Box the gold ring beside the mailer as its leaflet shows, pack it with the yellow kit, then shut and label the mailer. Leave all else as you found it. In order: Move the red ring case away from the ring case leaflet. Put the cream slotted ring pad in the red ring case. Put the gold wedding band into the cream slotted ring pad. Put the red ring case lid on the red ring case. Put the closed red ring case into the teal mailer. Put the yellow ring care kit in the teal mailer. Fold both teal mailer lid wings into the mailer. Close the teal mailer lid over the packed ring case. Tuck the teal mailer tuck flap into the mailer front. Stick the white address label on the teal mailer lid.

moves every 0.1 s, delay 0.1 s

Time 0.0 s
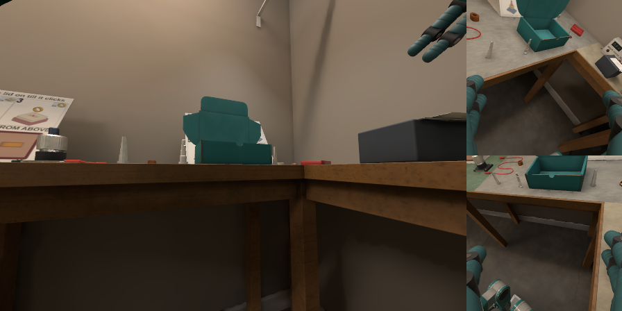C495 R559456288441558556575513565126t500425646i512574647m488574647e638483257 L441456281553546572584460464126t500575645i512426647m488426647e362487244 E496495

hold
E505510
E518536
E535567
E547590
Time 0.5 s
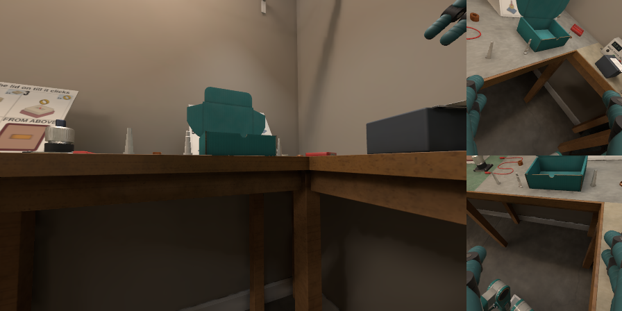C500 R562454285444558559578513562126t500425646i512574647m488574647e639481250 L443454283556546569583460460126t500575645i512426647m488426647e363485249 E498500

E548593
E538573
hold
hold
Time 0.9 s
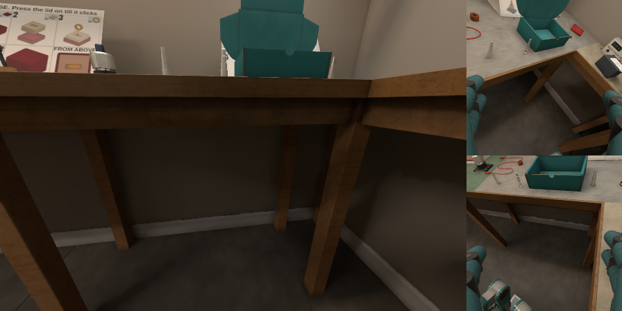C521 R573444271456558569588513546126t500425646i512574647m488574647e642471222 L455444291568546557573460445126t500575645i512426647m488426647e371475273 E509521

hold
hold
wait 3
R500499500 L500499500
R500495500e500496502 L500495499e500496500
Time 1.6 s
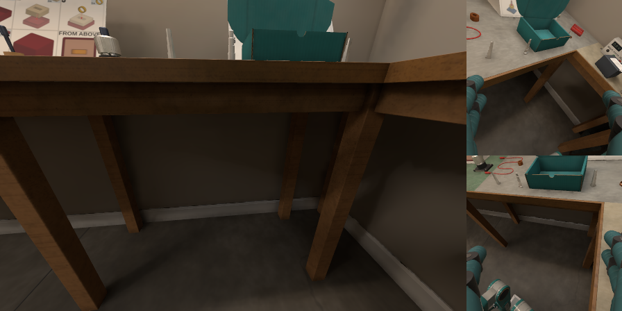C523 R574443269457558569589513544126t500425646i512574647m488574647e642470219 L457443292569546556572460443126t500575645i512426647m488426647e372474276 E510523

R500490499e499491503 L500490499e500491500
R500486499e499487502 L500486499e501487500
R500482499e499483501 L500482500e501483499
R500477500e499478500 L500477500501500500500e500479498
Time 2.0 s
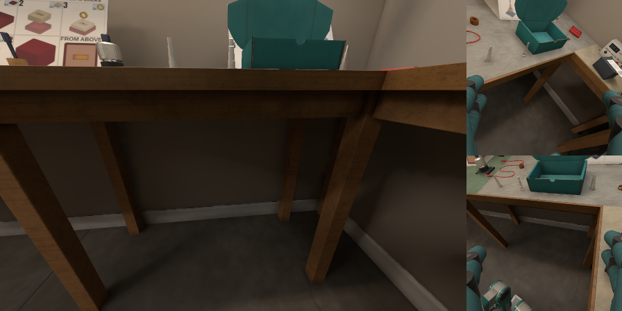C523 R573443269457558570589513544126t500425646i512574647m488574647e641471219 L457443292569546556572460443126t500575645i512426647m488426647e372475276 E510523

R500474500501500500500e499475499 L500473500e500474497
R499472500e499473499 L500471500e499472497
R500473499e499473499 L500473499e500474497
R500476499e499476499 L500477499e500477498
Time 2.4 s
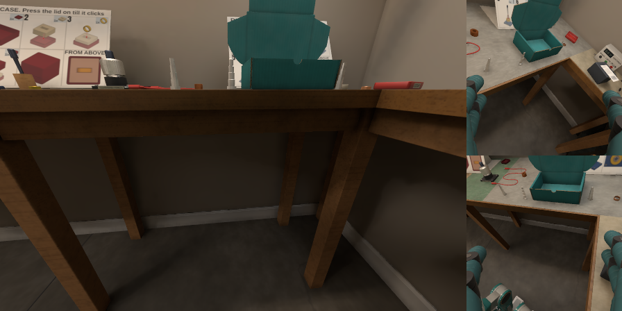C523 R573440268457557570589512544126t500425646i512574647m488574647e641470219 L457440291569546556572461443126t500575645i512426647m488426647e372473274 E510523

R500482500e499482499 L500482500e500483498
R500480500e499480499 L500479500e500481498
R500477500e499477498 L500476500e500478498
R500477500e499477498 L500477499e500478497
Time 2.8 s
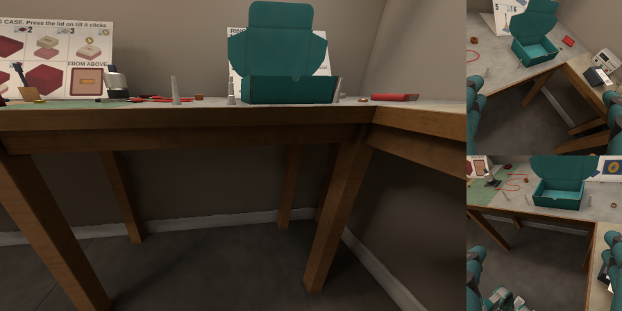C523 R573440267457557570589512544126t500425646i512574647m488574647e640469217 L456440290569545556572461443126t500575645i512426647m488426647e371473272 E510523

R500478500e499478498 L500478499e500479497
R500476499501500500500e499477497 L500476500501500500500e500478497
R500478499e499478497 L500477500e500480497
R500479499e499479497 L500479499e500481496
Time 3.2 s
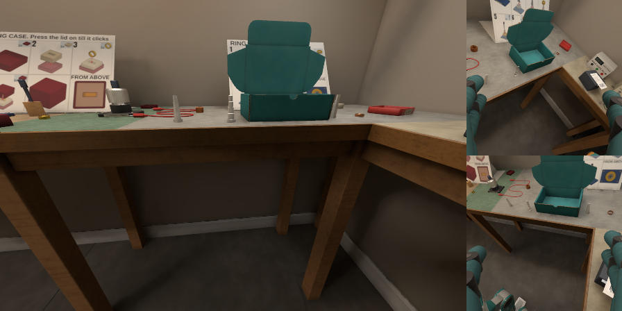C523 R573440265457557570589512544126t500425646i512574647m488574647e640469215 L456440288569545557572461443126t500575645i512426647m488426647e371473270 E510523

R500478499e499478497 L500478499e500479495
R500477499e498478496 L500478499e500479495
R500477499e498477495 L500477500e500479494
R499478500e498478494 L500478500e500480493
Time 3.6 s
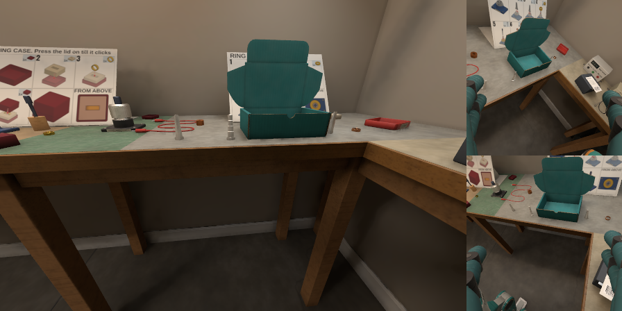C523 R573441263457557570589512544126t500425646i512574647m488574647e639471212 L456442287569545557572461443126t500575645i512426647m488426647e371476266 E510523

R500480500e498479493 L500479500e500481492
R500483501e497482492 L500482500e500484491
R500486502500500500500e497486492 L500487502e500488489
R500492502499500500500e497490493 L501492502499500500500e500492490
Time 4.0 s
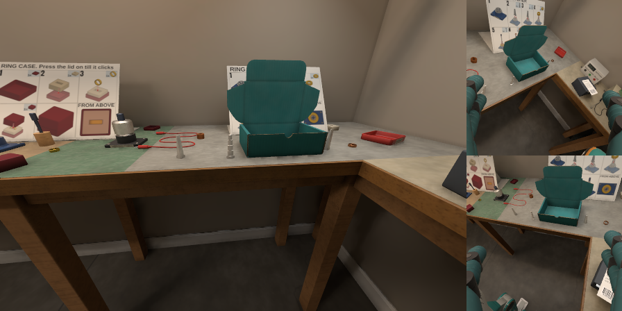C523 R572445262457557570589512544126t500425646i512574647m488574647e638475207 L456445285569545557572461443126t500575645i512426647m488426647e371480261 E510523

R501499503 L501499503498500500500e500497494
R501502503499500500500 L500501503
L500501501
hold
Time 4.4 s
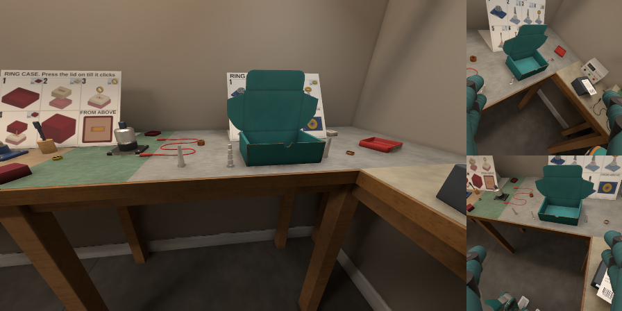C523 R573450264457558569589513544126t500425646i512574647m488574647e637478205 L456450287569546555572460443126t500575645i512426647m488426647e371483258 E510523

hold
hold
B503500501
B511500505
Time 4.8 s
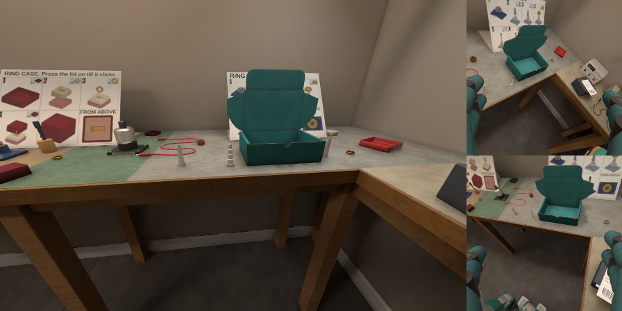C523 R572450263457558569589513544126t500425646i512574647m488574647e637477205 L456450286569546556572460443126t500575645i512426647m488426647e371483258 E510523

B522499511
B534499516
B544499521
B552500525
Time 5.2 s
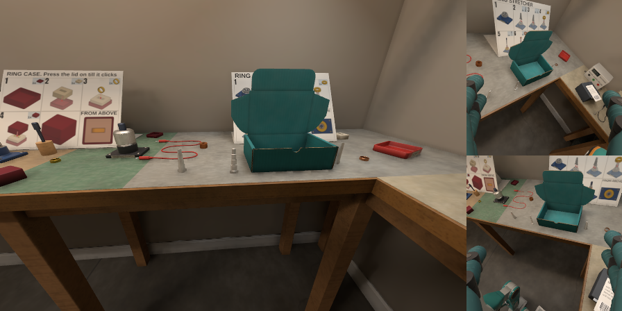C523 R572450263457558570589513544126t500425646i512574647m488574647e636477202 L456450286569546556572460443126t500575645i512426647m488426647e371483257 E510523

B558500528
B563499529
B565499531
B566500532
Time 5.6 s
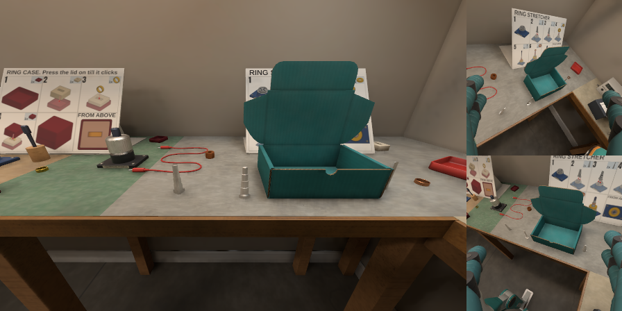C523 R572449263457558569589513544126t500425646i512574647m488574647e636477200 L456450286569546556572460443126t500575645i512426647m488426647e371483256 E510523

B565500531
B561500529
B556499527
B549499524
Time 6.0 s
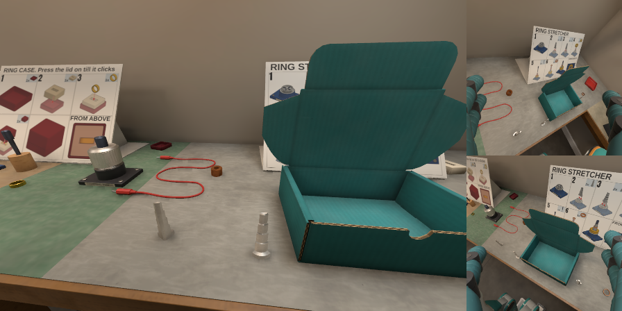C523 R572450263457558569589513544126t500425646i512574647m488574647e636477200 L456450286569546556572460443126t500575645i512426647m488426647e371482256 E510523

B541499519
B531500514
B520500510
B509500505
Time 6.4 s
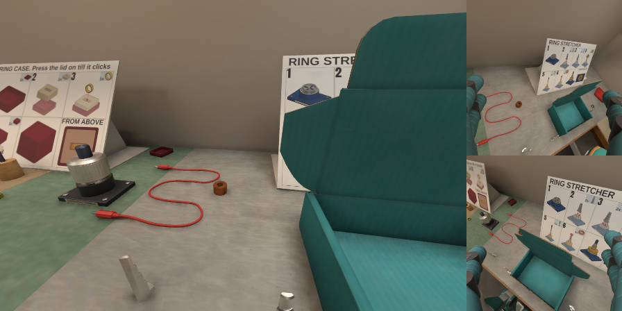C523 R573450263457558569589513544126t500425646i512574647m488574647e636477203 L456450286569546556572460443126t500575645i512426647m488426647e371482257 E510523

hold
hold
hold
hold
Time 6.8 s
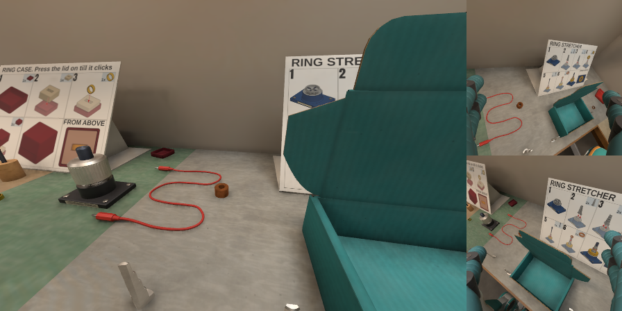C523 R572449263457558569589513544126t500425646i512574647m488574647e637477206 L456449286569546556572460443126t500575645i512426647m488426647e371483259 E510523

hold
hold
hold
L500504505500501501500t500493500i500507500m500507500
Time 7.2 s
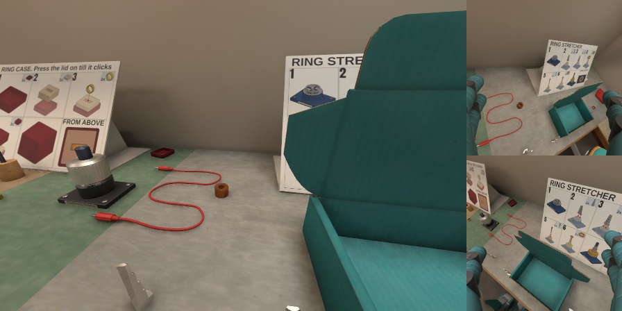C523 R572449263457558569589513544126t500425646i512574647m488574647e637477205 L456450286569546556572460443126t500575645i512426647m488426647e371483258 E510523

L500510511499503501500t500488500i500512500m500512500
L500517519498506502500t500488500i500512500m500512500
L499524527498508503500t500491500i500511500m500511500
L499531533497509505500t500493500i500511500m500511500
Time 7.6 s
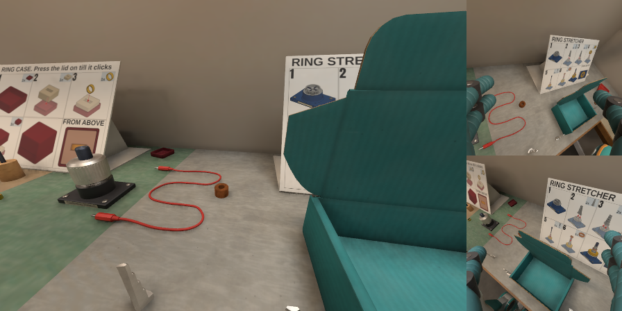C523 R572449263457558569589513544126t500425646i512574647m488574647e637477205 L456455292571549550569461439108t500563646i512438647m488438647e372487259 E510523

L499535537496508506500t500495500i500511500m500511500
R500500500 L499537538496506508500t500495500i500511500m500511500
L498539536496503510500t500494500i500511500m500511500
L498540534496500513500t500492500i500504500m500504500
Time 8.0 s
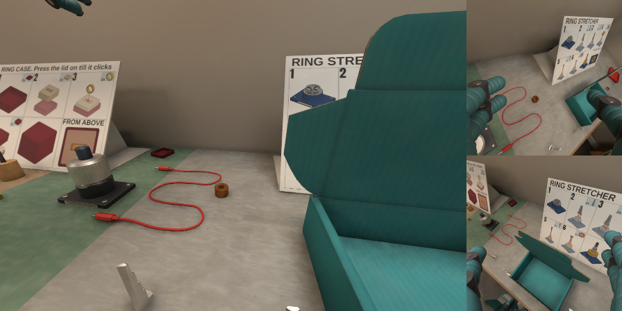C523 R572449263457558569589513544126t500425646i512574647m488574647e637477205 L455471308571558539566464434089t500556646i512451647m488451647e376496261 E510523

L498540533495497514500t500491500i500504500m500504500
L497540532495496515500t500491500
L497541533495496515500t500498500i500506500m500506500e510496514
L497541533495496515500i500502500m500502500e514498517
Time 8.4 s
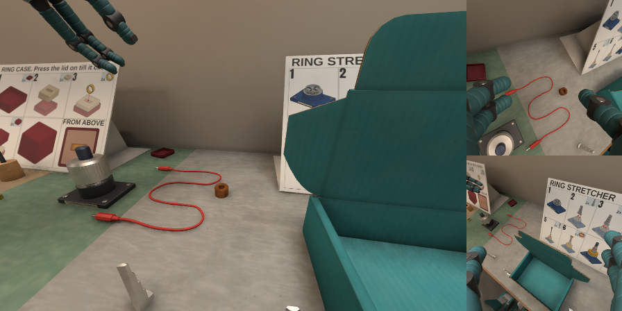C523 R572449263457558569589513544126t500425646i512574647m488574647e637477205 L453490322556575536575474439074t500547646i512456647m488456647e377494264 E510523

L498541532495496515500t500498500
L498541533495496515500t500495499i500503499m500503499
L498541533495496514500t500486499i500510499m500510499
L497540532495496514500t500499500i500501500m500501500
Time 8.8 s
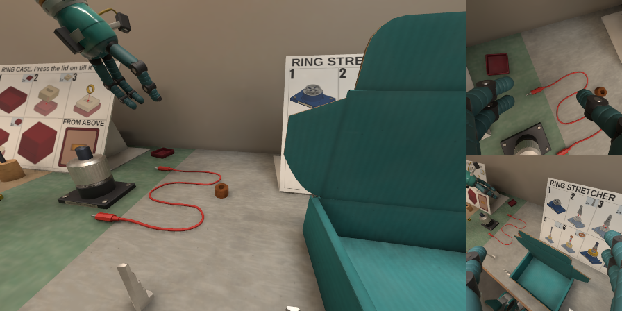C523 R572450263457558569589513544126t500425646i512574647m488574647e637477205 L452509337535588531582487444068t500544646i512459646m488459646e384494272 E510523

L495540532495496514500t500502500i500496500m500496500
L491540532494495512500
L488539530493494510500
L486535527494494509500i500498500m500498500e523505514
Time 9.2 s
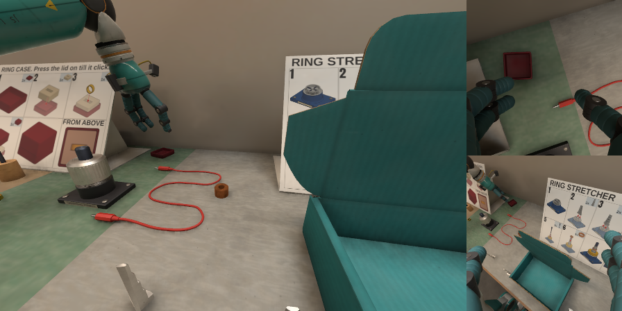C523 R572450263457558569589513544126t500425646i512574647m488574647e637477205 L448527350516596524587498451068t500543646i512458646m488458646e394494280 E510523

L486528523495495507500
L489520516496496504500
L493512511498497502500
L497507505
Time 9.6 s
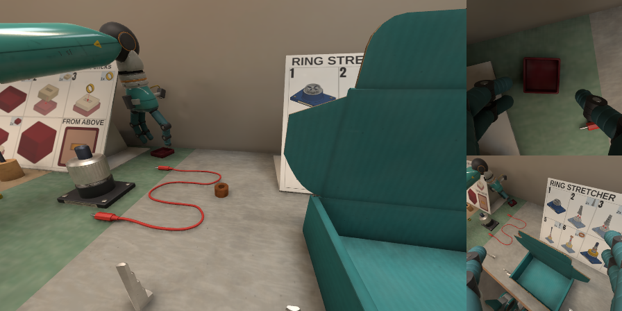C523 R572449263457558569589513544126t500425646i512574647m488574647e637477205 L442538359506598517590502456069t500544645i512457646m488457646e403494285 E510523

hold
hold
hold
L500503500500499500500t500497500i500502500m500502500
L501506501t500488499i500509500m500509500
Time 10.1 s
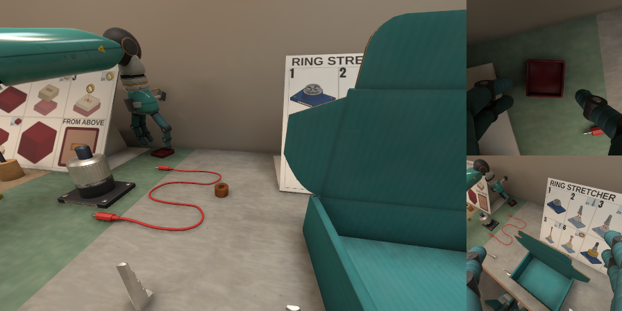C523 R572449263457558569589513544126t500425646i512574647m488574647e637477205 L441539359505598517590503457069t500544645i512457646m488457646e404495286 E510523

L501510502t500497500i500503500m500503500
L501512503t500487498i500511499m500511499
L501512502t500503500i500499500m500499500
L501508501
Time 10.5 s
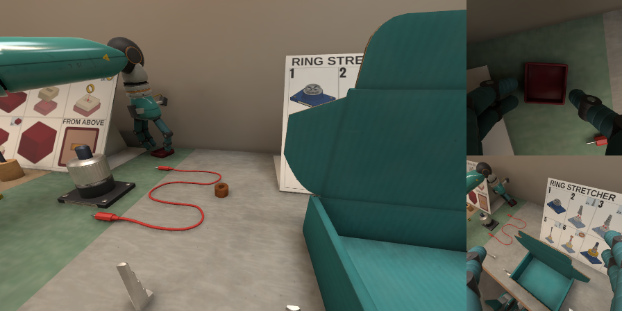C523 R572449263457558569589513544126t500425646i512574647m488574647e637477205 L442543360505598517591503458052t500534645i512465646m488465646e405496286 E510523

L500504501
hold
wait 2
L500501500
hold
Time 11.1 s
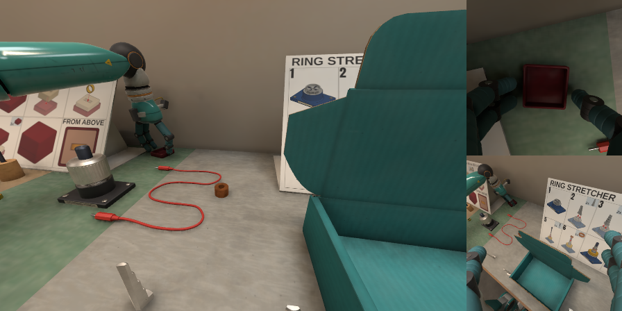C523 R572449263457558569589513544126t500425646i512574647m488574647e637477205 L442545361505598517591503458061t500539645i512462646m488462646e406497286 E510523

L500503500
L500504500
L500505500
L500504500
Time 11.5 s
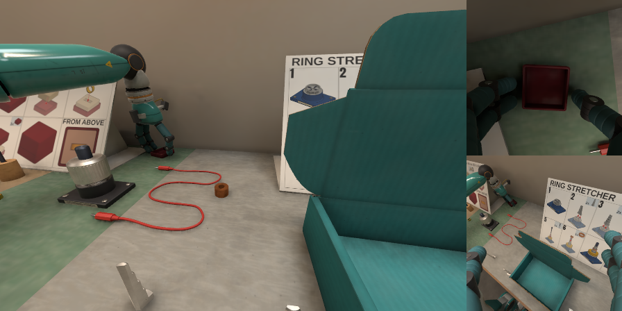C523 R572449263457558569589513544126t500425646i512574647m488574647e637477205 L442546361505598517591503458061t500539645i512462646m488462646e406497285 E510523

L500504500
L500500500
hold
hold
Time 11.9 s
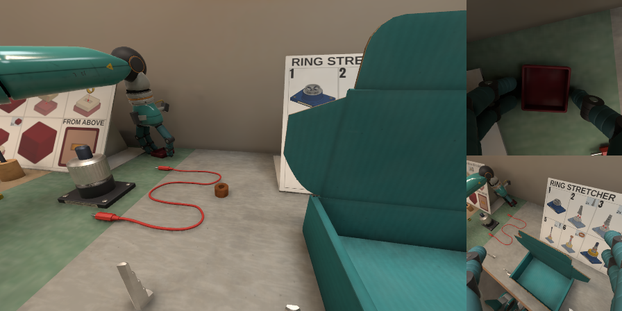C523 R572449263457558569589513544126t500425646i512574647m488574647e637477206 L442547361505598517591503458061t500539645i512462646m488462646e406498285 E510523

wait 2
Lm500500501
L500500499t500495500i500505500m500505500
hold
L500500500i500505500m500505500
Lt500495500i500505500m500505500
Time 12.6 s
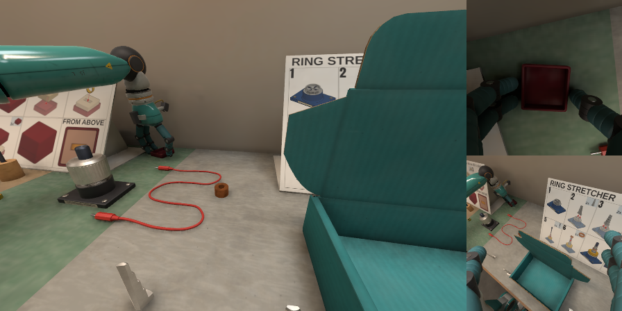C523 R572449263457558569589513544126t500425646i512574647m488574647e637477205 L442547360505598517591503458055t500536645i512465646m488464647e405498285 E510523

Lt500495500i500505500m500505500
Lt500501500i500505500m500505500
Lt500498500i500502500m500502500
Lt500492498i500505499m500505499
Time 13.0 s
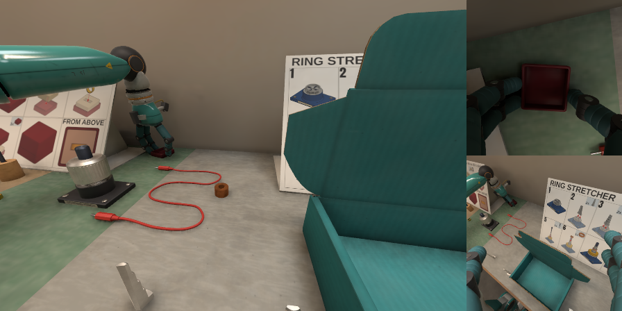C523 R572449263457558569589513544126t500425646i512574647m488574647e637477205 L442547361505598517591503458050t500535645i512468647m488468647e405498285 E510523

Lt500485497i500508498m500508498
Lt500485497i500509498m500509498
L500500500500499501500i500510498m500510498
Li500511498
L500500500500500500500
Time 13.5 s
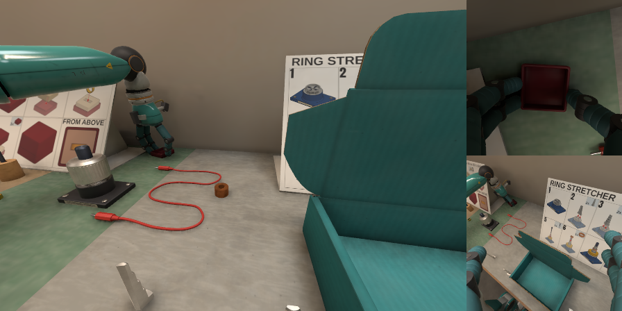C523 R572449263457558569589513544126t500425646i512574647m488574647e637477205 L442547361504598517591503458047t500532645i512468647m488468646e406498285 E510523

hold
hold
R504503502499502500500t500506500i500494500m500494500 L500496500
R508506504498504501500t500512500i500488500m500488500 L500492500
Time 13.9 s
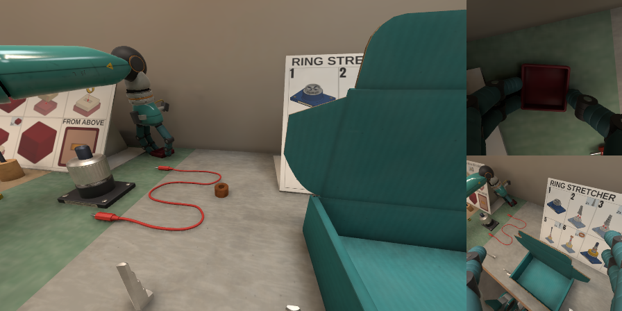C523 R572449263457558569589513544126t500425646i512574647m488574647e637477205 L442547361504598517591503458047t500532645i512468647m488468646e406498285 E510523

R515511506496508502500t500511500i500489500m500489500 L500489500
R521516508495511503500t500510499i500490499m500490499 L500488500
R526520511493513504500t500507500i500489500m500489500 L500489500
R530522513492515504500t500506500i500489500m500489500 L500491500
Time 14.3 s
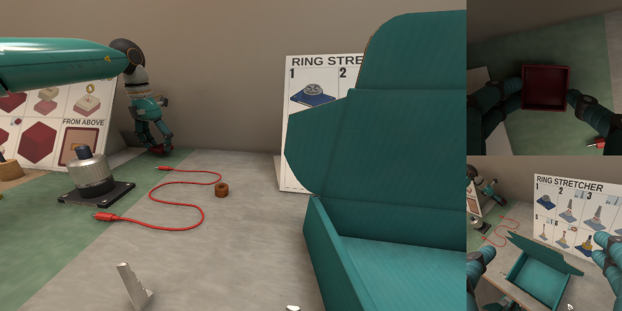C523 R579454266463560571593517534106t500438646i512561647m488561647e637481204 L442543361504598517591503458047t500532645i512468647m488468646e405496286 E510523

R531523513492517503500t500505500i500488500m500488500 L500495500
R530524512492517503500t500506500i500489500m500489500
R528525512492516504500t500507500i500496500m500496500
R527526512491516504500t500508500i500495500m500495500e501502485
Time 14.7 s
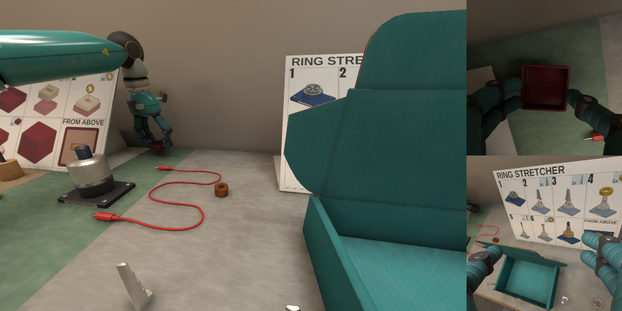C523 R592464271476567570596526508085t500445646i512547647m488547647e636487200 L442540361504598517591503458047t500532645i512468647m488468646e405494286 E510523

R525525511491516504500t500509500e502494480
R525525510492516504500t500499500e501495484
R525526510492516504500t500508499i500490499m500490499e500499492
R524527511492516504500t500502500i500499500m500499500
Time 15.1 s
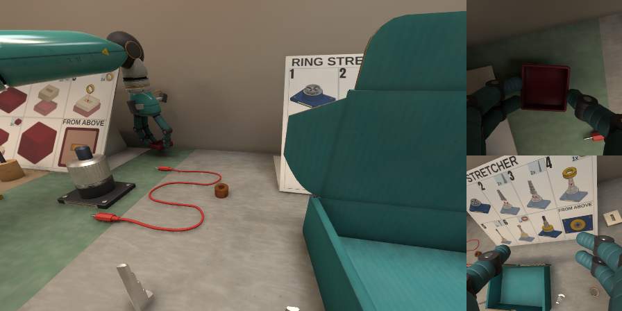C523 R604476276487575565593532482073t500453646i512543647m488543647e637487193 L442540361504598517591503458047t500532645i512468647m488468646e405494286 E510523

R524525511492516504500t500504500
R524526511491516504500t500501500
R524526510491516504500
R524526510492516504500
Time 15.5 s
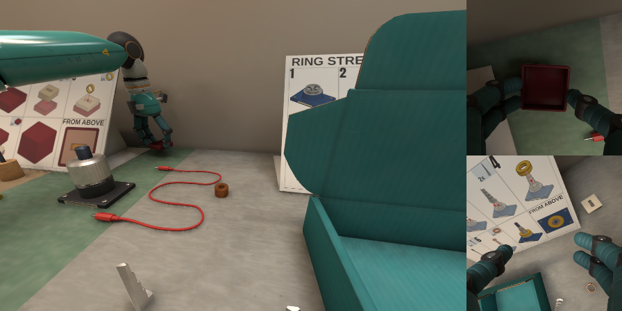C523 R615487281497582557583534456068t500456646i512541647m488541647e637486192 L442540360504598517591503458047t500532645i512468647m488468646e405494286 E510523

R525526511492516504500
R525525512492516504500
R524525511491516504500
R524526511491516503500
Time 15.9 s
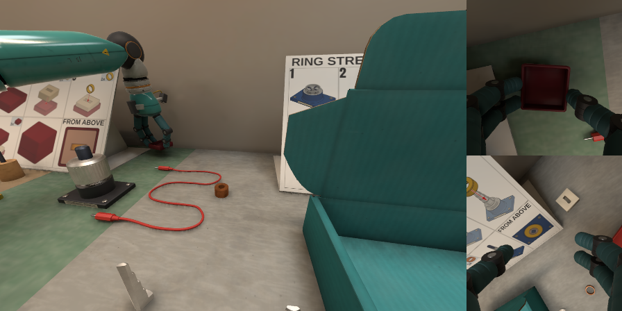C523 R626499285504589546567532433068t500457645i512542647m488542647e637483194 L442540361504598517591503458047t500532645i512468647m488468646e405494286 E510523

R525526511492516503500
R525526511492516504500
R523527512492516504500
R521527513492516504500
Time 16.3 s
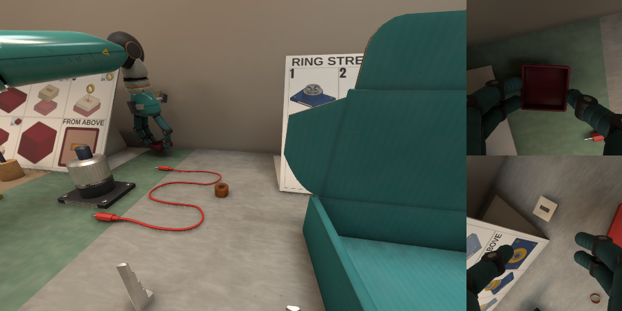C523 R637511290507595532547525415068t500457645i512542647m488542647e637482201 L442540360504598517591503458047t500532645i512468647m488468646e405494286 E510523

R517527515491515504500
R513528517491515504500
R507529519491515504500
R503529520491515504500
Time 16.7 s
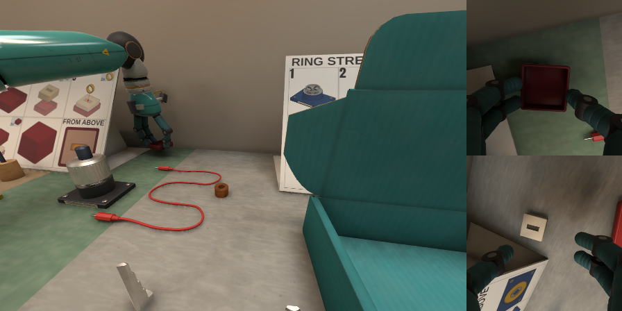C523 R645523296506598517524515404068t500457645i512542647m488542647e634487214 L442540360504598517591503458047t500532645i512468647m488468646e405494286 E510523

R501526519491513504500
R500522517493511503500
R499516512495508502500
R500510507497505501500
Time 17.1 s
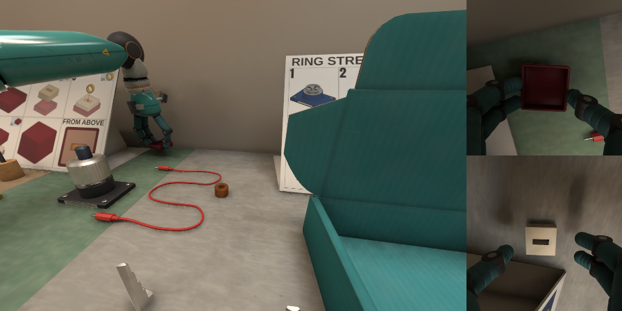C523 R646534303501600503504503400068t500457645i512542647m488542647e627490230 L442540360504598517591503458047t500532645i512468647m488468646e405494286 E510523

R500505503
hold
R500500500500500500500
hold
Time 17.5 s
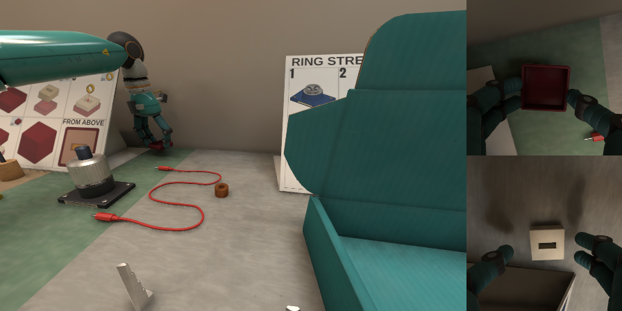C523 R646537305500600500499500400068t500457645i512542647m488542647e625490234 L442540361504598517591503458047t500532645i512468647m488468646e405494286 E510523

R500500500
Rt500504500i500496500m500496500
R498503498t500505500i500495500m500495500
R496506497t500505500
R497510497t500505500i500495500m500495500
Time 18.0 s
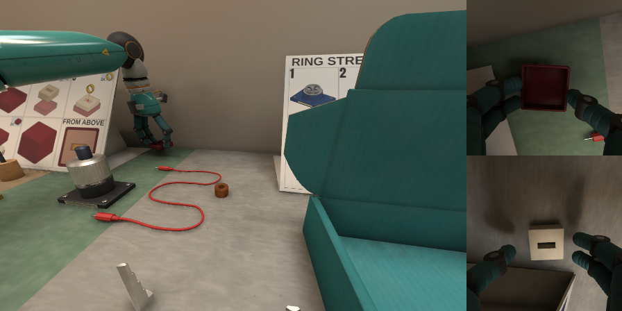C523 R645538305500600500499500400061t500460646i512538647m488538647e625491234 L442540360504598517591503458047t500532645i512468647m488468646e405494286 E510523

R498513499500501500500t500505500i500495500m500495500
R499513499t500505500i500495500m500495500e498509500
R500509500t500505500i500495500m500495500
R500505500t500505500i500495500m500495500
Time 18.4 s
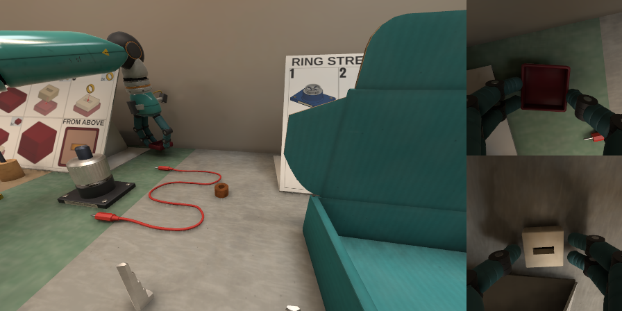C523 R645543304500600500498500400050t500466646i512533647m488533647e625494233 L442540360504598517591503458047t500532645i512468647m488468646e405494286 E510523

Rt500505500i500495500m500495500
Rt500505500i500495500m500495500
Rt500501500i500494500m500494500
Rt500504499i500497499m500497499
Rt500509497i500494498m500494498
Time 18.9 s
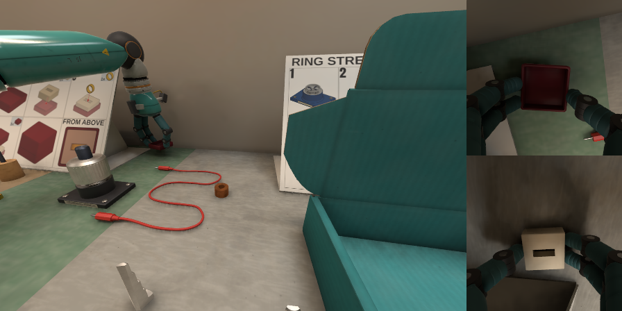C523 R645544304500600500498500400042t500470646i512529647m488529647e624494233 L442540361504598517591503458047t500532645i512468647m488468646e405494286 E510523

Rt500515496i500492497m500492497
Ri500491498m500491498
R500499500i500490498m500490498 L501499499
R500496500 L502496497501502499500
R500491500 L504493493502504498500
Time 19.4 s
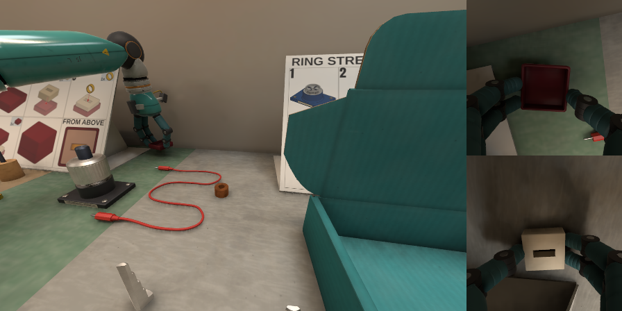C523 R645544304500600500498500400040t500471645i512528646m488528646e624494233 L442540360504598517591503458047t500532645i512468647m488468646e405494286 E510523

R500485498501498500500 L507486488504506496500
R499480496501496500500 L510480483505508494500
R499477491502493500500 L510474477506511492500
R499476488504490500500 L507468473508513492500
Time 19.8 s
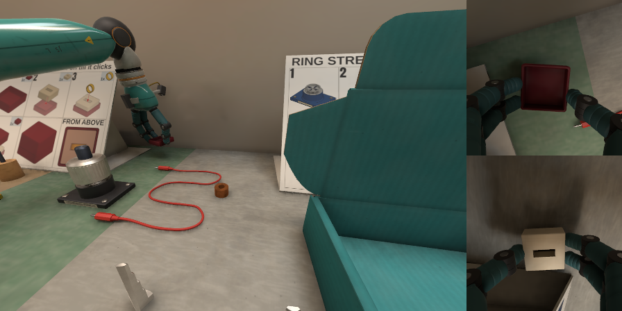C523 R645538303500600501501501400040t500471645i512528646m488528646e626492231 L445534356512597522587501451047t500532645i512468647m488468646e399495283 E510523

R500477483505487500500 L502464471509513492500e471498479
R499478481506485500500 L498463471509513492500
R496480482507483500500 L496463470509514492500
R492480485507483500500 L495464470508514492500
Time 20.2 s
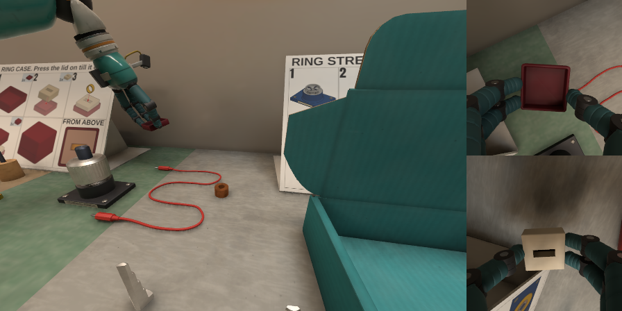C523 R644528297500600509520508402040t500471645i512528646m488528646e631489221 L447519344528591530576498435047t500532645i512468647m488468646e386494274 E510523

R486481489507484499500e507497478 L496469473507512493500
R481483494507484498500 L497475478506510494500
R475485499507484497500 L498482484504508496500
R471485502508485496500 L499488490503505498500
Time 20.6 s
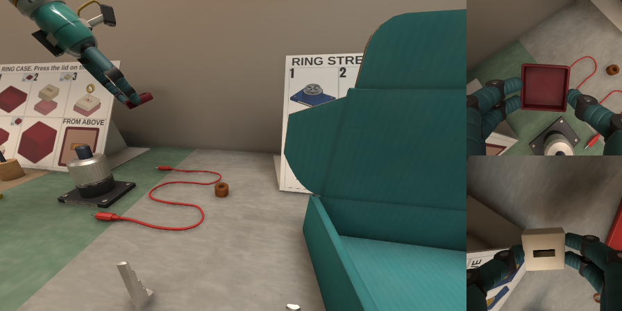C523 R638519292499598519544518412040t500471645i512528646m488528646e635486210 L446505332543584534562500422047t500532645i512468647m488468646e376490264 E510523

R469486503508485496500 L500495495501502499500
R469486503508484497500
R469486503508484497500
R469486503508485497500
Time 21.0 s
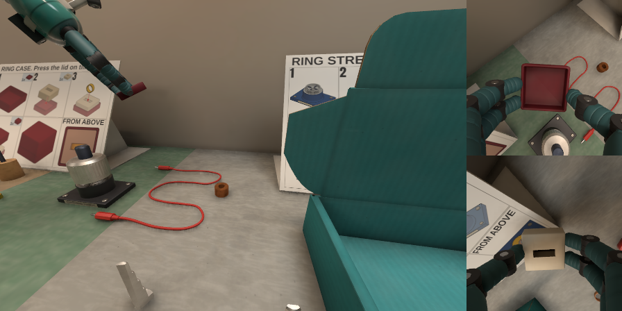C523 R625513294499595531565524427040t500471645i512528646m488528646e636485207 L446502329546582534559501419047t500532645i512468647m488468646e375490262 E510523

R468486503508485496500e499504501
R468485503508484496500
R469485503509484497500
R469486503508485497500
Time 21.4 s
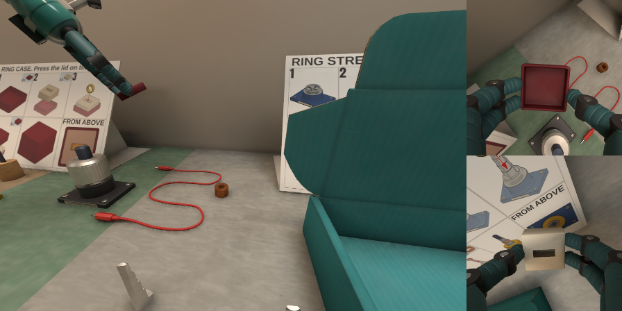C523 R611507295497591542581527448040t500471645i512528646m488528646e635486207 L446502329546582534559500419047t500532645i512468647m488468646e375490262 E510523

R469486503508485496500
R469486504508484496500
R469486504508484497500
R469486503509484497500
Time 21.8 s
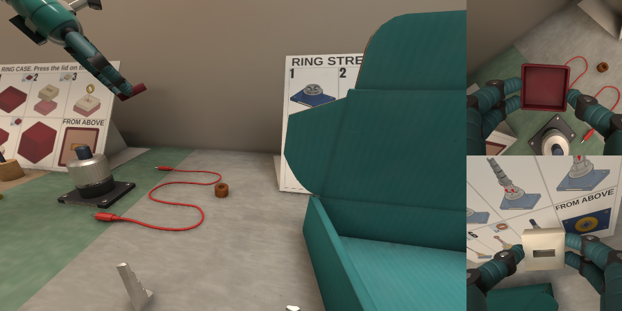C523 R597500297491585552592527472040t500471645i512528646m488528646e635487210 L446502329546582534559500419047t500532645i512468647m488468646e375490262 E510523

R470486503509485496500
R469486503508485496500
R469485503508484496500e495504516
R469486503508484497500
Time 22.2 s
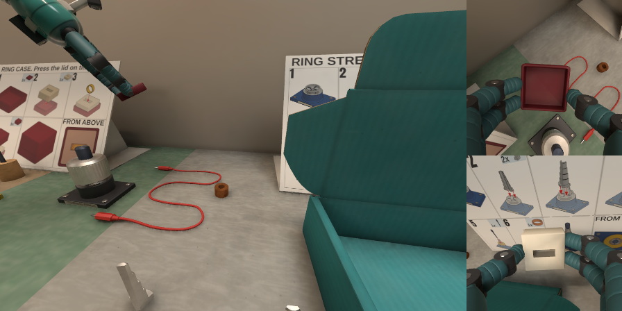C523 R583494299483579559597523497040t500471645i512528646m488528646e634487215 L446502329546582534559500419047t500532645i512468647m488468646e375490262 E510523

R468485502508484497500
R466484499508484497500
R463484496507484497500
R461484494507484497500
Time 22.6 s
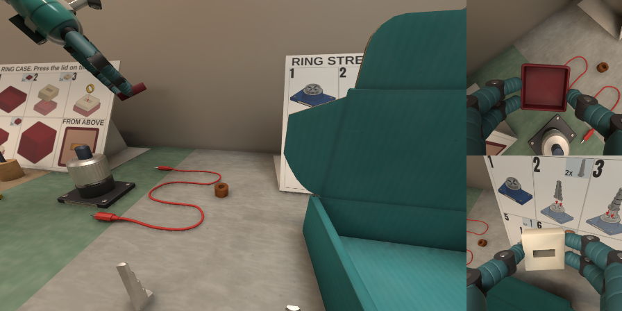C523 R569487299473573563596516523040t500471645i512528646m488528646e631487222 L446502329546582534559500419047t500532645i512468647m488468646e375490262 E510523

R460483492506483498500
R459482490506483498500
R459482490506483498500
R459482490506483498500
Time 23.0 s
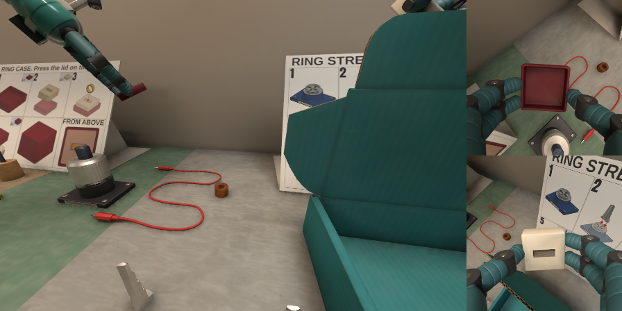C523 R551480296460568561588509547040t500471645i512528646m488528646e627485233 L446502329546582534559500419047t500532645i512468647m488468646e375490262 E510523

R463484491505485498500
R469487492504487499500
R478491494503490500500
R487494496502494500500
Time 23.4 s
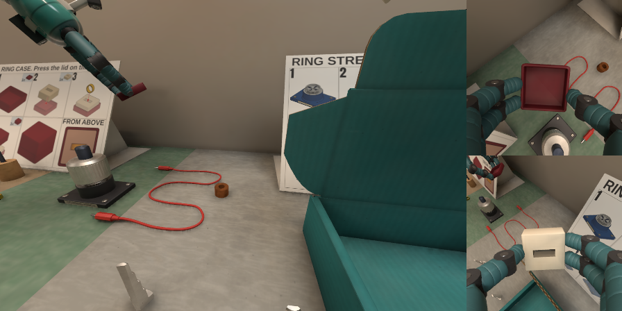C523 R535473292449565556575502566040t500471645i512528646m488528646e621482243 L446502329546582534559500419047t500532645i512468647m488468646e375490262 E510523

R494496498
R498499500501499500500
hold
R500500500
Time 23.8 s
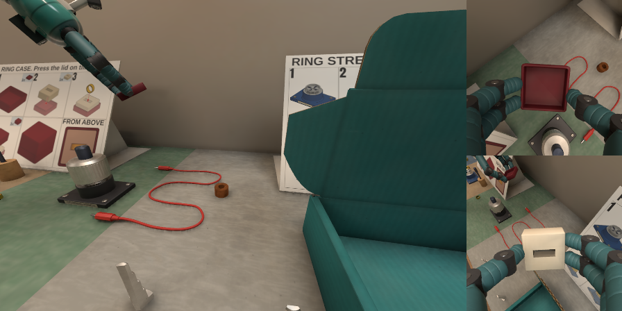C523 R531471291446564555571500570040t500471645i512528646m488528646e619481246 L446502329546582534559500419047t500532645i512468647m488468646e375490262 E510523

B499500500
B492504501
B478510502
B464516502
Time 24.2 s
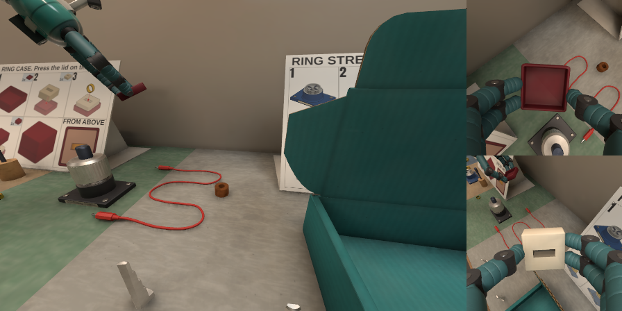C523 R531471291446564555571500570040t500471645i512528646m488528646e618481245 L446502329546582534559500419047t500532645i512468647m488468646e374490262 E510523

B454519503
B451520504
B455519504
B465515502
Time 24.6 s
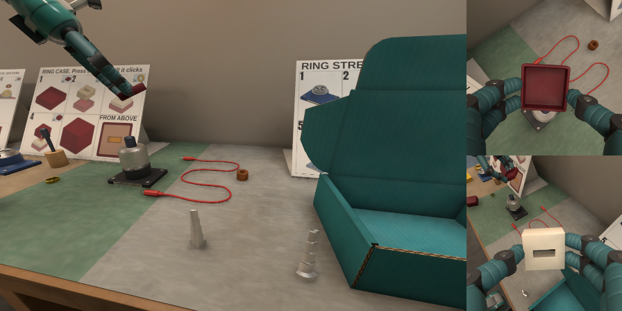C523 R531471291446564555571500571040t500471645i512528646m488528646e619481246 L446502329546582534559500419047t500532645i512468647m488468646e375490263 E510523

B480509501
hold
hold
R503502504499500500500
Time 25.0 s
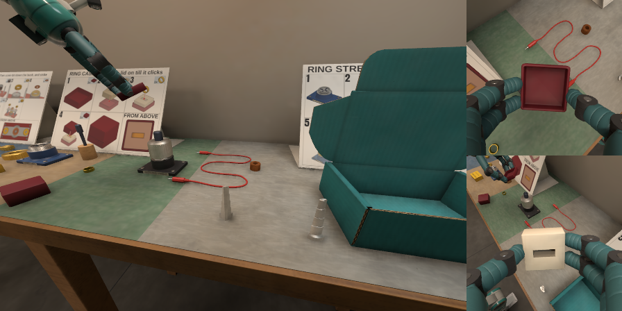C523 R531471291446564555571499570040t500471645i512528646m488528646e619481247 L446502329546582534559501419047t500532645i512468647m488468646e375490263 E510523

R500500500
hold
hold
hold
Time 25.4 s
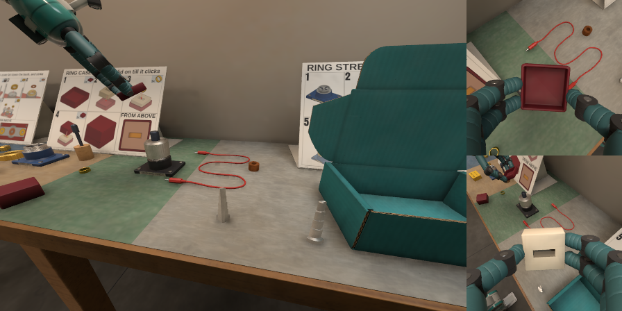C523 R531471291446564555571500570040t500471645i512528646m488528646e619481246 L446502329546582534559500419047t500532645i512468647m488468646e375490262 E510523

hold
hold
hold
L500504497500502501500
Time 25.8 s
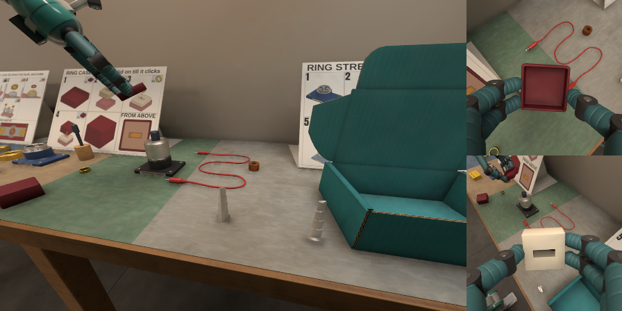C523 R531471291446564554571500570040t500471645i512528646m488528646e619481246 L446502329546582534559500419047t500532645i512468647m488468646e375490262 E510523

L501509493499504502500
L502516487499506503500
L503521481499509505500
L503527476498511506500
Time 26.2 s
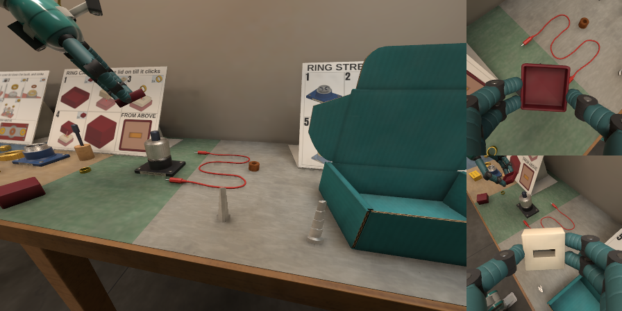C523 R531471291446564554571500570040t500471645i512528646m488528646e619481246 L447506326546584531554501416047t500532645i512468647m488468646e374491261 E510523

L504531474497513507500
L504533473497514507500
L505533472498514507500
L505533472498514507500
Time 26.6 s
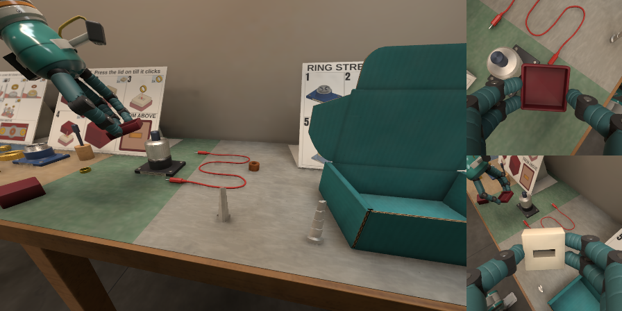C523 R531471291446564554571500570040t500471645i512528646m488528646e619481246 L448519314542589519537503407047t500532645i512468647m488468646e372494257 E510523

L504532473497513507500
L504529475497512507500
L503524479498510506500
L502517485499507504500
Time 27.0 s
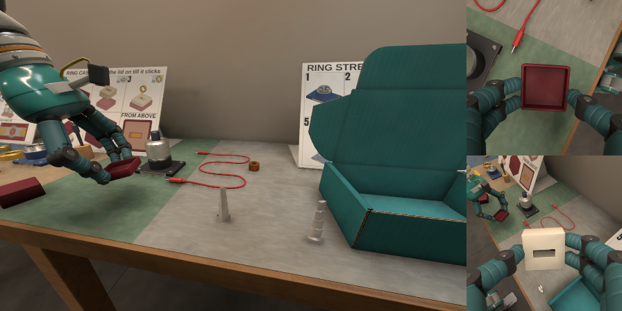C523 R531471291446564554571500570040t500471645i512528646m488528646e619481246 L450533302535593508518502402047t500532645i512468647m488468646e372497255 E510523

L502511490499505502500
L501505495
L500502499
hold
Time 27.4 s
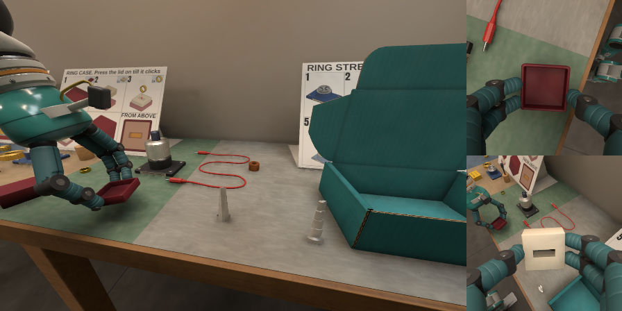C523 R531471291446564554571500570040t500471645i512528646m488528646e619481246 L451538297532595504510501400047t500532645i512468647m488468646e372499254 E510523

hold
L500503500
L500508500
L500512500500500501500
L500514501
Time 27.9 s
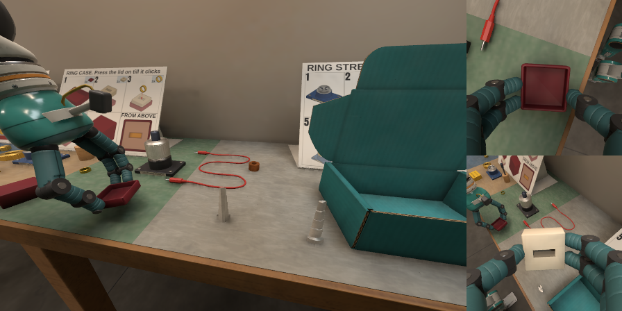C523 R531471291446564554571500570040t500471645i512528646m488528646e619481246 L451540297532595504510501401047t500532645i512468647m488468646e372500253 E510523

L500513501
L500510500
L500507500e501507497
L500505500
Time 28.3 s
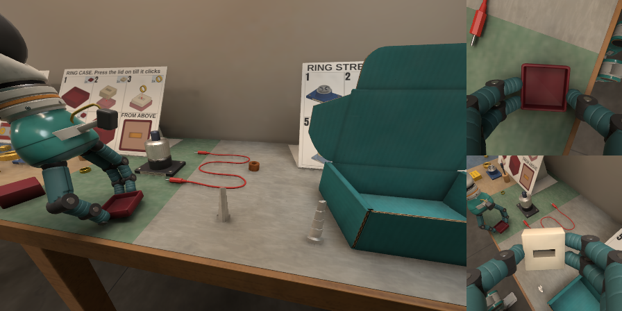C523 R531471291446564554571500570040t500471645i512528646m488528646e619481246 L451545297531595504510501400047t500532645i512468647m488468646e373502253 E510523

hold
hold
L500500500
hold
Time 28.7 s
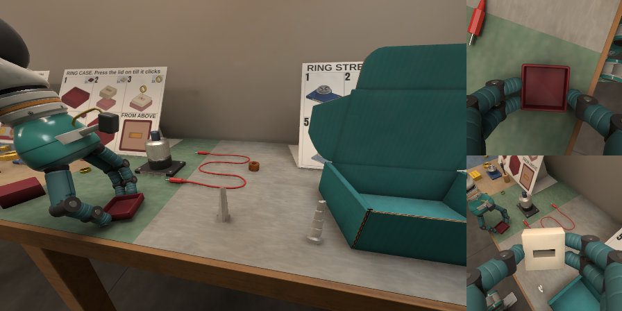C523 R531471291446564554571500570040t500471645i512528646m488528646e619481246 L451546297531595505510502401047t500532645i512468647m488468646e373503252 E510523

hold
hold
Lt500492499i500507499m500506500
L500501500t500499500i500501500m500501500
L500502500t500501500i500499500m500499500
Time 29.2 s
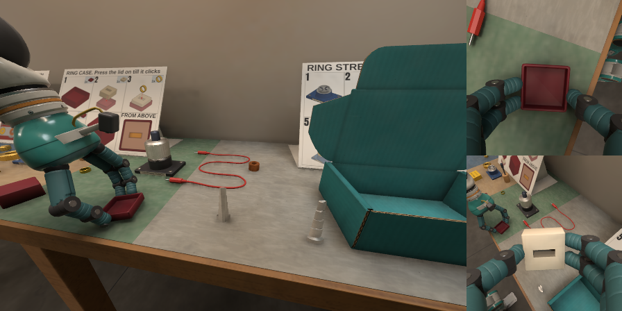C523 R531471291446564554571500570040t500471645i512528646m488528646e619481246 L451546297531595504510501401048t500533645i512468647m488468646e373503252 E510523

Lt500502500i500497500m500497500
Lt500503500i500496500m500496500
L500501500500500500500t500506500i500493500m500492501
Lt500508500i500493500m500489501
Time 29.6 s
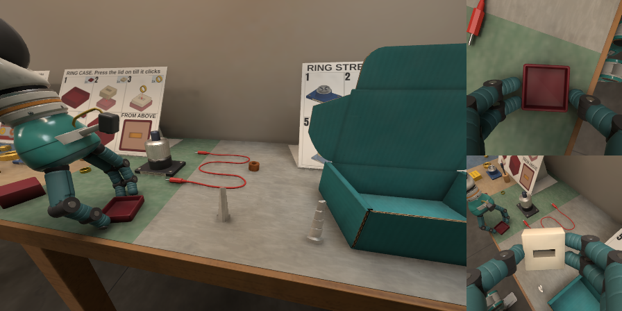C523 R531471291446564554571500570040t500471645i512528646m488528646e619481246 L451546297531595505510502401053t500536645i512465647m488468646e373503252 E510523

Lt500505500m500488501
Lm500488500
hold
Lm500493500
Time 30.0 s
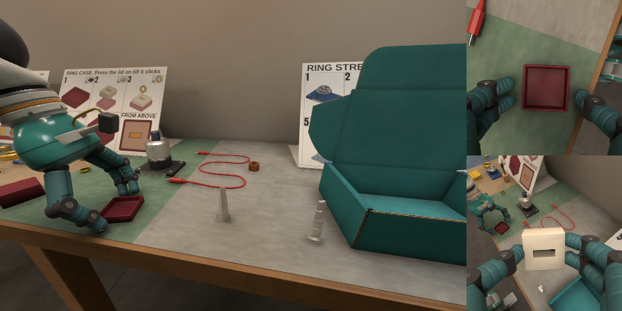C523 R531471291446564554571500570040t500471645i512528646m488528646e619481246 L451546297531595505510502401066t500542645i512459647m488458646e373503252 E510523

L500501500
L500500500
L500499500m500498501
L500494500m500499501
L500486500m500503500
L500481500m500505500
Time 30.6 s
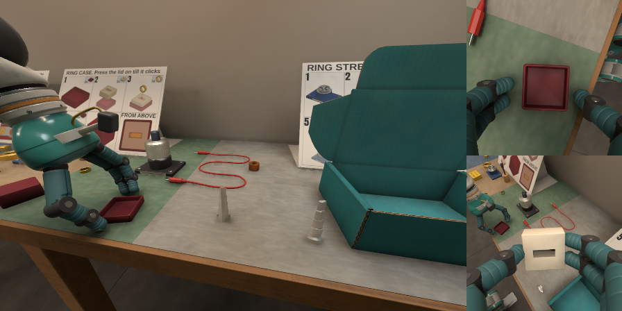C523 R531471291446564554571500570040t500471645i512528646m488528646e619481246 L451545297531595505510502401068t500542645i512459647m488454647e373503252 E510523

L500483500
L500489500m500503500
L500495500
hold
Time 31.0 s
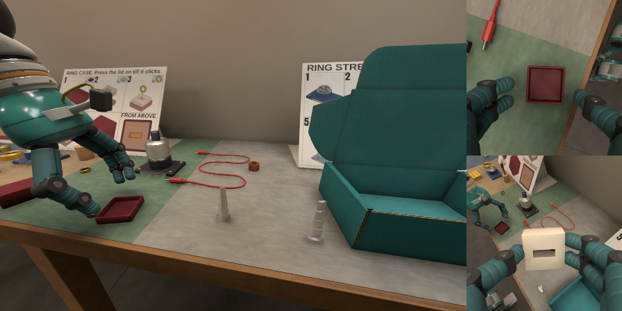C523 R531471291446564554571500570040t500471645i512528646m488528646e619481246 L451539297531595505510502401066t500542645i512459647m488458647e372499254 E510523

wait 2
Lt500504501i500496501m500497501
Lt500512503i500487502m500487502
Lt500522502i500476501m500481501
Lt500525500i500474499m500472499
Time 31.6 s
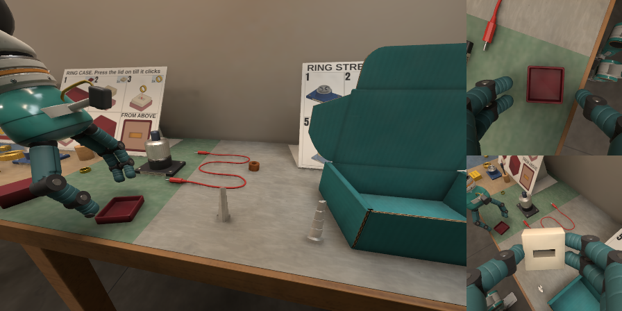C523 R531471291446564554571500570040t500471645i512528646m488528646e619481246 L451538297531595505510502401074t500546647i512455648m488455648e372499254 E510523

Lt500521498i500483499
Li500488498m500486498
Lt500507498
Lt500503499
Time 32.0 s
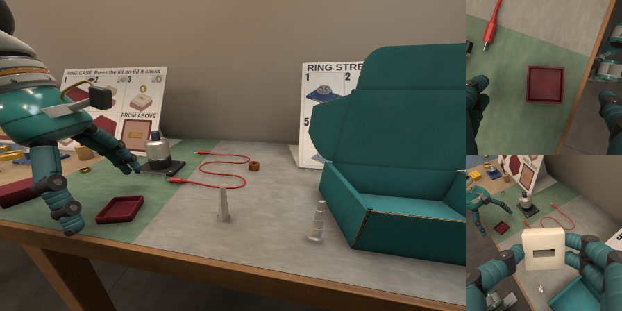C523 R531471291446564554571500570040t500471645i512528646m488528646e619481246 L451538297531595505510502401126t500573646i512430647m488428647e372499254 E510523

Lt500498500i500502500m500502500
R496503500499501499500 L496498502500500499500t500489500i500511500m500511500
R491507500497502499500 L490496504500500498500t500488500i500512500m500512500
R483513499494504498500 L481494508500500497500t500490499i500510499m500511499
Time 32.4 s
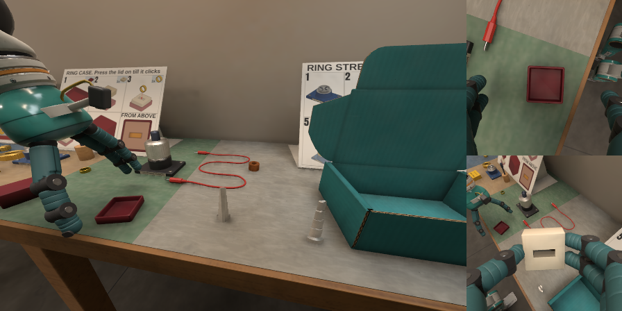C523 R530472291447565554571500570040t500471645i512528646m488528646e618481247 L450538298532595505510502401124t500571646i512431647m488430647e372499254 E510523

R475520498491506496500 L472492512500501495500t500493499i500510499m500510499
R467526498489508495500 L464489515500501494500t500494500i500511500m500511500
R462530498487509494500 L459487517500500493500t500494500i500512500m500512500
R460531498487510494500 L457486519501500492500t500494500i500512499m500513499e491495482
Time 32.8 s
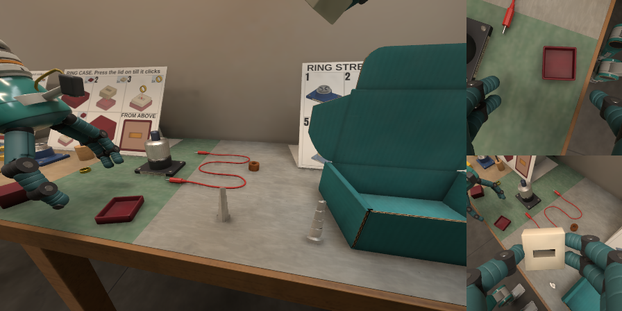C523 R520480291455574550577505563040t500471645i512528646m488528646e609478256 L439534302538593504509501400098t500559646i512445646m488445646e367494247 E510523

R460532498487510494500 L456486519501501492500t500493499i500512494m500512494e494499486
R461533498487509495500 L456487519500501492500t500492500i500512489m500512489
R461533498488509495500 L457486519500500493500t500491500i500513486m500513486
R461533498488509495500e457498515 L461487517500500493500t500491496i500511489m500511489
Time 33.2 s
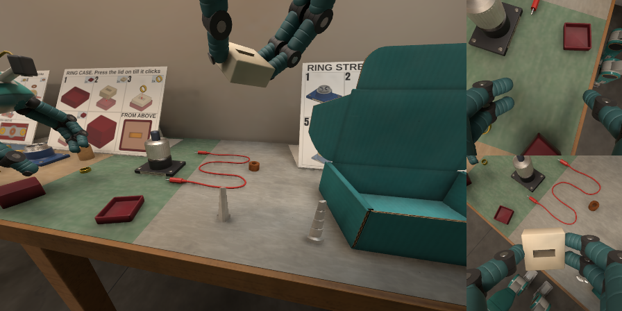C523 R503495290468586539586509550040t500471645i512528646m488528646e589477269 L420528311549587505509500400074t500551645i512461641m488461641e364493241 E510523

R460534497488508496500e459497512 L466489514501501494500t500491492i500511494m500510494
R461534498489508496500 L475493510501501496500t500491489i500503498m500502498
R461535498490509495500 L484495507500500498500t500488487i500505499m500505499
R461534498491509495500 L492496504t500489491i500503500m500503500
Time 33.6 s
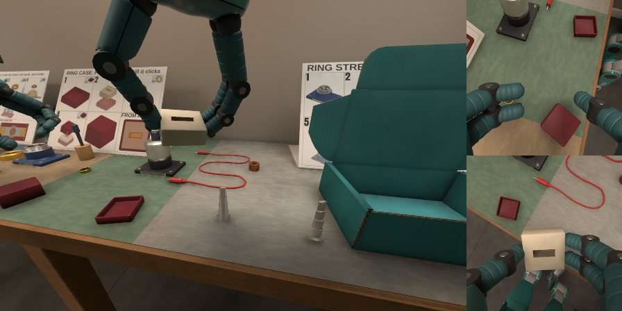C523 R486510289479594526593511536040t500471645i512528646m488528646e569477275 L405523317557582505508500400049t500539638i512473631m488473631e364492243 E510523

R462534498491509495500 L497500501t500491495
R462535499490509494500 L500501500500500500500t500494499
R461535499490509494500 L500500500t500505503i500502499m500502499
R464531499492508495500 Lt500498500i500500499m500501500
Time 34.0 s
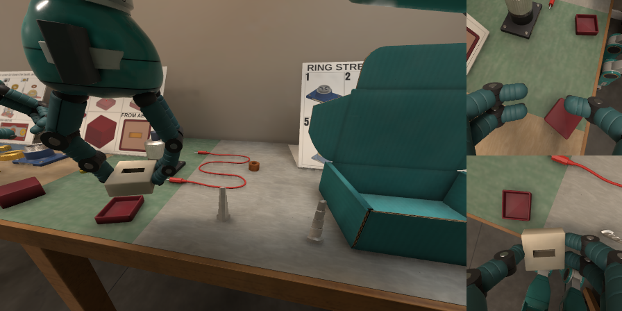C523 R469525288491599513598506521040t500471645i512528646m488528646e548481275 L403522318557582505508500400035t500528629i512476631m488475631e364491243 E510523

R469527498493507496500 Li500499500
R478520499495505497500 Li500499500
R486513500497503498500
R493506500 Lt500499500
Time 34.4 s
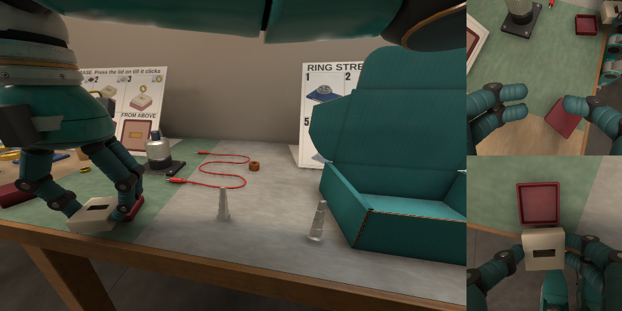C523 R456537287499600502599501510040t500471645i512528646m488528646e529484271 L403522318557582505508500400033t500526630i512476630m488476631e365491243 E510523

R497502500
hold
hold
R501500505
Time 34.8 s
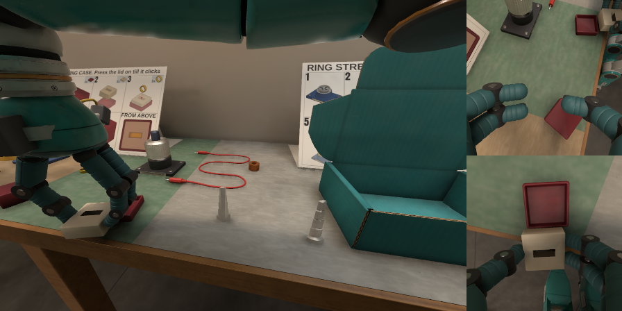C523 R454539287500600501600500509040t500471645i512528646m488528646e527485270 L403522318557582505508500400032t500526630i512476630m488476631e364491243 E510523

R501501510
R501501515
R500502518501500499500
R500502519
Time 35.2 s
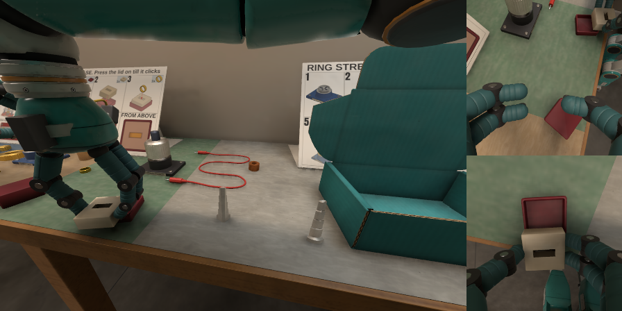C523 R454540292500600501600500509040t500471645i512528646m488528646e526484270 L403522318557582505508500400032t500525630i512476630m488476631e364491243 E510523

R500503516
R500503510
R500503505
hold
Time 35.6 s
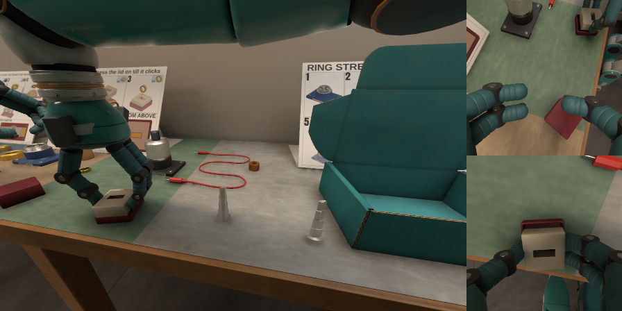C523 R455541298500600502600500509040t500471645i512528647m488528646e523483269 L403522318557582505508500400032t500525630i512476630m488476631e364491243 E510523

hold
hold
R500501500
R500503500
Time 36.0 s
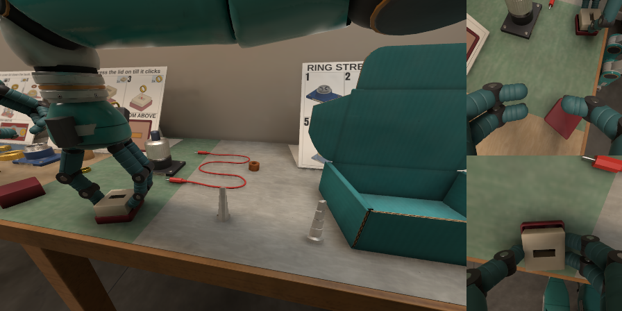C523 R455541298500600502600499509040t500471645i512528647m488528646e523483269 L403522318557582505508500400032t500525630i512476630m488476631e364491243 E510523

R500505500
R500507500
R500500500
hold
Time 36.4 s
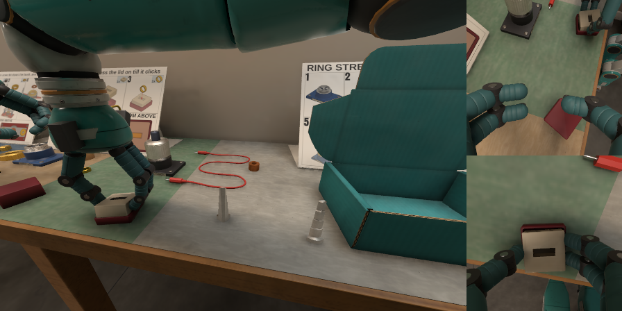C523 R455542298500600502600499509040t500471645i512528647m488528646e523483268 L403522318557582505508500400032t500525630i512476630m488476631e364491243 E510523

hold
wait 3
R500500501
R500500502
R500500502
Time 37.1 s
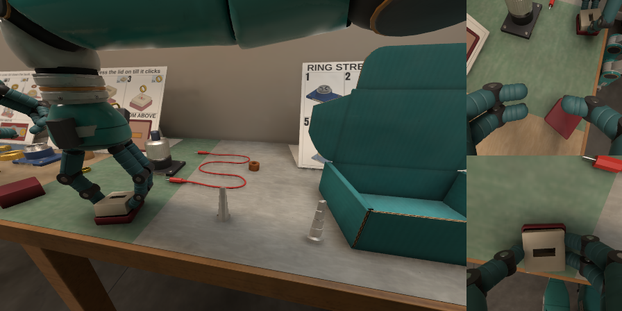C523 R455541298500600502600499509040t500471645i512528647m488528647e523483269 L403522318557582505508500400032t500525630i512476630m488476631e364491243 E510523

R499500502
R499500501502501500500
R500500499504501500500
R501500499505501501500
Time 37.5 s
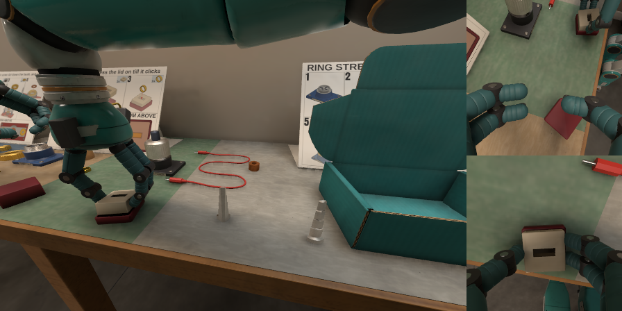C523 R454541299500600503600499509040t500471645i512528647m488528647e523483268 L403522318557582505508500400032t500525630i512476630m488476631e364491243 E510523

R500500499505501501500
R500501499504500500500
R500501499503500500500
hold
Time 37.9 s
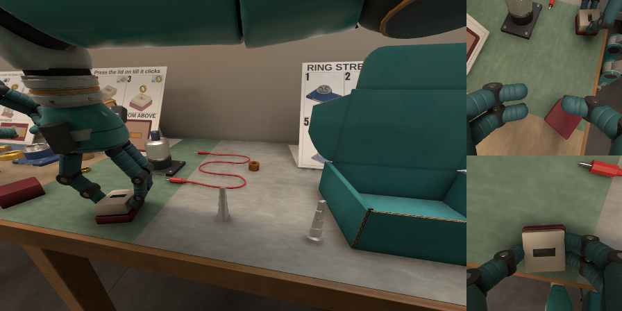C523 R454541299500599511600499508040t500471645i512528647m488528647e525483269 L403522318557582505508500400032t500525630i512476630m488476631e364491243 E510523

R500500500501500500500
R500500500
hold
hold
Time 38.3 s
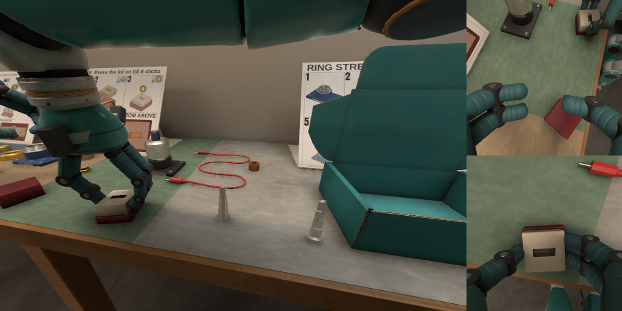C523 R454542299500599512600499507040t500471645i512528647m488528647e526483270 L403522318557582505508500400032t500525630i512476630m488476631e364491243 E510523

R500501500
hold
R500502500
R500502500
R500502500
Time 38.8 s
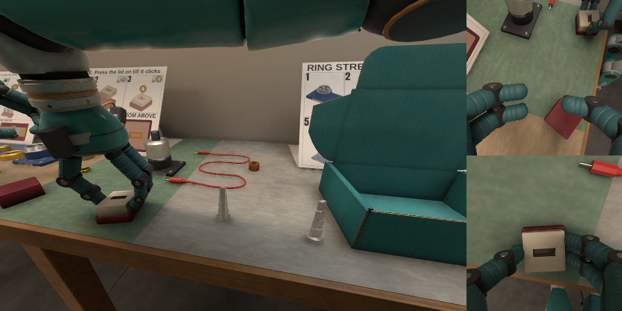C523 R454542299500599512600499507040t500471645i512528647m488528647e526483270 L403522318557582505508500400032t500525630i512476630m488476631e364491243 E510523

R500502500
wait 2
Rt500506499i500494499m500495499
Rt500501500i500499500m500500501
Rt500499500i500502500m500502500
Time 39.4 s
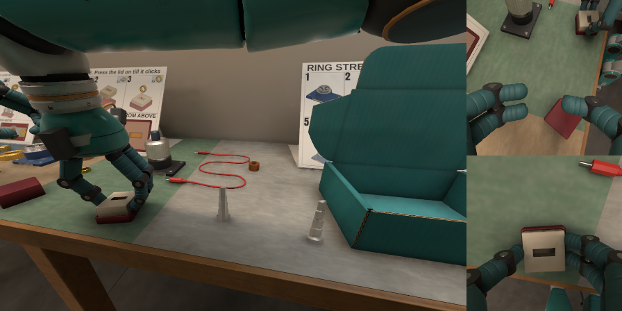C523 R454542299500599512600499508041t500471645i512528647m488528646e526484269 L403522318557582505508500400032t500525630i512476630m488476631e364491243 E510523

Rt500498500i500503500m500503500
Rt500497500i500504500m500504500
Rt500492500i500508500m500508500
Rt500491500i500509500m500512500
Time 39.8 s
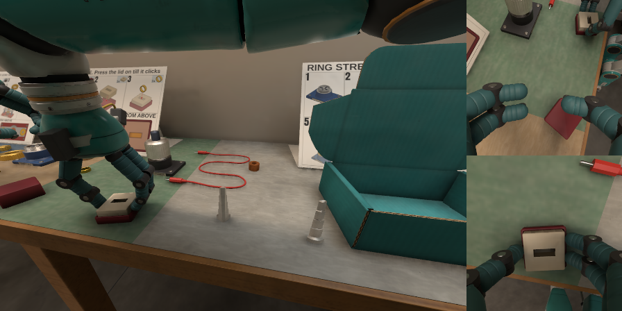C523 R454543299500599512600499508047t500468646i512532647m488531646e526484269 L403522318557582505508500400032t500525630i512476630m488476631e364491243 E510523

Rm500509500
Rt500496500m500504500
hold
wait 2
R500499500
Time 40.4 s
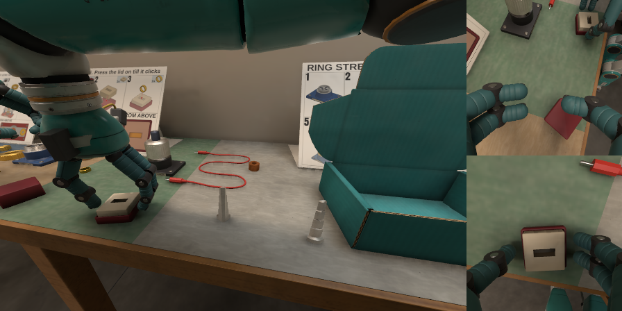C523 R454543299500599512600499508064t500459646i512540647m488540647e526484269 L403522318557582505508500400032t500525630i512476630m488476631e364491243 E510523

R500497500
R500492500
R500486500
R500484500
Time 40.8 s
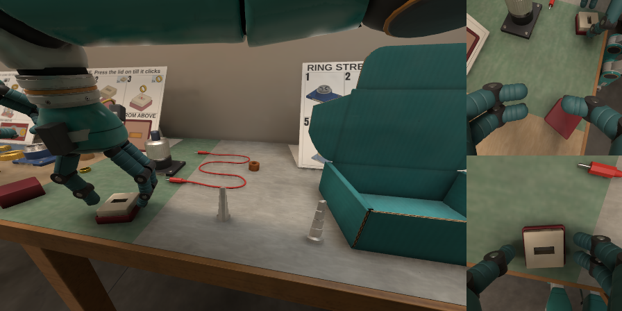C523 R454540299500599513600499508064t500459646i512540647m488540647e526483270 L403522318557582505508500400032t500525630i512476630m488476631e364491243 E510523

R500487500
R500492500
hold
R500499500
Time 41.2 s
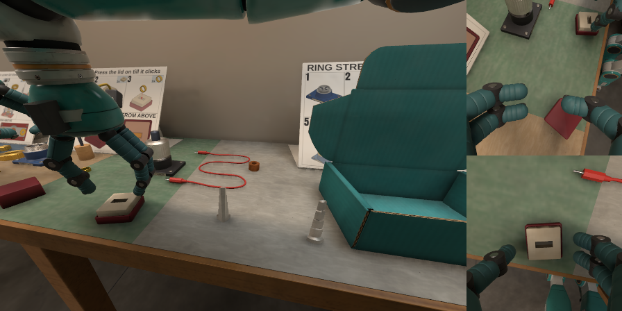C523 R454535299500599512600499508064t500459646i512540647m488540647e526480270 L403522318557582505508500400032t500525630i512476630m488476631e364491243 E510523

hold
hold
L500502501500500502500
L501504503500500504500
L502507506499500508500
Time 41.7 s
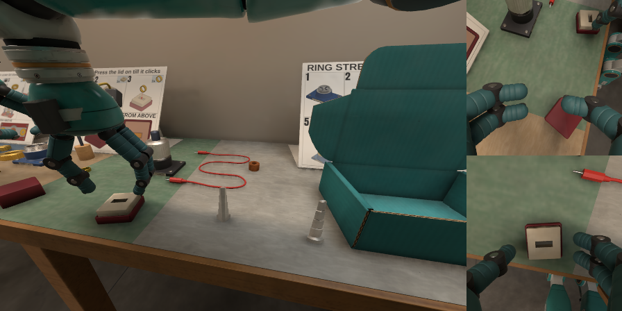C523 R454535299500599512600499508064t500459646i512540647m488540647e526480270 L403523319556583505508500400032t500525630i512476630m488476631e365491243 E510523

L503511508499500511500
L504514510499500514500
L504516511498500516500
L504517511498500517500
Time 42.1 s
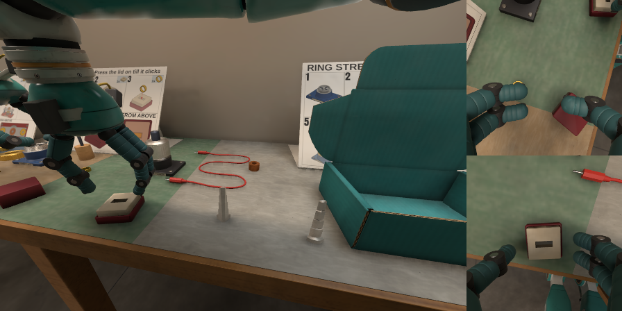C523 R454535299500599512600499508064t500459646i512540647m488540647e526480270 L404528322540592503508500400032t500525630i512476630m488476631e366489248 E510523

L504517511499500517500
L504517511499499517500
L504517512499499517500
L504517512499500517500
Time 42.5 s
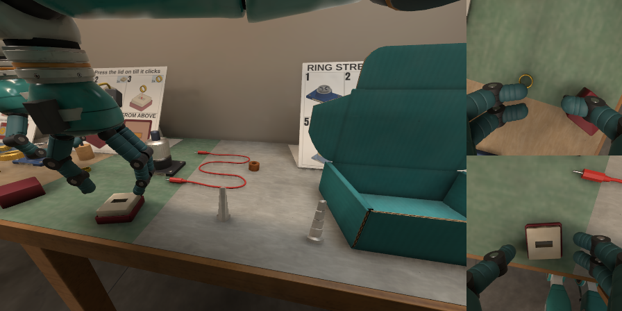C523 R454535299500599512600499508064t500459646i512540647m488540647e526480270 L405536327515599501509500400032t500525630i512476630m488476631e370489256 E510523

L504517511499500517500
L504515510499500515500
L503512509499500512500
L502509506499500509500
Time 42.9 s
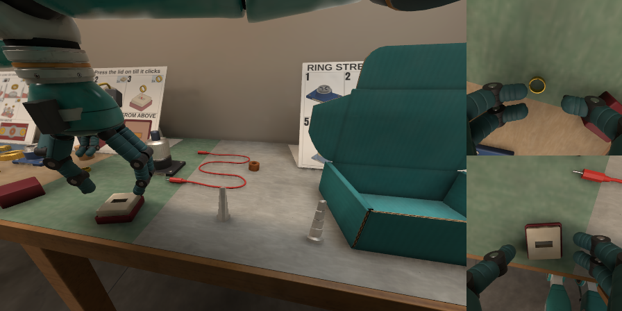C523 R454535299500599512600499508064t500459646i512540647m488540647e526480270 L406543332492600499508500400032t500525630i512476630m488476631e377491265 E510523

L502506504500500506500
hold
L500501500500500501500
hold
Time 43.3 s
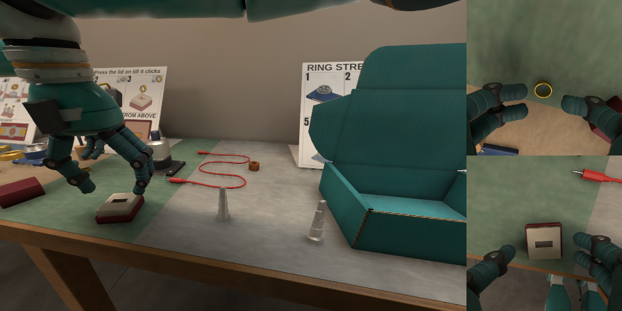C523 R454535299500599512600499508064t500459646i512540647m488540647e526480270 L406545333485599499508500400032t500525630i512476630m488476631e381492269 E510523

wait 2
L501501500
L501502501
L501504501e500496501
L501505501e499494501
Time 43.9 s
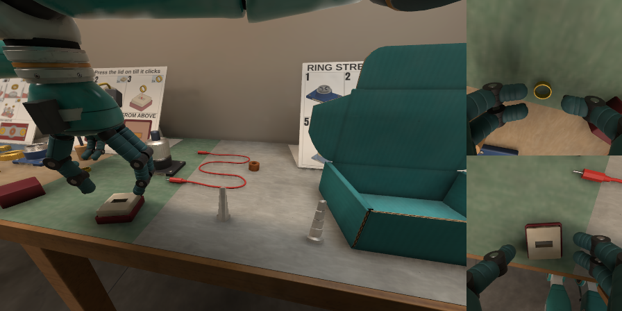C523 R454535299500599512600499508064t500459646i512540647m488540647e526480270 L406545333484599498508500400032t500525630i512476630m488476631e381492269 E510523

L501504501
L501505501
L501504501
L501505500
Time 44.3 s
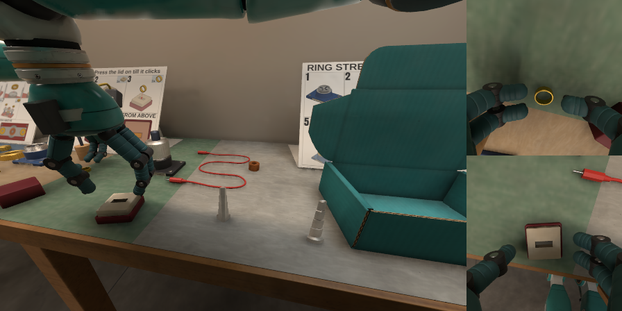C523 R454535299500599512600499508064t500459646i512540647m488540647e526480270 L407548334485599498508500400032t500525630i512476630m488476631e381491269 E510523

L501505500
L500505500
L500505500
L500505500
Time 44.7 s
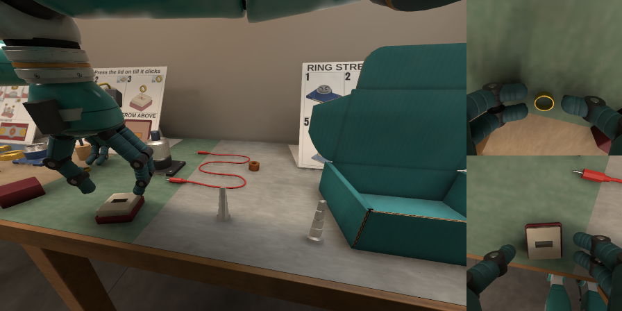C523 R454535299500599512600499508064t500459646i512540647m488540647e526480270 L407550334484599498508500400032t500525630i512476630m488476631e381492269 E510523

L500504500
L500503500
L500500500i500500501
hold
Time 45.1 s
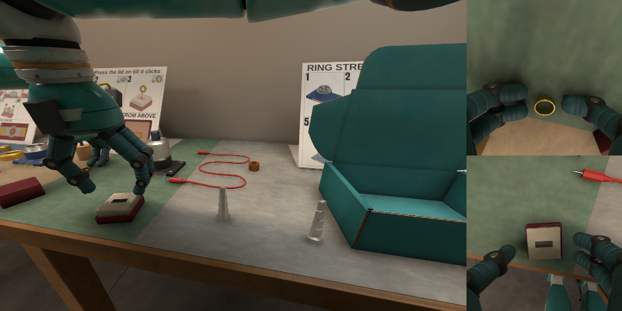C523 R454535299500599512600499508064t500459646i512540647m488540647e526480270 L407551334485599499508500400032t500525630i512476630m488476631e381493269 E510523

hold
Li500500502
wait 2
L499500500t500496500i500504501m500504500
L498500499t500488500i500512500m500512500
Lt500488500m500512500
Lt500491500i500506500m500505500
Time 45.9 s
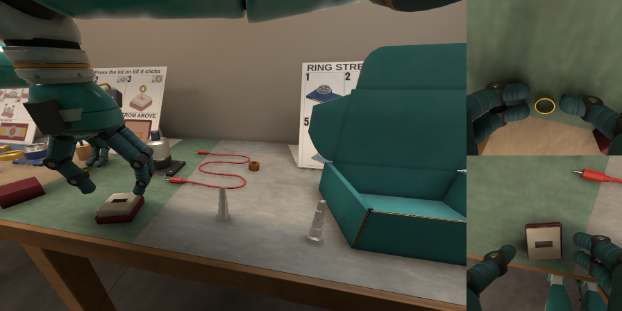C523 R454535299500599512600499508064t500459646i512540647m488540647e526480270 L407551334485599499508500400025t500521630i512480631m488480631e381492269 E510523

Lt500504499i500500499
Lt500503498i500500499m500503498
Lt500501497i500502498m500505497
Li500502499m500503498
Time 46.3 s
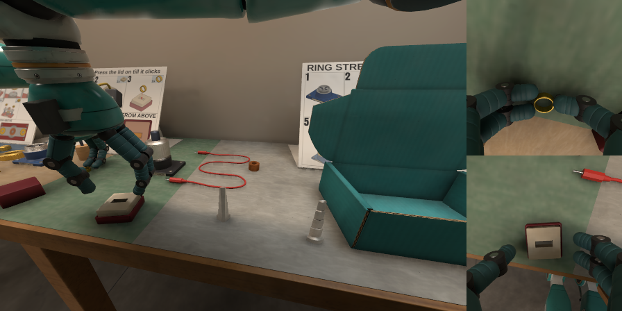C523 R454535299500599512600499508064t500459646i512540647m488540647e526480270 L406551333484599498508500400017t500519630i512486630m488484631e381492269 E510523

Lt500497499i500503499m500504499
hold
Lt500497499i500502500
Lt500496499i500502500m500505499
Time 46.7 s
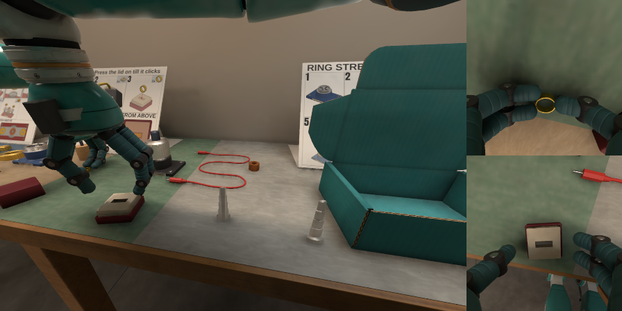C523 R454535299500599512600499508064t500459646i512540647m488540647e526480270 L406551333484599499508500400014t500519629i512489629m488486631e381492269 E510523

hold
Lm500505498
Li500501500
hold
R500499500t500496500i500504500m500504500
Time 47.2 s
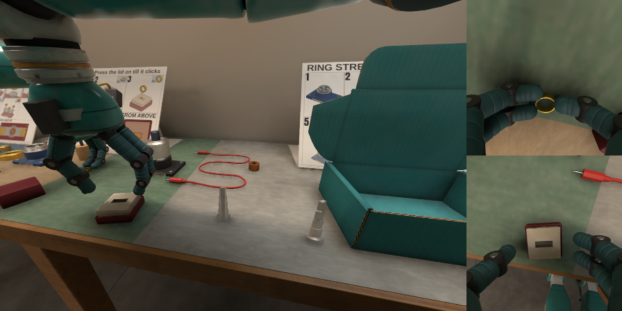C523 R454535299500599512600499508064t500459646i512540647m488540647e526480270 L407551333484599499508500400013t500518629i512491629m488486631e381492269 E510523

R498495503501499500500t500492500i500508500m500508500
R495489506503498500500t500492500m500507500
R491479510505496501500 L500499500
R487470515507495501500 L500497500
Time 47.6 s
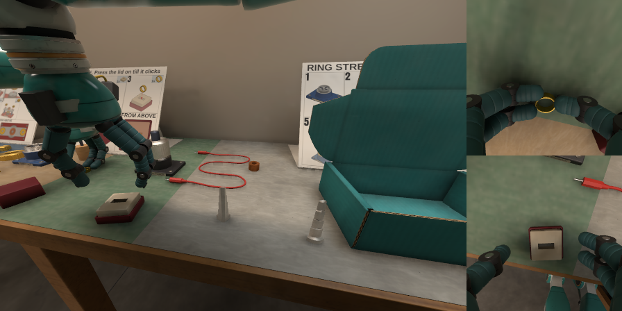C523 R453532301499599515600499510077t500452646i512546647m488547647e525478270 L406551333484599498508500400013t500518629i512491629m488486631e381492269 E510523

R486463519509494502500 L500491500
R486458520511493502500 L502485500
R492454520511491502500 L507479498501498498500
R498454518509490502500 L513476496502496496500
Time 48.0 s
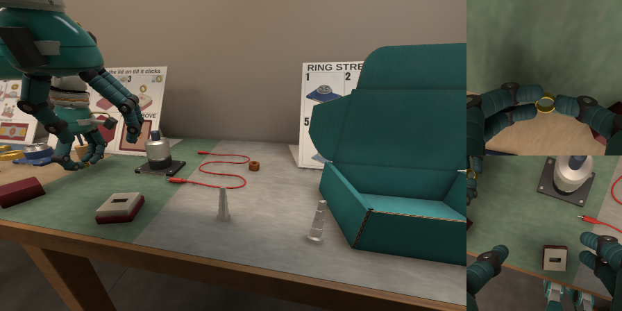C523 R447515309495596529598500520079t500451646i512547647m488547647e521468269 L407546333485599499509500400013t500518629i512491629m488486631e381491269 E510523

R506452516508489503500 L521475493504494493500
R512452514508489503500 L530475491505492490500
R517452513509489504500 L536477489506491489500
R519453510509489504500e531485508 L540479488507490488500
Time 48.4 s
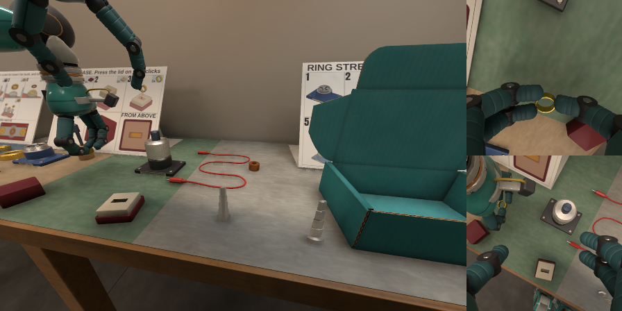C523 R450493316485591539594500535079t500451646i512547647m488547647e527457270 L418535330497600505519505402013t500518629i512491629m488486631e379488268 E510523

R522456505509490504500 L542482488507489487500
R525460499511492505500 L543484488506489486500e500510497
R528464492513494507500 L544488488506490486500e503513499
R530467487514495509500 L546491488507490487500e505514501
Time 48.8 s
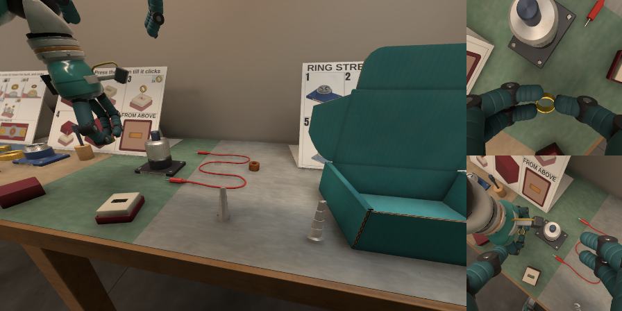C523 R460474317473582551588499548079t500451646i512547647m488547647e543451274 L437527325514598516536510407013t500518629i512491629m488486631e378490266 E510523

R529472485513496508500 L547492488507489487500e507516503
R525478486511497507500 L547493489506489486500e510517504
R517484490508498505500 L546493489507489486500e513518506
R511490494505499503500 L546493489507489487500e517520508
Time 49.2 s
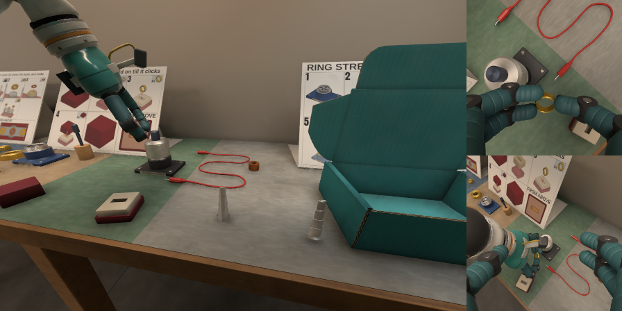C523 R471462311461567563585500553079t500451646i512547647m488547647e562450274 L458524321529591530552510416013t500518629i512491629m488486631e381496268 E510523

R505497497 L547494489507490487500e521522510
L547491490507490486500e524521510
R500500500 L548492490507491486500e529523510
L547492491508491486500e532524510
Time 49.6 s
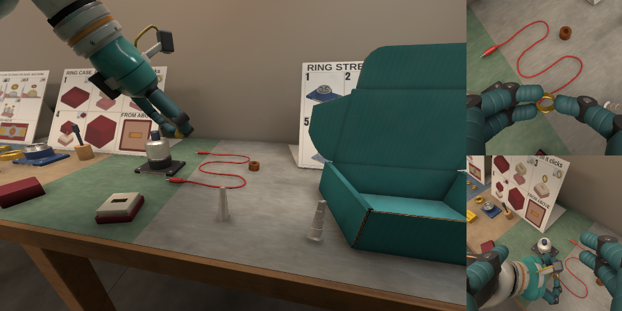C523 R473461310459564565585500553079t500451646i512547647m488547647e567450274 L480520316541580544567507426013t500518629i512491629m488486631e390505272 E510523

L542492492507492487500e532521509
L536494493505494489500e530519507
L526495495504495493500
L516497496503497495500
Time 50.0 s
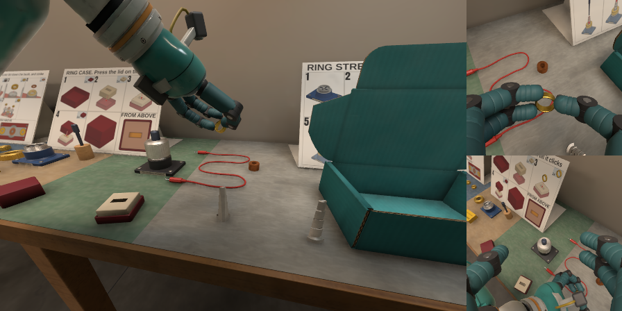C523 R473460310460565565585500553079t500451646i512547647m488547647e567450274 L497516313549567556575501434013t500518629i512491629m488486631e404514276 E510523

L507498498502499497500
L502500500
hold
hold
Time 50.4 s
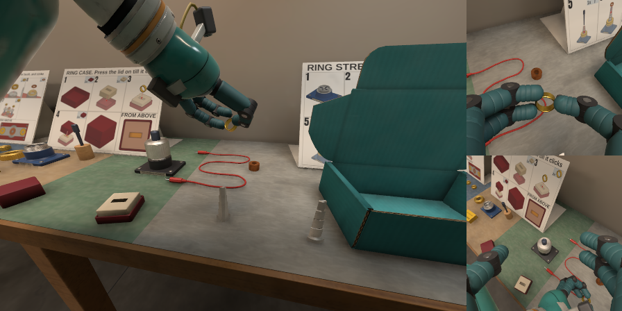C523 R473460310460565565585500553079t500451646i512547647m488547647e567450274 L500516312550564558576500435013t500518629i512491629m488486631e408517276 E510523

hold
B499502500
B498505500
B497509500
B496513500
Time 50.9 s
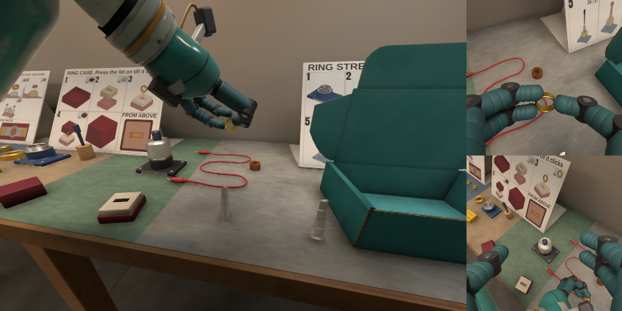C523 R473461310459565565585500553079t500451646i512547647m488547647e567450274 L500516312550564558576500435013t500518629i512491629m488486631e408517276 E510523

B494516500
B493519500
B492522500
B491525500
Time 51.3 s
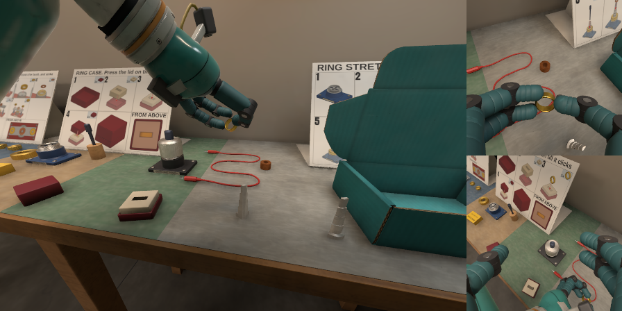C523 R473461310459565565585500553079t500451646i512547647m488547647e568450274 L500516312550564558576500435013t500518629i512491629m488486631e409517277 E510523

B489528500
B488530500
B488532500
B488534500
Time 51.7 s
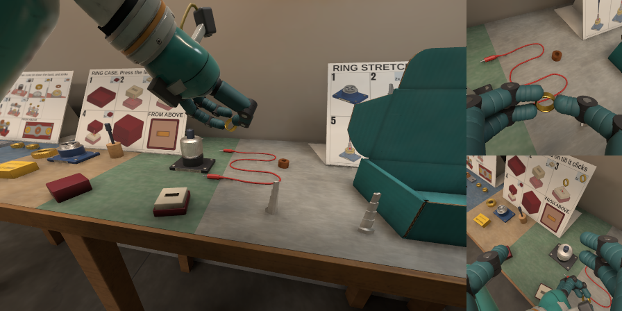C523 R473461310460565565585500553079t500451646i512547647m488547647e568450274 L500516312550564558576500435013t500518629i512491629m488486631e410517277 E510523

B487536500
B486537500
B486538500
B486539500
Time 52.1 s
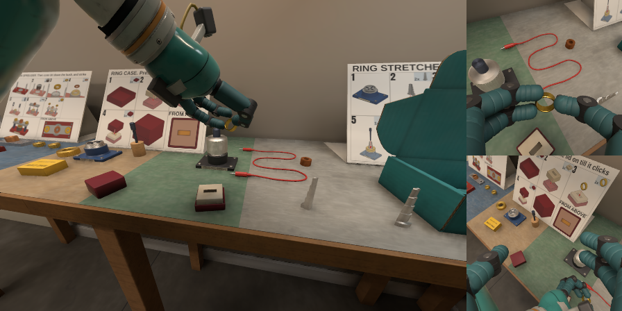C523 R473461310460565565585500553079t500451646i512547647m488547647e569450274 L500516312550564558576500435013t500518629i512491629m488486631e410517277 E510523

B486539500
B486538500
B486537500
Lm500506497 B487536500
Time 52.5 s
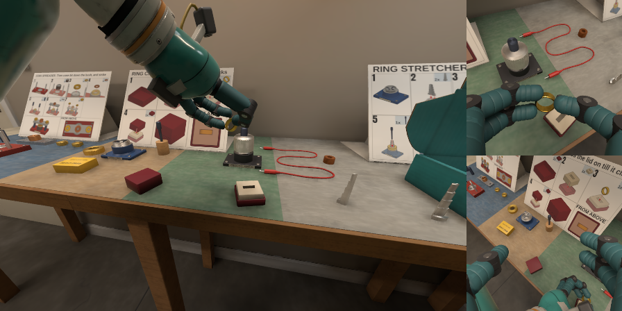C523 R473461310460565565585500553079t500451646i512547647m488547647e569450274 L500516312550564558576500435013t500518629i512491629m488486631e410517277 E510523

B487536500
B487535500
B488532501
B489530501
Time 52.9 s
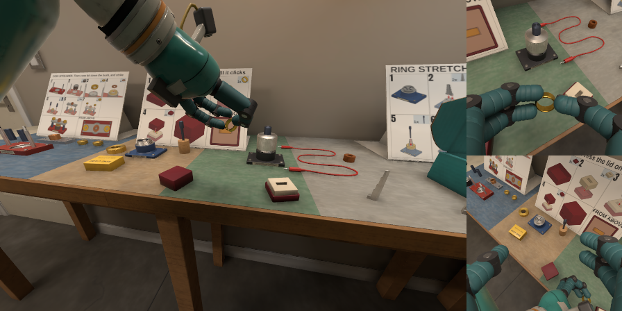C523 R473461310460565565585500553079t500451646i512547647m488547647e569450274 L500516312550564558576500435013t500518630i512491629m488486631e410517277 E510523

B490528500
B491525499
B492522500
B493519500
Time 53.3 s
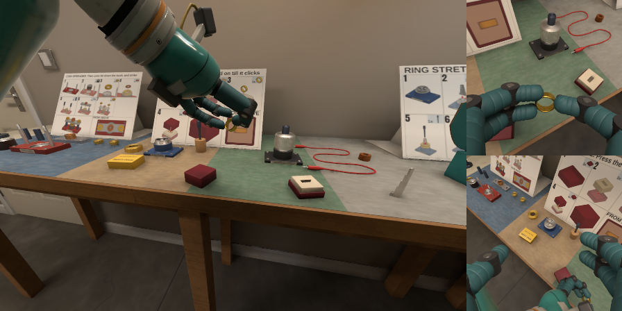C523 R473461310460565565585500553079t500451646i512547647m488547647e568450274 L500516312550564558576500435013t500518630i512491629m488486631e409517277 E510523

B494515500
B495512500
B497509500
B498505500
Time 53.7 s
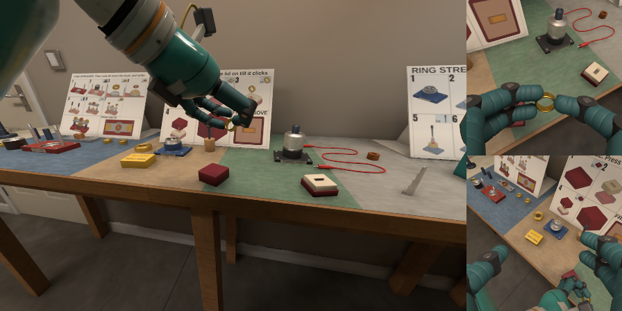C523 R473461310460565565585500553079t500451646i512547647m488547647e567450274 L500516312550564558576500435013t500518630i512491629m488486631e409517277 E510523

hold
hold
hold
hold
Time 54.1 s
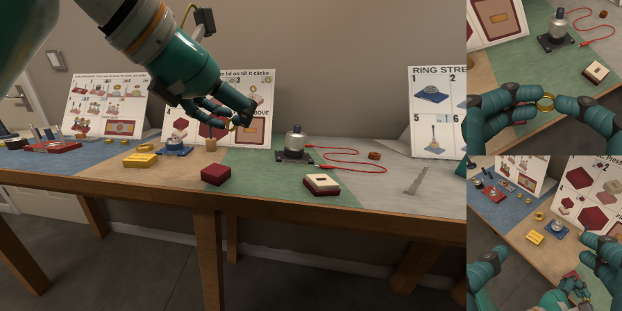C523 R473460310460565565585500553079t500451646i512547647m488547647e566450274 L500516312550564558576500435013t500518630i512491629m488486631e408517276 E510523

hold
L505502500501498501500
L512504501502496502500
L521508502504494503500
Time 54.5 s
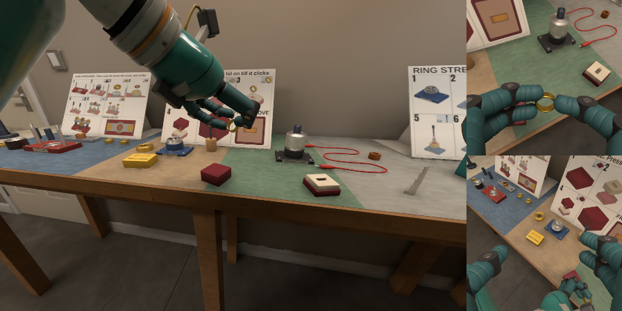C523 R473461310460565565585500553079t500451646i512547647m488547647e567450274 L502516313548564560577501437013t500518630i512491629m488486631e409517277 E510523

L528511502505491503500e536500513
L530511502506489503500e535487519
L529511502507489503500e529460530
L525512503508490501500e524435537
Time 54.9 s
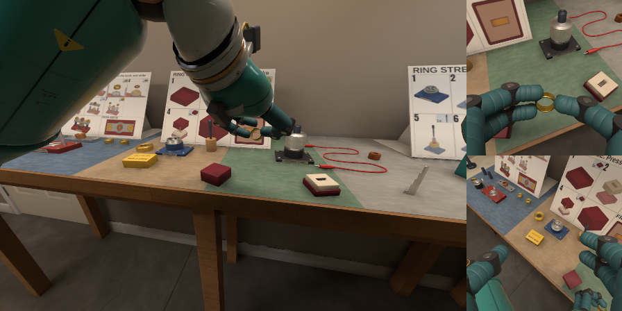C523 R473461310460565565585500553079t500451646i512547647m488547647e566450274 L513521314536561571585509448013t500518630i512491629m488486631e423515283 E510523

L516513506508490499500e525425533
L510514508508490498500e532428524
L506513510509489497500t500496499i500501500m500507497e540437514
L506514510510488496500e546456505
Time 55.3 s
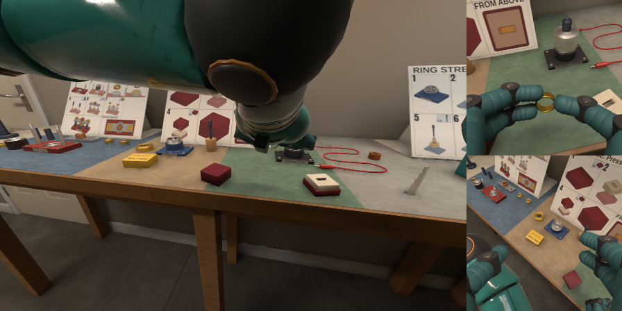C523 R473460310460565565585500553079t500451646i512547647m488547647e567450274 L520526317525550583592514464013t500518630i512491629m488486631e436486296 E510523

L514513506510488498500e549487497
L524512499508488501500e552512491
L535511492505487505500e564513484
L542510488504487507500e574502475
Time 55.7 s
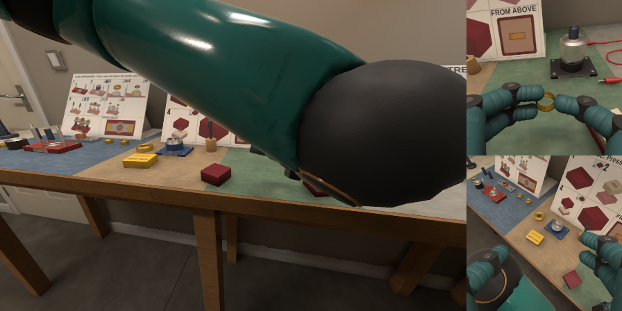C523 R473461310460565565585500553079t500451646i512547647m488547647e567450274 L527532319510537592597517483012t500518630i512492629m488486631e457478295 E510523

L542506487504488507500e571495469
L536505488503490507500e558496467
L525505491501493505500e539499473
L515502495501496503500e523499482
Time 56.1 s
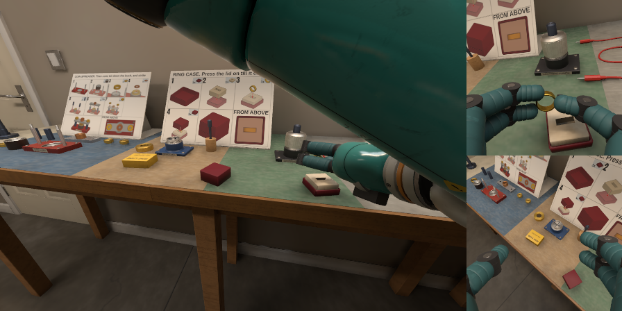C523 R474460310460565565585500553079t500451646i512547647m488547647e566450274 L543534314490532594596528501012t500518631i512492629m488486631e486478283 E510523

L507502498e510500492
hold
hold
hold
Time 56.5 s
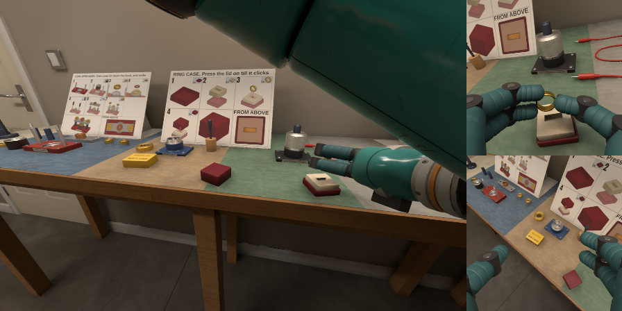C523 R473460310460565565585500553079t500451646i512547647m488547647e566450274 L546535314487531594596529503012t500518631i512492629m488486631e493478278 E510523

L500501500501501499500
L500503500503503499500t500495497e502496498
L500506500505505499500e505493496
L501506500506506499500e507493495
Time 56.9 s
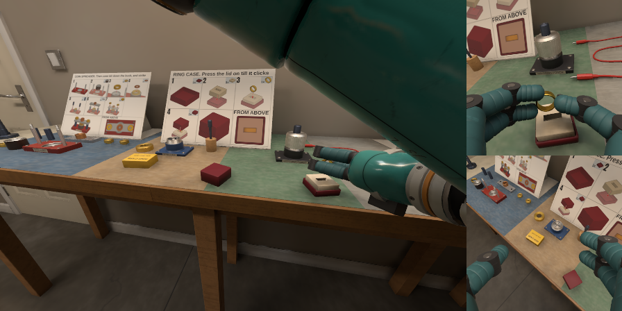C523 R473461310460565565585500553079t500451646i512547647m488547647e567450274 L546535314491528596596528501012t500518631i512492629m488486631e493478278 E510523

L500507499505506500500e506496496
L500504500504504500500e504496496
L500502500502502500500
hold
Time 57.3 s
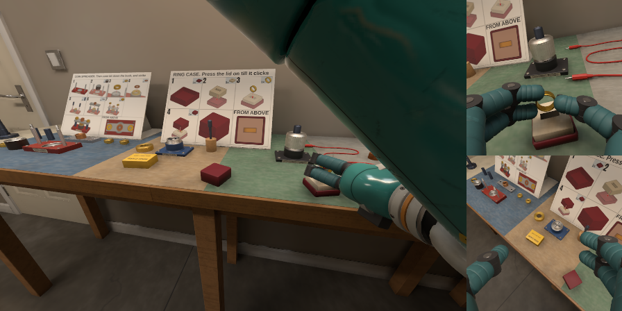C523 R473461310460565565585500553079t500451646i512547647m488547647e567450274 L546538314498521598596528496012t500518630i512492629m488486631e495475276 E510523

hold
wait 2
L500501500
L500503501e504498497
L500505501e506497495
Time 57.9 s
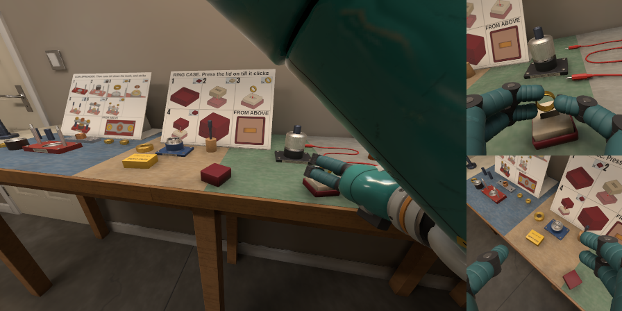C523 R473461310460565565585500553079t500451646i512547647m488547647e567450274 L546538314498521598596528496012t500518630i512492629m488486631e495475276 E510523

L500504500e505498496
L500504500e503500497
L499504501
L499503502
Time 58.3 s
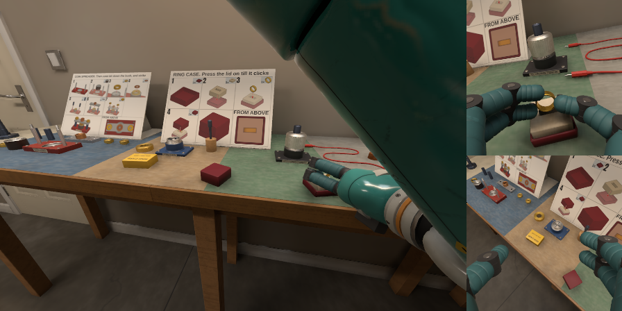C523 R473461310460565565585500553079t500451646i512547647m488547647e567450274 L546540314498521598596528496012t500518630i512492629m488486631e497475274 E510523

hold
L500502502
hold
L500502501
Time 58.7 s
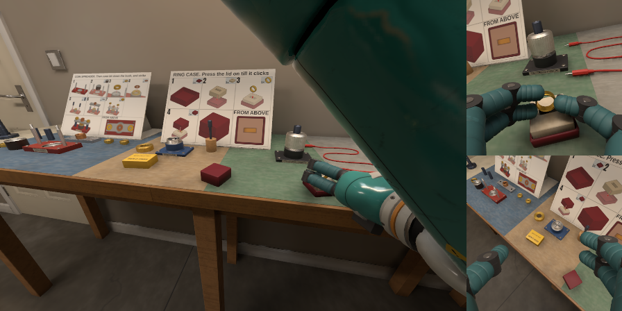C523 R473461310460565565585500553079t500451646i512547647m488547647e567450274 L546541315498521598596528496012t500518630i512492629m488486631e497475274 E510523

hold
L500502500
L500502500
L500502500
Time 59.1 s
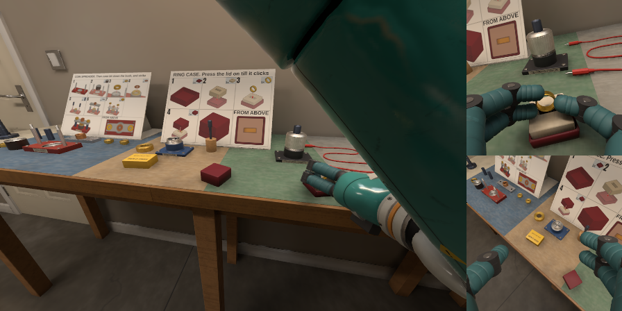C523 R473461310460565565585500553079t500451646i512547647m488547647e567450274 L546542315498521598596528496012t500518630i512492629m488486631e497476274 E510523

hold
L500501500
L500501500
L500501500
L500500500
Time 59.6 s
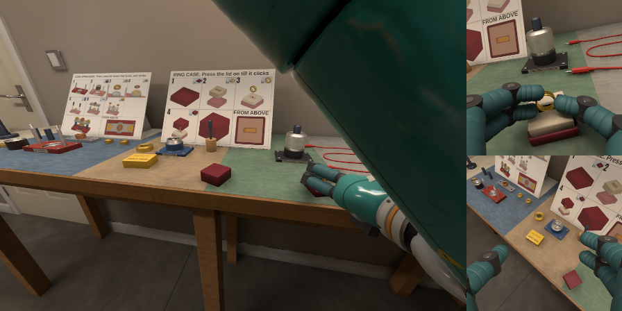C523 R473461310460565565585500553079t500451646i512547647m488547647e567450274 L546542315498521598596528496012t500518630i512492629m488486631e497476274 E510523

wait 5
Lt500497498m500504498
Lt500499500m500501500
Lt500501500i500499500m500499500
Lt500503500i500497500m500497500
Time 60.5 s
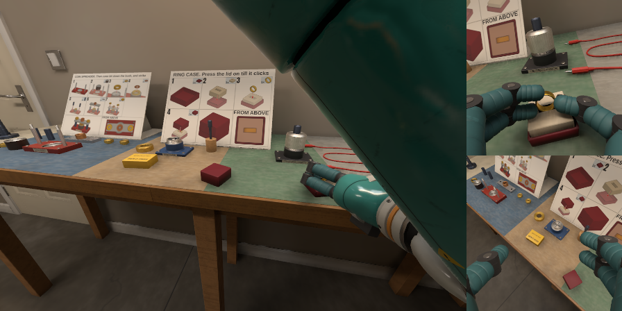C523 R473461310460565565585500553079t500451646i512547647m488547647e567450274 L546542315498522598596528496012t500518630i512492629m488486632e497476274 E510523

Lt500504500i500496500m500496500
Lt500506500i500492501m500494500
Lt500511499i500486501m500490499
Lt500511500m500492499
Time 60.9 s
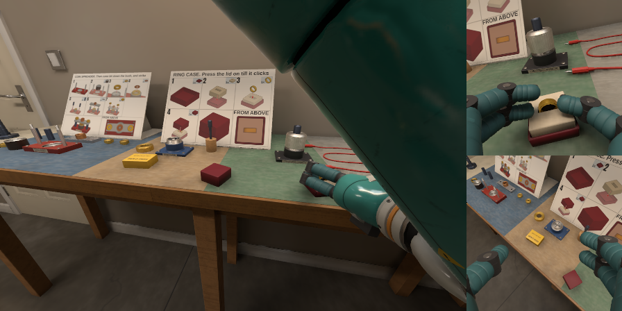C523 R473461310460565565585500553079t500451646i512547647m488547647e567450274 L546542315498521598596528496022t500523630i512486630m488481632e497476274 E510523

Lt500509500i500491501
Lm500498500
hold
Lt500497500
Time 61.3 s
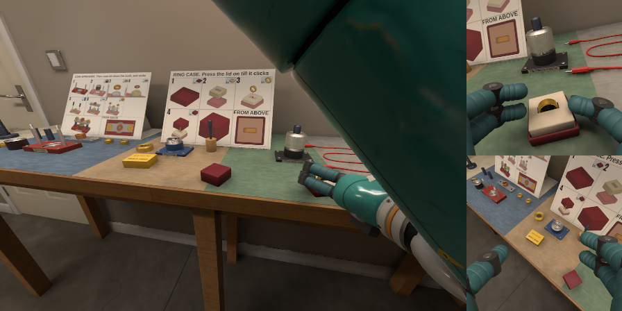C523 R473461310460565565585500553079t500451646i512547647m488547647e567450274 L546542315498522598596528496040t500533630i512476631m488475631e497476274 E510523

Lt500494500
Lt500494500
hold
hold
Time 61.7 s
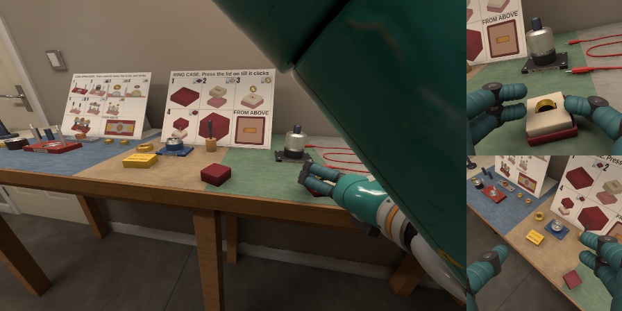C523 R473461310460565565585500553079t500451646i512547647m488547647e567450274 L546542315498521598596528496036t500528630i512475631m488475631e497476274 E510523

hold
hold
L500499500
L500496500
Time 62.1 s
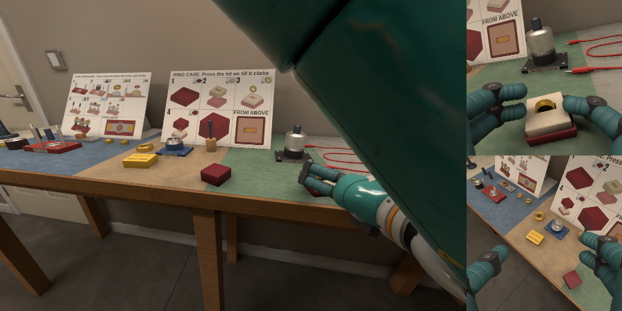C523 R473461310460565565585500553079t500451646i512547647m488547647e567450274 L546542315498521598596528496035t500527630i512475631m488475631e497476274 E510523

L500492500
L500487500
L501484500
L501486500
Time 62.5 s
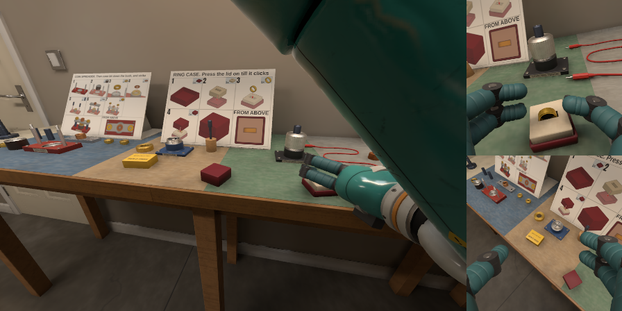C523 R473461310460565565585500553079t500451646i512547647m488547647e567450274 L546538315498522598596528496035t500527630i512475631m488475631e497474274 E510523

L500490500e502488498
hold
hold
hold
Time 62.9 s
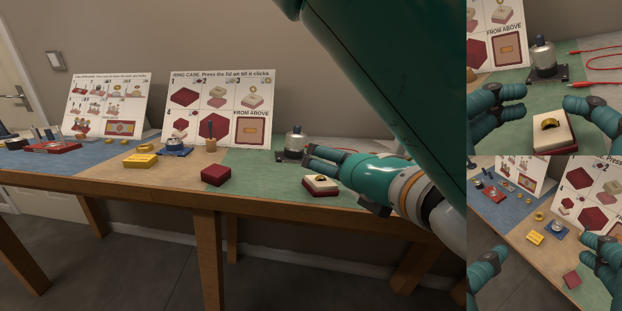C523 R473461310460565565585500553079t500451646i512547647m488547647e567450274 L546535315498521598596528496035t500527630i512475631m488475631e497469274 E510523

hold
R506500502 L500499500
R513500504499499499500
R524500508499498499500 L500500500
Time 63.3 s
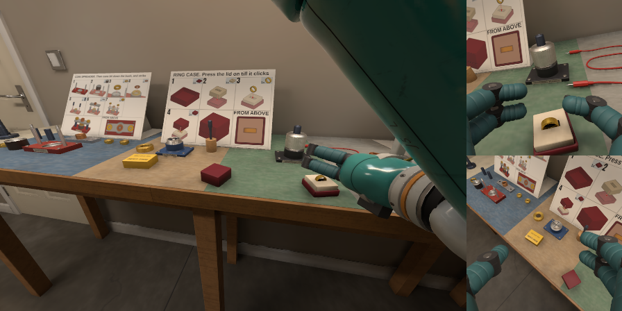C523 R475461311460565565585500553079t500451646i512547647m488547647e568450273 L546534315498521598596528496035t500527630i512475631m488475631e497469274 E510523

R534500511498497498500
R543501514498497498500 L497498501498500500500
R547500516498497498500 L493494501496500501500
R549501517497497497500 L487489502492501502500
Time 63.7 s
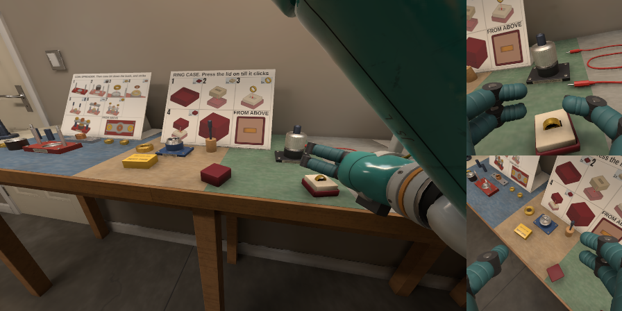C523 R491461316459567561582499557079t500451646i512547647m488547647e580453271 L545534315498523597596528495035t500527630i512475631m488475631e496468275 E510523

R550501517497496497500 L482485503488501503500
R550501517497496498500 L477480504485501504500
R550501517497497497500 L474478505483501505500
R550501516497497497500 L473477505483501505500
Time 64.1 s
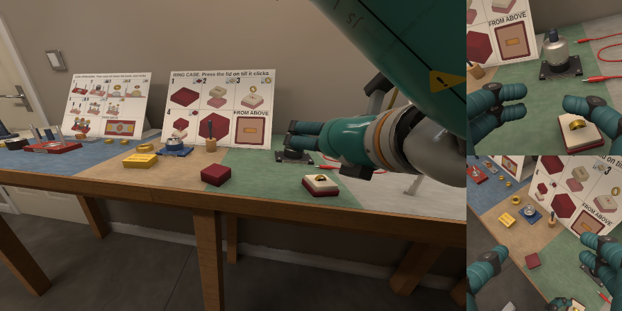C523 R513462323458571556579499561079t500451646i512547647m488547647e595457265 L536527316498541591594531488035t500527630i512475631m488475631e487456282 E510523

R549501516497496497500 L473477505482501505500
R546501515498497498500 L473477505482501505500
R540501514498497498500 L473477505482501504500
R530501511 L473480506483502504500
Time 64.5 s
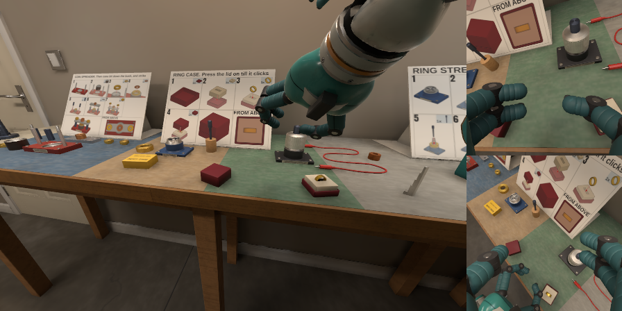C523 R534462329458575551576498565079t500451646i512547647m488548647e605459259 L525518318496564577591533477035t500527630i512475631m488475631e468442288 E510523

R520501507499499498500 L472482510484504503500
R509503503499499498500 L472486514485507502500
R499507500499499499500 L472490517487510500500
R490516498498498499500 L471494521489513499500e449497499
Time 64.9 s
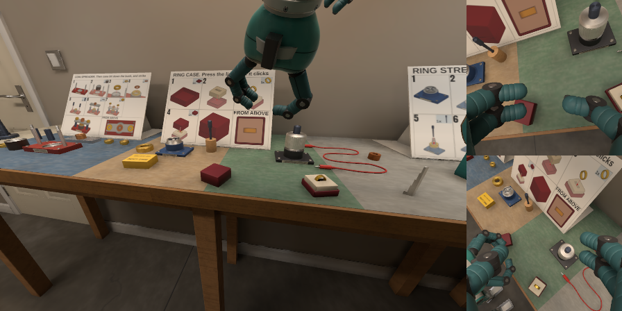C523 R541463331458577549574498567079t500451646i512547647m488548647e608459257 L513511322499580561588530462035t500527630i512475631m488475631e448435290 E510523

R484524497498497498500 L471496523490515498500
R478532495497496497500 L471497524490515497500
R473538493496495496500 L471498524490515497500
R471542493496494496500 L472497524490516497500
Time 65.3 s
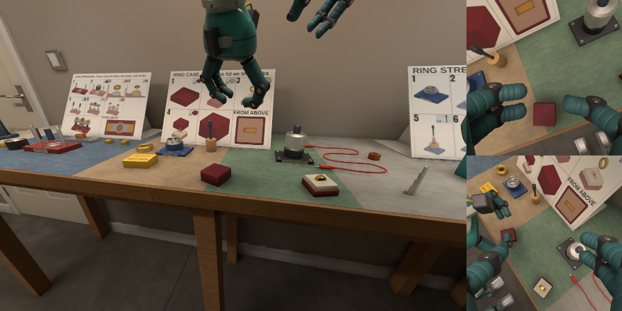C523 R533475330458580543570498571079t500451646i512547647m488548647e606463259 L500509332514588546578519441035t500527630i512475631m488475631e425436289 E510523

R471542493496494496500 L472497524490516497500
R472543493496494496500 L470499522491516497500
R471543493496494496500 L467501518493517498500
R470543493496494496500 L463504513495518498500
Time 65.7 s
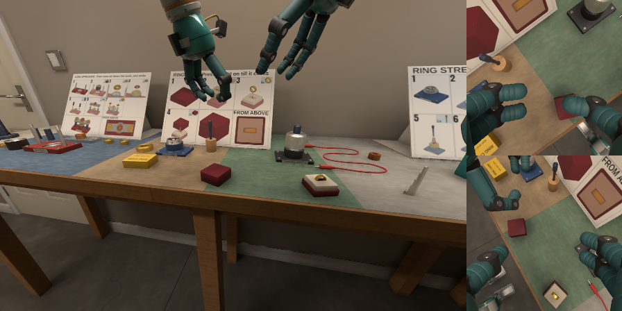C523 R521494327460585535563498577079t500451646i512547647m488548647e600470264 L488509341527592529562506422035t500527630i512475631m488475631e410442287 E510523

R471543493496494496500 L459507509496518498500
R471543493497495497500 L455510505498518499500e473512488
R472542495497496497500 L454511502500519499500e473510486
R473541497498497498500 L454512500500519499500
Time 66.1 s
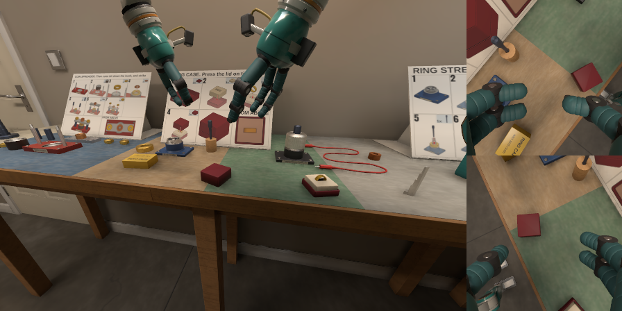C523 R508513324462589527557499582079t500451646i512547647m488548647e591478268 L469512344535592516540501408035t500527630i512475631m488475631e399448283 E510523

R473541498499498499500 L452513500500519499500
R476534500 L453511501500519499500
R481530500 L454512501500519499500
R486522501500500500500 L459511501500517499500
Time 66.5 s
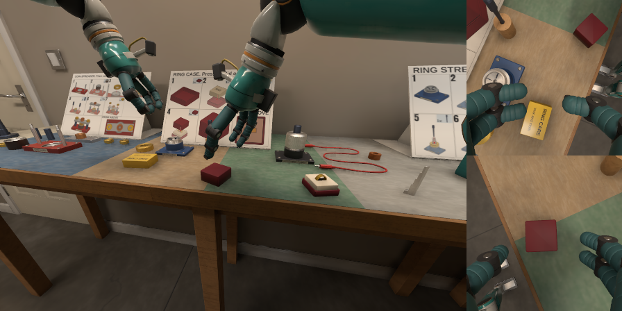C523 R497529323463590524555500584079t500451646i512547647m488548647e582486271 L449517344540592505513500401035t500527630i512475631m488475631e389454278 E510523

R491513500 L465509500500514499500
R496506500 L475506500500510500500
L484504500500506500500
L493502500500503500500
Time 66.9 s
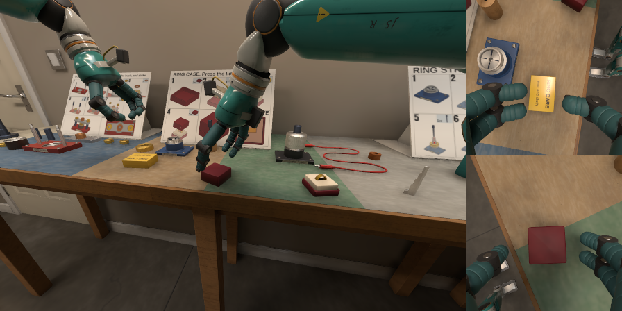C523 R494534323464590524555500584079t500451646i512547647m488548647e578489271 L435520344541591498494500400035t500527630i512475631m488475631e386458276 E510523

hold
hold
R499503502t500505500i500496500m500496500
R499507504t500506500i500495500m500495500
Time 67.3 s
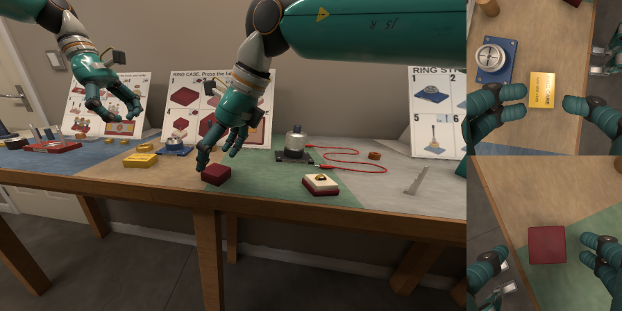C523 R494534324463590524555500584079t500451646i512547647m488547647e578489271 L434521344541591497493500400035t500527630i512475631m488475631e386458276 E510523

R498510504m500495500
R499512503i500495500m500495500
R499514501t500504500i500495500m500495500
R500514500t500504500i500495500m500495500e498511497
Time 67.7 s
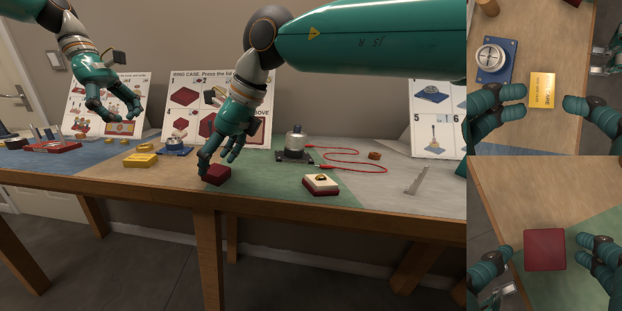C523 R493539325463590524555500584068t500457646i512542647m488542647e577491271 L434521344541591497493500400035t500527630i512475631m488475631e386458276 E510523

R500512500t500504500i500495500m500495500
R500508500t500505500i500495500m500495500
R500504500t500505500i500495500m500495500
Rt500505500i500495500m500495500
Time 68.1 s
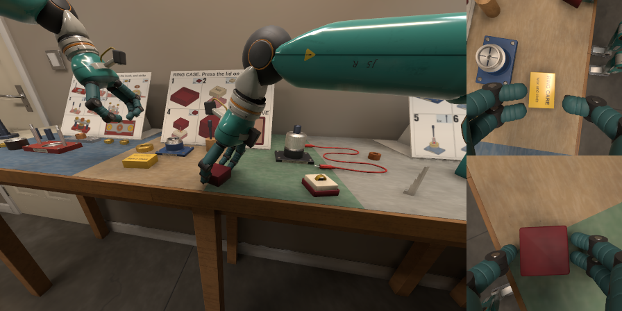C523 R493544325463590524555500584057t500462646i512536647m488536647e576495270 L434521344541591497493500400035t500527630i512475631m488475631e386458276 E510523

Rt500505500i500495500m500495500
Rt500505500i500495500m500495500
Rt500501500i500495500m500495500
Rt500505499i500496499m500497499
Rt500514497i500490498m500491498 Li500499500
Rt500523493i500485496m500485496 Lt500505506i500494506m500494506
Rt500523493i500484496m500484496 Lt500520514i500479514m500480514
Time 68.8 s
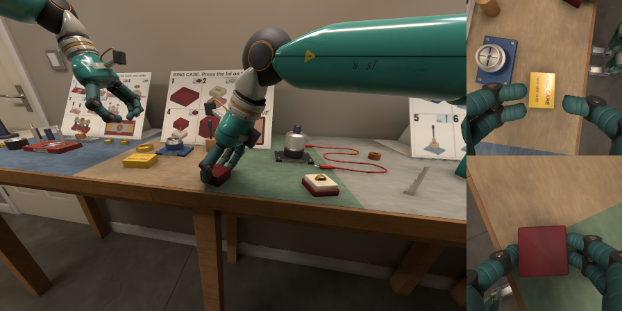C523 R493544325463590524555500584048t500466646i512531647m488531646e576495270 L434521344541591497493500400035t500527630i512475631m488475631e386458276 E510523

Rt500523493i500482495m500482496 Lt500537516i500462516m500463516
Lt500538510i500459509m500459509
hold
Lt500516499i500486499m500486499
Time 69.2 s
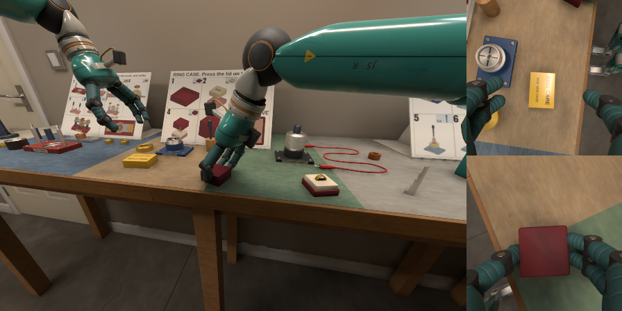C523 R493544325463590524555500584046t500468645i512531647m488531646e576495270 L434521344541591497493500400102t500559647i512440648m488440648e386458276 E510523

hold
Lt500504499
hold
R500496500
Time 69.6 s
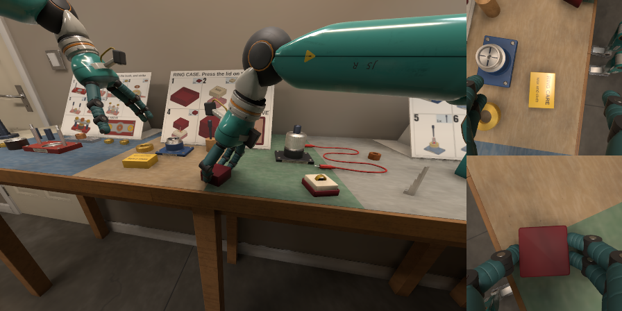C523 R493544325463590524555500584046t500468645i512531647m488531646e576495270 L434521344541591497493500400126t500575646i512426646m488426647e386458276 E510523

R500492500
R503486500500499500500
R508482499501498500500
R517481498501496499500
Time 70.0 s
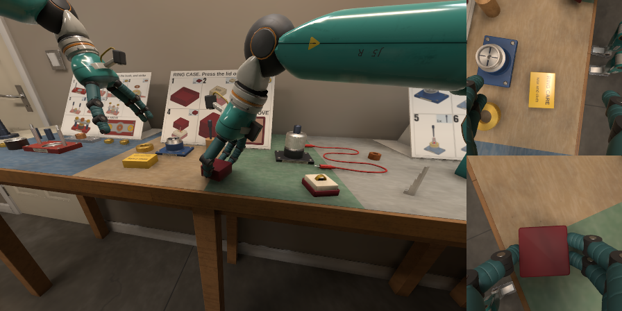C523 R494539325463590524554500584046t500468645i512531647m488531646e577493270 L434521344541591497493500400126t500575646i512426646m488426647e386458276 E510523

R527483496502494499500
R537487495502491499500
R545492494501488499500
R550493493500486500500
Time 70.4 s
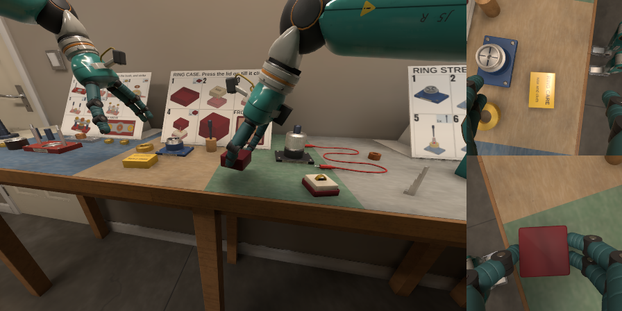C523 R507533323462590523544496590046t500468645i512531647m488531646e588489268 L434521344541591497493500400126t500575646i512426646m488426647e386458276 E510523

R552494493499485500500
R551495494498484500500
R551496495497483501500
R551499495498483501500
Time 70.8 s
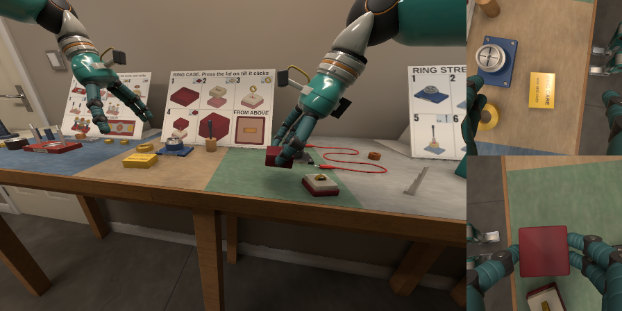C523 R529530319458590512522498597046t500468645i512531647m488531646e603487259 L434521344541591497493500400126t500575646i512426646m488426647e386458276 E510523

R549502494498484500500
R545504495499486500500
R538506496500489500500
R527506497500492500500
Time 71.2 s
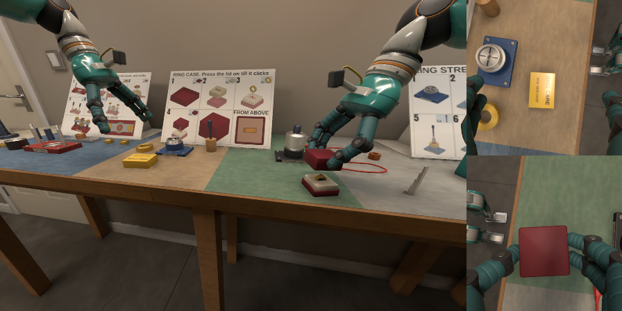C523 R550531317455589501500499600046t500468645i512531647m488531646e612486252 L434521344541591497493500400126t500575646i512426646m488426647e386458276 E510523

R517504499500495500500
R508502500499497500500
R502500500
R499500500500500499500
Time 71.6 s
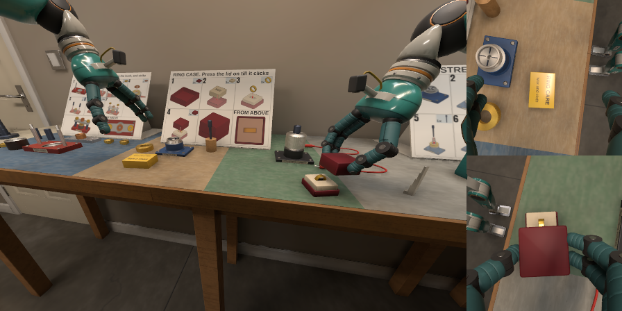C523 R556532316455589497493500600046t500468645i512531647m488531646e614487250 L434521344541591497493500400126t500575646i512426646m488426647e386458276 E510523

hold
R500500500
hold
R497500500
R493500499
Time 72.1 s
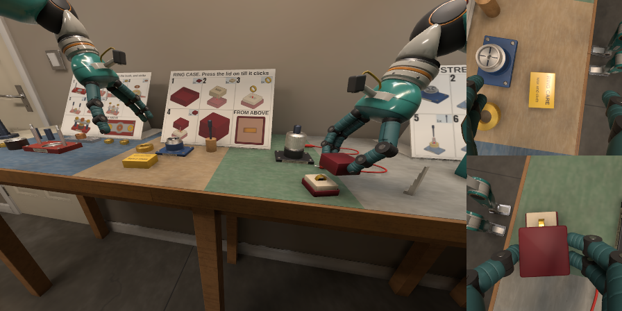C523 R556532316456590497494500600046t500468645i512531647m488531646e614487250 L434521344541591497493500400126t500575646i512426646m488426647e386458276 E510523

R488500498
R485501498501500500500
R485502498
R488504498
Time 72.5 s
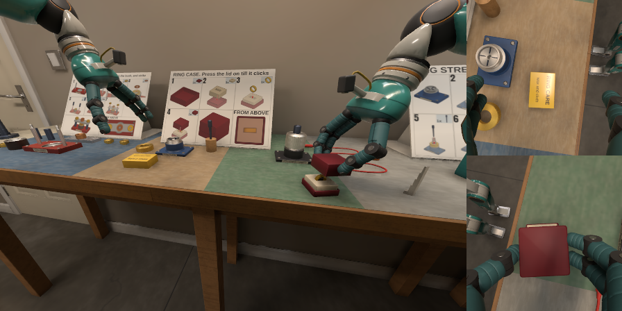C523 R551533315456590498493499600046t500468645i512531647m488531646e613487251 L434521344541591497493500400126t500575646i512426646m488426647e386458276 E510523

R493506498
R497508499
R500508500
R500506500
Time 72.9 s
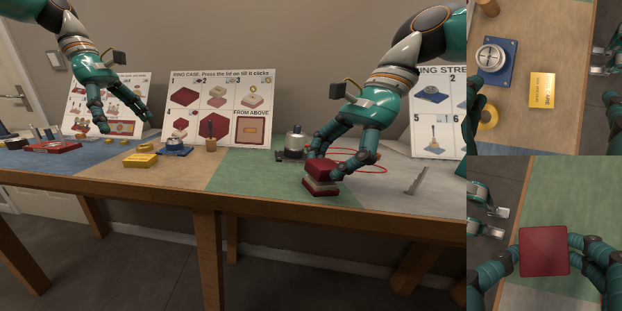C523 R548536315456590498494499600046t500468645i512531647m488531646e612489252 L434521344541591497493500400126t500575646i512426646m488426647e386458276 E510523

R500503500
R500501500
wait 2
R500501500
R500503500
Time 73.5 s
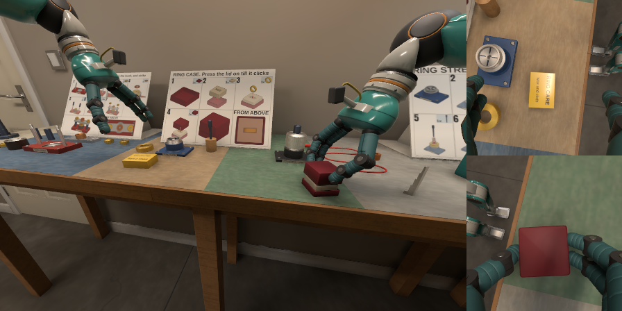C523 R548537315456590498494499600046t500468645i512531647m488531646e611490252 L434521344541591497493500400126t500575646i512426646m488426647e386458276 E510523

R500504500
R500505500
R500506500
R500506500
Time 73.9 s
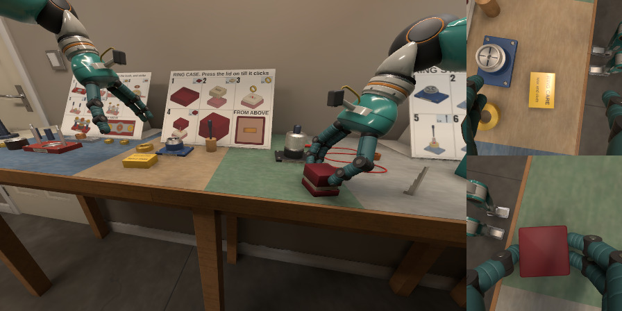C523 R548538315456590498494499600046t500468645i512531647m488531646e611490252 L434521344541591497493500400126t500575646i512426646m488426647e386458276 E510523

R500505500
R500505500
R500506500
R500508500
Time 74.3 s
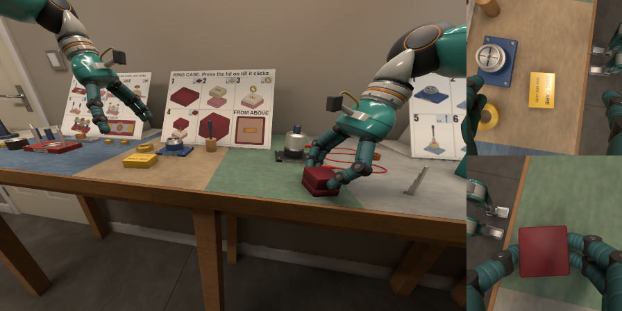C523 R548540315455590498494499600046t500468645i512531647m488531646e611491252 L434521344541591497493500400126t500575646i512426646m488426647e386458276 E510523

hold
R500508500
hold
L500500501
hold
R500506499
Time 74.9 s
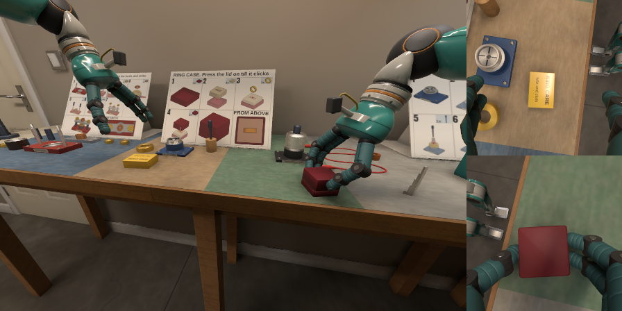C523 R548541315455589498494499600046t500468645i512531646m488531646e611492252 L434521344541591497493500400126t500575646i512426646m488426647e386459276 E510523

R500504499
R500499500
R501492500
R503482499500501500500
R508472498501503500500
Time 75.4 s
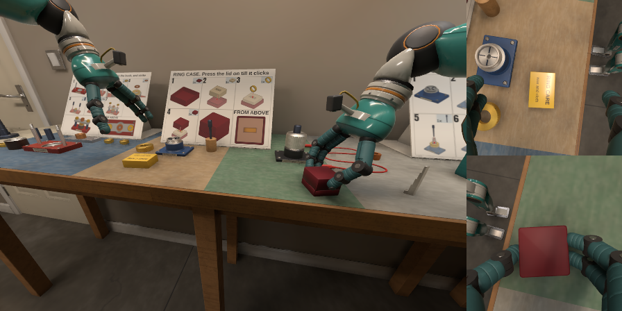C523 R548539315456590498494499600046t500468645i512531646m488531646e611491252 L434521344541591497493500400126t500575646i512426646m488426647e386458276 E510523

R517470497500506501500
R527469495500509503500
R536470494500511503500
R543472492500513504500
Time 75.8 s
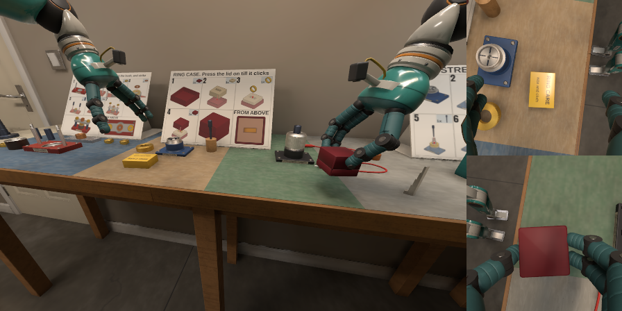C523 R555527313454589503502498600046t500468645i512531646m488531646e617485247 L434521344541591497493500400126t500575646i512426646m488426647e386458276 E510523

R547475492500515504500
R548479493500515503500
R550483494499515501500
R551488496499515499500
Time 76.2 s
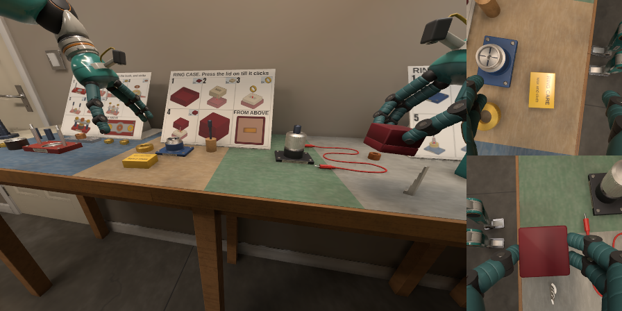C523 R575515310451586513524498597046t500468645i512531646m488531646e627478233 L434521344541591497493500400126t500575646i512426646m488426647e386458276 E510523

R553491497498514498500
R553494497497514497500
R554496498498515497500
R553498499498515497500
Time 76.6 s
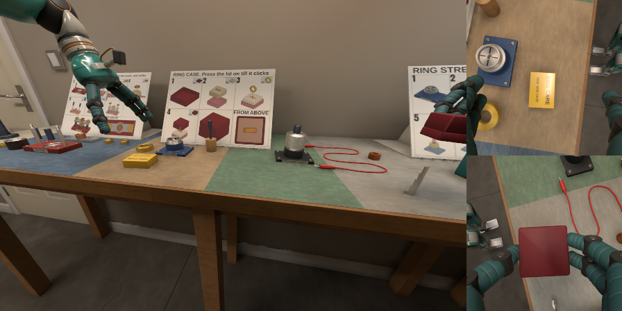C523 R598511309457588521545500590046t500468645i512531646m488531646e632473223 L434521344541591497493500400126t500575646i512426646m488426647e386458276 E510523

R553502500498514497500
R552506501499514497500
R551511503499515498500
R551516504500516499500
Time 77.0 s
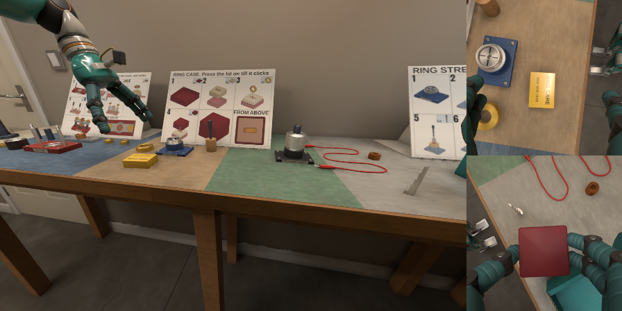C523 R621511308466590528563500578046t500468645i512531646m488531646e634471219 L434521344541591497493500400126t500575646i512426646m488426647e386458276 E510523

R547518505501514500500
R541517504501512499500
R531513504500510499500
R521509503500507499500
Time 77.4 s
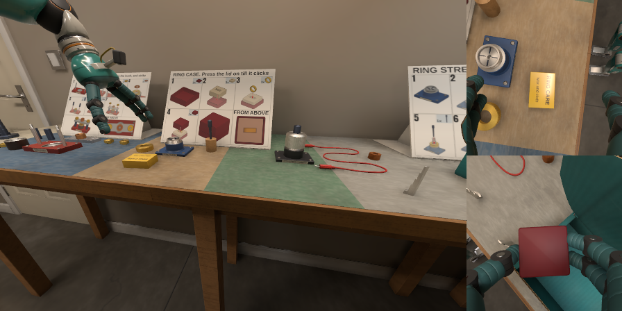C523 R642518310473590535578500563046t500468645i512531646m488531646e633473220 L434521344541591497493500400126t500575646i512426646m488426647e385458276 E510523

R512505502501504499500
R505502500
hold
hold
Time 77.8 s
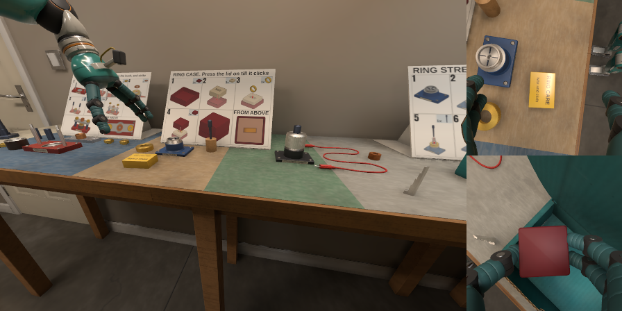C523 R649521311476590537582499557046t500468645i512531646m488531646e633474221 L434521344541591497493500400126t500575646i512426646m488426647e386458276 E510523

hold
R502505500500501500500
R504512500501502499500
R504520499
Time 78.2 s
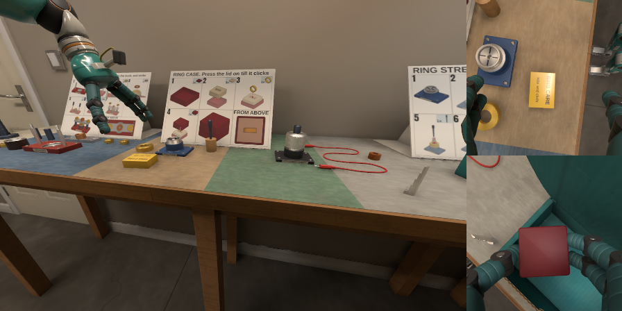C523 R649522311477590538583498556046t500468645i512531646m488531646e633475221 L434521344541591497493500400126t500575646i512426646m488426647e386458276 E510523

R503525499501501499500
R501528500
R500527500
R500522500
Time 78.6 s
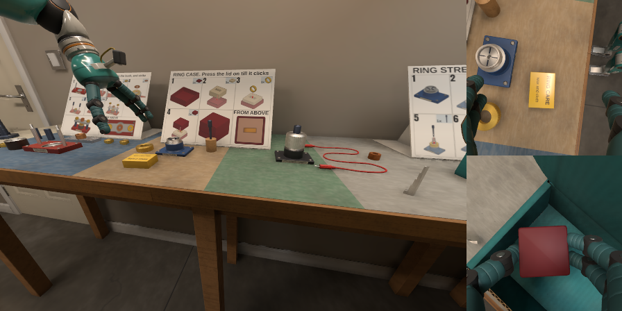C523 R650533311478590539583497555046t500468645i512531646m488531646e633479220 L434521344541591497493500400126t500575646i512426646m488426647e386458276 E510523

R500515500
R500509500
R500506499
hold
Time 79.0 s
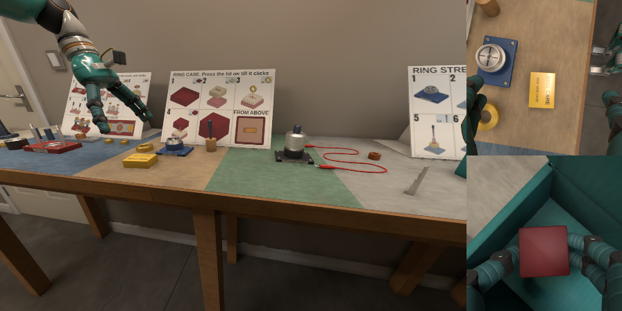C523 R650539311478589539583496555046t500468645i512531646m488531646e633482220 L434521344541591497493500400126t500575646i512426646m488426647e386458276 E510523

R500503500500500500500
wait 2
R500500500
hold
Rt500522495m500482495
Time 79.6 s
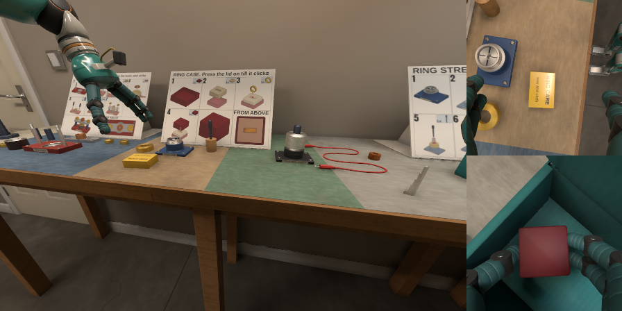C523 R650539311478589539584497555046t500468645i512531646m488531646e633482220 L434521344541591497493500400126t500575646i512426646m488426647e386458276 E510523

hold
R500500500
hold
hold
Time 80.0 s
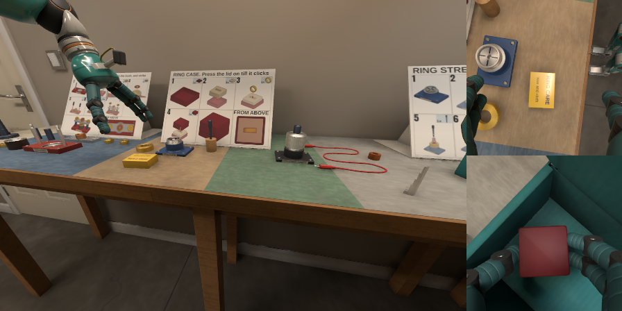C523 R650539311478589539583496555046t500468646i512531646m488531646e633482220 L434521344541591497493500400126t500575646i512426646m488426647e386458276 E510523

hold
Rt500521494i500483496
R500502500t500510498i500492498m500492498
R500504500t500499500i500501500m500500501
Rt500498500i500502500m500502500
Rt500497500i500502500m500502500
Rt500496500i500503500m500503500
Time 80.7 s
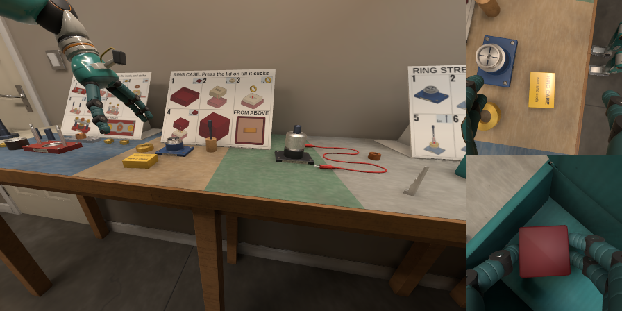C523 R650540311478589539584496555050t500466645i512533647m488533647e633482220 L434521344541591497493500400126t500575646i512426646m488426647e386458276 E510523

Rt500494500i500505500m500506500
Rt500496500m500505500
R500500500
hold
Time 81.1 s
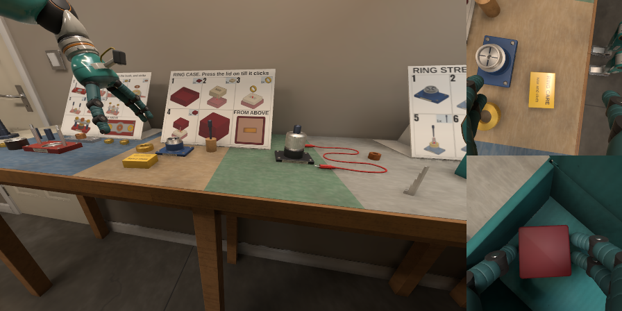C523 R650540311478589539583496555060t500461645i512538646m488538647e633483220 L434521344541591497493500400126t500575646i512426646m488426647e386458276 E510523

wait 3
R500497500
R500493500
R500484500
R500475500
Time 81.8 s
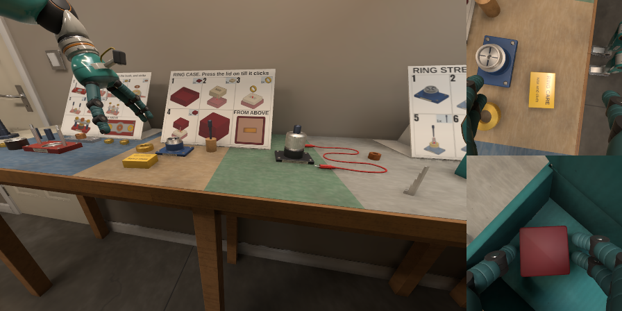C523 R650538311478589539584496555061t500461645i512538646m488538647e633482220 L434521344541591497493500400126t500575646i512426646m488426647e386458276 E510523

R500469500
R500468500
R500472500
R500479500
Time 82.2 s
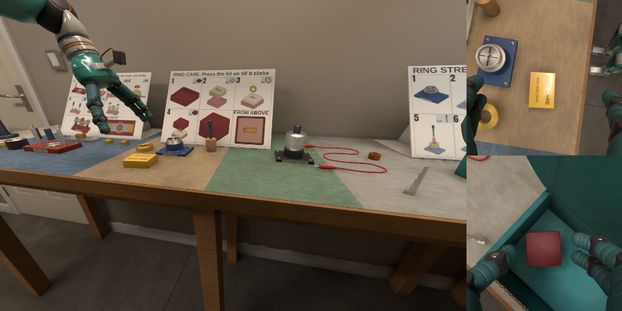C523 R650525311478589539584496555061t500461645i512538646m488538647e634476219 L434521344541591497493500400126t500575646i512426646m488426647e386458276 E510523

R500487500
hold
hold
Lt500499500i500501500m500501500
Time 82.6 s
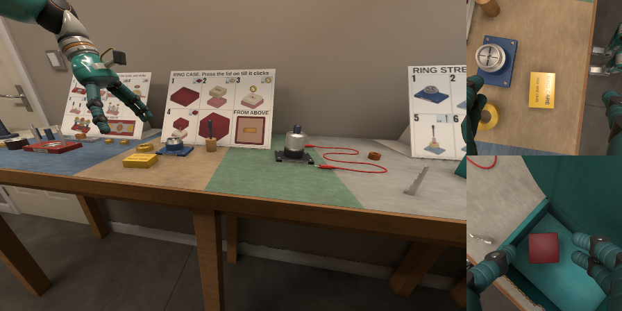C523 R650520311478589539583496555061t500461645i512538646m488538647e634474219 L434521344541591497493500400126t500575646i512426646m488426647e386458276 E510523

R500500501 L500501500t500491500i500510500m500509500
L500503500500500501500t500488500i500512500m500512500
R500500500 L500506500500500502500t500489500i500511500m500511500
L500509500500500503500t500492500i500511500m500511500
L499511499500500504500t500493500i500511500m500511500
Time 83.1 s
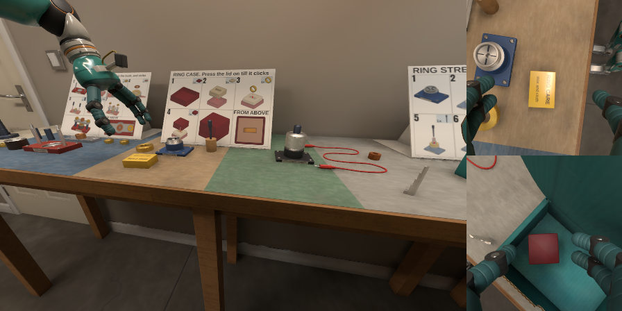C523 R650520311478589539583496555061t500461645i512538646m488538647e634474220 L434523344539592497493500400107t500563646i512439647m488439647e386459276 E510523

L499512499500501504500i500511500m500511500
L499513499500500504500t500494500i500511500m500511500
L500513499500500504500t500494500i500504500m500504500
L500512500500500504500t500492500i500504500m500504500
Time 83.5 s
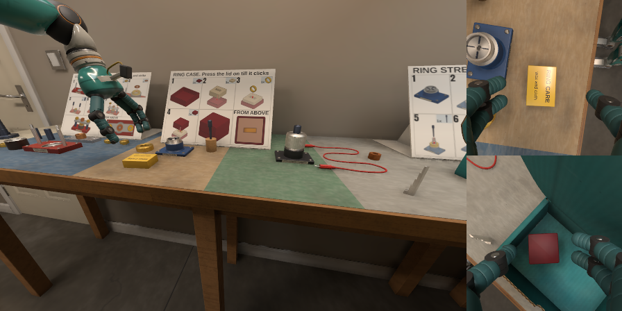C523 R650520311478589539583496555061t500461645i512538646m488538647e634474220 L433528343534594497492499400087t500555646i512452647m488452647e387460277 E510523

L500512501500499504500t500492500i500504500m500504500
L500512501500499504500t500502500i500501500m500501500
L500512501500500503500t500499500i500505500m500505500
L500511502501501503500t500497500i500501500m500501500
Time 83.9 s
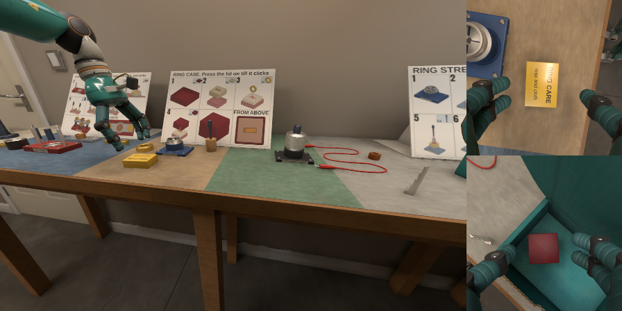C523 R650520311478589539583496555061t500461645i512538646m488538647e634474220 L433533343528596497493499400079t500550646i512455647m488454647e388461278 E510523

L501509503501501503500t500495499i500501500m500501500
L501506502t500499500i500501500m500501500
L501504501501500501500t500497500i500504500m500504500
Lt500500499i500501500m500501500
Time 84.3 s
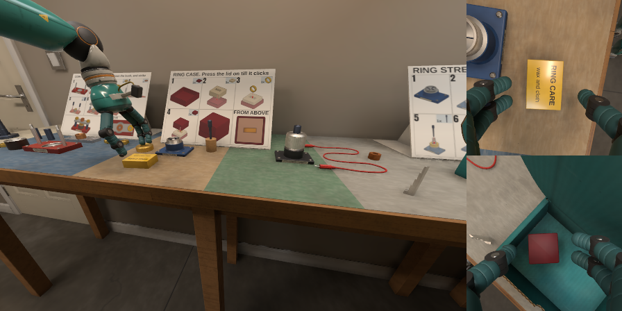C523 R650520311478589539583496555061t500461645i512538646m488538647e634474220 L433537344525597498492500400074t500547646i512456647m488456647e389462280 E510523

Lt500495500i500503500m500503500
Lt500499500i500498500m500498500
hold
L500501500t500496500i500504500m500504500
L501503500
L502506499t500495500
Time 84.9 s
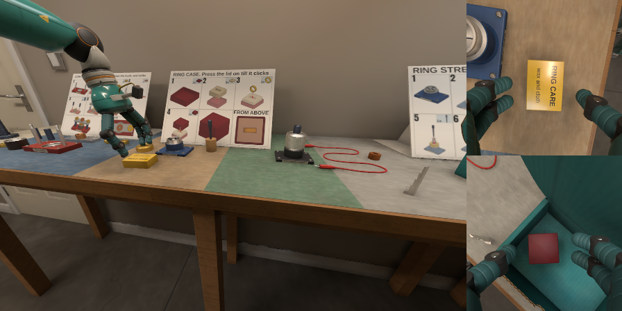C523 R650520311478589539583496555061t500461645i512538646m488538647e634474220 L434537344525597498492500400069t500544646i512458647m488458647e389463280 E510523

L502510499t500495500i500505500m500505500
L502513500t500495500i500505500m500505500
L501514500t500495500i500505500m500505500
L500514500t500495500i500505500m500505500
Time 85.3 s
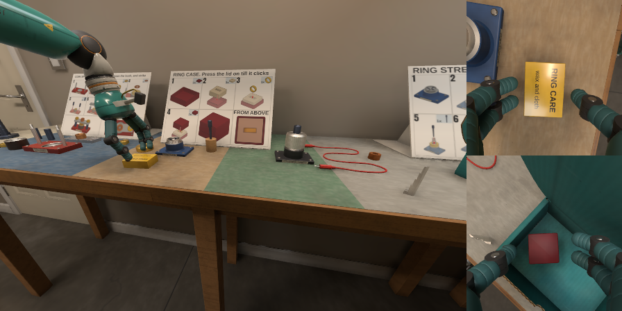C523 R650520311478589539583496555061t500461645i512538646m488538647e634474220 L435541344525597498492500400057t500538646i512464647m488464647e390464280 E510523

L500511500t500495500i500505500m500505500
L500508500t500495500i500505500m500506500
Lt500499500i500506500m500506500
Lt500496499i500502499m500502499
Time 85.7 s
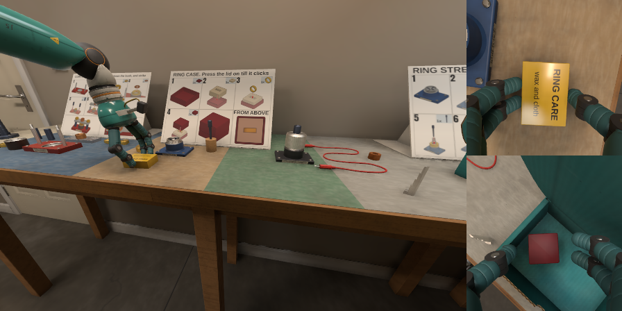C523 R650520311478589539583496555061t500461645i512538646m488538647e634474220 L434546344525597498492500400048t500533646i512469647m488469647e390467281 E510523

Lt500492498i500505499m500505499
Lt500487497i500508498m500508498
Rt500504500i500496500m500496500
R496498500501499501500t500512500i500488500m500488500 L500497500i500509498m500509498
R490496500502497502500t500512500m500488500 L501493500
R483493499504495504500t500508500i500493500m500493500 L504485499500500499500
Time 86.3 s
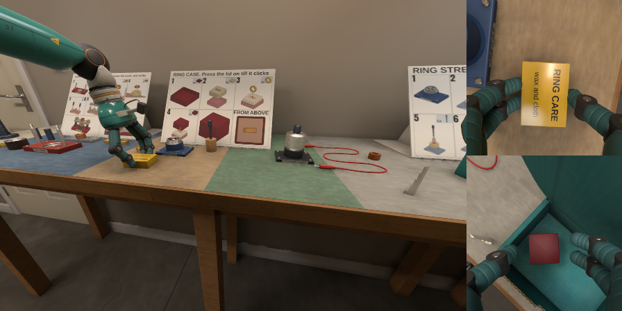C523 R649520311477589539583497555053t500464646i512535647m488535647e634474219 L434546344525597498492500400045t500532645i512469647m488470647e390467281 E510523

R477491499506494507500t500506499i500495499m500495499 L508480497500500497500e499489499
R472490498508492509500t500503500i500497500m500497500 L517476496499499493500
R467489497509491510500t500506498i500495499m500495499 L526475494499499490500
R465490496509491510500t500513496i500490498m500489498 L535477492499499487500
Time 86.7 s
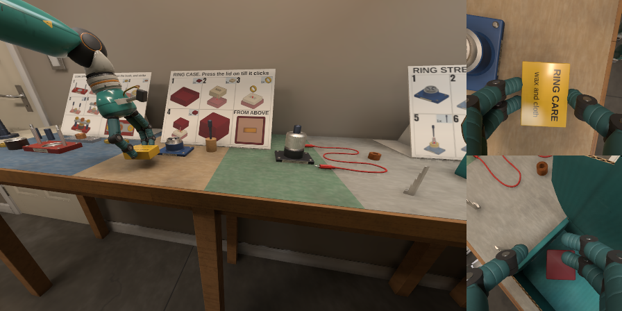C523 R640516311466583544578499563035t500474645i512526646m488526646e635474215 L439538343530595498492500400045t500532645i512470647m488470647e390463280 E510523

R466491494509491510500t500502500i500499500m500498500 L541478491499498484500
R468493492508492510500t500496502m500501501 L543479490499498483500
R473495491507493509500 L544479490499498482500
R481497492505495506500t500496501i500502501 L545479490499498482500e500502500
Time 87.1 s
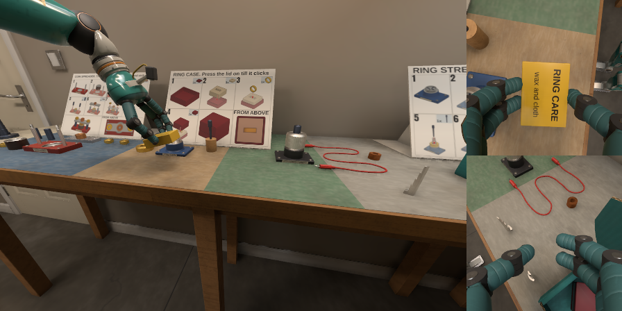C523 R624512308449571549569500572026t500479644i512522646m488521646e637475207 L456528339550587498495500400045t500532645i512470647m488470647e388463279 E510523

R487498494503497504500 L544480490499498483500
R493499497502498502500m500501500 L540482490499498485500
L534486492499499487500
L524489495500499490500
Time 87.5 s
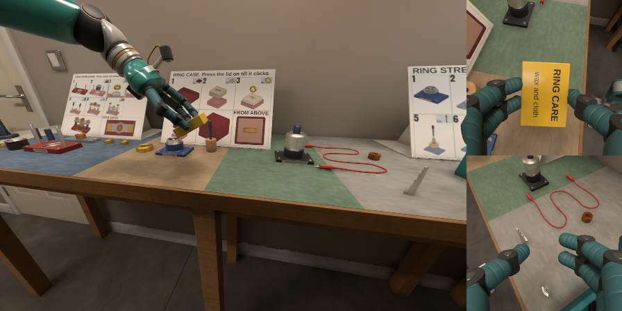C523 R618511306442565550565500576032t500475645i512524647m488523647e637476204 L476519335569572499498500400045t500532645i512470647m488470647e389465279 E510523

L515493496500499493500
L507497498
L502499500
hold
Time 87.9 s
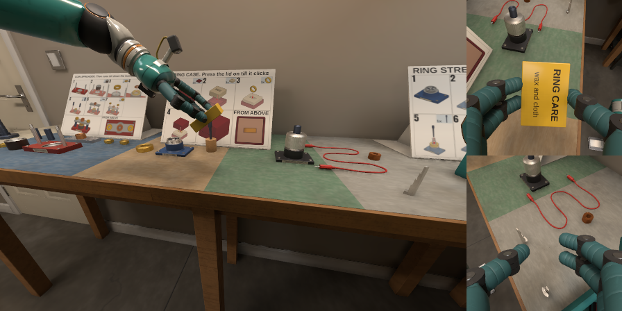C523 R618511306442564550565500576032t500475645i512524647m488524647e637476204 L484516333577564500500500400045t500532645i512470647m488470647e389467280 E510523

hold
hold
B500497500
B500494500
B500491500
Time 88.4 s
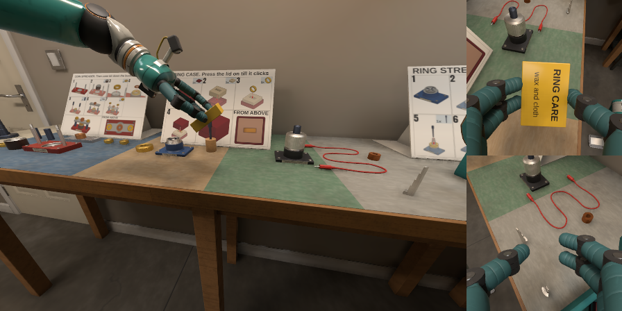C523 R618511306442564550565500576032t500475645i512524647m488524647e637476204 L483516333577564500500500400045t500532645i512470647m488470647e389467280 E510523

B500489501
B500486501
B501483501
R501500500 B501480500
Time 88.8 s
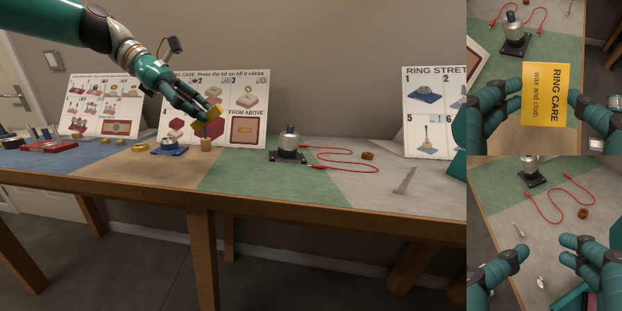C523 R618511306442564550565500576032t500475645i512524647m488524647e636476204 L483516333577564500500500400045t500532645i512470647m488470647e388467280 E510523

B500478500
B500476501
L500499499 B500474501
B501471501
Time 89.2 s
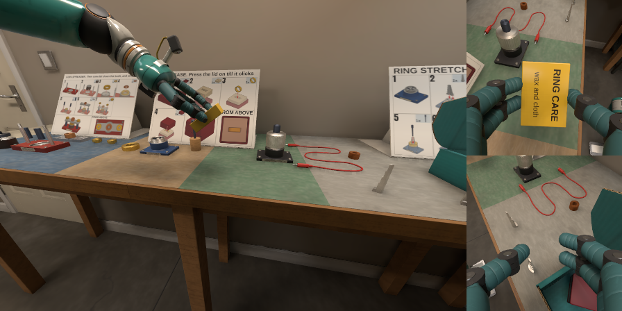C523 R618511306442564550565500576032t500475645i512524647m488524647e636476204 L483516333577564500500500400045t500532645i512470647m488470647e388467280 E510523

B501469501
B501468502
B500467501
B500465501
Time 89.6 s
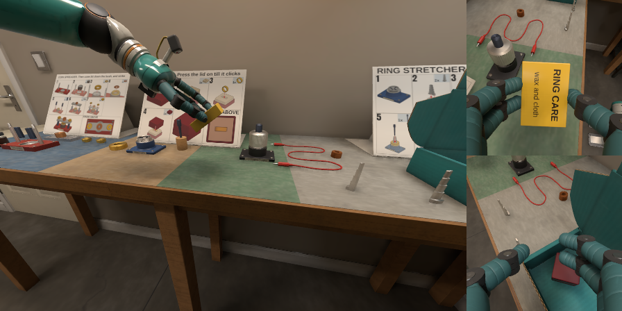C523 R618511306442564550565500576032t500475645i512524647m488524647e635476204 L483515333577564500500500400045t500532645i512470647m488470647e387467280 E510523

B501463501
B501462502
B501461502
B501461501
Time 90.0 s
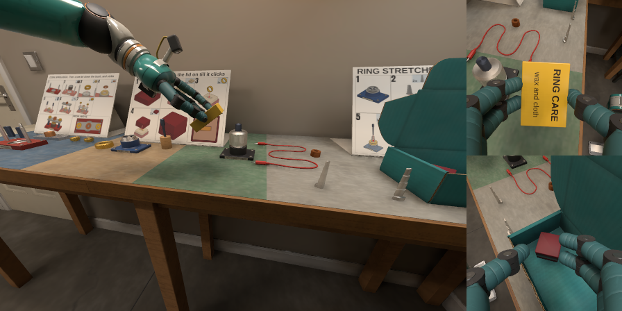C523 R618511306442564550565500576032t500475645i512524647m488524647e635476204 L483515333577564500500500400045t500532645i512470647m488470647e387467280 E510523

B501461501
B500461501
B500461502
B501461502
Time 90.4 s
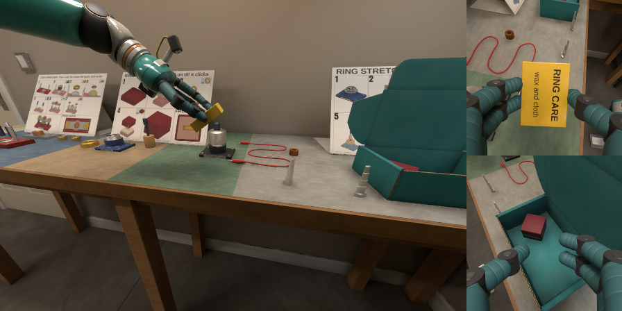C523 R618511306442564550565500576032t500475645i512524647m488524647e635476204 L483515333577564500500500400045t500532645i512470647m488470647e387467280 E510523

B501461502
B501462501
B501463501
B501464501
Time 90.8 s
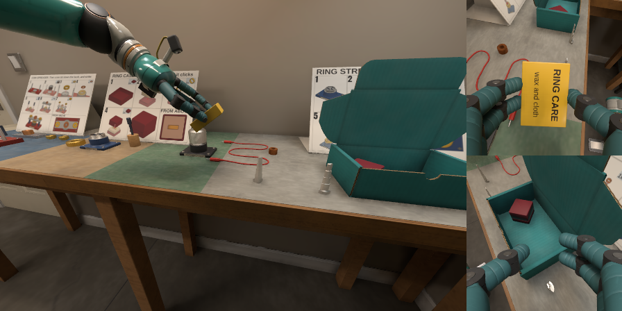C523 R618511306442564550565500576032t500475645i512524647m488524647e635476204 L483515333577564500500500400045t500532645i512470647m488470647e387467280 E510523

B500465501
B500467501
B501469501
B501471501
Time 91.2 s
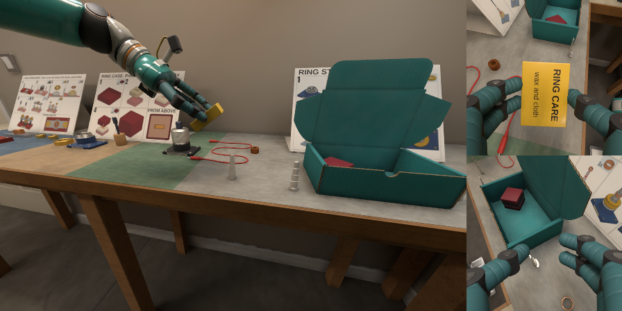C523 R618511306442564550565500576032t500475645i512524647m488524647e635476204 L483515333577564500500500400045t500532645i512470647m488470647e387467280 E510523

B500473501
B500475501
B501477501
B501479501
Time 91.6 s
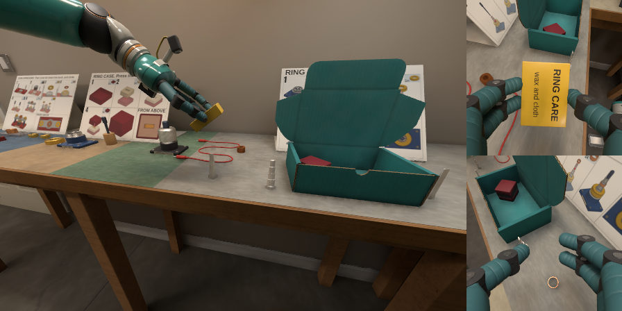C523 R618511306442564550565500576032t500475645i512524647m488524647e636476204 L483515333577564500500500400045t500532645i512470647m488470647e388467280 E510523

B500482501
B500485501
B500488500
B500490500
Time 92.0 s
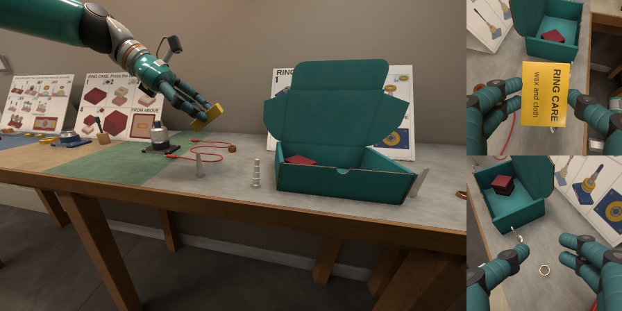C523 R618511306442564550565500576032t500475645i512524647m488524647e636477204 L483515333577564500500500400045t500532645i512470647m488470647e388467280 E510523

B500493500
hold
hold
hold
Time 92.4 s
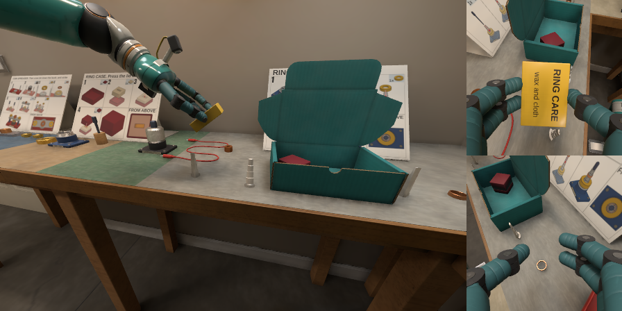C523 R618511306442564550565500576032t500475645i512524647m488524647e637476204 L483515333577564500500500400045t500532645i512470647m488470647e389467280 E510523

L505497498500498501500
L512494496500496503500
L522491492501493506500
L530492490501491508500
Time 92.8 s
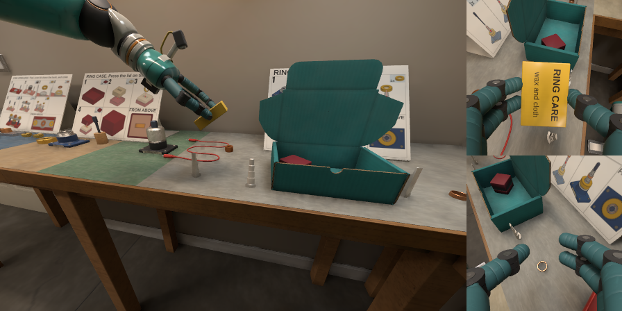C523 R618511306442564550565500576032t500475645i512524647m488524647e637476204 L487514332575566503504500400045t500532645i512470647m488470647e390465280 E510523

L539495489501489510500
L546500489501488513500
L550505489500488514500e554465521
L551510491500488515500
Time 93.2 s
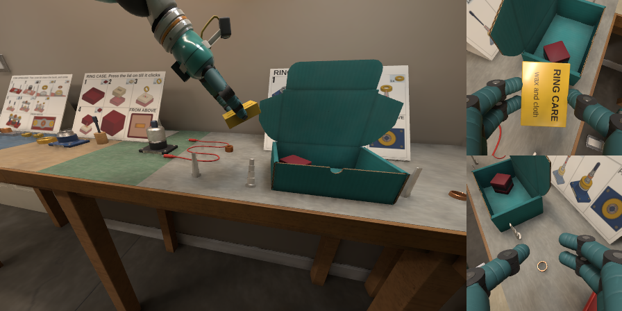C523 R618511306442564550565500576032t500475645i512524647m488524647e637476204 L505513328562577515519504402045t500532645i512470647m488470647e401453286 E510523

L551513491500488516500
L551514491500489515500
L551514492499489514500
L552513493498489513500
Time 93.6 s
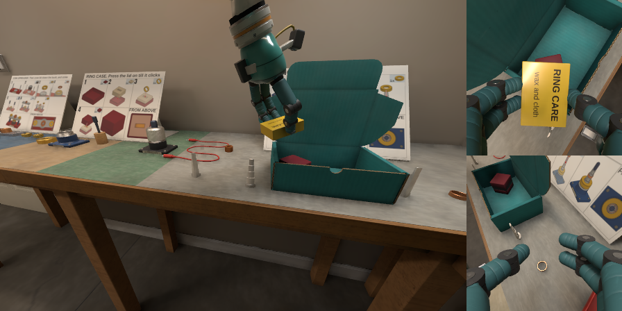C523 R618511306442564550565500576032t500475645i512524647m488524647e637476204 L527519324539589522533509406045t500532645i512470647m488470647e431443293 E510523

L552511496496489510500
L552509498494489506500
L547507499493491503500
L539505500493492501500
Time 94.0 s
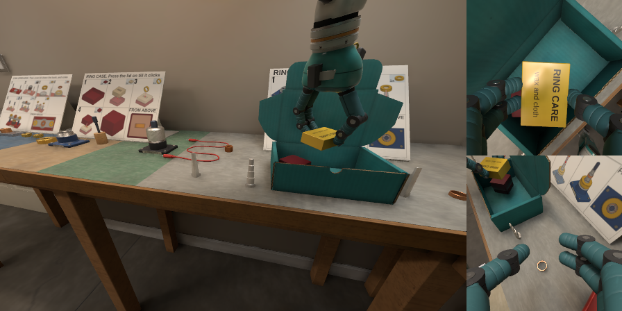C523 R618511306442564550565500576032t500475645i512524647m488524647e637476204 L549524323523595520547507412045t500532645i512470647m488470647e463447291 E510523

L528503501494494500500
L518502501496496500500
L509501501
hold
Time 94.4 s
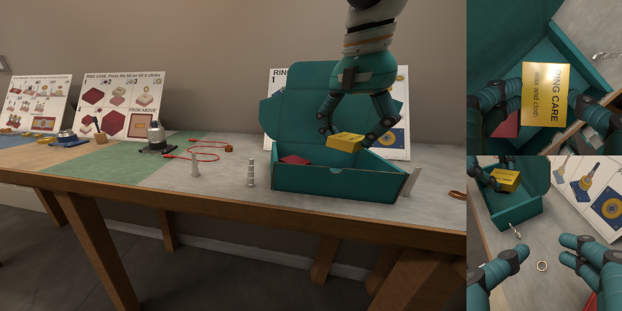C523 R618511306442564550565500576032t500475645i512524647m488524647e637476204 L560525323521597514554501416045t500532645i512470647m488470647e479455286 E510523

hold
hold
hold
L501505502
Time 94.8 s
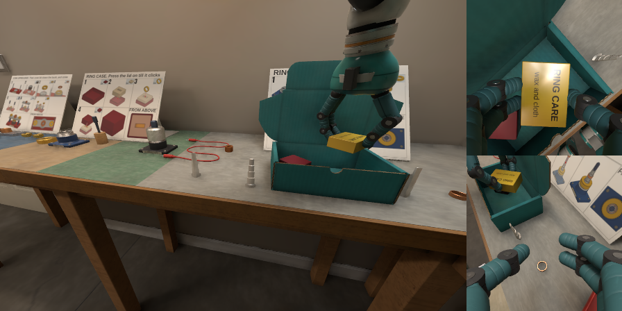C523 R618511306442564550565500576032t500475645i512524647m488524647e637476204 L560525323521597515554501416045t500532645i512470647m488470647e480456286 E510523

L502512503
L502521502
L502526502
L502528501501499499500
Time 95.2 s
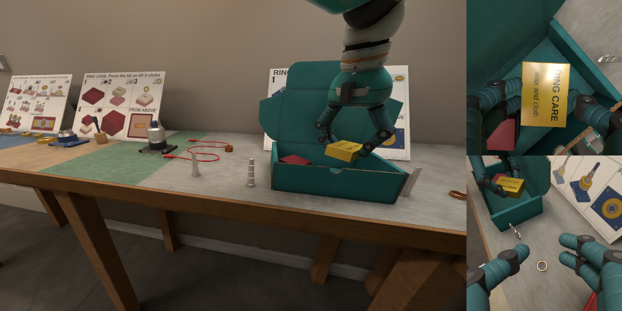C523 R618511306442564550565500576032t500475645i512524647m488524647e637476204 L560532324521597515553501415045t500532645i512470647m488470647e481459286 E510523

L500527501
L500522500
L500515500
L500509500
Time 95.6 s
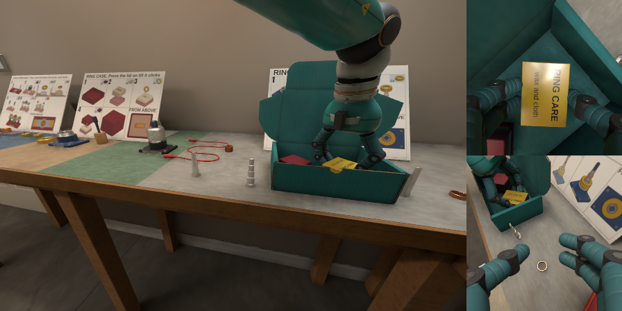C523 R618511306442564550565500576032t500475645i512524647m488524647e637476204 L561542324521596516554502416045t500532645i512470647m488470647e482466286 E510523

L500506500
L500503500
hold
hold
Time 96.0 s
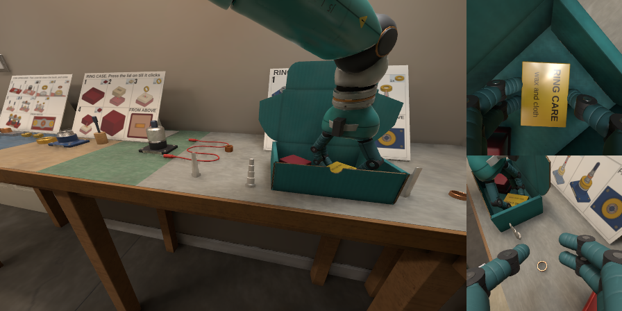C523 R618511306442564550565500576032t500475645i512524647m488524647e637476204 L561544324522596516554502416045t500532645i512470647m488470647e483468285 E510523

Lt500491499i500507499m500507499
Lt500497500i500502500m500502500
Lt500501500i500499500m500499500
Lt500502500i500498500m500498500
Lt500503500i500497500m500497500
Lt500504500i500496500m500496500
Lt500504500i500495500m500495500
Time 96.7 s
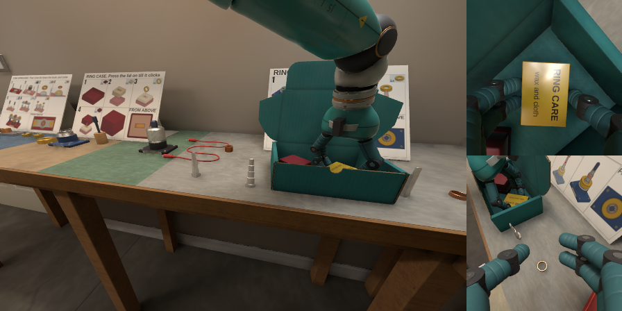C523 R618511306442564550565500576032t500475645i512524647m488524647e637476204 L561544324521596516554502416050t500535646i512467647m488468647e483468286 E510523

hold
hold
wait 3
L500499500
L500496500
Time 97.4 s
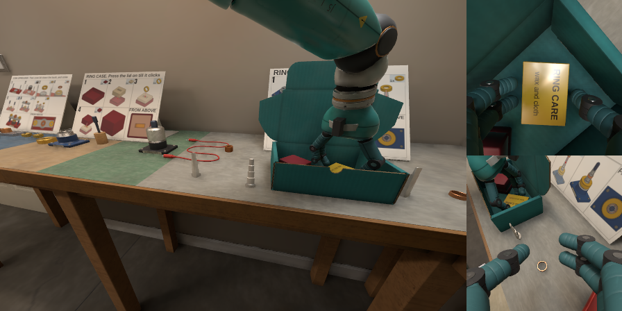C523 R618511306442564550565500576032t500475645i512524647m488524647e637476204 L561544324522596516554502416058t500538646i512463647m488463647e483468286 E510523

L500490500
L500481500
L500473499
L500468499e499479499
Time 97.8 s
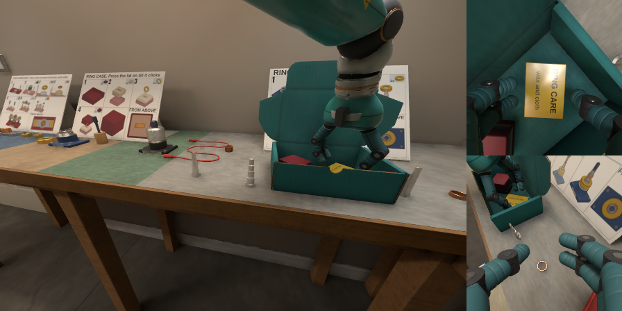C523 R618511306442564550565500576032t500475645i512524647m488524647e637476204 L561538324522596516554502416058t500538646i512463647m488463647e482465286 E510523

L500468500e500479498
L500474500
L499483500
L500490500
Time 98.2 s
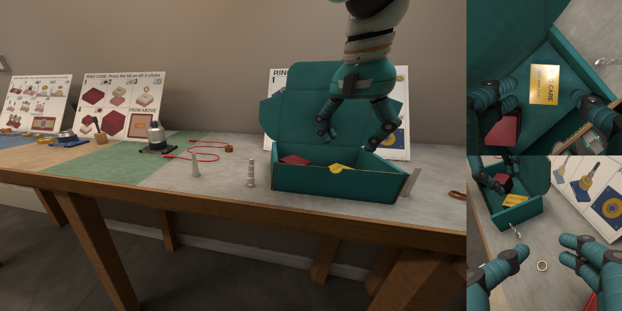C523 R618511306442564550565500576032t500475645i512524647m488524647e637477204 L561526324522596516554502416058t500538646i512463647m488463647e481457285 E510523

hold
hold
hold
R496498505500498500500 L495498498500502499500t500491500i500509500m500509500
R490496511500497499500 L488495495500504498500t500488500i500512500m500512500
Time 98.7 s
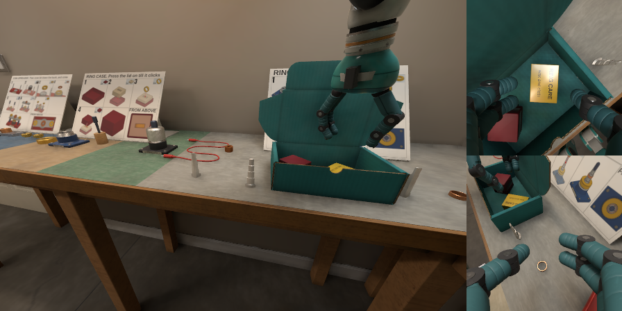C523 R618511306442564550565500576032t500475645i512524647m488524647e637476204 L561524324522596516554502416058t500538646i512463647m488463647e481455285 E510523

R482493518499495499500 L479491492501507495500t500488500i500512500m500512500
R474490525498493499500 L470488488501510493500t500496499i500503499m500503499
R467487532499492499500 L462485486501512491500t500497500i500503500m500503500
R464487535499490498500 L459482487501512490500t500496499i500503499m500503499
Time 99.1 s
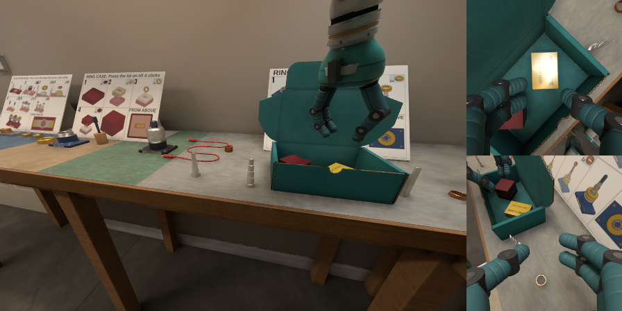C523 R611508313439565544559500581032t500475645i512524647m488524647e635479214 L552521321529594515545500411036t500527646i512474647m488474647e466449291 E510523

R465488533499490498500 L460480495501512490500t500492498i500506499m500507499
R470489527500491499500 L463477505501511490500t500498500i500501500m500501500
R479493519501492500500 L467474516501508491500t500502501
R487496513501494500500 L470472525502506492500e462502497
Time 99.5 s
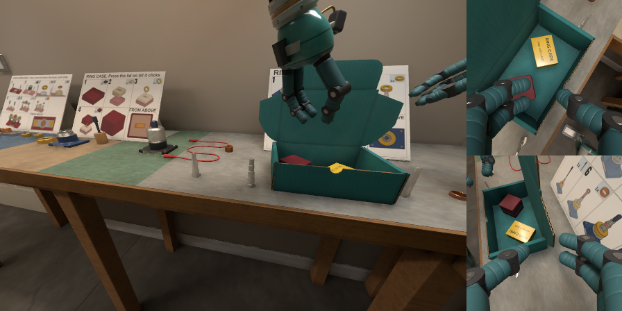C523 R596503327434567534547501588032t500475645i512524647m488524647e627480234 L536512318546588510529496404027t500521644i512477646m488478646e438446294 E510523

R495498506 L472472531502506493500e469504497
L473471533501506492500t500501500e474506497
R500500500 L474474533501505492500e479510498
R500498500500500500500 L476474532502506492500
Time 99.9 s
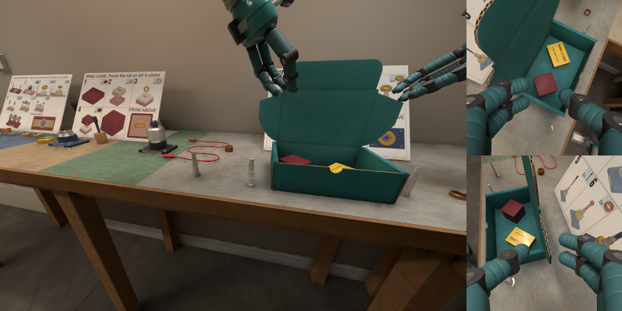C523 R593502330432567531542500591032t500475645i512524647m488524647e623480240 L523500331557582508520496402032t500525646i512476646m488476647e424447293 E510523

R500501500 L481488529502507492500
L487501525502508491500
L494513519503509491500
L499520514503508492500
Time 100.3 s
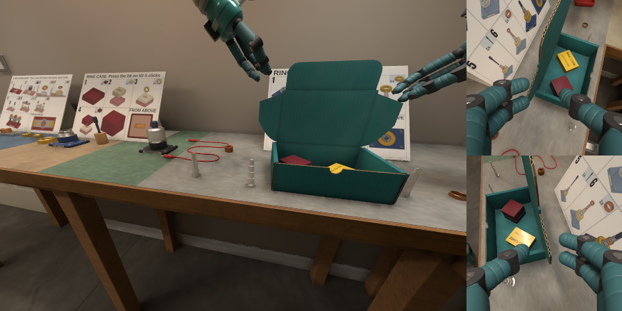C523 R593502330432567531542500591032t500475645i512524647m488524647e623480240 L515494343567574504510497401032t500525646i512476646m488476647e419455293 E510523

L502520509502506494500
L502515505502505496500
L501507502
hold
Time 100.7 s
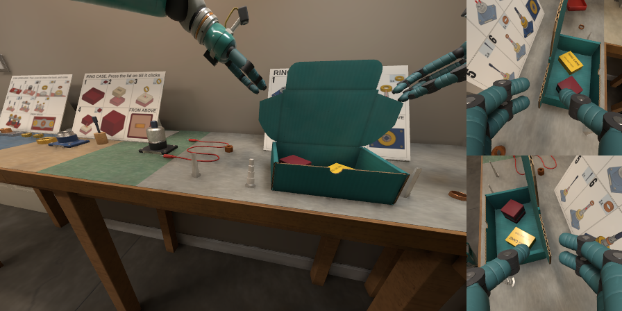C523 R593502330432567531542500591032t500475645i512524647m488524647e623480240 L515501347574567499499500400032t500525646i512476646m488476647e420465295 E510523

L500500500
hold
R499500500t500504500i500496500m500496500 Lt500495500i500504500m500504500
R497501501t500505500i500495500m500495500 L499501501i500505500m500505500
R494503501i500495500m500495500 L498502501t500495500
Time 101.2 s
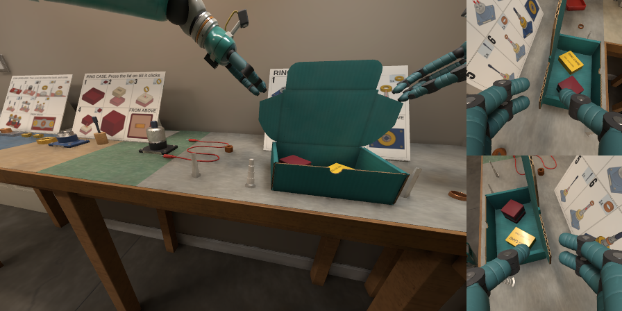C523 R592502330432567531542500591031t500476645i512524647m488524647e623480240 L515502348574567499499500400031t500524646i512476646m488476647e420465295 E510523

R490506502t500505500i500495500m500495500 L502506500t500495500i500505500m500505500
R489509504t500505500i500495500m500495500 L508509500t500495500i500505500m500505500
R488511505t500505500i500495500m500495500 L512511500t500495500m500505500
R489512505t500505500i500495500m500495500 L512511500t500495500i500505500m500505500
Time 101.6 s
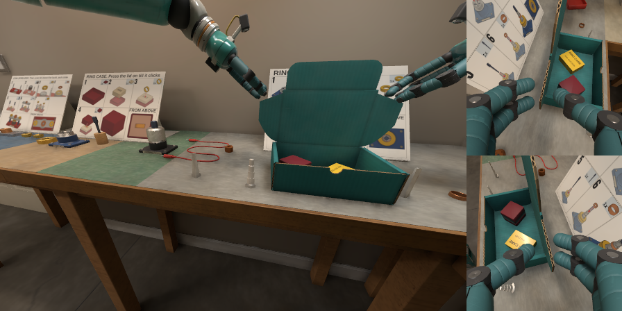C523 R589504331432567531542500591018t500482645i512517647m488517647e623481241 L516504348574567499499500400018t500518646i512482646m488482647e421466295 E510523

R490510504t500505500i500495500m500495500 L511510500t500495500i500505500m500505500
R492507504t500505500i500495500m500495500 L509508500t500495500i500505500m500505500
R495504502t500505500i500495500m500494500 L505505499t500495500i500505500m500505500
Rt500505500i500494500m500494500 L501502500t500495500i500505500m500505500
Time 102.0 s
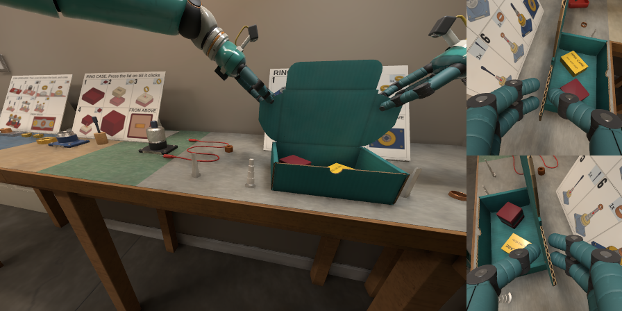C523 R584508333432567531542500591007t500488645i512512647m488512647e621483242 L521508348574567499499500400007t500512646i512488647m488488647e425469296 E510523

Rt500505500i500494500m500500499 Lt500500499i500505500m500505500
Rt500501499i500499499m500498499 L500500500t500501500i500505500m500501500
Rt500504498i500498498m500495498 Lt500496499i500501500m500503499
Rt500506496i500496497m500492497 Lt500492497i500502498m500504498
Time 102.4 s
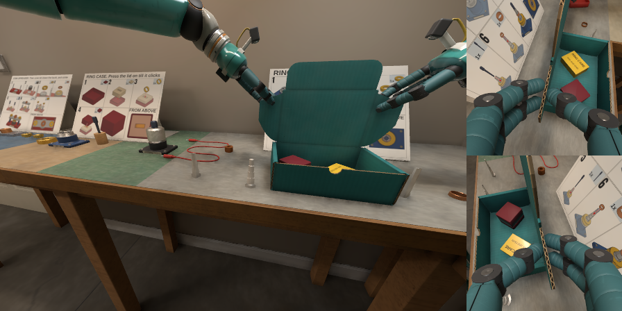C523 R584509333432567531542500591001t500491646i512507647m488510647e621484242 L521509348574567499499500400002t500511646i512493647m488491647e425469296 E510523

Rt500508496i500495498m500492497 Lt500489496i500504497m500506497
Rm500492497 Li500505497m500507497
hold
hold
R501499500 Lm500508497
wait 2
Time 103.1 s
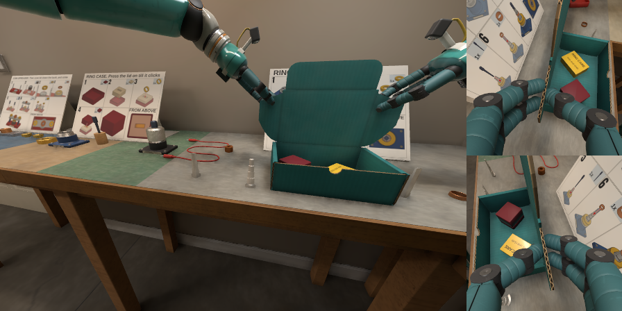C523 R584509333432567531542500591000t500492645i512507646m488509647e621484242 L522509348574567499499500400000t500508645i512493646m488491647e425469296 E510523

R501500500
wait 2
R500500498500504500500 L499500499500496500500
R499500497500508500500 L499500497500492500500
R499500495500512500500 L499500495500488500500
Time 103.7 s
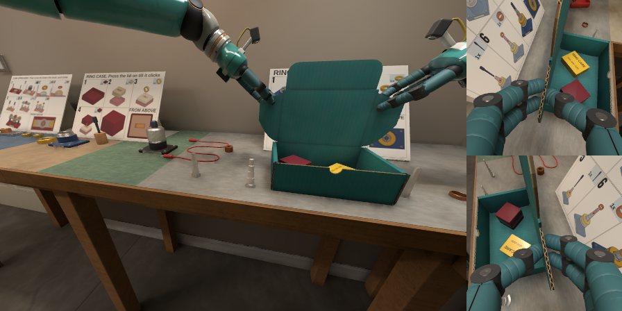C523 R584509333433567532544500590000t500492645i512507646m488509647e622484241 L522509347574567501501500400000t500508645i512493646m488491647e424468296 E510523

R498500493500516500500 L500500493500485500500e485481495
R496500492500517500500 L501501492500483500500
R495500493500517500500 L501501492500482500500
R494500493500517501500 L502501492499482500500
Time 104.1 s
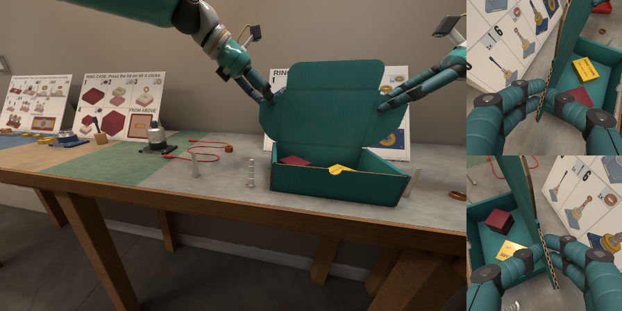C523 R583509331442567546562500578000t500492645i512506646m488509647e628483232 L521509345572567517522501402000t500508645i512493646m488490647e418461294 E510523

R492500493500517501500 L503501491499483500500m500510496
R491501493500516501500i500497499m500489496 L504502490500483500500e508473496
R490501494501516501500 L505503490500483499500t500493497m500512495e508485499
R488502494500516501500e504488493 L507503490500484499500e509496502
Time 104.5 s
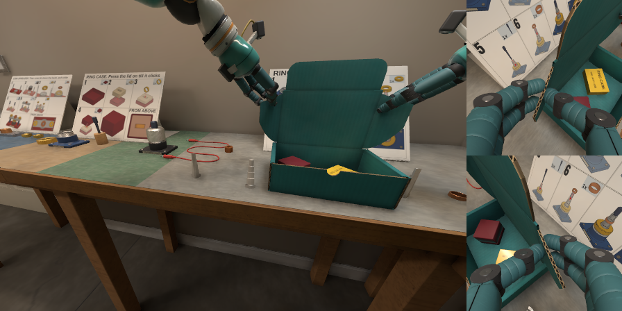C523 R582509328456567559580500560000t500493644i512506646m488512648e632479224 L522509342566567535546501411000t500507645i512493646m488489648e419448292 E510523

R486502494500516501500 L508503490500483499500
R485502494501517501500t500504499i500495498m500488495 L509504490500482499500
R485504494501517501500 L510505489500483499500i500508498m500508497
R485506493501516501500 L510507487500484499500i500507498
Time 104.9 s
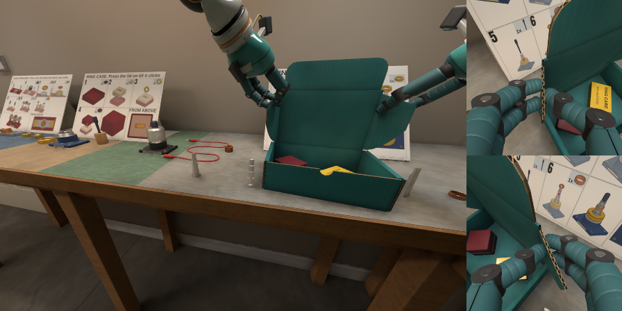C523 R579509326472566570593499538000t500494643i512507646m488513648e633475221 L523509338556566550567500426000t500507645i512491646m488492646e422448293 E510523

R484508492501514501500 L509510486501485499500
R485511490502509502500 L507513485501490499500
R487515489502505502500 L505515484501495499500
R490518489501501501500i500491497m500490497 L503518486501499499500m500505498
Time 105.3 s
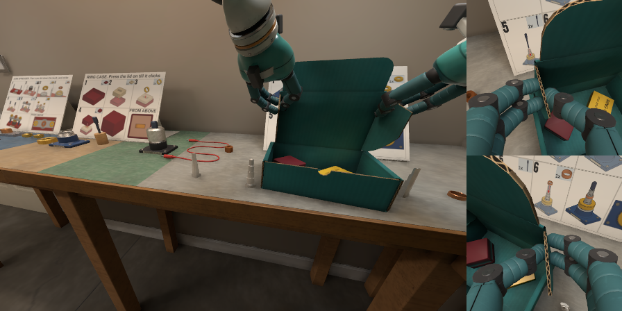C523 R575511321487563576598499518000t500495643i512511647m488512647e633478222 L525511333545564563581500442000t500507645i512488647m488493646e428452295 E510523

R492521489501499501500t500504498m500490497 L502520488501502499500
R495521490501498501500 L501519489501503499500
R496525490500497502500 L501521488501504499500
R495526489501496502500 L500523489501504499500t500495497i500514495e498516502
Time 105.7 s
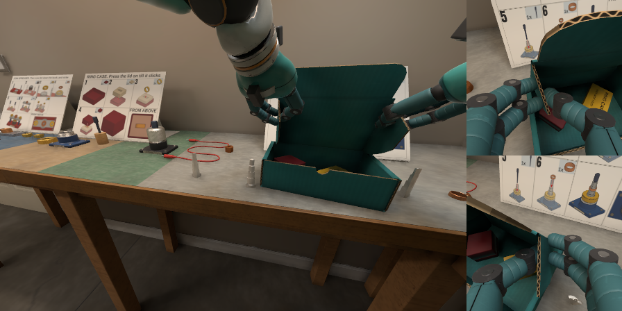C523 R573516316487560579599499517000t500495644i512512647m488511647e634482218 L525517327546560565582500442001t500506645i512485648m488493646e428458296 E510523

R495524489501496501500 L498522490501504499500
R497520493501497501500 L499519493m500503499
R498518497500497501500m500491497 L500515496500503500500t500494498i500516495
R499514498 L501507500501502500500t500495498i500507498m500503499
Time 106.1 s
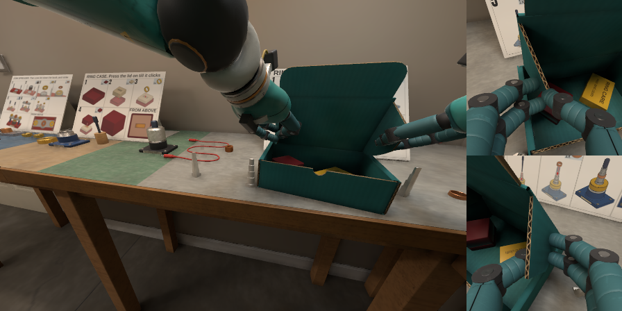C523 R572523313483557580598499521000t500494644i512512647m488510647e635485213 L524525323550558564579500439000t500504644i512491646m488495645e426464297 E510523

Lt500499500i500502500m500501500
Li500501500
hold
Rt500504498i500492497m500493498
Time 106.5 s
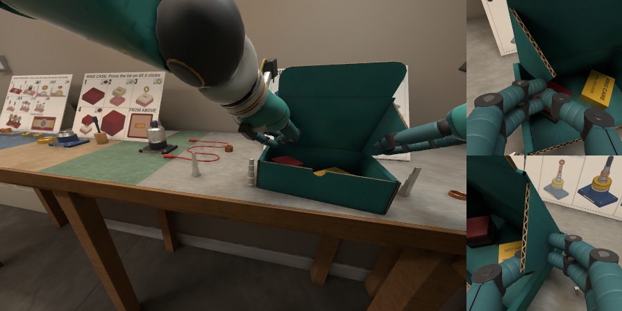C523 R572524312482556581597499523000t500494644i512512647m488510647e635486212 L524527323551558564578500437000t500504644i512494646m488495646e425466297 E510523

R499508500t500502499i500497499m500497499 Lt500503500i500497500m500497500
Rt500499500i500501500m500501500 L500499501t500514501i500488501m500487501
R500506502t500498500i500502500m500502500 Lt500521502i500484501m500484501
R501502504t500497500i500503500m500503500 L500499501t500519501i500482501m500482501
R501499504t500496500i500503500m500504500 L500499500i500485500
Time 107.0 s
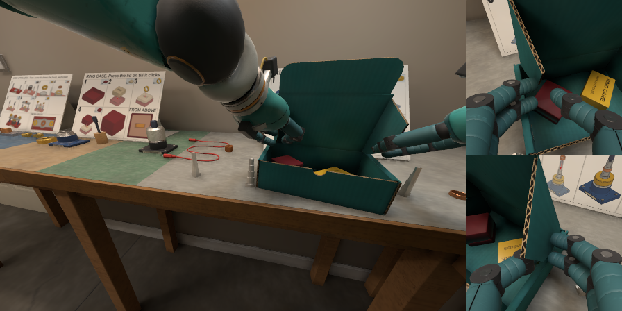C523 R572525313481557580597500523004t500492644i512515648m488511647e635486212 L524526323551558564578500437020t500519646i512482647m488483646e425465296 E510523

R501498502t500487501i500509499m500511500 L499499500i500489500
R502495498t500484501i500513498m500513500 L497497498i500493499
R503491494t500486501i500512498 L495494495
R503489489m500507499 L493492493i500500499
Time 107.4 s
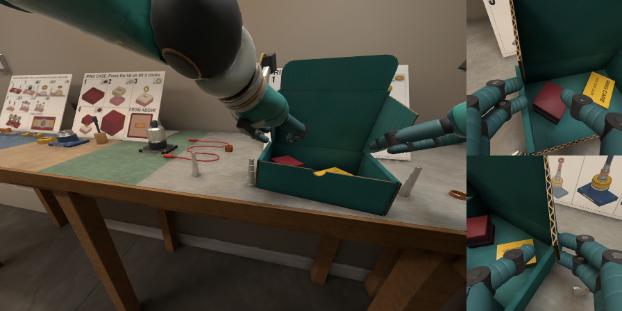C523 R573523312481558580597500523028t500479645i512526647m488523647e635484212 L523525322551558564578500437039t500527645i512468646m488474647e425464296 E510523

R504488487t500496500i500499500m500504499 L492490493i500503500
R504487487 L492487497499502501500i500505500
R505487488499498500500m500500501 L493485502499504501500i500505501
R509485492498495499500i500497500m500498500 L494482508498507502500e485476492
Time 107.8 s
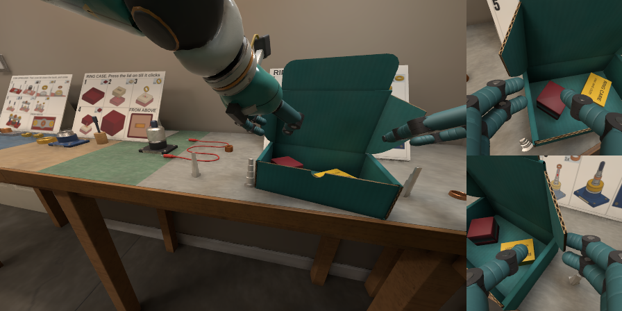C523 R574518307481558579597500523038t500473645i512528646m488528646e636478207 L519519321552558562577500436037t500527645i512471646m488474647e421461295 E510523

R512481497497492498500m500498500 L494480513498509503500e485471490
R515479500496490498500 L494478515497510503500
R517479502496488499500 L494480514497510503500i500501500
R515478506496488499500 L494478515497510503500
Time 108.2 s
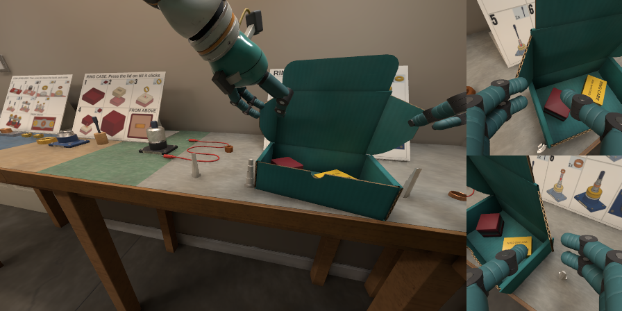C523 R580509305473562574594499535036t500473645i512526646m488526646e637464202 L517511326558562553567501426036t500527645i512474647m488474647e415450291 E510523

R511480509496488499500 L494479514497510503500
R506486510497490499500 L496483512498509502500e500474490
R501491509498492499500 L497487509499506502500e503478492
R499496505498495499500 L499493505499503501500
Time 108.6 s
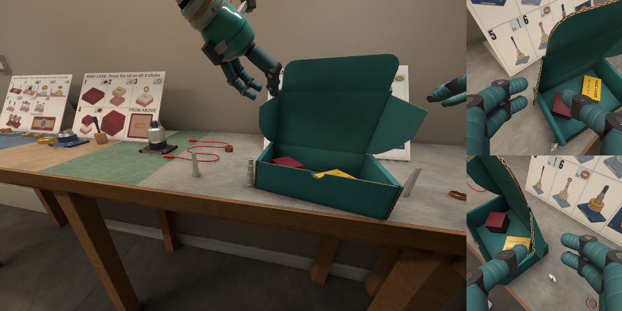C523 R584501309463565566587500549036t500473645i512526646m488526646e636459202 L515502331562566543557500418036t500527645i512474647m488474647e412438286 E510523

hold
hold
R500500500
hold
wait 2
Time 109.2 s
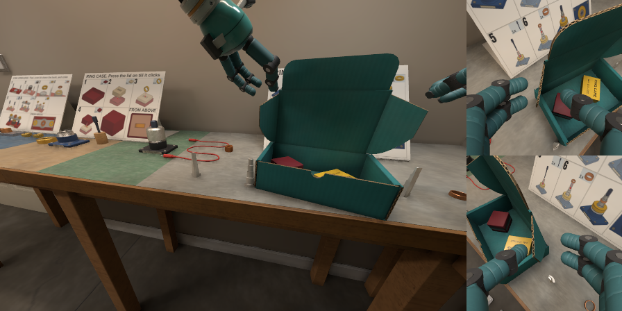C523 R583500310461566564585500552036t500473645i512526646m488526646e636460204 L515501332562566542555500417036t500527645i512474647m488474647e413435285 E510523

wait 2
R497503499t500505500i500496500m500496500 L499504501500504500500t500496500i500505500m500505500
R494505497501501500500 L498506504500508500500
R491507497501503501500t500505500i500496500m500496500 L498508507500509500500t500496500i500505500m500505500
R490508498500503501500t500505500i500496500m500496500 L500508508500510499500t500496500i500505500m500505500
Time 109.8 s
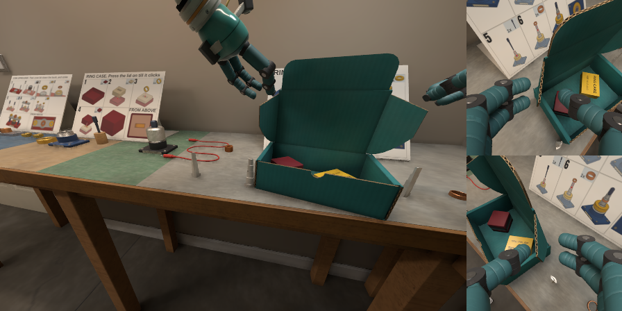C523 R582502309462566565586500551029t500477645i512523646m488523646e636460204 L514503333565566537549500413029t500524645i512478647m488477647e413435285 E510523

R491510502500502500500t500505500i500496500m500496500 L504510507500507499500t500496500i500505500m500505500e505507505
R493510506t500505500i500496500m500496500e499505510 L507510506t500496500i500505500m500505500e510503505
R494510508t500505500i500496500m500496500 L509509505t500496500i500505500m500505500e511504506
R495509509t500505500i500496500m500496500 L510510504t500496500i500505500m500505500
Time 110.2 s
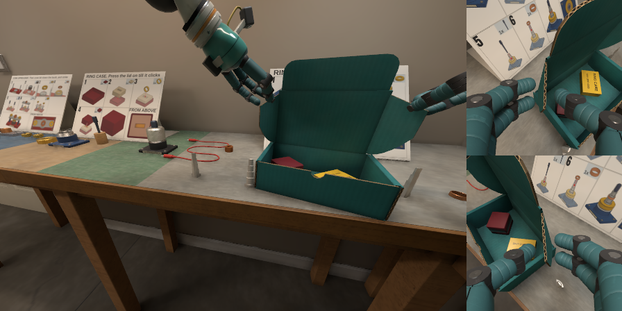C523 R578506310463566566587500549019t500482645i512519646m488519646e636462206 L517507336569565532542500409019t500519645i512483647m488483647e415438287 E510523

R496508508t500505500i500496500m500496500 L508508504t500496500i500505500m500505500
R496505507t500505500i500496500m500496500 L506505503t500496500i500505500m500505500
R497505504t500505500i500496500m500496500 L503504502t500496500i500505500m500505500
Rt500505500i500496500m500496500 Lt500496500i500506500m500505500
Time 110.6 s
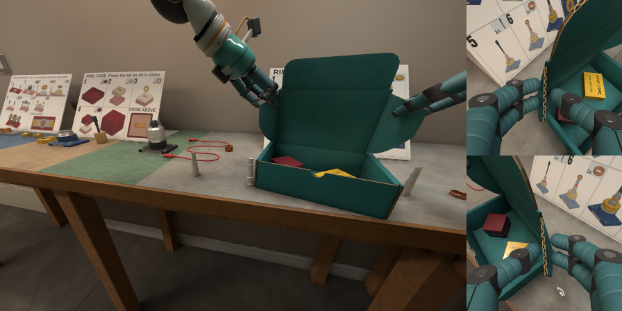C523 R576509314463566566587500549009t500488645i512514646m488515646e636466211 L520510337569565532542500409009t500514645i512489647m488488647e419439289 E510523

Rt500505500i500496500m500496500 Lt500496501i500506500m500505500
Rt500504500i500496500m500495500 Lt500496501i500505500m500506500
Rt500503500i500496500m500498500 Lt500495500i500501499
Rt500499500i500496500m500501500 Lt500498499i500503499m500502499
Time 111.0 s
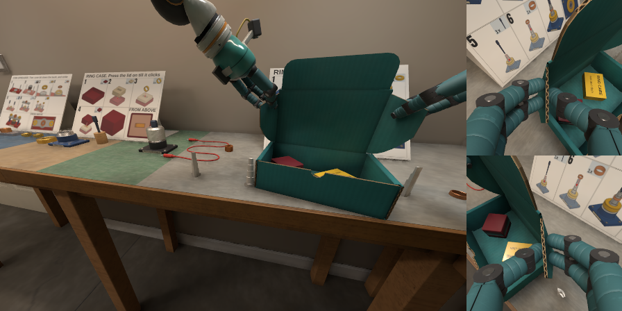C523 R576509314463566566587500549001t500493646i512510646m488512647e636466211 L520510337569565532542500409001t500511646i512493648m488493647e419439289 E510523

Rt500502499i500499500m500498499 Lt500495497i500506498m500504498
Rt500506497i500497498m500495498 Lt500492495i500509496m500506496
Rt500509496i500495498m500492498
Rt500509495i500494497m500493497 Lt500491496m500507497
Rt500509496 Li500507497
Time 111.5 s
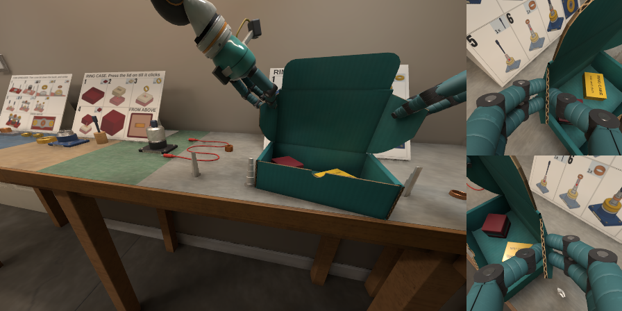C523 R576509314463566566587500549000t500494645i512509646m488511647e636466211 L520510337569565532542500409000t500510645i512494647m488494646e419439289 E510523

Rm500493497
L500499500
hold
hold
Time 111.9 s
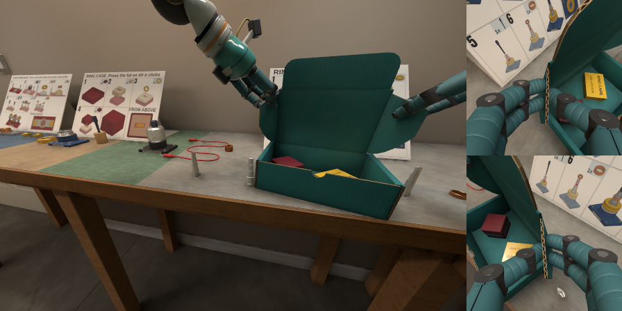C523 R576509314463566566587500549000t500494645i512509646m488511646e636466211 L520509337569565532542500409000t500510645i512494647m488494647e419439289 E510523

hold
R501500503 L501499500500498500500
R503500507500498500500 L501499500500497500500
R505500511500496500500 L502499500500495500500
R506500514500496500500 L503500501500493500500e509492499
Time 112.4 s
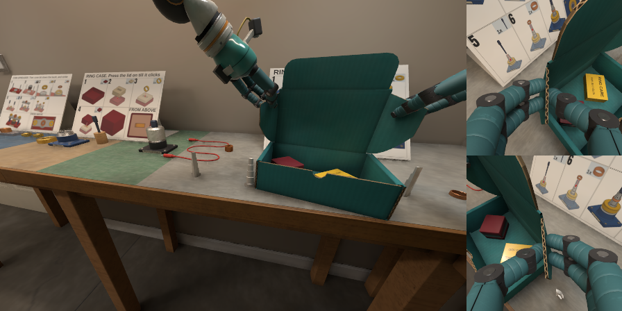C523 R577509315463566566587500550000t500494645i512509646m488511646e636467212 L520509337568565533544500410000t500510645i512494647m488494646e420438289 E510523

R505500515500497500500 L503500501500492500500
R505500515 L504499501500492500500
R503500515 L505499501500490500500
R502500515500502500500 L506499500500489500500
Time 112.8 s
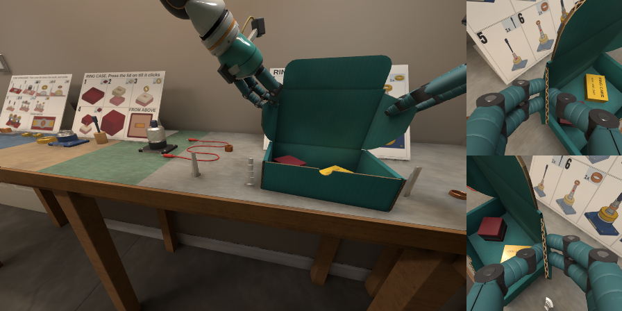C523 R579509321460566564584500554000t500494645i512509646m488511646e635470217 L521509338563566541554500416000t500510645i512494647m488494646e422437289 E510523

R499501511500507500500 L506500499500489500500
R496501506500511500500 L507500497500489499500
R491501501500514500500 L507500496500489499500
R489502499500516500500 L508500495500489500500i500510496m500506498
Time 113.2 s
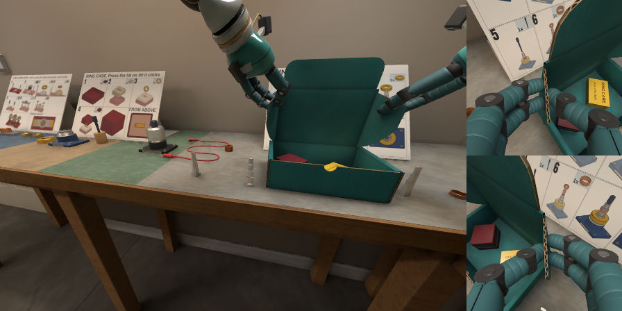C523 R580509326466566567589500546000t500495645i512510646m488511646e633471220 L523509338555566551568500426000t500509645i512493647m488494646e424441291 E510523

R487502499500517500500t500506497i500491497 L509500495500488500500
R487502500500517501500 L510501494500488499500
R488502500501514501500i500491497m500494498 L510502494501490499500
R489502500501510501500 L509501495501493500500
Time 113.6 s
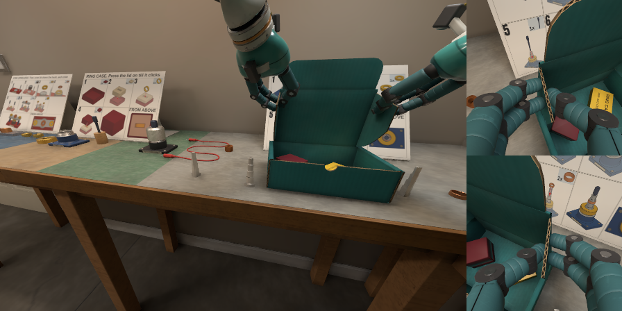C523 R577509326484566573598500522000t500495645i512512647m488510646e632473224 L525509337545566561580500440000t500509645i512490648m488495647e430443293 E510523

R492502500500505501500 Le511497500
hold
R496502500500499500500 L505501497
L505501497499502500500
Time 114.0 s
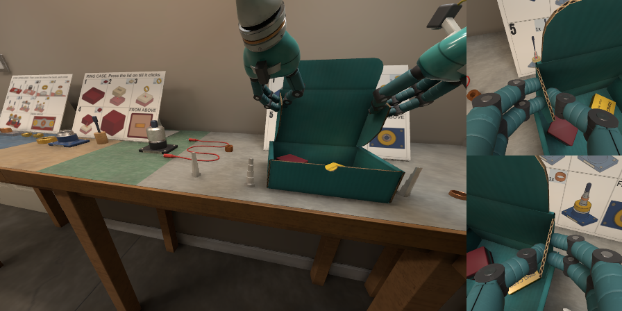C523 R575509326491566575599500512000t500495645i512514647m488510646e631475227 L526509336540565565585500447000t500509645i512489648m488495647e434443293 E510523

hold
hold
R496502500500501501500 L505501496499501501500
R495501498500505501500 L504501495499500501500
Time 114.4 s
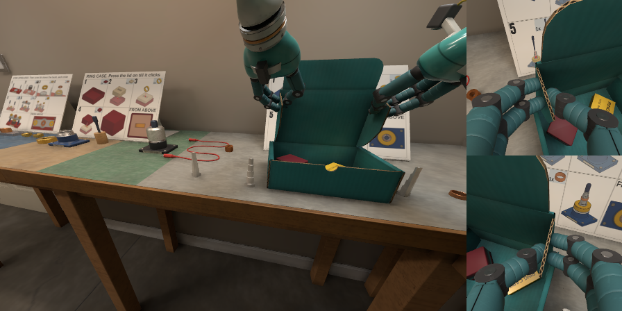C523 R575509326492565575599499512000t500495645i512514647m488510646e631475227 L526510336540565565585500447000t500509645i512489648m488494647e434443293 E510523

R494501496500507500500 L504501494500499500500
R494501495500509500500e495501509 L503502493500499500500
R494503494500507501500 L502503491500500500500
R494504493501504501500 L502504490500500500500
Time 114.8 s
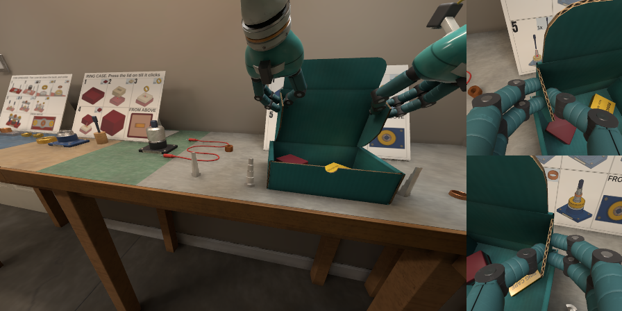C523 R575510324500565576600499500000t500495645i512514647m488510646e629476230 L526510335538565566587500450000t500509645i512489648m488494647e436443293 E510523

R495506493500502500500 L501505491
R496505494500501500500 L502504493
L503503496500502500500
Rt500505498i500489496
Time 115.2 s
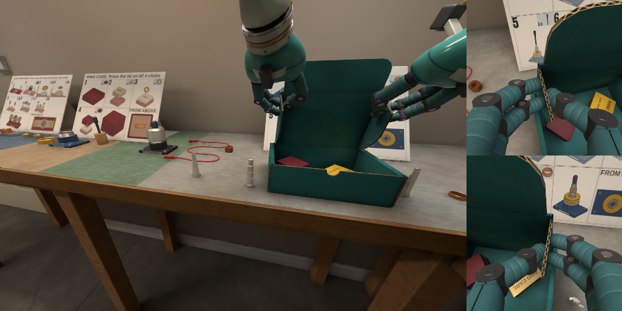C523 R574511322504564577600499495000t500495645i512513646m488510646e629477230 L526511332537564567588500452000t500509645i512490647m488494647e436444293 E510523

L503502498
hold
R497503499 L503502498
R496505497 L502504495
R495507493500499501500 L502507493500502500500
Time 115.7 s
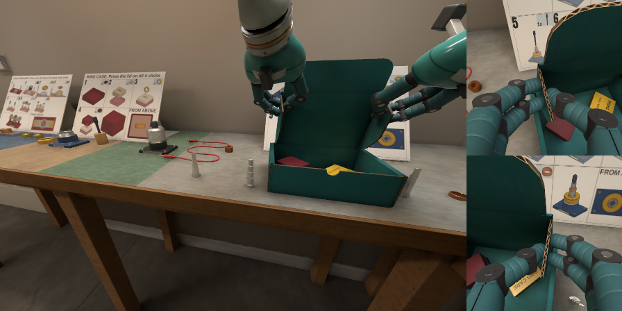C523 R574511321505564577600499495000t500495645i512513646m488510646e629478230 L526511332537564567587500451000t500509645i512490647m488494647e436444294 E510523

R495511490501498501500 L501510490
R495515488501496501500 L500514488501503500500
R496517488501494500500 L500516488501505500500
R497518489501492500500 L500518489501506499500
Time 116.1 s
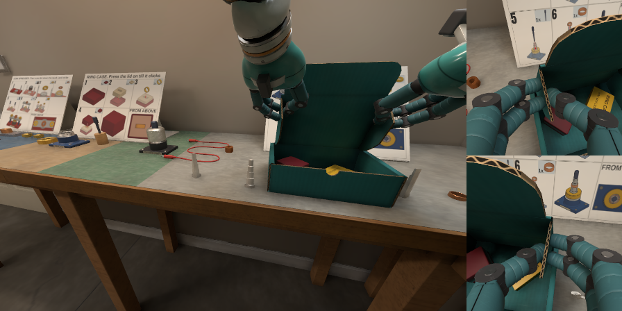C523 R573514318503562578600500497000t500495645i512513646m488510646e631479227 L525514328539562568587500450000t500509645i512490647m488494647e435447294 E510523

R498519491501490501500 L499519491501507499500
R498519492501488501500 L499518492500507500500
R498518493502488501500 L499517493500507500500
R499519494502489501500 L500518493501507500500
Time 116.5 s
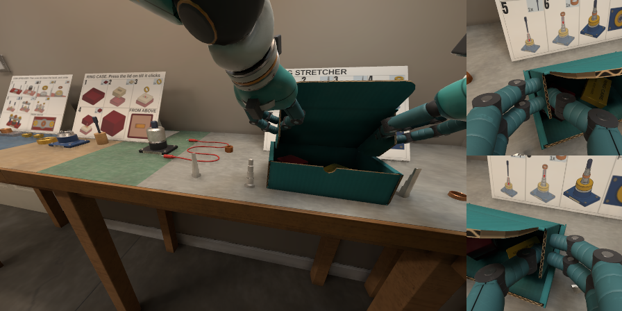C523 R573520314493560580600499509000t500494645i512512645m488510646e633479219 L523520324545559567583500444000t500509645i512490647m488495647e431452295 E510523

R499517496501491501500t500507497i500490498m500496499 L500516495501506500500
R498513497500493501500 L501512497500505500500
Le499501500
R498506499
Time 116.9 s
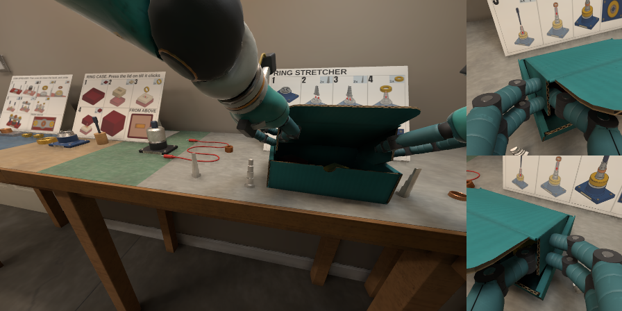C523 R573525312483557580598499521001t500493646i512513646m488509646e635479213 L522526322550557565579500439000t500510646i512490647m488495647e428457296 E510523

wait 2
Rt500506497i500491498m500499499
Rt500502499i500497499m500499500
Rt500499500i500501500m500501500
R498503500t500498500i500502500m500502500
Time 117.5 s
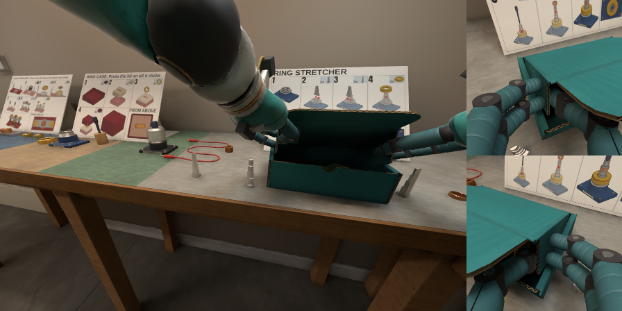C523 R573526311482557580598499522002t500493646i512514646m488509646e635480213 L522526322550557565579500438000t500510646i512491647m488495647e429457296 E510523

Rt500496500i500503500m500503500
Rt500495500i500503500m500504500
Rt500486500i500511500m500513500
Rt500479499i500521499m500521499
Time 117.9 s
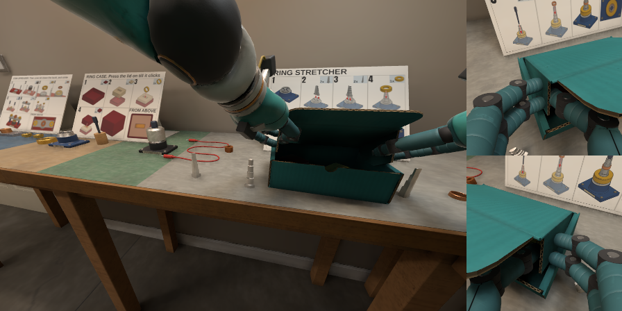C523 R572526311482558580597500522011t500488646i512519647m488513646e635480213 L523526322551557564579500438000t500510646i512491647m488495647e429457296 E510523

Rt500474500i500529499m500530499 Li500512496m500504498
Rt500473500i500530499m500529500
Rt500472499i500527500m500527500
Rt500480499i500515500m500517500
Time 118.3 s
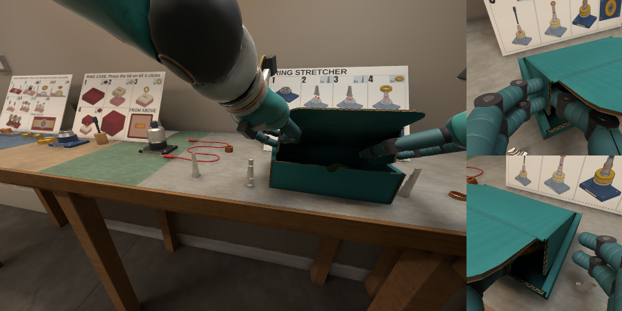C523 R572527311481558579597500523071t500459646i512550646m488544646e635480213 L523526322551557564578500438000t500511646i512492647m488495646e429457296 E510523

Ri500504500m500509500
Ri500497500
hold
hold
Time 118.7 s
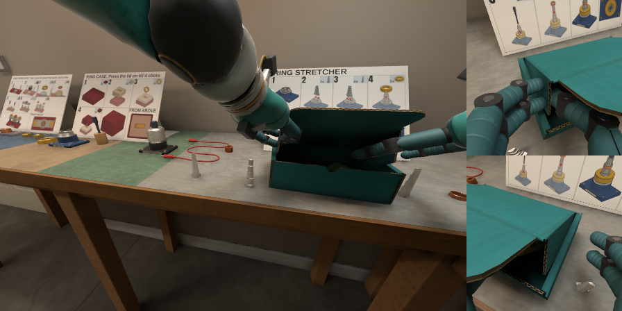C523 R572527311481558579597500523096t500444645i512558646m488556647e635480213 L523526322551557564578500438000t500511646i512492647m488495646e429457296 E510523

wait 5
R501500499
hold
R501499497500501500500
R502499495
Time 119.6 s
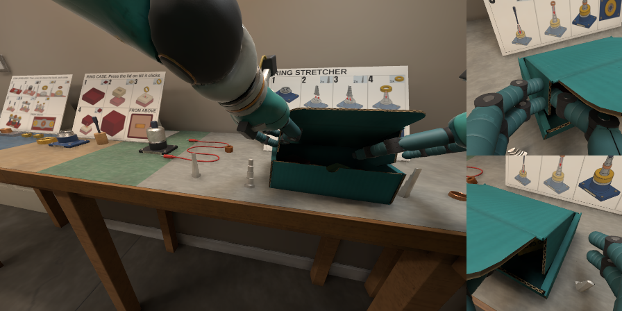C523 R572527311482558579597500523096t500443645i512556646m488556647e635479213 L523526322551557564578500438000t500511646i512492647m488496646e429457296 E510523

R505498492 Lm500502499
R508496490499499501500
R516494491498498501500
R524491493497497501500
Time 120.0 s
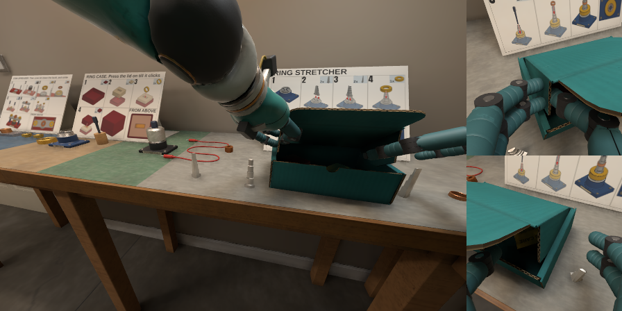C523 R575525307481559579597501523096t500443645i512556646m488556647e636476209 L523526322551557564578500438000t500511646i512492647m488495646e429457296 E510523

R529489496495496502500
R530487500494495502500
R524486505494495503500
R517486509493495503500
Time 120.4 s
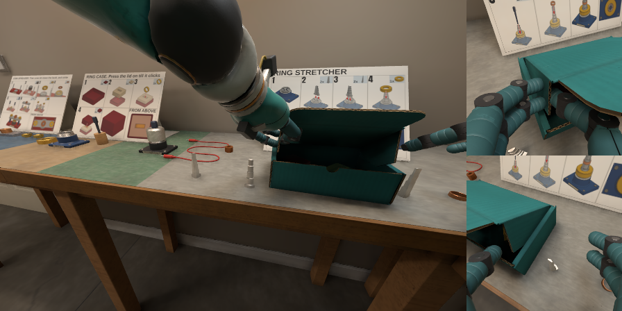C523 R587520306475563573596505528096t500443645i512556646m488556647e637462201 L523526322551557564578500438000t500511646i512492647m488495646e429457296 E510523

R512486513491494503500
R507485518489492505500
R501483521488490506500
R498483523487488506500e494510538
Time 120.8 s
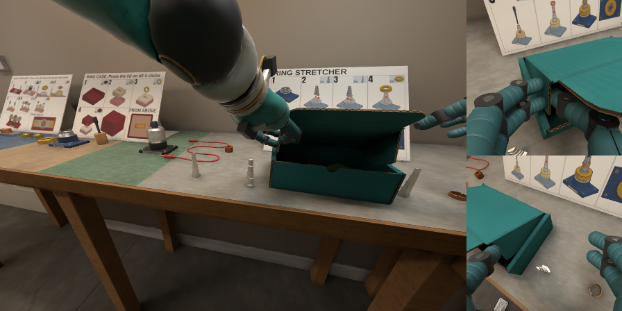C523 R592513312464571561592516536096t500443645i512556646m488556647e636460205 L523526322551557564578500438000t500511646i512492647m488495646e429457296 E510523

R494485523487488506500
R488490524487489506500
R482497524487490506500
R475504524487490506500
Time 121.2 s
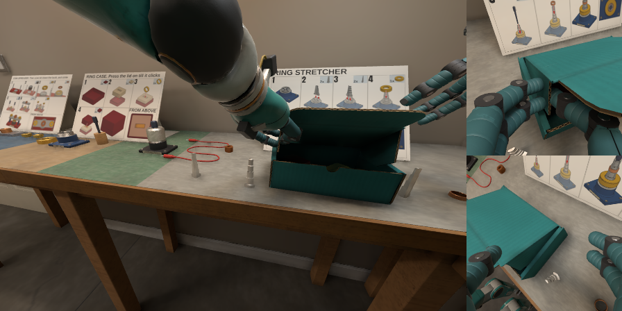C523 R587508322448576539582533547096t500443645i512556646m488556647e632465223 L523526322551557564578500438000t500511646i512492647m488495646e429457296 E510523

R470509524487490506500
R466512524487490505500
R465513523488491505500
R465514521490492504500
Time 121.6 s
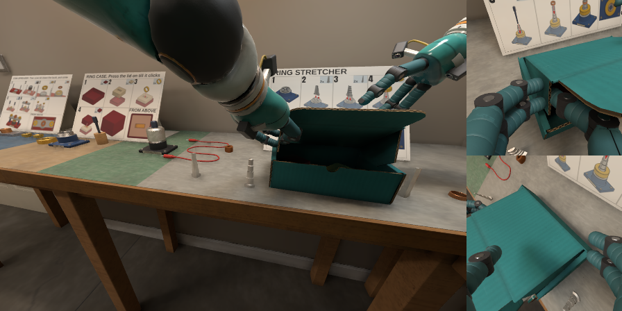C523 R573512332436576514570550551096t500443645i512556646m488556647e619471246 L523526322551557564578500438000t500511646i512492647m488495646e429457296 E510523

R466514517492494503500
R469515513495496502500
R474515509498498501500
R480513505
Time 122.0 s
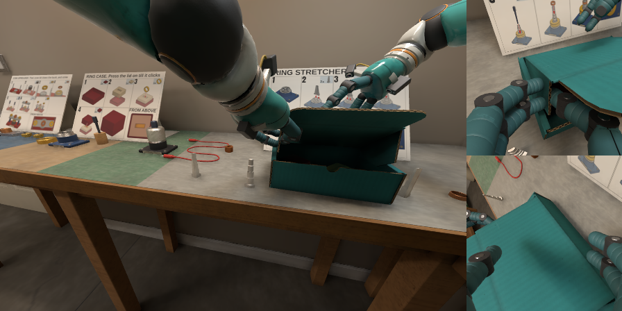C523 R559518338432573501563558551096t500443645i512556646m488556647e601475262 L523526322551557564578500438000t500511646i512492647m488495646e429457296 E510523

R487511502
R493509501
R498506500
hold
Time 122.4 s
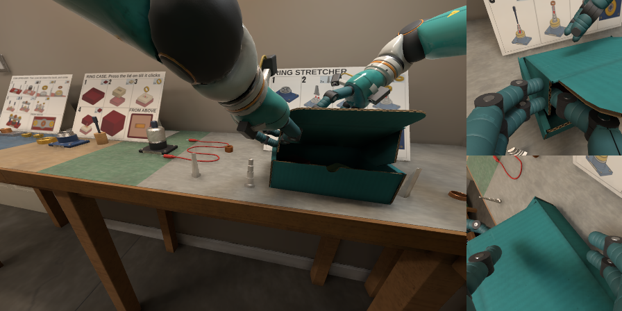C523 R554522339432573501563558551096t500443645i512556646m488556647e598478264 L523526322551557564578500438000t500511646i512492647m488495646e429457296 E510523

Lt500489495m500501500
R500500500
hold
R501501500 Lt500493497i500507497
R502504499500501500500 Lt500499500i500501500m500501500
R503506498500502500500 Lt500501500i500499500m500499500
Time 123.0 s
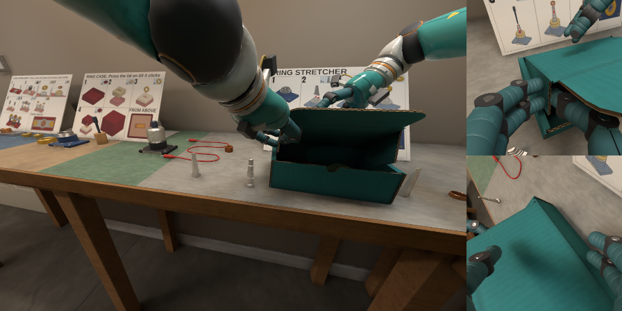C523 R554523339432573501563558551096t500443645i512556646m488556647e598479264 L523526322551557564578500438000t500511646i512492647m488495647e429457296 E510523

R504508497499503500500 Lt500503500i500498500m500497500
R504507497 Lt500504500i500497500m500496500
R502505497500501500500 Lt500506500i500493500m500491500
Lt500513499i500485499m500484500
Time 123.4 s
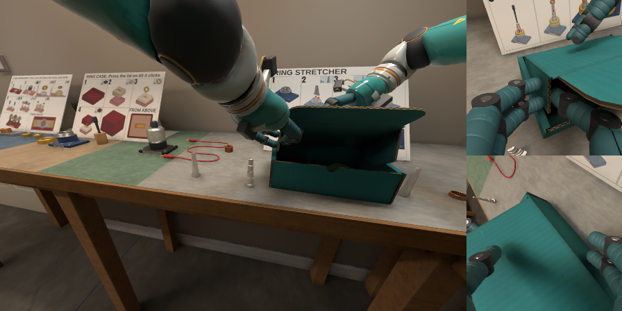C523 R555526338432573502565559548096t500443645i512556646m488556647e601480262 L523526321551558564578500438006t500514646i512489647m488493647e429457296 E510523

R500502499 L499500500t500519499i500478499m500479500
L498500499500501500500t500521499i500477499m500477500
L494500496500503500500i500484500m500482500
L488498493500504500500i500492500
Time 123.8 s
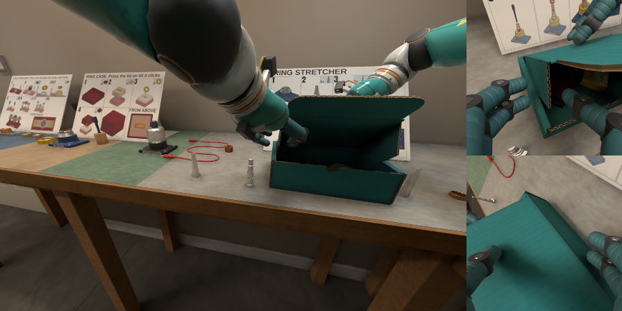C523 R556526338432573503565559548097t500442645i512556646m488556647e602480262 L523526321551558563578500437043t500532646i512470647m488473647e428457296 E510523

L481496489499505500500t500502500
L477493486499506501500
Rt500502501 L477492484498506501500e472485489
L482490483497507501500e476482488
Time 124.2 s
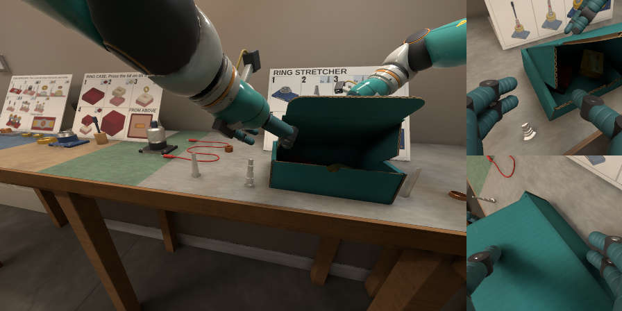C523 R556526337432573503565559548097t500442645i512556646m488556647e602480262 L515525316556559559573500431060t500539645i512462647m488463647e418454293 E510523

L492488482496510502500e483479489
L502486480495513502500e491476490
L509484479494515503500
L513484479494516503500
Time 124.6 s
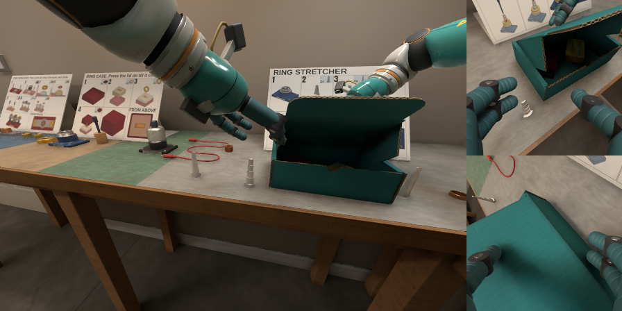C523 R556526337432573502565559548097t500442646i512556646m488556647e602480262 L512519308562563547562497422060t500539645i512462647m488462647e411445289 E510523

Rt500502500 L515484479494517503500
L517486479493516503500
L520489481494515503500e530460489
L524492483494514503500
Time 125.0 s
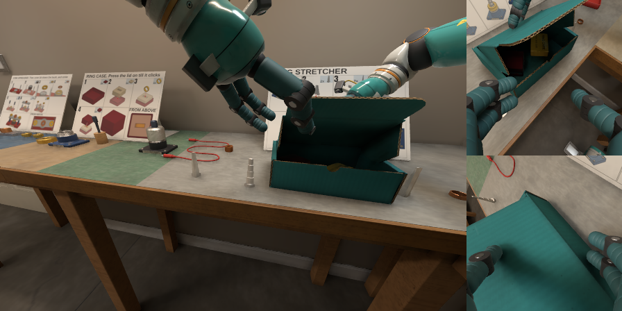C523 R555526337432573503565559548096t500444646i512556646m488556647e602480262 L518512298568569525542491410060t500539645i512462647m488462647e415432284 E510523

L528495485495512502500
L530499486495511502500
Rt500500499 L531500487495511502500
L532499487496511502500
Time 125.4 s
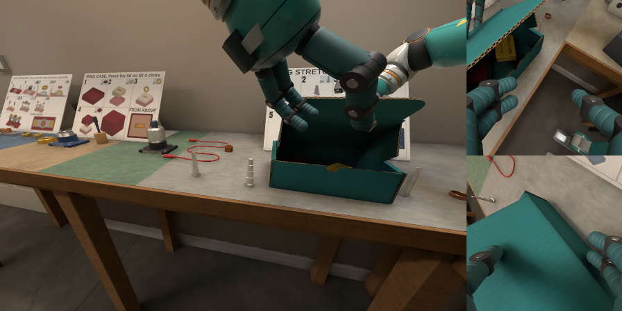C523 R556526337432573503565559548096t500444646i512556646m488556647e602480262 L529510291569572505524484404060t500539645i512462647m488462647e435417279 E510523

L530500487496511502500
L526500488497510501500e539495487
Rt500499500 L519500492497507501500e524501494
Rt500499501 L511500496498504500500e515501496
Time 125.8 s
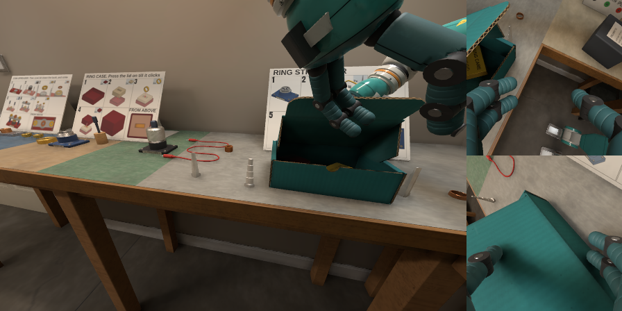C523 R555526338432573503565559548095t500444645i512556646m488556647e602480262 L542510286567574490509479403060t500539645i512462647m488462647e458410271 E510523

L505500498e506500498
hold
hold
hold
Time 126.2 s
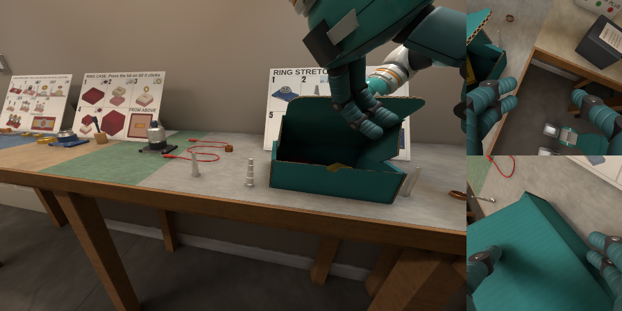C523 R556526338432573503565558548096t500443646i512556646m488556647e602480262 L545510284566574487505478403060t500539645i512462647m488462647e462410270 E510523

hold
R498502498504500499500t500498500i500502500m500502500
R497503497508500498500
R497505495511499497500
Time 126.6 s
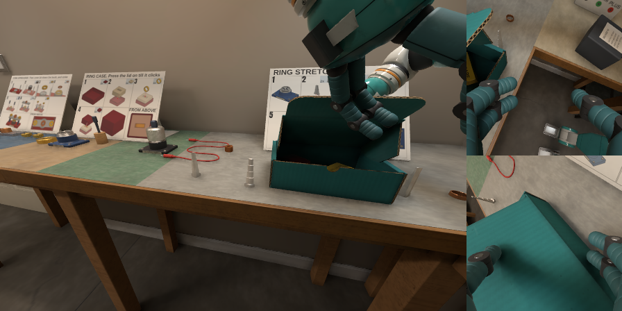C523 R555526337432573504565557549098t500442646i512557647m488557647e603480261 L545510284566574487505478403060t500539645i512462647m488462647e462410270 E510523

R496506494514499496500
R496506494516499496500e523498480
R497506494517500496500t500501500e521498480
R498507495517500495500 L500504502501500500500
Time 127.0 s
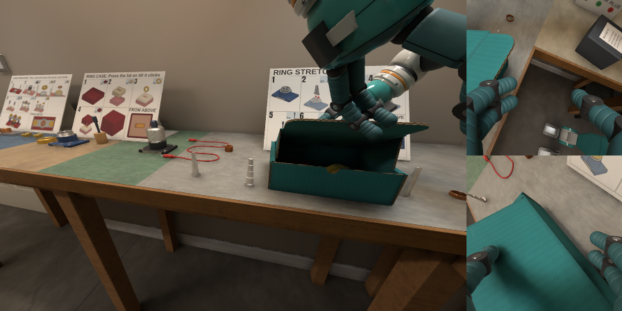C523 R554528336436575518568543560101t500439645i512558647m488558647e612481253 L545510284566574487505478403060t500539645i512462647m488462647e462410270 E510523

R499507496517500495500t500502500 L500510505502500500500
R499509497516500496500 L500516509503500499500
R499508498516500496500 L501519511505500499500
R500506499513500496500 L502520512505500499500
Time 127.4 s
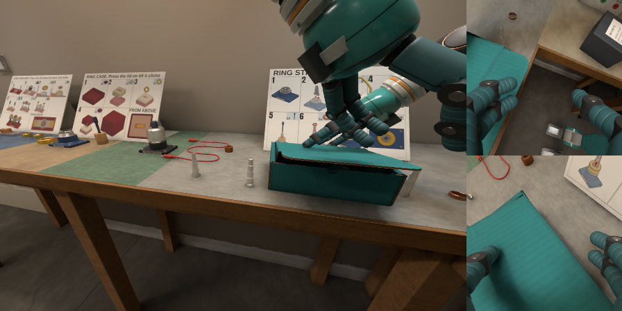C523 R553531334441572536570523568101t500440645i512558647m488558647e619482246 L545514286567574489505480402060t500539645i512462647m488462647e461414274 E510523

R500504499510500497500t500503501 L502520511505500499500
L500519508504500498500
R500504500 L500518504504500498500
Rt500503501 L500517501505500499500
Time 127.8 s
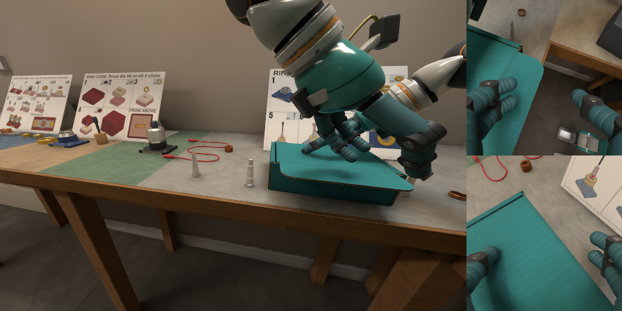C523 R553531334443568547571511570101t500440645i512558647m488558647e621482242 L546523291568573494505487401060t500539645i512462647m488462647e457425283 E510523

L500517499506500499500
R500504500501500498500t500504500 L499516500507500498500
L499516502508500497500
L500518503510500497500
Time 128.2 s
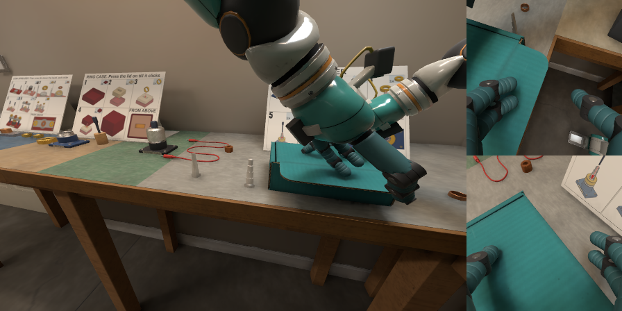C523 R553531334443568546570511570100t500440645i512558647m488558647e621482242 L546530291570572501504497400059t500539645i512462647m488463646e448439292 E510523

Rt500503501 L501520505511500497500m500497501
L501520507511499497500m500495501
L502519509511499496500
L502518509510499497500m500492502e492539504
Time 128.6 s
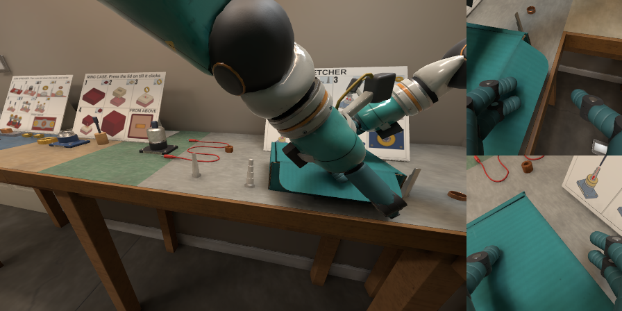C523 R553531334443568546570511570100t500441645i512558647m488558647e622482242 L547535292573567513504514401057t500539645i512462647m488467645e441458297 E510523

L502517508507500498500m500488503e494533502
Rt500501501 L500515503504500499500m500485504e494527501
R502507503500500498500 L498513496502500500500m500483504e494525500
R502505503497500499500 L496512487503500499500m500483504e491532498
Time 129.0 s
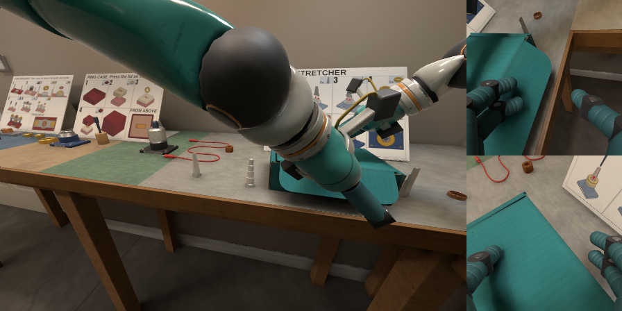C523 R553531334443567547570512570099t500442646i512558647m488558647e622482243 L547537293576560523505529405056t500539645i512462647m488469644e438470298 E510523

R501503503494500499500 L494510481504499498500m500485503e486548494
R501499503490499500500t500502500 L493506481505499498500m500490502e481564487
R501496503487500502500 L494502484504500498500m500495501e480571479
R501492504485500503500t500500499 L498498495502500499500m500500501e487544483
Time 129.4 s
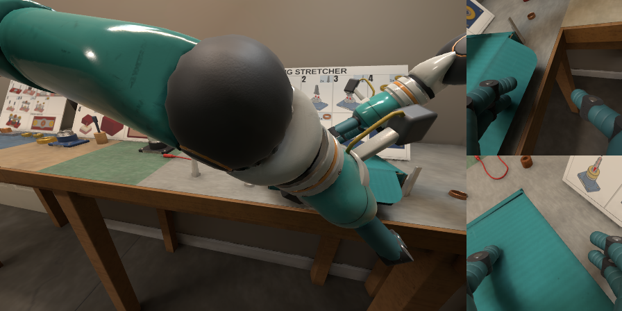C523 R554531334441571539570520569099t500442646i512558647m488558647e620482245 L544539285577557528507537408064t500539645i512462647m488453648e432490295 E510523

R501493503484500503500 L501495504m500504500e496511494
R501494504484500504500t500498500 L504490510m500506499
R501498504484500504500t500499500 L504488512m500507499
R501496505484500504500 L504482510m500506499
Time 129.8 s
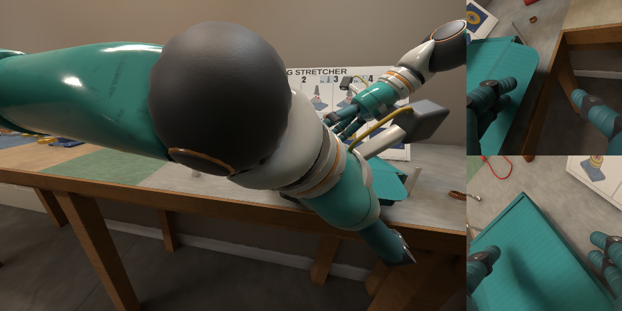C523 R554529335437575522568539562099t500442645i512558647m488558647e614481252 L544537286578555530507540408063t500539645i512462647m488455648e429500292 E510523

R501496505484500503500 L502480507m500505499
R501498504487500503500 L502480506m500504499
R501499503491500502500 L502481505m500503499
R500500501 L500485498m500501500
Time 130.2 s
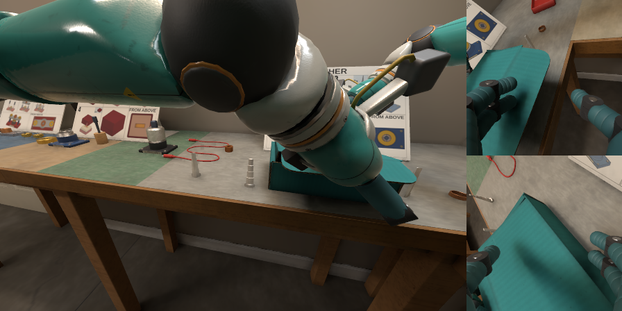C523 R554526337433574506565556551100t500441646i512558647m488558647e605480260 L546528290578555530507539408060t500539645i512462647m488461647e429492294 E510523

L498487491498501500500
L497486490494501502500
L498484494489500503500
L500483498485500504500e501469505
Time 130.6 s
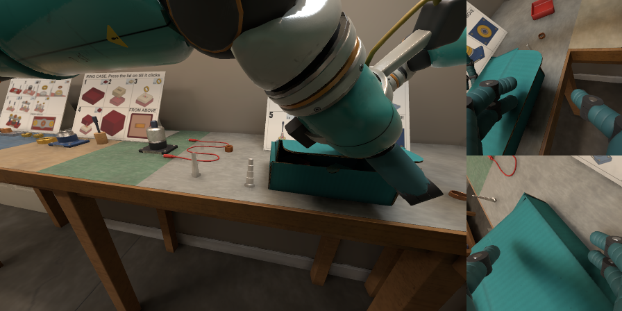C523 R554526337432573503565558549100t500441646i512558647m488558647e602480261 L545521287577557527506536407060t500539645i512462647m488462647e430487295 E510523

L500483501483500505500
L501481501482500505500
L501481501481501505500
L500481502481501505500
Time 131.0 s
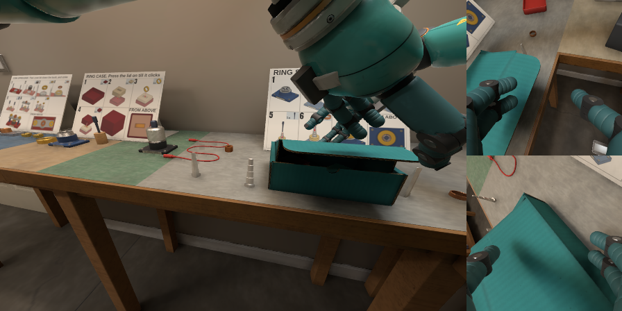C523 R554526337432573503565558549100t500441646i512558647m488558647e602480261 L545514287573567512505513401060t500539645i512462647m488462647e430474297 E510523

L500482501482500505500
L500485500486500504500
L501489500490501503500
L501495500494501502500
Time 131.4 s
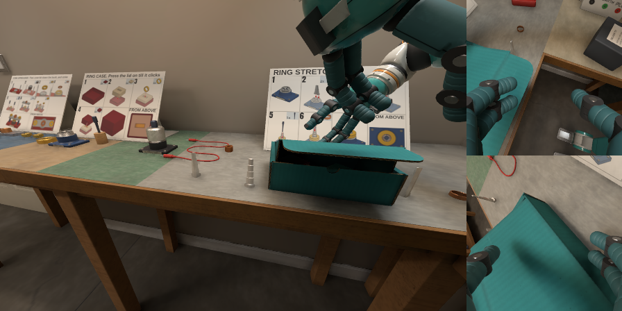C523 R554526337432573503565558549100t500441646i512558647m488558647e602480261 L545506288568573495505488401060t500539645i512462647m488462647e431467297 E510523

hold
hold
hold
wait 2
R500501500 L499502501
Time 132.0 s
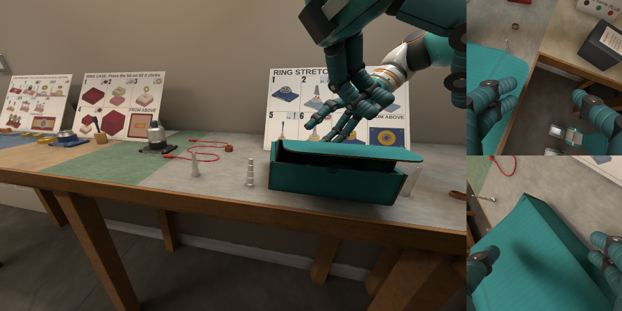C523 R554526337432573503565558549100t500441646i512558647m488558647e603480261 L545505287567573490504483402060t500539645i512462647m488462647e432467297 E510523

hold
hold
hold
Le500495500
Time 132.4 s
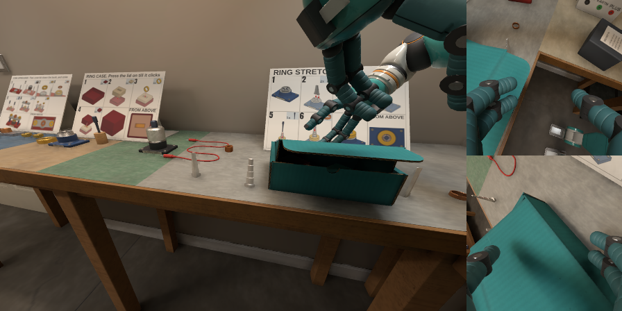C523 R554526337432573503565558549100t500441646i512558647m488558647e603480261 L545505288567573490504483402060t500539645i512462647m488462647e432467297 E510523

Le499480499
Le500466497
Le501460494
L500500499e504460493
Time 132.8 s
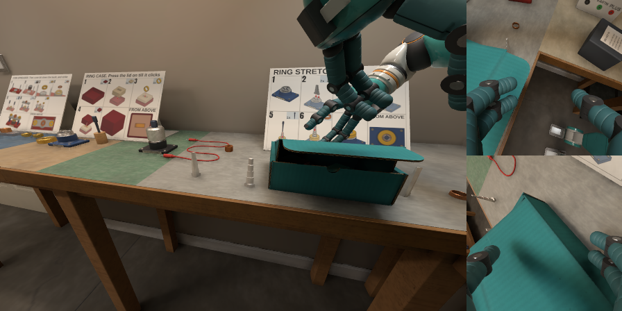C523 R554526337432573503565558549100t500441646i512558647m488558647e603480261 L545505288567573490505483402060t500539645i512462647m488462647e432459297 E510523

R500501500 Le506462491
L500502500e508465491
Le509465489
Le510472490
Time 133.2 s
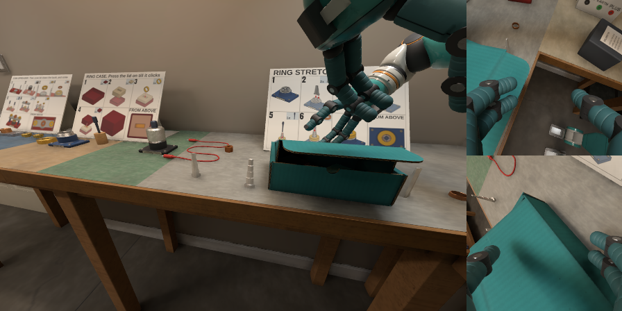C523 R554526337432573503565558549100t500441646i512558647m488558647e602480261 L545505288567573490504483402060t500539645i512462647m488462647e434442293 E510523

Le510472488
Le511476489
Le511478489
Le511481490
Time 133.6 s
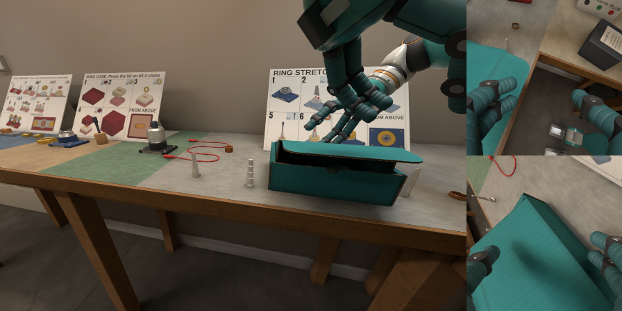C523 R554527337432573503565558549100t500441646i512558647m488558647e602480261 L545505288567573490505483402060t500539645i512462647m488462647e438431288 E510523

Le510483490
L500501499e509487492
Le509488492
L500501499e509490493
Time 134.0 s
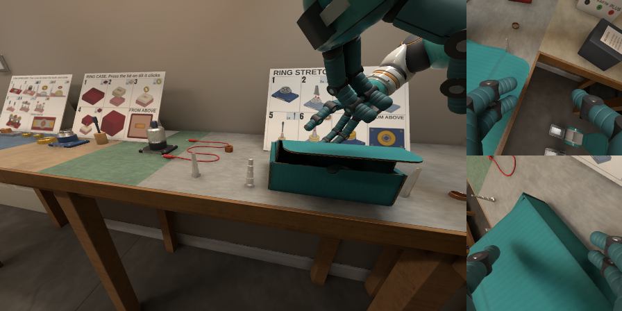C523 R554527337432573503565558549100t500441646i512558647m488558647e602480261 L545505288567573491505483402060t500539645i512462647m488462647e442423284 E510523

Le506490493
Le508491493
Le507491493
L500501499e508493494
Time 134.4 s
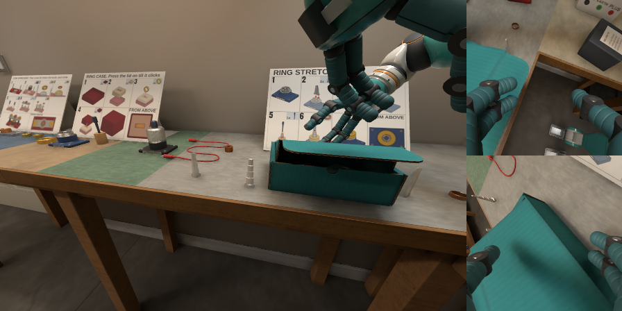C523 R554526337432573503565558549100t500441646i512558647m488558647e602480261 L545505288567573491505483402060t500539645i512462647m488462647e446419281 E510523

R499499500499500500500 L500504499504500499500e506496496
R499499499498499501500 L500510497507500498500e505498498
R498498498498499501500 L499514495512500497500
R499499498498499500500 L498519494516499496500
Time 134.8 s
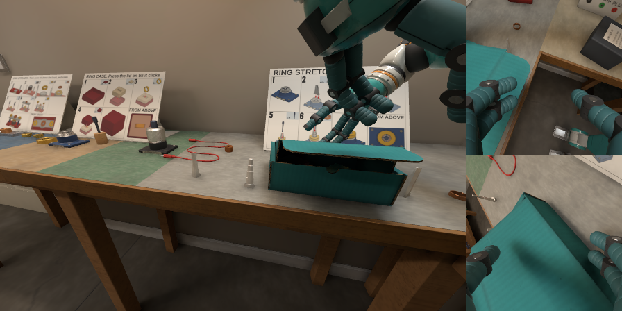C523 R554526337432573501564559549100t500441646i512558647m488558647e601480262 L545507287568573495505488401060t500539645i512462647m488462647e448417279 E510523

L498522493517499495500
R500499500 L499521493517500495500
L498521494517500495500
L498521494517499495500
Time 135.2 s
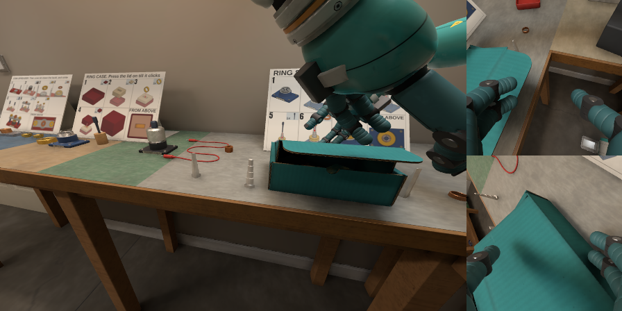C523 R554526336432573500564560548100t500441646i512558647m488558647e601480262 L544516285573567513505513401060t500539645i512462647m488462647e455418278 E510523

L499521494517499496500
L499521494517499496500
L499521495517499495500
L498523495515499495500
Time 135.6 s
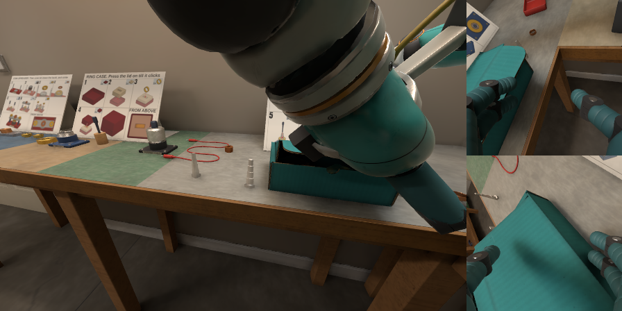C523 R554526336432573500564560548100t500441646i512558647m488558647e601480262 L544525282577557529508537407060t500539645i512462647m488462647e468424278 E510523

L500524497510499497500
L500524500505500499500
L502520505
L502516510
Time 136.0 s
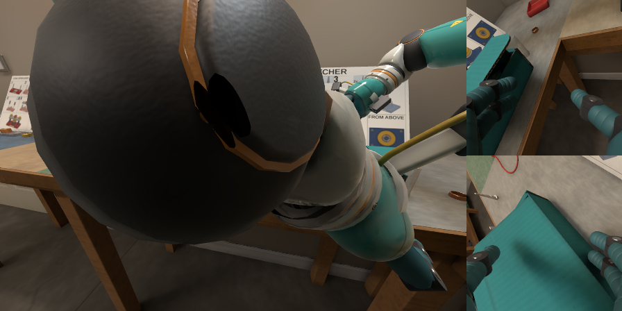C523 R554526336432573500564560548100t500441646i512558647m488558647e601480262 L543535281579548538510551414060t500539645i512462647m488462647e479437280 E510523

L503508513
L504501514
L503493511500499500500
L501489507
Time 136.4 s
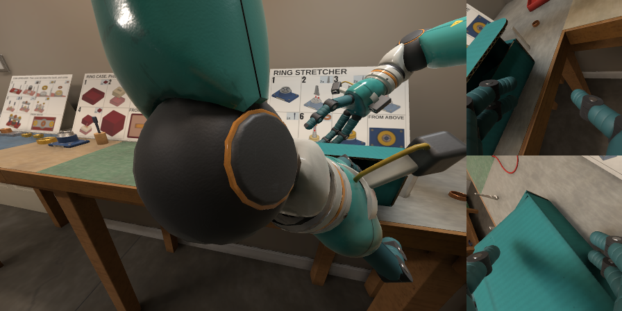C523 R554526336432573500564560548100t500441646i512558647m488558647e601480262 L545539286579548538510551414060t500539645i512462647m488462647e478441282 E510523

L501487503
L501487503
L501487504
L501488504
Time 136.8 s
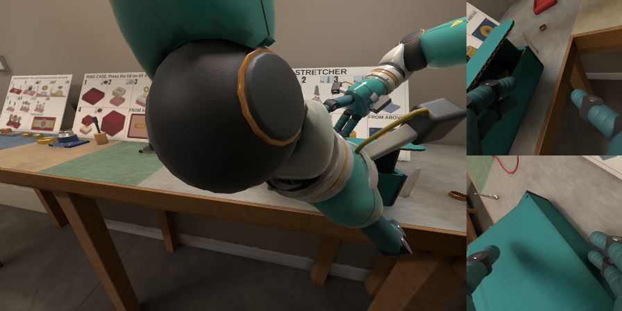C523 R554526336432573500564560548100t500441646i512558647m488558647e601480262 L545534289579548539511551415060t500539645i512462647m488462647e476435281 E510523

L501487504
L501488505
L502488505
L502489505
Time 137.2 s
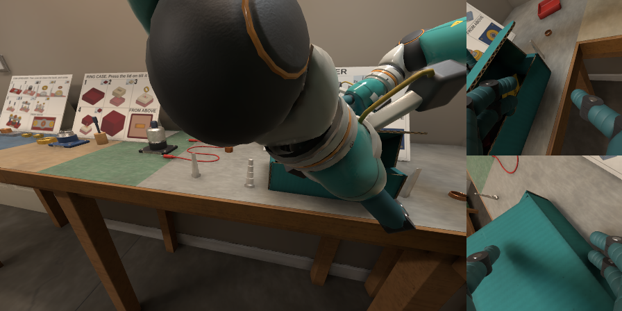C523 R554526336432573500564560548100t500441646i512558647m488558647e601480262 L546528291579548538511551415060t500539645i512462647m488462647e474430280 E510523

L501490505
L500493504
hold
hold
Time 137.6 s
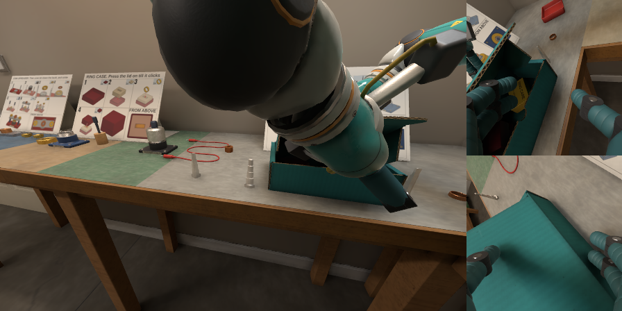C523 R554526336432573500564560548100t500441646i512558647m488558647e601480262 L546524292579548538511551415060t500539645i512462647m488462647e472427279 E510523

hold
L500499496
L499498492
L498496489498500500500
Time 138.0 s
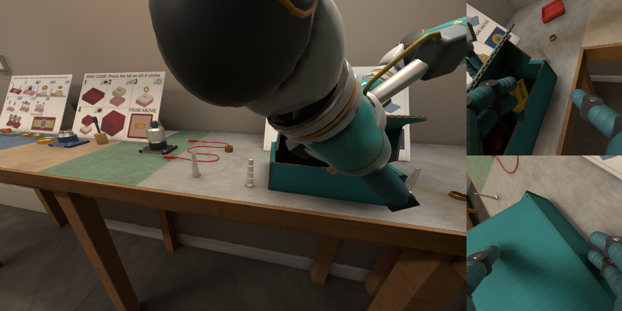C523 R554526336432573500564560548100t500441646i512558647m488558647e601480262 L546524291579548538511551415060t500539645i512462647m488462647e472427278 E510523

L497494488495500501500
L498490492491500502500
L500487496486500503500
L501486499484499504500
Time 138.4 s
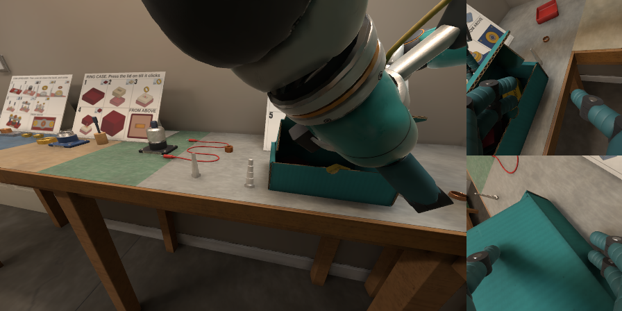C523 R554526336432573500564560548100t500441646i512558647m488558647e601480262 L545520287578553533510542410060t500539645i512462647m488462647e470422277 E510523

L501485499483499504500
L501485499483500504500
L500485499483500504500
L500485500484499504500
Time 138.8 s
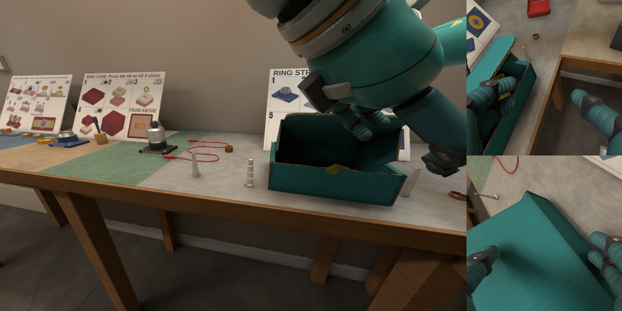C523 R554526336432573500564560548100t500441646i512558647m488558647e601480262 L545514287574564519509519402060t500539645i512462647m488462647e460416276 E510523

L501485499484499504500
L501485499483500504500
L501486499484500504500
L500489500487499503500
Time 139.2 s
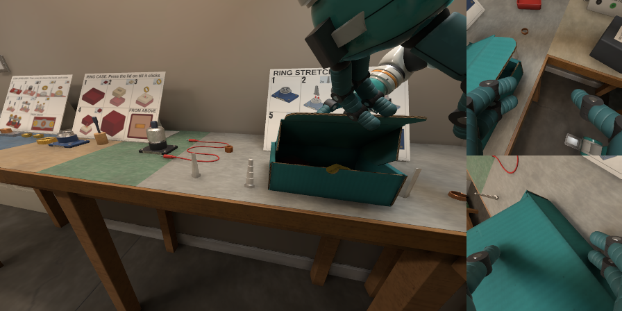C523 R554526336432573500564560548100t500441646i512558647m488558647e601480262 L546508286570572503510494401060t500539645i512462647m488462647e452415276 E510523

L500492500490500502500
L500496500
hold
L501500499500500500500
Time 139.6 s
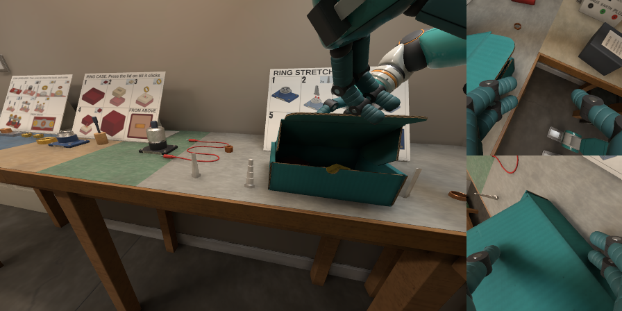C523 R554526336432573500564560548100t500441646i512558647m488558647e601480262 L546505286568573495510483402060t500539645i512462647m488462647e449415277 E510523

hold
L500500500
L500499503499501500500
L500499506
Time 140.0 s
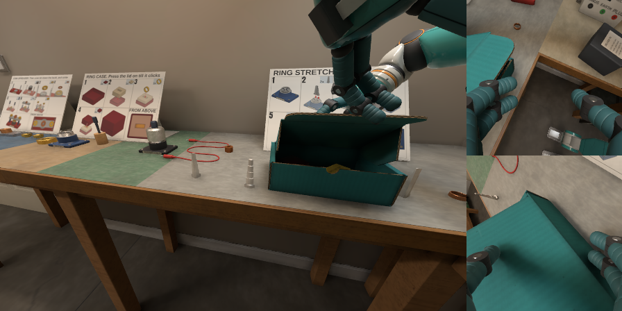C523 R554526336432573500564560548100t500441646i512558647m488558647e601480262 L546505286568573494510483402060t500539645i512462647m488462647e449415277 E510523

L501502508499501500500
L502505509500501500500
L501509507502501500500
L501511503504500500500
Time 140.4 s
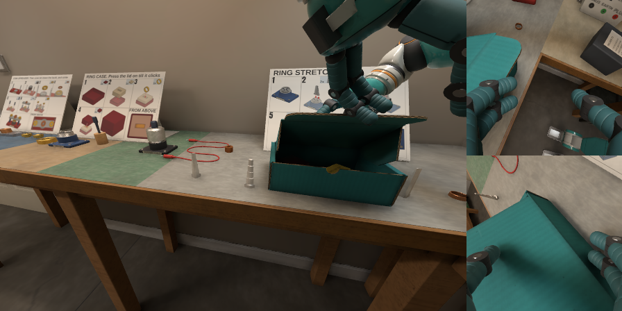C523 R554526336432573500564560548100t500441646i512558647m488558647e601480262 L546507289568573493509482402060t500539645i512462647m488462647e449418280 E510523

L500513501505500499500m500499500
L500514501505500498500
Rm500499500 L500514502505500498500m500497500
L501514502506500499500m500495500
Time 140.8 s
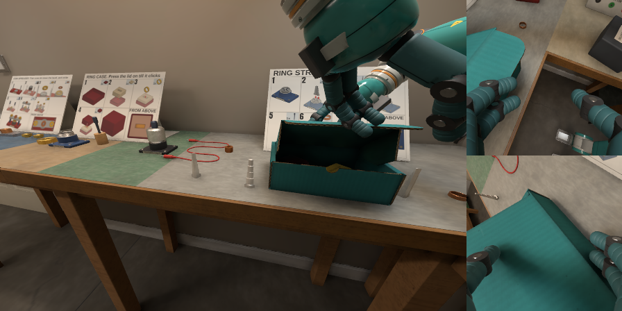C523 R554526336432573500564560548101t500441646i512558647m488560646e601480262 L546512290569572498508489401058t500539645i512462647m488466647e450420281 E510523

L501514503506500499500m500494500
Rm500497501 L501514502506500499500m500493500
Rm500496501 L501514504506500498500m500491500
Rm500495501 L502513506506500498500
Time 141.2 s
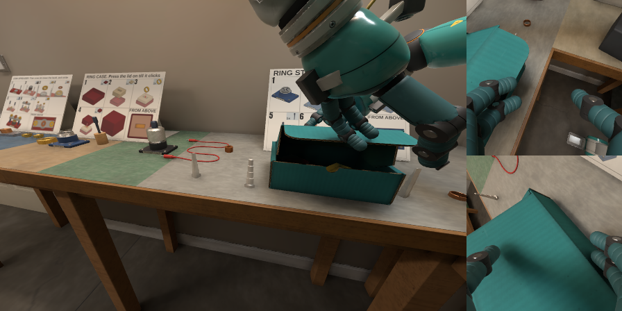C523 R554526336432573500564560549101t500441646i512558647m488561646e601480262 L546518290570571505508498400057t500539645i512462647m488467646e454422282 E510523

Rm500494501 L502514506506500498500m500489501
R499501499m500493501 L502513507506500498500m500488501
Rm500492501 L502512507507500498500m500487501e505511506
L502512508508500498500m500487501
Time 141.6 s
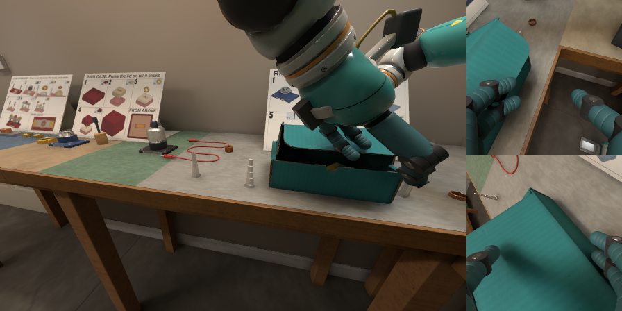C523 R554526337432573500564559549102t500441646i512558647m488562646e601480262 L547523292572569511509507401058t500539645i512462647m488466646e457425283 E510523

Rm500491501 L502512509509500498500m500487501
Rm500491502 L502509510510500497500
L502510509509500497500m500490500
Rm500490502 L502509509509500498500
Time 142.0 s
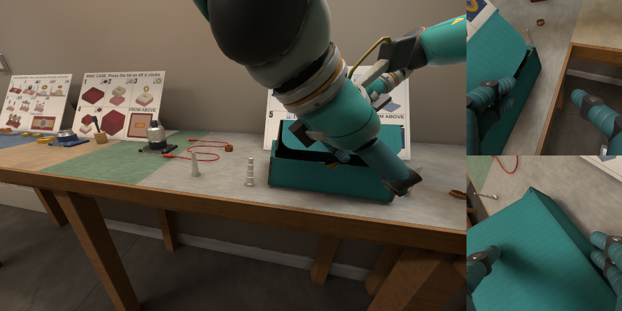C523 R554526336432573500564559549101t500441646i512558647m488560646e601480262 L547527295574564520509520402061t500539645i512462647m488459647e460428285 E510523

L502507509508500498500
L503504508506500498500m500495500
L503502506504501499500m500496500
L502501505503501499500m500498500
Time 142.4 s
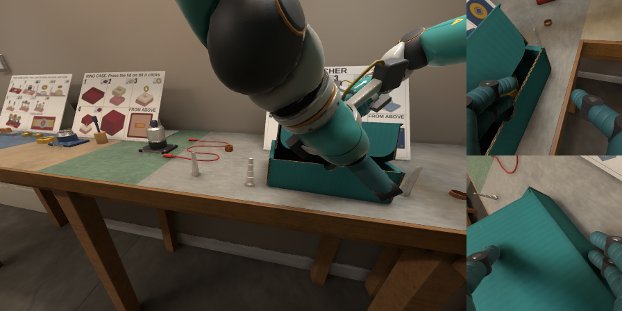C523 R554526336432573500564560549100t500441646i512558647m488558647e601480262 L548530298575560526510529405062t500539645i512462647m488457647e463432285 E510523

L501501504502500499500m500499500
hold
Lm500500499
hold
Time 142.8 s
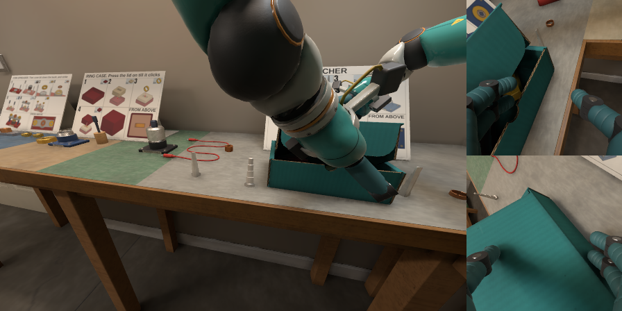C523 R554526336432573500564560548100t500441646i512558647m488558647e601480262 L548531299576559528510532406062t500539645i512462647m488459647e464433286 E510523

Lm500501500
R498501498502500500500m500493500 L501499503
R497502497506500499500
R496503495509500498500m500494500 L501500503
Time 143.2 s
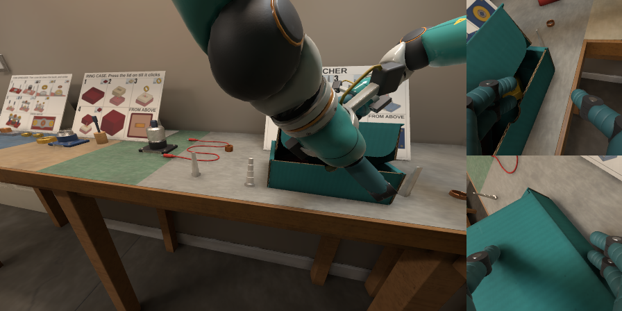C523 R553526336432574502564558550099t500441646i512558647m488557647e602480262 L548531299576559528510532406060t500539645i512462647m488462646e464433286 E510523

R496505493512500498500 L501500503m500498500
R496505493514500497500 L501499503
R497506493514500496500m500496501
R497507493514499496500 L501498503502500500500m500495500
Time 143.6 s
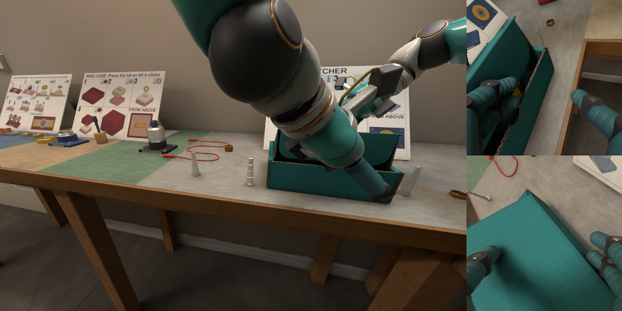C523 R552527335435575516567545559099t500441645i512558647m488556646e610480255 L548531299576559527510531405058t500539645i512464647m488465646e464433286 E510523

R498508493513499496500m500497501 L501499504505500499500i500497500m500494500
R499509494511499496500e512499487 L502501505510500497500i500495500m500493500
R499509495509499497500e508498490 L502502505513500496500i500493500m500491500
Rm500497500e505499494 L501501505512500497500i500493500m500488500
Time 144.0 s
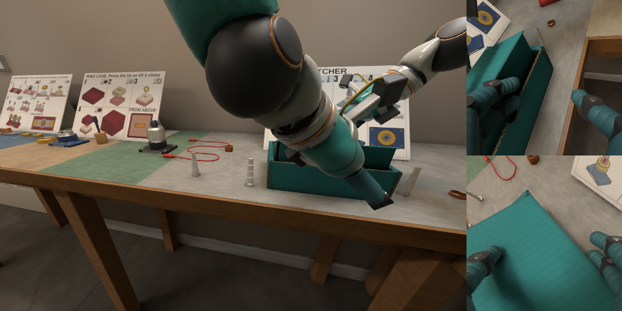C523 R552528334438573529568532566098t500442645i512558647m488557647e616481249 L548533299577555532510539409055t500539645i512464646m488469646e466435286 E510523

Rt500498500 L501501505510500498500i500498500m500486501
Rm500498500 Lm500484501
Rt500497500 L501497506503500499500i500501500m500483501
R499506497 Lm500481500
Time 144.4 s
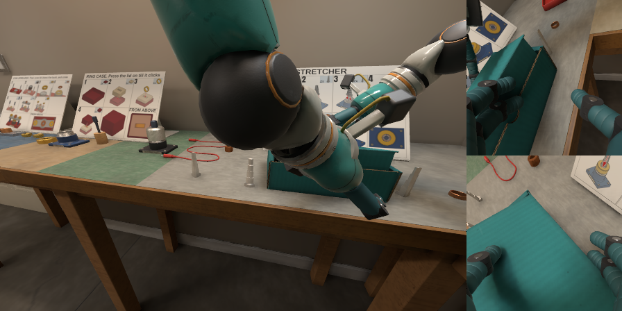C523 R552528334438572531568530567098t500442646i512558647m488557647e617480248 L548534299578549538511549413057t500539645i512461646m488469646e470437285 E510523

Rt500497500m500498500 Lm500481500
Rt500497500 L501497505m500480499
R500506497501499497500 L500496501m500480499
R500507498502499497500 L498494496m500480499
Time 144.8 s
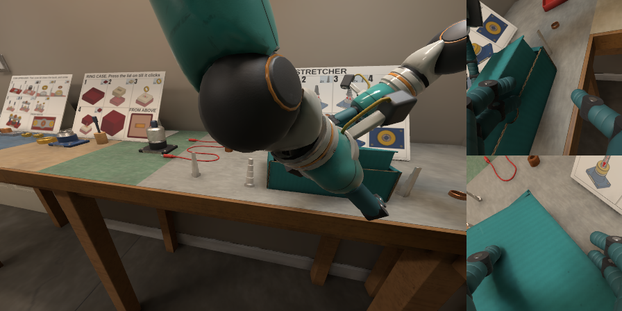C523 R552528334438572531568530567099t500442646i512558647m488558647e617480248 L548534298578549538512549414059t500539645i512461646m488465647e471438285 E510523

R503508499506498497500t500497500 L497491489m500482499
R505508501511498496500t500497500 L497488484
R505507501515498496500m500499500 L497481484m500496500
R503507499516499496500t500501500m500501500 L497476486m500510501
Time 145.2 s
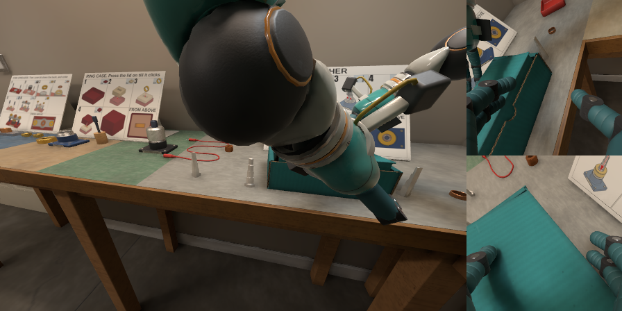C523 R553531334440571537567519571103t500437645i512558647m488556647e619481246 L547529293578548539512550414068t500539645i512461646m488447646e471434283 E510523

R501507499513500497500t500503500m500502500 L498478490m500514501
R501503500509500498500t500504500 L499484494m500512500
R501496501505500498500t500505501 L500491497m500507500
R501488502t500506501m500501500
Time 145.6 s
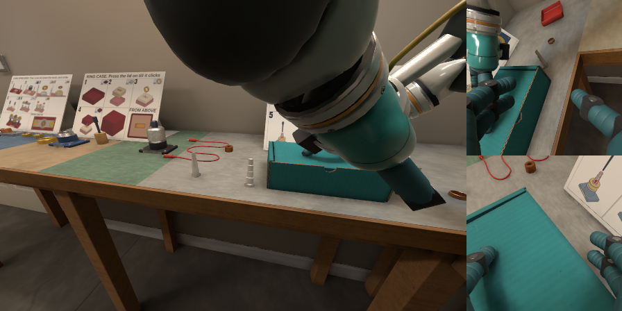C523 R553531334442566548567506574104t500437645i512558647m488557647e622483241 L546521289578548539512550414061t500539645i512461646m488460647e470425279 E510523

R501476503
R501470503t500501500
R501475502
R500482501
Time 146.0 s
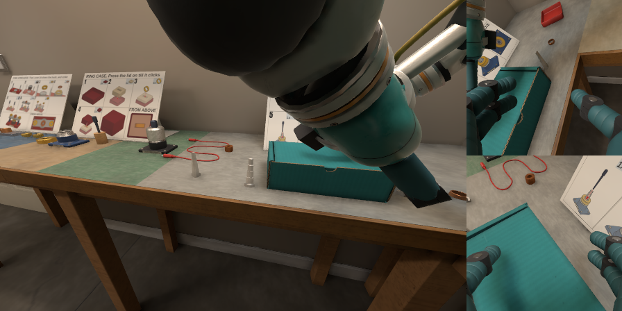C523 R554521335443566549568504573099t500442646i512558647m488558647e623478241 L546520289579548539512550414060t500539645i512461646m488462647e470424278 E510523

R500491501
hold
R500500500
hold
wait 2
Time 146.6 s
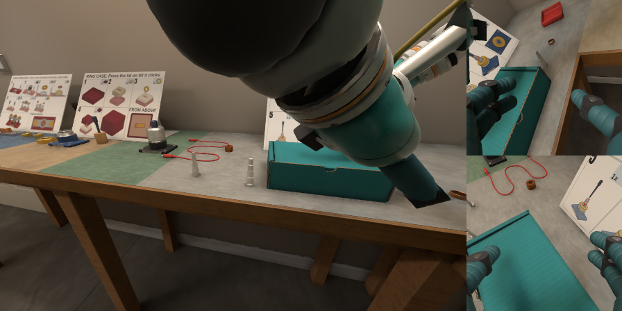C523 R554518335443566549568504573099t500441646i512558647m488558647e623476241 L546520289578548539512550414060t500539645i512461646m488462647e470424278 E510523

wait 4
B501503498
B502506495
B502510493
B503514491
B504517488
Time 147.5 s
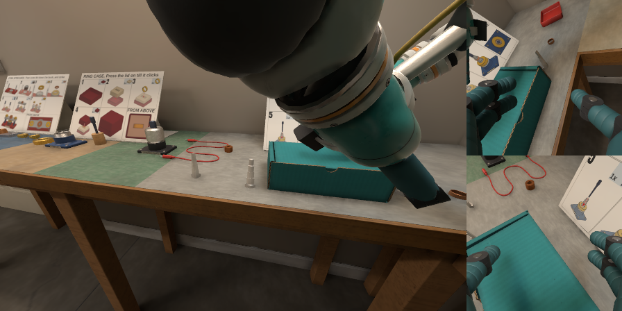C523 R554518335443566549568504574099t500441646i512558647m488558647e623476241 L546520289578549539512550414060t500539645i512461646m488462647e470424278 E510523

L499499500 B505520486
B505522485
B506525483
B506527481
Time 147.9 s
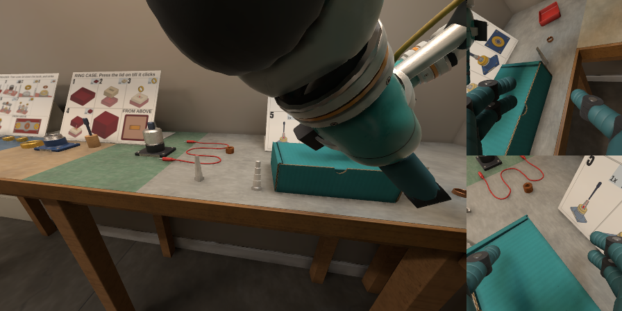C523 R554518335443566549568504574099t500441646i512558647m488558647e623476241 L546520289578548539512550414060t500539645i512461646m488462647e470424278 E510523

B507530479
B508532477
B508534476
B509535475
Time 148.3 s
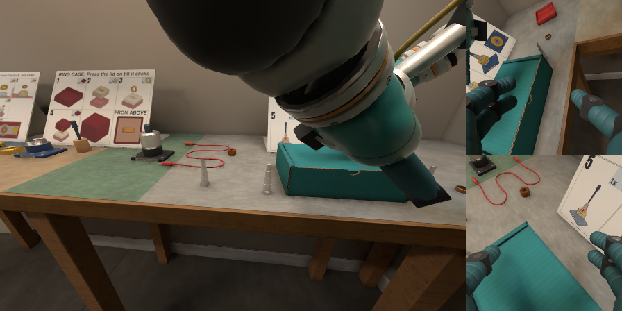C523 R554518335443566549568504574099t500441646i512558647m488558647e623476241 L546520289578548539512550414060t500539645i512461646m488462647e470424278 E510523

B509537475
B509538474
B509538474
B510538473
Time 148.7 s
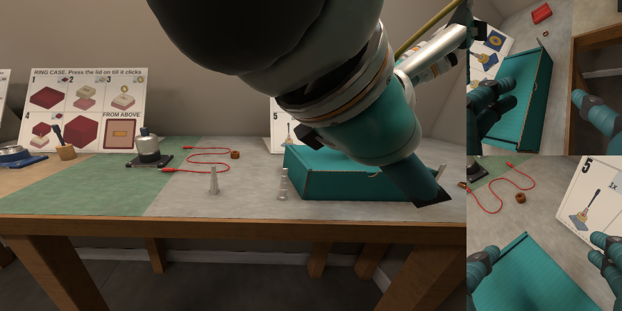C523 R554518335443566549568504573099t500441646i512558647m488558647e623476241 L546520289578548539512550414060t500539645i512461646m488462647e470424278 E510523

B510538473
B509538473
B509538474
B509537474
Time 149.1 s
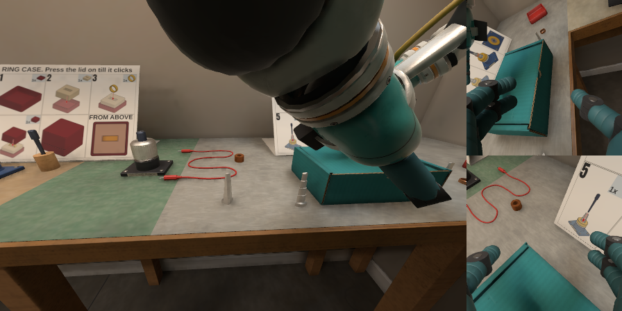C523 R554518335443566549568504573099t500441646i512558647m488558647e623476241 L546520289578548539512550414060t500539645i512461646m488462647e470424278 E510523

B509536475
B508534476
B508532477
B507531479
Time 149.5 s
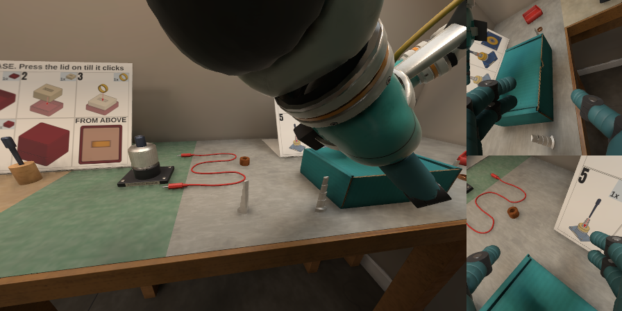C523 R554518335443566549568504573099t500441646i512558647m488558647e623476241 L546520289578548539512550414060t500539645i512461646m488462647e470424278 E510523

B507529480
B506526482
B506523484
B505520486
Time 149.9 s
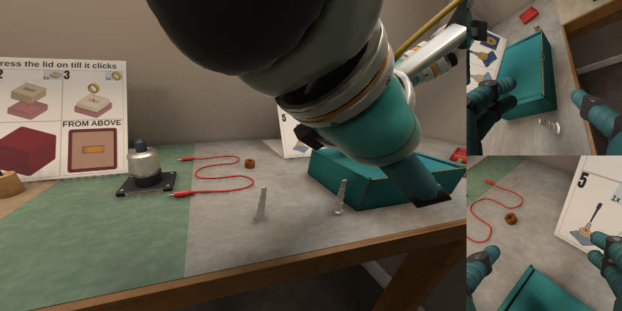C523 R554518335443566549568504573099t500441646i512558647m488558647e623476241 L546520289579548539512550414060t500539645i512461646m488462647e470424278 E510523

B504517488
B503514490
B502511492
B502508494
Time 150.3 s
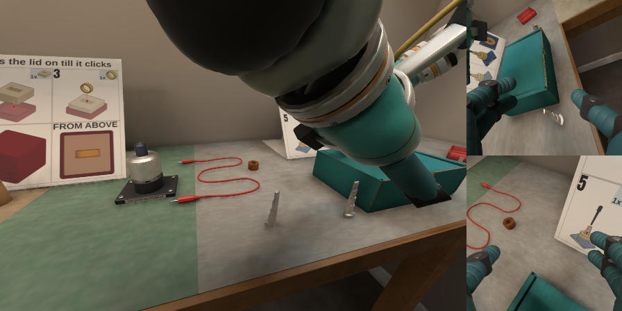C523 R554518335443566549568504573099t500441646i512558647m488558647e623476241 L546520289579548539512550414060t500539645i512461646m488462647e470424278 E510523

hold
hold
hold
hold
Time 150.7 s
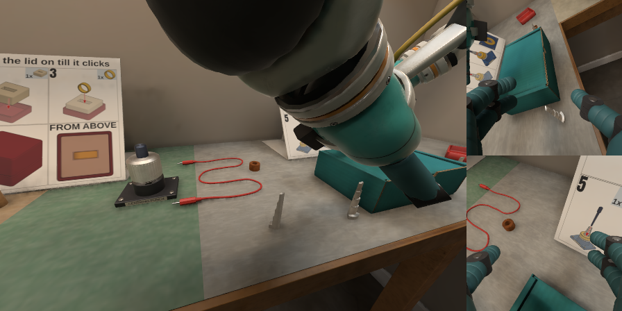C523 R554518335443566549568504573099t500441646i512558647m488558647e623476241 L546520289579548539512550414060t500539645i512461646m488462647e470424278 E510523

hold
hold
hold
hold
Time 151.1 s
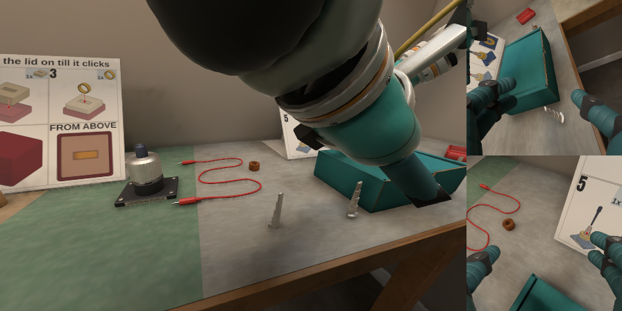C523 R554518335443566549568504573099t500441646i512558647m488558647e623476241 L546520289578548539512550414060t500539645i512461646m488462647e470424278 E510523

R503500500501502501500t500507500i500492500m500493500 L500499501500502500500t500493500i500508500m500508500
R507500500501504502500t500512500i500488500m500489500 L500499503500505501500t500488500i500512500m500512500
R513500499502507504500i500488500m500489500 L500499505501509502500t500488500i500512500m500512500
R519500499504510506500t500507500i500488500m500489500 L500498507501512502500t500488500i500512500m500512500
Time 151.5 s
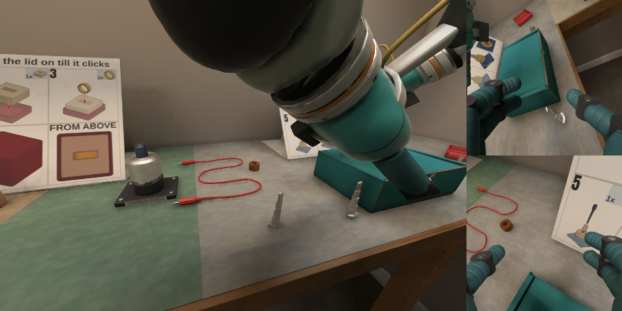C523 R556518335444564552571505571084t500449646i512550647m488550647e624476240 L546520290580549535507550414045t500531646i512469647m488469647e468424279 E510523

R524500499505513508500t500504500i500488500m500488500 L500496509501515503500
R526500500505514509500t500504500i500488500m500488500 L500496510502517504500t500496499i500503499m500503499
R527500500505515509500t500506500i500488500m500488500 L500496510502518503500t500497500i500503500m500503500
R527500500506515509500t500508500i500490500m500489500 L500496510501518503500i500501500
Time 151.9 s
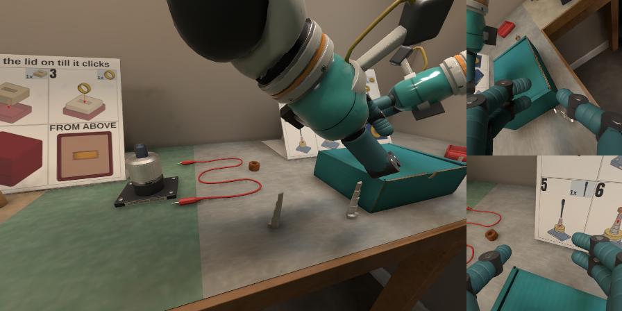C523 R567518335449553567582509556065t500455646i512536647m488537647e629476231 L547519293584552517484552416027t500522645i512478646m488478646e457425284 E510523

R526500499506515508500t500511500i500495500m500495500 L500497510501518504500t500496499i500503499m500504499
R525500498505514508500t500512500i500496500m500496500 L501497510501517504500t500501500i500501500m500501500
R524500493504513510500t500502500m500497500 L500497511502517503500t500497499i500502499m500502499
R524500487504513511500t500501500i500499500m500499500 L499496512502517503500t500500501i500500501m500500501
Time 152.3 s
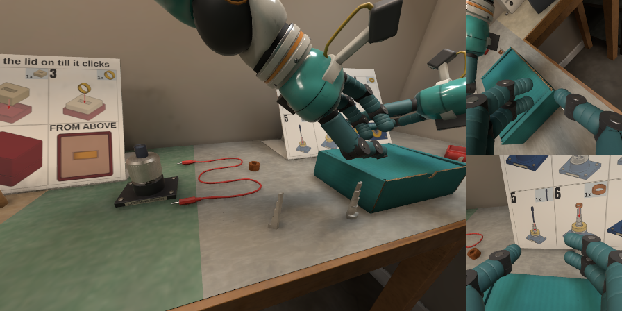C523 R578517334459542581591516538045t500467646i512529647m488530647e633476222 L547517297582557496460552424023t500520645i512480646m488480646e439441293 E510523

R524499479504513511500t500502500i500499500m500499500 L498496511501514503500t500499500m500501500
R524498473504512512500t500507499i500497499m500497499e505529456 L500495507500510502500t500497499i500502500m500503499e496531503
R524498468504511512500t500501500i500499500m500499500 L501497505500504501500t500499500i500501500m500501500e499517501
R523499465504511513500t500503499i500497499m500497499 L500499505500497500500t500497499i500502499m500502499e497506500
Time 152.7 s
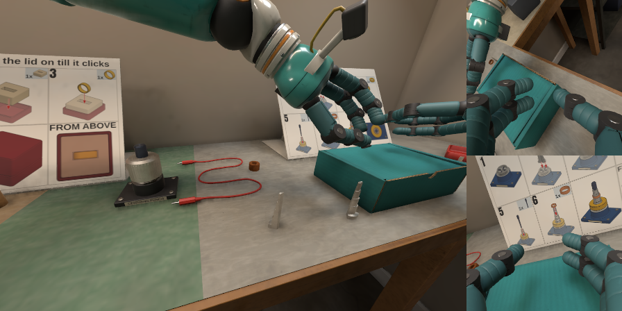C523 R588516324468530590592530523040t500470645i512527646m488527646e635488206 L546516301578560483446551433020t500518645i512480646m488482646e430464297 E510523

R522499463503511513500t500501500i500501500m500501500e492536446 L499498504500491499500t500501501i500500501m500499501e496495499
R523500461503512513500e485539444 L500499504500486499500t500498500i500503500m500502500e498479498
R523499463503511512500e483532449 L500499504500484499500t500502501i500501501m500500501
R518500473503508509500e486521463 L500499502499488499500i500501500
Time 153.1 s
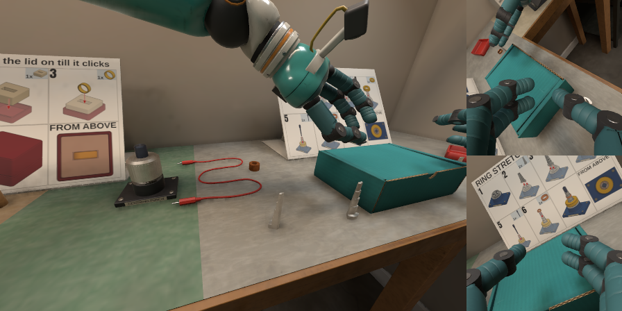C523 R598516308478521595588547510039t500471645i512527646m488527646e632502183 L546516303580559495457552426018t500517645i512482647m488483646e429462297 E510523

R511500482502505507500e489515476 L499500502499491499500e510469495
R508500486501504505500e489514481 L499500503500492499500
R508499486501505505500 L500499500499494499500e502494498
R509499485501505505500 L500500500499494500500
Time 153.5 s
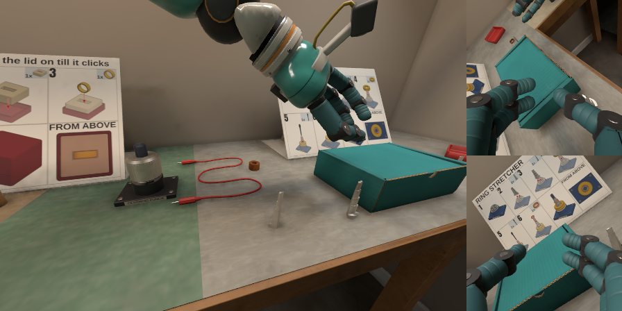C523 R603515300484517597583555504039t500471645i512527646m488528646e627509170 L546515304581558505468552421020t500519645i512482647m488482647e432447295 E510523

R512499478502506507500 L500499502499490499500
R518501468503509511500 L499500505499484498500
R522499463504511513500 L499497506500481498500
R524499464503512514500 L499496505500481498500
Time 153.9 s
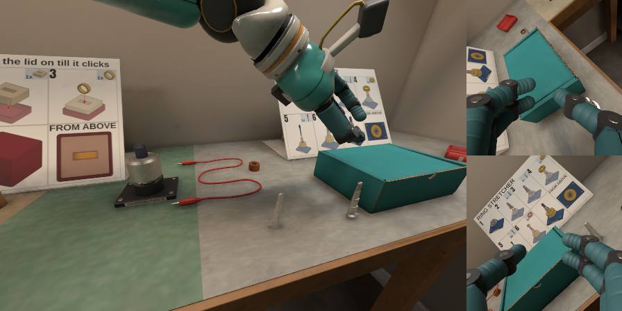C523 R610515288494512599575566497039t500471645i512528646m488528646e620514158 L546516305580557518483551415020t500519645i512482647m488482647e428460296 E510523

R524500467503513513500 L500498504499481498500
R523501470503513512500 L500499504499481498500
R522502472503514512500 L499498504498482498500
R522502473503514512500 L499498503496482498500
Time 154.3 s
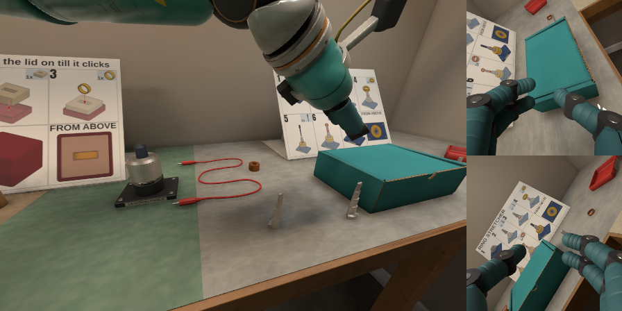C523 R620515274511508599559579487039t500471645i512528646m488528646e606520143 L546514308573556539508550414020t500519645i512482647m488482647e430472297 E510523

R523502474503514512500 L498499501494484499500
R523502474503514512500 L498499500491485500500
R522502475504513512500e469514494 L497499501489486501500
R522502475503513512500e471513496 L497498500488487501500
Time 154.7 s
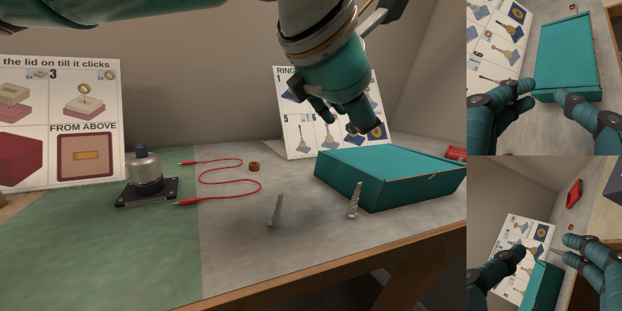C523 R631516262530507595540590481039t500471645i512528646m488528646e590528138 L545514309563560549530540413020t500519645i512482647m488482647e435475297 E510523

R523502474503514512500e472514501 L497498500488488501500
R523501474503514512500 L498498500489490500500
R522502475503514512500 L498500500492493500500
R522501475503514512500 L498498500495495500500
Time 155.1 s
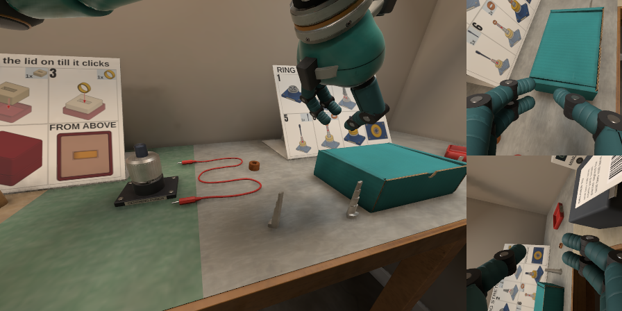C523 R641516250547510588519596479039t500471645i512528646m488528646e578533137 L543513309554569548544525414020t500519645i512482647m488482647e439474298 E510523

R523502474503514512500 L499500500497497500500
R523501475503514512500
R521501477502513511500
R518501480502511509500
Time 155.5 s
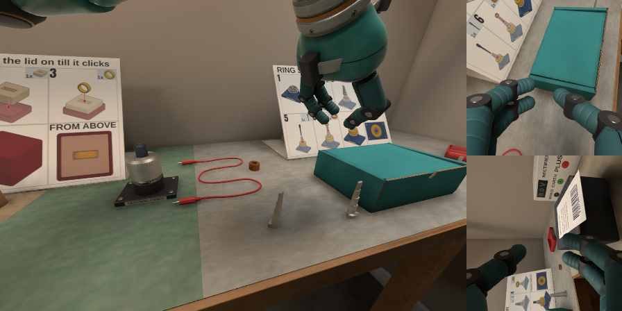C523 R651517239562516577497598482039t500471645i512528646m488528646e570538142 L543513309553571548547522415020t500519645i512482647m488482647e440474298 E510523

R514501484502508507500
R510501489501506505500e501501502
R505501495
R502500498
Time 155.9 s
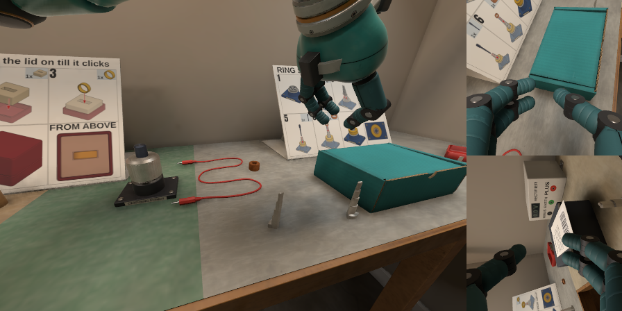C523 R657518233568521570486598485039t500471645i512528646m488528646e570540144 L543513309553570548547522415020t500519645i512482647m488482647e440474298 E510523

hold
hold
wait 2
R501506502t500505500i500495500m500495500
R502514504t500502500i500500501m500499500
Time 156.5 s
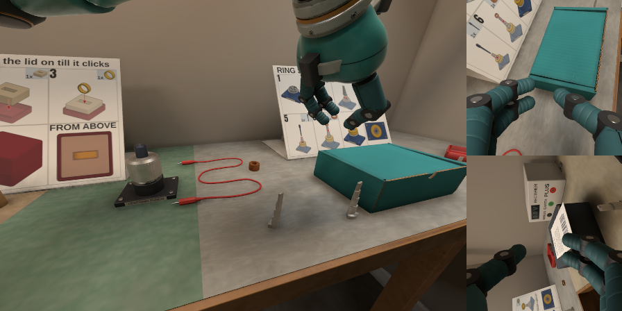C523 R657518233568521570486598485039t500471645i512527646m488528646e570540144 L543513309553571548547522415020t500519645i512482647m488482647e440474298 E510523

R503522505500499500500t500504499i500498500m500497500
R504526507t500503500i500498500m500497500
R506521508500499500500t500504500i500495500m500496500
R508514509m500496500
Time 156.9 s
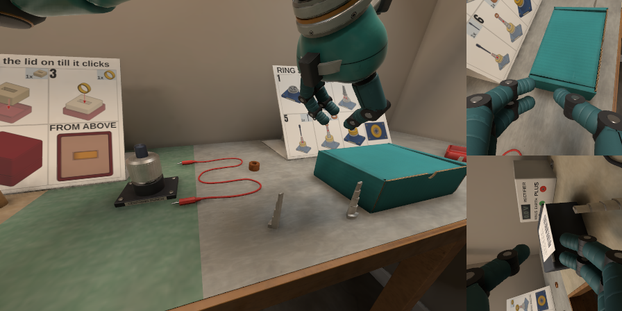C523 R659528235567521571486598485031t500476645i512525646m488524646e567542146 L543513309553571548547522415020t500519645i512482647m488482647e440474298 E510523

R509507510t500504500i500495500m500496500
R509502510t500500501i500499500m500499500
R508500509t500504499i500497499m500497499
R506500506t500502500i500498500m500498500
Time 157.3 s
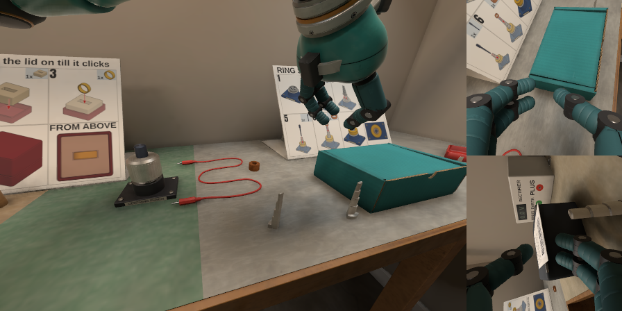C523 R662530239567521571486598485025t500479645i512520646m488520646e570543150 L543513309553571548547522415020t500519645i512482647m488482647e440474298 E510523

Rt500503499
Rt500505498i500496499m500497499
R500500500t500501500i500499500m500500501
Rt500503499i500498499m500498499
Rt500498501i500500501m500501500
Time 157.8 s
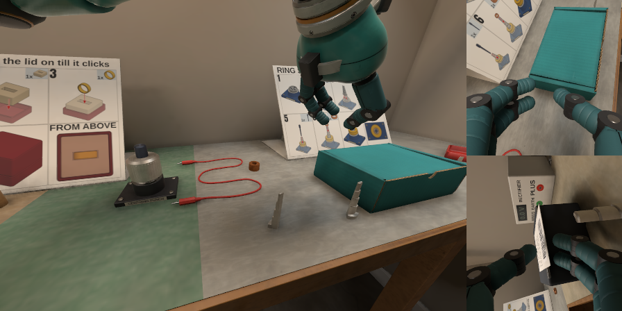C523 R664530241567521571486598485017t500483644i512517646m488518646e572544152 L543513309553571548547522415020t500519645i512482647m488482647e440474298 E510523

Rt500500501i500498500m500498500
Rt500502502i500497501m500497501
Rt500503501i500496500
Rt500504500i500496500m500496500
Rt500505500i500495500m500495500
Rt500505500i500496500m500495500
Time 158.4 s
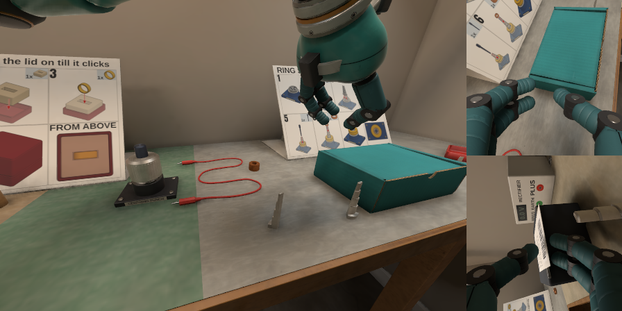C523 R664530241567521571486598485011t500486646i512514646m488515647e572544152 L543513309553571548547522415020t500519645i512482647m488482647e440474298 E510523

Rt500505500i500496500m500495500
Rt500505500i500495500m500495500
Rt500505500i500495500m500495500
Ri500495500m500495500
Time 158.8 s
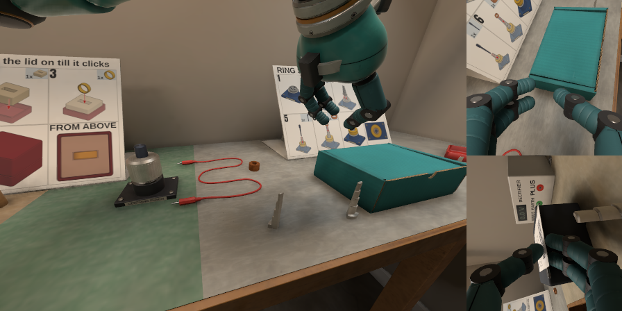C523 R664530241567521571486598485001t500491646i512509646m488509647e572544152 L543513309553571548547522415020t500519645i512482647m488482647e440474298 E510523

Rt500502498i500499499m500499499
Rt500506497i500497498m500497498
Rt500506496m500496497
Rt500507497i500495498m500495498
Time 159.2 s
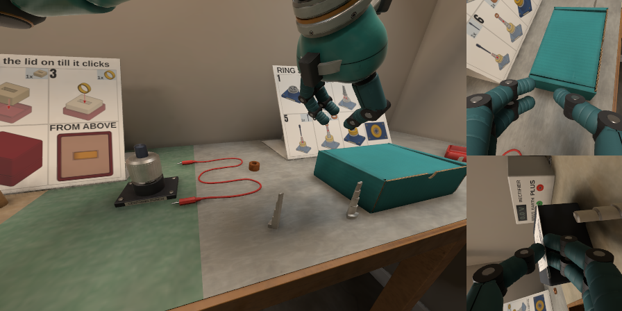C523 R664530241567521571486598485000t500493645i512507647m488508647e572544152 L543513309553571548547522415020t500519645i512482647m488482647e440474298 E510523

hold
hold
R500498500 L506500502
R500497499 L514500503
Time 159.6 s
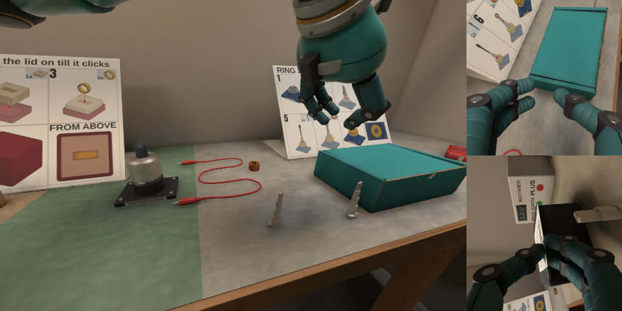C523 R664530241567521571486598485000t500493645i512507646m488507646e572544152 L543513309553571548547522415020t500519645i512482647m488482647e440474298 E510523

R499494499 L520500504
R498490498 L522500505
R496484497500499500500 L520499505
R493480497500498500500 L516500504
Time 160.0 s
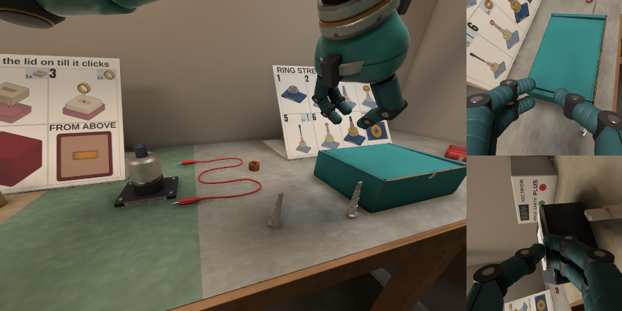C523 R663527240567521571486598485000t500493645i512507646m488507646e573544152 L550513311552571548547522415020t500519645i512482647m488482647e447474297 E510523

R490478502501496500500 L509500502500500500500
R487479509501492499500e515488487
R484482516501488499500
R482485522502485499500
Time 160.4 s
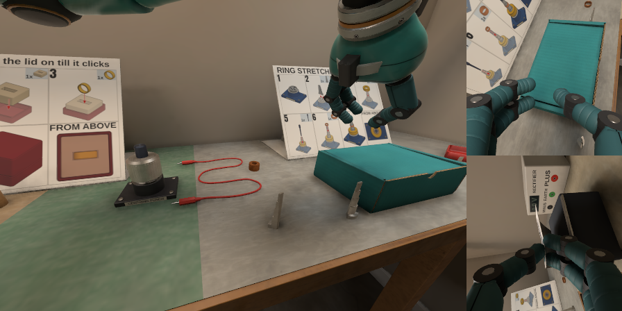C523 R659518242562520576488598485000t500493645i512507646m488507646e577541148 L555513312552571547547522415020t500519645i512482647m488482647e451474297 E510523

R480487526502483499500
R479490527501482499500
R478492527501481498500
R478493526501481498500
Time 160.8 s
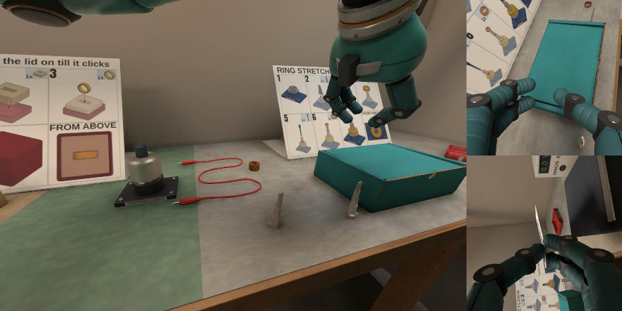C523 R650513253542517589493598484000t500493645i512507646m488507646e588533143 L555513312552571548547522415020t500519645i512482647m488482647e451474297 E510523

R477495525501482499500
R477497525501482499500
R477497525501482499500
R476498524500482499500
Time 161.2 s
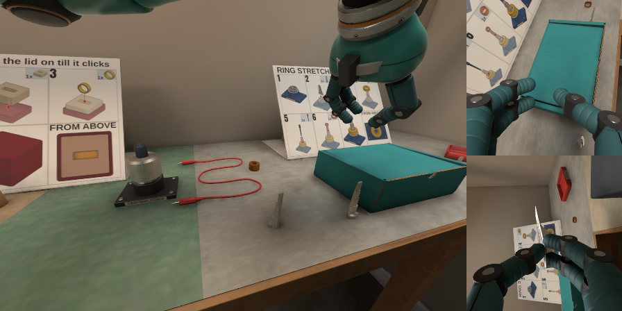C523 R639510264517515597499599485000t500493645i512507646m488507646e600523142 L555513312552571548547522415020t500519645i512482647m488482647e451474297 E510523

R476498525500482499500
R476497525500481499500
R476497525501481499500
R476497525501482499500
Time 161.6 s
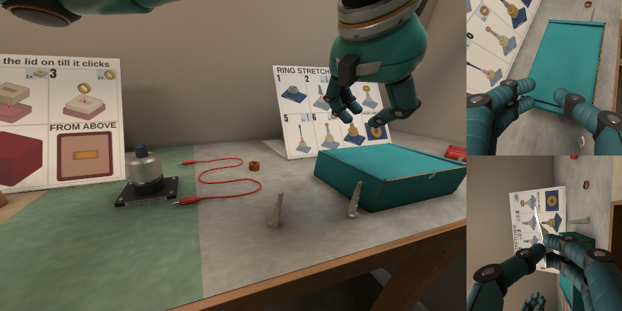C523 R628509275490515598505599485000t500493645i512507646m488507646e610520150 L555513312552571548547522415020t500519645i512482647m488482647e451474297 E510523

R476497525500482499500
R476498526500482499500
R476500527501482499500
R475502528501482499500
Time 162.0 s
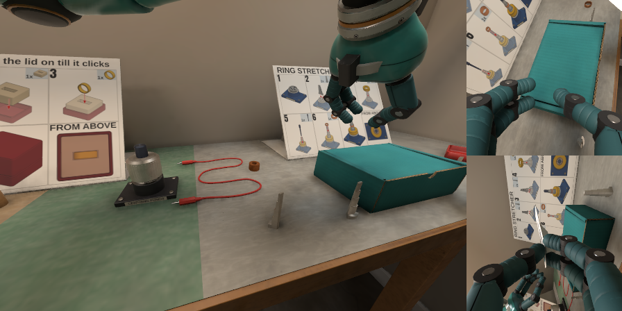C523 R617508286464514592510599489000t500493645i512507646m488507646e616523165 L555513312552571548547522415020t500519645i512482647m488482647e451474297 E510523

R475503529501482499500
R475505531501482499500
R475506531501482499500
R474507532501482499500
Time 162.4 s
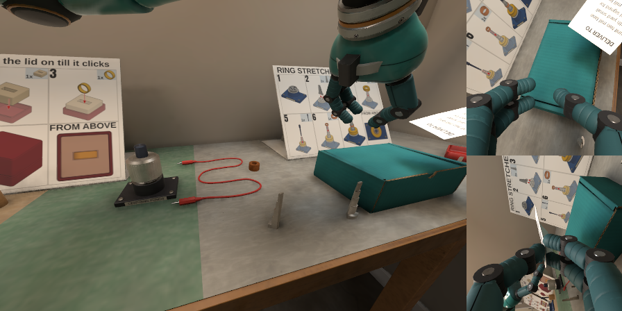C523 R606509299440513579514599494000t500493645i512507646m488507646e620524184 L555513312552571548547522415020t500519645i512482647m488482647e451474297 E510523

R474507532501482499500
R475506531501483499500
R477505528501484499500
R480505524501487499500
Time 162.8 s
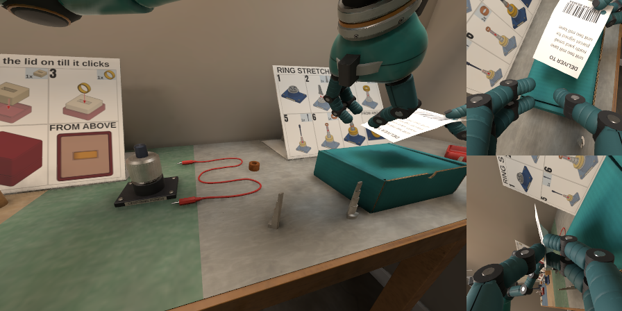C523 R594512312421513560516599500000t500493645i512507646m488507646e619523208 L555513312552571548547522415020t500519645i512482647m488482647e451474297 E510523

R485504517501491499500
R491502511501494499500
R496501505
hold
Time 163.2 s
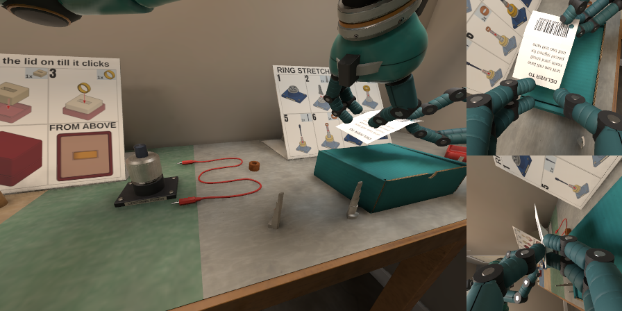C523 R588514320413512547517599505000t500493645i512507646m488507646e616521222 L555513312552571548547522415020t500519645i512482647m488482647e451474297 E510523

hold
hold
R501499496498500498500
R501499492497501495500
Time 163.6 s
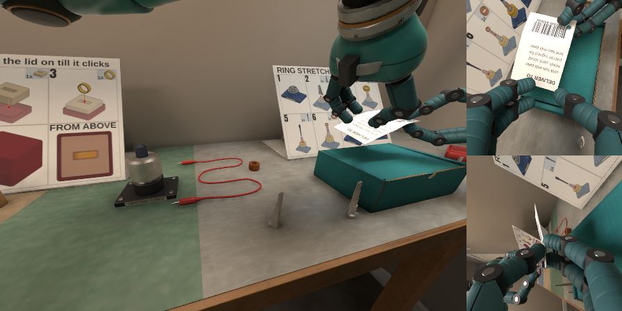C523 R587514320413513547517598505000t500493645i512507646m488507646e616520223 L555513312552571548547522415020t500519645i512482647m488482647e451474297 E510523

R501501490497502493500
R501504491497502491500
R503508495498501489500
R505510499499500489500
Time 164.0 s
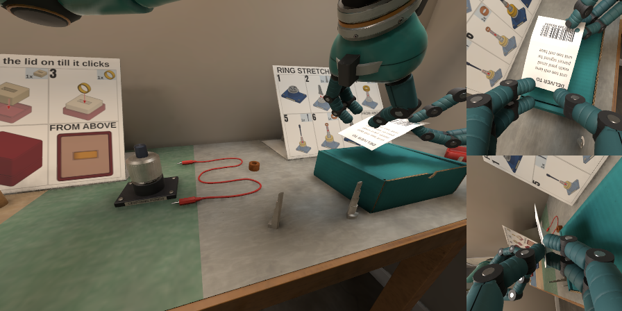C523 R588515317416524548527596500000t500493645i512507646m488507646e619519218 L555513312552571548547522415020t500519645i512482647m488482647e451474297 E510523

R505510501500500490500
R506508502500501490500
R507507502501501491500
R507506502501500492500 L501500500
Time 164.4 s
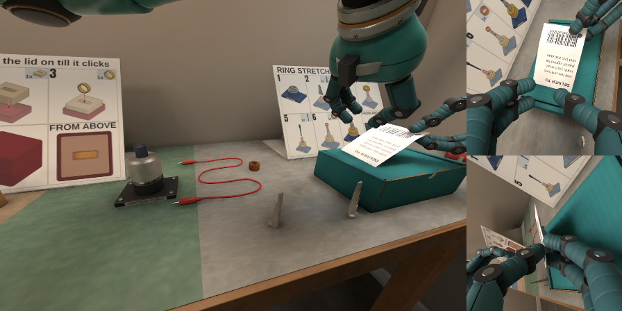C523 R590519317421537549542591498000t500493645i512507646m488507646e622515217 L555513312552571548547522415020t500519645i512482647m488482647e451474297 E510523

R506505502501500493500 L506500502
R504503501501500495500 L511500504
R502502500500500497500 L517500506
L523500507500501500500
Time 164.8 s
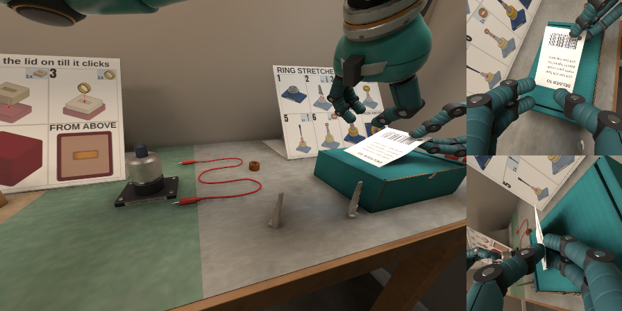C523 R593521317425544549551586500000t500493645i512507646m488507646e623513217 L557513313552571548547522415020t500519645i512482647m488482647e454473297 E510523

L524502507
L522503506
L518503505
L512503503
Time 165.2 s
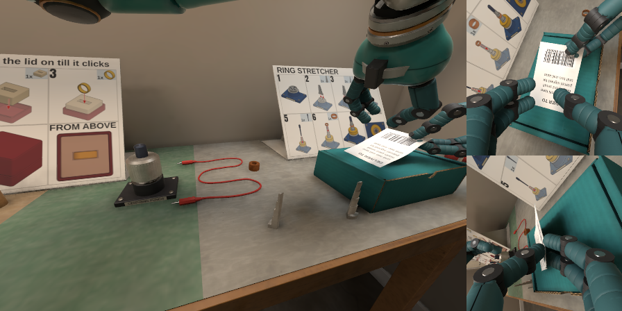C523 R593522317426545549552586499000t500493645i512507646m488507646e623513217 L567514316553571547547522414020t500519645i512482647m488482647e463473294 E510523

L506502501
hold
hold
hold
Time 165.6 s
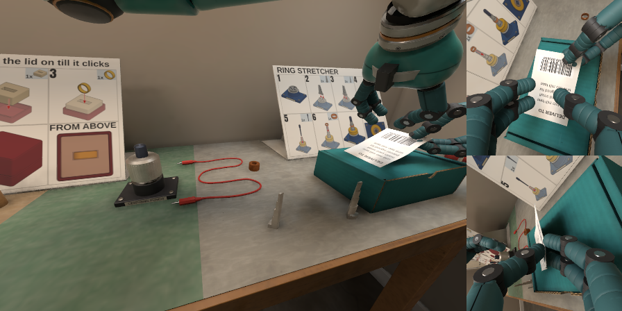C523 R593522317426545549552586500000t500493645i512507646m488507646e623513217 L571514317553571547547522414020t500519645i512482647m488482647e466474293 E510523

L500506501
L501512502
L501518503
L501521504
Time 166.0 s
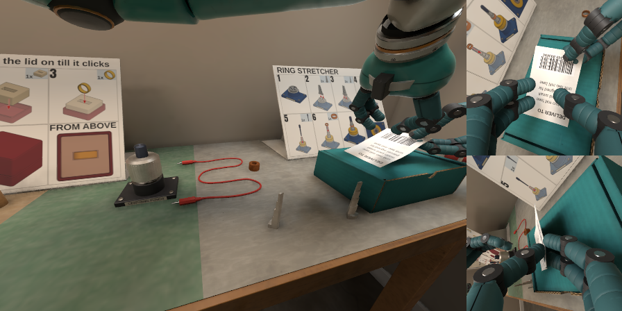C523 R593522317426545549552586499000t500493645i512507646m488507646e623513217 L571518317553571547547522414020t500519645i512482647m488482647e466475293 E510523

L501521503500499500500
L501519502
Rt500505498i500494497 L501515501
L501512500
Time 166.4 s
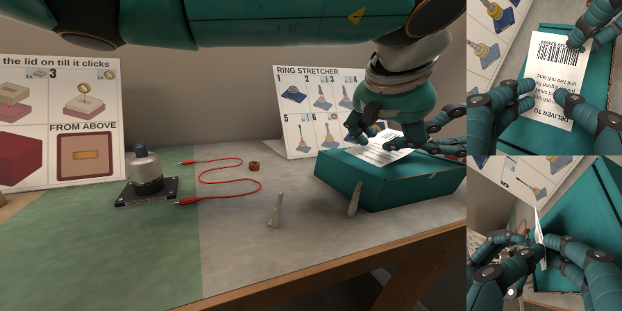C523 R593522317426545549552586499000t500493645i512507646m488507646e623513217 L571527318552571548547522415020t500519645i512482647m488482647e467480293 E510523

L501509500
L501506500
L500503500
hold
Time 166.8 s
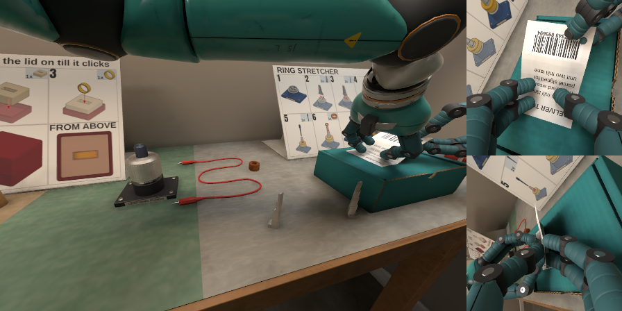C523 R593522317426545549552586499000t500493645i512506646m488507646e623513217 L571530318552571548547522415020t500519645i512482647m488482647e467483292 E510523

hold
hold
L500502501
L500504501
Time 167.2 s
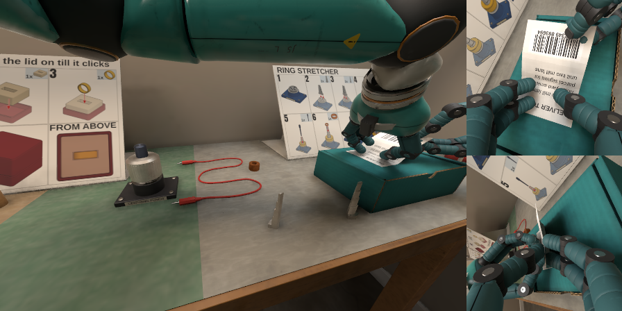C523 R593522317426545549552586500000t500493645i512506646m488507646e623513217 L571530318552571548547522415020t500519645i512482647m488482647e467483292 E510523

L500507500
L500509500
Ri500496498
hold
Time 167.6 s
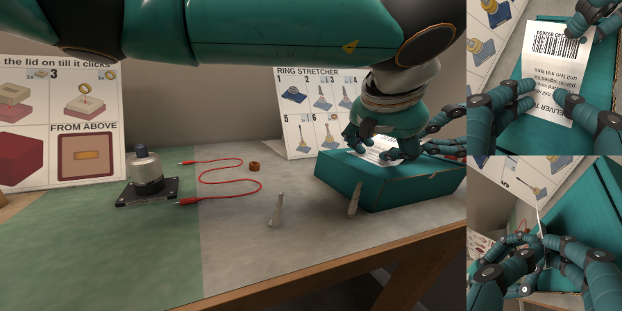C523 R593522317426545549552586500000t500493645i512506646m488507646e623513217 L572531318553570548547523415019t500518645i512482647m488482646e467483292 E510523

hold
L500508501t500502501
hold
hold
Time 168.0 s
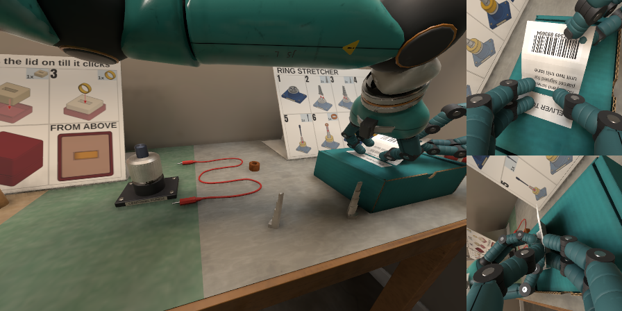C523 R593522317426545549552586499000t500493645i512507646m488507646e623513217 L572531318553570548547523415019t500518645i512482647m488482646e467483292 E510523

R501499501t500503499i500498499m500498499 L499509501
Rt500501500i500499500m500499500 L499510501t500503501
Rt500498500i500501500m500502500
Rt500497500i500503500m500503500
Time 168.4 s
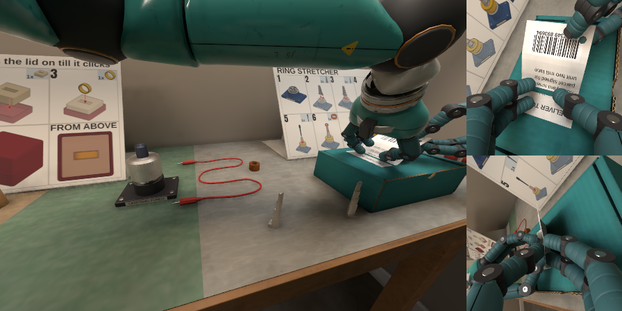C523 R593522317426545549552586499000t500493646i512507646m488507647e623513217 L572531318553570548547523415019t500518645i512482647m488481646e467483292 E510523

Rt500496500i500504500m500504500
Rt500491500i500509500m500508500
Rm500510500 Lt500504501
Rm500509500
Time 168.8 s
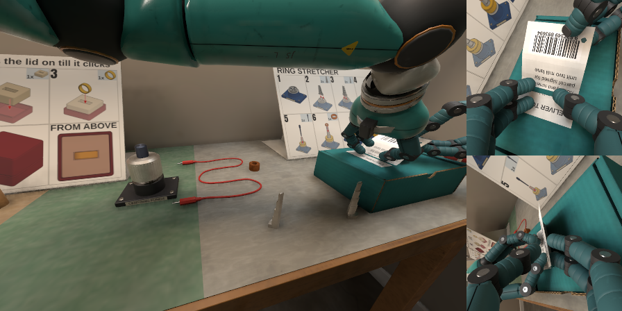C523 R593522318426545549552586500010t500486646i512513646m488513647e623513217 L572531318553570548547523415019t500518645i512482647m488481646e467484292 E510523

Rt500497500m500507500
Rm500504499 Lm500501501
Lt500504502
R501499500m500501500
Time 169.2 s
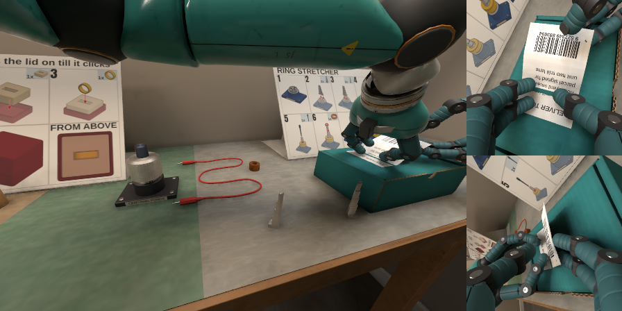C523 R593522318426545549552586500020t500482646i512517646m488520646e623513217 L572531318553570548547523415020t500518645i512482647m488482646e467483292 E510523

Rm500499500 Lm500501501
R501498500 Lt500505502
Rm500498500
R501499501m500498500
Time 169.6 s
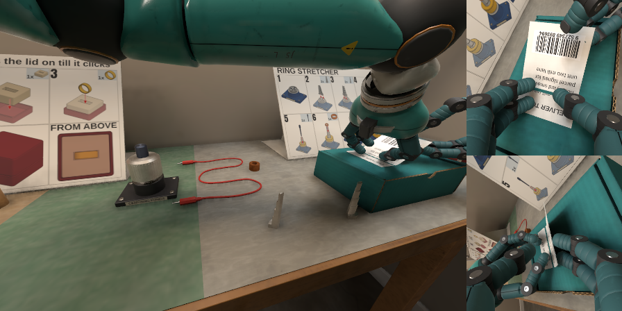C523 R593521317426545549552586500020t500482646i512517646m488520647e624513217 L572531318553570548547523415019t500518645i512482647m488482647e467483292 E510523

R502498501m500497500
R505498502
R510498503m500497499
R515497504m500496499 Lt500505501
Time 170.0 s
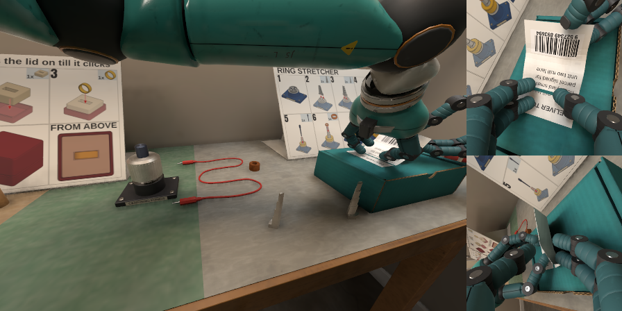C523 R594520318426545549552586500020t500482646i512517646m488520648e624512218 L572531318553570548547523415019t500519646i512482647m488482647e467483292 E510523

R519496504m500495498 Lt500505501
R520497504m500495498
R518501503m500497499
R512507504m500501500 Lt500502501
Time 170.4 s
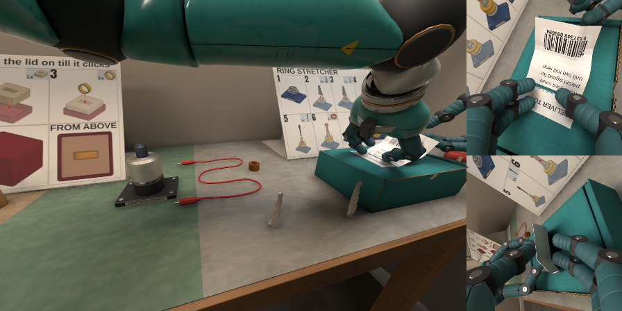C523 R601519319426545549552586500017t500482646i512517646m488516646e624510220 L572531318554569548547522415021t500521646i512482647m488483647e467484292 E510523

R509510504
R506511503 Lm500499500
R503509502 L498511502t500501501
R501507501
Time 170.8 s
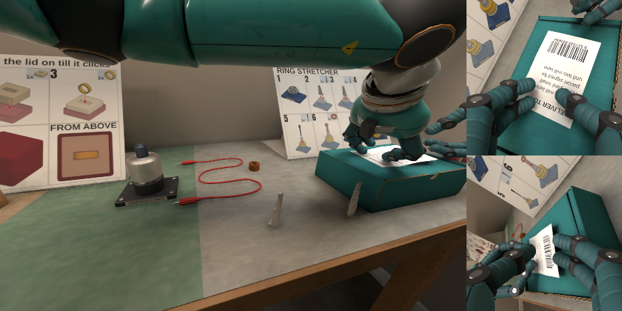C523 R604523320425545549552586500018t500482646i512517646m488517646e623510222 L572531318554569548547522415021t500521646i512482647m488482647e467484292 E510523

R500505501
R500503501 Lt500501501
hold
Rm500502501
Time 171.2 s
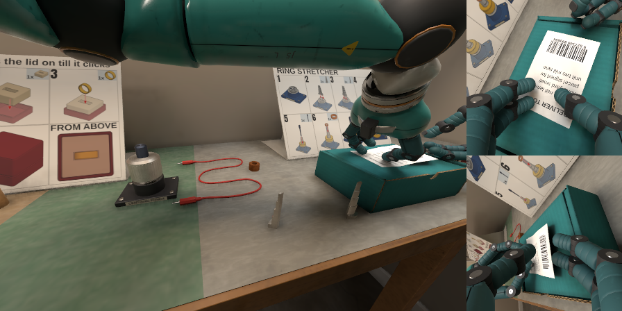C523 R604524320426545549552586500017t500482646i512517646m488515646e623510222 L572531318554570548547522415021t500520646i512482647m488482647e467484292 E510523

hold
L499510504t500501500
Rm500503501 L502509505
L507507508
Rm500503501 L513506511
Rm500504501 L517505509
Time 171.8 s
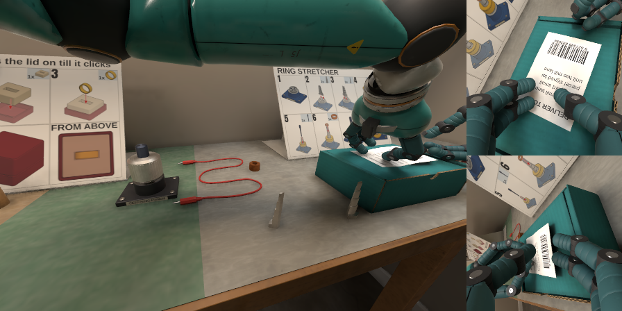C523 R604524320426545549552585500017t500482646i512517646m488516646e623510222 L574531319553570548547522415020t500519645i512482647m488483646e469483292 E510523

L519505506
L520505504m500499501
L521505502
Rm500504501 L521505502t500503501m500500501
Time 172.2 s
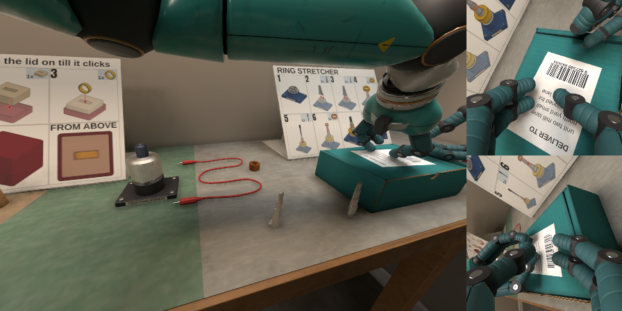C523 R604524320426545549552585499018t500482646i512517646m488516647e623510222 L581531322552570548547523415020t500518645i512482647m488482646e477482288 E510523

L521505502
L518505499t500503502m500501501
Rm500504501 L514505493
L508505490m500503500
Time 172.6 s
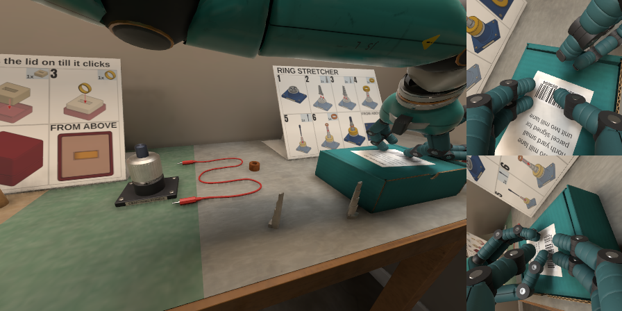C523 R604524320426545549552585499018t500482646i512517646m488516647e623510222 L589530323552570548548523415021t500519645i512482647m488480647e485482283 E510523

Rm500505501 L500505489
L491505490m500505499
L484505494m500505499
L480505498m500504499
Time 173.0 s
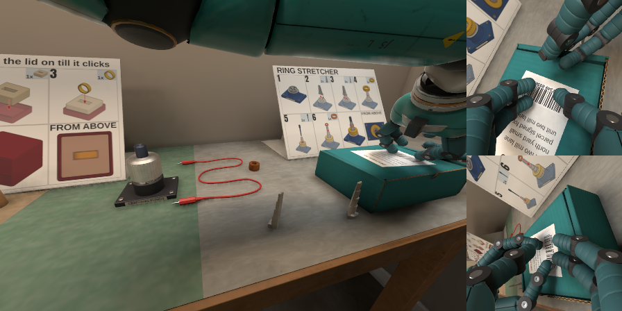C523 R604524320426545549552586499018t500482646i512517646m488516647e623510222 L589530318553570548547523415020t500519646i512482647m488481648e485482283 E510523

L479505499t500503500m500503499
L479505499t500502500m500501499
Rm500506501 L479505499
L479506500t500501500m500499500
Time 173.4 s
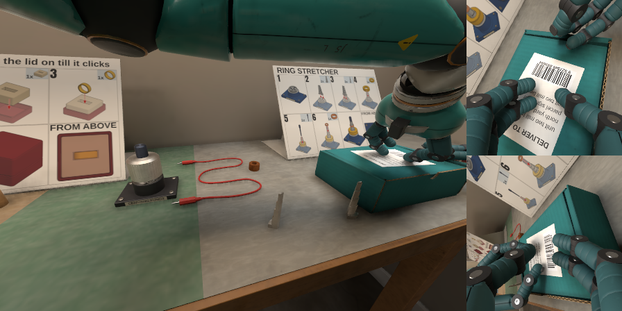C523 R604524320426545549552586500018t500482646i512517646m488516647e623510222 L581530317553570548547522415020t500521646i512482647m488485646e476482288 E510523

L479506500m500498500
L481506500
L485506500t500500499m500497501
L490506500
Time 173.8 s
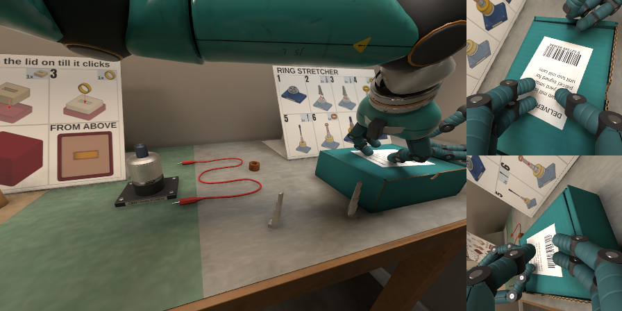C523 R604524320426545549552586500018t500482646i512517646m488517647e623510222 L573531317553570548547522415020t500520646i512482647m488484646e468483292 E510523

hold
Lt500500501m500497501
Lt500501501m500499501
Lt500497500i500503499m500502500
R501501501t500492500i500508500m500515500 L498504501t500500499i500501499m500500499
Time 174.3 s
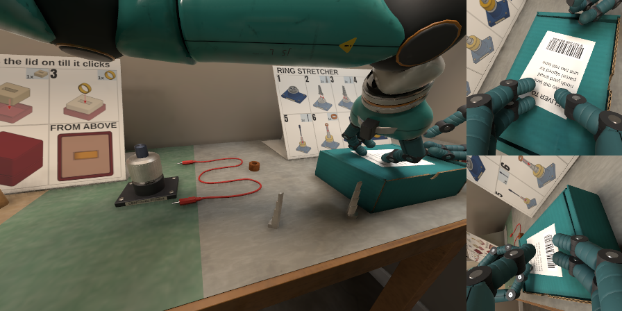C523 R604524320426545549552586500018t500482646i512517646m488517647e623510222 L571531316553570548547522415020t500520645i512482647m488483646e466483293 E510523

R501498500t500483500i500517500m500526499 L498501501t500507500i500492500m500492500
R503492499t500480500i500520501m500532499 L498494499t500517501i500482501m500482501
R506486497m500534498 L497484497t500520501i500480501m500480501
R510479495i500508500m500529497e504493499 L495475496i500485500
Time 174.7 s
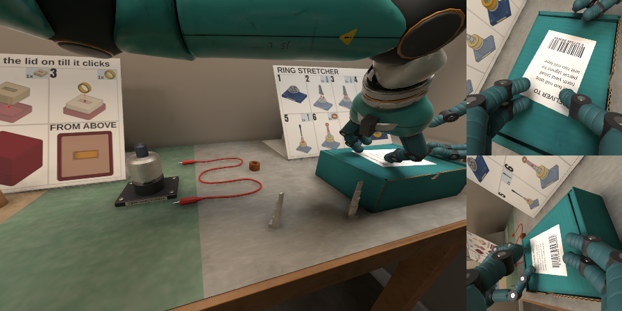C523 R605521320426545549552586500051t500465646i512533647m488533646e624509222 L570529316552571548547522415039t500529646i512473647m488473647e466482293 E510523

R513472493m500513498 L491469494
R517469492m500493502 L486466494
R520469491m500486503 L482466494
R521472492m500486502 L481470496m500499500
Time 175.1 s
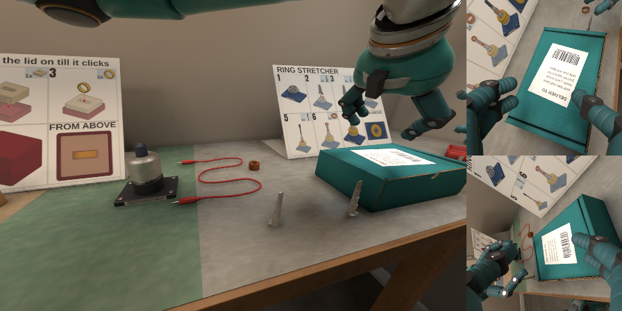C523 R611509317426545549552586500066t500461646i512538647m488550645e627504221 L565514314552570548548522415060t500539645i512462647m488463647e462474295 E510523

R521476493 L482474497
R517482495 L485480498
R511488496 L490486499
R506494498 L495493500
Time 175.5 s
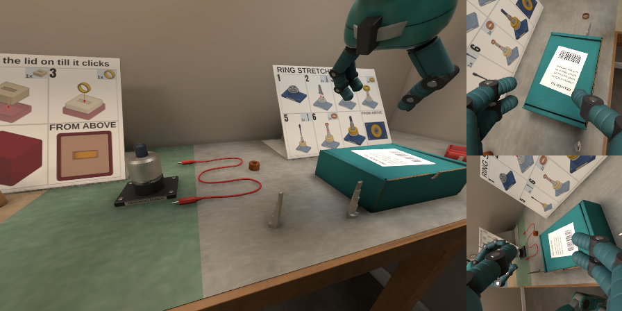C523 R619499314426545549552586500061t500461646i512538647m488539646e629497222 L558504312552570548547522415060t500539645i512462647m488462647e455467297 E510523

L498498500
hold
R500501500
hold
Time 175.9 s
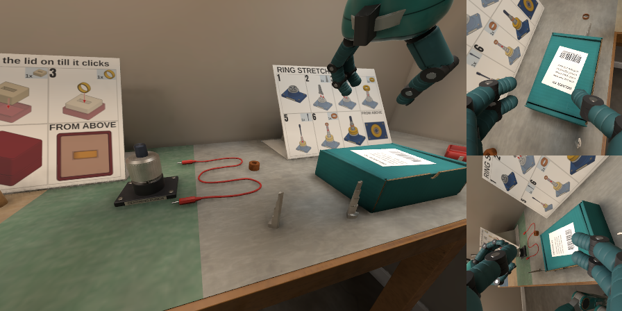C523 R620498313426545549552586500060t500461646i512538647m488539646e629495222 L557503312552571548547522415060t500539645i512462647m488462647e453466297 E510523

hold
hold
hold
hold
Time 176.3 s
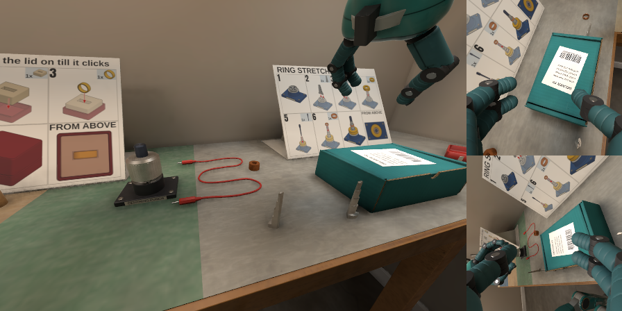C523 R620498313426545549552586500060t500461646i512538647m488539646e629495222 L557503312552571548548522415060t500539645i512462647m488462647e453466297 E510523

hold
hold
hold
hold
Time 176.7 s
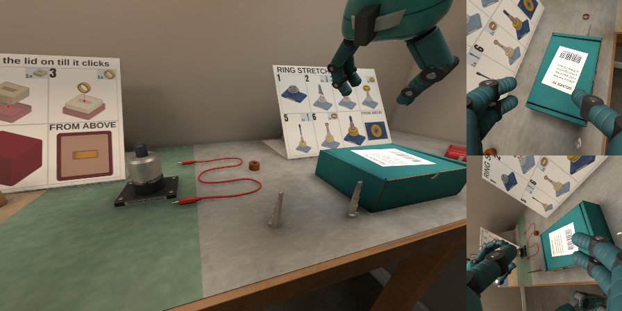C523 R620498313426545549552586500060t500461646i512538647m488539646e629495222 L557503312552571548548522415060t500539645i512462647m488462647e453466297 E510523

done
